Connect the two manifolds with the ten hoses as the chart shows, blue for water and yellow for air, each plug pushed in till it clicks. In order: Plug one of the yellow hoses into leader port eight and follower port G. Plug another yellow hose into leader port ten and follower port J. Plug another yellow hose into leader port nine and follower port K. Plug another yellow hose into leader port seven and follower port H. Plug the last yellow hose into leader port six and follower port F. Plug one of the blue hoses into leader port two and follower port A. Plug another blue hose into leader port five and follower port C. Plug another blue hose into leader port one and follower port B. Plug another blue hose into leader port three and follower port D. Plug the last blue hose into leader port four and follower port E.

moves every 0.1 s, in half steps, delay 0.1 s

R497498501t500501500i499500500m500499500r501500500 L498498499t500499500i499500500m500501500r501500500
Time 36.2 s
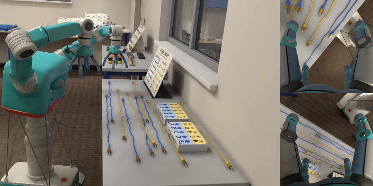C518 R442583573500600500505500600126t500427623i572500623m500572623r428500623e387548528 L469597672500600500493500400126t500573623i573500623m500427623r427500623e435556735

R497496501t500509500i491500500m500491500r509500500 L498496499t500491500i491500500m500509500r509500500
R498494499t500512500i488500500m500488500r512500500 L497494501t500488500i488500500m500512500r512500500
Rt500511499i489500499m500489499r511500499 Lt500489500i489500500m500511500r511500500
Rt500508499i490500499m500490499r510500499 Lt500492500i489500500m500511500r511500500
R497496501t500506500i489500500m500489500r511500500 L498496499t500494500i489500500m500511500r511500500
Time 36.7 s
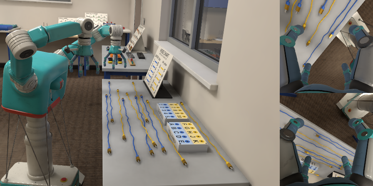C518 R442582572500600500505500600108t500439623i561500623m500561623r439500623e387548528 L469597672499600500493500400109t500561623i561500624m500439624r439500623e435556735

Rt500505500i488500500m500488500r512500500 Lt500495500i489500500m500511500r511500500
Rt500505500i488500500m500488500r512500500 Lt500495500i489500500m500511500r511500500
Rt500506500i488500500m500488500r512500500 Lt500494500i489500500m500511500r511500500
Rt500508500i488500500m500488500r512500500 Lt500492500i489500500m500511500r511500500
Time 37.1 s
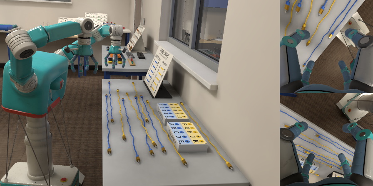C518 R441582573500600500505500600088t500446623i547500623m500547623r453500623e387548528 L469597672499600500493500400089t500554624i548500624m500452624r452500624e435556735

R497496501t500509500i488500500m500488500r512500500 L497494501t500491500i488500500m500512500r512500500
R497494501t500509500i488500500m500488500r512500500 Lt500491500i488500500m500512500r512500500
Rt500511500i488500500m500488500r512500500 Lt500491500i487500500m500513500r513500500
Rt500512500i489500500m500489500r511500500 Lt500488500i487500500m500513500r513500500
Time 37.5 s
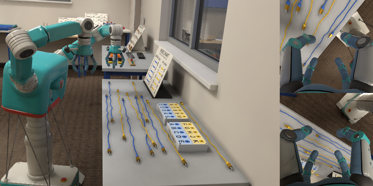C518 R441582573500600500505500600064t500457623i534500623m500534623r466500623e387548528 L469596672499600500493500400065t500544624i535500624m500465624r465500624e435556735

Rt500512500i495500500m500495500r505500500 Lt500487499i494500499m500506499r506500499
Rt500512500i495500500m500495500r505500500 Lt500487499i495500499m500505499r505500499
Rt500504499i495500498m500495498r505500498 Lt500497499i494500498m500507498r506500498
Rt500511496i480500492m500480492r520500492 L495498496497500501500t500490496i480500492m500520492r521500492
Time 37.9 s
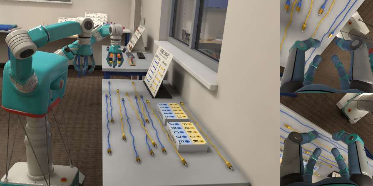C518 R441582573500600500505500600040t500471623i524500623m500524623r476500623e387548529 L469596672499600500493500400040t500529623i524500623m500476623r476500623e435556735

Rt500503500i499500500m500499500r501500500 L492500489495500502500t500496500i499500500m500501500r501500500
Rt500509497i489500495m500489495r511500495 L489502481490502502500t500498501m500495502e497496501
Rt500498502i509500503m500509503r491500503 L486504473487502505500t500500502i509500504e496494500
Rt500499502 L483504467484502506500t500493497i490500496m500510496r509500496e497496501
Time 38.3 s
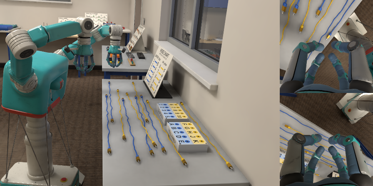C518 R441582573500600500505500600022t500479621i515500620m500515620r485500620e387548529 L468597670498600496493496400027t500523622i518500621m500482621r483500621e435556735

Ri509500504m500509504r491500504 L479504461479500507500t500499501i502500501m500498501r498500501e497496501
L476504453475500510500t500501501e496498503
L473502447470498512500e497498501
L469498440467496513500e496496503
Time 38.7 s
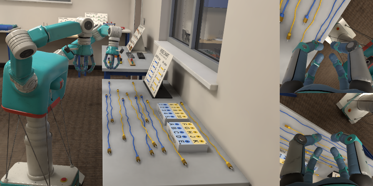C518 R441582573500600500505500600030t500478623i522500623m500522623r478500623e387548528 L464598661493598481493481402027t500521623i519500622m500481622r481500622e434555735

L467494440466494515500e495494502
L469490436464490516500e495494502
L471486435460486518500e496494505
L476480435457482519500e493492505
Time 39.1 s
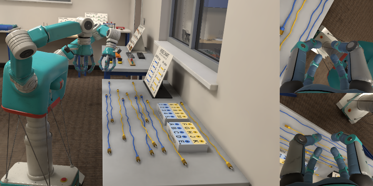C518 R441582573500600500505500600031t500478623i522500623m500522623r478500623e387548529 L457598647484589457501456410031t500522623i522500623m500478623r478500623e433554735

L482476436459476520500e494494504
L492472438458470522500e494494504
L503470444459464525500e493492505
L516470454462458524500e493492505
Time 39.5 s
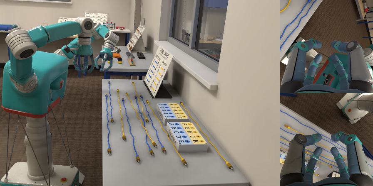C518 R441582573500600500505500600031t500478623i522500623m500522623r478500623e387548529 L453593632482568429524433430031t500522623i522500623m500478623r478500623e432552736

L531472464464452525500e493494505
L547480476466446524500e491492505
L560488491472440522500e491492505
L568494506476436522500e491492505
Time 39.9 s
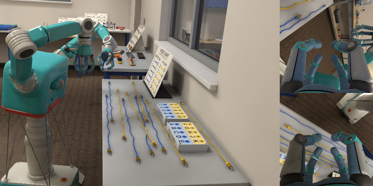C518 R441582573500600500505500600031t500478623i522500623m500522623r478500623e387548528 L461587624501544410557426464031t500522623i522500623m500478623r478500623e430550736

L574502521480432519500
L576510535486430515500e494492499
L573514547492430512500e495492497
L567524559501432512500e495492493
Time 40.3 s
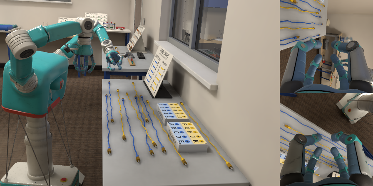C518 R441582573500600500505500600031t500478623i522500623m500522623r478500623e387548528 L478588628539533414574433508031t500522623i522500623m500478623r478500623e428548737

L554530566508434511500e496492489
L540538577517434511500e494492488
L524544587525438512500e494492488
L509548596530442517500e494492488
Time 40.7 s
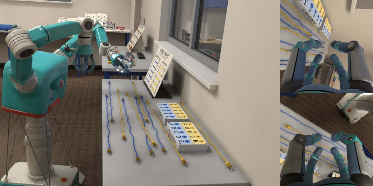C518 R441582573500600500505500600031t500478623i522500623m500522623r478500623e387548529 L491595643572542445567438540031t500522623i522500623m500478623r478500623e427546735

L492546598533446518500e494490488
L476546600539448521500e495492487
L464542598541452525500e497494488
L454534595541458525500e498494490
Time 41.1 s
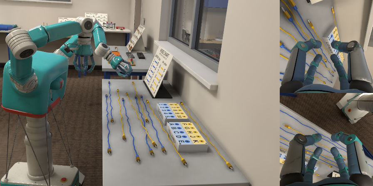C518 R441582573500600500505500600031t500478623i522500623m500522623r478500623e387548529 L490606665579561490557435550031t500522623i522500623m500478623r478500623e426545733

L448522593541464525500e495494496
L448514588541470525500e498498499
L451506583539474525500e499502506
L456496577535478524500e499502511
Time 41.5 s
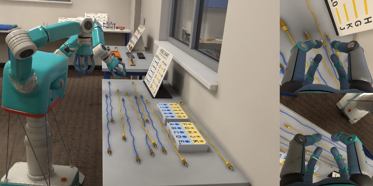C518 R441582573500600500505500600031t500478623i522500623m500522623r478500623e387548529 L480613686564571530556430544031t500522623i522500623m500478623r478500623e425544733

L462492570531482524500e500504513
L469490560527486522500e501504516
L472488553524488520500e501506516
L476488544519492516500e500506513
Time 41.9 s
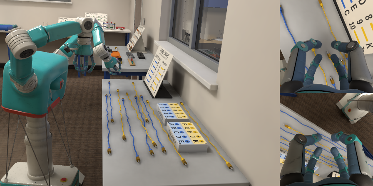C518 R441582573500600500505500600031t500478623i522500623m500522623r478500623e387548528 L471612702546571554563431536031t500522623i522500623m500478623r478500623e425545736

L481490535515494514500e501504512
L485492526511494510500e503504508
L490492515507496508500
L495494506
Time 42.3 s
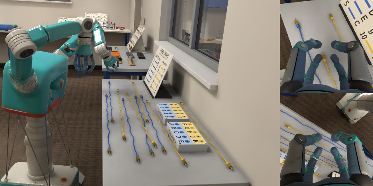C518 R441582573500600500505500600031t500478623i522500623m500522623r478500623e387548528 L466611710535568564569435532031t500522623i522500623m500478623r478500623e425545739

L496496503
hold
hold
hold
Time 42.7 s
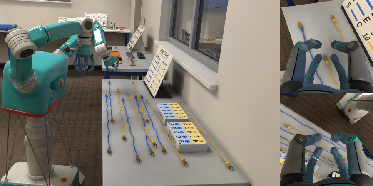C518 R441582573500600500505500600031t500478623i522500623m500522623r478500623e387548528 L466610711533568566570435531031t500522623i522500623m500478623r478500623e425546739

hold
R499500502503498499500
R502504505505496498500
R505508509508494497500
R507510512511492496500
R510514516515488496500
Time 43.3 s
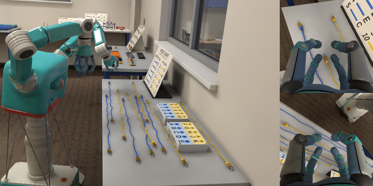C518 R442583574501600504503496600031t500478623i522500623m500522623r478500623e387549528 L466610711533568566570435531031t500522623i522500623m500478623r478500623e425546739

R513516520518486495500
R515518523521484493500
R517520528527482491500
R518522531530482488500e496520485
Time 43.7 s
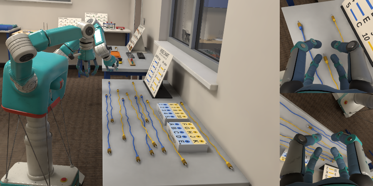C518 R445587578504598517492483598031t500478623i522500623m500522623r478500623e388552526 L466610711533568566570435531031t500522623i522500623m500478623r478500623e425546739

R522520533532482484500e494520484
R524516534534482481500
R525514532535484479500
R527510531536486475500
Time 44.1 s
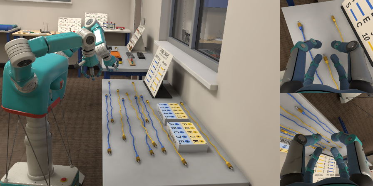C518 R450592586510591540476463590031t500478623i522500623m500522623r478500623e388556522 L466610711533568566570435531031t500522623i522500623m500478623r478500623e425546739

R530506530538488472500
R533502525538492467500
R536498517535498464500
R539494510534502461500
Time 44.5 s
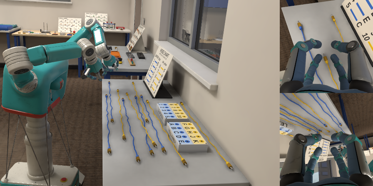C518 R458593593522573565459447574031t500478623i522500623m500522623r478500623e386563517 L466610711533568566570435531031t500522623i522500623m500478623r478500623e425546739

R541490498533508458500
R543488485530514457500
R545486475524520454500
R547484467518526453500e477520487
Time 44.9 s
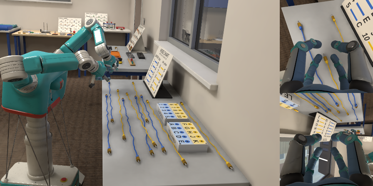C518 R467591593544545577446444563031t500478623i522500623m500522623r478500623e383570513 L466610711533568566570435531031t500522623i522500623m500478623r478500623e425546739

R551476463513530451500e486510493
R557466470506532452500e503504499
R560464482495530455500
R562464497486528460500e538488514
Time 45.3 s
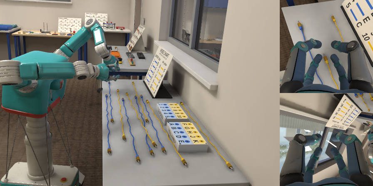C518 R480586586571517569442458570031t500478623i522500623m500522623r478500623e380573511 L466610711533568566570435531031t500522623i522500623m500478623r478500623e425546739

R560466505478528467500e547478523
R559474506472530475500e550474526
R555484506467530482500e550472531
R548492506461530488500e548472534
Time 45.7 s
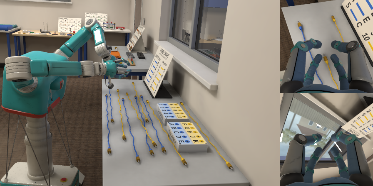C518 R494580586586506550451483586031t500478623i522500623m500522623r478500623e390569515 L466610711533568566570435531031t500522623i522500623m500478623r478500623e425546739

R542502505456528494500e544472537
R536510504452528499500e543472539
R528518502448526506500e540472542
R520524501446524511500e537472542
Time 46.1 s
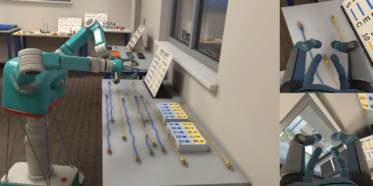C518 R504580586595514528470514594031t500478623i522500623m500522623r478500623e399563523 L466610711533568566570435531031t500522623i522500623m500478623r478500623e425546739

R512528499443522517500e535474543
R501530498443518521500e530474543
R493534497442516528500e527476544
R486534493443514530500e524478543
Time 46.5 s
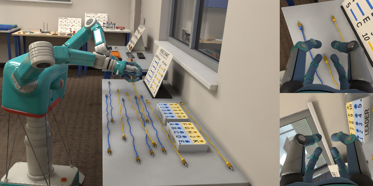C518 R507588585595532503481549585031t500478623i522500623m500522623r478500623e407557532 L466610711533568566570435531031t500522623i522500623m500478623r478500623e425546739

R478536485445512536500e521482539
R468538474447514541500e518484536
R458540462452516544500e517490528
R454538453459518544500e515496520
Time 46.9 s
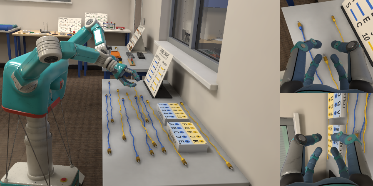C518 R502597581583551476472574561031t500478623i522500623m500522623r478500623e411553541 L466610711533568566570435531031t500522623i522500623m500478623r478500623e425546739

R452534448464520542500e511500514
R449530449469520541500e511504510
R450522456475518537500e507504503
R451518459481516535500e508506502
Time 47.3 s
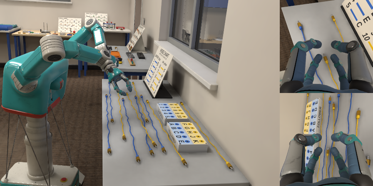C518 R492605570559563450455577545031t500478623i522500623m500522623r478500623e413553544 L466610711533568566570435531031t500522623i522500623m500478623r478500623e425546739

R455514465482514532500e506506501
R460510472484512528500e505504503
R466506479489510523500e505504503
R470502483490508520500e504504500
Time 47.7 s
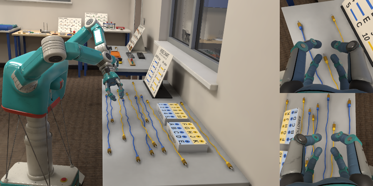C518 R482609562538567436441570540031t500478623i522500623m500522623r478500623e415554544 L466610711533568566570435531031t500522623i522500623m500478623r478500623e425546739

R477500487493506514500
R486500493496504509500
R493500497497502505500
R496498498
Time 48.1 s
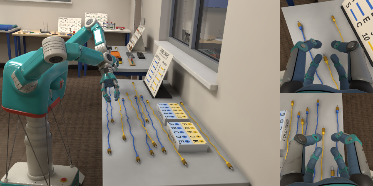C518 R477610559527567431435566539031t500478623i522500623m500522623r478500623e415554544 L466610711533568566570435531031t500522623i522500623m500478623r478500623e425546739

hold
hold
R497496501 B500500499
B500500493
B500500482
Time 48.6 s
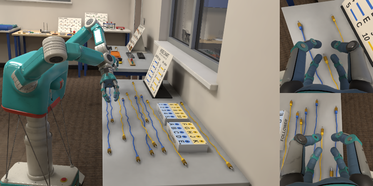C518 R476610559526567431435565539031t500478623i522500623m500522623r478500623e415554544 L466610711533568566570435531031t500522623i522500623m500478623r478500623e425546739

B500500470
R496496498 L497496496 B500499459
R497498496 B500497450
B500496442
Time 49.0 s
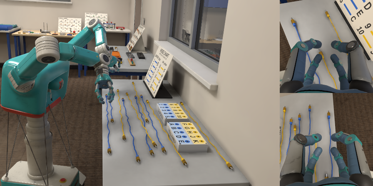C518 R469610550520567429438565544031t500478623i522500623m500522623r478500623e407554540 L470610703538568563572435526031t500522623i522500623m500478623r478500623e432545734

L501498498 B500494436
B500492431
R498498499 B500489427
R498498499500502500500 B501487424
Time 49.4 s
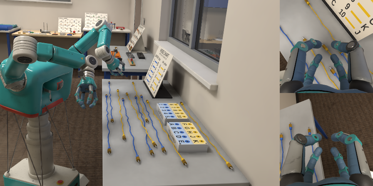C518 R448610532507567426447565555031t500478623i522500623m500522623r478500623e385554534 L478610682549568554575435512031t500522623i522500623m500478623r478500623e446546719

B502484423
B502481424
B503478431
R499496502 B503476437
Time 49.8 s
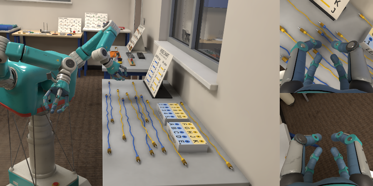C518 R417610514488567427462565566031t500478623i522500623m500522623r478500623e357555532 L483610653561568541576435493031t500522623i522500623m500478623r478500623e461546697

B503473445
L499498502 B502471450
B501469458
R502498501 B501467466
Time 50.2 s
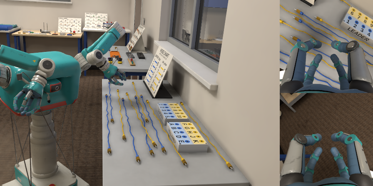C518 R391610505474567431476565572031t500478623i522500623m500522623r478500623e335555534 L482610628568568529573435479031t500522623i522500623m500478623r478500623e469546676

B501465472
B500464487
R503498504500498500500 L500498504 B500463498
B507463499
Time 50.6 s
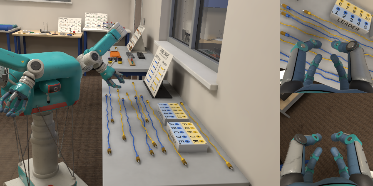C518 R380611502469568433482565574031t500478623i522500623m500522623r478500623e327555536 L481611617570568523571436473031t500522623i522500623m500478623r478500623e472546666

B519462501
B533463513
R506500496 B544464519
R502496501 B552465520
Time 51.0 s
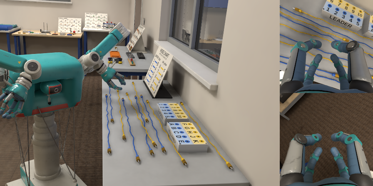C518 R380611495467567434484565574031t500478623i522500623m500522623r478500623e328555531 L485610607571568520570435470031t500522623i522500623m500478623r478500623e478546655

L499496502 B556466521
B558467522
B556468522
R499496502 B549469522
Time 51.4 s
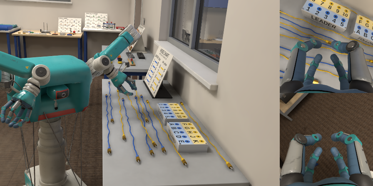C518 R395610477466567434485565575031t500478623i522500623m500522623r478500623e343555512 L500610588571568520570435470031t500522623i522500623m500478623r478500623e493546636

B539469522
B527469523
B512469524
hold
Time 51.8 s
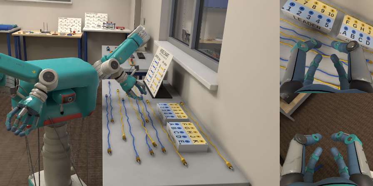C518 R405610463466567435485565575031t500478623i522500623m500522623r478500623e353554499 L511611573571568519570436469031t500522623i522500623m500478623r478500623e504546623

B501470513
B501472500
B502472504
B502472505
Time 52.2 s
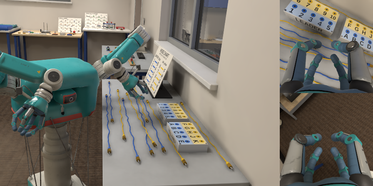C518 R410610462468568433483565574031t500478623i522500623m500522623r478500623e357555497 L513610576570568522571435472031t500522623i522500623m500478623r478500623e504546625

B503471507
R497498501 L497496501 B504471508
B505471511
B506471513
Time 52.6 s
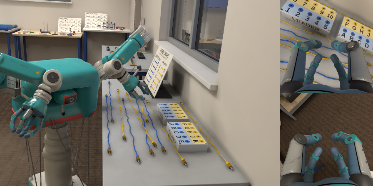C518 R410610461467567434484565574031t500478623i522500623m500522623r478500623e357555496 L514610573571568521570435471031t500522623i522500623m500478623r478500623e506546622

B506471515
B507471519
B508471519
B508471521
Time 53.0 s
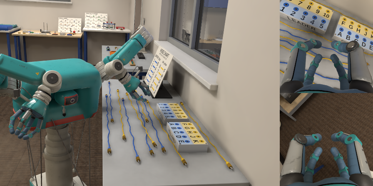C518 R410610458466567434485565574031t500478623i522500623m500522623r478500623e358555493 L515610569571568520570435470031t500522623i522500623m500478623r478500623e509546618

B508471522
B509471522
B509471522
B509471523
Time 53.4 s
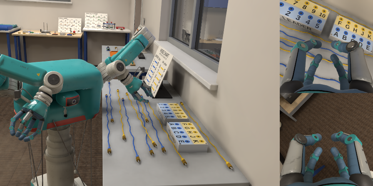C518 R412610455466567434485565574031t500478623i522500623m500522623r478500623e360555490 L518610565571568519570435469031t500522623i522500623m500478623r478500623e511546614

B509471523
B509472523
B509472523
B509472523
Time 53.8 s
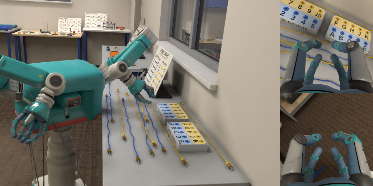C518 R415610451466567434485565575031t500478623i522500623m500522623r478500623e363555487 L521610561571568519570435469031t500522623i522500623m500478623r478500623e514546610

B509472523
B500500500
hold
hold
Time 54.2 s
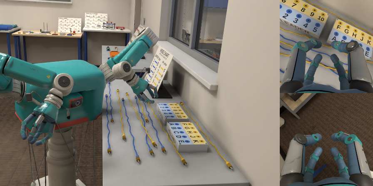C518 R422610450468567433482565574031t500478623i522500623m500522623r478500623e369555483 L524610564570568522571435472031t500522623i522500623m500478623r478500623e515546612

hold
hold
hold
hold
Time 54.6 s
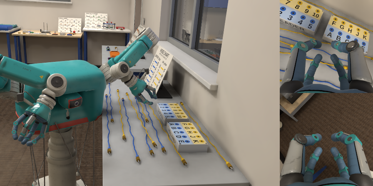C518 R417610449466567434485565574031t500478623i522500623m500522623r478500623e365555485 L522610560571568519570435470031t500522623i522500623m500478623r478500623e516546608

hold
L499498502
hold
hold
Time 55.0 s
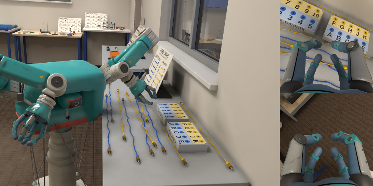C518 R416610449466567434485565575031t500478623i522500623m500522623r478500623e364555485 L522610560571568519570435469031t500522623i522500623m500478623r478500623e516546608

hold
hold
hold
hold
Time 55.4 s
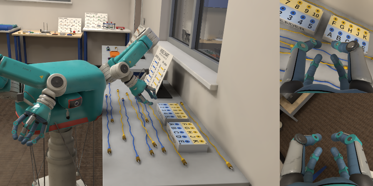C518 R416610449466567434485565575031t500478623i522500623m500522623r478500623e364555485 L522611560571568519570435469031t500522623i522500623m500478623r478500623e516546608

hold
B497500496
B489500487
B485500479
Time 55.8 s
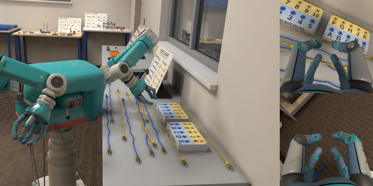C518 R416611449466567435485565575031t500478623i522500623m500522623r478500623e364555485 L522611559571568519570436469031t500522623i522500623m500478623r478500623e515546609

B490500481
hold
L504502495
hold
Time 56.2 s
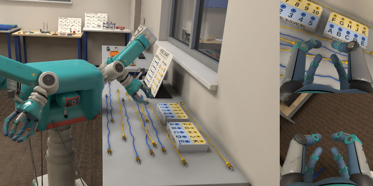C518 R407610453464567436488565575031t500478623i522500623m500522623r478500623e357555490 L518610558572568516569435467031t500522623i522500623m500478623r478500623e513546608

hold
hold
hold
hold
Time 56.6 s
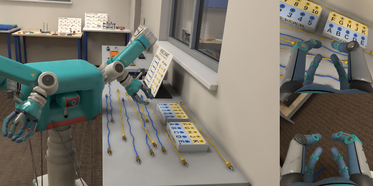C518 R407610453463567436488565575031t500478623i522500623m500522623r478500623e356555491 L518610558572568516569435466031t500522623i522500623m500478623r478500623e513546607

hold
hold
B500500500
R499490502e495506493 L499490502e512508499
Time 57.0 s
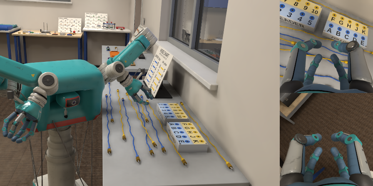C518 R407610453463567436488565575031t500478623i522500623m500522623r478500623e356555491 L518610558572568516569435466031t500522623i522500623m500478623r478500623e513546607

R498474504e491512482 L498476504e528514498
R499458502498500499500e486508478 L498460504e536510500
R497448501e489502481 L499448502498500499500e532504498
R496446503e492496485 L499446502e525500499
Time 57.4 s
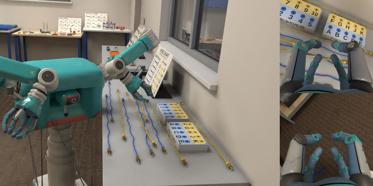C518 R407605453464567436488565575031t500478623i522500623m500522623r478500623e355556488 L518606558572568516568435466031t500522623i522500623m500478623r478500623e518547608

R499452502e497494488 L499452502e520496496
R500456500e499492488 L499456502e512488497
R500458500e501494489 L499460502e504476497
R499470502e501498489 L500470500e499470497
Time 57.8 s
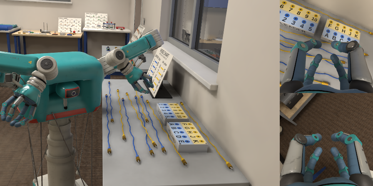C518 R407595453463567436488565575031t500478623i522500623m500522623r478500623e353554485 L518595559572568516568435467031t500522623i522500623m500478623r478500623e522546607

R500486500e503502490 L500484500502500501500e500480496
R500498500 L500496500
hold
hold
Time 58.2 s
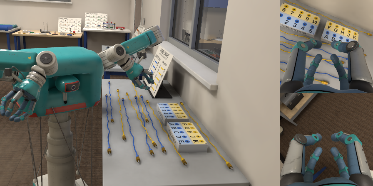C518 R407592453463567436488565575031t500478623i522500623m500522623r478500623e354554483 L518592558572568516569436466031t500522623i522500623m500478623r478500623e522542607

R498494504500500500500
R499494502
B506500500
B518500500
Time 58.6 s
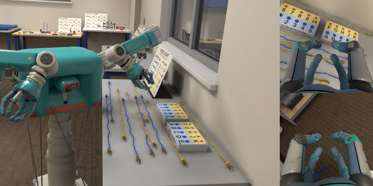C518 R407592453463567436488565575031t500478623i522500623m500522623r478500623e354555483 L518592558572568516569436466031t500522623i522500623m500478623r478500623e522542607

B531500501
B542500504
B551501505
B557501505
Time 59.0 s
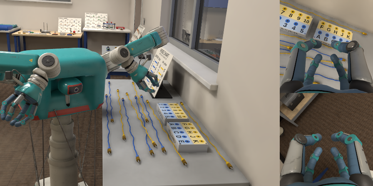C518 R412592442463567436489565575031t500478623i522500623m500522623r478500623e360555474 L524592547572568515568436465031t500522623i522500623m500478623r478500623e530542595

B561501504
B561501503
B558501503
B551501503
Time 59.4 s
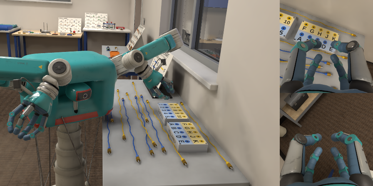C518 R427592422463567436489565575031t500478623i522500623m500522623r478500623e374554453 L539592526572568515568436465031t500522623i522500623m500478623r478500623e544542575

R496496505500500500500 B541501502
B529501502
B515501502
R497494505 B504502503
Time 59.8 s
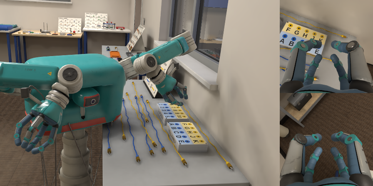C518 R438592407463567436489565575031t500478623i522500623m500522623r478500623e385554439 L550592512572568516568436465031t500522623i522500623m500478623r478500623e555542561

B500502508
B500502517
B500502528
R502498501 L501498503 B499503536
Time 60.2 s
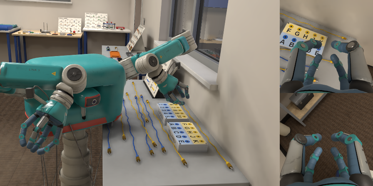C518 R442591407465567435487565575031t500478623i522500623m500522623r478500623e389554436 L551592514571568517569436467031t500522623i522500623m500478623r478500623e555542563

R501496503 B499505543
B499506551
B499508558
R502498501 B500509564
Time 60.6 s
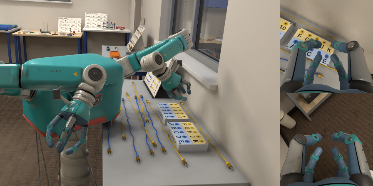C518 R461591408473567431478565573031t500478623i522500623m500522623r478500623e405554431 L555591529569568526573436476031t500522623i522500623m500478623r478500623e553542578

L499498502 B501512569
L501498503500498500500 B501514572
R502498501 B501516575
B501519576
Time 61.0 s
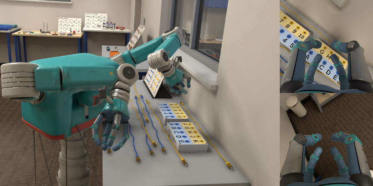C518 R492592416488567427463565566031t500478623i522500623m500522623r478500623e431554426 L559592554561568540576436492031t500522623i522500623m500478623r478500623e546542601

B501523574
B500525574
L499498502 B500528571
B500532570
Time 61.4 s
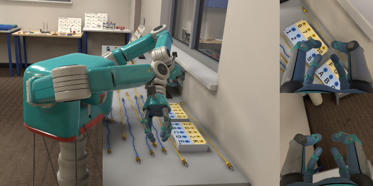C518 R525592432506567426448565555031t500478623i522500623m500522623r478500623e465554427 L556592582549568554576436512031t500522623i522500623m500478623r478500623e532542625

B500534568
B500537558
B500541550
B499544541
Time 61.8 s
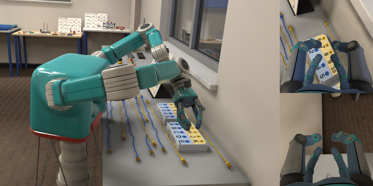C518 R555591456524567430436565541031t500478623i522500623m500522623r478500623e497554437 L548592609534568565570436530031t500522623i522500623m500478623r478500623e514542645

B498546535
R496498498 L499496497 B498548531
B497550525
R500498500 B497552513
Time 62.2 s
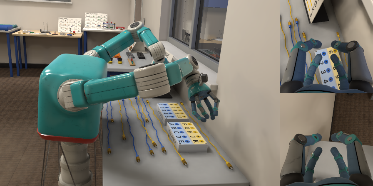C518 R571591476535567435430565529031t500478623i522500623m500522623r478500623e518554447 L539591626523568570564436541031t500522623i522500623m500478623r478500623e500542655

B496553513
B496554510
hold
hold
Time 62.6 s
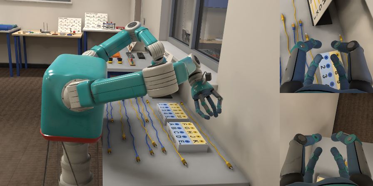C518 R574592480537567436429565527031t500478623i522500623m500522623r478500623e521554449 L537592629521568570563436543031t500522623i522500623m500478623r478500623e498542657

L500498500
hold
hold
hold
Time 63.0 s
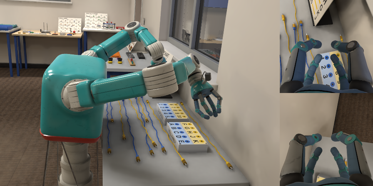C518 R574592481538567436429565527031t500478623i522500623m500522623r478500623e522554449 L537592629521568571563436543031t500522623i522500623m500478623r478500623e497542657

hold
hold
R498498499 L498496499500502500500
hold
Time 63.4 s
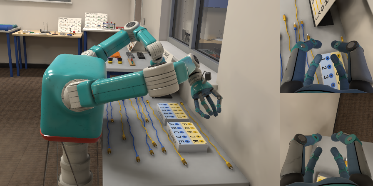C518 R574591481538567437429565526031t500478623i522500623m500522623r478500623e522554450 L536592630520568571563436544031t500522623i522500623m500478623r478500623e496542657

L500498500500500500500 B500500500
R502504501 L506506505e499496497
R508514506e505498509 L516514512e495490496
R513526504e505496513 L528526520e498488490
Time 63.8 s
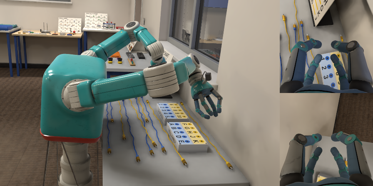C518 R575592482538567437429565526031t500478623i522500623m500522623r478500623e523555450 L537592630520568571563436544031t500522623i522500623m500478623r478500623e496541657

R519536507e507496521 L542538529e502492487
R526554510500502500500e513500528 L558554537e512506490
R531562513e517504535 L567562541500502500500e522528495
R531566513e520516532 L568566544e527542500
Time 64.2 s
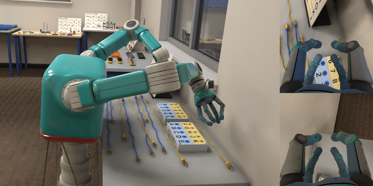C518 R579601484538567436429565526031t500478623i522500623m500522623r478500623e524554455 L546601636520568571563436544031t500522623i522500623m500478623r478500623e496540655

R530566512 L566568543501502498500
R530570512 L565568540
R530570512 L561570539
R526572510 L553572537
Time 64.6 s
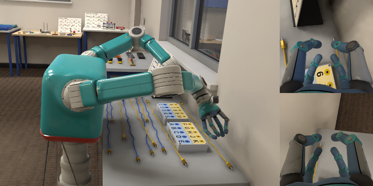C518 R587616486537567436429565527031t500478623i522500623m500522623r478500623e529560461 L561616645521568571563435543031t500522623i522500623m500478623r478500623e502551654

R522570510 L547570532
R516562508 L537562525
R513552506500502500500 L527552518501502498500
R507536503 L516536512
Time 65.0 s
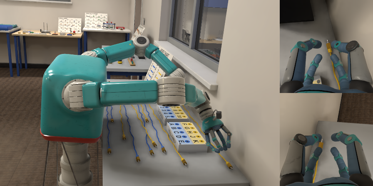C518 R592632489537567436429565527031t500478623i522500623m500522623r478500623e533570467 L572632652521568571563435543031t500522623i522500623m500478623r478500623e508563653

R504522502 L509522509
R502510501 L503510504
R501502503 L497502501
L497496501
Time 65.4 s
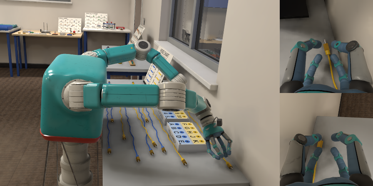C518 R593638489536567436429565528031t500478623i522500623m500522623r478500623e534574469 L575638654522567571563435542031t500522623i522500623m500478623r478500623e510567652

R497496501
hold
hold
R510500503502500501500 L503500504499498502500
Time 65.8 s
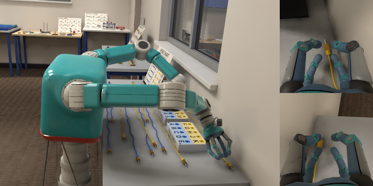C518 R593638489537567436429565528031t500478623i522500623m500522623r478500623e534575469 L575638654522567571563435542031t500522623i522500623m500478623r478500623e510567652

R521504503501500503500 L509504509498494504500
R530510506499502506500 L514512511498492508500
R534516508498504508500 L515514514497490510500
R524522505499506511500 L511520510497490510500
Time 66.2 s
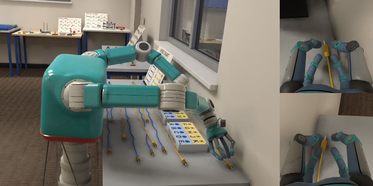C518 R598640490535568436428563528031t500478623i522500623m500522623r478500623e535577473 L577640656517568571564437545031t500522623i522500623m500478623r478500623e511570650

R510524503499508511500 L505522504500490509500
R500518500499508506500 L500520500501492507500
R498514499500506504500t500505500i495500500m500495500r505500500 L500514500499494506500t500496500i495500500m500505500r504500500
R500510500 L498512499t500495500m500506500r505500500
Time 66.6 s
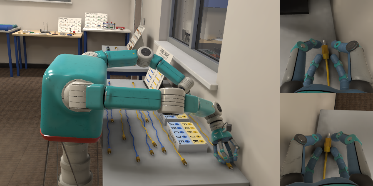C518 R601645491526570434425558532031t500478623i522500623m500522623r478500623e536583481 L578645657507570571564442550031t500522623i522500623m500478623r478500623e514577646

R499510502t500506500i494500500m500494500r506500500 L498510499t500495500i494500500m500506500r505500500
R498508499t500506500i494500500m500495500r506500500 L500506500t500495500i494500500m500506500r505500500
R498506499t500506500i494500500m500501501r501500500 L500506500t500495500i494500500m500499500r501500500
R501506498t500506499i494500499m500502500r500500499 L500506500t500495500i494500500m500499500r500500499
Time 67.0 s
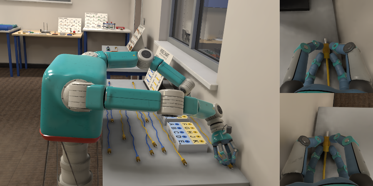C518 R601647491524571433425557533017t500485623i516500624m500515623r482500624e536585482 L578647657505570571564444552018t500516623i516500624m500485623r482500624e514579644

R501508498t500506500i494500500 Lt500495500i494500499m500498500r500500499
Rt500505500i494500500 L500506500500500500500t500495500i494500500
Rt500505500i494500500 Lt500495500i494500500
Rt500499499 Lt500495500i494500500
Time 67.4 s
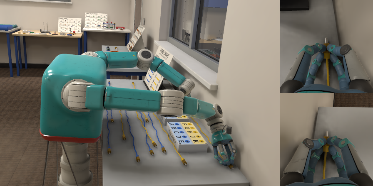C518 R601647491524570433425557533010t500491624i510500624m500514622r482500623e536585482 L578647657505570571564443552011t500510623i510500623m500486622r482500623e514580644

R498506499499500502500t500507496i490500494m500493497r510500496 Lt500497498i494500497m500502499r504500499
Rt500513492i482500487m500485492r518500491 Lt500491494i485500490m500512494r514500494
Rt500517489i476500481m500479487r525500485 Lt500486490i477500483m500520489r522500488
Ri477500483m500480488r524500486 Lt500485489i477500482m500521487r524500486
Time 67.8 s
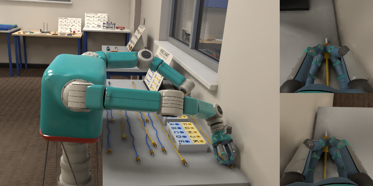C518 R601647491524570433425557533006t500493623i507500623m500513621r483500623e536586483 L578647657505570571564443552007t500507623i507500624m500487622r483500623e514580644

Rt500515490 L498504499t500486490m500519489r523500486
R498502499501498498500 L498500499501502498500
R497496501503494495500r522500487e502482487 L496494498500506496500i478500484
R496480503505492489500m500481488 L495480497496508489500
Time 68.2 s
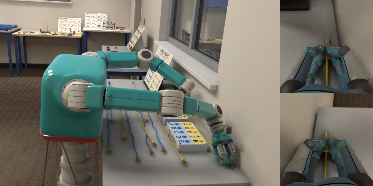C518 R601647491525570433425558533005t500494622i506500622m500513621r484500622e536585482 L578647657506570571564442551004t500506621i505500622m500488621r483500623e514579644

R492464503507492486500 L495462497495508482500t500489493i482500488m500515491r520500489
R488450506513492482500t500509494i485500490m500487493r515500492 L493450492493508477500t500491496i486500491m499511494r516500492
R488448507517494479500 L491448487491506478500t500491495r517500491
R489456508515496483500 L492458489489504481500i485500490m499511494
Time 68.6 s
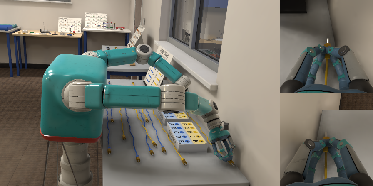C518 R600641492536571439429563532004t500495621i506500622m500513621r484500622e535577474 L578641656518570569560437549004t500506621i505500622m500489621r483500623e511571651

R493470505510498489500t500509495 L493470492494502486500m499512493
R495484502 L495484496m499512493
R497494501501500498500 Lm499511493r517501491
Lm499511493r517501491
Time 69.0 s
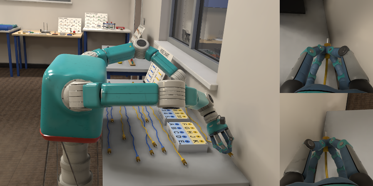C518 R599635493543572445434567535004t500495622i506500622m500513621r484500622e533572468 L577635654527571565554433551004t500506622i505500622m500488621r483500623e507566656

Lm499511493r517501491
Lm499511494r517501491
R497496501 L498496499498500499500m499511494r517501491
R495494506504504500500 L497494496495496497500m499511494r517501491
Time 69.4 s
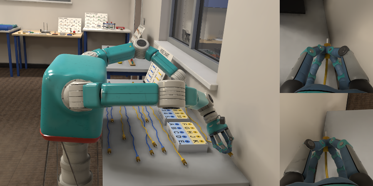C518 R599635493543571445435567535004t500495622i506500622m500513621r484500622e533572468 L577635654527571565554433551004t500506622i505500622m500488621r483500623e507566656

R493490514509508500500 L495490491490492497500m499511494r517501491
R492486521513514500500 L496484485487486498500m499511494r517501491
R491482529518518500500 L496480480482482496500m498511494r517501491
R487478536522522500500 L494478475478478494500m498511494r517501491
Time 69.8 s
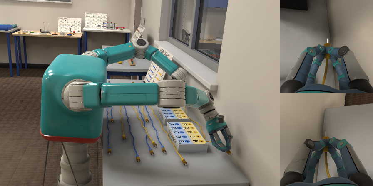C518 R598634496540575447437564543004t500495622i506500622m500513621r484500622e534572469 L576633652524575562550436558004t500506622i505500622m500488621r483500623e507565656

R483474540526526501500 L493476472475474492500m498511494r517501491e499490497
R483474540526526501500 L493476472474474494500m498511494r517501491e500488496
R485476540527526500500 L493474472474474494500m498511494r517501491
R484476541527526500500 L493474472474474494500m498511494r517502491
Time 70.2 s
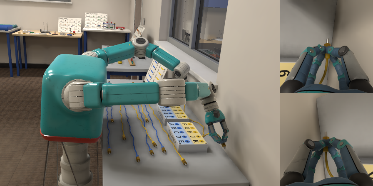C518 R594629504530584455446554565004t500495622i506500622m500513621r484500622e534571472 L575629646518584551535446577004t500506622i505500622m500488621r483500623e507563656

R484476541526526501500 L493476472474474494500m498511494r517502491
R484476541526526501500 L493476472474474494500m498511494r517502490
R483476539527526500500 L492476471474474494500m498511494r517502490
R483476539527526500500 L492476471474474494500m498511494r517502490
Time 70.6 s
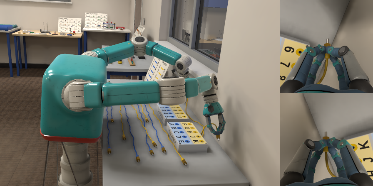C518 R591625514522592467461539583004t500495622i506500622m500513621r484500622e534570474 L574625640513592537516461591004t500506622i505500622m500488621r483500623e506562657

R483476540527526500500 L492476471474474494500m498511494r517502491
R482480542527524500500e498492499 L492480471475474492500m498511494r517502491
R481484540527522495500 L490484471475476488500m498511494r517502491
R479488539529522492500 L488488470476480486500m498511494r517502491
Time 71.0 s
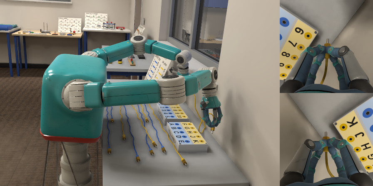C518 R587621523517597483478521595004t500495622i506500622m500513621r484500622e534569474 L573621633512597521496479598004t500506622i505500622m500488621r483500622e504561659

R479496539528520489500 L487494472476480482500m497511494r517502491
R478500541527518486500 L487500472477482478500m497511494r517502491
R476502540528518483500 L485502471478482476500m497511494r517502491
R475502539528518483500 L484502468476482475500m497511494r517502491
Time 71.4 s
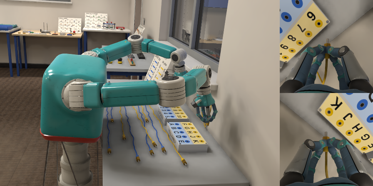C518 R583620532524597499494502600004t500495622i506500622m500513621r484500622e533570470 L571620627523597506480499598004t500506622i505500622m500488621r483500622e500561666

R476502540527516482500 L485502466476484475500m497511494r517502491e475500528
R475504541527516482500 L484504468478484476500m497511494r517502491e477498524
R475504541528518483500 L484504470478482476500m497511494r517503491
R475502541528518483500 L484502470476482475500m497511494r517503491
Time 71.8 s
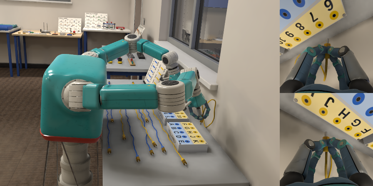C518 R579621541537592515505482598004t500495622i506500622m500513621r484500622e533573465 L568621620540591495469519593004t500506622i505500622m500488621r483500622e494561672

R475506539527516482500e501514498 L485506471478484476500m497511494r517503491
R479510534524514483500 L488510474482486478500m497511494r517503491
R482516527520512485500 L489514477485488481500m497511494r517503491
R486518520514508489500 L492514485490490484500m497511494r517503491
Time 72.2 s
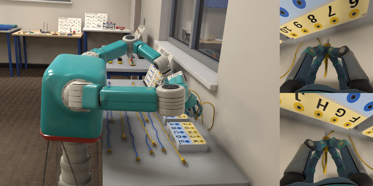C518 R574623550551581527513462591004t500495622i506500622m500513621r484500622e533576464 L566623613556582487463539584004t500506622i505500622m500488621r483500622e491564676

R491514514509504491500 L495514491494494488500m497511494r517503491
R495512506 L496512494496498494500m497511494r517503491
R497508501502502496500 L496508498m497511494r517503491
L497502501501500498500m496511494r517503491
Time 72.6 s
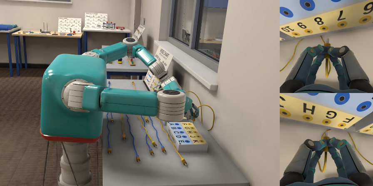C518 R573627553557576531514454588004t500495622i506500622m500513621r484500622e533581465 L565626611564576486463547580004t500506622i505500622m500488621r483500622e491568677

L497498501501500498500m496511494r517503491
L498498499m496511494r517503491
Lm496511494r517503491
R498498499 L498498499m496511494r517503491
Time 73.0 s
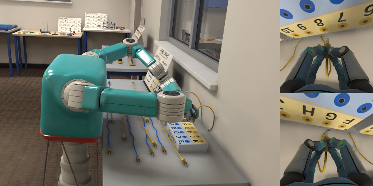C518 R573627553558575530515453587004t500495622i506500622m500513621r484500622e533581465 L565627611564575486463547580004t500506622i505500622m500488621r483500622e491568677

R498500499 L498502499m496511494r517503491
R498506499 L497506496497500501500m496511494r517504490
R497510501 L495510496496500500500m496511494r517504490
R497512501499500497500 L496512494496500500500m496511494r517504490
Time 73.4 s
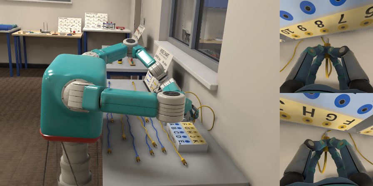C518 R573628553558575530515454587004t500495622i506500622m500513621r484500622e533582465 L565628610564575485463547580004t500506622i505500622m500488621r483500622e492569677

R496512500 L496514494496500500500m496511494r517504491
R496512500 L496514494m496511494r517504491
R497510501 L495512496m496511495r517504491
R498510499 L496510498498500499500m496510495r517504491
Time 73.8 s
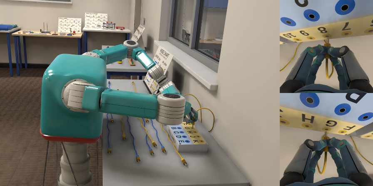C518 R572631553559575530514454588004t500495622i506500622m500513621r484500622e533584465 L564631609564575483463550578004t500506622i505500622m500488621r483500622e492572677

R498510499 L497510501m496511494r517504490
R497508501 L497508501500500500500m496511494r517504491
R498506499 L498506499m496511494r517504491
R500506500t500511493i483500489m500484491r517500491 L500506500t500490493i483500488m496513492r519504489
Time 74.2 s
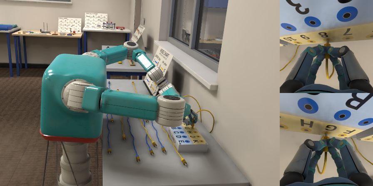C518 R572634553559575530514454587004t500495622i506500622m500513621r484500622e533585465 L564634609564575482463550578004t500506622i505500622m500488621r483500622e492573677

Rt500513492i481500487m500482489r520500489 Lt500488492i481500486m496516491r521504488
Rt500514490i479500484m500480487r522500487 Lt500487491i479500484m496517489r523504486
Lm496517489r523504486
Rt500514491i479500485 Lm495517490r523504486
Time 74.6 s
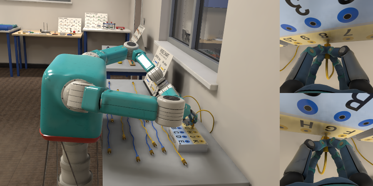C518 R572634553560574530514453587004t500495622i506500622m500513621r484500622e533586465 L564634609564574482463550578004t500506621i505500622m500488621r483500622e493574677

R498506499r521500488 L499506502m495517490r523504486
R498510499 L499512502m495517490r523504487e504502495
R501516498 L499516502m495517490r523504487e504504497
R501520498 L500518500m495517490r523504487e505508498
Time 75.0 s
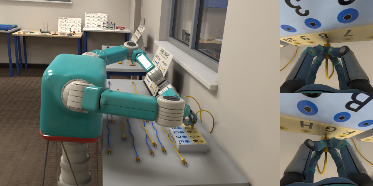C518 R572634553560574530514453587004t500495622i506500622m500513621r484500622e533586465 L564634609564574482463550578004t500506621i505500622m500488621r484500622e493573677

R500520500 L499520502m495517490r523504486
R501524498 L499524502m495517490r523504487
R501528498 L501528503m495517490r523504487
R501532498e500508500 L501532503m500519488r522500488
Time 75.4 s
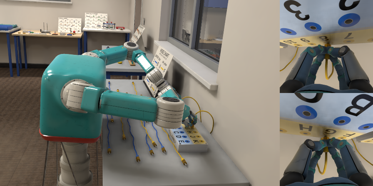C518 R572635553560573531513453587004t500495622i506500622m500513621r485500622e533587465 L564635609565573482464551578004t500506621i505500622m500488621r484500622e493574677

R501534498m500480488r522500487 L500534504
Rt500511493i483500488m500484491r518500490
Rt500506496i489500493m500490495r511500494 L500532504
Rt500503499i494500497m500495499r506500498
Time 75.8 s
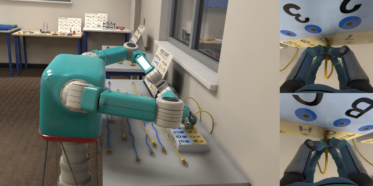C518 R572636553561573531513452587005t500495622i506500622m500514621r485500622e533587465 L564636608566573482465552578004t500505621i505500621m500488621r484500622e493575677

hold
R504520500t500504498i492500496m500493498r508500497 L500532504
R504516502t500505497i492500495m500492496r510500496 L500534504
R504518502t500506496i490500494m500491495r511500495 L500536504
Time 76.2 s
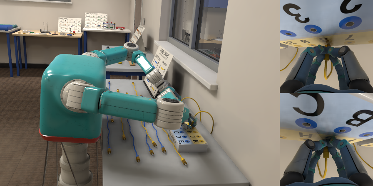C518 R572638553560574531513453587006t500495622i506500622m500514622r484500622e533588465 L564636608566573482465552578005t500506621i505500621m500487621r484500621e493575677

Rt500507496i489500494m500490495r512500494
Ri488500493m500488495r514500494
Rt500508495i487500492m500487494r515500493 L500536504
Rt500509495i486500491m500486493r516500492
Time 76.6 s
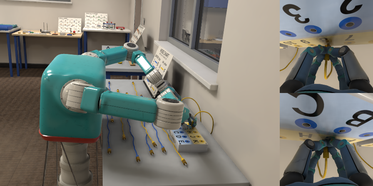C518 R572638553560574531513453587006t500495622i506500622m500514622r484500622e533588465 L564636608567572482465552578005t500506621i505500621m500487621r484500621e493575677

R504518500t500510494i484500490m500485492r517500491 L500538504
R504522500t500511493i483500489m500484490r518500490 L500540504
Ri482500488m500483490r520500489 L500542504
Rt500512492i481500487m500481489r521500488
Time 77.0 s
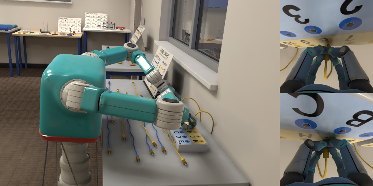C518 R572639553561573531513453587005t500495621i506500621m500514622r484500622e533588465 L564636608567572482465552578005t500506621i505500621m500487621r484500621e493576677

Rt500513492r522500488
R503522499t500514491i479500485m500479487r523500486
R503522499 Li480500485r523500487
hold
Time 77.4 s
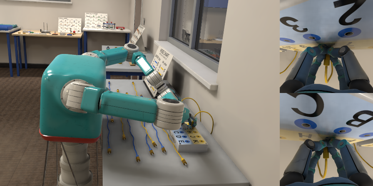C518 R572639553561573531513453587005t500496621i505500621m500514622r484500622e533589465 L564639609566573482464551578004t500505621i504500621m500487621r483500622e493577677

R503526499t500513491r523500487 L501524503
R503528499 L501526503
Ri480500486
hold
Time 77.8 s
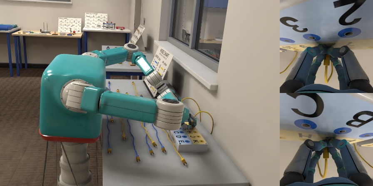C518 R572639553561573531513452587005t500496621i505500621m500514622r484500622e533589465 L564639609566573482464551578004t500505621i504500621m500487621r483500622e493577677

hold
R503514499 L501514503
R503502499m500480488 L501502503
R503498499t500506495i488500491m500486492r516500491 L501498503t500495496i488500491m500513493r517500492
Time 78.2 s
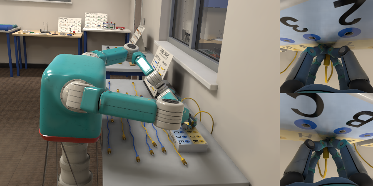C518 R572639553560573531513453587005t500496621i505500621m500514622r484500622e533589465 L564639609565573482464551578004t500505621i505500621m500487621r483500622e493577677

R502496501t500493500i504500499m500498498r504500498 L502496501t500507501i504500499m500501499r505500498
R502494501t500484502i515500502m500507502r495500501 L502496501t500515502i516500502m500492502r496500501
R502494501t500484502i516500502m500509501r493500501 L502494501t500515502i517500502m500490502r495500501
R502492501t500486502i514500502m500510502r493500501 L502494501t500515503m500489502r495500501
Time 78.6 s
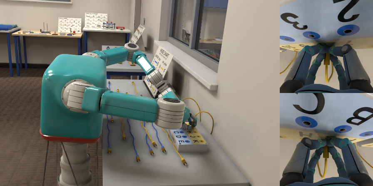C518 R572638553559575530514454588011t500490621i509500621m500515621r483500622e533588465 L564638609564575482463550578009t500509620i509500621m500486621r482500622e493576677

R502496501t500489502i511500502m500508501r495500501 L500496500t500512503i511500502m500491502r496500501
R500496500t500491502i509500502m500502500 L500496500t500511503i508500501m500497500
R500494500t500492503i508500502m500499500r501500500 L499494502t500510503i507500501m500501500r499500500
R500492500t500495501i503500501r502500499 L499492502i504500501r501500500
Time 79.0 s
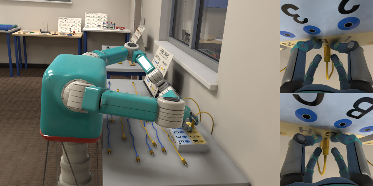C518 R572637553559575530514454587032t500479622i521500622m500524623r476500623e534587465 L564636609564575482463550578031t500521622i522500623m500476624r477500624e493575677

R502492501t500504499i493500498m500492497r509500497 L499492502t500507502i499500500
R502494501t500511496i484500494m500486494r515500494 L500494500t500505502i497500500
R502494501t500515494i478500490m500481491r519500491
Rt500497502i505500502m500505503r494500502 Lt500501501i498500500
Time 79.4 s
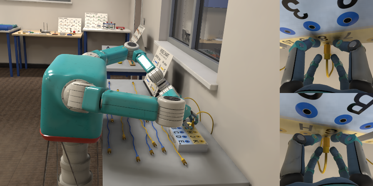C518 R573635553559575530514454588023t500480621i518500621m500517621r483500621e534586466 L564635609564575483463550578036t500527624i525500623m500478623r477500624e493574677

Rm500509504r491500503 Lt500500501
Ri514500506m500510504r490500504 Lt500499500
R498498499t500497501i506500502m500505501r495500501 Lt500498500
Rt500503500i498500501m500496500r503500500 Lt500494499i496500500m500504500r504500500
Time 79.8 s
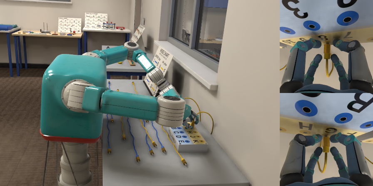C518 R573635553559575530514454588030t500478623i520500623m500522624r478500623e534586466 L564635609564575483463550578035t500526625i523500623m500478623r478500624e493574677

Rt500505500i495500500m500493499r507500499 Lt500492499i495500500m500505500r506500500
Rt500505500i495500500 Lt500492499i494500500m500506500r506500500
Rt500505500i494500500m500494500r506500500 L498496499t500494500i494500500m500506500r506500500
Rt500505500i494500500m500495500r505500500 Lt500494500i494500500m500506500r501500500
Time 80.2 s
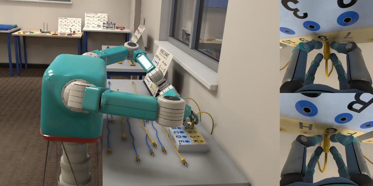C518 R573635553559575530514454588023t500482623i518500623m500518623r481500623e534586466 L565635609564575483463550578023t500518623i519500623m500482623r481500624e493574677

Rt500505500i494500500m500495500r505500500 Lt500494500i494500500m500501500r501500499
Rt500505500i494500499m500499499r500500499 Lt500494500i494500500
Rt500505500i494500500r500500499 Lt500494500i494500500m500500499
Rt500505500i494500500 Lt500494499i494500499
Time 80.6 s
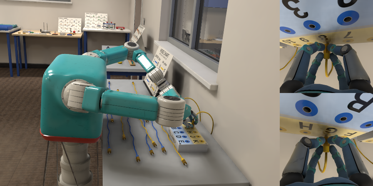C518 R573635553559575530514454587014t500488623i512500623m500516624r483500624e534586466 L565635609564575483463550578014t500511624i512500624m500484624r482500624e493574677

Rt500501499i499500499m500497499r503500499 Lt500494499i493500499
Rt500511493i485500490m500482491r518500491 Lt500495497i493500496m500507497r507500497
Rt500521485i471500476m500468478r532500478 Lt500485490i478500485m500523487r524500487
Rt500523482i467500470m500464471r537500471 Lt500476480i467500469m500535473r535500473
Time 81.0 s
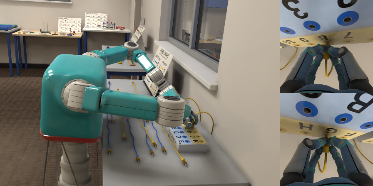C518 R573635553559575530514454588010t500492623i508500623m500515623r483500623e534586466 L564635609564575483463550578009t500507624i507500624m500484623r482500624e493574677

Rt500523482i466500468m500464469r538500468 Lt500473476i464500462m500538466r538500467
Rt500523481i467500467m500463467r538500466 Li465500464m500537467r537500468
Rt500522482 Lt500474478i466500465r536500469
Lm500536468
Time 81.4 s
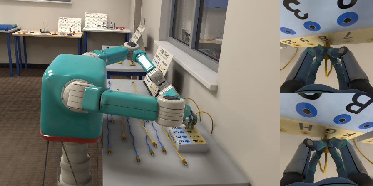C518 R572635553559575530514454588005t500495621i506500621m500513622r485500623e534586466 L564635609564575483463550578004t500505622i504500621m500487622r486500622e493574677

hold
hold
hold
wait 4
Ri467501468m499464467r538501465
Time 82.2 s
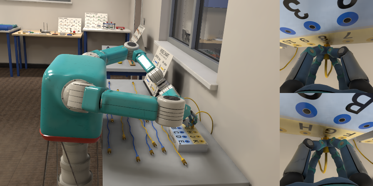C518 R572635553559575530514454588005t500495621i506500621m500513622r485500623e534586466 L564635609564575483462550578004t500505622i504500621m500487622r486500622e493574677

R503504499 L500504500
R503510499 L500510500
R503516499t499521483i467501468m499464467r538501465 L500516500
R504524500t499521483i467501468m499464467r538501465 L502524501
R504528500i467500467m499464467r538501465 L503528499
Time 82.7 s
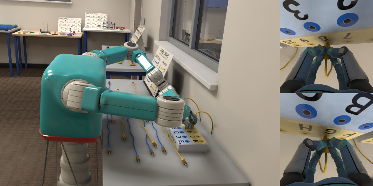C518 R572635553560574530514453587005t500495620i506500621m500513622r485500622e533586465 L564635609565574483463550578004t500505622i504500621m500487622r486500622e493574677

R504532500t500523481r537500468 L502534501
R506536501 L502536501i466500466
R506540501m500464468 L502538501
R506542501i468500468 L503540499
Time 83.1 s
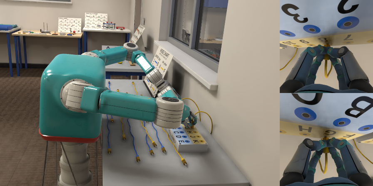C518 R572636553561573531513452587004t500495620i505500621m500513622r485500622e533588465 L564636609566573483464551578004t500505622i504500621m500487622r485500622e493576677

R506542501 L503540499
Rt500522482 Lr537500468
hold
hold
R506514501 L503516499
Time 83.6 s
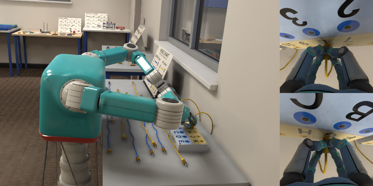C518 R572637553561573531513452587004t500495620i505500620m500513622r485500622e533588465 L564637609566573483464551578004t500504622i504500621m500487622r485500622e493576677

R506496501t500517487i474500478m500470478r531500478 L503498499t500480485i472500476m500530478r530500478e504484495
R506492501t500506496i490500494m500488494r512500494 L503494499t500493495i489500493m500512494r512500494
R504492500t500499500i501500500m500501500r499500500 L503494499t500501500i501500500m500499500r499500500
Rt500498500i502500500m500502500r498500500 Lt500502500i502500500m500498500r498500500
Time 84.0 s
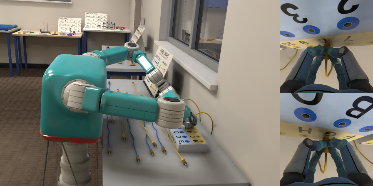C518 R572637553559575530514454587004t500495620i505500621m500513622r484500623e534587466 L564637609564575483463550578005t500505622i505500621m500487622r485500622e493574677

Rt500497500i503500500m500504500r498500500 Lt500502500i502500500m500497500r498500500
Rt500497500i503500499m500504500r497500499 Lt500503499i503500499m500496500r497500499
Rt500490501i511500501m500509500r492500499 Lt500512500i512500500m500488500r490500499
Rt500489502i512500502m500509501r493500500 Lt500512501i513500501m500487500r488500500
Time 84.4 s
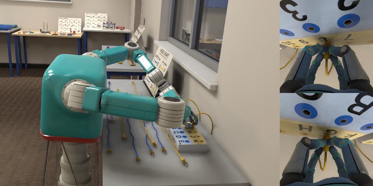C518 R573636553559575530514454587012t500491621i509500621m500517622r481500623e534587466 L565636609564575482463550578012t500509622i509500622m500484623r481500623e493574677

Rt500490502i510500502m500504501r497500501 Lt500510501m500493500r493500500
Ri506500501r502500500 Li506500501m500501501r501500501
Lr505500500
Rr502500500 L497498501m500504500r505500500
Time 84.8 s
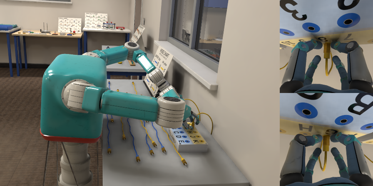C518 R573636553559575530514454588030t500479623i520500623m500523623r476500623e534587466 L565636609564575483463550578033t500521623i521500623m500474623r472500623e493574677

R498496499t500499500
L497496501t500502501m500501500
R498494499 L497494501
R494494499 L495494502
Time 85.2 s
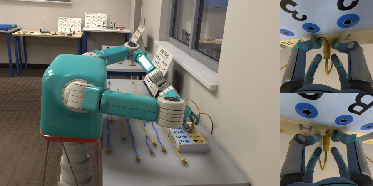C518 R573636553559575530514454588031t500478623i522500623m500523623r478500623e534587466 L565636609564575483463550578030t500521623i522500623m500478623r477500623e493574677

R490490497 L490492502t500500499
R482484491497498501500 L481484502501502503500t500499500
R474478485495496502500e497474488 L471476506503504504500
R463466480491494505500 L457466510508506506500
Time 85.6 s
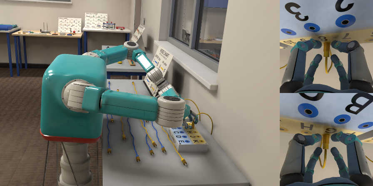C518 R571634552559575530514454588031t500478623i522500623m500522623r478500623e533586465 L563634609563575482463550578031t500522623i522500623m500477623r477500623e492572678

R452458475488492507500 L447458512511508510500
R450456469482488509500 L444456515513512515500
R455460465479486512500 L447460521516514517500
R468468465476484513500 L456470526519516520500
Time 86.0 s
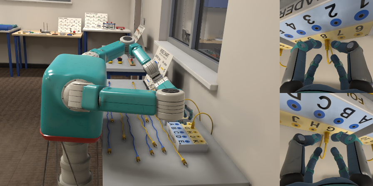C518 R562627547553580526510463593031t500478623i522500623m500522623r478500623e532577461 L552627612557581484465541584031t500522624i522500623m500477623r477500623e486564681

R479480465475482515500 L466480528521516521500
R491492464472480516500 L477490529523518522500
R499498466472480516500 L483496530523518522500
R501500465472482516500 L486500529523518522500
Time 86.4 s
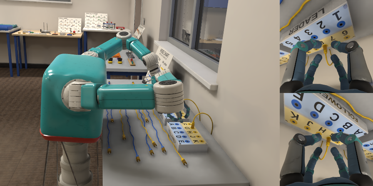C518 R557623539542589517500482598031t500478623i522500623m500522623r478500623e530570458 L545623618542590491471523593031t500522624i522500623m500477623r477500623e482558682

R500500464472482516500 L485500531522518524500
R499500466471480515500 L485500531522520524500
R500500467471480515500 L485500531523520522500
R500500467472482516500 L485500531523518522500
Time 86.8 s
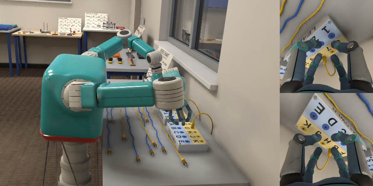C518 R557623531530595502486502599031t500478623i522500623m500522623r478500623e530567458 L541623625525597502483503598031t500522624i522500623m500477623r477500623e483557680

R501500465472482516500 L485500531523518522500e514492485
R500500464471480515500 L485500531524518523500e515490483
R499500466471480515500 L486500529523518522500e515490483
R500500467472482516500 L484500528523520522500e517496484
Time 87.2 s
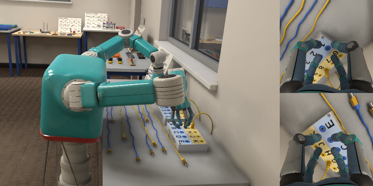C518 R557624523520597485471520593031t500478623i522500623m500522623r478500623e530566461 L538624632510598516498484599031t500522624i522500623m500477623r477500623e486555677

R500500467472482516500 L485500531523520522500
R499502466472480516500 L485502531523518522500
R499502466471480515500 L485502531523518522500
R499500466471482515500e501488516 L483500530523518522500
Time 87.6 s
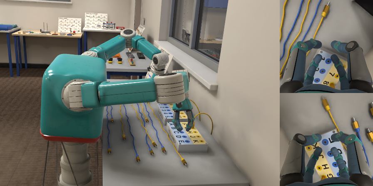C518 R557625515512594467454534582031t500478623i522500623m500522623r478500623e531565463 L535625639497595532516469594031t500522624i522500623m500477623r477500623e489555674

R499502466472482516500e498474521 L483500530523518522500
R500504464473480514500e496466522 L483504530523518522500
R498508463473480514500e498474523 L483510530523520522500
R498518463471480515500e501488525 L482518532523520522500
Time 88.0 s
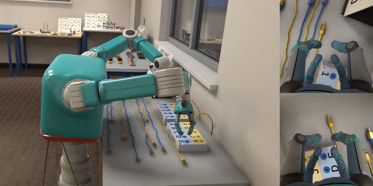C518 R558626507508586450439544566031t500478623i522500623m500522623r478500623e531560468 L531625646488587548534458584031t500522624i522500623m500477623r477500623e492555672

R498526463472482516500e504498524 L482526533523518522500
R497530465476484513500e506506521 L482532529520516519500
R497530470480486510500e505506518 L483532525517514515500
R495526478485490508500e504504520 L487524518513510511500
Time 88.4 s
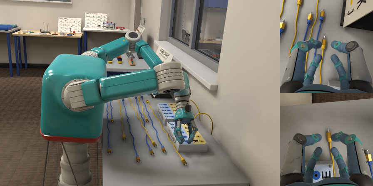C518 R557631499507575435427548547031t500478623i522500623m500522623r478500623e531559472 L528631653482575563552453571031t500522624i522500623m500477623r477500623e495558670

R497516488491494505500e501498516 L492516512507506508500
R498506495496496503500 L496506505
hold
hold
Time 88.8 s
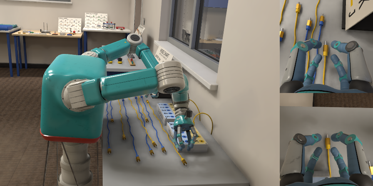C518 R557635496508570429422549539031t500478623i522500623m500522623r478500623e532559476 L526635656481570569559452565031t500522624i522500623m500477623r477500623e497561669

hold
R497506496503500499500 L496506503501502498500
R495514493505498498500 L493514505502504496500
R493526488508496497500 L489524508500506496500
R494534486511494496500 L488532510500508496500
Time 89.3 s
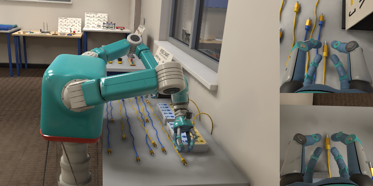C518 R557637495509571431422548540031t500478623i522500623m500522623r478500623e532560474 L525637657483570569559451564031t500522624i522500623m500477623r477500623e497562669

R494534488510494498500 L492532507500506496500
R496528494 L496528505
R496520498 L497520501
R498514499t500504500i496500500m500495500r505500500 L497514501t500495500i496500500m500505500r503500501
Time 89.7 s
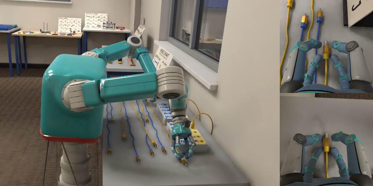C518 R556645493512575435421547539031t500478623i522500623m500522623r478500623e532563470 L524644659487570570560449562031t500522624i522500623m500477623r477500623e497565671

R498510499i495500500 L498508499500502500500t500494500i495500500r504500501
R498510499t500504500m500494500r506500500 L498508499t500494500i495500500m500505500r504500500
R498510499t500504500i495500500m500495500r505500500 L499510502t500494500i495500500m500505500r506500500
R498510499t500504500i495500500m500501500r499500500 L499508502t500494500i495500500m500505500r506500500
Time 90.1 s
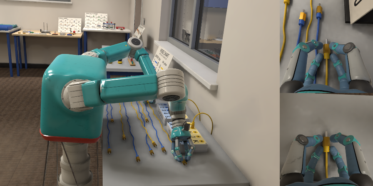C518 R556647493512575435421547540022t500482623i518500623m500517623r483500623e532565471 L524647658488571570561450561020t500516624i518500623m500482623r480500623e498567670

Rt500504500i495500500r498500500 L499508502t500494499i495500500m500499500r500500499
R499512497t500504500i495500500 Lt500494500i495500500r499500500
Rt500504500i495500500 L500508504t500495500i495500500
R498510499t500505500i495500500m500503501 Lt500495500i494500500
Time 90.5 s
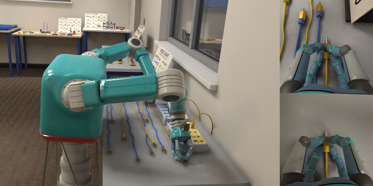C518 R556648493513575435421547540016t500486623i513500623m500516622r484500622e533565471 L524647658488571570561450561010t500509623i513500623m500485622r483500623e498567670

Rt500505500i494500499 Lt500500499i494500500
Rt500503500i499500499 Li494500499
Rt500505497i490500495m500494498r507500498 Li492500501r499500500
Rt500511493i481500488m500485493r515500493 Lt500495498i493500496m500503499r505500498
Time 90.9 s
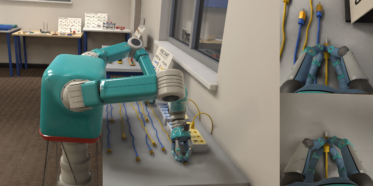C518 R556648493513575435421548540012t500490624i510500624m500516621r484500622e533565471 L524647658488571570561450561009t500508623i508500624m500485622r483500623e498567670

Rt500515489i475500482m500479488r522500487 Lt500488494i484500488m500512494r514500493
L501506503t500491496i488500490m500508496r511500495
R498502499t500513491 L501500503r510500496
R499490502504500502500t500512493 L500488500498498499500t500492496i488500492m500508496r511500495
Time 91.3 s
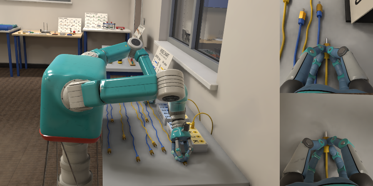C518 R556648493513575435421548539008t500493621i509500623m500514621r485500621e533566471 L524647658488571570561450561006t500506623i507500624m500487622r484500622e498567670

R497468505507506499500t500510494i477500484 L500464496495492496500i486500492m500510495r512500494
R495444511511512496500t500510493i479500485m500482489e486462487 L500442491493488492500t500491495i485500491m500511495r513500494e482464509
R495440511511512496500t500505497i486500491m500489494r514501492 L499440488491488491500t500491494i484500490m500512494r515500493e481464506
R495452511510510498500 L499452488492490494500t500490494i483500489m500513493r516500492e484472506
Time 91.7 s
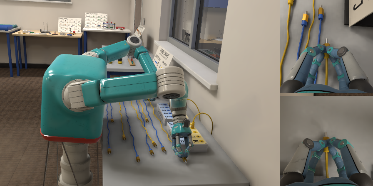C518 R556642494511578438424546545004t500496620i506500621m500513621r485500621e531561469 L524641657486573567556450566005t500505622i506500623m500487622r484500623e495563672

R497474505 L501474494i482500488m500514492
R499490502503502499500 L499490497498498499500t500490494
hold
hold
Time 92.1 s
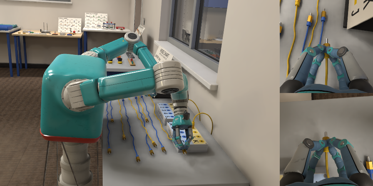C518 R555636496508580441426545551005t500495620i506500621m500514621r485500622e530557467 L524635656486576563552451570004t500504622i506500623m500487622r484500622e493559673

R500488500503504499500m499488494 L504488500498498499500
R504476497505508498500m499488494 L509476500495494496500
R507460495511514496500m499488494 L516460499489488490500
R508446493516520494500m499488494 L523446498486482489500
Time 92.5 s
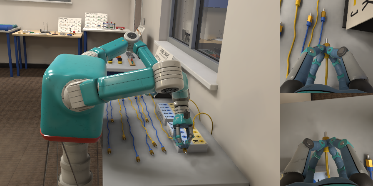C518 R556633496507582443428544554005t500495620i506500621m500514621r485500622e529556466 L525633656485577562550452572004t500504622i506500623m500487622r484500622e492558673

R512430490521526493500m499488493 L531432500482476487500
R514422489523528493500m499488493 L536424500478474485500
R514420489523528493500m499488493 L536422500477474484500
R516420490524530492500m499488494e471470468 L537422498478472485500
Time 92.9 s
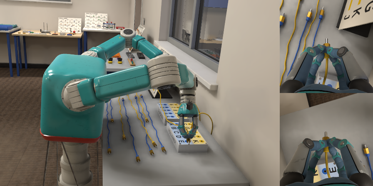C518 R558620494502589454441538571005t500495620i506500621m500514621r485500622e524551457 L532620655484586548532459585004t500504622i506500623m500487622r484500622e487554675

R520432492524530492500m499488494 L537434493478472485500
R524444496526530493500m499488494 L538444490477474482500e496484494
R530460499524530492500m499488494 L539460488479474483500e499488493
R533470500524530492500m499488493 L539470483479472483500
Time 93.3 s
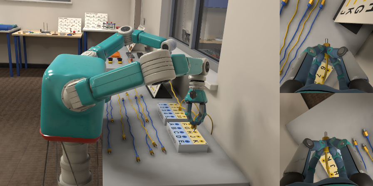C518 R563606493499596472461525588005t500495620i506500621m500514621r485500622e519546451 L541606653487595529510472595004t500504622i506500623m500487622r484500622e485550675

R535476501524528492500m499488493 L538478481479472483500
R537480502524528492500m499488493 L538480481477474484500
R535482501524530492500m499488494 L539482479477474484500
R534482503524530492500m499488494 L540482477477472482500
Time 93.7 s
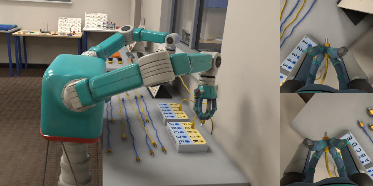C518 R571601494500599490483510598005t500495620i506500621m500514621r485500622e518547449 L550601649494599511487488598004t500504622i506500623m500487622r484500622e486550674

R530484506526530493500m499488494 L535484473479472483500
R527486509526530493500m499488493 L532486467479474483500m500513493
R521490517524530492500m499488493e494500490 L526490455477474482500
R514494522525528490500m498488493 L523494444477474482500
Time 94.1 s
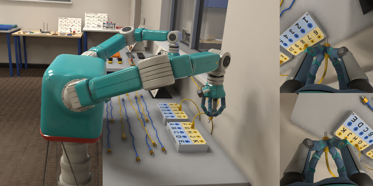C518 R578598496505600508505492599005t500495620i506500621m500514621r485500622e518549447 L558598643506600495467507594004t500504622i506500623m500487622r484500622e488551673

R501496530523526489500m498488494r515499492 L514498435479474483500e497496501
R493502537521524488500m498488494r515499492 L508502424482478482500e496494500
R484508546519520485500m498488494r515499492 L499506415485484480500e498496499
R477516553514514480500m498488494r515499492 L491512409491488478500e500494496
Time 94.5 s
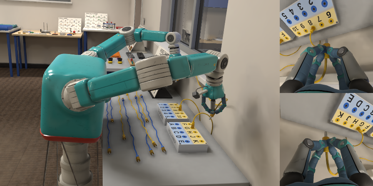C518 R580598502516596523524474594005t500495620i506500621m500514621r485500622e516549443 L563598629521596482452526584004t500504622i506500623m500487622r484500622e488550673

R469522559510508476500m498488493r515499492 L484520405496492476500e506488487
R466530561507504472500m498488493r515499492 L482530405501496476500
R470544561505502471500m498488493r515499492 L487542412503498475500
R477558556505502471500m498488494r515499492 L494556421503498475500
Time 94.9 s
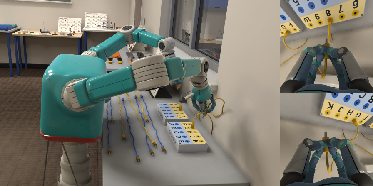C518 R575603515534590529525462589005t500495620i506500621m500514621r485500622e514548441 L561603608538591481452537580004t500504622i506500623m500487622r484500622e489548670

R486566551505502471500m498488494r515499492 L503566430503498475500
R493570546506502474500m498488494r515499492 L507572439503498475500
R501570538505502476500m498488494r515499492 L514568449502498477500e544530459
R509562531504500478500m498488494r515499492 L517560460501498480500e540536464
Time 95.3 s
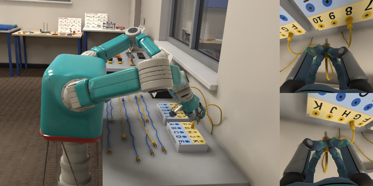C518 R572617526552580531518455587005t500495620i506500621m500514621r485500622e518552445 L561617593554583484459542581004t500504622i506500623m500487622r484500622e498551662

R514546522503500484500m498488494r515499492 L519546474501500485500e530534475
R515532514502502487500m498488493r515499492 L519532489501500489500
R514520507m498488493r515499492 L515520496501500494500
R511510501502500496500m498488494r515499492 L511510501
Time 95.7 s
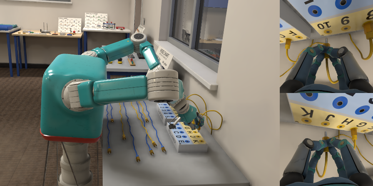C518 R575628531561572532512451586005t500495620i506500621m500514621r485500622e525560450 L566628587563576485463546581004t500504622i506500623m500487622r484500622e505558656

R504502500m498488494r515499492 L504502500501500498500
Rm498488494r515499492
Rm498488494r515499492
Rm498488494r515498492
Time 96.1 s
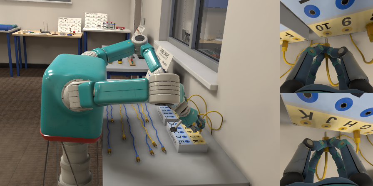C518 R577630532562571533512450586005t500495620i506500621m500514621r485500622e525563450 L567630587564575486464546581004t500504622i506500623m500487622r484500622e506560655

Rm498488494r515498492 L499498502
R496498498499500502500m497488493r515498492 L496500503
R495502497500500504500m497488493r515498492 L496504503
R493508497499500506500m497488494r515498492 L496510503
R493512497499500506500m497488494r515498492 L495512502
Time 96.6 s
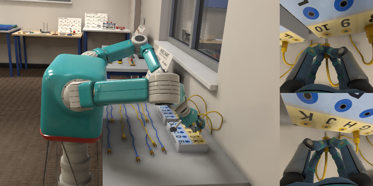C518 R576631532561572533512450586005t500495620i506500621m500514621r485500622e525562450 L567630587564575486463546581004t500504622i506500623m500487622r484500622e506560656

R496512498500500504500m497488494r515498492e502498505 L496512500
R498510499m497488494r515498492e502498505 L497510501
R498506499m497488494r515498492e503506504 L497508501
R498506499t500506496i485500490m497487492r516498491 L497506501
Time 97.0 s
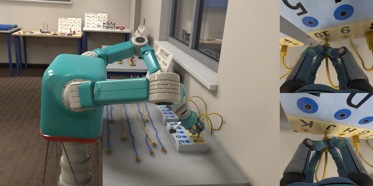C518 R575633531559574533514451586005t500495620i506500621m500514621r485500622e525562451 L567633588564575486464546581004t500504622i506500623m500487622r484500622e506563656

Rt500507495i482500488m497485491r518498489 Lt500488493i480500487m500516492r518500490
Rt500509494i480500487m497483490r520498488 L500504500t500487492i478500485m500518490r521500488
Ri479500486m497482490r521498488 Lt500486490i476500482m500520487r523500486
Rm497482489r521498487
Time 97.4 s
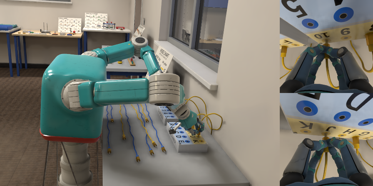C518 R575634531559574533514451586005t500496619i506500621m500514621r485500621e526563451 L567634588565575486464547581004t500504622i506500623m500487622r485500622e507563656

Rt500512492i476500481m497478486r525498484 Lt500483488i472500478m500524484r526500483
R500506500t500519484i467500468m498469475r534498472 L500506500t500476480i464500464m500533472r535500471
R500510500t500520483i466500466m498468473r535498470 L500510500t500475479i463500463m500534470r535500470
R500516500m498467473r535498470 L499516502i463500462m500535469
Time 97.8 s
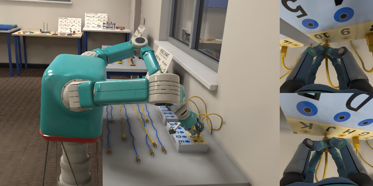C518 R575634531559574533514450586004t500496619i506500621m500513621r486500621e526563451 L567634588565575486464547581003t500504621i506500623m500487622r486500622e507563656

R503520499m498467473r535498470 L499520502m501535470
R503516499m500467472r534500471 L500516500m501535470r535499471
Lm501535470r535499471
L502516501500500504500m501535470r535499471
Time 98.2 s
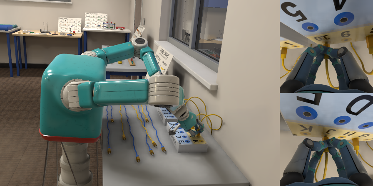C518 R575635531560573533513450586003t500496619i506500621m500513621r486500621e526564451 L566635588565574486464547581003t500503621i505500623m500487622r486500622e507564656

Lm501535469r534499471
Lm501535469r534499471
R503516499 Lm501535469r534499471
R503522499 L502522501m501535469r534499471
R503528499 L502530501m501535469r534499471
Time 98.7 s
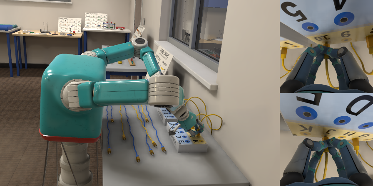C518 R575635531560573533513450586003t500496619i506500621m500513621r486500621e526564451 L567635588565575486464547581003t500503621i505500623m500487622r486500622e507564656

R503534499 L500536500r535500470
R503540499 L502540501t500476479
R503542499 L502544501
R503538499 L500546500
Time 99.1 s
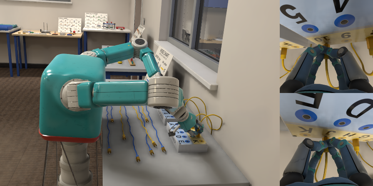C518 R575637531561572533513450585003t500496619i506500621m500513621r486500621e526566451 L567636588566573486465548581003t500503621i506500623m500486622r486500622e507566656

hold
hold
R503516499 L500516500
R503496499t500519485i467500468r534500472 L500496500t500477480i464500463m500535470e498482495
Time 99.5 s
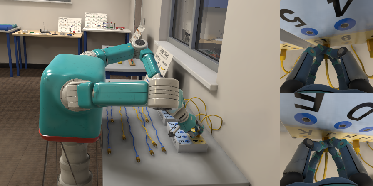C518 R575637531561572534512449585003t500497618i506500621m500513621r485500621e527567450 L567637588567573486465548581003t500503620i506500623m500486622r486500622e507567656

R503492499t500511491i476500479m500475482r527500481 L500492500t500485488i473500476m500527480r527500480
R502490501t500495500i497500495m500493495r509500495 L500490500t500504498i496500493m500509494r509500494
Rt500483504i514500501m500507501r494500501 Lt500518502i514500500m500494501r493500501
Rt500482505i516500502m500510502r492500502 Lt500519503i516500501m500491501r491500501
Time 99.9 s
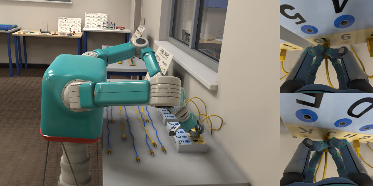C518 R575636531559574533514451586004t500496618i506500621m500513621r486500621e526565451 L567636588564576486463546581004t500504620i506500622m500486622r486500622e507564656

Ri514500503m500510503r491500502 Lm500491501r491500501
Lm500493501r493500501
Rm500502501r498500501 Lm500498501r498500501
Rm500499500r501500500
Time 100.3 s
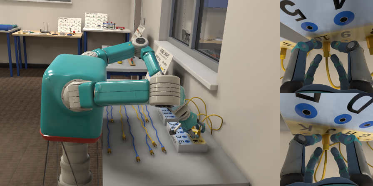C518 R576635531559574533514451586032t500478623i521500623m500523623r477500623e526564451 L567635588564576486463546581031t500522623i521500623m500477623r477500623e507564656

Lr502500500
R498498499 Lm500501500
R496496498 L497496501r501500500
L497494501
R495494497 L496492500
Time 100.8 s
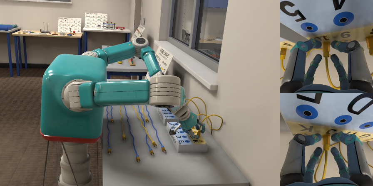C518 R575635531559574533514451586032t500478623i522500623m500523623r478500623e526564451 L567635588564576486463546581032t500522623i522500623m500477623r478500623e507564656

R491490496 L490492502
R482484491497498501500 L480484504502500501500
R471476486495496502500 L468474507505502504500
R459464478491494505500e477456484 L455462509507506508500
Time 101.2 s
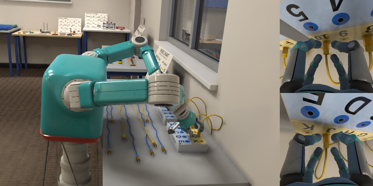C518 R573633530558575532513452587032t500478623i522500623m500523623r478500623e525563449 L564633589563576486463545581032t500522623i522500623m500477623r478500623e506562657

R450454474486490506500e470446483 L447456514510510512500
R448450475480486510500 L441452520515512516500
R451454476477484511500 L442454528518514518500
R462462482474482512500 L450460534519516520500
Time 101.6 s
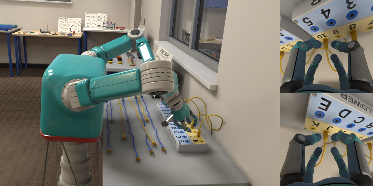C518 R563624524551581528508463593032t500478623i522500623m500523623r478500623e519552445 L552624592555583489466534588032t500522623i522500623m500477623r478500623e500552660

R472470489473480514500 L461468539520516523500
R480476495471478515500 L467474544520516523500
R486480497471478515500 L471480546520518523500
R487480500471478515500 L473482547522518524500
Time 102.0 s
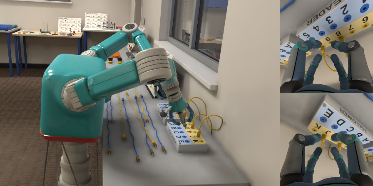C518 R557619522540590517496483599032t500478623i522500623m500523623r478500623e516544447 L544618601540592496473516595032t500522623i522500623m500477623r478500623e493545664

R485480499471478515500 L473480547523518522500e481484506
R486482497472480513500 L473480547523518522500e482484505
R486482497472480513500 L473480547523518522500
R487482500472478513500 L474480545522518524500
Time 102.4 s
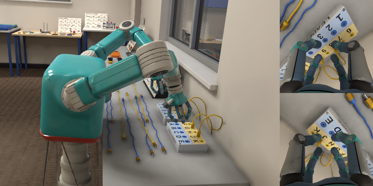C518 R554615521528596502481504598032t500478623i522500623m500523623r478500623e517541454 L538614612524597507486496599032t500522623i522500623m500477623r478500623e488542667

R487480500472478513500 L474480545522518524500
R485482499470478512500 L473480547523518522500
R485482499469480514500e505484545 L473480547523518522500
R487482500471480515500 L473480547523516522500
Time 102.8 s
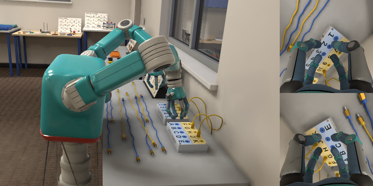C518 R551612520520597485464522591032t500478623i522500623m500523623r478500623e518538461 L532611622509597521502479598032t500522623i522500623m500477623r478500623e486541668

R487482498472478513500 L473482547522516524500
R486482497472478513500 L474482545520518523500
R485482499472480513500 L472482544521518521500e491490500
R484482501472480513500 L471482546523518522500
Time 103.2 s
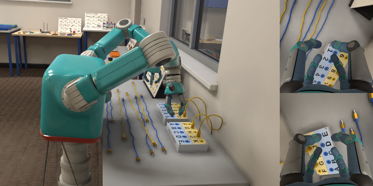C518 R548608520514593466447536577032t500478623i522500623m500523623r478500623e519536471 L526607633496594535519466592032t500522623i522500623m500477623r478500623e484540669

R485482499471478515500 L471480546523518522500
R486486497471478515500 L471484546523518522500
R485490499470480512500 L470488548523516522500
R481498498470480512500 L470496548522516524500e494496504
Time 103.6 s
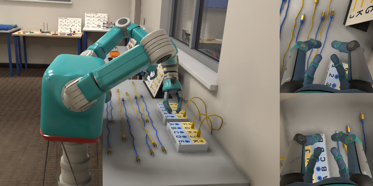C518 R545605519512585449432544558032t500478623i522500623m500523623r478500623e520535479 L520604643487585551537456582032t500522623i522500623m500477623r478500623e482538670

R481506498472478513500 L469506550520518523500e490488497
R482514496476480513500e501504538 L470512543519516520500e494492499
R484516497480484510500e497498539 L473514538517514515500e497504505
R487512498486490506500e494496535 L480514528513510511500
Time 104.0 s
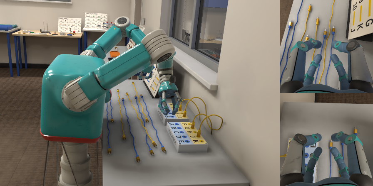C518 R541607518513574435421548538032t500478623i522500623m500523623r478500623e521536488 L513605653481574565554453570032t500522623i522500623m500477623r478500623e480537670

R491508500489494504500e495496524 L485510517507506508500
R496504498495496502500e496498513 L492502507
L496498503
hold
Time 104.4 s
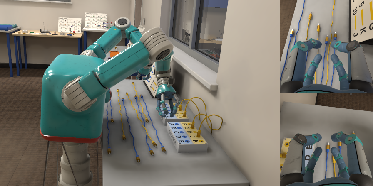C518 R540609518514570430418548531032t500478623i522500623m500523623r478500623e520535493 L511607657480570569559452565032t500522623i522500623m500477623r478500623e480539671

hold
B499500500
B490500500
B476500500
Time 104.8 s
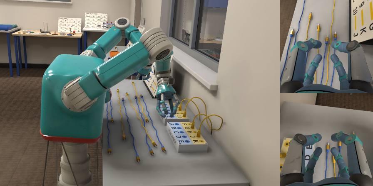C518 R540609518514570430418548531032t500478623i522500623m500523623r478500623e519535493 L511607657480570569559452565032t500522623i522500623m500477623r478500623e480539671

B464500499
B459500499
B464500499
B476500499
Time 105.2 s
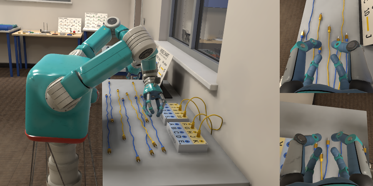C518 R523609516515570430418548531032t500478623i522500623m500523623r478500623e505535491 L494607655481570569559452565032t500522623i522500623m500477623r478500623e466539670

hold
hold
hold
R496496500
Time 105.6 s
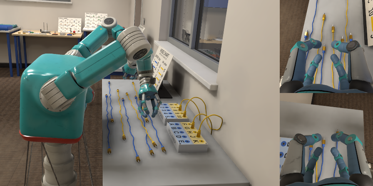C518 R520609515514570430418548531032t500478623i522500623m500523623r478500623e500535491 L492607655481570569559452565032t500522623i522500623m500477623r478500623e460539669

hold
hold
hold
hold
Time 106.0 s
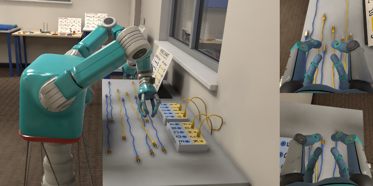C518 R520609515514570430418548531032t500478623i522500623m500523623r478500623e499535491 L491607654481570569559452565032t500522623i522500623m500477623r478500623e460539669

hold
R500502504 L499504511
R504510511 L499512526
R509522518501500498500 L498524546499500497500
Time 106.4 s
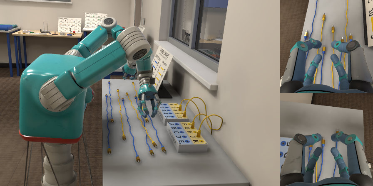C518 R520610516514570430418548531032t500478623i522500623m500523623r478500623e500535491 L491608656481570569559452565032t500522623i522500623m500477623r478500623e460539669

R513532524 L496534563
R514544531502500496500 L496546576501500498500
R517554535 L497556585502500496500
R516562532e514546545 L497564583500500496500e475534533
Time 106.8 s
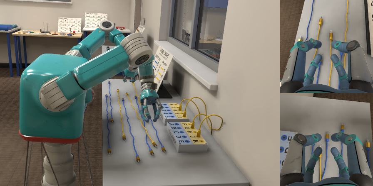C518 R523618522515571431419549532032t500478623i522500623m500523623r478500623e502541497 L491617670482570569558451565032t500522623i522500623m500477623r478500623e455545677

R513564528501500498500 L498566572e483532525
R511558523502498496500 L497562556e490540524
R507552517 L498554541501502498500e495538520
R504538511 L499538526
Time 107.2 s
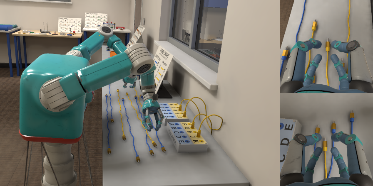C518 R526632527517571431419550532032t500478623i522500623m500523623r478500623e505551505 L491631685483571569557450565032t500522623i522500623m500477623r478500623e451553683

R502524505 L498522513
R500510500 L497510505
hold
hold
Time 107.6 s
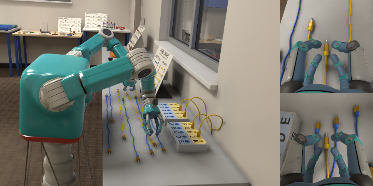C518 R527637528517571431419550532032t500478623i522500623m500523623r478500623e506556508 L491636688484570569557450565032t500522623i522500623m500477623r478500623e451556684

hold
hold
R499504497 L499504502
R500512496 L497512505e499516506
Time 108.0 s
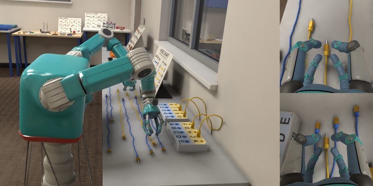C518 R527637528517571431419550532032t500478623i522500623m500523623r478500623e506556508 L491637688484571569557450565032t500522623i522500623m500477623r478500623e451556684

R500522491500498500500 L497522510500502500500e494524513
R501528489 L496528513498504499500e496520509
R499528493500498500500 L495528511498504499500
R500526496500498500500 L496524505
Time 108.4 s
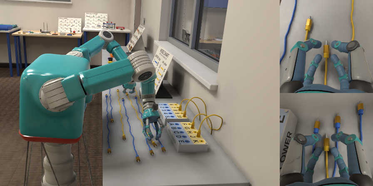C518 R527643527517571432419550531032t500478623i522500623m500523623r478500623e507559507 L491642690485571569558450564032t500522623i522500623m500477623r478500623e451560686

R501516498 L497516501
R498510499t500504500i496500500m500495500r505500500 L500510500t500496500i496500500m500505500r504500500
R498510499t500505500m500494500 L500510500i495500500m500506500r505500500
R498512499t500505500i495500500m500495500r506500500 L498510499t500496500i495500500m500506500r505500500
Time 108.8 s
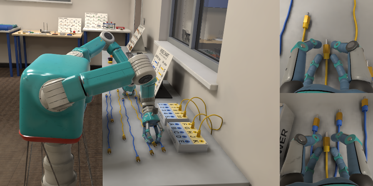C518 R527646526518571432419550530027t500480623i521500623m500520623r480500623e508562508 L491646690485571569559450564028t500521623i521500623m500479624r479500623e452562686

R501510498t500505500i495500500m500495500r506500500 L500506500t500496501i495500500m500506500r506500500
R501510498t500505500i495500500m500501500r499500500 L500506500t500496500i495500500m500501500r501500500
R502512496t500505500i495500500m500501500r499500500 Lt500495500i495500500r499500500
R502512496t500505500i495500500 L499506502t500494500i494500500
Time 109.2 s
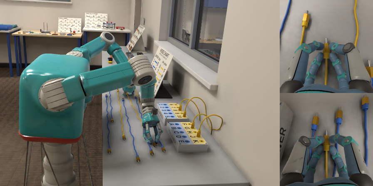C518 R527647527518571432419550530017t500486623i515500623m500516623r484500623e508563508 L491647690486571569558450564018t500516623i515500623m500484623r484500623e453563686

Rt500505500i495500500 Lt500495500i494500500m500499500
Rt500505500i495500500 Lt500495500i494500500
Rt500505500i495500500 Lt500495500i494500500
Rt500501500i494500500 Lt500495500i494500500
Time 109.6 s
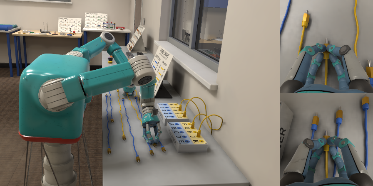C518 R527647527518571432419549530011t500491624i510500624m500516623r484500623e508563508 L491647690486571569558450564012t500509623i509500624m500484623r484500623e453563686

Rt500500499i494500499 Lt500497498i494500497m500503499r503500499
Rt500508496i490500494m500492497r508500497 Lt500491494i485500490m500513494r512500494
Rt500515492i482500488m500484492r517500492 Lt500485490i477500483m500521488r521500489
Rt500519488i475500481m500477486r524500486 Lt500485489i475500481m500523486r523500486
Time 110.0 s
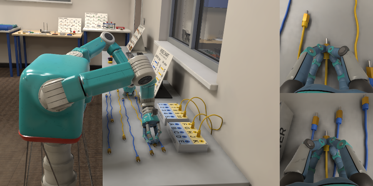C518 R527647527518571432419549530008t500493623i508500624m500515622r484500623e508563508 L490647690486571569558450564007t500506622i508500624m500485622r484500622e453563686

R501504498t500517489 L500498500t500486490
R501492498501502498500i476500482 L499488497i476500482m500521487r522500487
R500468504506506496500 L501464494495494496500
R496444509511512496500e492456485 L501440489493488492500t500490494i481500487m500517490r518500490
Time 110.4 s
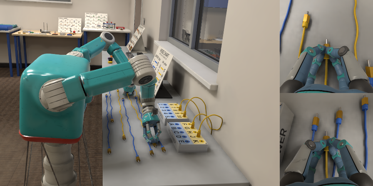C518 R527646527517571432419550532004t500496622i506500622m500514622r486500622e508562508 L491646690485571569558450564004t500504621i506500622m500487622r485500622e452562686

R493440510511514496500t500512492i481500487m500482490r518500489 L499438488491486491500t500493496i484500490m500513493r515500493
R495452511511512496500t500509494i484500490m500485492r515500492 L499454488493488492500
R497474505 L501474494r516500492
R499490502 Lt500492495r516500491
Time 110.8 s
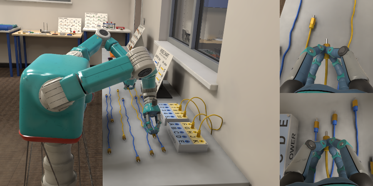C518 R527636529514576437424549542005t500496622i506500623m500514622r486500622e507554504 L491635688484576563549451572004t500505621i506500623m500487622r485500623e446558687

Rm500485492 Lm499513493
Lm499513493
hold
R500494496502502501500 L502494496498498499500m499513492
R503486488504506500500 L509486491497494496500m499513492
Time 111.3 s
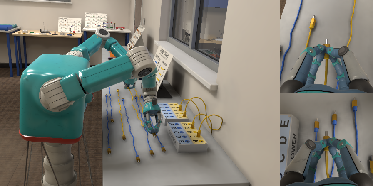C518 R527635529513576437424549542005t500496622i506500623m500514622r486500622e506554504 L491635688484576563549451572005t500505621i506500623m500487622r485500622e446558687

R511474477508510497500 L521474479495490493500m499513492
R520458463513514495500 L535460468492486489500m499513493r516501491
R526444450516520494500 L549446459488482488500m499513493r516501491
R531436441521524494500e490456415 L559436451487476485500m499513493r516501491
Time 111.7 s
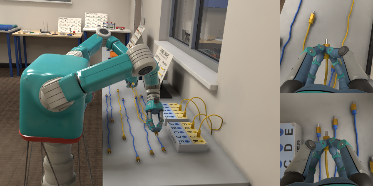C518 R529630524510580441428547551005t500496622i506500623m500514622r486500622e507550496 L496630684483579559541452577005t500505621i506500623m500486622r485500622e448556686

R533430436523526493500e483456407 L564430446486474482500m499513493r516501491
R535426432523528493500e479464405 L565428445485474481500m499513493r516501491
R537428433523528493500r516500491e477474411 L566430446485472481500m499513493r516501491
R540436440523528493500e479484425 L567436448484472483500m499513493r516501491e541478462
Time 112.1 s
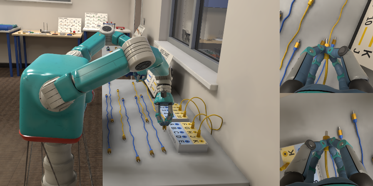C518 R537616511504588453441540571005t500496622i506500623m500514622r486500622e504541477 L509616672483587547520457588005t500505621i506500623m500486622r485500622e456551680

R547444449523528493500e482492440 L570444452482472482500m499513493r516501491e541480462
R555454460524528492500 L571456454483474481500m498513493r516501491
R560466472524528492500 L571468459485474480500m498513493r516501491
R566476479524530492500 L572476462485472481500m498513493r516501491
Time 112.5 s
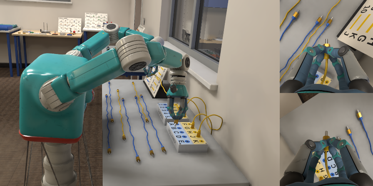C518 R547605501500595470460528587005t500496622i506500623m500514622r486500622e500539463 L525604661487594532496467594005t500505621i506500623m500486622r485500622e465547672

R569480482524530492500 L574480462483472481500m498513493r516501491
R570482485524530492500 L573482464483472481500m498513493r516501491
R569482487526528493500e517524511 L571482463484470479500m498513493r516501491
R569482487526528493500e516524517 L569482462484472479500m498513493r516501491
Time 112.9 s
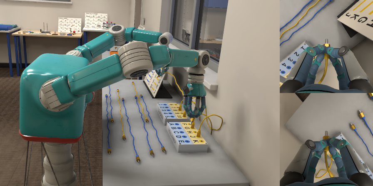C518 R562600497501599488482512598005t500496622i506500623m500514622r486500622e503544461 L541600652495598518472481594005t500505621i506500623m500486622r485500622e474549664

R562482490524528492500 L566484461485472481500m498513493r516501491e535508455
R553488497524530492500 L559486457485472481500m498513493r516501491e528506460
R539490506524530492500 L547488449484472479500m498513494r516501491e517502475
R523492516524528492500 L534494443484472479500m498513494r516501491e508500488
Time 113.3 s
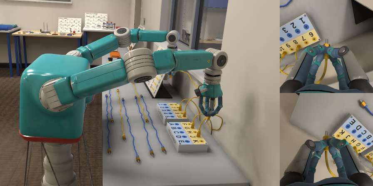C518 R576598496505600506504494600005t500496622i506500623m500514622r486500622e506549465 L556597643507600506451498587005t500505621i506500623m500486622r485500622e482551654

R508496524525528490500 L522496437484472479500m498513493r516502491e498494499
R498502528524526487500 L510502429485476480500m498513493r516502491
R486508533519520485500 L499508424489480477500m498513493r516502491
R475514541514514480500 L488514419493486472500m498513493r516502491
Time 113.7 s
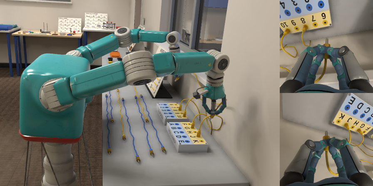C518 R580598501515596522523475594005t500496622i506500623m500514622r486500622e505550460 L562597630521598497435516575005t500505621i506500623m500486622r485500622e482550653

R469526545512510475500 L481526415497492470500m498513493r516502491
R469540545508506470500 L480540417500496469500m498513493r516502491e492484498
R475554543506504470500 L486554424501498470500m498513493r516502491
R483566540504502469500e495490502 L495566433503498470500m498513493r516502491
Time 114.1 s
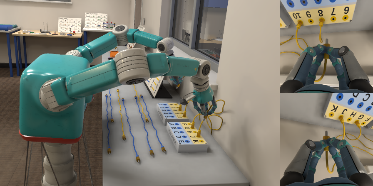C518 R575604510534590528525463589005t500496622i507500623m500514622r486500622e500546451 L560604612542591497435532569005t500505621i506500623m500486622r485500622e479547655

R492568534504502473500e506490521 L505570444502498472500m498513493r516502491
R503568530503502475500e515502529 L512568457501500474500m498513493r516502491
R510558525503500479500t500511493i482500488m500484491r517500490e521520521 L518558471502500479500m498513493r516502491
R513546515502500487500t500510494i484500489m500485492r516500491e522532510 L519544483503500486500m498513493r516502491
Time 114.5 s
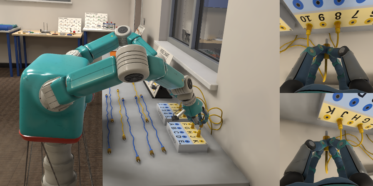C518 R574618518552580529518456588005t500496622i507500623m500514622r486500622e501545454 L562618600559580500442543570005t500505621i506500623m500486622r485500622e483549649

R514526507502502492500e516526508 L518526491502500492500m497513493r516502491
R512514503501500494500e510516507 L512514497500500496500m497513493r516502491
R509504500 L508506502500500496500m497513493r516502491
Lm497513493r516502491
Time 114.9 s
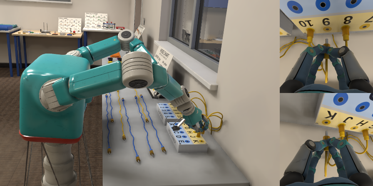C518 R577626520558576530515454587005t500496622i507500622m500514622r486500622e504550456 L566626597565576500446546570005t500505621i506500623m500486622r485500622e487554646

Lm497513493r516502491
Lm497513493r516502491
Lm497513493r516502491
Lm497513493r516502491
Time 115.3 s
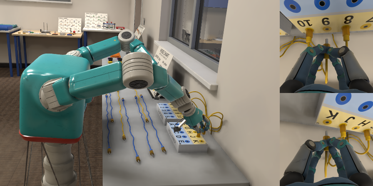C518 R578626520558576531514454587005t500496622i507500622m500514622r486500622e504551456 L566627597566575501446547570005t500505621i506500623m500486622r485500622e487555646

Lm497513493r516502491
L499496502m497513493r516502491
Lm497513493r516502491
L497496501m497513493r516502491
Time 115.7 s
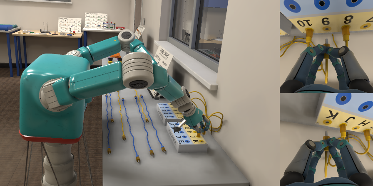C518 R578626520558576530514454587005t500496622i507500622m500514622r486500622e504551456 L566626597566575501446547570005t500505621i506500623m500486622r485500622e487555646

Lm497513493r516502491
Lm497513493r516502491
R499498502 Lm497513493r516502491
R497500501 L498500499m497513493r516502491
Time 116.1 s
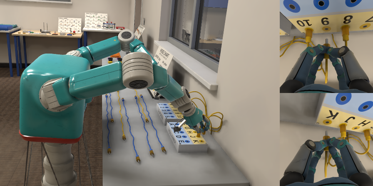C518 R578626520558576530514454587005t500496622i507500622m500514622r486500622e504551456 L566626598566575501446547570005t500505621i506500623m500486622r485500622e487555646

R497504501 L498504499m497513493r516503490
R496508500501500498500 L497510501m497513493r516503490
R496512500 L496514500498500499500m497513493r516503491
R496512500501500498500 L496516500m497513493r516503491
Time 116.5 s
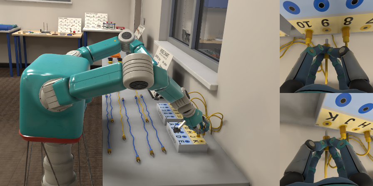C518 R578628520558575531514454587005t500496622i507500622m500514622r486500622e505552456 L566628598566575501446547570005t500505621i506500623m500486622r485500622e488555646

R495512502 L496514500498500499500m497513493r516503491
R496512500499500497500 L497514501498500499500m497513493r516503491
R496510500 L497512501m497513493r516503491
R497508501 L498510499m497513493r516503491
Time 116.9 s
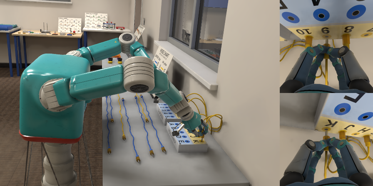C518 R577631520559575531514453587005t500496622i507500622m500514622r486500622e506554456 L566632598566575499446548569005t500505621i506500623m500486622r485500622e488558647

R498508499 L498508499m497513493r516503491
R498508499 L498506499m497513493r516503491
Rt500511493i481500488m500483490r518500490 L498506499m497513493r516503491
R500506500t500513492i479500486m500481489r520500488 Lt500491494i481500487m497516491r518503490
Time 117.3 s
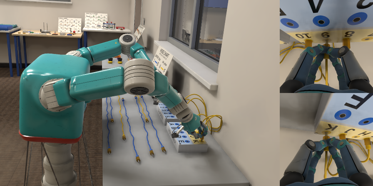C518 R577633520560574531513453587005t500496622i507500622m500514622r486500622e506556455 L565634598567575499446548569005t500504621i506500623m500486622r485500622e489559647

Rt500514490i477500484m500479487r522500486 Lt500489493i479500485m497518489r520503488
Lt500488492i477500483m497520488r522503486
Lm497520488r522503486
Rt500516489i475500480m500476484r524500484 Lt500486490i474500480m497523486r525503484
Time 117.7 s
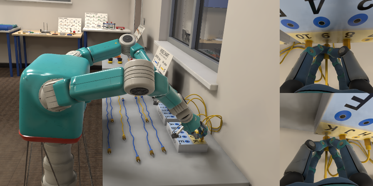C518 R577633520560574531513453587004t500496621i506500622m500514622r486500622e506556455 L565634597567575499446548569004t500504621i506500622m500487622r485500622e489560647

R500506500t500524481i465500467m500466472r534500472 L499506502t500478482i465500466m497533473r534502471
R499510502t500525479i464500464m500465470r535500470 L499510502t500477481i464500464m498534472r536502470
R499516502 L500516500m498534471r536502470
R501522503m500464470 L500522500m498535471r535502470
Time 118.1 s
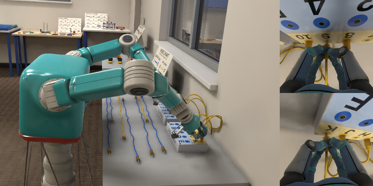C518 R577634520560574530513453587004t500497621i506500622m500514622r487500622e506556455 L565634598567574499447549569003t500504620i506500622m500487622r486500621e489560647

R501524503m500464469r535500469 L500522500t500478481i464500463m498535470r535502469
R501530503 L502528501m498535470r535502469
R501534503 L502536501m500535469r535500470
R503540504 L502540501
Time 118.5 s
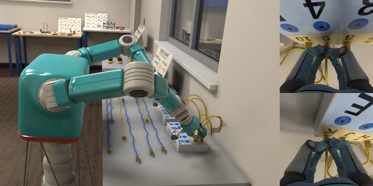C518 R576635520561573530513453587003t500497621i506500622m500514622r487500622e507558455 L565635597568573500447549569003t500503620i505500622m500487622r486500621e489561647

R503542504m500464469 L502544501
R503542504 L502546501
R501538503
L500538500i464500464
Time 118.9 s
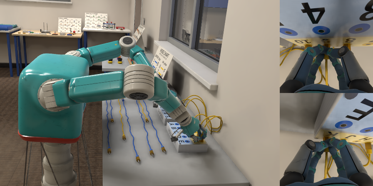C518 R577636520562573531513452587003t500498620i506500622m500514622r487500622e507560455 L565637598569573500448550569003t500503620i505500622m500486622r486500622e490563647

Le507510490
hold
hold
R501516503 L500518500
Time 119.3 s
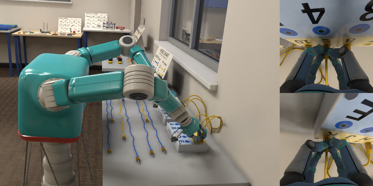C518 R577636520562572531512452587003t500498620i506500622m500514622r487500622e508560455 L565637598569573500448550569003t500503620i505500622m500486622r486500622e490562647

R503498504t500523481i465500465r535500470e497480514 L502500501t500479482i465500464
R503494504t500514489i474500477m500472480r527500480 L502496501t500487489i474500476m500527479r527500480
R501492503t500496498i496500493m500491494r509500494 L500496500t500504499i496500494m500509494r509500495
Rt500482503i514500501m500506501r493500501 L500496500t500517503i514500500m500493501r494500501
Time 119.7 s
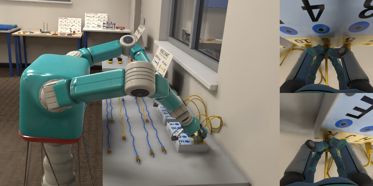C518 R577636520559575530514454587003t500498620i506500622m500514622r487500622e507557456 L566636598566575499446548569003t500503620i506500622m500487622r486500621e489561647

Rt500481503i515500501m500509501r490500501 Lt500518504i516500502m500491502r491500502
Ri513500503m500509502r490500502 Lm500491502r491500502
R499496502r492500501 Lm500493501
Rm500502501r498500501 Lm500498500r498500500
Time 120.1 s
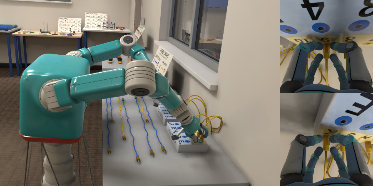C518 R577635520559574531514453587028t500479623i519500622m500521623r479500623e507557456 L566636598566575499446548569028t500520623i519500623m500479623r479500623e489561647

Rm500499500r501500500 Lr501500500
Ri501500500 Li501500500m500501500
L497496501m500501500
R498496499
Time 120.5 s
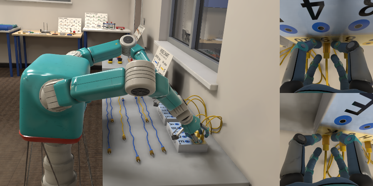C518 R577635521559574531514453587032t500478623i522500623m500523624r477500623e507557456 L566636598566575499446548569031t500522623i522500623m500477623r477500623e489561647

R496494498 L496494500
R495492497 L494494499
R491492496 L489490499
R482484491499500502500 L480484499501502503500
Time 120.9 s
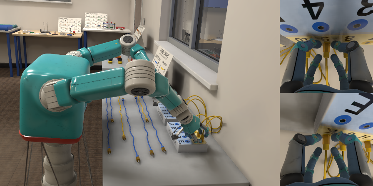C518 R577635520559574530514453587031t500478623i522500623m500522623r477500623e507556456 L565636598566575499446548569031t500522623i522500623m500478623r478500623e489560647

R469474485496498505500 L469474500505504504500
R458462477490494506500 L454462502508508506500
R449456473487492509500 L441456503512514512500e472448511
R443452470483490512500e466462470 L436452504515518516500
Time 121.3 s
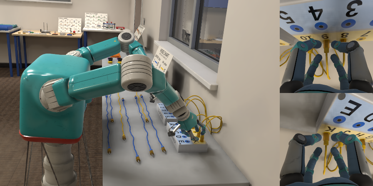C518 R571630517557577529513457589031t500478623i522500623m500522623r477500623e503550453 L559631598564577500447544573031t500522623i522500623m500478623r478500623e486555649

R441454471480486513500e467470468 L437454505518520518500
R444462477478484514500 L445462509522522519500
R449470482476486517500 L451470514521524521500
R454476484476486517500 L456476517521524521500
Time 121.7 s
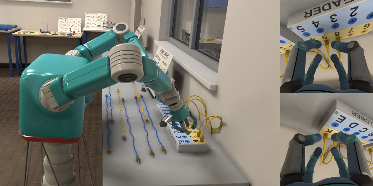C518 R559621511547585522507471595031t500478623i522500623m500522623r477500623e495542447 L546622599554584502455528585031t500522623i522500623m500478623r478500623e479544651

R453480486476484517500 L459478516523524522500
R455482487476484517500 L460480514524524520500
R455482487477484515500 L461482517522524519500
R455480487477484515500 L460482518523524522500
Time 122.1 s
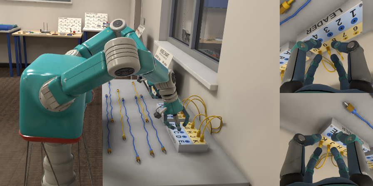C518 R549617507534593511499489599031t500478623i522500623m500522623r477500623e493539447 L536618603541591507468507595031t500522623i522500623m500478623r478500623e475539653

R455482487476486517500 L461480517523524522500
R455482487476486517500e495480520 L462480515521524521500
R457482488475484515500 L461482517521524521500
R455480487475484515500 L459482516524524520500
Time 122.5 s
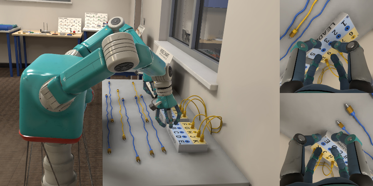C518 R539614504522598497488506599031t500478623i522500623m500522623r477500623e491535449 L528614606528595516487488598031t500522623i522500623m500478623r478500623e473537653

R455482487476486517500 L460482514524524520500
R455484487476486517500 L462482515521524521500
R455484487476484517500 L461482517521524521500e492484489
R455482487477484515500 L459482516524524520500
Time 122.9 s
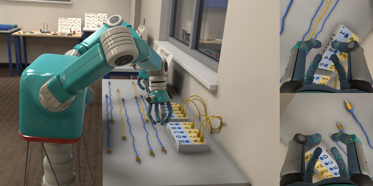C518 R529611501512597481475522594031t500478623i522500623m500522623r477500623e490532452 L519611610517595527508471595031t500522623i522500623m500478623r478500623e472534652

R455482487477486515500e496482522 L460482514524526520500
R454482489476486517500 L461482517521524521500
R454482489474484516500 L459482516521524521500
R455482487477484515500 L459482516524524520500
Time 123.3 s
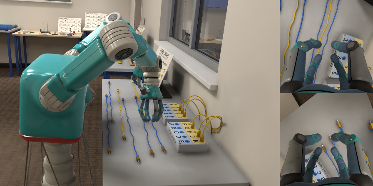C518 R519607498503594465461534586031t500478623i522500623m500522623r477500623e489528456 L511607614509591540530459586031t500522623i522500623m500478623r478500623e470531650

R455484487477486515500 L460482514524524520500
R453486486476486517500 L459486516523524522500
R452490488476484517500e498488528 L456492517521524521500
R452500485477484515500 L455500516522524519500
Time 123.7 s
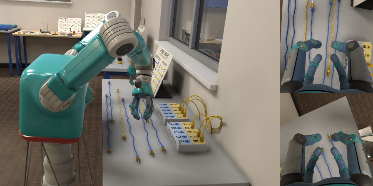C518 R510604495497586448447543574031t500478623i522500623m500522623r477500623e489526460 L502604618504584554552452571031t500522623i522500623m500478623r478500623e469529648

R450508485477486515500 L455506516522524519500
R453514486478488514500 L459512516520522519500
R459516489481488511500 L464516514516518517500e508498484
R469512491487492509500 L472512511512512512500
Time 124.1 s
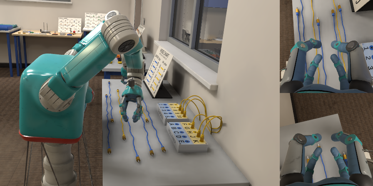C518 R499606491495575434435548559031t500478623i522500623m500522623r477500623e490525467 L493606622503575566570451552031t500522623i522500623m500478623r478500623e470529646

R478508494492496507500 L480506504508508506500
L490504502
R496500498
hold
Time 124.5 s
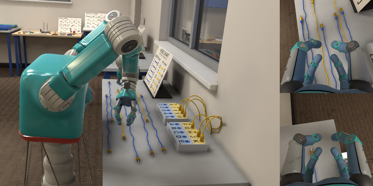C518 R495608490494570429430548553031t500478623i522500623m500522623r477500623e492526470 L489608623504571570576453544031t500522623i522500623m500478623r478500623e471528643

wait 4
L498498499
hold
hold
R497494501 L498494499e505504504
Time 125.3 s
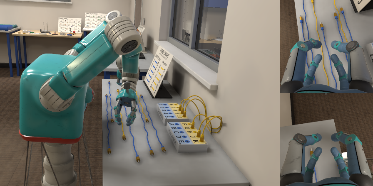C518 R495608489494570429430548553031t500478623i522500623m500522623r477500623e492526470 L489608623503571570576453544031t500522623i522500623m500478623r478500623e471529644

R497484501e513506486 L498484499e510508516
R497470501e522508473 L498472499e512504521
R500460500e520502472 L498458499e509494522
R498448499e515494474 L498448499e506486521
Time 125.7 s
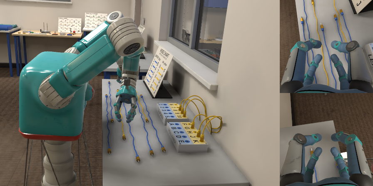C518 R495604490494570429430548553031t500478623i522500623m500522623r477500623e494527467 L489604623504571570576453544031t500522623i522500623m500478623r478500623e473529646

R498448499e512488479 L497450501e505482518
R498452499e510482485 L497452501e505478513
R498456499e509480491 L498456499e505476509
R498458499e508478493 L500458500e505476507
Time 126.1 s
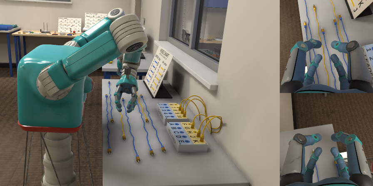C518 R495593490494570429430548553031t500478623i522500623m500522623r477500623e496524462 L488593623503571570576453544031t500522623i522500623m500478623r478500623e473525650

R500456500e508478493 L500454500e503474508
R500456500e508478493 L498454499e503474508
R497456501e508478493 L497456501e504476506
R498456499e508480493 L498458499e505476507
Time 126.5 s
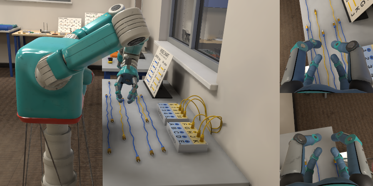C518 R495584490494570429430548553031t500478623i522500623m500522623r477500623e498519461 L488584623504571570576453544031t500522623i522500623m500478623r478500623e474520652

R498454499e509480491 L498454499e505478507
R498454499e509482491 L498454499e507480508
R500462500e512488494 L499462502e507484508
R500474500e512492497 L499474502e509488504
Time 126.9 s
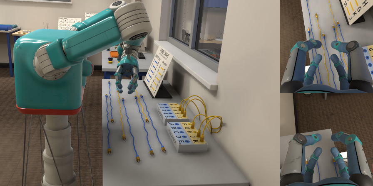C518 R495575489494570429430548553031t500478623i522500623m500522623r477500623e499514459 L488575623504571570576453544031t500522623i522500623m500478623r478500623e475514654

Le506496501
hold
hold
hold
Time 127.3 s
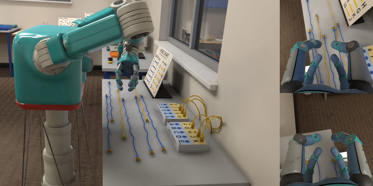C518 R495573489494570429430548553031t500478623i522500623m500522623r477500623e501514458 L489573623503571570576453544031t500522623i522500623m500478623r478500623e476513654

L498496499
hold
B500500504
B500500510
B500500519
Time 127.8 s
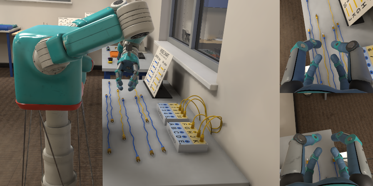C518 R495573490494570429430548553031t500478623i522500623m500522623r477500623e501513458 L489573623503571570576453544031t500522623i522500623m500478623r478500623e476513655

B500501527
R497496501 L496496500 B499501534
R499496502500498500500 B500503540
B500504546
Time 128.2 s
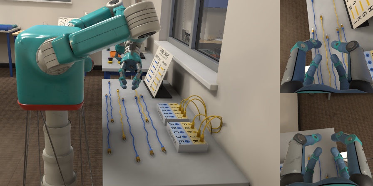C518 R499573494499570429427548548031t500478623i522500623m500522623r477500623e507513464 L483573627499571570573453549031t500522623i522500623m500478623r478500623e469513658

L501498503 B500505552
B500506558
R497498501 B500508562
B500510567
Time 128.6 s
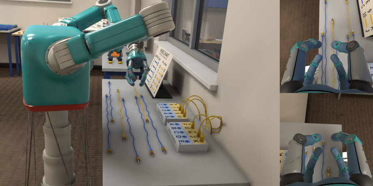C518 R506573507511570430420548536031t500478623i522500623m500522623r477500623e519513477 L470573636488571569565453560031t500522623i522500623m500478623r478500623e451513663

L498498499 B500512573
L497498501 B501514576
B502517579
R499498502 B503520579
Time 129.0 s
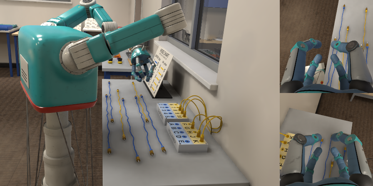C518 R513573525525570433414548518031t500478623i522500623m500522623r477500623e532513499 L451573643473571565550453572031t500522623i522500623m500478623r478500623e427513666

B503522580
B504524578
B504527575
B504530572
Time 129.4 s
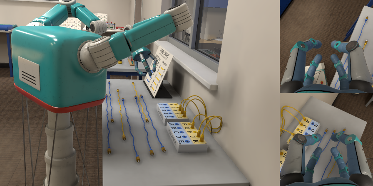C518 R517573549541570442412548495031t500478623i522500623m500522623r477500623e542513529 L427573648458571556530453583031t500522623i522500623m500478623r478500623e397513664

B503533568
B503536564
B503538561
B503541556
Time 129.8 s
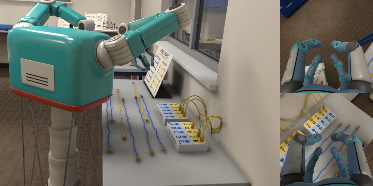C518 R516573574555570454416548474031t500478623i522500623m500522623r477500623e545513561 L404573647445571544509453588031t500522623i522500623m500478623r478500623e371513655

B502543550
B501545544
B501547537
L500498500 B501550533
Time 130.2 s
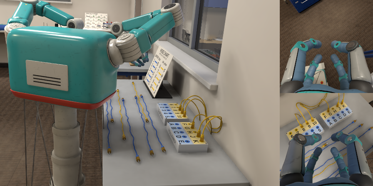C518 R510573595563570467424548456031t500478623i522500623m500522623r477500623e542513589 L385573642437571531490453588031t500522623i522500623m500478623r478500623e351513643

B500551527
B499553521
B498555515
R500496496 B498556514
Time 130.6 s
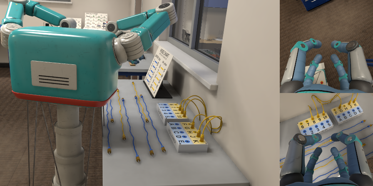C518 R505573608567570475430548447031t500478623i522500623m500522623r477500623e537513605 L374573638434571522478453585031t500522623i522500623m500478623r478500623e341513635

B497557513
B497558502
B498558496
B505558497
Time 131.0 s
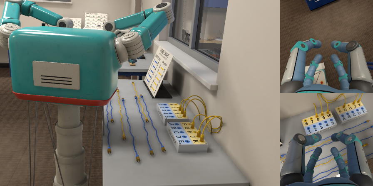C518 R502573613568570478433548444031t500478623i522500623m500522623r477500623e534513611 L371573637433571519474453584031t500522623i522500623m500478623r478500623e338513632

L498498499 B518558488
R499500506 B531558481
B542557479
R503500504500502500500 B550556478
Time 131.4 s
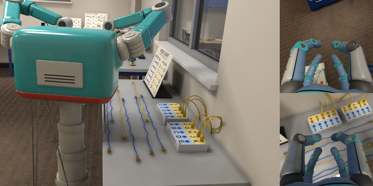C518 R501572623569570481435548442031t500478623i522500623m500522623r477500623e533513624 L369573644432571518472452583031t500522623i522500623m500478623r478500623e336513638

B554555478
B554554477
B552553477
B544552477
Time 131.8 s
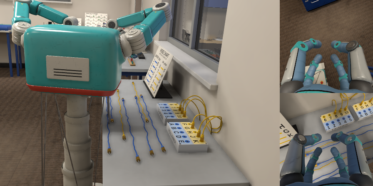C518 R503573648569570481434548442031t500478623i522500623m500522623r477500623e535513648 L371573668432571517472453583031t500522623i522500623m500478623r478500623e338513662

B533552477
B520551476
hold
B499551471
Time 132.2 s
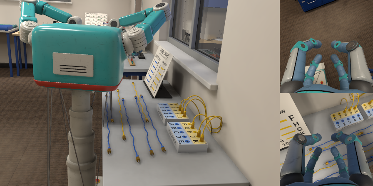C518 R504573664569570480434548442031t500478623i522500623m500522623r477500623e536513664 L372573684432571517471453584031t500522623i522500623m500478623r478500623e339513678

L503496495 B496550476
B495548483
B495547475
B495546469
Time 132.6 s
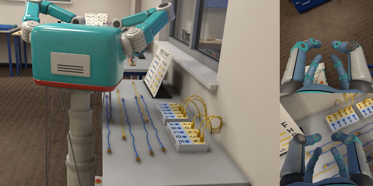C518 R508573657567570475430548448031t500478623i522500623m500522623r477500623e540513655 L378573689434571523479453586031t500522623i522500623m500478623r478500623e345513686

B494545463
R501498498 B494543457
L502498501 B495541455
B495539449
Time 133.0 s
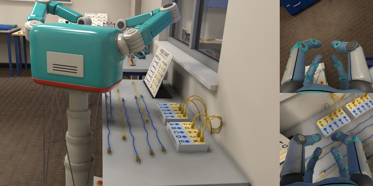C518 R514573645563570466423548458031t500478623i522500623m500522623r477500623e546513638 L390573694437571532491453588031t500522623i522500623m500478623r478500623e356513695

L500498500 B495538436
B495535435
B495532438
R498496499 L499498502 B496529430
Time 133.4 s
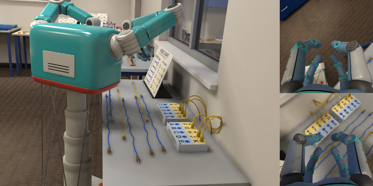C518 R520573626555570454416548474031t500478623i522500623m500522623r477500623e549513614 L407573698445571543508453588031t500522623i522500623m500478623r478500623e375513707

B497527427
B498524423
R500498500 B498522420
B498519420
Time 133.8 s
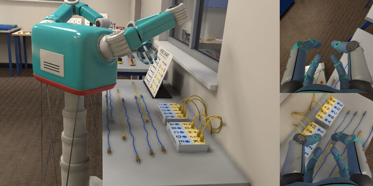C518 R522573604543570443413548493031t500478623i522500623m500522623r477500623e547513585 L428573700456571555527453584031t500522623i522500623m500478623r478500623e398513715

L501498498 B499516422
B500513423
R500498500 B501511423
B501509426
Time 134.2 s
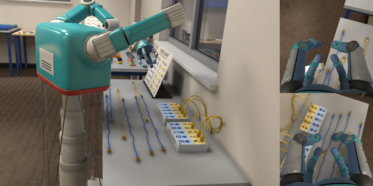C518 R519573582529570435413548513031t500478623i522500623m500522623r477500623e539513558 L450573697469571563546453575031t500522623i522500623m500478623r478500623e424513718

B501507432
B502504439
B503502444
B504500449
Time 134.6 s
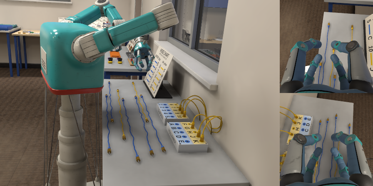C518 R512573564516570430418548530031t500478623i522500623m500522623r477500623e528513536 L467573690483571568560453565031t500522623i522500623m500478623r478500623e447513717

B503499455
L498498499 B502498463
L496498500 B502496473
B501495482
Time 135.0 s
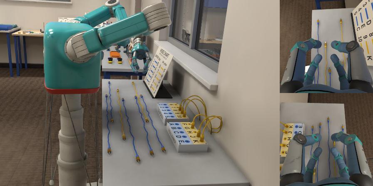C518 R508573554506570429422548541031t500478623i522500623m500522623r477500623e519513524 L480573685492571570568453556031t500522623i522500623m500478623r478500623e462513713

R499498502 B501494490
L496496500
R497496501 L496496500
hold
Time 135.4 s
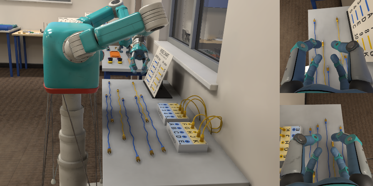C518 R507573551504570429424548544031t500478623i522500623m500522623r477500623e517513521 L483573683494571570570453554031t500522623i522500623m500478623r478500623e467513712

hold
hold
R495510497e497494505 L496510505e498494499 B500500500
R489524495e495488511 L493524510e497488496
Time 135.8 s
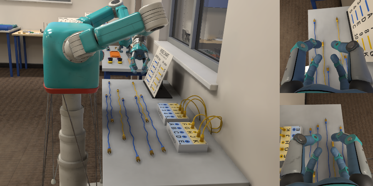C518 R507573552504570429424548544031t500478623i522500623m500522623r477500623e517513521 L483573683494571570570453554031t500522623i522500623m500478623r478500623e467513713

R486544493501498498500e498488519 L489542519501498498500e497490496
R481562489e500492527 L485562526e501498498
R478582485501496498500e508510533 L482582532501498498500e510522507
R475594483e521538535 L483592536501496498500e514550518
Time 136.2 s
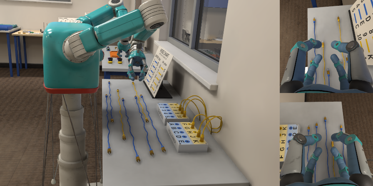C518 R504582550505570429424549543031t500478623i522500623m500522623r477500623e517511525 L481582687494571570569452554031t500522623i522500623m500478623r478500623e467511712

R473600482501498498500 L481598540e514562522
R474600485503498499500 L482600538499498497500
R474600485503496499500 L481600535499498497500
R476598486 L482598533501498498500
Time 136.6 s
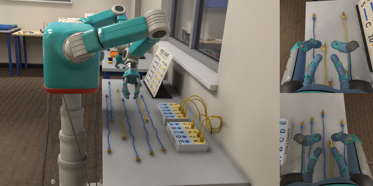C518 R499604546507570429423549541031t500478623i522500623m500522623r477500623e522523532 L478604695493571570567451556031t500522623i522500623m500478623r478500623e470524716

R477596487501498498500 L482594532501498498500
R481590489501498498500e512590517 L487588527
R485580490 L488578521
R488566492 L491564514
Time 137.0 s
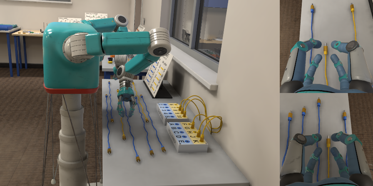C518 R495625544509570430423550540031t500478623i522500623m500522623r477500623e525542538 L474625702493570571566450557031t500522623i522500623m500478623r478500623e471539719

R492546494 L493546510
R495526497 L495528506
R496512498 L496512503
hold
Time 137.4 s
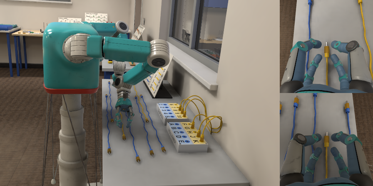C518 R493637542509571430423550540031t500478623i522500623m500522623r477500623e525552539 L473636705493571571566450557031t500522623i522500623m500478623r478500623e472548719

hold
hold
L498496499500498500500
L498498499
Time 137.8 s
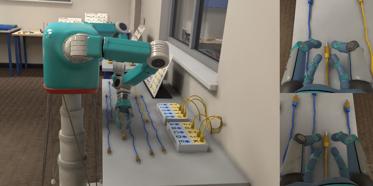C518 R493637542509571430423550540031t500478623i522500623m500522623r477500623e525552539 L473637705493571570566450557031t500522623i522500623m500478623r478500623e472548719

R500504496 L499504502
R500512491 L501510503
R503520486 L500520504
R502528483501502498500 L500526504499498497500
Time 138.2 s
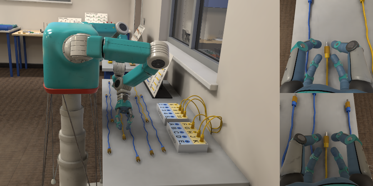C518 R493639541509571430423550540031t500478623i522500623m500522623r477500623e525553539 L473638705492571570565450557031t500522623i522500623m500478623r478500623e472549719

R500530487 L500528504
R499524493500502500500 L499524502
R500516496 L499518502
R499512497t500504500i495500500m500495500r504500500 L500512500t500496500i495500500m500504500r505500500
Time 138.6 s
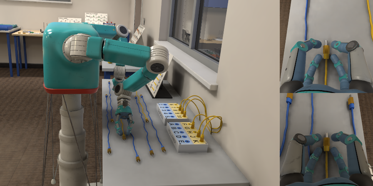C518 R494645539509571430424550541031t500478623i522500623m500522623r477500623e525558537 L474644706492571570564450558031t500522623i522500623m500478623r478500623e472553718

R498510499t500505500m500494500r505500500 L500508500t500495500m500505500
R497510501i494500500m500494500r505500500 L498508499t500495500i494500500m500505500r506500500
R497508501t500505500i494500500m500495500r504500500 L497508501t500495500i494500500m500506500r506500500
R498508499t500505500i494500500m500501500r498500501 L498506499t500495500i494500500m500505500r506500500
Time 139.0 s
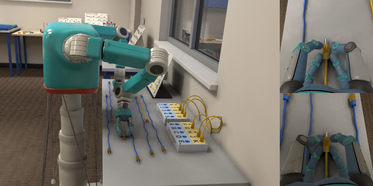C518 R494647539508571430424550541021t500482623i518500623m500516623r483500622e525560537 L474647706492571570564450558022t500517623i518500623m500482623r482500623e472556718

R501510498t500505500i494500500 Lt500495500i494500500m500499500r500500499
Rt500505500i494500499 L499506502t500495500i494500499r499500499
Rt500505500i494500499 Lt500495500i494500499
Rt500505500i494500499 Lt500495500i494500500
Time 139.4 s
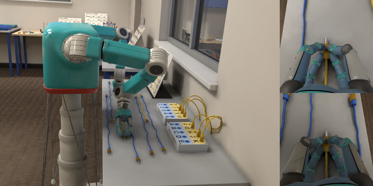C518 R494648539509570430424550541014t500488623i511500624m500515622r484500622e525560538 L474647706492571570564450558014t500511623i511500624m500484622r484500623e472556718

Rt500505500i499500500 Lt500495500i495500500
Rt500503498i495500497m500497499r502500500 Lt500497498i495500497m500503499r504500499
Rt500509494i486500491m500488495r511500495 Lt500491494i486500491m500512495r513500494
Rt500515490i478500485m500480489r519500490 Lt500485490i478500484m500520489r521500488
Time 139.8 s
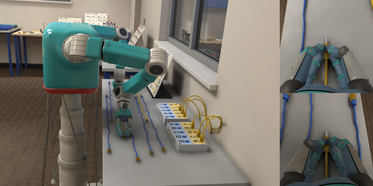C518 R494648539509571430424550541010t500491623i509500623m500515622r484500622e525560537 L474647706492571570564450558010t500508624i508500624m500484622r484500623e472556718

Rt500515490i477500483m500479487r521500488 Lt500485490i476500482m500522487r523500486
Rt500512492 Lt500487491
R500500500 L499496497i478500483
R499490502503502499500i477500484m500480488 L499486497t500488492
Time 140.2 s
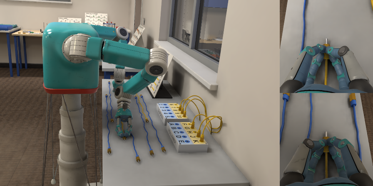C518 R494648539509570429424551541006t500494621i508500622m500514621r485500621e525560538 L473647706492571570564449558006t500505621i507500622m500486622r486500622e472556718

R497466505506506496500t500512492i479500485 L501462494495494497500t500488492i479500485m500520488
R495442511512512494500t500509494i483500489m500484491r517500490 L499442488490488493500t500493496i486500491m500513493r515499492
R497440512512514494500t500507496i486500492m500487494r514500493 L499440488490486493500
R497454510509512495500 L499452488491488496500
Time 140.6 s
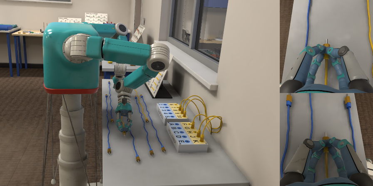C518 R493640540506574433428550549005t500495621i506500621m500514621r485500621e525554535 L473639704491574566559451564005t500505621i506500622m500486622r485500622e471550720

R497474505i486500491m500487493 L499474493495494497500e496474503
R499490502501502498500m500486492 Le500488500
hold
R498498499
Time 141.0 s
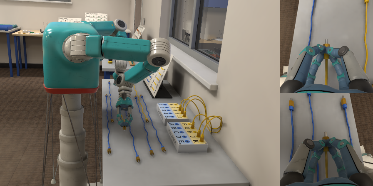C518 R493635541505576435431550553006t500495621i506500622m500514622r485500622e526549532 L474635703489577563556452568005t500505621i506500622m500486622r485500622e469544722

Rr515500492 L501496498m499513493
R506490492503502499500 L506490492498498499500m499513493
R513484482504506497500 L513484482495494496500m499513493
R526472466507510495500 L525472467494490495500m499513493
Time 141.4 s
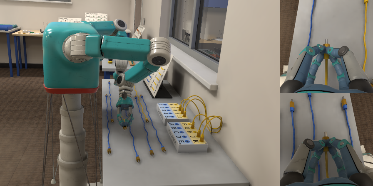C518 R494634540505576436432550554006t500495621i506500622m500514622r485500622e526548531 L475634702489577563555452569005t500505621i506500622m500486622r485500622e469544722

R538460454512514494500 L537462456490488493500m499513493
R551450440514518494500m499487492 L547452445486484491500m499513493
R556444434515522492500m499487492 L553444437485480490500m499513493
R561440429516522490500m499487493 L555440433483478489500m499513493
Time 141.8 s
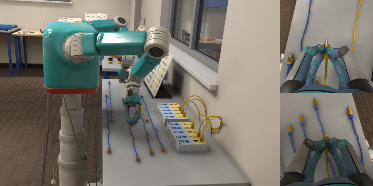C518 R504626530501582442441547566006t500495621i506500622m500514622r485500622e522536513 L483625692487583555544455578005t500505621i506500622m500486622r485500622e471540719

R559440429517522488500m499487493r515499492 L556440431484480488500m499513493
R559440429514522489500m499487493r515499492 L557442432484480488500m499513493
R561442429514524489500m499487493r515499492 L558444435483480489500m499513493
R566446437516524490500m499487493r515499492 L561446438483480489500m499513493e515474469
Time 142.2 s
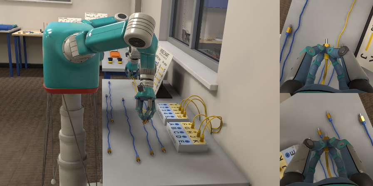C518 R517613515499588453457542580006t500495621i506500622m500514622r485500622e505524486 L496613677487590542528463589005t500505621i506500622m500486622r485500622e474534714

R571452445517524488500m499487493r515499492e439488452 L567452444484478488500m499513493
R577458460517524488500m499487493r515499492 L576460453482476487500m499513493
R583466476520526487500m499487493r515499492 L584468465480476486500m499513493
R592474489520528487500m499487493r515499492 L591476473478474485500m499513493
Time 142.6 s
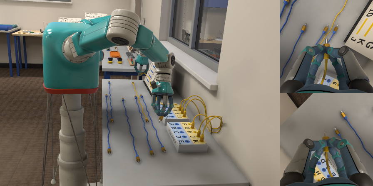C518 R533604505498594465476533591006t500495621i506500622m500514622r485500622e491521475 L512604665489595528509473596005t500505621i506500622m500486622r485500622e477530708

R596480495520530487500m499487493r515499492 L598480476478474485500m499513493
R596484500520530485500m499487493r515499492 L600482477480474486500t500492495i484500490m499514492r517500491
R596484500520528485500m499487493r515499492e532502526 L599484479480474486500m499514492
R596482500520528485500m498487493r515499492e536504531 L597484478479474483500t500490494i482500488m499516491r519500489
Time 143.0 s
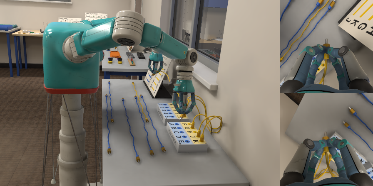C518 R554600504501598481500519598006t500495621i506500622m500514622r485500622e495521478 L533600659495599511488489599005t500505621i506500622m500486622r485500622e481534702

R592482502520528485500m498487493r515499492e536508531 L595482479479474483500t500489492i480500486m499519489r521500487
R580486510522528486500m498487493r515499492 L585484477479474483500t500488492i479500485m499520488r522501486
R563488517522530486500m498487493r515499492 L569488473478474485500m499520488
R542490529520530485500m498487493r515499492 L549492468478474485500m499519488
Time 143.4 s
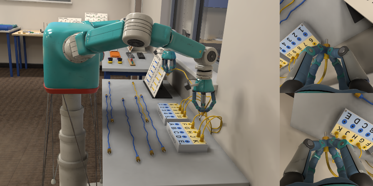C518 R574598506508600496522502597006t500495621i506500622m500514622r485500622e503523484 L553597654506600495468507595004t500504621i506500622m500486622r486500622e486538693

R521494539520528485500m498487493r515498492 L533494465481474484500t500491494i482500488m499516491r519501489
R503498553520526485500m498487493r515498492 L517498460482474482500t500493496i486500491m498513493r515501492e499500506
R490504557519524483500m498487493r515498492 L503506453483478481500m498513493r515501492
R478512563516518477500m498487493r515498492 L491512445487482476500m498513493r515501492
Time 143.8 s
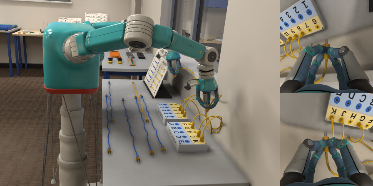C518 R578598516519598508541485590006t500495621i506500622m500514622r485500622e504524485 L560597645519597483453524585005t500504621i506500622m500486622r485500622e487540690

R468520567513514473500m498487493r515498492e481488484 L482522436493488472500m498513493r516501491
R464536569509508471500m498487493r515498492e490490493 L478536431497492470500m498513493r516501491
R466550566506504470500m498487493r515498492 L480548435502496468500m498513493r516501491
R475562561504502469500m498487493r515498491 L489562446504498469500m498513493r516501491
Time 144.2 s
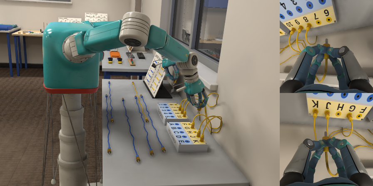C518 R572604531539591514544469584006t500495621i506500622m500514622r485500622e501523482 L557604632540590482452538579005t500505621i506500622m500486622r485500622e486540693

R485568553505500471500m498487493r515498491e524550505 L499568453503498470500m498513493r516501491
R497568543506500474500m498487493r515498492e527570504 L507568463501498474500m498513493r516501491
R509562531505502476500t500508495i485500490m498486492r516498491e528568511 L514562471502498477500m498513493r516501491
R515546523502500481500t500507495i486500491m498487493r515498492e523554513 L519548485503498484500m498513493r516501491
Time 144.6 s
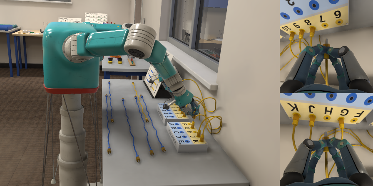C518 R570619541556581516537458583006t500495621i506500622m500514622r485500621e505532484 L558619623558580484460545580005t500505621i506500622m500486622r485500622e488547687

R515534514502500487500m497487493r515498492 L519536494503498488500m498513493r516501491
R515520505t500507496m497487493r515498492 L516520499502500492500m498513493r516501491
R511510501500500496500m497487493r515498492 L511510501m498513493r516501491
R504502500m497487493r515498492 L505502503m498513493r516501491
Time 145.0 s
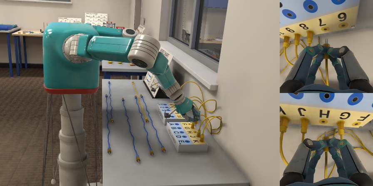C518 R574626544562576517534454582006t500495621i506500622m500514622r485500621e509541486 L563626621564576486463546580005t500505621i506500622m500486622r485500622e489555682

Rm497487493r515498492 Lm498513493r516501491
Rm497487493r515498492 Lm498513493r516501491
Rm497487493r515498492 Lm498513493r516501491
Rm497487493r515497492 Lm498513493r516501491
Rm497487493r515497492 Lm498513493r516501491
Rm497487493r515497492 Lm498513493r516501491
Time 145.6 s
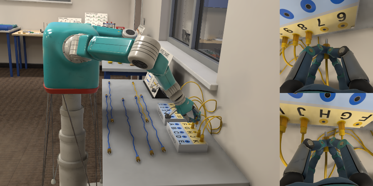C518 R574626544563576517533454582006t500495621i506500622m500514622r485500621e509542487 L563626621564576486463546580005t500505621i506500622m500486622r485500622e489555681

Rm497487493r515497492 Lm498513493r516501491
Rm497487493r515497492 Lm498513493r516501491
Rm497487493r515497492 Lm498513493r516501491
Rm497487493r515497492 Lm498513493r516501491
Rm497487493r515497492 Lm498513493r516501491
R498498499m497487493r515497492 L498498499m498513493r516501491
R498502499m497487493r515497492 L498502499m498513493r516501491
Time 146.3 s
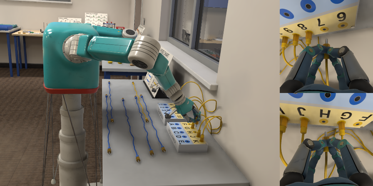C518 R575626544563576517533454582006t500495621i506500622m500514622r485500621e509542487 L563626621564576486463546580005t500505621i506500622m500486622r485500622e489555681

R497506496502500501500m497487493r515497492 L497506496498500499500m498513493r516501491
R498512495m497487493r515497492 L497512496m498513493r516502491
R496514494502500501500m497487493r515497492 L497514496m498513493r516502491
R495516496504500502500m497487493r515497492 L495516496m498513493r516502491
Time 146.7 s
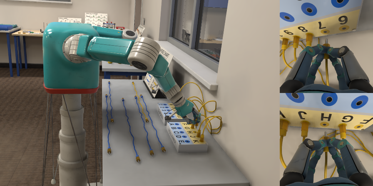C518 R574629544563576518533453582006t500495621i506500622m500514622r485500621e509543486 L563629621564575485463547580005t500505621i506500622m500486622r485500622e489557681

R496514494m496487493r515497492 L497516496m498513493r516502491
R497512496502500501500m496487493r515497492 L496514498499500497500m497513493r516502491
R498510499m496487493r515497492 L498510499m497513493r516502491
R498510499m496487493r515497492 L498510499m497513493r516502491
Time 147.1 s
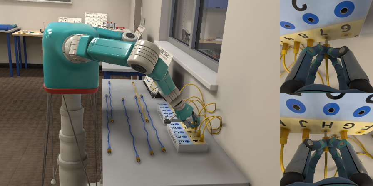C518 R574632543562576519534452581006t500495621i506500622m500514622r485500621e509545486 L563632620565575485463548580005t500505621i506500622m500486622r485500622e489560680

R498508499m496487493r515497492 L498508499m497513493r516502491
R498506499m496487493r515497492 L498506499m497513493r516502491
Rt500509494i484500489m496485491r517497490 Lt500491494i483500489m497515492r518502489
Rt500510493i482500487m496483490r519497488 Lt500490493i481500487m497517490r520502488
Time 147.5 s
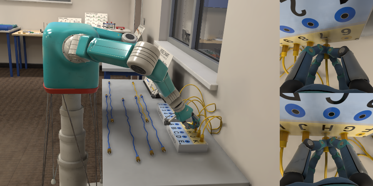C518 R574634543562576519534452581006t500495621i506500622m500514622r485500621e509547486 L563634620565574485464548580005t500504621i506500622m500486622r485500622e488562680

R498504499t500512492i480500485m496481488r521497487 Lt500488492i479500485m497520488r522502486
Rm496481488r521497487 Lm497520488r522502486
Rm496481489r521497488 Lm497519488r522502486
R500504500t500517487i472500476m497473481r529497479 L500504500t500483487i471500476m498528480r530502478
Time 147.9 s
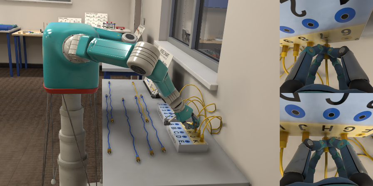C518 R574634543562576519534452581005t500495620i506500621m500513621r485500621e509547486 L563634620565574485464548580005t500504621i506500622m500486622r486500622e488562680

R500508500t500522482i467500468m497467473r535497471 L500508500t500478482i466500467m498533473r535501470
R500514500t500522481i466500466m497467472r535497470 L500512500t500478481i466500466m498534472r536501469
R500520500m497467472r535497470 L500518500m498534472r536501469
R500520500m497467472r535497470 L500520500m498534472r536501469
R500524500m497467472r535497470 L500526500m498534472r536501469e498510490
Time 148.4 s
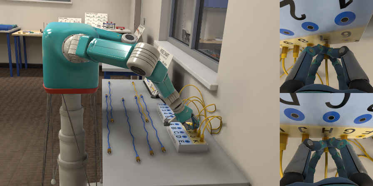C518 R574635543563576519534452581004t500496620i505500621m500513621r486500621e510548486 L563635620566574485464548580004t500503620i506500621m500486621r486500622e488563680

R501530498m497467472r535497470 L500532500m498534472r536501469
R501536498m500466471r534500472 L500536500m500534470
R502538501 L500540500r535500469
R500538500i467500467 L498536499
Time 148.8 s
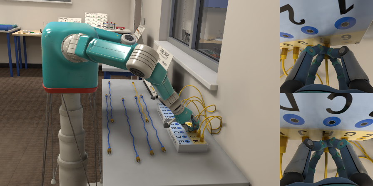C518 R574637543564575519533451581004t500496619i505500621m500513621r486500621e510550486 L563637620567573485464549580003t500503620i506500621m500486621r486500622e488564679

L498538499
R500540500t500521483 L500538500501500507500
hold
hold
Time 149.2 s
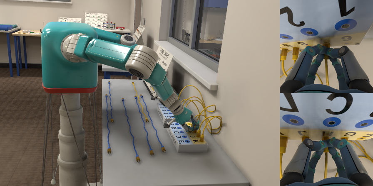C518 R574637543564574519533451581004t500496619i505500621m500513621r485500621e510551486 L563637620567573485465549580003t500503619i506500621m500486621r486500622e488564678

R502514501 L501514498
R502494501i467500468m500466471 L501494498t500479483i466500467m500534471r535500470
R502488501t500513490i476500479m500474481r527500482 L501490498t500487490i475500479m500527481r527500480
R502488501t500496499i497500495m500492495r509500495 L501488498t500505499i497500495m500508495r509500494
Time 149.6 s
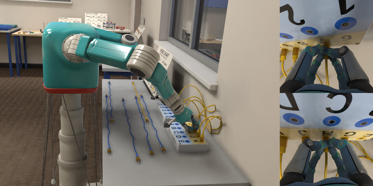C518 R574636543562576519534452581004t500496620i505500621m500513621r486500621e510549486 L563636620565574485463548580003t500503620i506500621m500486621r486500622e488563679

Rt500483504i515500502m500507502r494500502 Lt500517503i514500501m500493501r493500501
Rt500483504i516500503m500510502r492500502 Lt500518504i516500502m500491502r491500502
Ri514500503m500510502r492500502 Lm500491502r491500502
Rr494500501 L497498501r494500501
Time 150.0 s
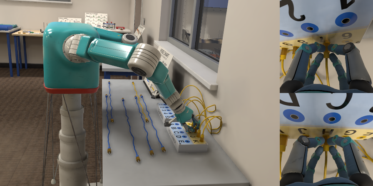C518 R574635543562576519534452581022t500483622i515500622m500518622r481500622e510548486 L563635620565575485463548580021t500517622i515500621m500482622r481500622e488562679

Rm500502500r498500500 Lm500498500r498500500
Rm500499500 Lr501500500
Rr501500500e505492504 L497496501m500501500
R498496499
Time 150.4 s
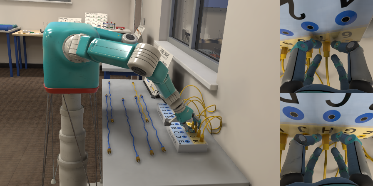C518 R574635543562576519534452581032t500478623i522500623m500523623r477500623e510548486 L563635620565575485463548580032t500522623i522500623m500477623r477500623e488562679

R498494499
R495494497 L496494500
R492494498 L493492501
R490492497 L490490502
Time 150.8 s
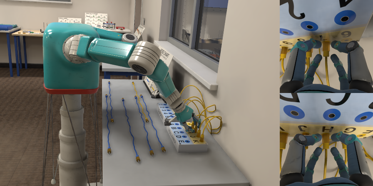C518 R574635543562576519534452581031t500478623i522500623m500522623r477500623e510546487 L563635620565575485463548580031t500522623i522500623m500477623r478500623e489562680

R480484495497498501500 L480484504502502501500
R469474491494496504500 L468476507505504504500
R454462489490492506500 L453462510507506508500e500452527
R444454486487488509500 L443454517512510512500e499440529
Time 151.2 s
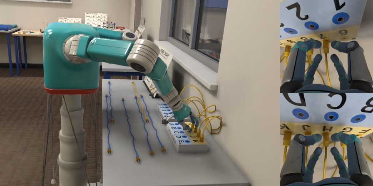C518 R570632542561577518533454582031t500478623i522500623m500522623r477500623e508544485 L559632621564576486464546581031t500522623i522500623m500478623r478500623e488559683

R440456491483484512500 L439454530517514515500e494432535
R444462502480480515500 L441462545518516518500e491434538
R454472518476478517500 L450474562519516520500
R463484526475478519500 L456486577523518522500
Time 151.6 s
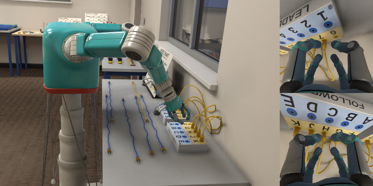C518 R558623540552584515526467591031t500478623i522500623m500522623r477500623e504533482 L546623627554583489468533589031t500522623i522500623m500478623r478500623e487545691

R470494534473478518500 L463494586523518522500
R474500541474478516500 L467496591523518522500
R475500543474476516500 L467498595523520522500
R475500543473476518500 L467498595523520522500
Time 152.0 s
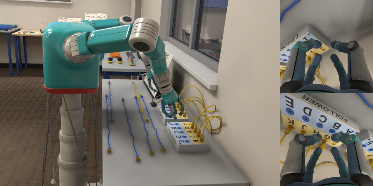C518 R551622547539592505513489598031t500478623i522500623m500522623r477500623e510527491 L538622646539592497476513596031t500522623i522500623m500478623r478500623e483536700

R475500541473478518500 L466500593523520522500e478476532
R475500541474478516500 L466500593524520523500
R475502541476478517500 L468500593525518521500
R475500543475476519500 L467500595523518522500
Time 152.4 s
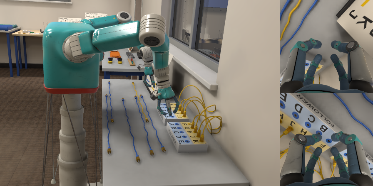C518 R545623556527596492496509600031t500478623i522500623m500522623r477500623e517524506 L530622666524597508491494599031t500522623i522500623m500478623r478500623e477531708

R475500543473476518500 L466500593523520522500
R475502543474476516500 L465500594523520522500
R475502543474478516500 L466500593523520522500e482488518
R475500543474478516500 L467500595524520520500
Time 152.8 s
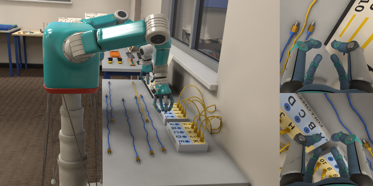C518 R540624565516596477476526594031t500478623i522500623m500522623r477500623e521525522 L523623687511597522508477597031t500522623i522500623m500478623r478500623e472530715

R475500543473476518500 L468500593524520520500
R475502543473476518500 L466500593524518523500
R473502542474478516500 L466500593524518523500
R474502541474478516500 L466500593524518520500
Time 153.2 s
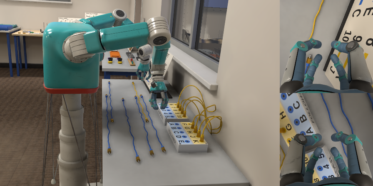C518 R534624574509591461456539581031t500478623i522500623m500522623r477500623e523529539 L516624708499593538526464589031t500522623i522500623m500478623r478500623e468528719

R473504542476476517500e491526578 L466502593524520520500e482512523
R475506541476478517500e488528576 L467504591522518519500e482516523
R477512538477480515500 L468510584520516519500e482524524
R475518537478480514500 L470514581520516519500e478530527
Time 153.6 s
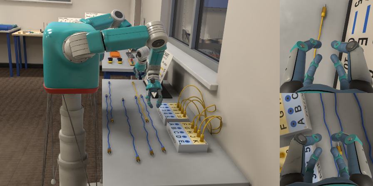C518 R529625583506584445439546564031t500478623i522500623m500522623r477500623e521534556 L509625729492584553544455578031t500522623i522500623m500478623r478500623e464530724

R474524534481482511500 L470522576517514515500e482536524
R476528531484484510500 L470526570515514514500e483534521
R479528525486488511500 L475526561514512513500e485532517
R483522521488490507500 L480522550511510510500
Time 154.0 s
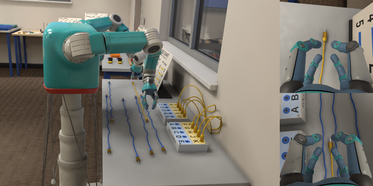C518 R523631590507575434426548548031t500478623i522500623m500522623r477500623e517544569 L502629746489575565558452566031t500522623i522500623m500478623r478500623e460537729

R489516514491492505500 L485516535508506506500
R491510509496494505500 L488510521505504503500
L494502508504502502500e496510505
R497498501 L496498503
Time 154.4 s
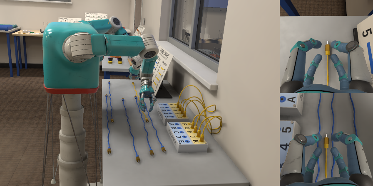C518 R521635593507571430421547540031t500478623i522500623m500522623r477500623e514550575 L499634754488571570564452560031t500522623i522500623m500478623r478500623e459541731

hold
hold
R499508493499500497500
R500518487500500496500
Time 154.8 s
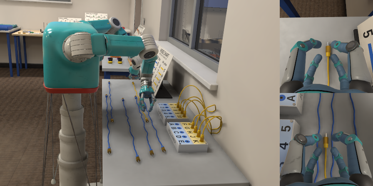C518 R521635593507571430421547539031t500478623i522500623m500522623r477500623e514550575 L499634755488570570565452559031t500522623i522500623m500478623r478500623e458542731

R499530479500502496500
R501536476501502494500
R501534480
R500528487 L499498502
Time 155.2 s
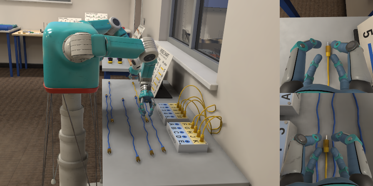C518 R521641590509570429423550540031t500478623i522500623m500522623r477500623e514554574 L499634755488570570565452559031t500522623i522500623m500478623r478500623e458542731

R498516495 L499502502
R499506497 L499506502
R503500499 L499508502499502497500
L499510502
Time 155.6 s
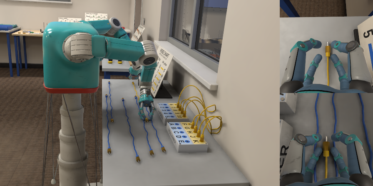C518 R521646588509570430423550540030t500478623i522500623m500522623r478500623e514557573 L499635755488570570565452559031t500522623i522500623m500478623r478500623e459543731

L498512504
R503498499m500501500 L500510504
L501508503501500498500
L499508502
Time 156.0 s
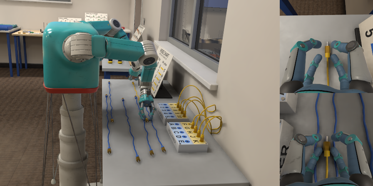C518 R522646588509570430423550540030t500478623i522500623m500521623r478500623e514558573 L499637756489570570565451559031t500522623i522500623m500478623r478500623e459545731

R500500500 L499510502499502497500
R503500499 L499510502
Rm500502501 L498510504
R503498499 L501510503501500498500
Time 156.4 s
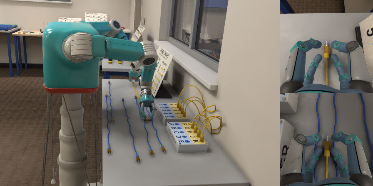C518 R522646588509570430423550540030t500478623i522500623m500521623r478500623e514558573 L499640756491571570564451558031t500522623i522500623m500478623r478500623e459547731

L501506503
L499504502
hold
Rr498500500
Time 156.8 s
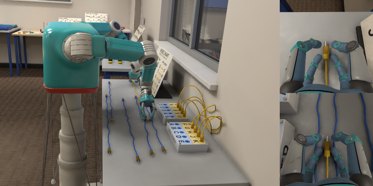C518 R522646588509570430423550540030t500478623i522500623m500522623r478500623e514558573 L499642757491571570564450558031t500522623i522500623m500478623r478500623e459548731

hold
hold
R498500504
R498500508 L498500499
R497502512501502498500 L498506499
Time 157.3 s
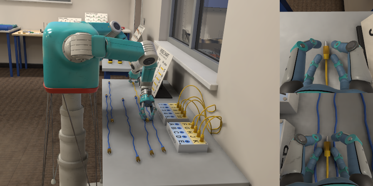C518 R522646588509570430423550540030t500478623i522500623m500522623r478500623e514558573 L499642757491571570564450558031t500522623i522500623m500478623r478500623e459548731

R495502511m500503501r498500501 L499512502498502499500
R495504506m500504501 L500514500
R496504505t500505500i496500500m500498501r502500501 L500512500500500500500t500496500i496500500m500505500r505500500
R496510503i495500500m500497501r504500500 L498512499t500495500i495500500r506500500
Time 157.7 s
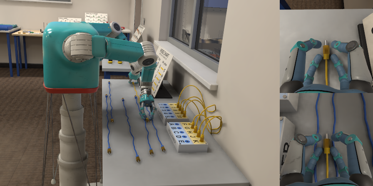C518 R522646590509570429424551541028t500478623i522500623m500520622r478500623e513559574 L499645757492571570564450558031t500522623i522500623m500478623r478500623e459550731

R496514503t500505500i495500500m500497501r504500500 L498512499t500495500i495500500m500506500r506500500
R496514500t500505500i495500500m500497501r504500500 L500508500t500495500i495500500m500506500r506500500
R496514498t500505500i495500500m500503501r498500501 L500506500t500495500i495500500m500499500r501500500
R496514498t500505500i495500500 Lt500495500i495500500m500499500
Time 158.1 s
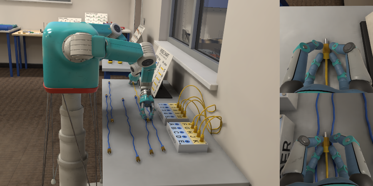C518 R522647590509570430425551541016t500484623i517500623m500514622r483500623e513560575 L499647757492571570564450558019t500516623i517500623m500484623r484500624e460552730

R496516498t500505500i495500500r498500500 L499508502t500495500i495500500
Rt500505500i495500500 Lt500495500i495500500
Rt500505500i494500500 Lt500495500i494500500
Rt500502500i494500500 Lt500495500i494500500
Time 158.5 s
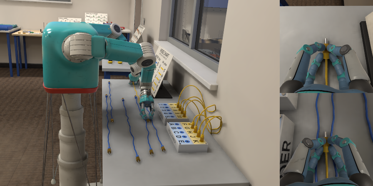C518 R522647590510571430425551541010t500490624i512500624m500513621r483500622e513560575 L499647757492571570564450558013t500510623i512500624m500484623r484500623e460552730

Rt500500499i494500499 Li494500500
Ri493500501 Lt500498499i497500499m500501500r502500500
Rt500505497i493500496m500499500r503500499 Lt500492495i488500493m500510496r511500495
Rt500512494i485500489m500491495r512500494 Lt500486491i480500486m500519490r520500489
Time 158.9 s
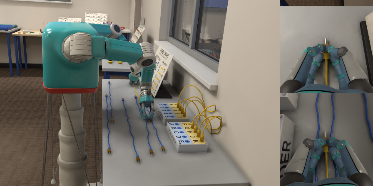C518 R522647590510571430425551541009t500491623i507500625m500513621r483500622e513560575 L499647757492571570564450558010t500508624i508500625m500484623r484500623e460552730

R496514498t500517490i477500481m500483490r520500489 L500506500t500483488i475500481m500523486r524500485
R496506498t500517490i475500481m500481489r521500488 L499498497
R496496498501500503500i476500482e502490501 L499488497498500499500m500521487
R494472504504506500500e506466496 L501464494493494497500t500486491i477500483
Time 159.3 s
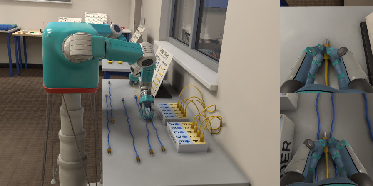C518 R522647590510571430425551541005t500494622i506500623m500513621r485500621e513560575 L499647757492571570564450558005t500504622i507500623m500486622r486500623e460552730

R493446510509512495500t500515490i477500483 L501440489490488493500t500489494i480500487m500518490r519500489
R495440511510514494500 L497438488490488493500t500492495i484500489m500514492r516500491
R496454509509512495500 L496454489491490496500
R497472505505508498500 L501474494495492497500
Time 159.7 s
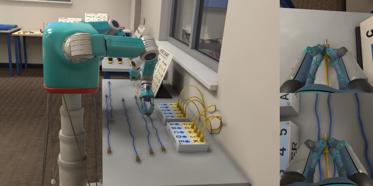C518 R521639592507574433429551549004t500495622i505500623m500513621r485500621e515551573 L499638755490575566558451565004t500503621i507500623m500486622r486500623e456545733

hold
hold
R497498501m500481488
Lm500515492
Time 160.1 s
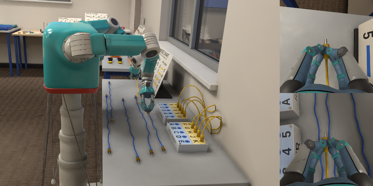C518 R521636593505576435431550553004t500495622i505500623m500513621r485500621e516548572 L500635754489577563555452568004t500503621i507500623m500485622r486500623e455543733

hold
L499496497
R503494490501502498500 L501494489498500499500
R505488476504504497500 L505490476496498498500
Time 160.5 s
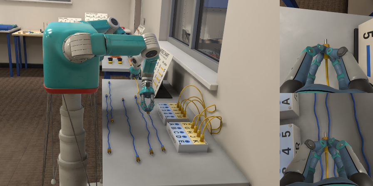C518 R521636593505576435431550553004t500495622i505500623m500513621r485500621e516548572 L500635754489577563555452568004t500503621i507500623m500485622r486500623e455543733

R511482454505506498500 L510482456497494496500e512488490
R517476437506508496500 L516474439495492496500e521486484
R523468420507512495500 L522468422492490494500e526482479
R525462408510514494500 L526464410490488493500
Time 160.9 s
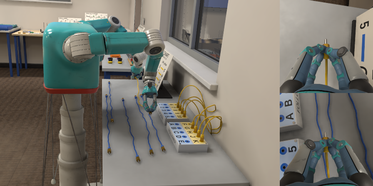C518 R525632582504578438435549558004t500495622i505500623m500513621r485500621e520543563 L503631744488579560551453572004t500503621i507500623m500485622r486500623e458540731

R526462399510514494500e515442401 L526464401490488493500
R527462398510514494500e506444401 L528462400490486493500
R526462401509514495500 L527462404489486495500
R526460401510514494500 L527462404490488493500
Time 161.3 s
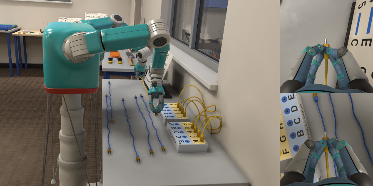C518 R531624561501583444444547568004t500495622i505500623m500513621r485500621e523531542 L509624722487584553541456580004t500503621i507500623m500485622r486500623e464537726

R526460399510514494500 L526462401490488493500
R526462399510514494500 L527462402490488493500
R528462400510514494500e465480385 L527462402488486492500e534486457
R528462400510514494500e458486391 L527464402488486492500
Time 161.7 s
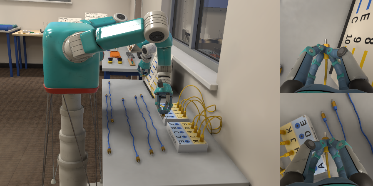C518 R537616539500587450454544577004t500495622i505500623m500513621r485500621e520522518 L515616701487588545532461586004t500503621i507500623m500485622r486500623e471535718

R526462399510514494500 L527462402490488493500
R527462404510514494500e446496405 L527464404490488493500
R529462412510516494500e448508415 L529464412488486492500
R534466421511518492500 L535466419486484491500
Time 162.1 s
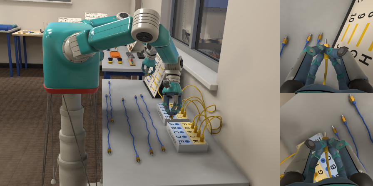C518 R544609519499590457465539585004t500495622i505500623m500513621r485500621e509520495 L521609680488592537521466592004t500503621i507500623m500485622r486500623e478532708

R540470441513520491500 L540470435485482490500
R544472464516522490500 L545476453483480489500
R552476485517524488500 L552480470482478487500
R554480499520526487500 L557482479480474486500
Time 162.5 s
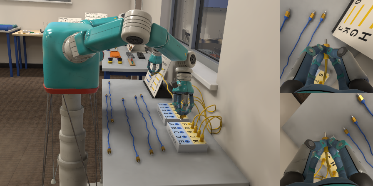C518 R553603508499595468481531593004t500495622i505500623m500513621r485500621e502521485 L531603667490597524505476597004t500503621i507500623m500485622r486500623e482533700

R555482506522528486500 L559482484478474485500e510506485
R556482507522530486500 L559482484478474485500
R556482507520530485500 L558480486481474484500
R556482509520530485500 L558484486480474486500
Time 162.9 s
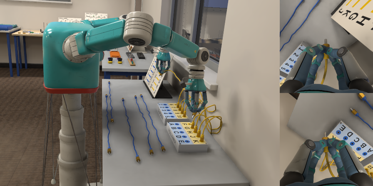C518 R566600509503599483504517599004t500495622i505500623m500513621r485500621e503522485 L544600663497600508484492598004t500503621i507500623m500485622r486500623e484534697

R548484516520528485500 L552486485478474485500
R539488525520528485500 L544488482478474485500
R526490537522528486500e507500508 L534488481479474483500
R514494549522528486500e502494505 L524494478479474483500
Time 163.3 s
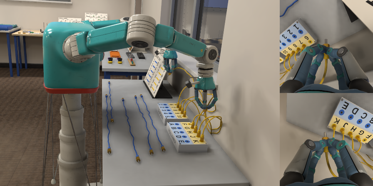C518 R576597514511599497526500596004t500495622i505500623m500513621r485500621e506524487 L556597659508599492465510593004t500503621i507500623m500485622r486500623e486537694

R501496563520528485500 L513498477481476484500
R492500572519526485500 L505502471483478485500
R480506577518520482500 L494506462487482480500
R471512582515514478500 L487512454491486478500e486488524
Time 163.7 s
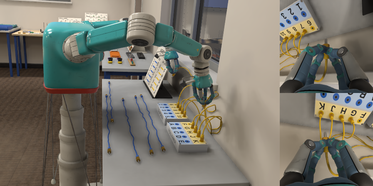C518 R577598528522597509544482588004t500495622i505500623m500513621r485500621e506523488 L559598653522596482452527583004t500503621i507500623m500485622r486500623e484539697

R466520584510508476500 L479522447494492475500
R465530581506504474500e511490519 L476530444500494473500
R467546577504502473500 L481544444501496474500
R475556570503502475500 L490556448503498475500
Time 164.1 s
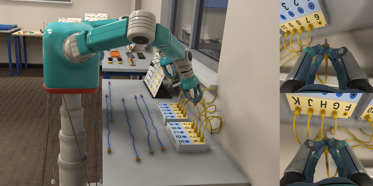C518 R570603546540591513544468584004t500495622i505500623m500513621r485500621e506521489 L555604642540590482453538580004t500503621i507500623m500485622r486500623e483537700

R484568561505502476500 L499568457503498475500
R494572555505500476500 L504572464503498475500
R501568547504500478500 L509568471502500477500
R508558539503500479500 L515560478502500481500
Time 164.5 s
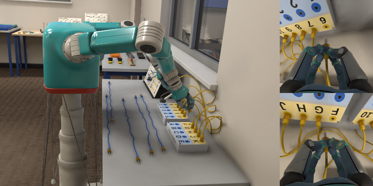C518 R568619560555582516538459583004t500495622i505500623m500513621r485500621e514530496 L556619633556581484459544580004t500503621i507500623m500485622r486500623e486544695

R514546527503500484500 L518546486503498486500
R517532515501500489500 L519532494503498490500
R514520507501500494500 L516520499501500494500
R510510503 L511510501500500496500
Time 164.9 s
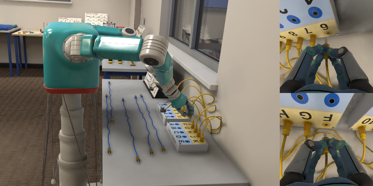C518 R571628565563576516534454582004t500495622i505500623m500513621r485500621e518542501 L560628630563576486463546581004t500503621i507500623m500485622r486500623e487554690

L504502502e503500493
R501498498e502498505 Le503494495
hold
hold
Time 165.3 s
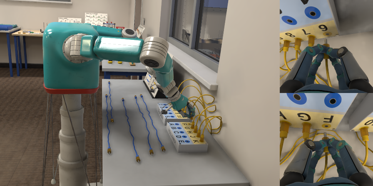C518 R572629565563575517533454582004t500495622i505500623m500513621r485500621e519544502 L561629630564575486463547580004t500503621i507500623m500485622r486500623e487555689

hold
hold
R496498498503500499500 L497500501502500501500
R494502499504500500500 L497502501
R490508497506500501500 L499504502504500502500
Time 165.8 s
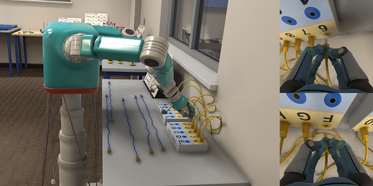C518 R572630565564575517533453582004t500495622i505500623m500513621r485500621e519544502 L561630631564576486463546581004t500503621i507500623m500485622r486500623e487555689

R490510497509500500500 L499508502504500502500
R492510498507500499500 L497510501504500502500
R494510499504500500500 L497510501
R496510500 L499508502
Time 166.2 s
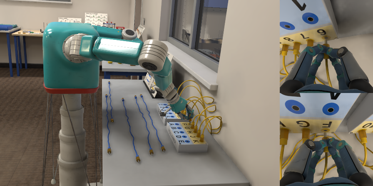C518 R571632564563574521533449579004t500495622i505500623m500513621r485500621e518547500 L561632631563577488462544582004t500503621i507500623m500485622r486500623e488556687

R498508499 L497508501
R498506499 L498506499
R498506499 L498506499t500490494i481500488m500517491r518499490
Lt500489493i479500486m500519489r520499488
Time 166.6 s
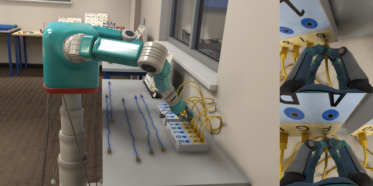C518 R570634564564574522533448579004t500495622i505500623m500513621r485500621e518548500 L561634631563577488462544582004t500503621i507500623m500485622r486500623e488558687

Lt500487491i477500483m500522487r522499486
hold
hold
R498508499t500521484i468500472m500472479r529500479 L498508499t500481485i468500473m500531477r531499477
R498512499t500525479i464500464m500467472r534500472 L498512499t500477480i464500465m500535470r535500470
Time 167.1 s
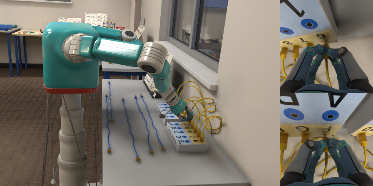C518 R570634565564574522533448579004t500495622i505500623m500513621r485500621e518549500 L561634631563576488463544582004t500503621i507500623m500486622r486500622e488558687

R498518499t500525478i464500462m500466470r535500471 L498518499i464500464m500536469r536500469
R500518500 L500518500
R498524499 L500524500r536500468
R498530499 L500530500
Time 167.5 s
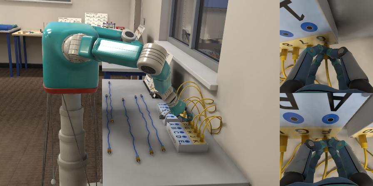C518 R570635565564573522533448579004t500496621i505500622m500513621r485500621e518550500 L561635631564576488463544582003t500502620i506500622m500485622r487500622e487559687

R498534499500500504500 L500536500501500503500
R500540500t500525479 L500540500
R498536499i464500463 L498536499
R498540499 L500540500
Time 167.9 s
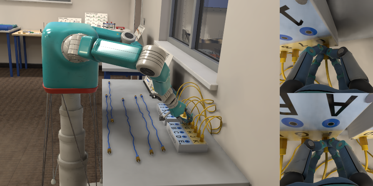C518 R571637565565572522532447578004t500496621i505500622m500513621r485500621e518552500 L561637631565575488464544582003t500502620i506500622m500485622r487500622e487561686

hold
hold
R500516500e505494509 L500516500
R500496500i465500464m500466471 L501494498
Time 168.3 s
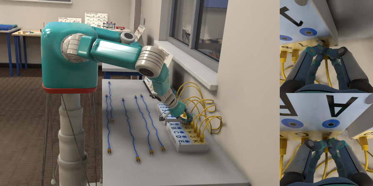C518 R570637565566572522532446578004t500496621i505500622m500513621r485500621e518553500 L561637631566575488464545582003t500502620i506500622m500485622r487500622e487562686

R500490500t500516487i474500476m500474481r527500481 L501490498t500487489i473500477m500528480r528500479
R500490500t500498498i497500494m500492495r509500495 L501490498t500505499i496500494m500510494r509500494
Rt500484502i515500500m500507501r494500501 Lt500519503i514500500m500495500r493500500
Rt500483503i517500502m500510502r492500502 L500492500t500519504i515500501m500492501r490500501
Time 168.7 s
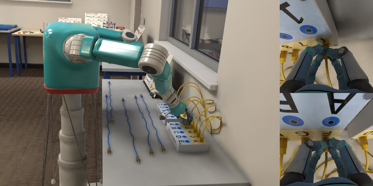C518 R571636565563575522534448579005t500495620i505500622m500513621r485500621e518550500 L561636631563577489462543582004t500503619i507500622m500485622r487500622e487560687

Rm500511502r492500502 Lm500492501r490500501
Ri508500501r494500501 Lm500493501r492500501
Rt500498500i503500500m500502500r498500500 Li503500501m500498501r498500501
Rm500499500r501500500 Lt500501500
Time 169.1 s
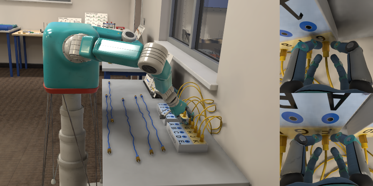C518 R571635565563574522533448579031t500478623i521500623m500523623r477500623e518549500 L562635631563577488463543582031t500521623i521500623m500477623r477500623e487559687

Lm500502500r502500500
R498496499 L498496499
R496494498 L496496500
L496494500
R494494499 L493492501
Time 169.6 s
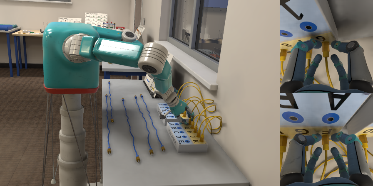C518 R571635565563574522534448579031t500478623i522500623m500522623r478500623e518549500 L561635631563577488462543582031t500522623i522500623m500478623r477500623e487559687

R490492497 L490490502
R480484495497498501500 L480484504502502501500
R469474491496496505500 L470476508505504504500
R455462487492492507500 L455464511507506508500e498454521
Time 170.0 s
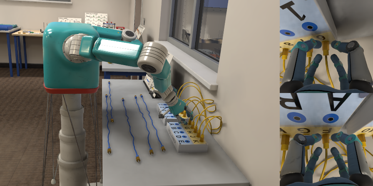C518 R569634564563575522533449579031t500478623i522500623m500522623r478500623e517548499 L559633632563577488463543582031t500522623i522500623m500478623r478500623e487557689

R444454486487488509500 L444454515511510510500e494434526
R437452487481486511500 L436450527515514514500e492430530
R437454492480482515500e487438498 L434454539518516518500
R440464500476480517500 L436464554521518521500
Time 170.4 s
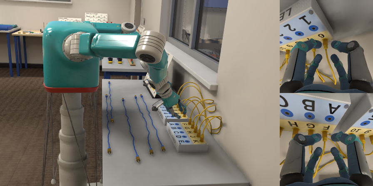C518 R558625561557580519530458586031t500478623i522500623m500522623r478500623e515537495 L548625636557582491466533588031t500522623i522500623m500478623r478500623e486545695

R446464510476478517500 L444464564522518519500
R448476515473478518500 L445476576523518522500
R454478518473478518500 L448478579523520522500
R454480518473478518500 L450480580523520522500
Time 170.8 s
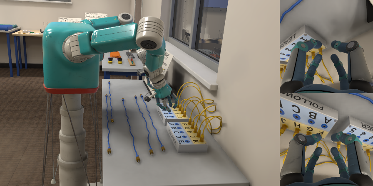C518 R545619562543589512519478596031t500478623i522500623m500522623r478500623e514525500 L535619649543590498475514596031t500522623i522500623m500478623r478500623e480532703

R454480518473478518500 L448480579524520520500
R453480519475478519500 L448480579524520520500
R453480519475478519500 L450480580521518521500e465466532
R453480519473478518500 L449480582523518522500
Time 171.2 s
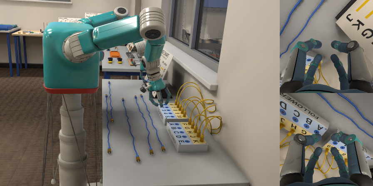C518 R535615566530596500504499600031t500478623i522500623m500522623r478500623e516518510 L524615667529595508489495599031t500522623i522500623m500478623r478500623e473524712

R456480518473478518500 L450480580523520522500
R454480518473478518500 L447480581523520522500
R453482519475478519500e503484559 L448480579524520520500
R453482519476478517500 L448480579524520520500
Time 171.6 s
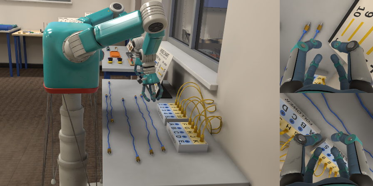C518 R525611569518597484486518597031t500478623i522500623m500522623r478500623e517513522 L513611685515597520506479598031t500522623i522500623m500478623r478500623e464518719

R453482519474478516500 L448480579524520520500e464480520
R453480519473478518500 L450480580524518520500e464480518
R453480519473478518500 L450482580523518522500e459492529
R453482519475478519500 L448482579521520521500e457508535
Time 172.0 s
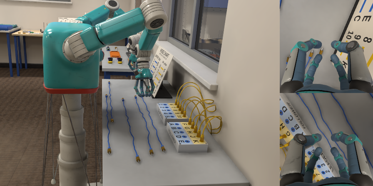C518 R514608573509594468467533588031t500478623i522500623m500522623r478500623e517511535 L501607703505593535524464590031t500522623i522500623m500478623r478500623e456514724

R453482519475476519500 L447482581524520520500e452514539
R453482519474478516500 L448482579524518520500e451516536
R452486517474478516500 L449484578522518519500e448516535
R454492518476480517500 L449490578522518519500e449520533
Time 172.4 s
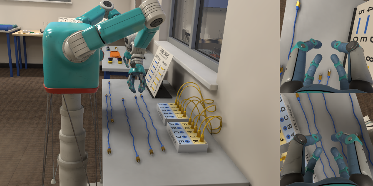C518 R504604577504587451448543574031t500478623i522500623m500522623r478500623e516512548 L490604720497587550543456579031t500522623i522500623m500478623r478500623e445516732

R456498517479480516500 L451498574520516519500e452526530
R457506515480482515500 L453506569518516518500e456528526
R458512513480484513500 L455510565517514515500e458524522
R461514512483486512500 L461512557514512511500e462526519
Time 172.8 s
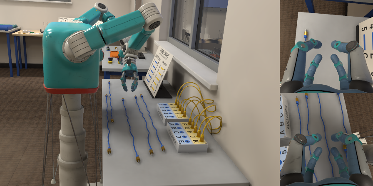C518 R495604580502578437433547557031t500478623i522500623m500522623r478500623e514516561 L480604737493578562559453566031t500522623i522500623m500478623r478500623e434521738

R469514509487488509500 L467512546513510511500e468524516
R479510507492492507500 L475510533510508507500e480514508
R487506505496496505500 L483506521506504505500
R493502501497498501500 L493500510
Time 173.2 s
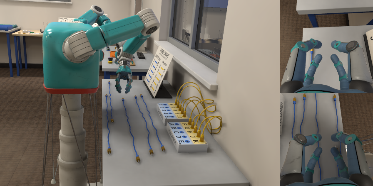C518 R488607582503571430424547545031t500478623i522500623m500522623r478500623e512522570 L473606748492571570567452556031t500522623i522500623m500478623r478500623e427525741

hold
R498498499
L498498499
hold
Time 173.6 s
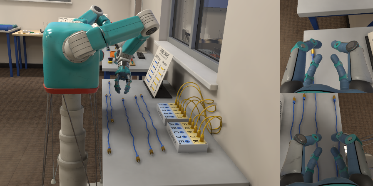C518 R487607582503570429424548544031t500478623i522500623m500522623r478500623e512523571 L472607749492570571568452555031t500522623i522500623m500478623r478500623e427525742

hold
hold
L498498499
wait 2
L498498499 B496500504
B486500515
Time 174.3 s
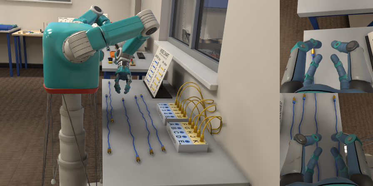C518 R487607582503570429424548544031t500478623i522500623m500522623r478500623e512523571 L472607749492570571568452555031t500522623i522500623m500478623r478500623e427525742

B479500526
B480500526
B490502517
L507502503500502500500
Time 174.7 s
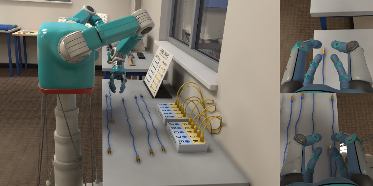C518 R480607583507570429422548540031t500478623i522500623m500522623r478500623e506523573 L457606748489570570565452559031t500522623i522500623m500478623r478500623e413525739

hold
hold
hold
L496496498
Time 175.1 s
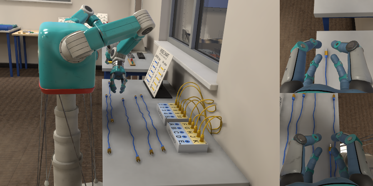C518 R481608584507570429421548539031t500478623i522500623m500522623r478500623e506523575 L455607750488570570565452559031t500522623i522500623m500478623r478500623e410525739

hold
hold
hold
hold
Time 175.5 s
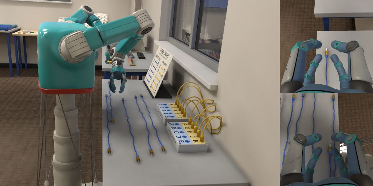C518 R481608584507570429421548539031t500478623i522500623m500522623r478500623e506523575 L455607750488570570565452559031t500522623i522500623m500478623r478500623e410525739

R497506501 L498506499 B500500500
R497516501 L498516499
R492528503501500498500 L497528501
R491540505 L498538499501500498500
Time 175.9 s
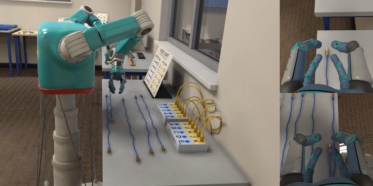C518 R480609584507570429421548539031t500478623i522500623m500522623r478500623e506524576 L455609749488570570565452559031t500522623i522500623m500478623r478500623e411526739

R488554506501500498500 L496554498499500497500e520536505
R486564506501500498500 L497564501499500497500e522544506
R483568507501500498500 L496568500
R485568508502500496500 L496568500499500497500
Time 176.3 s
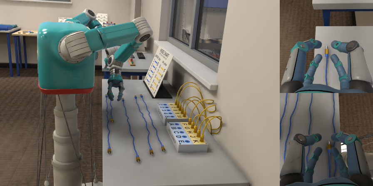C518 R478621586508570430422548539031t500478623i522500623m500522623r478500623e505533581 L454620750489570570564451559031t500522623i522500623m500478623r478500623e415533740

R488560507 L496558498
R489546504501500498500 L496546498501500498500
R492532503501500498500e498540504 L496532498501500498500
R495520502e504532495 L498520499
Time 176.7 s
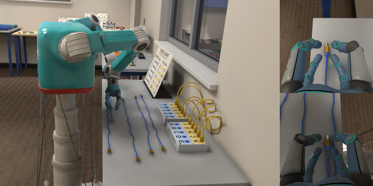C518 R475634587509571430423550540031t500478623i522500623m500522623r478500623e503544585 L454634749489571570563450560031t500522623i522500623m500478623r478500623e421541740

R496508500e501518498
Re500506500
L498498499
hold
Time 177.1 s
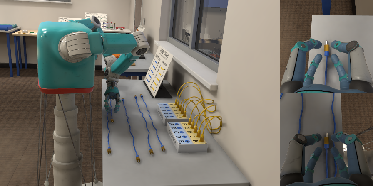C518 R475637587510571430423550540031t500478623i522500623m500522623r478500623e503549585 L454636749490571570563450559031t500522623i522500623m500478623r478500623e422542740

hold
hold
R499506493
R500516487
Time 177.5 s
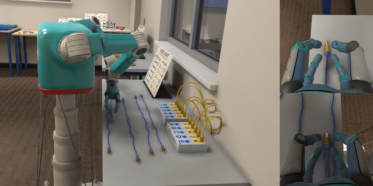C518 R475637587510571430423550540031t500478623i522500623m500522623r478500623e503549585 L454637749490571570563450559031t500522623i522500623m500478623r478500623e422543740

R501526480500502500500
R502530479
R502528483
R501522489 L499500502
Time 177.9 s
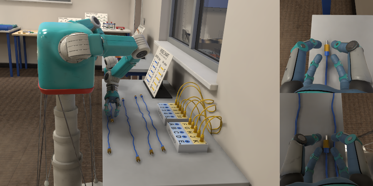C518 R475642584509571430423550540031t500478623i522500623m500522623r478500623e504553583 L454637749490571570563450559031t500522623i522500623m500478623r478500623e422543740

R500512496 L498504504
R502504501 L498506504500502500500
R502500501 L498508504
R503498499 L500508504
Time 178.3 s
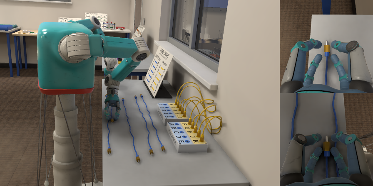C518 R476646582509571430423550540031t500478623i522500623m500522623r478500623e504555583 L454638750490571570563450559031t500522623i522500623m500478623r478500623e422543740

R503498499 L499508506
R504498500 L499508506
L498510504499502497500
R503498499 L498508504
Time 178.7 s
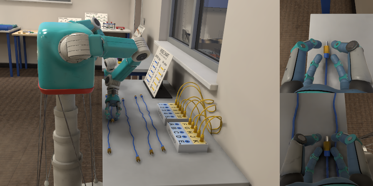C518 R476646583509571430423550540031t500478623i522500623m500522623r478500623e504555583 L454640751490571570564450559031t500522623i522500623m500478623r478500623e423545740

L498506504
R502498501
Rm500501500 L500500500
hold
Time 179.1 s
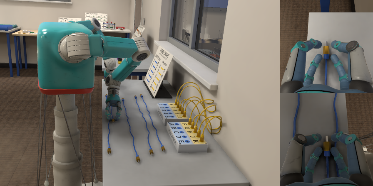C518 R477646583509571430423550540031t500478623i522500623m500522623r478500623e505555583 L454642752492571570564450558031t500522623i522500623m500478623r478500623e423546740

hold
Rm500501501
hold
R498498504 L497498501501500503500
R497500507500498500500 L497500501
R496500509m500502500 L498508499
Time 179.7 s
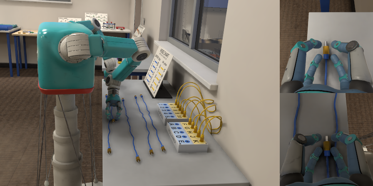C518 R477646583509571430423550540031t500478623i522500623m500522623r478500623e505555583 L454642752491571570564450558031t500522623i522500623m500478623r478500623e423546740

R496502509501498498500 L498514499
L500514500
R497502501t500504500i496500500m500498501r505500500 L500512500t500496500i495500500m500505500r504500500
R497506501t500505500i495500500m500498501 L498512499t500495500r505500500
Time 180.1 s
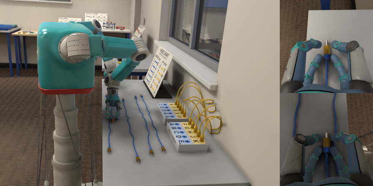C518 R476646585510571430423550539028t500478623i522500623m500519622r478500623e503556584 L454645752491571570564450558031t500522623i522500623m500478623r478500623e424548740

R500512500t500505500m500497501r506500500 L498512499t500495500i494500500m500505500r505500500
R501512498t500505500i495500500m500497501r505500500 L500508500t500495500i494500500m500506500r505500500
R504512497t500505500i495500500m500503501r499500500 L500506500t500495500i494500500m500501500r499500500
Rt500505500i495500500 L500506500t500495500i494500499m500499500e508502497
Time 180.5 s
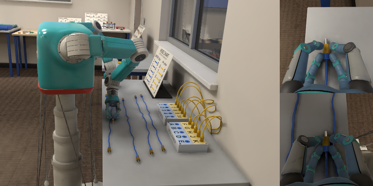C518 R476647585510571430423550539017t500484623i517500623m500514622r484500623e503557584 L454647752491571570564450558019t500516623i516500624m500484623r484500623e425550739

R504514495t500505500i495500500 Lt500495500i494500500
Rt500505500i495500500 L500506500t500495500i494500500r498500501
R504512497t500505500i495500500m500504502 Lt500495500i495500500
Ri494500500 Lt500495500i494500499
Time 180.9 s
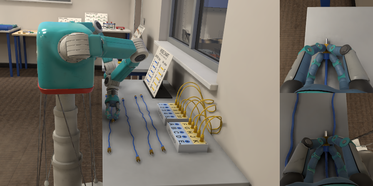C518 R476647585510571430423550539011t500490623i512500623m500514621r484500622e503557584 L454647752491570570564450558012t500510623i510500624m500484622r484500622e426550739

Rt500500499i494500499 Lt500497498i494500497m500503499r502500500
Rt500503499i498500499m500503502 Lt500491494i485500491m500512494r511500495
Rt500509495i489500493m500494498r508500497 Lt500485489i477500483m500521488r520500489
Rt500515492i481500487m500486493r516500492 Lt500485489i475500481m500523486r522500487
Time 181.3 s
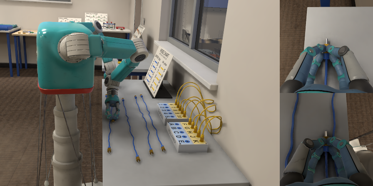C518 R476647585510571430423550539010t500490624i508500624m500514621r484500622e503557584 L454648752491570571564450558009t500507623i508500624m500485622r484500622e426550739

Rt500518488i476500482m500481488r522500487 Lt500486491m500521487
R504504497m500481489 L500498500i476500483m500520488
R503494499i477500483 L499488497t500487492
R503470504506506496500t500515490 L501464494495494497500
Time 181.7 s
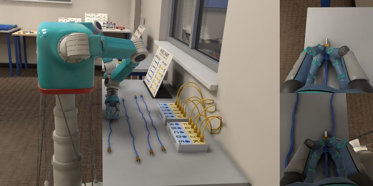C518 R476647585510571430423550539006t500494622i506500622m500513621r485500622e503557584 L454647752491570571564450558005t500505621i506500623m500487622r485500622e426550739

R498446508511512496500e514446489 L501442489490488493500t500490494i481500487m500516491r517500491
R496440509511512496500t500510495i485500491m500488494r514500493 L500440487488488492500t500493495i484500489m500513493r514500492
R496452509509510495500 L497454488492490494500
R499472506t500510494 L501472494495494497500
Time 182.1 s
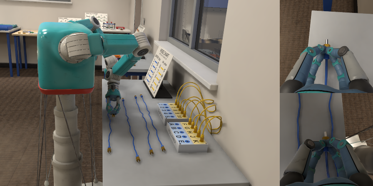C518 R476639587507575434426549547005t500495622i506500622m500513621r485500622e505548582 L454638750489575566558451565004t500504621i506500623m500486622r485500622e420542740

Rr515500492
R498498499500502500500
Lm499513493
Lm499513493
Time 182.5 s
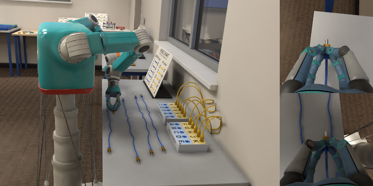C518 R476636587507576436429549550005t500495622i506500622m500513621r485500622e506545581 L454635749489576563556452568005t500505621i506500623m500486622r485500622e418540741

R499498497 L499498497m499513493
R503494488 L503494488500498500500m499513493
R509488478503502499500 L509488478499496497500m499513493
R516480457505506498500 L518480458495494496500m499513493
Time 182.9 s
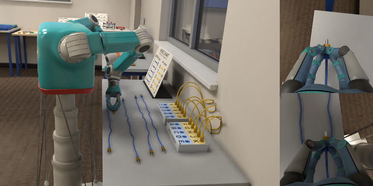C518 R476635586506576436429549551005t500495622i506500622m500513621r485500622e507545580 L455634748488576563555452568005t500505621i506500623m500486622r485500622e419540741

R524474441508508497500 L524474441494492495500m499513493
R532468424508510497500 L532468424494490495500m499513493e543490485
R538462412511512496500 L539462415492490494500m499513493e552484481
R541460406511512496500 L540460408489488495500m499513493
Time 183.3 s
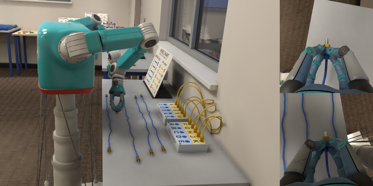C518 R482629572504580440433547558005t500495622i506500622m500513621r485500622e513537568 L461629734487580559549453574005t500505621i506500623m500486622r485500622e425539739

R539458406511512496500 L538460407489488495500m499513493r515501492
R539460406511512496500e507440381 L539462410490488493500m499513494r515501492
R539458406511512496500 L539462410490488493500m499513494r515501492
R539458406511512496500 L540460408490488493500m499513493r515501492
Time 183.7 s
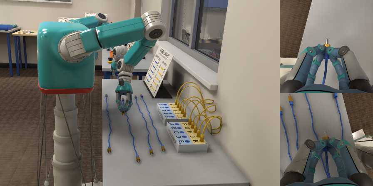C518 R492621552501585447440543568005t500495622i506500622m500513621r485500622e518523544 L470621714486585552540457581005t500505621i506500623m500486622r485500622e436536734

R538460407511512496500e469474338 L540460408492488494500m499513493r515501492
R538460407509512495500e453502313 L540460408490488493500m499513493r515501492
R539460406508512497500e431518309 L540462408490488493500m499513493r515501492
R539460406509512495500t500511493i483500489m500486492r516500491e408520331 L540462408490488493500m498513493r515501492
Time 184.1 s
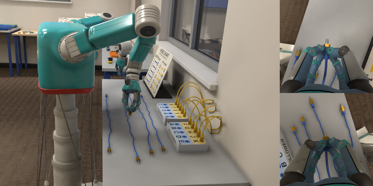C518 R501613532499589454448538576005t500495622i506500622m500513621r485500622e511517508 L479613694486589544531461587005t500505621i506500623m500486622r485500622e448534726

R539460406509512495500t500512492i481500487m500484491r518500490e394518355 L540460408490488493500m498513493r515501492
R540462408511512496500t500514491i479500485m500482489r520500488e392516388 L540462413490488493500m498513493r515501492
R544462414512512494500t500512492i481500487m500484491r518500490 L545462415490486493500m498513493r515501492
R554464430513514495500t500510494i485500490m500488493r514500492 L554466426488484492500m498513493r515501492
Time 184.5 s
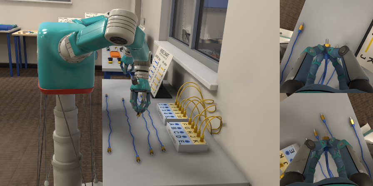C518 R510605512497593462456533584005t500495622i506500622m500513621r485500622e490521476 L488605674487592537521466592005t500505621i506500623m500486622r485500622e458532715

R566468447514518494500 L565470440486482489500m498513493r515501492e525490461
R579472470517522493500 L580474459482478487500m498513493r515501492
R590476488520524492500r515500492 L593476474480476486500m498513493r515501492
R598478501522524491500 L599480484480476486500m498513493r515501492
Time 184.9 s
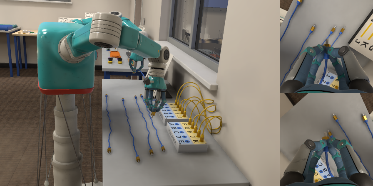C518 R525599503497597474470524592005t500495622i506500622m500513621r485500622e478523468 L503599662490597524504476597005t500505621i506500623m500486622r485500622e465531706

R599480506524526492500 L602482487478474485500t500491494i482500487m498515491r517501490
R600480509524526492500e542488532 L603482485478474485500t500489493i479500485m498518489r519501488
R598482508522526491500e545490535 L602480487481474484500t500488492i477500484m498520488r521501487
R595480510523526489500e542496533 L597480487479474483500m498519488r521501487
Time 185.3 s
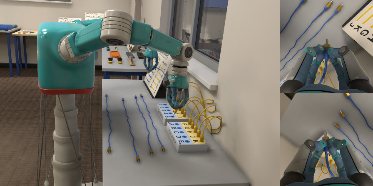C518 R547595505499600492489508599005t500495622i506500622m500513621r485500622e486521473 L526596659497600507483492598004t500505621i506500622m500487622r485500621e469535700

R586484515525528490500e539504530 L589484485479474483500m498519488r521501487
R566486525525528490500e531504524 L571488481479474483500m498519488r521501487
R547490536525526490500 L556490476479472483500m498519488r521501487
R523494549523526489500 L535494473479472483500t500490494i481500486m498516491r518502490
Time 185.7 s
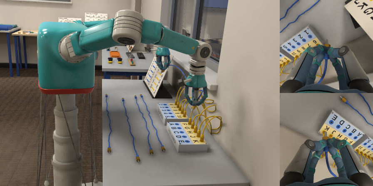C518 R565593510506599510510489599005t500495622i506500622m500513621r485500622e495521480 L544593655508599492464510593004t500504620i506500623m500487622r485500621e474538691

R506498561523526489500 L518498468479474483500t500493496i484500489m498512493r514502492
R487502567521522488500 L500502462485478481500m498512493r514502492
R474506572518518486500 L490506453487482480500m498513493r515502492
R460512574512512484500 L476512444493488479500m498513493r515502492e490496524
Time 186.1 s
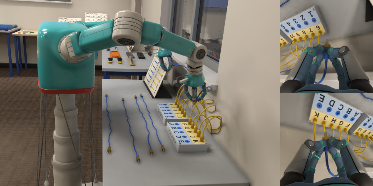C518 R565593524517596524525472593005t500495622i506500622m500513621r485500622e494522480 L548593647523596482450527582005t500505621i506500623m500486622r485500621e473540693

R450520576508506479500 L466520437497494479500m498513493r515502492e492492516
R447528577504504478500 L464528432500496478500m497513493r515502492e500494500
R453538575504502478500 L468536433502498477500m497513493r515502492
R465550568504502478500 L480548439502498477500m497513493r515502492
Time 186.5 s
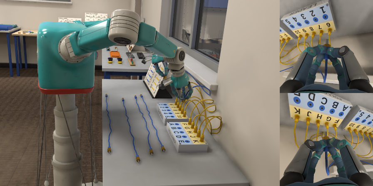C518 R556599541532591528525464590005t500495622i506500622m500513621r485500622e492521478 L542599633539590482452537579005t500505621i506500623m500486622r485500621e472539696

R476562564504502478500 L490560446502498477500m497513493r515502492
R486570560504502478500 L500570453504500478500m497513493r515502492
R494570553504502478500 L507572459503500479500m497513493r515502492
R502564546503502479500t500511493i482500488m500486492r517500490 L512568466502498481500m497513493r515502492
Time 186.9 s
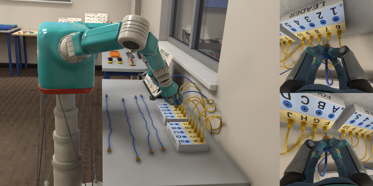C518 R552613554547583530519458589005t500495622i506500622m500513621r485500622e500525483 L541613622554583485458542580005t500505621i506500623m500486622r485500621e475545690

R509554536502502481500t500510494i485500490m500488494r515500492 L516556477502498483500m497513493r515502492
R515542525503502486500 L518544486503500486500m497513493r515502492e504536473
R515530514503500490500 L519532494503500490500m497513493r515502492
R513518506501500494500 L514518498m497513493r515502492
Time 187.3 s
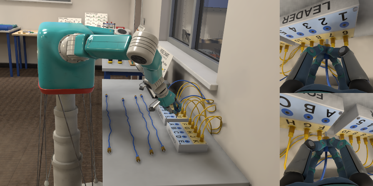C518 R554624562556577531515454588005t500495622i506500622m500513621r485500622e508538489 L546625618563577486462545581005t500505621i506500623m500486622r485500621e476555683

R511508501 L509508500499500497500m497513493r515502492
R504502500 L504502502m497513493r515502492
Lm497513493r515502492
Lm497513493r515502492
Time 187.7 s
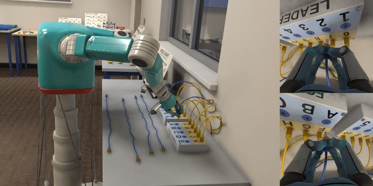C518 R556627562557576531514454588005t500495622i506500622m500513621r485500622e509542490 L548627618564576486463546580005t500505621i506500623m500486622r485500621e476558681

Lm497513493r515502492
Lm497513493r515502492
Lm497513493r515503492
Lm497513493r515503492
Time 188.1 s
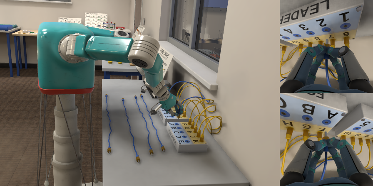C518 R556627562558576531514454588005t500495622i506500622m500513621r485500622e509542490 L548627618564576486463546580005t500505621i506500623m500486622r485500621e476558681

L498494499m497513493r515503492
Lm497513493r515503492
Lm497513493r515503492
Lm497513493r515503492
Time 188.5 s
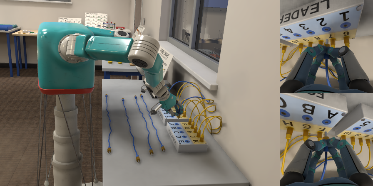C518 R556627562558576531514454588005t500495622i506500622m500513621r485500622e509542490 L548627618564576486463546580005t500505621i506500623m500486622r485500621e476558681

Lm497513493r515503492
R498498499 L498500499m497513493r515503492
R498502499 L497502501m497513493r515503492
R497508501 L497506501m497513493r515503492
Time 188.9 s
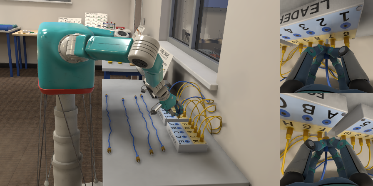C518 R556627562558576530514454588005t500495622i506500622m500513621r485500622e509542490 L548627618564576486463546580005t500505621i506500623m500486622r485500621e476558681

R496512500503500499500 L496512500497500501500m497513493r515503492
R494514499 L496516500496500503500m496513493r515503492
R495514497502500501500 L496514500496500503500m496513493r515503492
R496514498 L496514500m496513493r515503492
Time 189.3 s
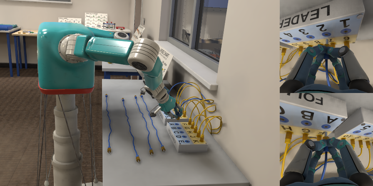C518 R555630562558575531514453587005t500495622i506500622m500513621r485500622e509544490 L547630618563576485462547580005t500505621i506500623m500486622r485500621e476560681

R496512500 L496512500m496513493r515503492
R497510501 L498510499m496513493r515503492
R498508499 L498508499m496513493r515503492
R498506499 L497506501m496513493r515503492
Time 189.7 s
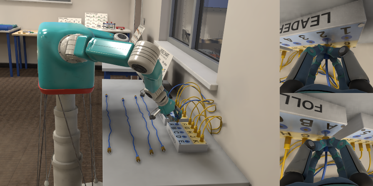C518 R555633562557576532515453587005t500495622i506500622m500513621r485500622e510547490 L547633618563576484462548579005t500505621i506500623m500486622r485500621e476563681

R498506499t500511493i482500489m500486492r517500491 L497506501m496513493r515503492
R500506500t500513491i480500486m500483490r519500488 L499506502t500491494i482500487m496515491r517503490
Rt500514490i478500484m500481488r521500487 Lt500489493i479500485m496517490r519503489
L500504500t500488492i478500483m496519488r521503487
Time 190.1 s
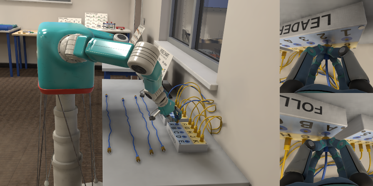C518 R555634562558575532514452587005t500495622i506500622m500513621r485500622e510548490 L546634618563576484462548579005t500505621i506500622m500486622r485500621e475564681

Lm496519488r521503487
Li478500484m496519489r521503488
R500506500t500521484i470500473m500472479r530500478 L500506500t500482486i469500473m497528479r530503478
R500508500t500525479i465500465m500467472r535500471 L500508500t500478481i465500464m497533472r534502471
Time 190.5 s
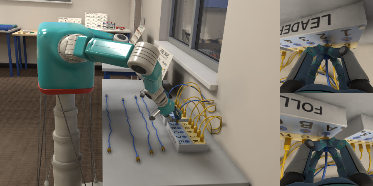C518 R555634562558575532514452587005t500495622i506500622m500513621r485500621e510548491 L546634618563576484462548579004t500504620i506500622m500487622r485500621e475564681

R501514498 L499514502t500477481i464500464m497534472r535502471
R501520498t500525478m500466471 L500520500499500502500m500535470
R501520498 L500522500
R503526499t500525479 L500528500
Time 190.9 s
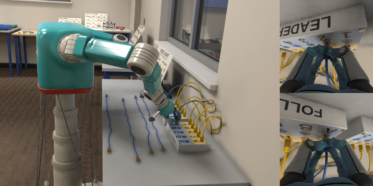C518 R555635562558575532514452587004t500496621i505500622m500513621r486500621e510549491 L546635618564575484462548579003t500503620i505500622m500487622r485500621e475565681

R503532499501500503500 L500534500
R502536501 L500538500
R502534501 L500542500
R502538501 L500538500
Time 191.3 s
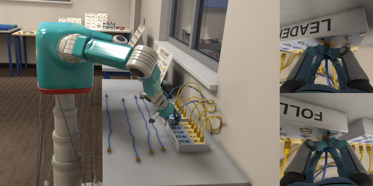C518 R555637562559574533513451586004t500496621i505500622m500513621r486500621e510551490 L546637618565575484463549579003t500503620i505500622m500486622r485500621e475566681

R502540501 L500540500
hold
hold
R502516501m500466471 L500516500e503496495
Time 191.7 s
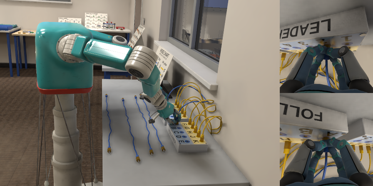C518 R555637562560573533513451586004t500496621i505500622m500514621r486500621e509552490 L546637618565574484463549579003t500503620i505500622m500486622r485500621e475567680

R504496502t500524480i466500466m500467472 L500496500t500479482i465500465m500535470r534500472e504482500
R504492502t500515487i475500478m500474481r527500481 L502492501t500487489i474500477m500527480r527500481
R502490501t500497498i497500494m500492495r509500495 L500492500t500504499i496500494m500508494r509500495
Rt500483502i514500501m500507501r494500501 L500492500t500517503i514500500m500493500r494500501
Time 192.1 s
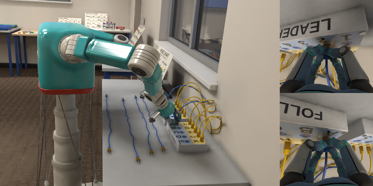C518 R555636562557576532515452586004t500496620i506500622m500513621r486500621e510550490 L547636618563576484462548579003t500504619i506500622m500487622r486500621e475565681

Rt500483503i516500502m500510502r491500502 Lt500518504i516500502m500490502r491500502
Ri514500503m500510502r491500502 Lm500491502r491500502
hold
R498500499m500502500r498500500 Lm500498500r499500500
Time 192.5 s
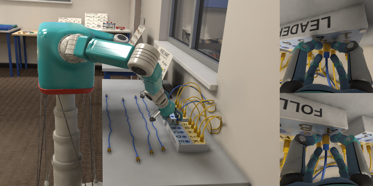C518 R555635562557575532514452586030t500479623i520500623m500522623r478500623e510549490 L547636618563576484462548579030t500521623i520500623m500478623r478500623e475564681

Rm500499500r501500500 Li502500500m500501500r501500500
Lm500501500
R498496499 L497496501
hold
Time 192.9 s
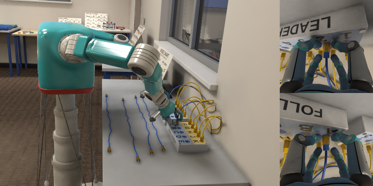C518 R555636562557575532514452586031t500478623i522500623m500523623r477500623e510549490 L547636618563576484462548579031t500522623i522500623m500477623r477500623e475564681

R496494498 L497494501
R495494497 L494494499
R491492496 L491490500
R482484491497498501500 L481484502502500501500
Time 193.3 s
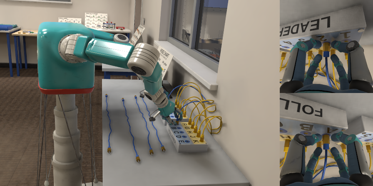C518 R555635562557575532515452586031t500478623i522500623m500522623r478500623e509549490 L546635618563576484462548579031t500522623i522500623m500477623r478500623e475564681

R473476487495496502500 L472476507503502504500
R462466482491492505500 L458466509505504507500
R454458476487488505500 L447458512508508511500
R452454470481486506500e479438483 L440454518513510515500
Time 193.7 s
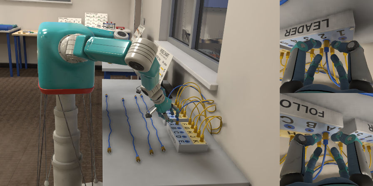C518 R549629558554578531512457589031t500478623i522500623m500522623r478500623e507544487 L539629620559579485462544581031t500522623i522500623m500477623r478500623e475559685

R455454469478482509500e477438487 L439454521515512519500
R464460474475480510500e481446493 L443460526517512519500
R475468474475480510500 L448468528516514521500
R488476479473478509500 L456474532518514522500
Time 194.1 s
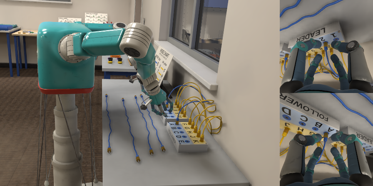C518 R540621552546586523501473596031t500478623i522500623m500522623r478500623e502531484 L526621625547588490465529589031t500522623i522500623m500477623r478500623e474547691

R495480482471478510500 L459480534518514522500
R497482483471478510500e504476515 L459482534518516522500e494462508
R497482483472478511500e502484510 L461482534518516522500
R496484480472478511500 L461480534520514523500
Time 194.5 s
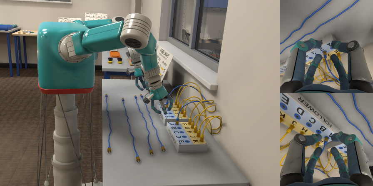C518 R538617547536592511486493599031t500478623i522500623m500522623r478500623e501524486 L517617633532595497472512595031t500522623i522500623m500477623r478500623e472538694

R498482481471476510500 L459480534520514523500
R497484483471476510500e507492512 L461482534518514522500
R497484483472478511500e507502508 L459482534518514522500
R496484480472478511500e508494515 L459482534518514522500
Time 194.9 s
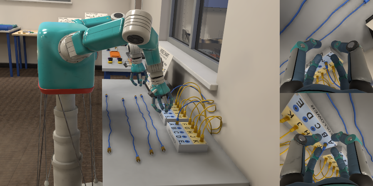C518 R538614543528596497469512594031t500478623i522500623m500522623r478500623e502521489 L508614640516598508482495598031t500522623i522500623m500477623r478500623e471532696

R496482480471478510500 L459480534518514522500
R497482483471478508500 L460482536518516522500
R495484482473478509500 L461482534520516523500
R496484480472478511500 L460482532520514523500
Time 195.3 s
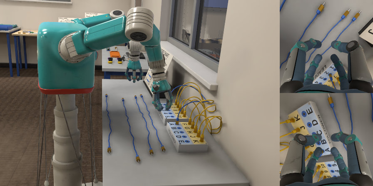C518 R537611539523595481453528584031t500478623i522500623m500522623r478500623e504519492 L499610648501598521496479598031t500522623i522500623m500477623r478500623e469529697

R495484482471478510500 L460482532518514522500
R496482485471478510500 L458482535518514522500
R497482483472478511500e511498519 L458482535518514522500
R496484480472478511500e510506512 L459482534518514522500
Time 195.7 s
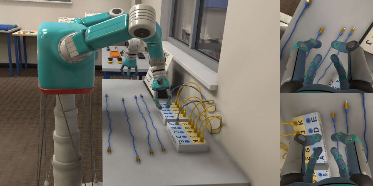C518 R537608535520591464437540567031t500478623i522500623m500522623r478500623e506517497 L490607656488593535511467594031t500522623i522500623m500477623r478500623e469526697

R494486479472478511500 L460484532520514523500
R495488482471476508500 L457488533520514523500e501488489
R495490482471478508500 L457490535518516522500e501494494
R494500481472478511500 L454498535518516522500e501500498
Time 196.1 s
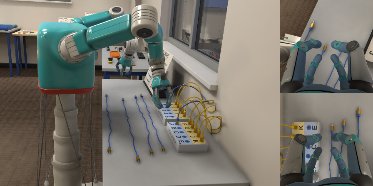C518 R536605530521584449424547546031t500478623i522500623m500522623r478500623e508517501 L482604664478584549527457586031t500522623i522500623m500477623r478500623e468524696

R492508480473478509500e515518519 L456508536519514520500
R494514481476480508500e516530508 L460514532515512519500
R493516483480484508500 L465514527513510515500
R494514488487490505500 L473512520510508512500
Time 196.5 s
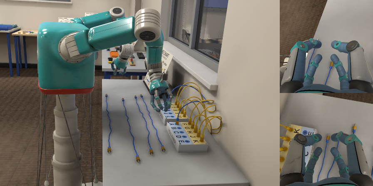C518 R535608526524575438416547525031t500478623i522500623m500522623r478500623e511520504 L473606671472574561542452577031t500522623i522500623m500477623r478500623e469525696

R495508493490492502500 L480508513507504508500
L489502504503502504500
R497500496 L496500500
R498498499500500500500
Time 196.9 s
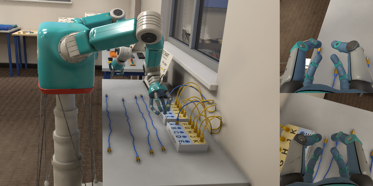C518 R534609525525571434414547518031t500478623i522500623m500522623r478500623e513522507 L469608674470570565547451574031t500522623i522500623m500477623r478500623e470527695

hold
B500500499
B500500490
B500500474
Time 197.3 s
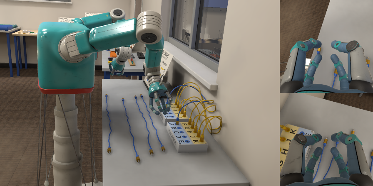C518 R534609524525571434414547518031t500478623i522500623m500522623r478500623e513522507 L469608674470570565547451574031t500522623i522500623m500477623r478500623e470527695

R497498496 B500500456
L499496497 B500498444
R499498497 B500496439
B500495441
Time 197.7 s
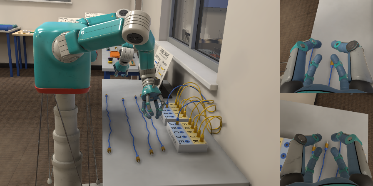C518 R523609510516571432417547529031t500478623i522500623m500522623r478500623e502522497 L479608667479570568556451567031t500522623i522500623m500477623r478500623e480527690

R498498499 B500493452
B500491467
B500489485
R503498504 L498498504
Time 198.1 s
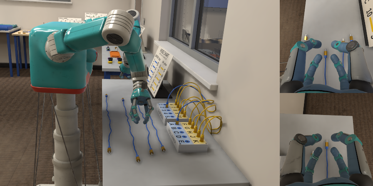C518 R511610498508571430421547539031t500478623i522500623m500522623r478500623e487522486 L488608659488570571564451559031t500522623i522500623m500477623r478500623e493527680

hold
R497496501
hold
hold
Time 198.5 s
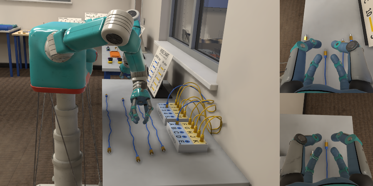C518 R511610498507571430421547540031t500478623i522500623m500522623r478500623e486522486 L487608659488570571564451559031t500522623i522500623m500477623r478500623e493527680

L498498499
hold
hold
hold
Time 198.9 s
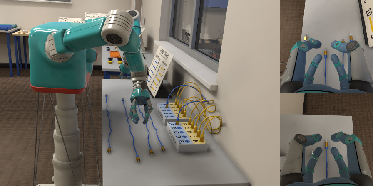C518 R511609498507571430421547540031t500478623i522500623m500522623r478500623e486522486 L487608659488570571564451559031t500522623i522500623m500477623r478500623e493527680

R498508499 L498508499 B500500500
R496520498 L498520499
R495536497501500498500 L496538498
R496552498499500497500 L497556501499500497500
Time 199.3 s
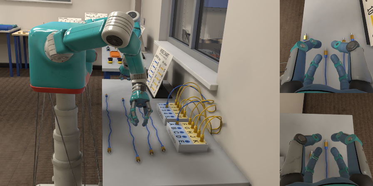C518 R511613498508571430421547540031t500478623i522500623m500522623r478500623e487524487 L487611659488570571564451559031t500522623i522500623m500477623r478500623e493529679

R496568498499500497500 L496572498
R495576497500500496500e519568502 L496580498499500497500
R493572497e513568500 L495574497499500497500
R493562497e509554500 L495564497499500497500
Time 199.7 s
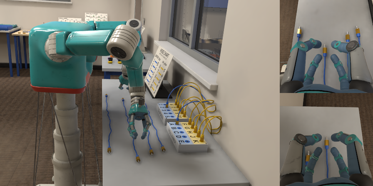C518 R510628497509571430422549540031t500478623i522500623m500522623r478500623e491534488 L487627659489570570564451559031t500522623i522500623m500477623r478500623e496540676

R496544498501500498500e508536506 L496546500
R498526499 L497528501
R498510499 L498512499
hold
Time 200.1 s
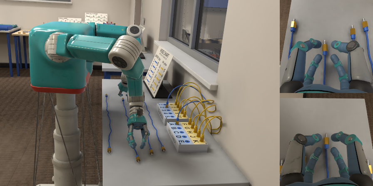C518 R510637497509571430423550540031t500478623i522500623m500522623r478500623e493543489 L486637659489571570563450559031t500522623i522500623m500477623r478500623e496549674

R497498501
hold
R498498499 L499498502
R499504497 L498504504501500498500
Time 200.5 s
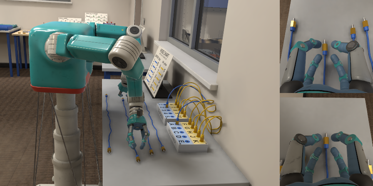C518 R510637497509571430423550540031t500478623i522500623m500522623r478500623e493544489 L486637659490571570563450559031t500522623i522500623m500477623r478500623e496549674

R499512493 L495512506
R500522491 L490520511
R501528489501498498500 L491528514
R500528491 L493528510498502499500
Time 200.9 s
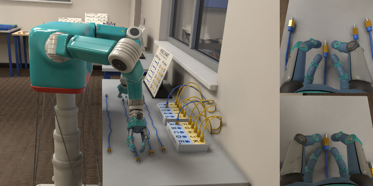C518 R510641496510571430423550540031t500478623i522500623m500522623r478500623e493546489 L485640660490570570563450559031t500522623i522500623m500477623r478500623e496551674

R498524495 L496524505
R498516499 L497516501
R498510499t500504500i496500500m500496500r505500500 L497512501t500496500i495500500m500504500r504500500
R500508500t500505500i495500500 L500510500t500495500m500505500r505500500
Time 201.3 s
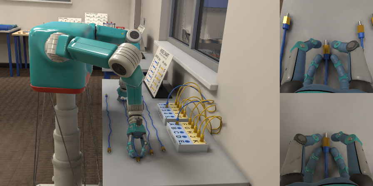C518 R510646495510571430423550539030t500478623i522500623m500522623r478500623e493550490 L485646661491571570563450559031t500522623i522500623m500478623r478500623e496555674

R500510500t500505500i495500500m500495500r505500500 L500510500t500495500i495500500m500505500r505500500
R498510499t500505500i495500500m500496501r505500500 L498506499t500495500i494500500m500505500r505500500
R498510499t500505500i495500500m500503501r499500501 L498506499t500495500i494500500m500499500r499500500
R496510498t500505500i495500500 L499506502t500495500i494500499
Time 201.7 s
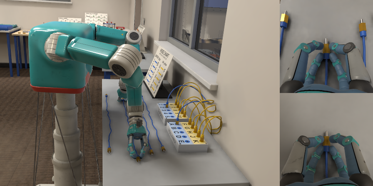C518 R510647495511571430423551539017t500485623i516500623m500516622r485500623e494551490 L485647661491571570563450559018t500516623i516500624m500484623r484500623e496557674

R497512496t500505500i495500500 L499508502t500495500i494500499r498500500
Rt500505500i495500500 Lt500495500i494500500m500498501r498500501
Rt500505500i494500500 Lt500495500m500497501
Rt500505500i494500500 Lt500495500i495500500
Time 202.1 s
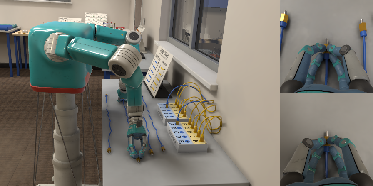C518 R511648495511571430423551539012t500491624i511500624m500516621r485500622e494551490 L485647661491571570563450559012t500510623i510500623m500484622r484500622e496557674

Rt500503498i495500497m500500501r502500499 Lt500497498i495500497m500502500r502500500
Rt500509494i487500491m500491496r511500495 Lt500491494i486500491m500511495r511500495
Rt500515489i478500484m500482490r519500489 Lt500485490i478500484m500519490r519500489
Rt500516489i476500483m500480489r522500487 Lt500485490i476500483m500521488r521500488
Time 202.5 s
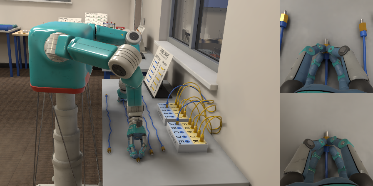C518 R510648495511571430423551539009t500493623i509500623m500515621r485500622e494551490 L485648662491571570563450559008t500507622i509500623m500485621r485500622e496557674

R498508499 L500504500t500487491i476500483r521500488
R497502501t500513492 L500498500
R497492501m500481489 L501486498498498499500t500488492i477500484e502486501
R496468505507506499500r522500487 L501462494495492496500t500488492i478499485m500518489e503464512
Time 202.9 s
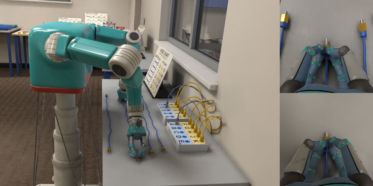C518 R510647495511570430423551539006t500495621i507500622m500514621r486500622e494551490 L485647661491571570563450559005t500505621i506500622m500487621r485500621e496557674

R496444509511512496500t500512492i479500485r521500487 L499442488490488493500t500491495i482500488m500515492r517499491e502446519
R496440513512512494500t500507496i486500491m500487494r514500493 L497442488490488493500t500493496i486500491m500511494r514500493e500448522
R495452511511510496500 L498454490492490494500
R497474505m500487493r515500492 L501474494495494497500
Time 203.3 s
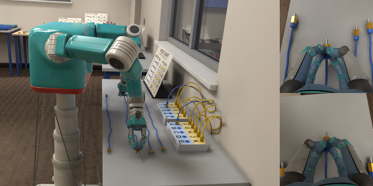C518 R510638497508575435428549548005t500496621i507500622m500515622r486500622e491544486 L485637659489575565556451567005t500505621i506500622m500486621r485500622e496548677

R499490502 L499488497
R499496502500502500500
Lm499512494
R498498499 Lm499512494
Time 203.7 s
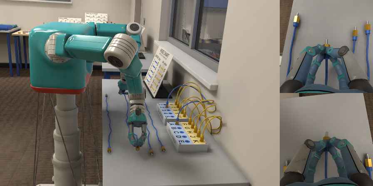C518 R510635497506576436429549551005t500496621i507500622m500515622r486500622e490541485 L485635659488576563554451569005t500505621i506500622m500486621r485500622e496545679

Lm499512494
hold
L500500500
Lm499512493
Lm499512493
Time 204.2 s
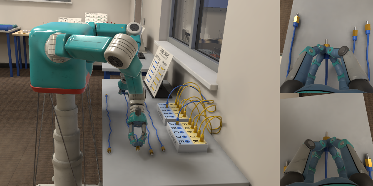C518 R510636497506576436429549551005t500496621i507500622m500515621r486500622e490541485 L485635659488576563554451568005t500505621i506500622m500486621r485500622e496545679

L497498501m499512493
Lm499512494
Lm499511494
R500496500 L500496500m499511494
R504488500503502499500 L505488498496496498500m499512494
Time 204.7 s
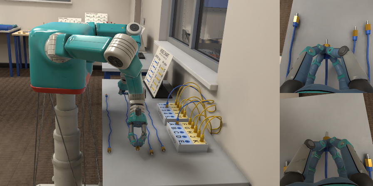C518 R510636497506576436429549551005t500496621i507500622m500515621r486500622e490541485 L485635659488576563554451568005t500505621i506500622m500486621r485500622e496546679

R512474499508506497500 L512474499494492495500m499512494
R520456496512514494500 L521458499490488493500m499512494
R529440492516518494500 L532442498486484491500m499512494
R537426491521522494500e465448472 L542426496482478487500m499512494
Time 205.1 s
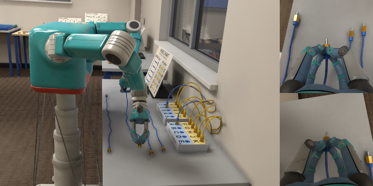C518 R512631497504579439433547557005t500496621i507500622m500515622r486500622e487538482 L488630658487579559549453573005t500505621i506500622m500486621r485500622e495541683

R543416490524526492500 L546416496480474486500m499512494
R547410490525528490500 L551412496478472485500m499512494
R547414490524528492500 L554414495478472485500m498512494r515501492
R553424492524528492500 L557424492478472485500m498512494r515501492
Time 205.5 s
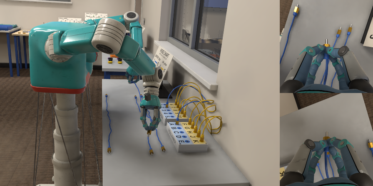C518 R521614495499589453447539575005t500496621i507500622m500515622r486500622e479528476 L498614657486588545530461587005t500505621i506500622m500486621r485500622e490529694

R558436495524528492500 L562438492478472485500m498512494r515501492
R569450496527528491500 L571452488478472485500m498512493r514501492e487480514
R574464498525526490500 L577464484478474485500m498512493r514501492
R578474500524526492500 L580472481478474485500m498512494r514501492
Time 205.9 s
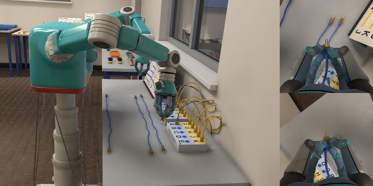C518 R534600495497596472467526591005t500496621i507500622m500515622r486500622e477525475 L512600655489596527507474596005t500505621i506500622m500486621r485500622e485522700

R580478501524528492500e534512530 L583478480477472484500m498511494r514501492
R581480502525528490500e537516534 L583480480477472482500m498511494r514501492
R580478501525528490500e538522536 L581480479479472483500m498512494r514501493
R572480502525528490500 L577480475478472485500m498512494r514501493
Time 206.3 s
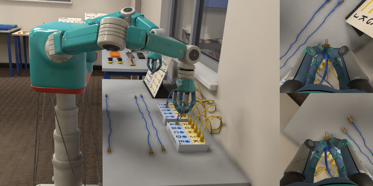C518 R552596496499600491487509599005t500496621i507500622m500515622r486500622e484528481 L530596650497600509485491598005t500505621i506500622m500486621r485500622e486524699

R564484506525528490500 L569484471477474484500m498512494r514501493
R548486515525528490500 L555488464477474482500m498512494r515501492
R534490521525528490500 L541492456479474483500m498512494r515501492
R517496528523526489500 L527494444479474483500m498512494r515501492e508504484
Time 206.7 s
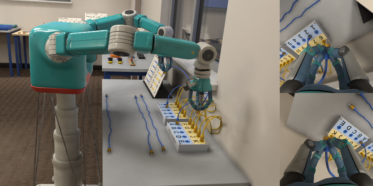C518 R566593498505599510508490599005t500496621i507500622m500515622r486500622e491533488 L546593643508599492465510593005t500505621i506500622m500486621r485500622e489527696

R501500534523524489500 L514498434479474483500m498512494r515501492e506498483
R486502542520520487500 L498504426484480483500m498512494r515501492e506494478
R473508551516516485500 L487508421489484481500m498512494r515501492
R460514559511510483500 L477512411494490479500m498512494r515501492
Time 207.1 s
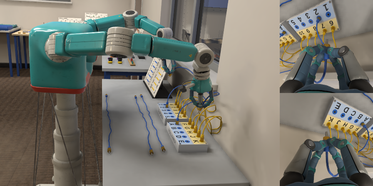C518 R568593506516596524524473593005t500496621i507500622m500515622r486500622e487534483 L550593629522596481451527583005t500505621i506500622m500486622r485500622e490527692

R451518565507506481500e454482458 L470516406497494479500m498512494r515501492
R451526565506504478500e466484470 L469526407500498478500m498512494r515501492
R455536565504502478500e477488482 L473536414502498477500m498512494r515501492
R469550560503502479500e495500496 L485548421504498478500m498512494r515502492
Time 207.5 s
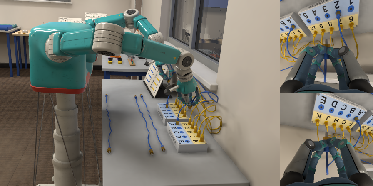C518 R559598519531591528525463590005t500496621i507500622m500515621r486500622e479531475 L546597610537591481452537580005t500505621i506500622m500486622r485500622e493525681

R479560557503502479500e509512504 L496558427502498479500m498512494r515502492
R487568554502500479500 L505568436502498479500m498512494r514502492
R493570552502500479500 L510570443504498478500t500492494i483500488m498514492r517502490
R501566545503502479500 L513566451503498479500t500490494i481500487m498516491r519502489e499556433
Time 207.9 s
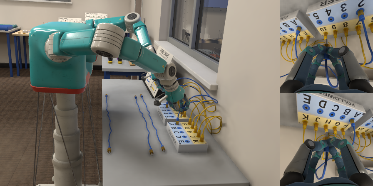C518 R555611531545584529520458589005t500496621i507500622m500515621r486500622e480532475 L545610594552584483457542580005t500505621i506500622m500486622r485500622e495532664

R508556533504502482500 L517556461502498483500t500489492i479500485m498518489r521502487e497552443
R514542522503500486500 L519544478502500487500m498518489r521502487
R515532514500500491500 L519532489501500489500t500493496i486500491m497511494r514502493
R514518507501502494500 L514516498m497511494r514502493
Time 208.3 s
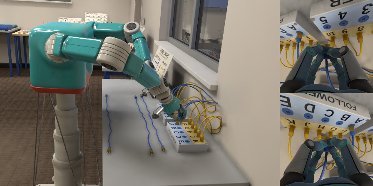C518 R557624539556577531515454588005t500496621i507500622m500515621r486500622e484544478 L549624585562577486461545580004t500504620i506500622m500486621r486500621e495544651

R510510503 L508510502m497511494r514502493
L504502502501500498500m497512494r514502492
L500498500m497512494r514502492
Lm497512494r514502492
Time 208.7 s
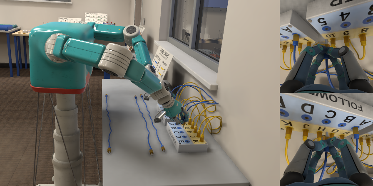C518 R559627540558575531514453587005t500496621i507500622m500515621r486500622e486548479 L551627585564576486463546580005t500504621i506500622m500486621r485500622e494547650

Lm497512494r514502492
Lm497512494r514502492
Lm497512494r514502492
Lm497512494r514502492
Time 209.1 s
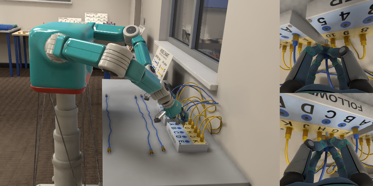C518 R559627540558575531514453587005t500496621i507500622m500515621r486500622e486548479 L551627585564575486463546580005t500504621i506500622m500486621r485500622e494547650

Lm497512494r514502492
Lm497512494r514502492
Lm497512493r514502492
Lm497512493r514502492
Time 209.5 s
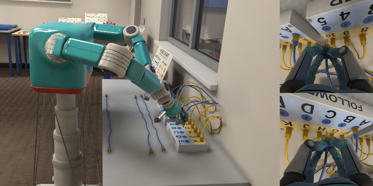C518 R559627540558575531514453587005t500496621i507500622m500515621r486500622e486548479 L552626585564575486463546580005t500504621i506500622m500486622r485500622e494547650

Lm497512493r514502492
R498498499 Lm497512494r514502492
R498502499498500499500 L497502501m497512494r514502492
R496506500 L497508501m497512494r514502492
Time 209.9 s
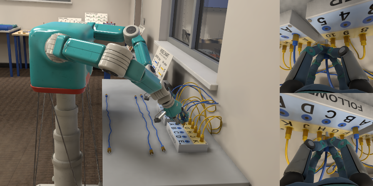C518 R559627540558575531514453587005t500496621i507500622m500515621r486500622e486548479 L552626585564575486463546580005t500504621i506500622m500486621r485500622e494547650

R496510500496500498500 L496512500m497512494r514502492
R495514497 L496514500501500503500m497512494r514502492
R495514497497500501500 L495516502m497512494r514502492
R496512498497500501500 L496516500m497512494r514502492
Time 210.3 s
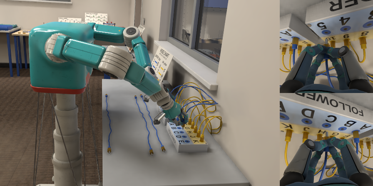C518 R559630540558576529514455588005t500496621i507500622m500515621r486500622e486551479 L551629585564576486462546580005t500504621i506500622m500486621r485500622e494549649

R496512498m499487493 L496514500m497512494r514502492
R496512498m499487493 L496510500m497512494r514502492
R497508501m499487493 L498508499m497512494r514502492
R499506502m499487493 L500506500m497512494r514502492
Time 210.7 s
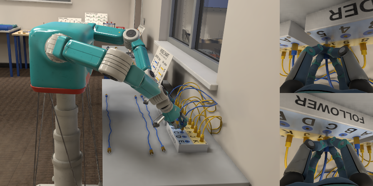C518 R558633540558576528514456589005t500496621i507500622m500515621r486500622e486553479 L551633586563576486462546581005t500504621i506500622m500486621r485500622e494552649

R498506499m499487493 L499506502m497512494r514502492
R498506499t500509494i483500489m499485491r517500490 Li484500489m497513493r515502491
Rt500510493i481500487m499482490r519500489 L498504499t500491494i482500487m497515491r517502490
Rt500512492i479500485m499481488r521500487 Lt500490493i480500486m497518490r519502489
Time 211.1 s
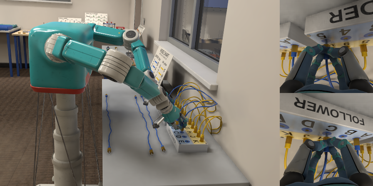C518 R558634540558576529514456589005t500496621i507500622m500515621r486500622e486554479 L551634586564576486463546581005t500504621i506500622m500486621r485500621e494553649

Rm499481488 Lt500489493i479500485m497518489r520502488
Rm499481488 Lt500489493m497518489r520502488
R500506500t500518486i470500475m499472480r530500478 L499504502t500483486i470500474m497528480r529502478
R499510502t500522481i466500467m499467473r535500470 L499508502t500479482i466500467m498533474r534502472
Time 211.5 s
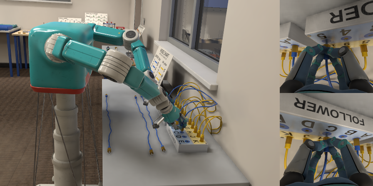C518 R558634540558576528514456589004t500497621i507500622m500514621r486500622e486554479 L551634585564576486463546581004t500504620i506500622m500486621r486500621e494553649

R499514502i466500466m499467472 L499512502t500478482i466500466m498533473r534502471
R500520500t500522481 L500518500t500479482m498533472r534502471
R502520501i466500466r535500470 L500520500m500534471e496512489
R502526501 L500526500
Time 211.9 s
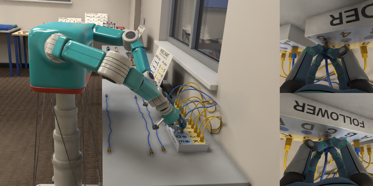C518 R558635540559576528514456589004t500497620i506500622m500514621r487500622e486555480 L550635586564576486463546580003t500503619i506500622m500486621r486500621e494554649

R502532501 L500532500i466500466
R502538501499500502500 L500536500
R502534501 L500540500r534500472
R501538503 L499536502
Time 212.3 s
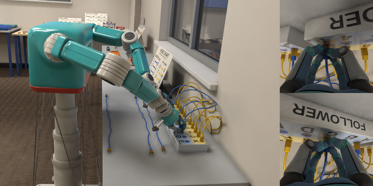C518 R558636540560575529513456589003t500497620i506500621m500514621r487500622e486557480 L551637585565575486463547580003t500503619i506500621m500486621r486500621e493556647

R501540503 L499538502
Ri466500467
hold
hold
R504516502 L500514500
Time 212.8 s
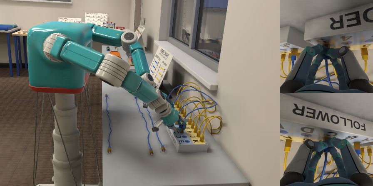C518 R558637540561574529513455588003t500498620i506500621m500514621r486500622e485558480 L551637585566574486464547580003t500503619i506500621m500486621r486500621e493556647

R504496502t500521482r535500470 L502494501t500480483i466500467m500534472r533500472
R504492502t500513489i475500479m500474482r527500480 L502490501t500488490i475500478m500526481r526500481
R503492504t500495500i496500495m500492496r508500495 L500490500t500505499i497500494m500508495r508500495
Rt500482503i514500501m500506501r493500501 L500490500t500518503i514500501m500494501r493500501
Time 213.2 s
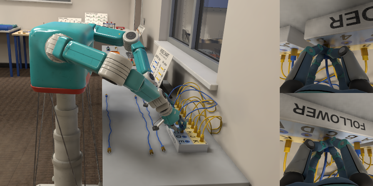C518 R558636540558576528514456589003t500497619i506500621m500514621r487500622e486556479 L551637585563576486462546581003t500503619i506500622m500486621r486500621e494555648

Rt500481504i515500502m500509502r490500502 Lt500518504i516500502m500491502r491500502
Rm500509502r490500501 Lt500513504m500491502r491500502
Rr493500501
R498498499m500502501r498500501 Lt500502501i503500501m500498501r498500501
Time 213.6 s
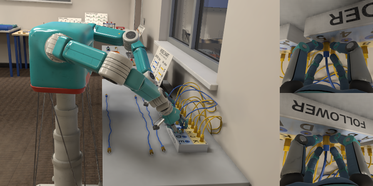C518 R559636540559576528514456589028t500479623i519500623m500521623r479500623e486555480 L551635585563576486462546581028t500520622i519500622m500479623r479500623e494554648

Rm500499500r501500500 Lm500501500
R498496499 Lr501500500
L497496501
R498494499
R496494498 L497494501
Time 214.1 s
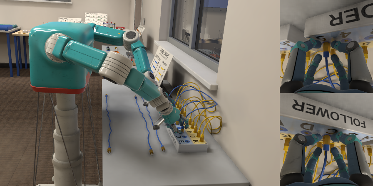C518 R559635540559576528514456589031t500478623i522500623m500523623r477500623e486555480 L551635586563576486462546581031t500522623i522500623m500478623r477500623e494554648

R493494497 L493494501
R491492496 L490490502
R484484492497498501500 L482484505501502503500
R473476487496496503500 L472476507505504504500e504468506
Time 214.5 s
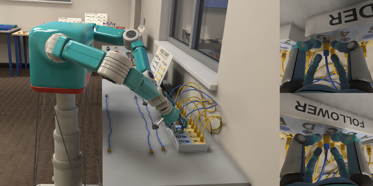C518 R557634539558576528514456589031t500478623i522500623m500522623r477500623e485555479 L549634586563576486462545581031t500522623i522500623m500478623r477500623e494553649

R460466481493494505500 L458466509508506506500e503452508
R450458474488492507500 L447458514512510508500
R444456473484488510500e480432486 L438454523514514511500
R442460474480486513500e482434491 L436458531517516515500
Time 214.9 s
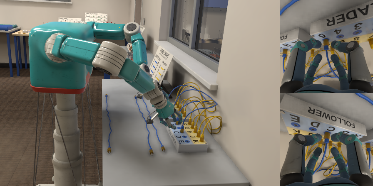C518 R549627534554580526511464592031t500478623i522500623m500522623r477500623e481546474 L540627589558580488465538586031t500522623i522500623m500478623r477500623e495543652

R445468476477484515500 L437468538520518519500
R448482479474484516500 L441482545524520520500
R453490486475484515500 L444490551524520520500
R455496487475482515500 L445496558524520520500
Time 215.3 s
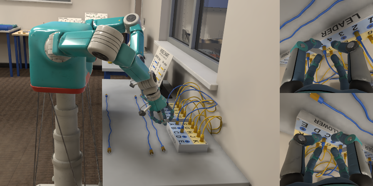C518 R537622529542589516502481598031t500478623i522500623m500522623r477500623e478534473 L526622597545589494474520595031t500522623i522500623m500478623r477500623e494531658

R455500487474482516500 L446498561524520520500
R454500489474482516500 L446498561525522521500
R456500490474482516500 L447500559525522521500e495478520
R456500490472482516500 L447500559524520518500e494476517
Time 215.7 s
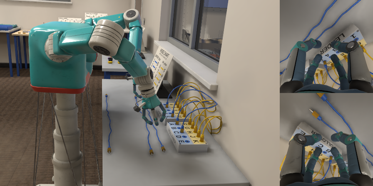C518 R527623526530595504490499599031t500478623i522500623m500522623r477500623e478530475 L514622611531595504489500599031t500522623i522500623m500478623r477500623e494526664

R457500488472482516500 L447498559524520518500
R455500487474482516500 L447498559524522520500
R454500489474484516500 L447500559524522520500
R454500489474484516500e520488527 L447500559524520520500
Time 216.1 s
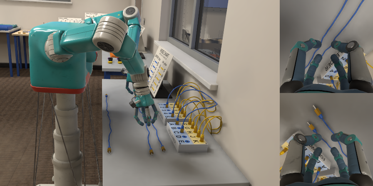C518 R518623523520597488476517596031t500478623i522500623m500522623r477500623e481527478 L503622624519597517506482598031t500522623i522500623m500478623r477500623e493522668

R456500490474482516500 L446498561526520519500
R456500490474482516500 L444498560526522519500
R454502489475482515500 L445500558524522520500
R452502488473482514500 L447500559524520520500e499498502
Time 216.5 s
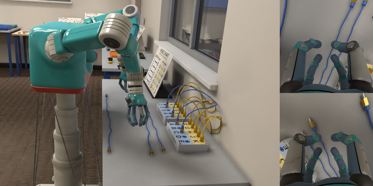C518 R508624520511595471461531587031t500478623i522500623m500522623r477500623e485525483 L491622637509594532525467591031t500522623i522500623m500478623r477500623e492520670

R454500489472482516500 L447500559524520520500e499498493
R456500490474484516500 L446500556524522520500
R456502490474484516500 L445502558524522518500
R454504489475482515500 L445504558524520518500
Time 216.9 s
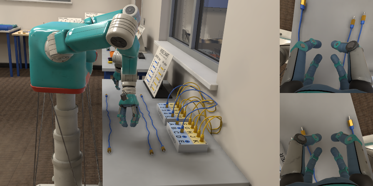C518 R498624517505589454446542573031t500478623i522500623m500522623r477500623e490525490 L480623650502588547545457579031t500522623i522500623m500478623r477500623e492520670

R455510487475482515500 L445508558524520518500
R457516488478484514500 L447514554522518519500
R459522489479486512500e526542533 L451520552519516516500
R459528489480486513500e522558524 L451526550517516515500
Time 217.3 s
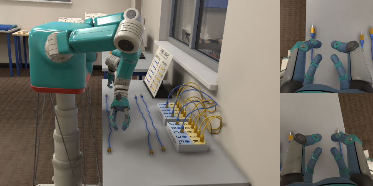C518 R489627514504579439433547558031t500478623i522500623m500522623r477500623e495530498 L468625663498579561561453563031t500522623i522500623m500478623r477500623e493524667

R462528491483490512500e517560524 L457528543516514512500
R470524492485492508500 L465524536513512511500
R478518494491494505500 L474518525508508506500
R486510497494496504500 L483510516505504504500
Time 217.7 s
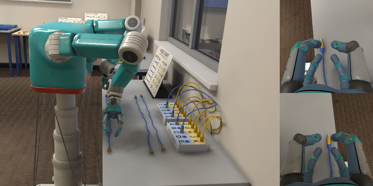C518 R482633512503571430425548546031t500478623i522500623m500522623r477500623e500541504 L460631672498572570571452551031t500522623i522500623m500478623r477500623e495535663

R492504498 L490504506504502502500
hold
L497498501500500500500
R498498499
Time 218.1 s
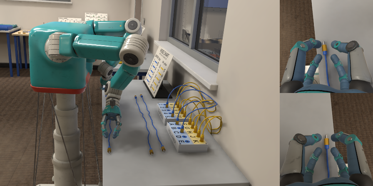C518 R481634512503570429424548544031t500478623i522500623m500522623r477500623e500544506 L458632673498570571572452549031t500522623i522500623m500478623r477500623e496538662

R498500499
R497506496501498498500 L498508504500496500500
R496516494501496498500 L497520507501492498500
R495528491501496498500e496536489 L492532512500488496500
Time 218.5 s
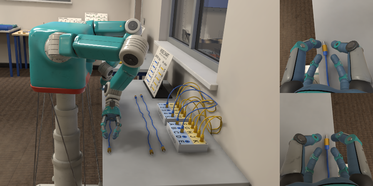C518 R480636511504570429424549544031t500478623i522500623m500522623r477500623e500544505 L458634674496570571572452551031t500522623i522500623m500478623r477500623e496538662

R496538489502496496500e491550473 L490540515500486496500
R496538489502496496500 L494542513499488497500e502546523
R496532494 L494536508499490497500e500550536
R498522499501498498500 L496526505e500542533
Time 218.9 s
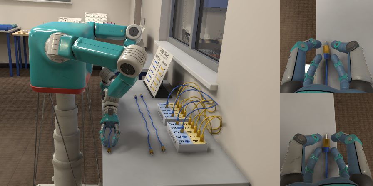C518 R480644509507571430424550542031t500478623i522500623m500522623r477500623e499553502 L457643676492571570565451557031t500522623i522500623m500478623r477500623e497547666

R498516499t500504500i496500500m500496500r504500500 L499516502t500496500i495500500m500505500r505500500e498528521
R498512499t500505500i495500500m500495500r505500500 L501510498t500495500e498520517
R498510499i495500500m500495500 L498510499t500495500i494500500m500505500r506500500e498520517
R500510500t500505500i495500500m500496501r503500501e496516494 L497508501t500495500i494500500m500506500r506500500e497520516
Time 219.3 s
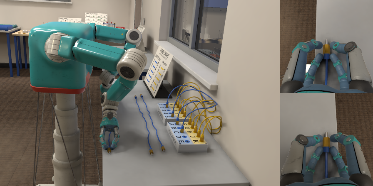C518 R480647509508571430424550542022t500482623i518500623m500517622r483500622e499556503 L457647677491571570564450558023t500518623i519500623m500481623r481500623e496554671

R498510499t500505500i495500500m500502501r497500501e493518488 L498506499t500495500i494500500m500503500r503500500e498518517
R498510499t500505500i495500500e493520488 L500506500t500495500i494500500m500499500r499500500e498514513
R499512497t500505500i495500500m500504501e493518488 Lt500495500i494500500
Rt500505500i495500500e495516493 L500506500t500495500i494500500
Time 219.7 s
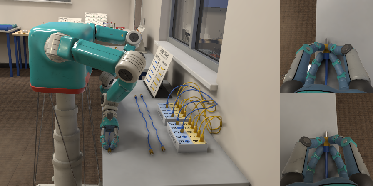C518 R480648509508571430424550542014t500487623i513500623m500515622r484500621e498558501 L456647677491571570564450558014t500512623i512500624m500484623r484500623e496556674

Rt500505500i494500500 Lt500495500i494500500
R498510499t500502500i494500500 Lt500494500i495500499
Rt500503498i495500497m500500501r499500500 Lt500496498i493500496m500504499r504500499
Rt500509494i486500491m500491496r508500496 Lt500490493i484500489m500513493r513500493
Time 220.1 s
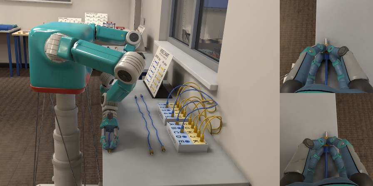C518 R480648509508571430424550542011t500490624i509500625m500515621r484500621e498559500 L456647677491571570564450558010t500508625i509500625m500484622r484500622e496557675

Rt500515490i478500484m500483490r517500491 Lt500485489i476500483m500521488r521500488
Rt500516490i476500483m500480489r519500490 Lt500484489i475500482m500522487r522500487
Lt500487491r522500487
R500502500 L501498498
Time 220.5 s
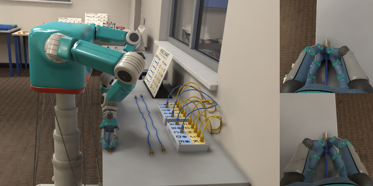C518 R480648509508570429424551541007t500493622i508500623m500514621r485500620e498559500 L456647677491570571564450558006t500506622i508500623m500486622r485500622e496557674

R499490502503502499500 L501486498496498498500
R497468505508508497500i478500484r519500489 L501462494493494497500i477499484r522499487
R497444510511512496500 L499442488492490494500t500490494i481500487m500517491r518499490
R497440512510514494500t500507496i486500491m500488494r513500494 L497442488490488493500t500493496i484500490m500513493r515499493
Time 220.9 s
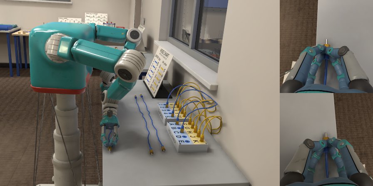C518 R480644510506573432427550546004t500495621i506500622m500513621r485500621e498557499 L457642676490573568562451561004t500504621i506500622m500486621r485500622e496553676

R495452511507512495500 L498454490492488494500r515499492
R497474507505506498500 L501474494495494497500
R499490502503502499500r514500493
L498496499m499514493
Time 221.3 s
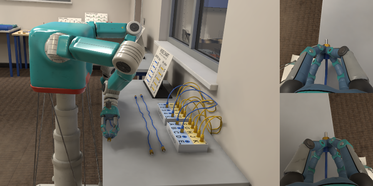C518 R479636512504576435431549553005t500495621i506500622m500514621r484500622e496548494 L457635674489576564556452568005t500504621i506500623m500486622r485500622e496543680

Lm499514493
R500496500 L500496500500498500500
R508488497501504498500 L507490499498496499500m499514492
R517478493504508495500 L516478494495494496500m499514492
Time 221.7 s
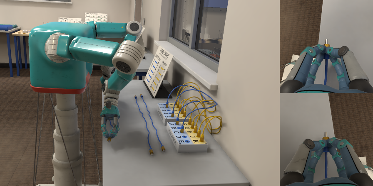C518 R480635512504576435432550554005t500495621i506500622m500514621r484500622e496548494 L457634674488576563555452568005t500504621i506500623m500486622r485500622e496543680

R530460488510512494500 L530460488490488493500m499514492
R544444483515518492500 L545444484486482491500m499514492
R557430479519524489500 L558430481484478488500m499513492
R566420474519528489500 L566422479480476486500m499513492
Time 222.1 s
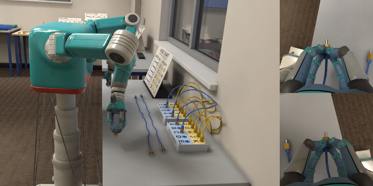C518 R488626509501581442441548565005t500495621i506500622m500514621r484500622e490538486 L465625671486582556545455577005t500504621i506500623m500486622r485500622e493532687

R569416473520528487500 L569418478478474485500m499513492
R570418474520528485500 L570420479480474486500m499513493
R573424478520528487500m499488494 L574426480480474486500m499513493
R578434482520528487500m499488494 L580434481480474486500m499513493r516500491e464464534
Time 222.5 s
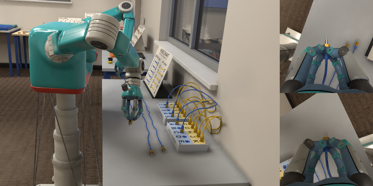C518 R503609504498589455461541583005t500495621i506500622m500514621r485500622e475525474 L480608666487591540525464590005t500504621i506500623m500486622r485500622e483516700

R588446489520528487500m499488493r514499492 L590448484480474486500m499513493e475478524
R593460496520528487500m499488493r514499492 L596462486480476486500m499513493e488494516
R600472504520528487500m499488493r514499492 L601472489480476486500m499513493e497508512
R603478508518526486500m499488494r514499493 L605480491480476486500m499513493e505514504
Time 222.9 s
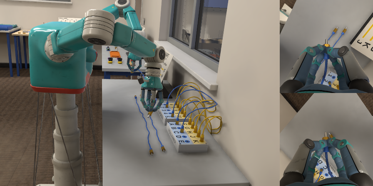C518 R522599503498595470483530594005t500495621i506500622m500514621r485500621e472522473 L501598662490597523503477597005t500504621i506500623m500486622r485500622e477511706

R604482510519526485500m499488494r514499493 L605482489480474486500m499513493e512520497
R604480510520528485500m499488494r514499493 L605482489480474486500m498513493e515518492
R603482508520528487500t500508495i485500490m499487493r515499492 L605482489480476486500m498513493e518520486
R600482509520528485500m499488493r514499492 L604482488481476484500m498513493e520524485
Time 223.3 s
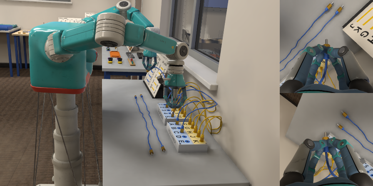C518 R546595505503599484505516599005t500495621i506500622m500514622r485500621e481524479 L524595659497600507483493598005t500504621i506500623m500486622r485500622e479515706

R588484516520528485500m499487493r515499492 L593484487481474484500t500492495i483500489m498514493r517501491e521524484
R573484524520528485500t500510494i483500488m499485491r517499490 L579486485478474485500t500490493i481500486m498516491r519501488e515518487
R551490538520528485500t500508495i485500490m499487493r515499492 L556490481478474485500t500492495i483500489m498514493r517501491
R530494548520528485500i486500491m499488494r514499493 L538494476479474483500i484500489m498513493r516501491
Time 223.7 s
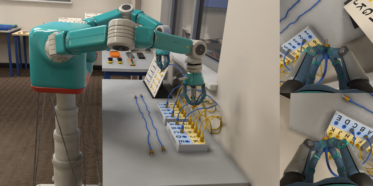C518 R564592510510599498527499596005t500495621i506500622m500514621r485500621e489528488 L544592656508599492465511593005t500504621i506500622m500486622r485500622e483519702

R507496559519528485500m499489494r514499493 L518498471482474482500t500493496i484500490m498513494
R489502564518526482500m499488494r514499493e485488484 L501502465482476482500m498513493r516501491
R472508567517520479500m499488494r514499493e481480480 L482508458485482480500m498514493r516501491
R457516570513514477500m499488494r514499493e476484475 L470514452492486476500m498514493
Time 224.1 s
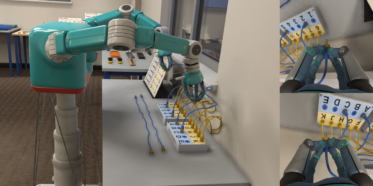C518 R565593523523597509544482588005t500495621i506500622m500514622r485500621e489528488 L548593649523596481451528582005t500504621i506500623m500486622r485500622e483520703

R449528569510508476500t500507495m499488493r514499492e478490476 L461528448497492474500m498514493
R447540563506504474500m499488493r514499492 L459540447501496474500m498514493
R459556558506502474500m499488494r514499493 L468556451503498475500m498514492r516501491
R469568554505500476500m499489494r514499493 L480568459503498475500m498514492r516501491
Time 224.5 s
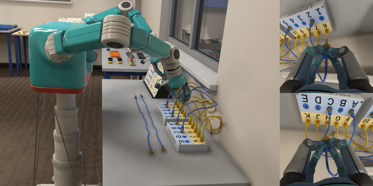C518 R556600538541590513544468584005t500495621i506500622m500514621r485500621e485525484 L541600638541589482453538580005t500504621i506500623m500486622r485500622e483515700

R484580548504500478500m499489494r514499493 L494578466503498475500m498514492r516501491
R493582541502500477500m499489494r514499492 L504582473501498476500m498513493r516501491
R503578535504500478500m499489494r514499492 L510576478502498479500t500492495i483500489m498514492r517501491
R510566529502500481500m499489494r514499492 L515566483502498481500t500490494i481500487m498517491r519501489e523578480
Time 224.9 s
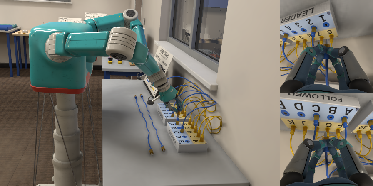C518 R553618548555582515538459583005t500495620i506500622m500514621r485500621e490535486 L540618631556582484459544580005t500504621i506500623m500486622r485500622e490526693

R514550518503500486500m498489494r514499493 L519550489503498486500t500493495i484500489m498513493r516501491e515558483
R514534511501500489500m498488494r514499493 L520536496501500489500m498513493r516501491e510540485
R515520505501500494500m498488494r514499493 L515520501501500494500m498513493r516501492e504528495
R511510501m498489494r514499492 L508510502502500496500i484500490m498513493r516501491e503514495
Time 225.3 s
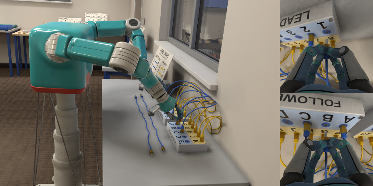C518 R557628552563576516534454582005t500495620i506500622m500514621r485500621e493548489 L545628629563576486462546580005t500504621i506500622m500486622r485500622e493539689

R504502500501500498500m498489494r514499492 Lm498513493r516501491e502506496
Rm498489494r514499492 Lm498513493r516501491
Rt500507496m498488494r514498493 Lm498513493r516501491
Rm498488494r514498493 Lm498513493r516501491
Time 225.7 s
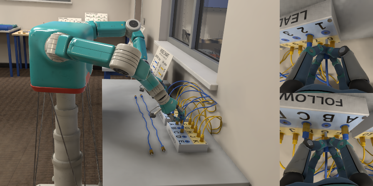C518 R558629552563575517533454582005t500495620i506500622m500514622r485500621e493550490 L546629629564575487463546580005t500504620i506500622m500486622r485500622e494541689

Rm498488494r514498493 Lm498513493r516501491
R496498500m498489494r514498492 L498498499498500499500m498513493r516501491
R496500500m498489494r514498492 L498502499m498513493r516501491
R494504499503500499500m498489494r514498492 L496506500498500499500m498513493r516501491
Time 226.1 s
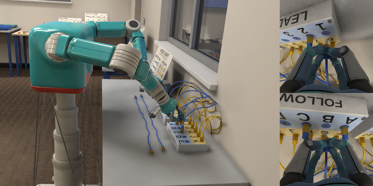C518 R557630552563576517533454582005t500495621i506500622m500514622r485500621e493550490 L546630629564575486463547580005t500504620i506500622m500486622r485500622e494542689

R492510498504500500500m498489494r514498493 L496510500498500499500m498513493r516501491
R493512497504500500500m498488494r514498493 L496512500498500499500m498513493r516501491
R496508498m498488494r514498493 L496512498m498513493r516501491
R496508498m498489494r514498492 L496510498t500493496m497513493r516501491
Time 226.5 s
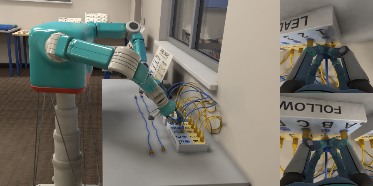C518 R557632551563575519533452581005t500495621i506500622m500514622r485500621e492552489 L545633629565575485463548580005t500504620i506500622m500486622r485500622e494544690

R497508501m498489494r514498492 L498508499m497513493r516501491
R497508501m498489494r514498492 L498506499m497513493r516501491
R498506499m498489494r514498493 L497506501t500492495i483500489m497514492r517501490
R498506499t500509495i484500489m498486492r516498491 L498506499t500490494i481500487m497517491r519501489
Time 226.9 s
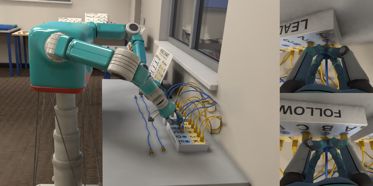C518 R556634552564575519533451581005t500495621i506500622m500514621r485500621e492554489 L545634629565574485463548580005t500504621i506500622m500486622r485500622e494547689

Rt500510494i482500487m498484491r518498490 Lt500489493i479500485m497519489r521501487
Rt500512492i480500485m498482489r520498487 Lt500488492i478500484m497520488r522501486
Rm498482489r520498487 Lm497520488r522501486
Rm498482489r520498487 Lm497520488r522501486
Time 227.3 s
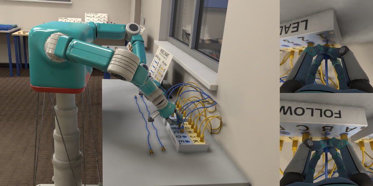C518 R556634551564575519533451581005t500495621i506500622m500514621r485500621e492554489 L545634629565574485463548580004t500504620i506500622m500486622r486500622e494547689

R500506500t500518486i471500475m498473480r529499479 L499506502t500482486i469500473m498529479r531501477
R500510500t500522481i467500467m499468473r533499472 L499510502t500478481i465500465m498534472r535501470
R498514499t500523481i466500466m499467473r534499472 L500514500i464500464m498534471r536501469
R498520499m500467471r533500473 L500518500m498534471r536501469
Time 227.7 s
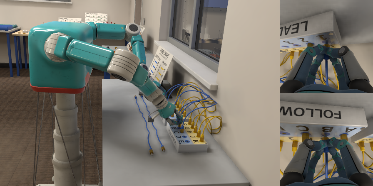C518 R556635551564575519533451581004t500496620i506500621m500513621r486500621e492555489 L545635629565574485463548580003t500503620i506500622m500486622r486500622e494547689

R500522500 L500522500m500535470r535500470
R500528500e505512509 L500528500
R502532501 L500534500
R503538499500500504500 L502540501
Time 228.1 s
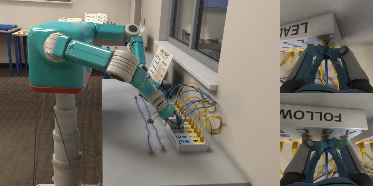C518 R556636551565574519532451581004t500496620i506500621m500513621r485500621e492556489 L545636629566573485464549580003t500503619i506500622m500486622r486500622e494549689

R503542499 L502542501e502522492
R500538500 L500538500e502520492
R500540500 L500540500e501520494
Le500520496
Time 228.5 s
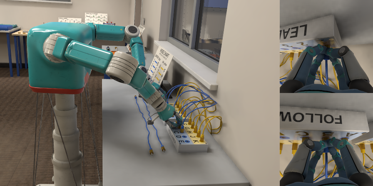C518 R556637551566573519532450580004t500496620i506500621m500514621r485500621e493557489 L545637629567573485464549579003t500503619i506500622m500486622r486500622e494551689

hold
hold
hold
R500516500 L500518500
R502496501t500521482i467500467m500467472 L502498501t500479483i465500465m500535470
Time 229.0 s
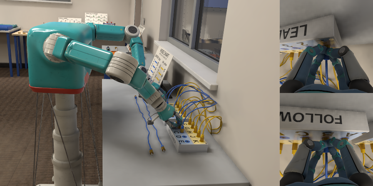C518 R556637551566573519532450580004t500496620i506500621m500514621r485500621e493557489 L545637629567573485464549579003t500503619i506500622m500486622r486500622e494551689

R502492501t500513489i476500478m500474481r526500482 L502494501t500487490i474500477m500527480r528500480
R502492501t500496499i497500495m500492495r508500496 L500494500t500505499i496500494m500509494r509500494
Rt500483503i514500501m500507501r494500502 L500494500t500518504i514500501m500494501r494500501
Rt500482504i516500502m500510502r492500502 Lt500518504i516500502m500491502r491500502
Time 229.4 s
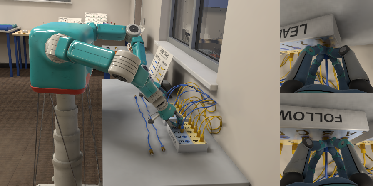C518 R557636551563575519534451581007t500494619i507500620m500514621r485500621e493555489 L545637629565575485463548580007t500506619i507500621m500486622r486500621e494549689

Ri514500503m500510502r491500502 Lm500491502r491500502
Rm500507502r493500502 Lm500493501r493500501
Rm500502501r498500501 Lm500498500r498500500
Rm500499500r501500500 Lr501500500
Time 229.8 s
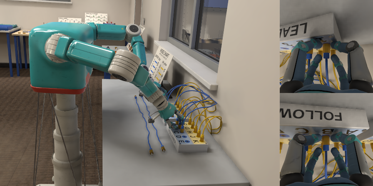C518 R557636552563575519533451581033t500478623i521500623m500524623r476500623e493555489 L545636629565575485463548580032t500522623i521500623m500477623r476500623e494548689

R498496499 Lm500501500
L497496501m500501500
R496496498
R496496500 L497494501
R494494499 L494494499
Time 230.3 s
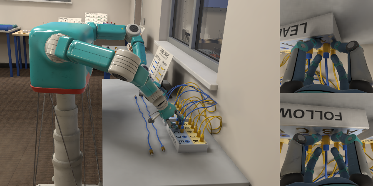C518 R557636551563575519533451581032t500478623i522500623m500523623r477500623e493555489 L545636629565575485463548580031t500522623i522500623m500477623r478500623e494548689

R490490497 L488490501e500490500
R480482495499498502500 L480484504502502501500
R469474491496496505500 L470474508503502504500
R455464487490494506500 L455466511507506508500
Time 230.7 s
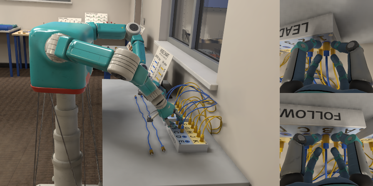C518 R554634551563575519533452581032t500478623i522500623m500523623r477500623e492553487 L543634629564575485463547580031t500522623i522500623m500477623r478500623e494546690

R445456485487490509500 L447456514511510510500
R445456480485486513500 L443454517515514514500
R451462478481482515500e489432495 L447460521518516518500e487424494
R459472478478480518500 L457472524522516519500e489430486
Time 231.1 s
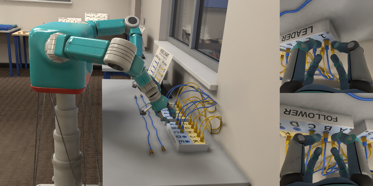C518 R544626547557581517530461587032t500478623i522500623m500523623r478500623e489543483 L532626632558581487466538586031t500522623i522500623m500477623r478500623e492535693

R471482477475480519500 L469482527524518520500e490440480
R483494476475480519500 L477492529523520522500
R489498477475478519500 L482496527523520522500
R491500478475478519500 L484500528523518522500e495480487
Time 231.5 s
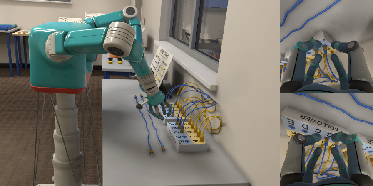C518 R537622542543590509520481596032t500478623i522500623m500523623r478500623e488531485 L525623638543590494474519595031t500522623i522500623m500477623r478500623e489521689

R491500478474478521500 L483500530523518522500e497492496
R491500478473478520500 L485500531523520522500e499500502
R491500478473478518500 L486500529524520523500e502508505
R490502475475478519500 L484502528524520523500e504510502
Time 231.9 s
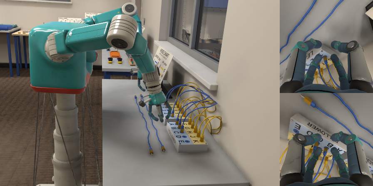C518 R535623537529596497505502600032t500478623i522500623m500523623r478500623e490526491 L521623645528596504486499599031t500522623i522500623m500477623r478500623e488518688

R491502478475478519500 L482502529523520522500e504506497
R489502477475478519500 L482500529523520522500
R489502477475478519500 L483500530524520520500
R489500477473478518500 L484500528525520521500
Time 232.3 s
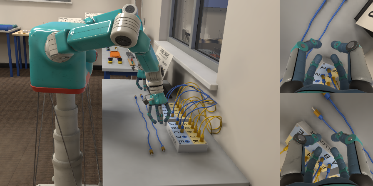C518 R533624532517597483487520597032t500478623i522500623m500523623r478500623e493525495 L518624651513598518503482598031t500522623i522500623m500477623r478500623e489519687

R489502477473478520500 L484502528524520523500
R491502478475478519500 L483502530523520522500
R489502477475478519500 L483502530524520520500
R488502479475478519500 L482500527524520520500
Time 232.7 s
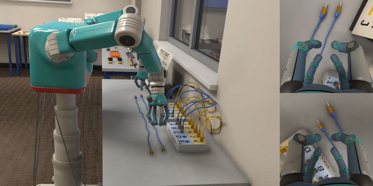C518 R531625526507594466467534588032t500478623i522500623m500523623r478500623e495525501 L514625658501594534522467592031t500522623i522500623m500477623r478500623e491521684

R488502479475480519500e512524512 L482500527523520522500
R489504477473478518500e512528512 L483504530523520522500
R487510476473478518500 L483508530524518520500e511534492
R487518476475478519500 L481518531524518520500e512542493
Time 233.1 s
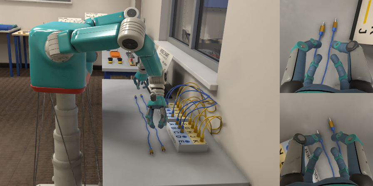C518 R529626521501586449448544573032t500478623i522500623m500523623r478500623e498529505 L511626665493586550541457580031t500522623i522500623m500477623r478500623e492524680

R487526476475478519500e514544513 L481526531524520520500e511540486
R487532476477482515500e512552508 L481532526520518519500e511546487
R486534478482484514500e511542514 L482532523517514515500e508554502
R490524488487488509500 L486524520513510511500
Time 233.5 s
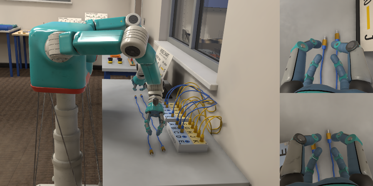C518 R526632515499576435432547556032t500478623i522500623m500523623r478500623e501537508 L507631671488576564558453566031t500522623i522500623m500477623r478500623e495533678

R493516492490492506500 L489516513507508508500
L494506504
L497500501502500501500
hold
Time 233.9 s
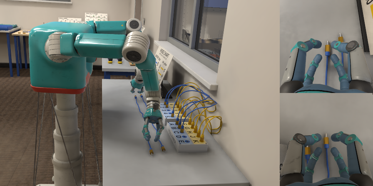C518 R525636513500571429426547548032t500478623i522500623m500523623r478500623e502542511 L505635674488571570565453559031t500522623i522500623m500477623r478500623e496539678

hold
R497506496501498498500 L497506501501502498500
R496516494e498518486 L497514505499504497500e501520512
R494526490500496496500e496534480 L497526510500506496500e499532520
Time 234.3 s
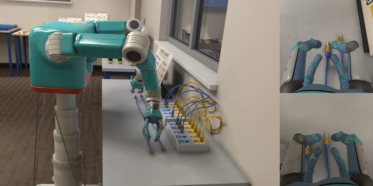C518 R525636513501571429426548547032t500478623i522500623m500523623r478500623e502542511 L505636675488570570565452559031t500522623i522500623m500477623r478500623e496540678

R495532487501494494500 L497534512500506496500e499534515
R496532489 L496534509500504496500e500528504
R498526495499496497500 L499526506
R496520498 L499520502
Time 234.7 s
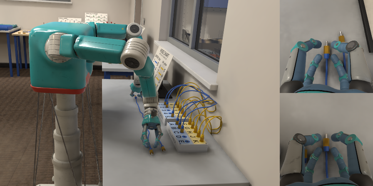C518 R524643510504571430426549545032t500478623i522500623m500523623r478500623e501548508 L504643677493571570566450557031t500522623i522500623m500477623r478500623e496547681

R496512498500500500500t500503500i496500500m500496500r504500500 L500512500t500496500i495500500m500504500r504500500
R498510499t500504500m500495500r505500500 L498510499i494500500m500505500r505500500
R499510502t500504500i495500500m500495500r505500500 L497510501t500495500i494500500m500505500r505500500
R497510501t500504500i495500500m500496500r504500500 L497508501t500495500i494500500m500506500r506500500
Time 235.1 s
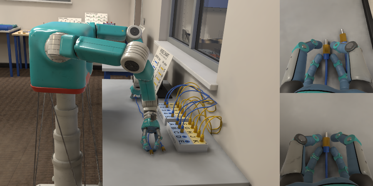C518 R524647510505571429426550544026t500480623i520500623m500519623r481500623e502551509 L505647677493571570566450557026t500519623i519500624m500480623r480500623e496550680

R498510499t500504500i495500500m500502501r498500501 L500506500t500495500i494500499m500499500r501500500
Rt500504500i495500500 L500506500t500495500i494500499m500498500r499500500
R499510497t500504500i495500500 L499508502t500495500i494500500m500498500
Rt500504500i495500500 Lt500495500i495500500
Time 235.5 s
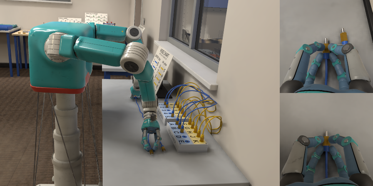C518 R524647510506570429426550544018t500485623i514500623m500516622r484500622e502552509 L505647677493571571565450556016t500513623i512500623m500484622r484500623e496551680

R498510499t500504500i495500500 Lt500495500i495500500
Rt500504500i495500500 Lt500495500i498500500
Rt500504500i494500499 Lt500499499i497500498m500499500r500500501
Rt500504500i499500499 Lt500494496i488500493m500508497r509500496
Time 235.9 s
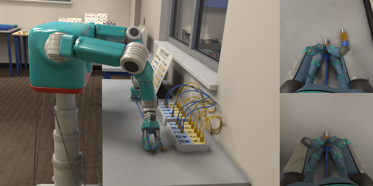C518 R524647510506570429426550544013t500490623i510500624m500516622r484500622e502552509 L505647677493570571565450556011t500508624i509500624m500484622r484500622e496551680

Ri500500499 Lt500488491i480500486m500517491r517500490
Rt500505496i489500494m500493497r507500497 Lt500484489i475500482m500522487r522500486
Rt500511492i479500487m500485492r515500492 L498504499t500487491m500521488r522500487
R496502498t500515489i474500482m500478487r522500487 L498498499t500488492i476500483
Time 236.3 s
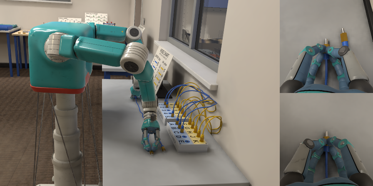C518 R524648510506570429426550544010t500492622i508500623m500515622r485500622e502552509 L505648677493570571565449556006t500505621i508500623m500486621r486500621e496551680

R497492501503500499500t500513492 L499486497498500499500t500489493
R497468505508506497500t500511493m500480488 L499462493494494495500t500488492m500519488
R497444510511510496500t500511493i477500484m500482489 L499442488491486491500t500491494i481500487m500515491r518500490
R497438512511512496500t500506497i484500490m500488494r514500493 L497442488490486493500t500493496i484500490m500512493r515500492
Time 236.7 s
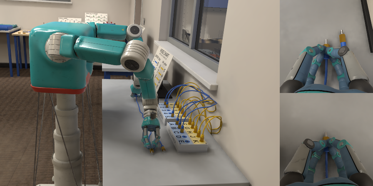C518 R524643511504573432428550548004t500496620i506500622m500513621r485500621e501549508 L505643676493572569562450560004t500504620i506500622m500486621r486500622e496548681

R497452512511510496500 L498452490492488494500m500512494
R497474505505506498500 L499472493495492496500
R499490502t500507496r515500492
Lm500513493
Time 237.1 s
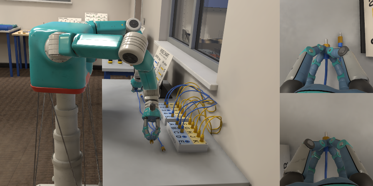C518 R524636513502576435432548555005t500495621i506500622m500514621r485500622e500541503 L504635674491576565556450567005t500504620i506500622m500486622r485500622e494540685

hold
hold
R502488496503504499500 L503488499499496497500
R507476495506508496500m499488494 L506476496495492496500e496476503
R514458489512512494500m499488494 L512460493493488492500e492462512
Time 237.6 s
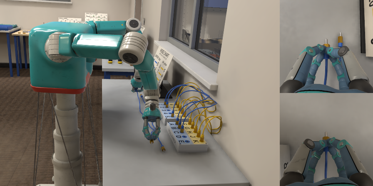C518 R524635513501577436432548556005t500495621i506500623m500514621r485500622e499541503 L505634674490576564555450567005t500504620i506500622m500486622r485500622e494539686

R520444485516514494500m499488494 L516446490490482488500
R528428483519520494500m499488494 L521430488485476486500
R534420481521524493500m499488493r515499492 L524422487483472485500
R535416479522524491500m499488493r515499492e466452461 L527418486482470482500
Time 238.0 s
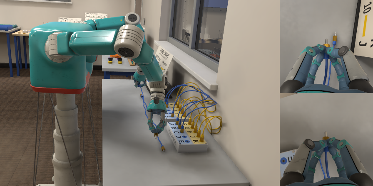C518 R529624510498583445441544568005t500496621i506500623m500514622r485500622e495533495 L509624672489582557541452577005t500504620i506500622m500486622r485500622e492530690

R535416479522524491500m499488493r515499492 L526418484482470482500
R536422480522524491500m499488494r515499492 L529424481484470483500m499513493
R538434481522526491500m499488494r515499492 L535434479484470483500m499513493
R543448481522526491500m499488494r515499492 L542448474482470482500m499513493e489476504
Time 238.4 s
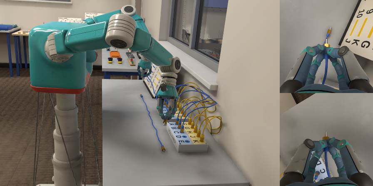C518 R537607506495592460458534584005t500496621i506500623m500514621r485500622e488525488 L515607668489590543517459590005t500504620i506500622m500486622r485500622e486520696

R546458482524524492500m499488494r515499492 L547460472482470482500m499513493
R551470482524524492500m499488494r515499492 L551470467484470483500m499513493
R553478483522524491500m498488494r515499492 L555478464484470483500m499513493
R553480486523524489500m498488494r515499492 L556482463483470481500m499513493
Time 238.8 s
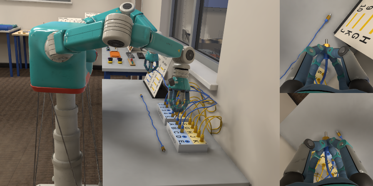C518 R547598503495598478476520595005t500496621i506500623m500514622r485500622e486525485 L525598661493596529491471595005t500504620i506500622m500486622r485500622e485517696

R552482485523524489500m498488494r515499492 L555482464483472481500m499513493
R552480485522524491500m498488494r515499492 L553480464482472482500m499513493
R551482487522524491500m498488494r515499492 L553482464482470482500m499513493e508504479
R545484495522524491500m498488494r515499492 L548484461483470481500m499513493
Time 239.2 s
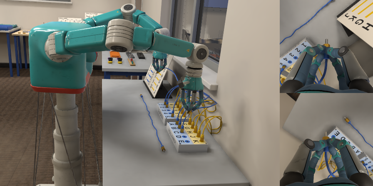C518 R559594500499600496495504600005t500496621i506500623m500514622r485500622e489529487 L538595653501599515467486593005t500504620i506500622m500486622r485500622e487519693

R535486501522526491500m498488494r515499492 L541486457483470481500m499513493
R523490511522526491500m498488494r515498492 L532490453482470482500m499513493
R513494524523524489500m498488494r515498492e494500488 L524496451484472483500m499513493
R501498534521524488500m498488494r515498492 L513498446485474481500m499513493
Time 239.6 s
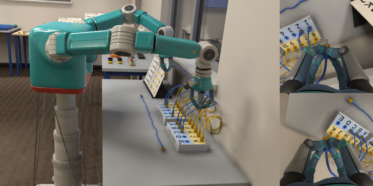C518 R567592501506599513513487598005t500496621i506500623m500514622r485500622e492534490 L548592644512599503446503584005t500504620i506500622m500486622r485500622e489520689

R490502539520522487500m498488494r515498492 L502502441485476480500m499513493
R475510543517516484500m498488494r515498492 L485508435487480476500m499513493e498480477
R460516545514512480500m498488494r515498492 L471514431493486474500m499513493e497472465
R451528545510508476500m498488494r515498492 L463526429497492474500m499513493e499476451
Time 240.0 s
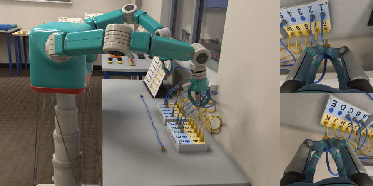C518 R567594509519595525526471592005t500496621i506500623m500514622r485500622e486532482 L549594631526596496434521572005t500504620i506500622m500486622r485500622e489518684

R450540547506504474500t500508495i481500488m498485492r517498491 L462540431500496473500m499513493
R458558546504502473500t500507496i483500490m498488494r515498492 L470556439502498472500m499513493
R472568540503502475500m498488494r515498492 L483568447503498475500m499513493
R484578537505502476500i483500489m498488493r515498492e511516505 L495580455502498477500m499513493
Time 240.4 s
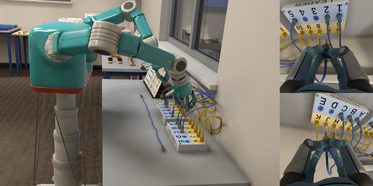C518 R558603519537588528524461589005t500496621i506500623m500514622r485500622e477530473 L543603616545589498436534569005t500504620i506500622m500486622r485500622e490515671

R495582533504502478500m497488493r515498492e523528513 L505582462502500477500m499513493
R503576530503500479500t500507495i482500488m497486492r516498491e523544511 L511578472502500479500i483500489m499514492
R508568524502500481500t500507496i483500489m497488494r515498492e519556507 L515566478502500481500t500491494i481500487m499517490r518501490
R515550516503500486500m497488494r515498492e513556504 L518550486503500486500t500492495i483500489m499514492r516501492
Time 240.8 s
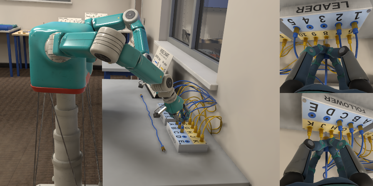C518 R556620526552580530518456588005t500496621i506500623m500514621r485500622e480537474 L544620608559581500442542570005t500504620i506500622m500486622r485500622e494528658

R515534510500500491500m497488494r515498492 L519536494501500489500t500493496i484500490m499513493r515501492
R516518503501502494500m497488493r515498492 L513520500m499513493r515501492
R511508501500502496500m497488493r515498492 L510510503m499513493r515501492
R504502500m497488493r515498492 L504502502501500498500m499513493r515501492
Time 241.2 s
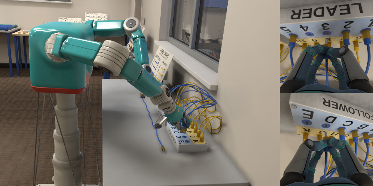C518 R560629529558576531515453587005t500496621i506500623m500514622r485500622e482546476 L548629606565576501445546570005t500504621i507500622m500486621r485500622e495537654

Rm497488494r515497492 Lm499513493r515501492
Rm497488494r515497492 Lm499513493r515501492
Rm497488494r515497492 Lm499513493r515501492
Rm497488494r515497492 Lm499513493r515501492
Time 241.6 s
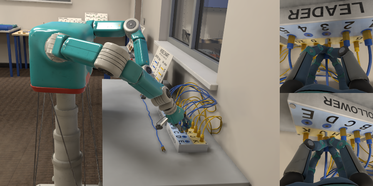C518 R561630529558575530515453587005t500496621i506500623m500514622r485500622e483548476 L548630607566576501446546570005t500504621i507500622m500486621r485500622e495538654

R496500498501500503500m497488494r515497492 L498500499m499513493r515501492
R494504499m497488494r515497492 L496504500m498513493r515501492
R494508499501500503500m497488493r515497492 L495510502m498513493r515501492
R492512498500500504500m497488493r515497492 L495512502m498513493r515501492e499506497
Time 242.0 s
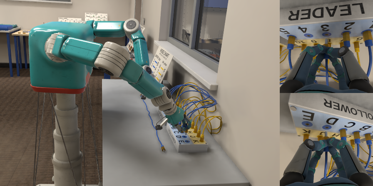C518 R560630529557576531515453587005t500496621i506500623m500514622r485500622e483547476 L548631606566576501446546570005t500504621i507500622m500486621r485500622e495539653

R494510499m497488494r515497492 L496512500m498513493r515501492e499508493
R497510501m497488494r515497492 L498510499m498513493r515501492
R497508501m497488494r515497492 L498508499m498513493r515501492
R498506499m497488494r515497492 L498506499m498513493r515501492
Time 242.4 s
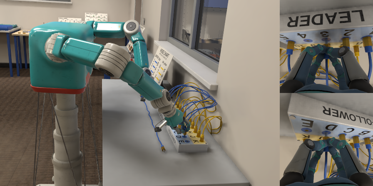C518 R560633529556577531516453587005t500496621i506500623m500514622r485500622e484548477 L548634607566575501446546570005t500504621i507500622m500486621r485500622e495541653

Rt500508494i481500487m497485492r517497490 L498504499499500502500t500492495i482500488m498515492r517501490
R498504499t500510493i479500485m497483490r519497488 Lt500490494i480500486m498517490r519501489
Rt500511493i477500483m497481489r521497487 Lt500489492i478500484m498519488r521501487
Rm497481489r521497487 Lm498519488r521501487
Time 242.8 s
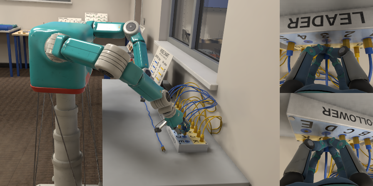C518 R560634529556577531516453587004t500496620i506500623m500514621r485500621e484549477 L548634607565576501446546570005t500504621i506500622m500486621r485500622e495541653

R498504499t500513490i473500478m497477485r525497483 Lt500486490i474500479m498523485r525501483
R498508499t500520483i465500465m497468474r534498472 L500506500t500479483i465500467m499532474r534501472
R498512499t500521482i464500464m497467473r535498471 L500510500t500478481i465500464m499534472r535501470
R498516499t500521482i464500463m497467472r535498470 L500516500m499534471r535501470
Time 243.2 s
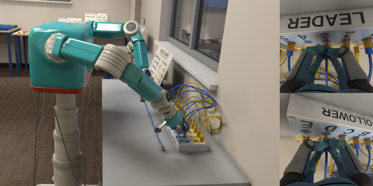C518 R559634529556577531516453587004t500496620i506500623m500513621r486500621e484549477 L548634607565576501446546570004t500503620i506500622m500486621r486500621e495541653

R500520500m497467472r535498470 L500520500i465500464
R500522500m497467472r535498470 L500522500t500479482
R500528500m497467472r535498470 L500528500
R503534499m497467472r535498470 L502534501
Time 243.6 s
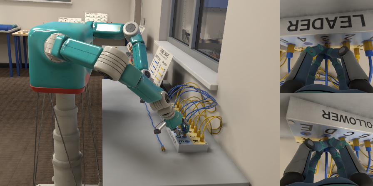C518 R559635529557576531516453587003t500497619i505500622m500513621r486500621e483551477 L548636607566575501446547570003t500503620i506500622m500486621r486500621e495543652

R503538499m500466471r534500471 L502540501
R502538501 L502538501i465500465
R500538500 L500538500
hold
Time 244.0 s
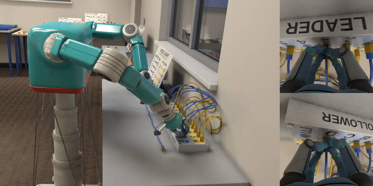C518 R559636529558575531515452587003t500497619i506500622m500514621r486500621e484553477 L548637607567574501447547570003t500503619i506500622m500486621r486500621e495545652

hold
R500516500 L500516500e499500493
R501498498t500520483i465500464m500467471 L500496500t500480483i465500466m500534472r535500471
R501494498t500512490i474500477m500474481r527500481 L500490500t500488490i474500478m500526481r527500481
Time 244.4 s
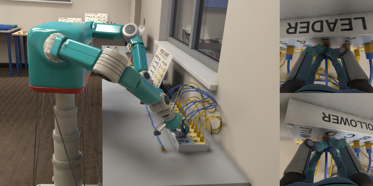C518 R559636529557576531516453587003t500497619i505500622m500513621r486500621e484552477 L548637607567574501446547570003t500503619i506500622m500486621r486500622e495544652

R500492500t500495499i496500494m500492495r509500495 L500490500t500505500i496500494m500508495r509500495
R500492500t500483503i514500500m500507501r494500501 L500490500t500518503i514500500m500494501r493500501
R500492500t500482504i516500501m500509502r491500502 Lt500518504i516500502m500491502r491500502
Rm500509502r491500502 L498490499m500491502r491500502
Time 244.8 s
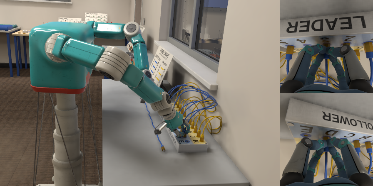C518 R560636529556577531516454587011t500491619i508500621m500515621r484500622e484550477 L548636607565576501445546570011t500509620i509500620m500485622r485500622e495542652

R496494498i508500502 L496494500
R493494497t500498501m500502501r498500501 L493494501m500498500r498500500
R489492495r501500500 L489492499
R480484490497498501500m500499500 L479484498502502501500m500501500r501500500
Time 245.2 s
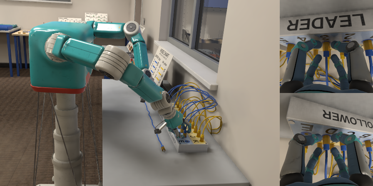C518 R559635529556577531516453587032t500478623i522500623m500523623r476500623e483550477 L548635607565576501445546570032t500522623i522500623m500477623r477500624e495541653

R471474486495496502500 L467474500505504504500r501500500
R459462478491492505500 L453462501507508508500
R449456473487490509500 L442454505510512512500
R448456475481486511500 L441456511514516518500e488438506
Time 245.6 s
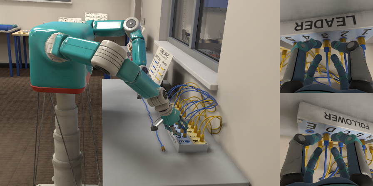C518 R554630525554579529514457589032t500478623i522500623m500523624r478500623e480544473 L541630607563578501446542573031t500522623i522500623m500477623r478500623e494535654

R453462477479484512500 L448460519516518521500e486438506
R468474484476482513500 L460472532518520522500
R481486493475482515500e514464522 L473486542520522523500
R490494497472480516500 L485496550521522526500
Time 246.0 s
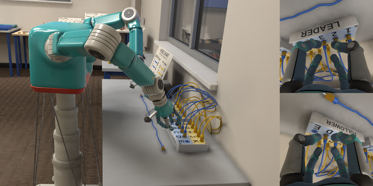C518 R544623520544587522507473596032t500478623i522500623m500523623r478500623e476532472 L530623611551586503452526584031t500522623i522500623m500477623r478500623e492522656

R496498500472480516500 L489498555521522526500
R496502500472480516500 L489500555521522526500
R497500501472482516500 L489502555522522524500
R496500503472482516500 L491502556522524524500
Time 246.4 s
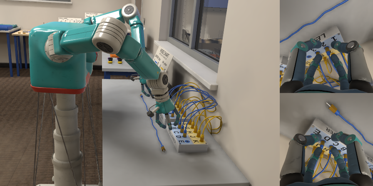C518 R543623519531595509494493600032t500478623i522500623m500523623r478500623e481528478 L527623622536593509465504593031t500522623i522500623m500477623r478500623e491518663

R497502501473480514500 L491500556521524526500
R496502500473480514500 L492500554521522526500
R496502500473482514500 L490500553522522524500
R497502501473482514500 L490502553520524523500
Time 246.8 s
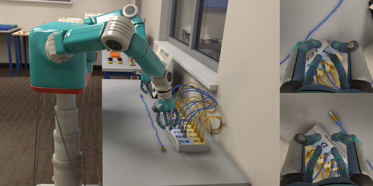C518 R542624519520598493479511597032t500478623i522500623m500523623r478500623e487527486 L525623634520596519482484597031t500522623i522500623m500477623r478500623e492520670

R496502503472480516500 L491500556520524523500
R495500502472480516500 L489500555522522524500e504512511
R495502502473480514500 L489500555521522526500e503510508
R496502500473482514500 L490502553521524526500e503510504
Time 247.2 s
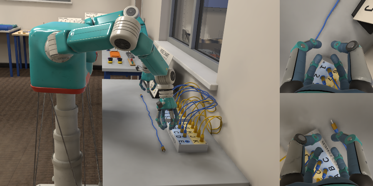C518 R541625519512596475463527589032t500478623i522500623m500523623r478500623e493527494 L522624647508595531503468595031t500522623i522500623m500477623r478500623e492522674

R496502500473482514500 L490502553522524524500
R496502503473480514500e519520534 L488502552522522524500
R495504502472480516500 L490502553520522523500e505526522
R494506499472482516500 L489504555520522523500e507532523
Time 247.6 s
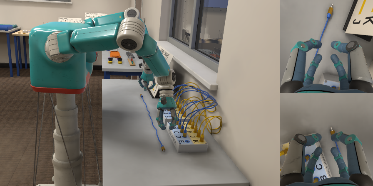C518 R540626519507590458448539576032t500478623i522500623m500523623r478500623e497530503 L520625658497589545526457586031t500522623i522500623m500477623r478500623e493524675

R495508502473482514500 L488508556520522523500e506526512
R493518501475480515500 L486518556522524524500e506538514
R492528498475480515500e515544534 L487526554520522523500e507546517
R493534501476482513500e513554524 L486532551518520522500e505554522
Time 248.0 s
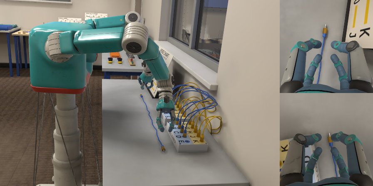C518 R539628519504581441433546559032t500478623i522500623m500523623r478500623e501534512 L518627671491580559548452573031t500522623i522500623m500477623r478500623e494531680

R493534501480486510500 L487530545516516517500e504546515
R494526499486490506500 L489524532512512512500e503536508
R496514500492494503500 L494514522507508508500e502520501
R496506498 L496508509
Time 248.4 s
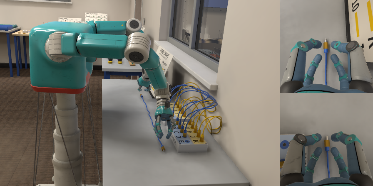C518 R538635519505572430424548544032t500478623i522500623m500523623r478500623e503544518 L515634681488571569563452561031t500522623i522500623m500477623r478500623e495540683

R498500499
R498498499500500500500 L498498499
hold
hold
R498504499 L498504504
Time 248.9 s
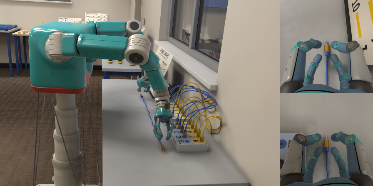C518 R538637518506570429423548542032t500478623i522500623m500523623r478500623e504545519 L515635682488570570565452559031t500522623i522500623m500477623r478500623e495542683

R496512498501498498500 L497514507499498497500e498520513
R496522498e499524493 L495528511500496496500e498534517
R496530498500498496500e498538486 L494534513500496496500e497540516
R496530498 L496532509500496496500e499534506
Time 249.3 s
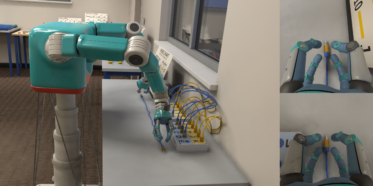C518 R538640518507571430423549541032t500478623i522500623m500523623r478500623e504547518 L515639683488571570563451560031t500522623i522500623m500477623r478500623e495545685

R496526498 L497528505e500522496
R498518499 L496520503e501516494
R498512499t500505500i496500500m500495500r505500500 L498512499t500496500i495500500m500504500r505500500e501516498
R496510500i495500500m500494500 L498510499m500505500e500516500
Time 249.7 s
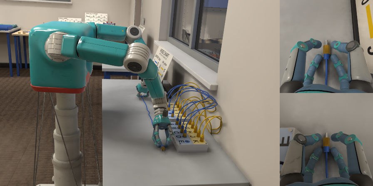C518 R537646518508570429424550541032t500478623i522500623m500523623r478500623e503553518 L514645685488571570561450561031t500522623i522500623m500477623r478500623e495551685

R497508501t500506500i495500500m500495500r505500500 L499508502t500495500i494500500m500505500r505500500e500508496
R498508499t500506500i494500500m500495500r505500500 L500506500t500495500i494500500m500505500r506500500e500506496
R498510499t500505500i494500500m500501500r499500500 L498506499t500496500i494500500m500505500r505500500
R499510497t500506500i494500500m500501500 L497506501t500495500i494500499m500499500r499500500
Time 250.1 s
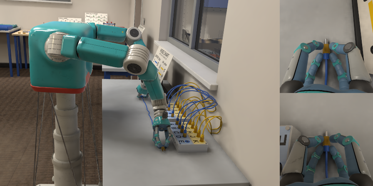C518 R537647518508570429424550541018t500484623i517500623m500516623r484500623e503555518 L514647685488571570561450561019t500516623i516500624m500483623r483500623e495553685

R499510497t500506499i494500499 L497508501t500495500i494500499
Rt500506500i494500500r498500501 Lt500495500i494500500
R498510499t500505500i494500500m500502501 Lt500495500i495500500
Rt500499500i495500500 Lt500495500i495500500
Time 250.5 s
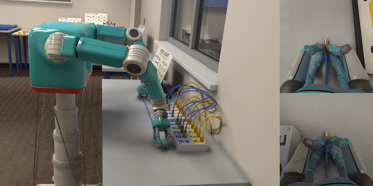C518 R537647518508570429424550541011t500491623i510500623m500516622r484500622e503555518 L514647685489571570561449561013t500510623i510500623m500484622r484500623e495553685

Rt500504497i494500496m500497499r503500499 Lt500498500i498500499r499500500
Rt500511493i485500490m500488494r512500494 Lt500494496i489500493m500508497r509500496
Rt500517490i478500484m500480489r520500489 Lt500488492i480500487m500516492r517500491
Rt500516490i476500483m500478488r521500488 Lt500484489i475500482m500522487r523500486
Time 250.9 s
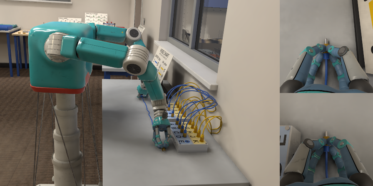C518 R537647518508570429424550541009t500493623i508500623m500515622r485500622e503555518 L514647685488571570561449561010t500508623i508500624m500484622r484500622e495553685

R498508499502498501500i476500483m500479488 L500504500t500486491i475500482
R498502499t500514491 L500498500
R499490502504502502500 L499486497498498499500t500488492
R497466505507506499500 L499464493495492496500t500488491m500519488r522500487
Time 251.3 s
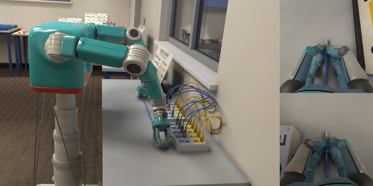C518 R537647518509570429424551540006t500495622i507500623m500514622r485500621e503555518 L514647685488570570561450561005t500505621i507500623m500486621r485500622e495553685

R497444512511510496500t500513491i479500484 L501442489493488492500t500491494i481500487m500516491r518500490
R497440512512512494500t500508495i485500490m500487493r514500493 L499440488491488491500t500493495i484500489m500513493r515500492
R496452509511512496500 L499452488492488494500t500493496
R497472505 L501472494495492496500
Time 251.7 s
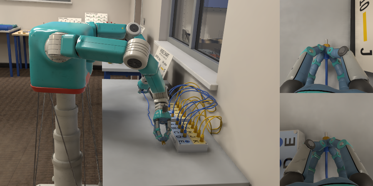C518 R537639520506574433427549548005t500496621i506500622m500514622r485500622e503547514 L514638683487574566554450568004t500504621i506500623m500486621r485500622e494545689

Li484500490
R499496502m499487493r515500492
Rm499487493
Rm499487493
Rm499487493
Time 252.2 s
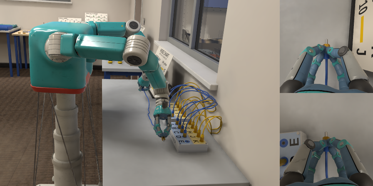C518 R537635521504576435429548552005t500496621i506500622m500514622r485500622e502545513 L515635682486576564551450570005t500504621i506500623m500486622r485500622e493543690

R499492497503502499500m499487493 L499492497498498499500m499513493
R502482492505504498500m499487493 L502482492497496496500m499513493
R508468484508510497500m499487493 L507468486495490493500m499513493
R513452473512514494500m499487493 L511454477492484489500m499513493e495464502
R517436464517520493500m499487493e479454452 L515438469488480488500m499513493
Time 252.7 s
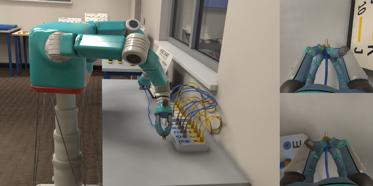C518 R538632519503578438432547556005t500496621i506500622m500514622r485500622e502542510 L516632680486578561547451573005t500504621i506500623m500486622r485500622e493540691

R518424458521524493500m499487493e472448444 L518422462485474484500m499513493
R522416455524526492500m499487493e466450441 L520416459482472482500m499513493
R523414453524526492500m499487493 L522418459482470482500m499513493
R526418455524526492500m499487493 L525422459485470481500m499513493
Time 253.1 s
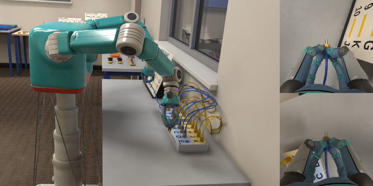C518 R542617511498587450445541573005t500496621i506500622m500514622r485500622e496532498 L520617672485585550527455585005t500504621i506500623m500486622r485500622e491529692

R527430458522526491500m499487493r515499492 L526430459485472481500m499513493
R529440463522526491500m499487493r515499492 L531440459483472481500m499513493
R532452471522526491500m499487493r515499492 L534454461482470482500m499513493r515501492
R536464475524526492500m499487493r515499492 L537466460482472482500m499513493r515501492
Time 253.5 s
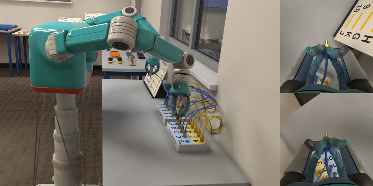C518 R548602502496594467463529588005t500496621i506500622m500514622r485500622e489527489 L526602663488593536502464593005t500504621i506500623m500486622r485500622e488522693

R539474479525526490500m498487493r515499492 L540476459483472481500m499513493r515501492
R538480481523526489500m498487493r515499492 L542478458483472481500m499513493r515501492
R538482481522526491500m498487493r515499492 L542480460483470481500m499513493r515501492
R539480483524526492500m498487493r515499492 L542482460483472481500m499513493r515501492e504498482
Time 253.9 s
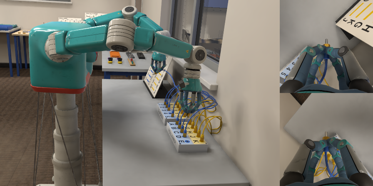C518 R557597498498599485483514598005t500496621i506500622m500514622r485500622e489529487 L535597654494598521477478595005t500504621i506500623m500486622r485500622e489522691

R536482484525526490500m498487493r515499492 L542482460485472481500m499513493r515501492
R532482489523526489500m498487493r515499492 L539482457483472481500m498513493r515501492
R527486495522526491500m498487493r515499492 L532486451483472481500m498513493r515501492
R522488506524526492500m498487493r515499492e505508504 L528490447483470481500m498513493r515501492
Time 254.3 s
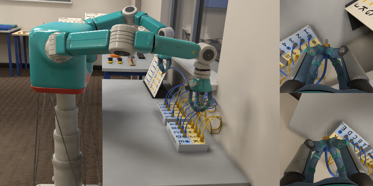C518 R565593495503600503503496600005t500496621i506500622m500514622r485500622e491533489 L545593644505599509455494589005t500504621i506500623m500486622r485500622e490522687

R513494515524524492500m498487493r515499492 L522494442482472482500m498513493r516501492
R503498521521524488500m498487493r515499492 L514498435483474481500m498513493r516501492
R491504527520522487500m498487493r515499492 L503502430485476480500m498513493r516501491e501490470
R478508532519518485500m498487493r515499492 L490506424489480477500m498513493r516501491
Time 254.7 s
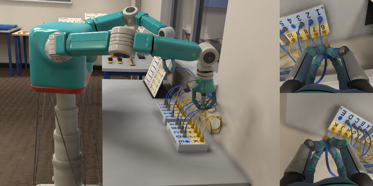C518 R569592498512597519520479596005t500496621i506500622m500514622r485500622e490534487 L550593632518598499438512577005t500504621i506500623m500486622r485500622e491522683

R464514534514514480500m498487494r515499492 L476514422494486475500m498513493r516501491
R454522535510508476500m498487494r515498492 L465524421497492474500m498513493r516501491
R450536538508504475500m498487493r515498492 L461536424499496475500m498513493r516502491
R458550535505502476500m498487493r515498492e460498467 L469550432501498474500m498513493r516502491e502500428
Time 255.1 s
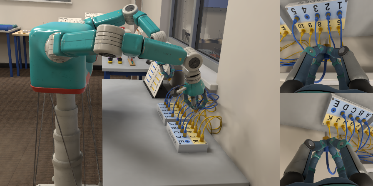C518 R563596506528592527526466590005t500496621i506500622m500514622r485500622e479532474 L547596615535594497433527569005t500504621i506500623m500486622r485500622e491519673

R471564533502502477500m498487493r515498492 L481564442503500475500m498513493r516502491e503516421
R483572530502500477500m498487493r515498492 L493572450502500477500m498513493r516502491
R493580528504500478500m498487493r515498492 L502580459502498477500m498513493r516502491
R501578525504502478500m498487493r515498492 L509578464502500479500m498513493r516502491
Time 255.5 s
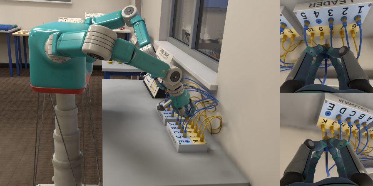C518 R557609512544585529521459589005t500496621i506500622m500514622r485500622e473534469 L543610602551586499439538569005t500504621i506500623m500486622r485500622e492523658

R508570520502502481500m497487493r515498492 L514570471502500481500t500491495i481500488m498515492r518502490
R512554517503500486500m497487493r515498492 L518556482503500486500t500490493i479500486m498517490r520502488e500556460
R514540511501500489500m497487493r515498492 L518542491501500489500t500491495i481500488m498515492r518502490e499544470
R515526505500500491500m497487493r515498492 L517526497502500492500t500493495i484500489m497513493r516502491
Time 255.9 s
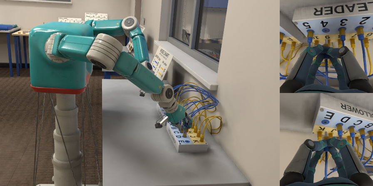C518 R559625517555577531516454587005t500496621i506500622m500514622r485500622e478541472 L546626596562578501444544570004t500504621i506500623m500486622r485500622e493536647

R512514503m497487493r515498492 L511514501m497513493r515502491
R508506502m497487493r515498492 L505506503499500497500m497513493r516502491
Rm497487493r515498492 L502500501m497513493r516502491
Rm497487493r515498492 Lt500493496m497513493r516502492
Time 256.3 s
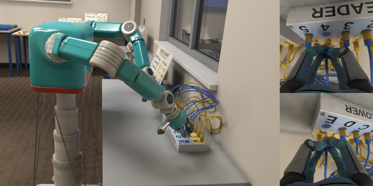C518 R562630518558575531514454587005t500496621i506500622m500514622r485500622e480546473 L550630595565576501446546570005t500504621i506500622m500486622r485500622e493541645

Rm497487493r515498492 Lm497513493r516502492
Rm497487493r515498492 Lm497513493r516502492
Rm497487493r515498492 Lm497513493r516502491
R498498499m497487493r515498492 Lm497513493r516502491
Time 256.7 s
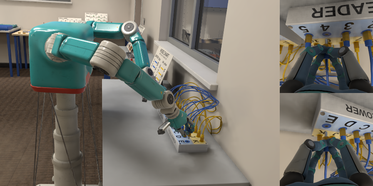C518 R562629518558575531514454587005t500496621i506500622m500514622r485500622e480546473 L550630596565576501446546570005t500505621i506500622m500486622r485500622e493541645

R496500498502500501500m497487493r515498492 L497500501m497513493r516502491
R495504497m497487493r515498492 L496504500m497513493r516502491
R494510499503500499500m497487493r515498492 L496510500m497513493r516503491
R492514498504500500500m497487493r515498492 L496512500503500499500m497513493r516503491
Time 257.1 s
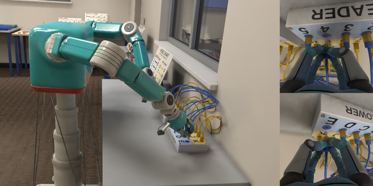C518 R562631518558575531514453587005t500496621i506500622m500514622r485500622e480546473 L549631596565576501446546570005t500505621i506500622m500486622r485500622e493542645

R495514497m497487493r515498492 L496512500m497513493r516503491
R497508501m497487493r515498492 L497510501m497513493r516503491
R497508501m497487493r515498492 L499508502m497512493r516503491
R498506499m497487493r515498492 L498506499m497513493r516503491
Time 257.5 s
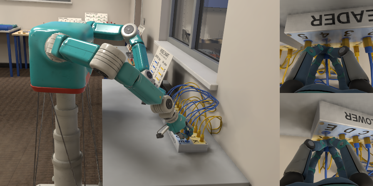C518 R561633518558575533514451586005t500496621i506500622m500514622r485500622e480548473 L549634596566575502446546570005t500505621i506500622m500486622r485500622e493544644

R500506500t500510494i483500488m497484491r517498490 Lt500491495i482500488m497515492r518503490
Rt500512492i481500486m497482489r519498488 Lt500490493i479500486m497517490r520503488
Rt500513492i479500485m497480488r521498487 Lt500488492i477500484m497519489r522503486
Rt500513491m497480488r521498487 Lm497519489r522503486
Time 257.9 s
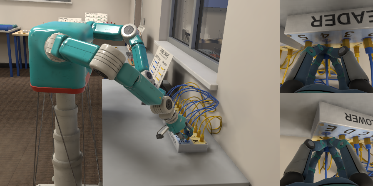C518 R561634518558574533514451586005t500496621i506500622m500514622r486500621e480549473 L549634596566575502446546570004t500504620i506500622m500486621r486500622e493545644

Rt500516489i475500480m497476484r525498484 L499504502t500486490i474500479m497523485r526503483
R500506500t500523481i466500468m498467473r533498473 L499506502t500479482i465500466m497533474r535502471
R500512500t500524480i466500466m498466471r534498471 L499510502t500478481i464500464m498534472r535502469
R500516500i465500465m498466471r534498470 L499516502m498534471r535502469
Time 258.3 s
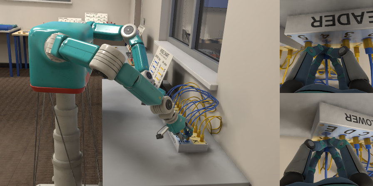C518 R561634518558574533514451586004t500496621i506500622m500513621r486500621e480549473 L549634596566575501446546570004t500503620i506500622m500486621r486500622e493545644

R500520500m498466471r534498470 L500522500m498534471r535502469
R499524502m498466471r534498471 L500524500
R502530501m498466471r534498471 L502530501
R502534501m500466470 L502536501
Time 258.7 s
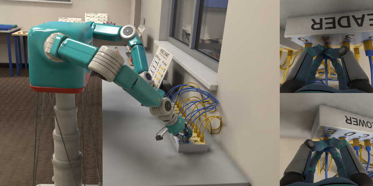C518 R561635518559574533514451586004t500496621i506500622m500514621r486500621e480551473 L549636595567574502447547570003t500503619i506500622m500486621r486500622e493547643

R502540501t500523480 L502540501
R502536501 L501542503
R499538502 L499538502
R500540500
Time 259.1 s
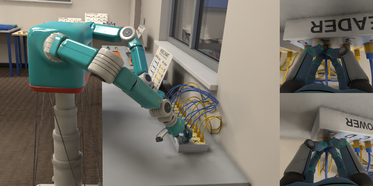C518 R561637518560573533513450586004t500497620i506500622m500514622r486500621e480553473 L549637596568573501447548570004t500503619i506500622m500486621r486500622e492549643

hold
hold
R502516501 L500516500e498498499
R502496501t500522481i466500466 L502496501t500480483i465500465r535500470e500482500
R502492501t500514488i475500478m500473480r526500481 L502492501t500488490i474500477m500527481r528500480
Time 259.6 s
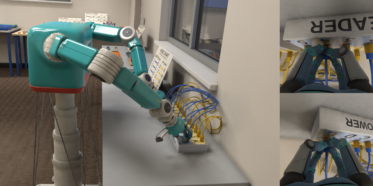C518 R561636518559573533513450586004t500497620i506500622m500514622r486500621e480552473 L549637596567574501447547570004t500503619i506500622m500486621r486500622e492548643

R502492501t500496498i497500494m500492494r508500495 L500492500t500505499i496500494m500509495r509500494
Rt500483503i514500501m500507501r494500501 L499492502t500518503i514500500m500494501r494500500
Rt500482504i516500502m500509502r491500502 Lt500518505i516500502m500491502r491500502
Rm500509502r491500502 Lt500513504m500491502r491500502
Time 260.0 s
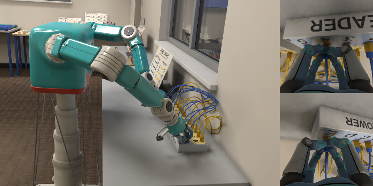C518 R561636518558575532515451586011t500491620i509500620m500516621r485500621e481550474 L549637596565576501446546570011t500509619i508500620m500485622r485500622e493546643

R497496501r493500502 Lm500493501
Rm500502501r498500501 Lm500498500r498500500
Rm500499500
R498496499r501500500 L498498499m500501500r501500500
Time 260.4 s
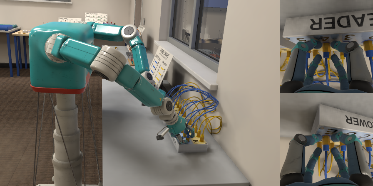C518 R561636518558575533514451586032t500478623i522500623m500524624r476500624e480550473 L549636596566575502446546570032t500522623i522500623m500476623r477500623e493546643

L498496499m500501500
R498494499
R496494498 L496494500
R495494497 L493494501
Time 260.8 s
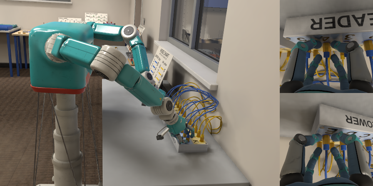C518 R561635518558575533514451586031t500478623i522500623m500522623r477500623e480550473 L549636596565576502446546571031t500522623i522500623m500477623r477500623e493546643

R491492496 L491492500
R484488492 L485486499
R476480490 L474478499
R465470485 L461470499
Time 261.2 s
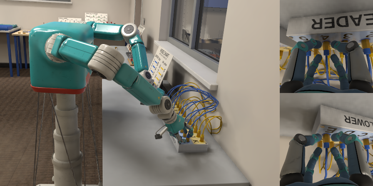C518 R559633517558575533514451586031t500478623i522500623m500522623r477500623e479549472 L547634596566576502446546571031t500522623i522500623m500477623r478500623e493544644

R455460478 L449460500
R444454473498500504500e454452471 L440452500498500504500e494442504
R442448472497500507500 L436450500499500506500
R442446472495500511500 L434448499500500513500
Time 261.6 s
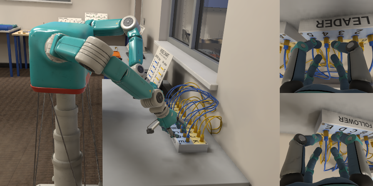C518 R549625511557576532515452587031t500478623i522500623m500522623r477500623e470542465 L536625595564577501445545570031t500522623i522500623m500477623r478500623e492534645

R445450471490500515500 L438450499500500518500
R453456477489500517500 L449454500499500520500
R463464484491500518500 L458464500500500518500
R474474490495500515500 L471474499499500515500
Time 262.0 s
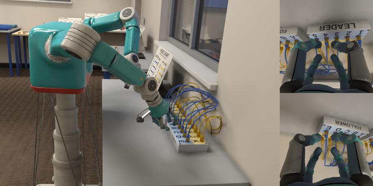C518 R538615506548584526520460589031t500478623i522500623m500522623r477500623e460532462 L523616595554584501440538570031t500522623i522500623m500477623r478500623e490523648

R483482494496500509500 L483484498499498511500
R491490496 L492490498
hold
hold
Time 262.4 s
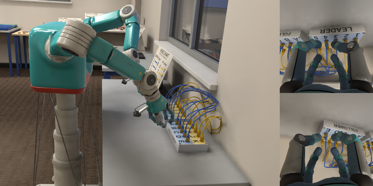C518 R535613504543587524522464590031t500478623i522500623m500522623r477500623e457529461 L520613595549587501437535570031t500522623i522500623m500477623r478500623e490520651

hold
hold
hold
hold
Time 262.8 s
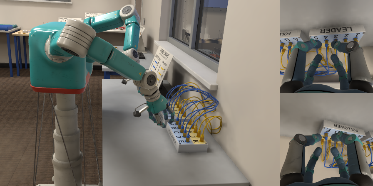C518 R535613504543587524523464590031t500478623i522500623m500522623r477500623e457529461 L520613595549587501437535570031t500522623i522500623m500477623r478500623e490520651

hold
hold
hold
hold
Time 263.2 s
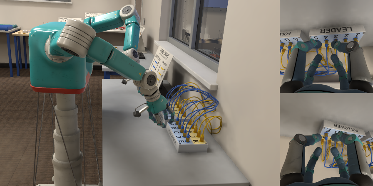C518 R535613504543587524523464590031t500478623i522500623m500522623r477500623e457529461 L520613595549587501437535570031t500522623i522500623m500477623r478500623e490520650

done
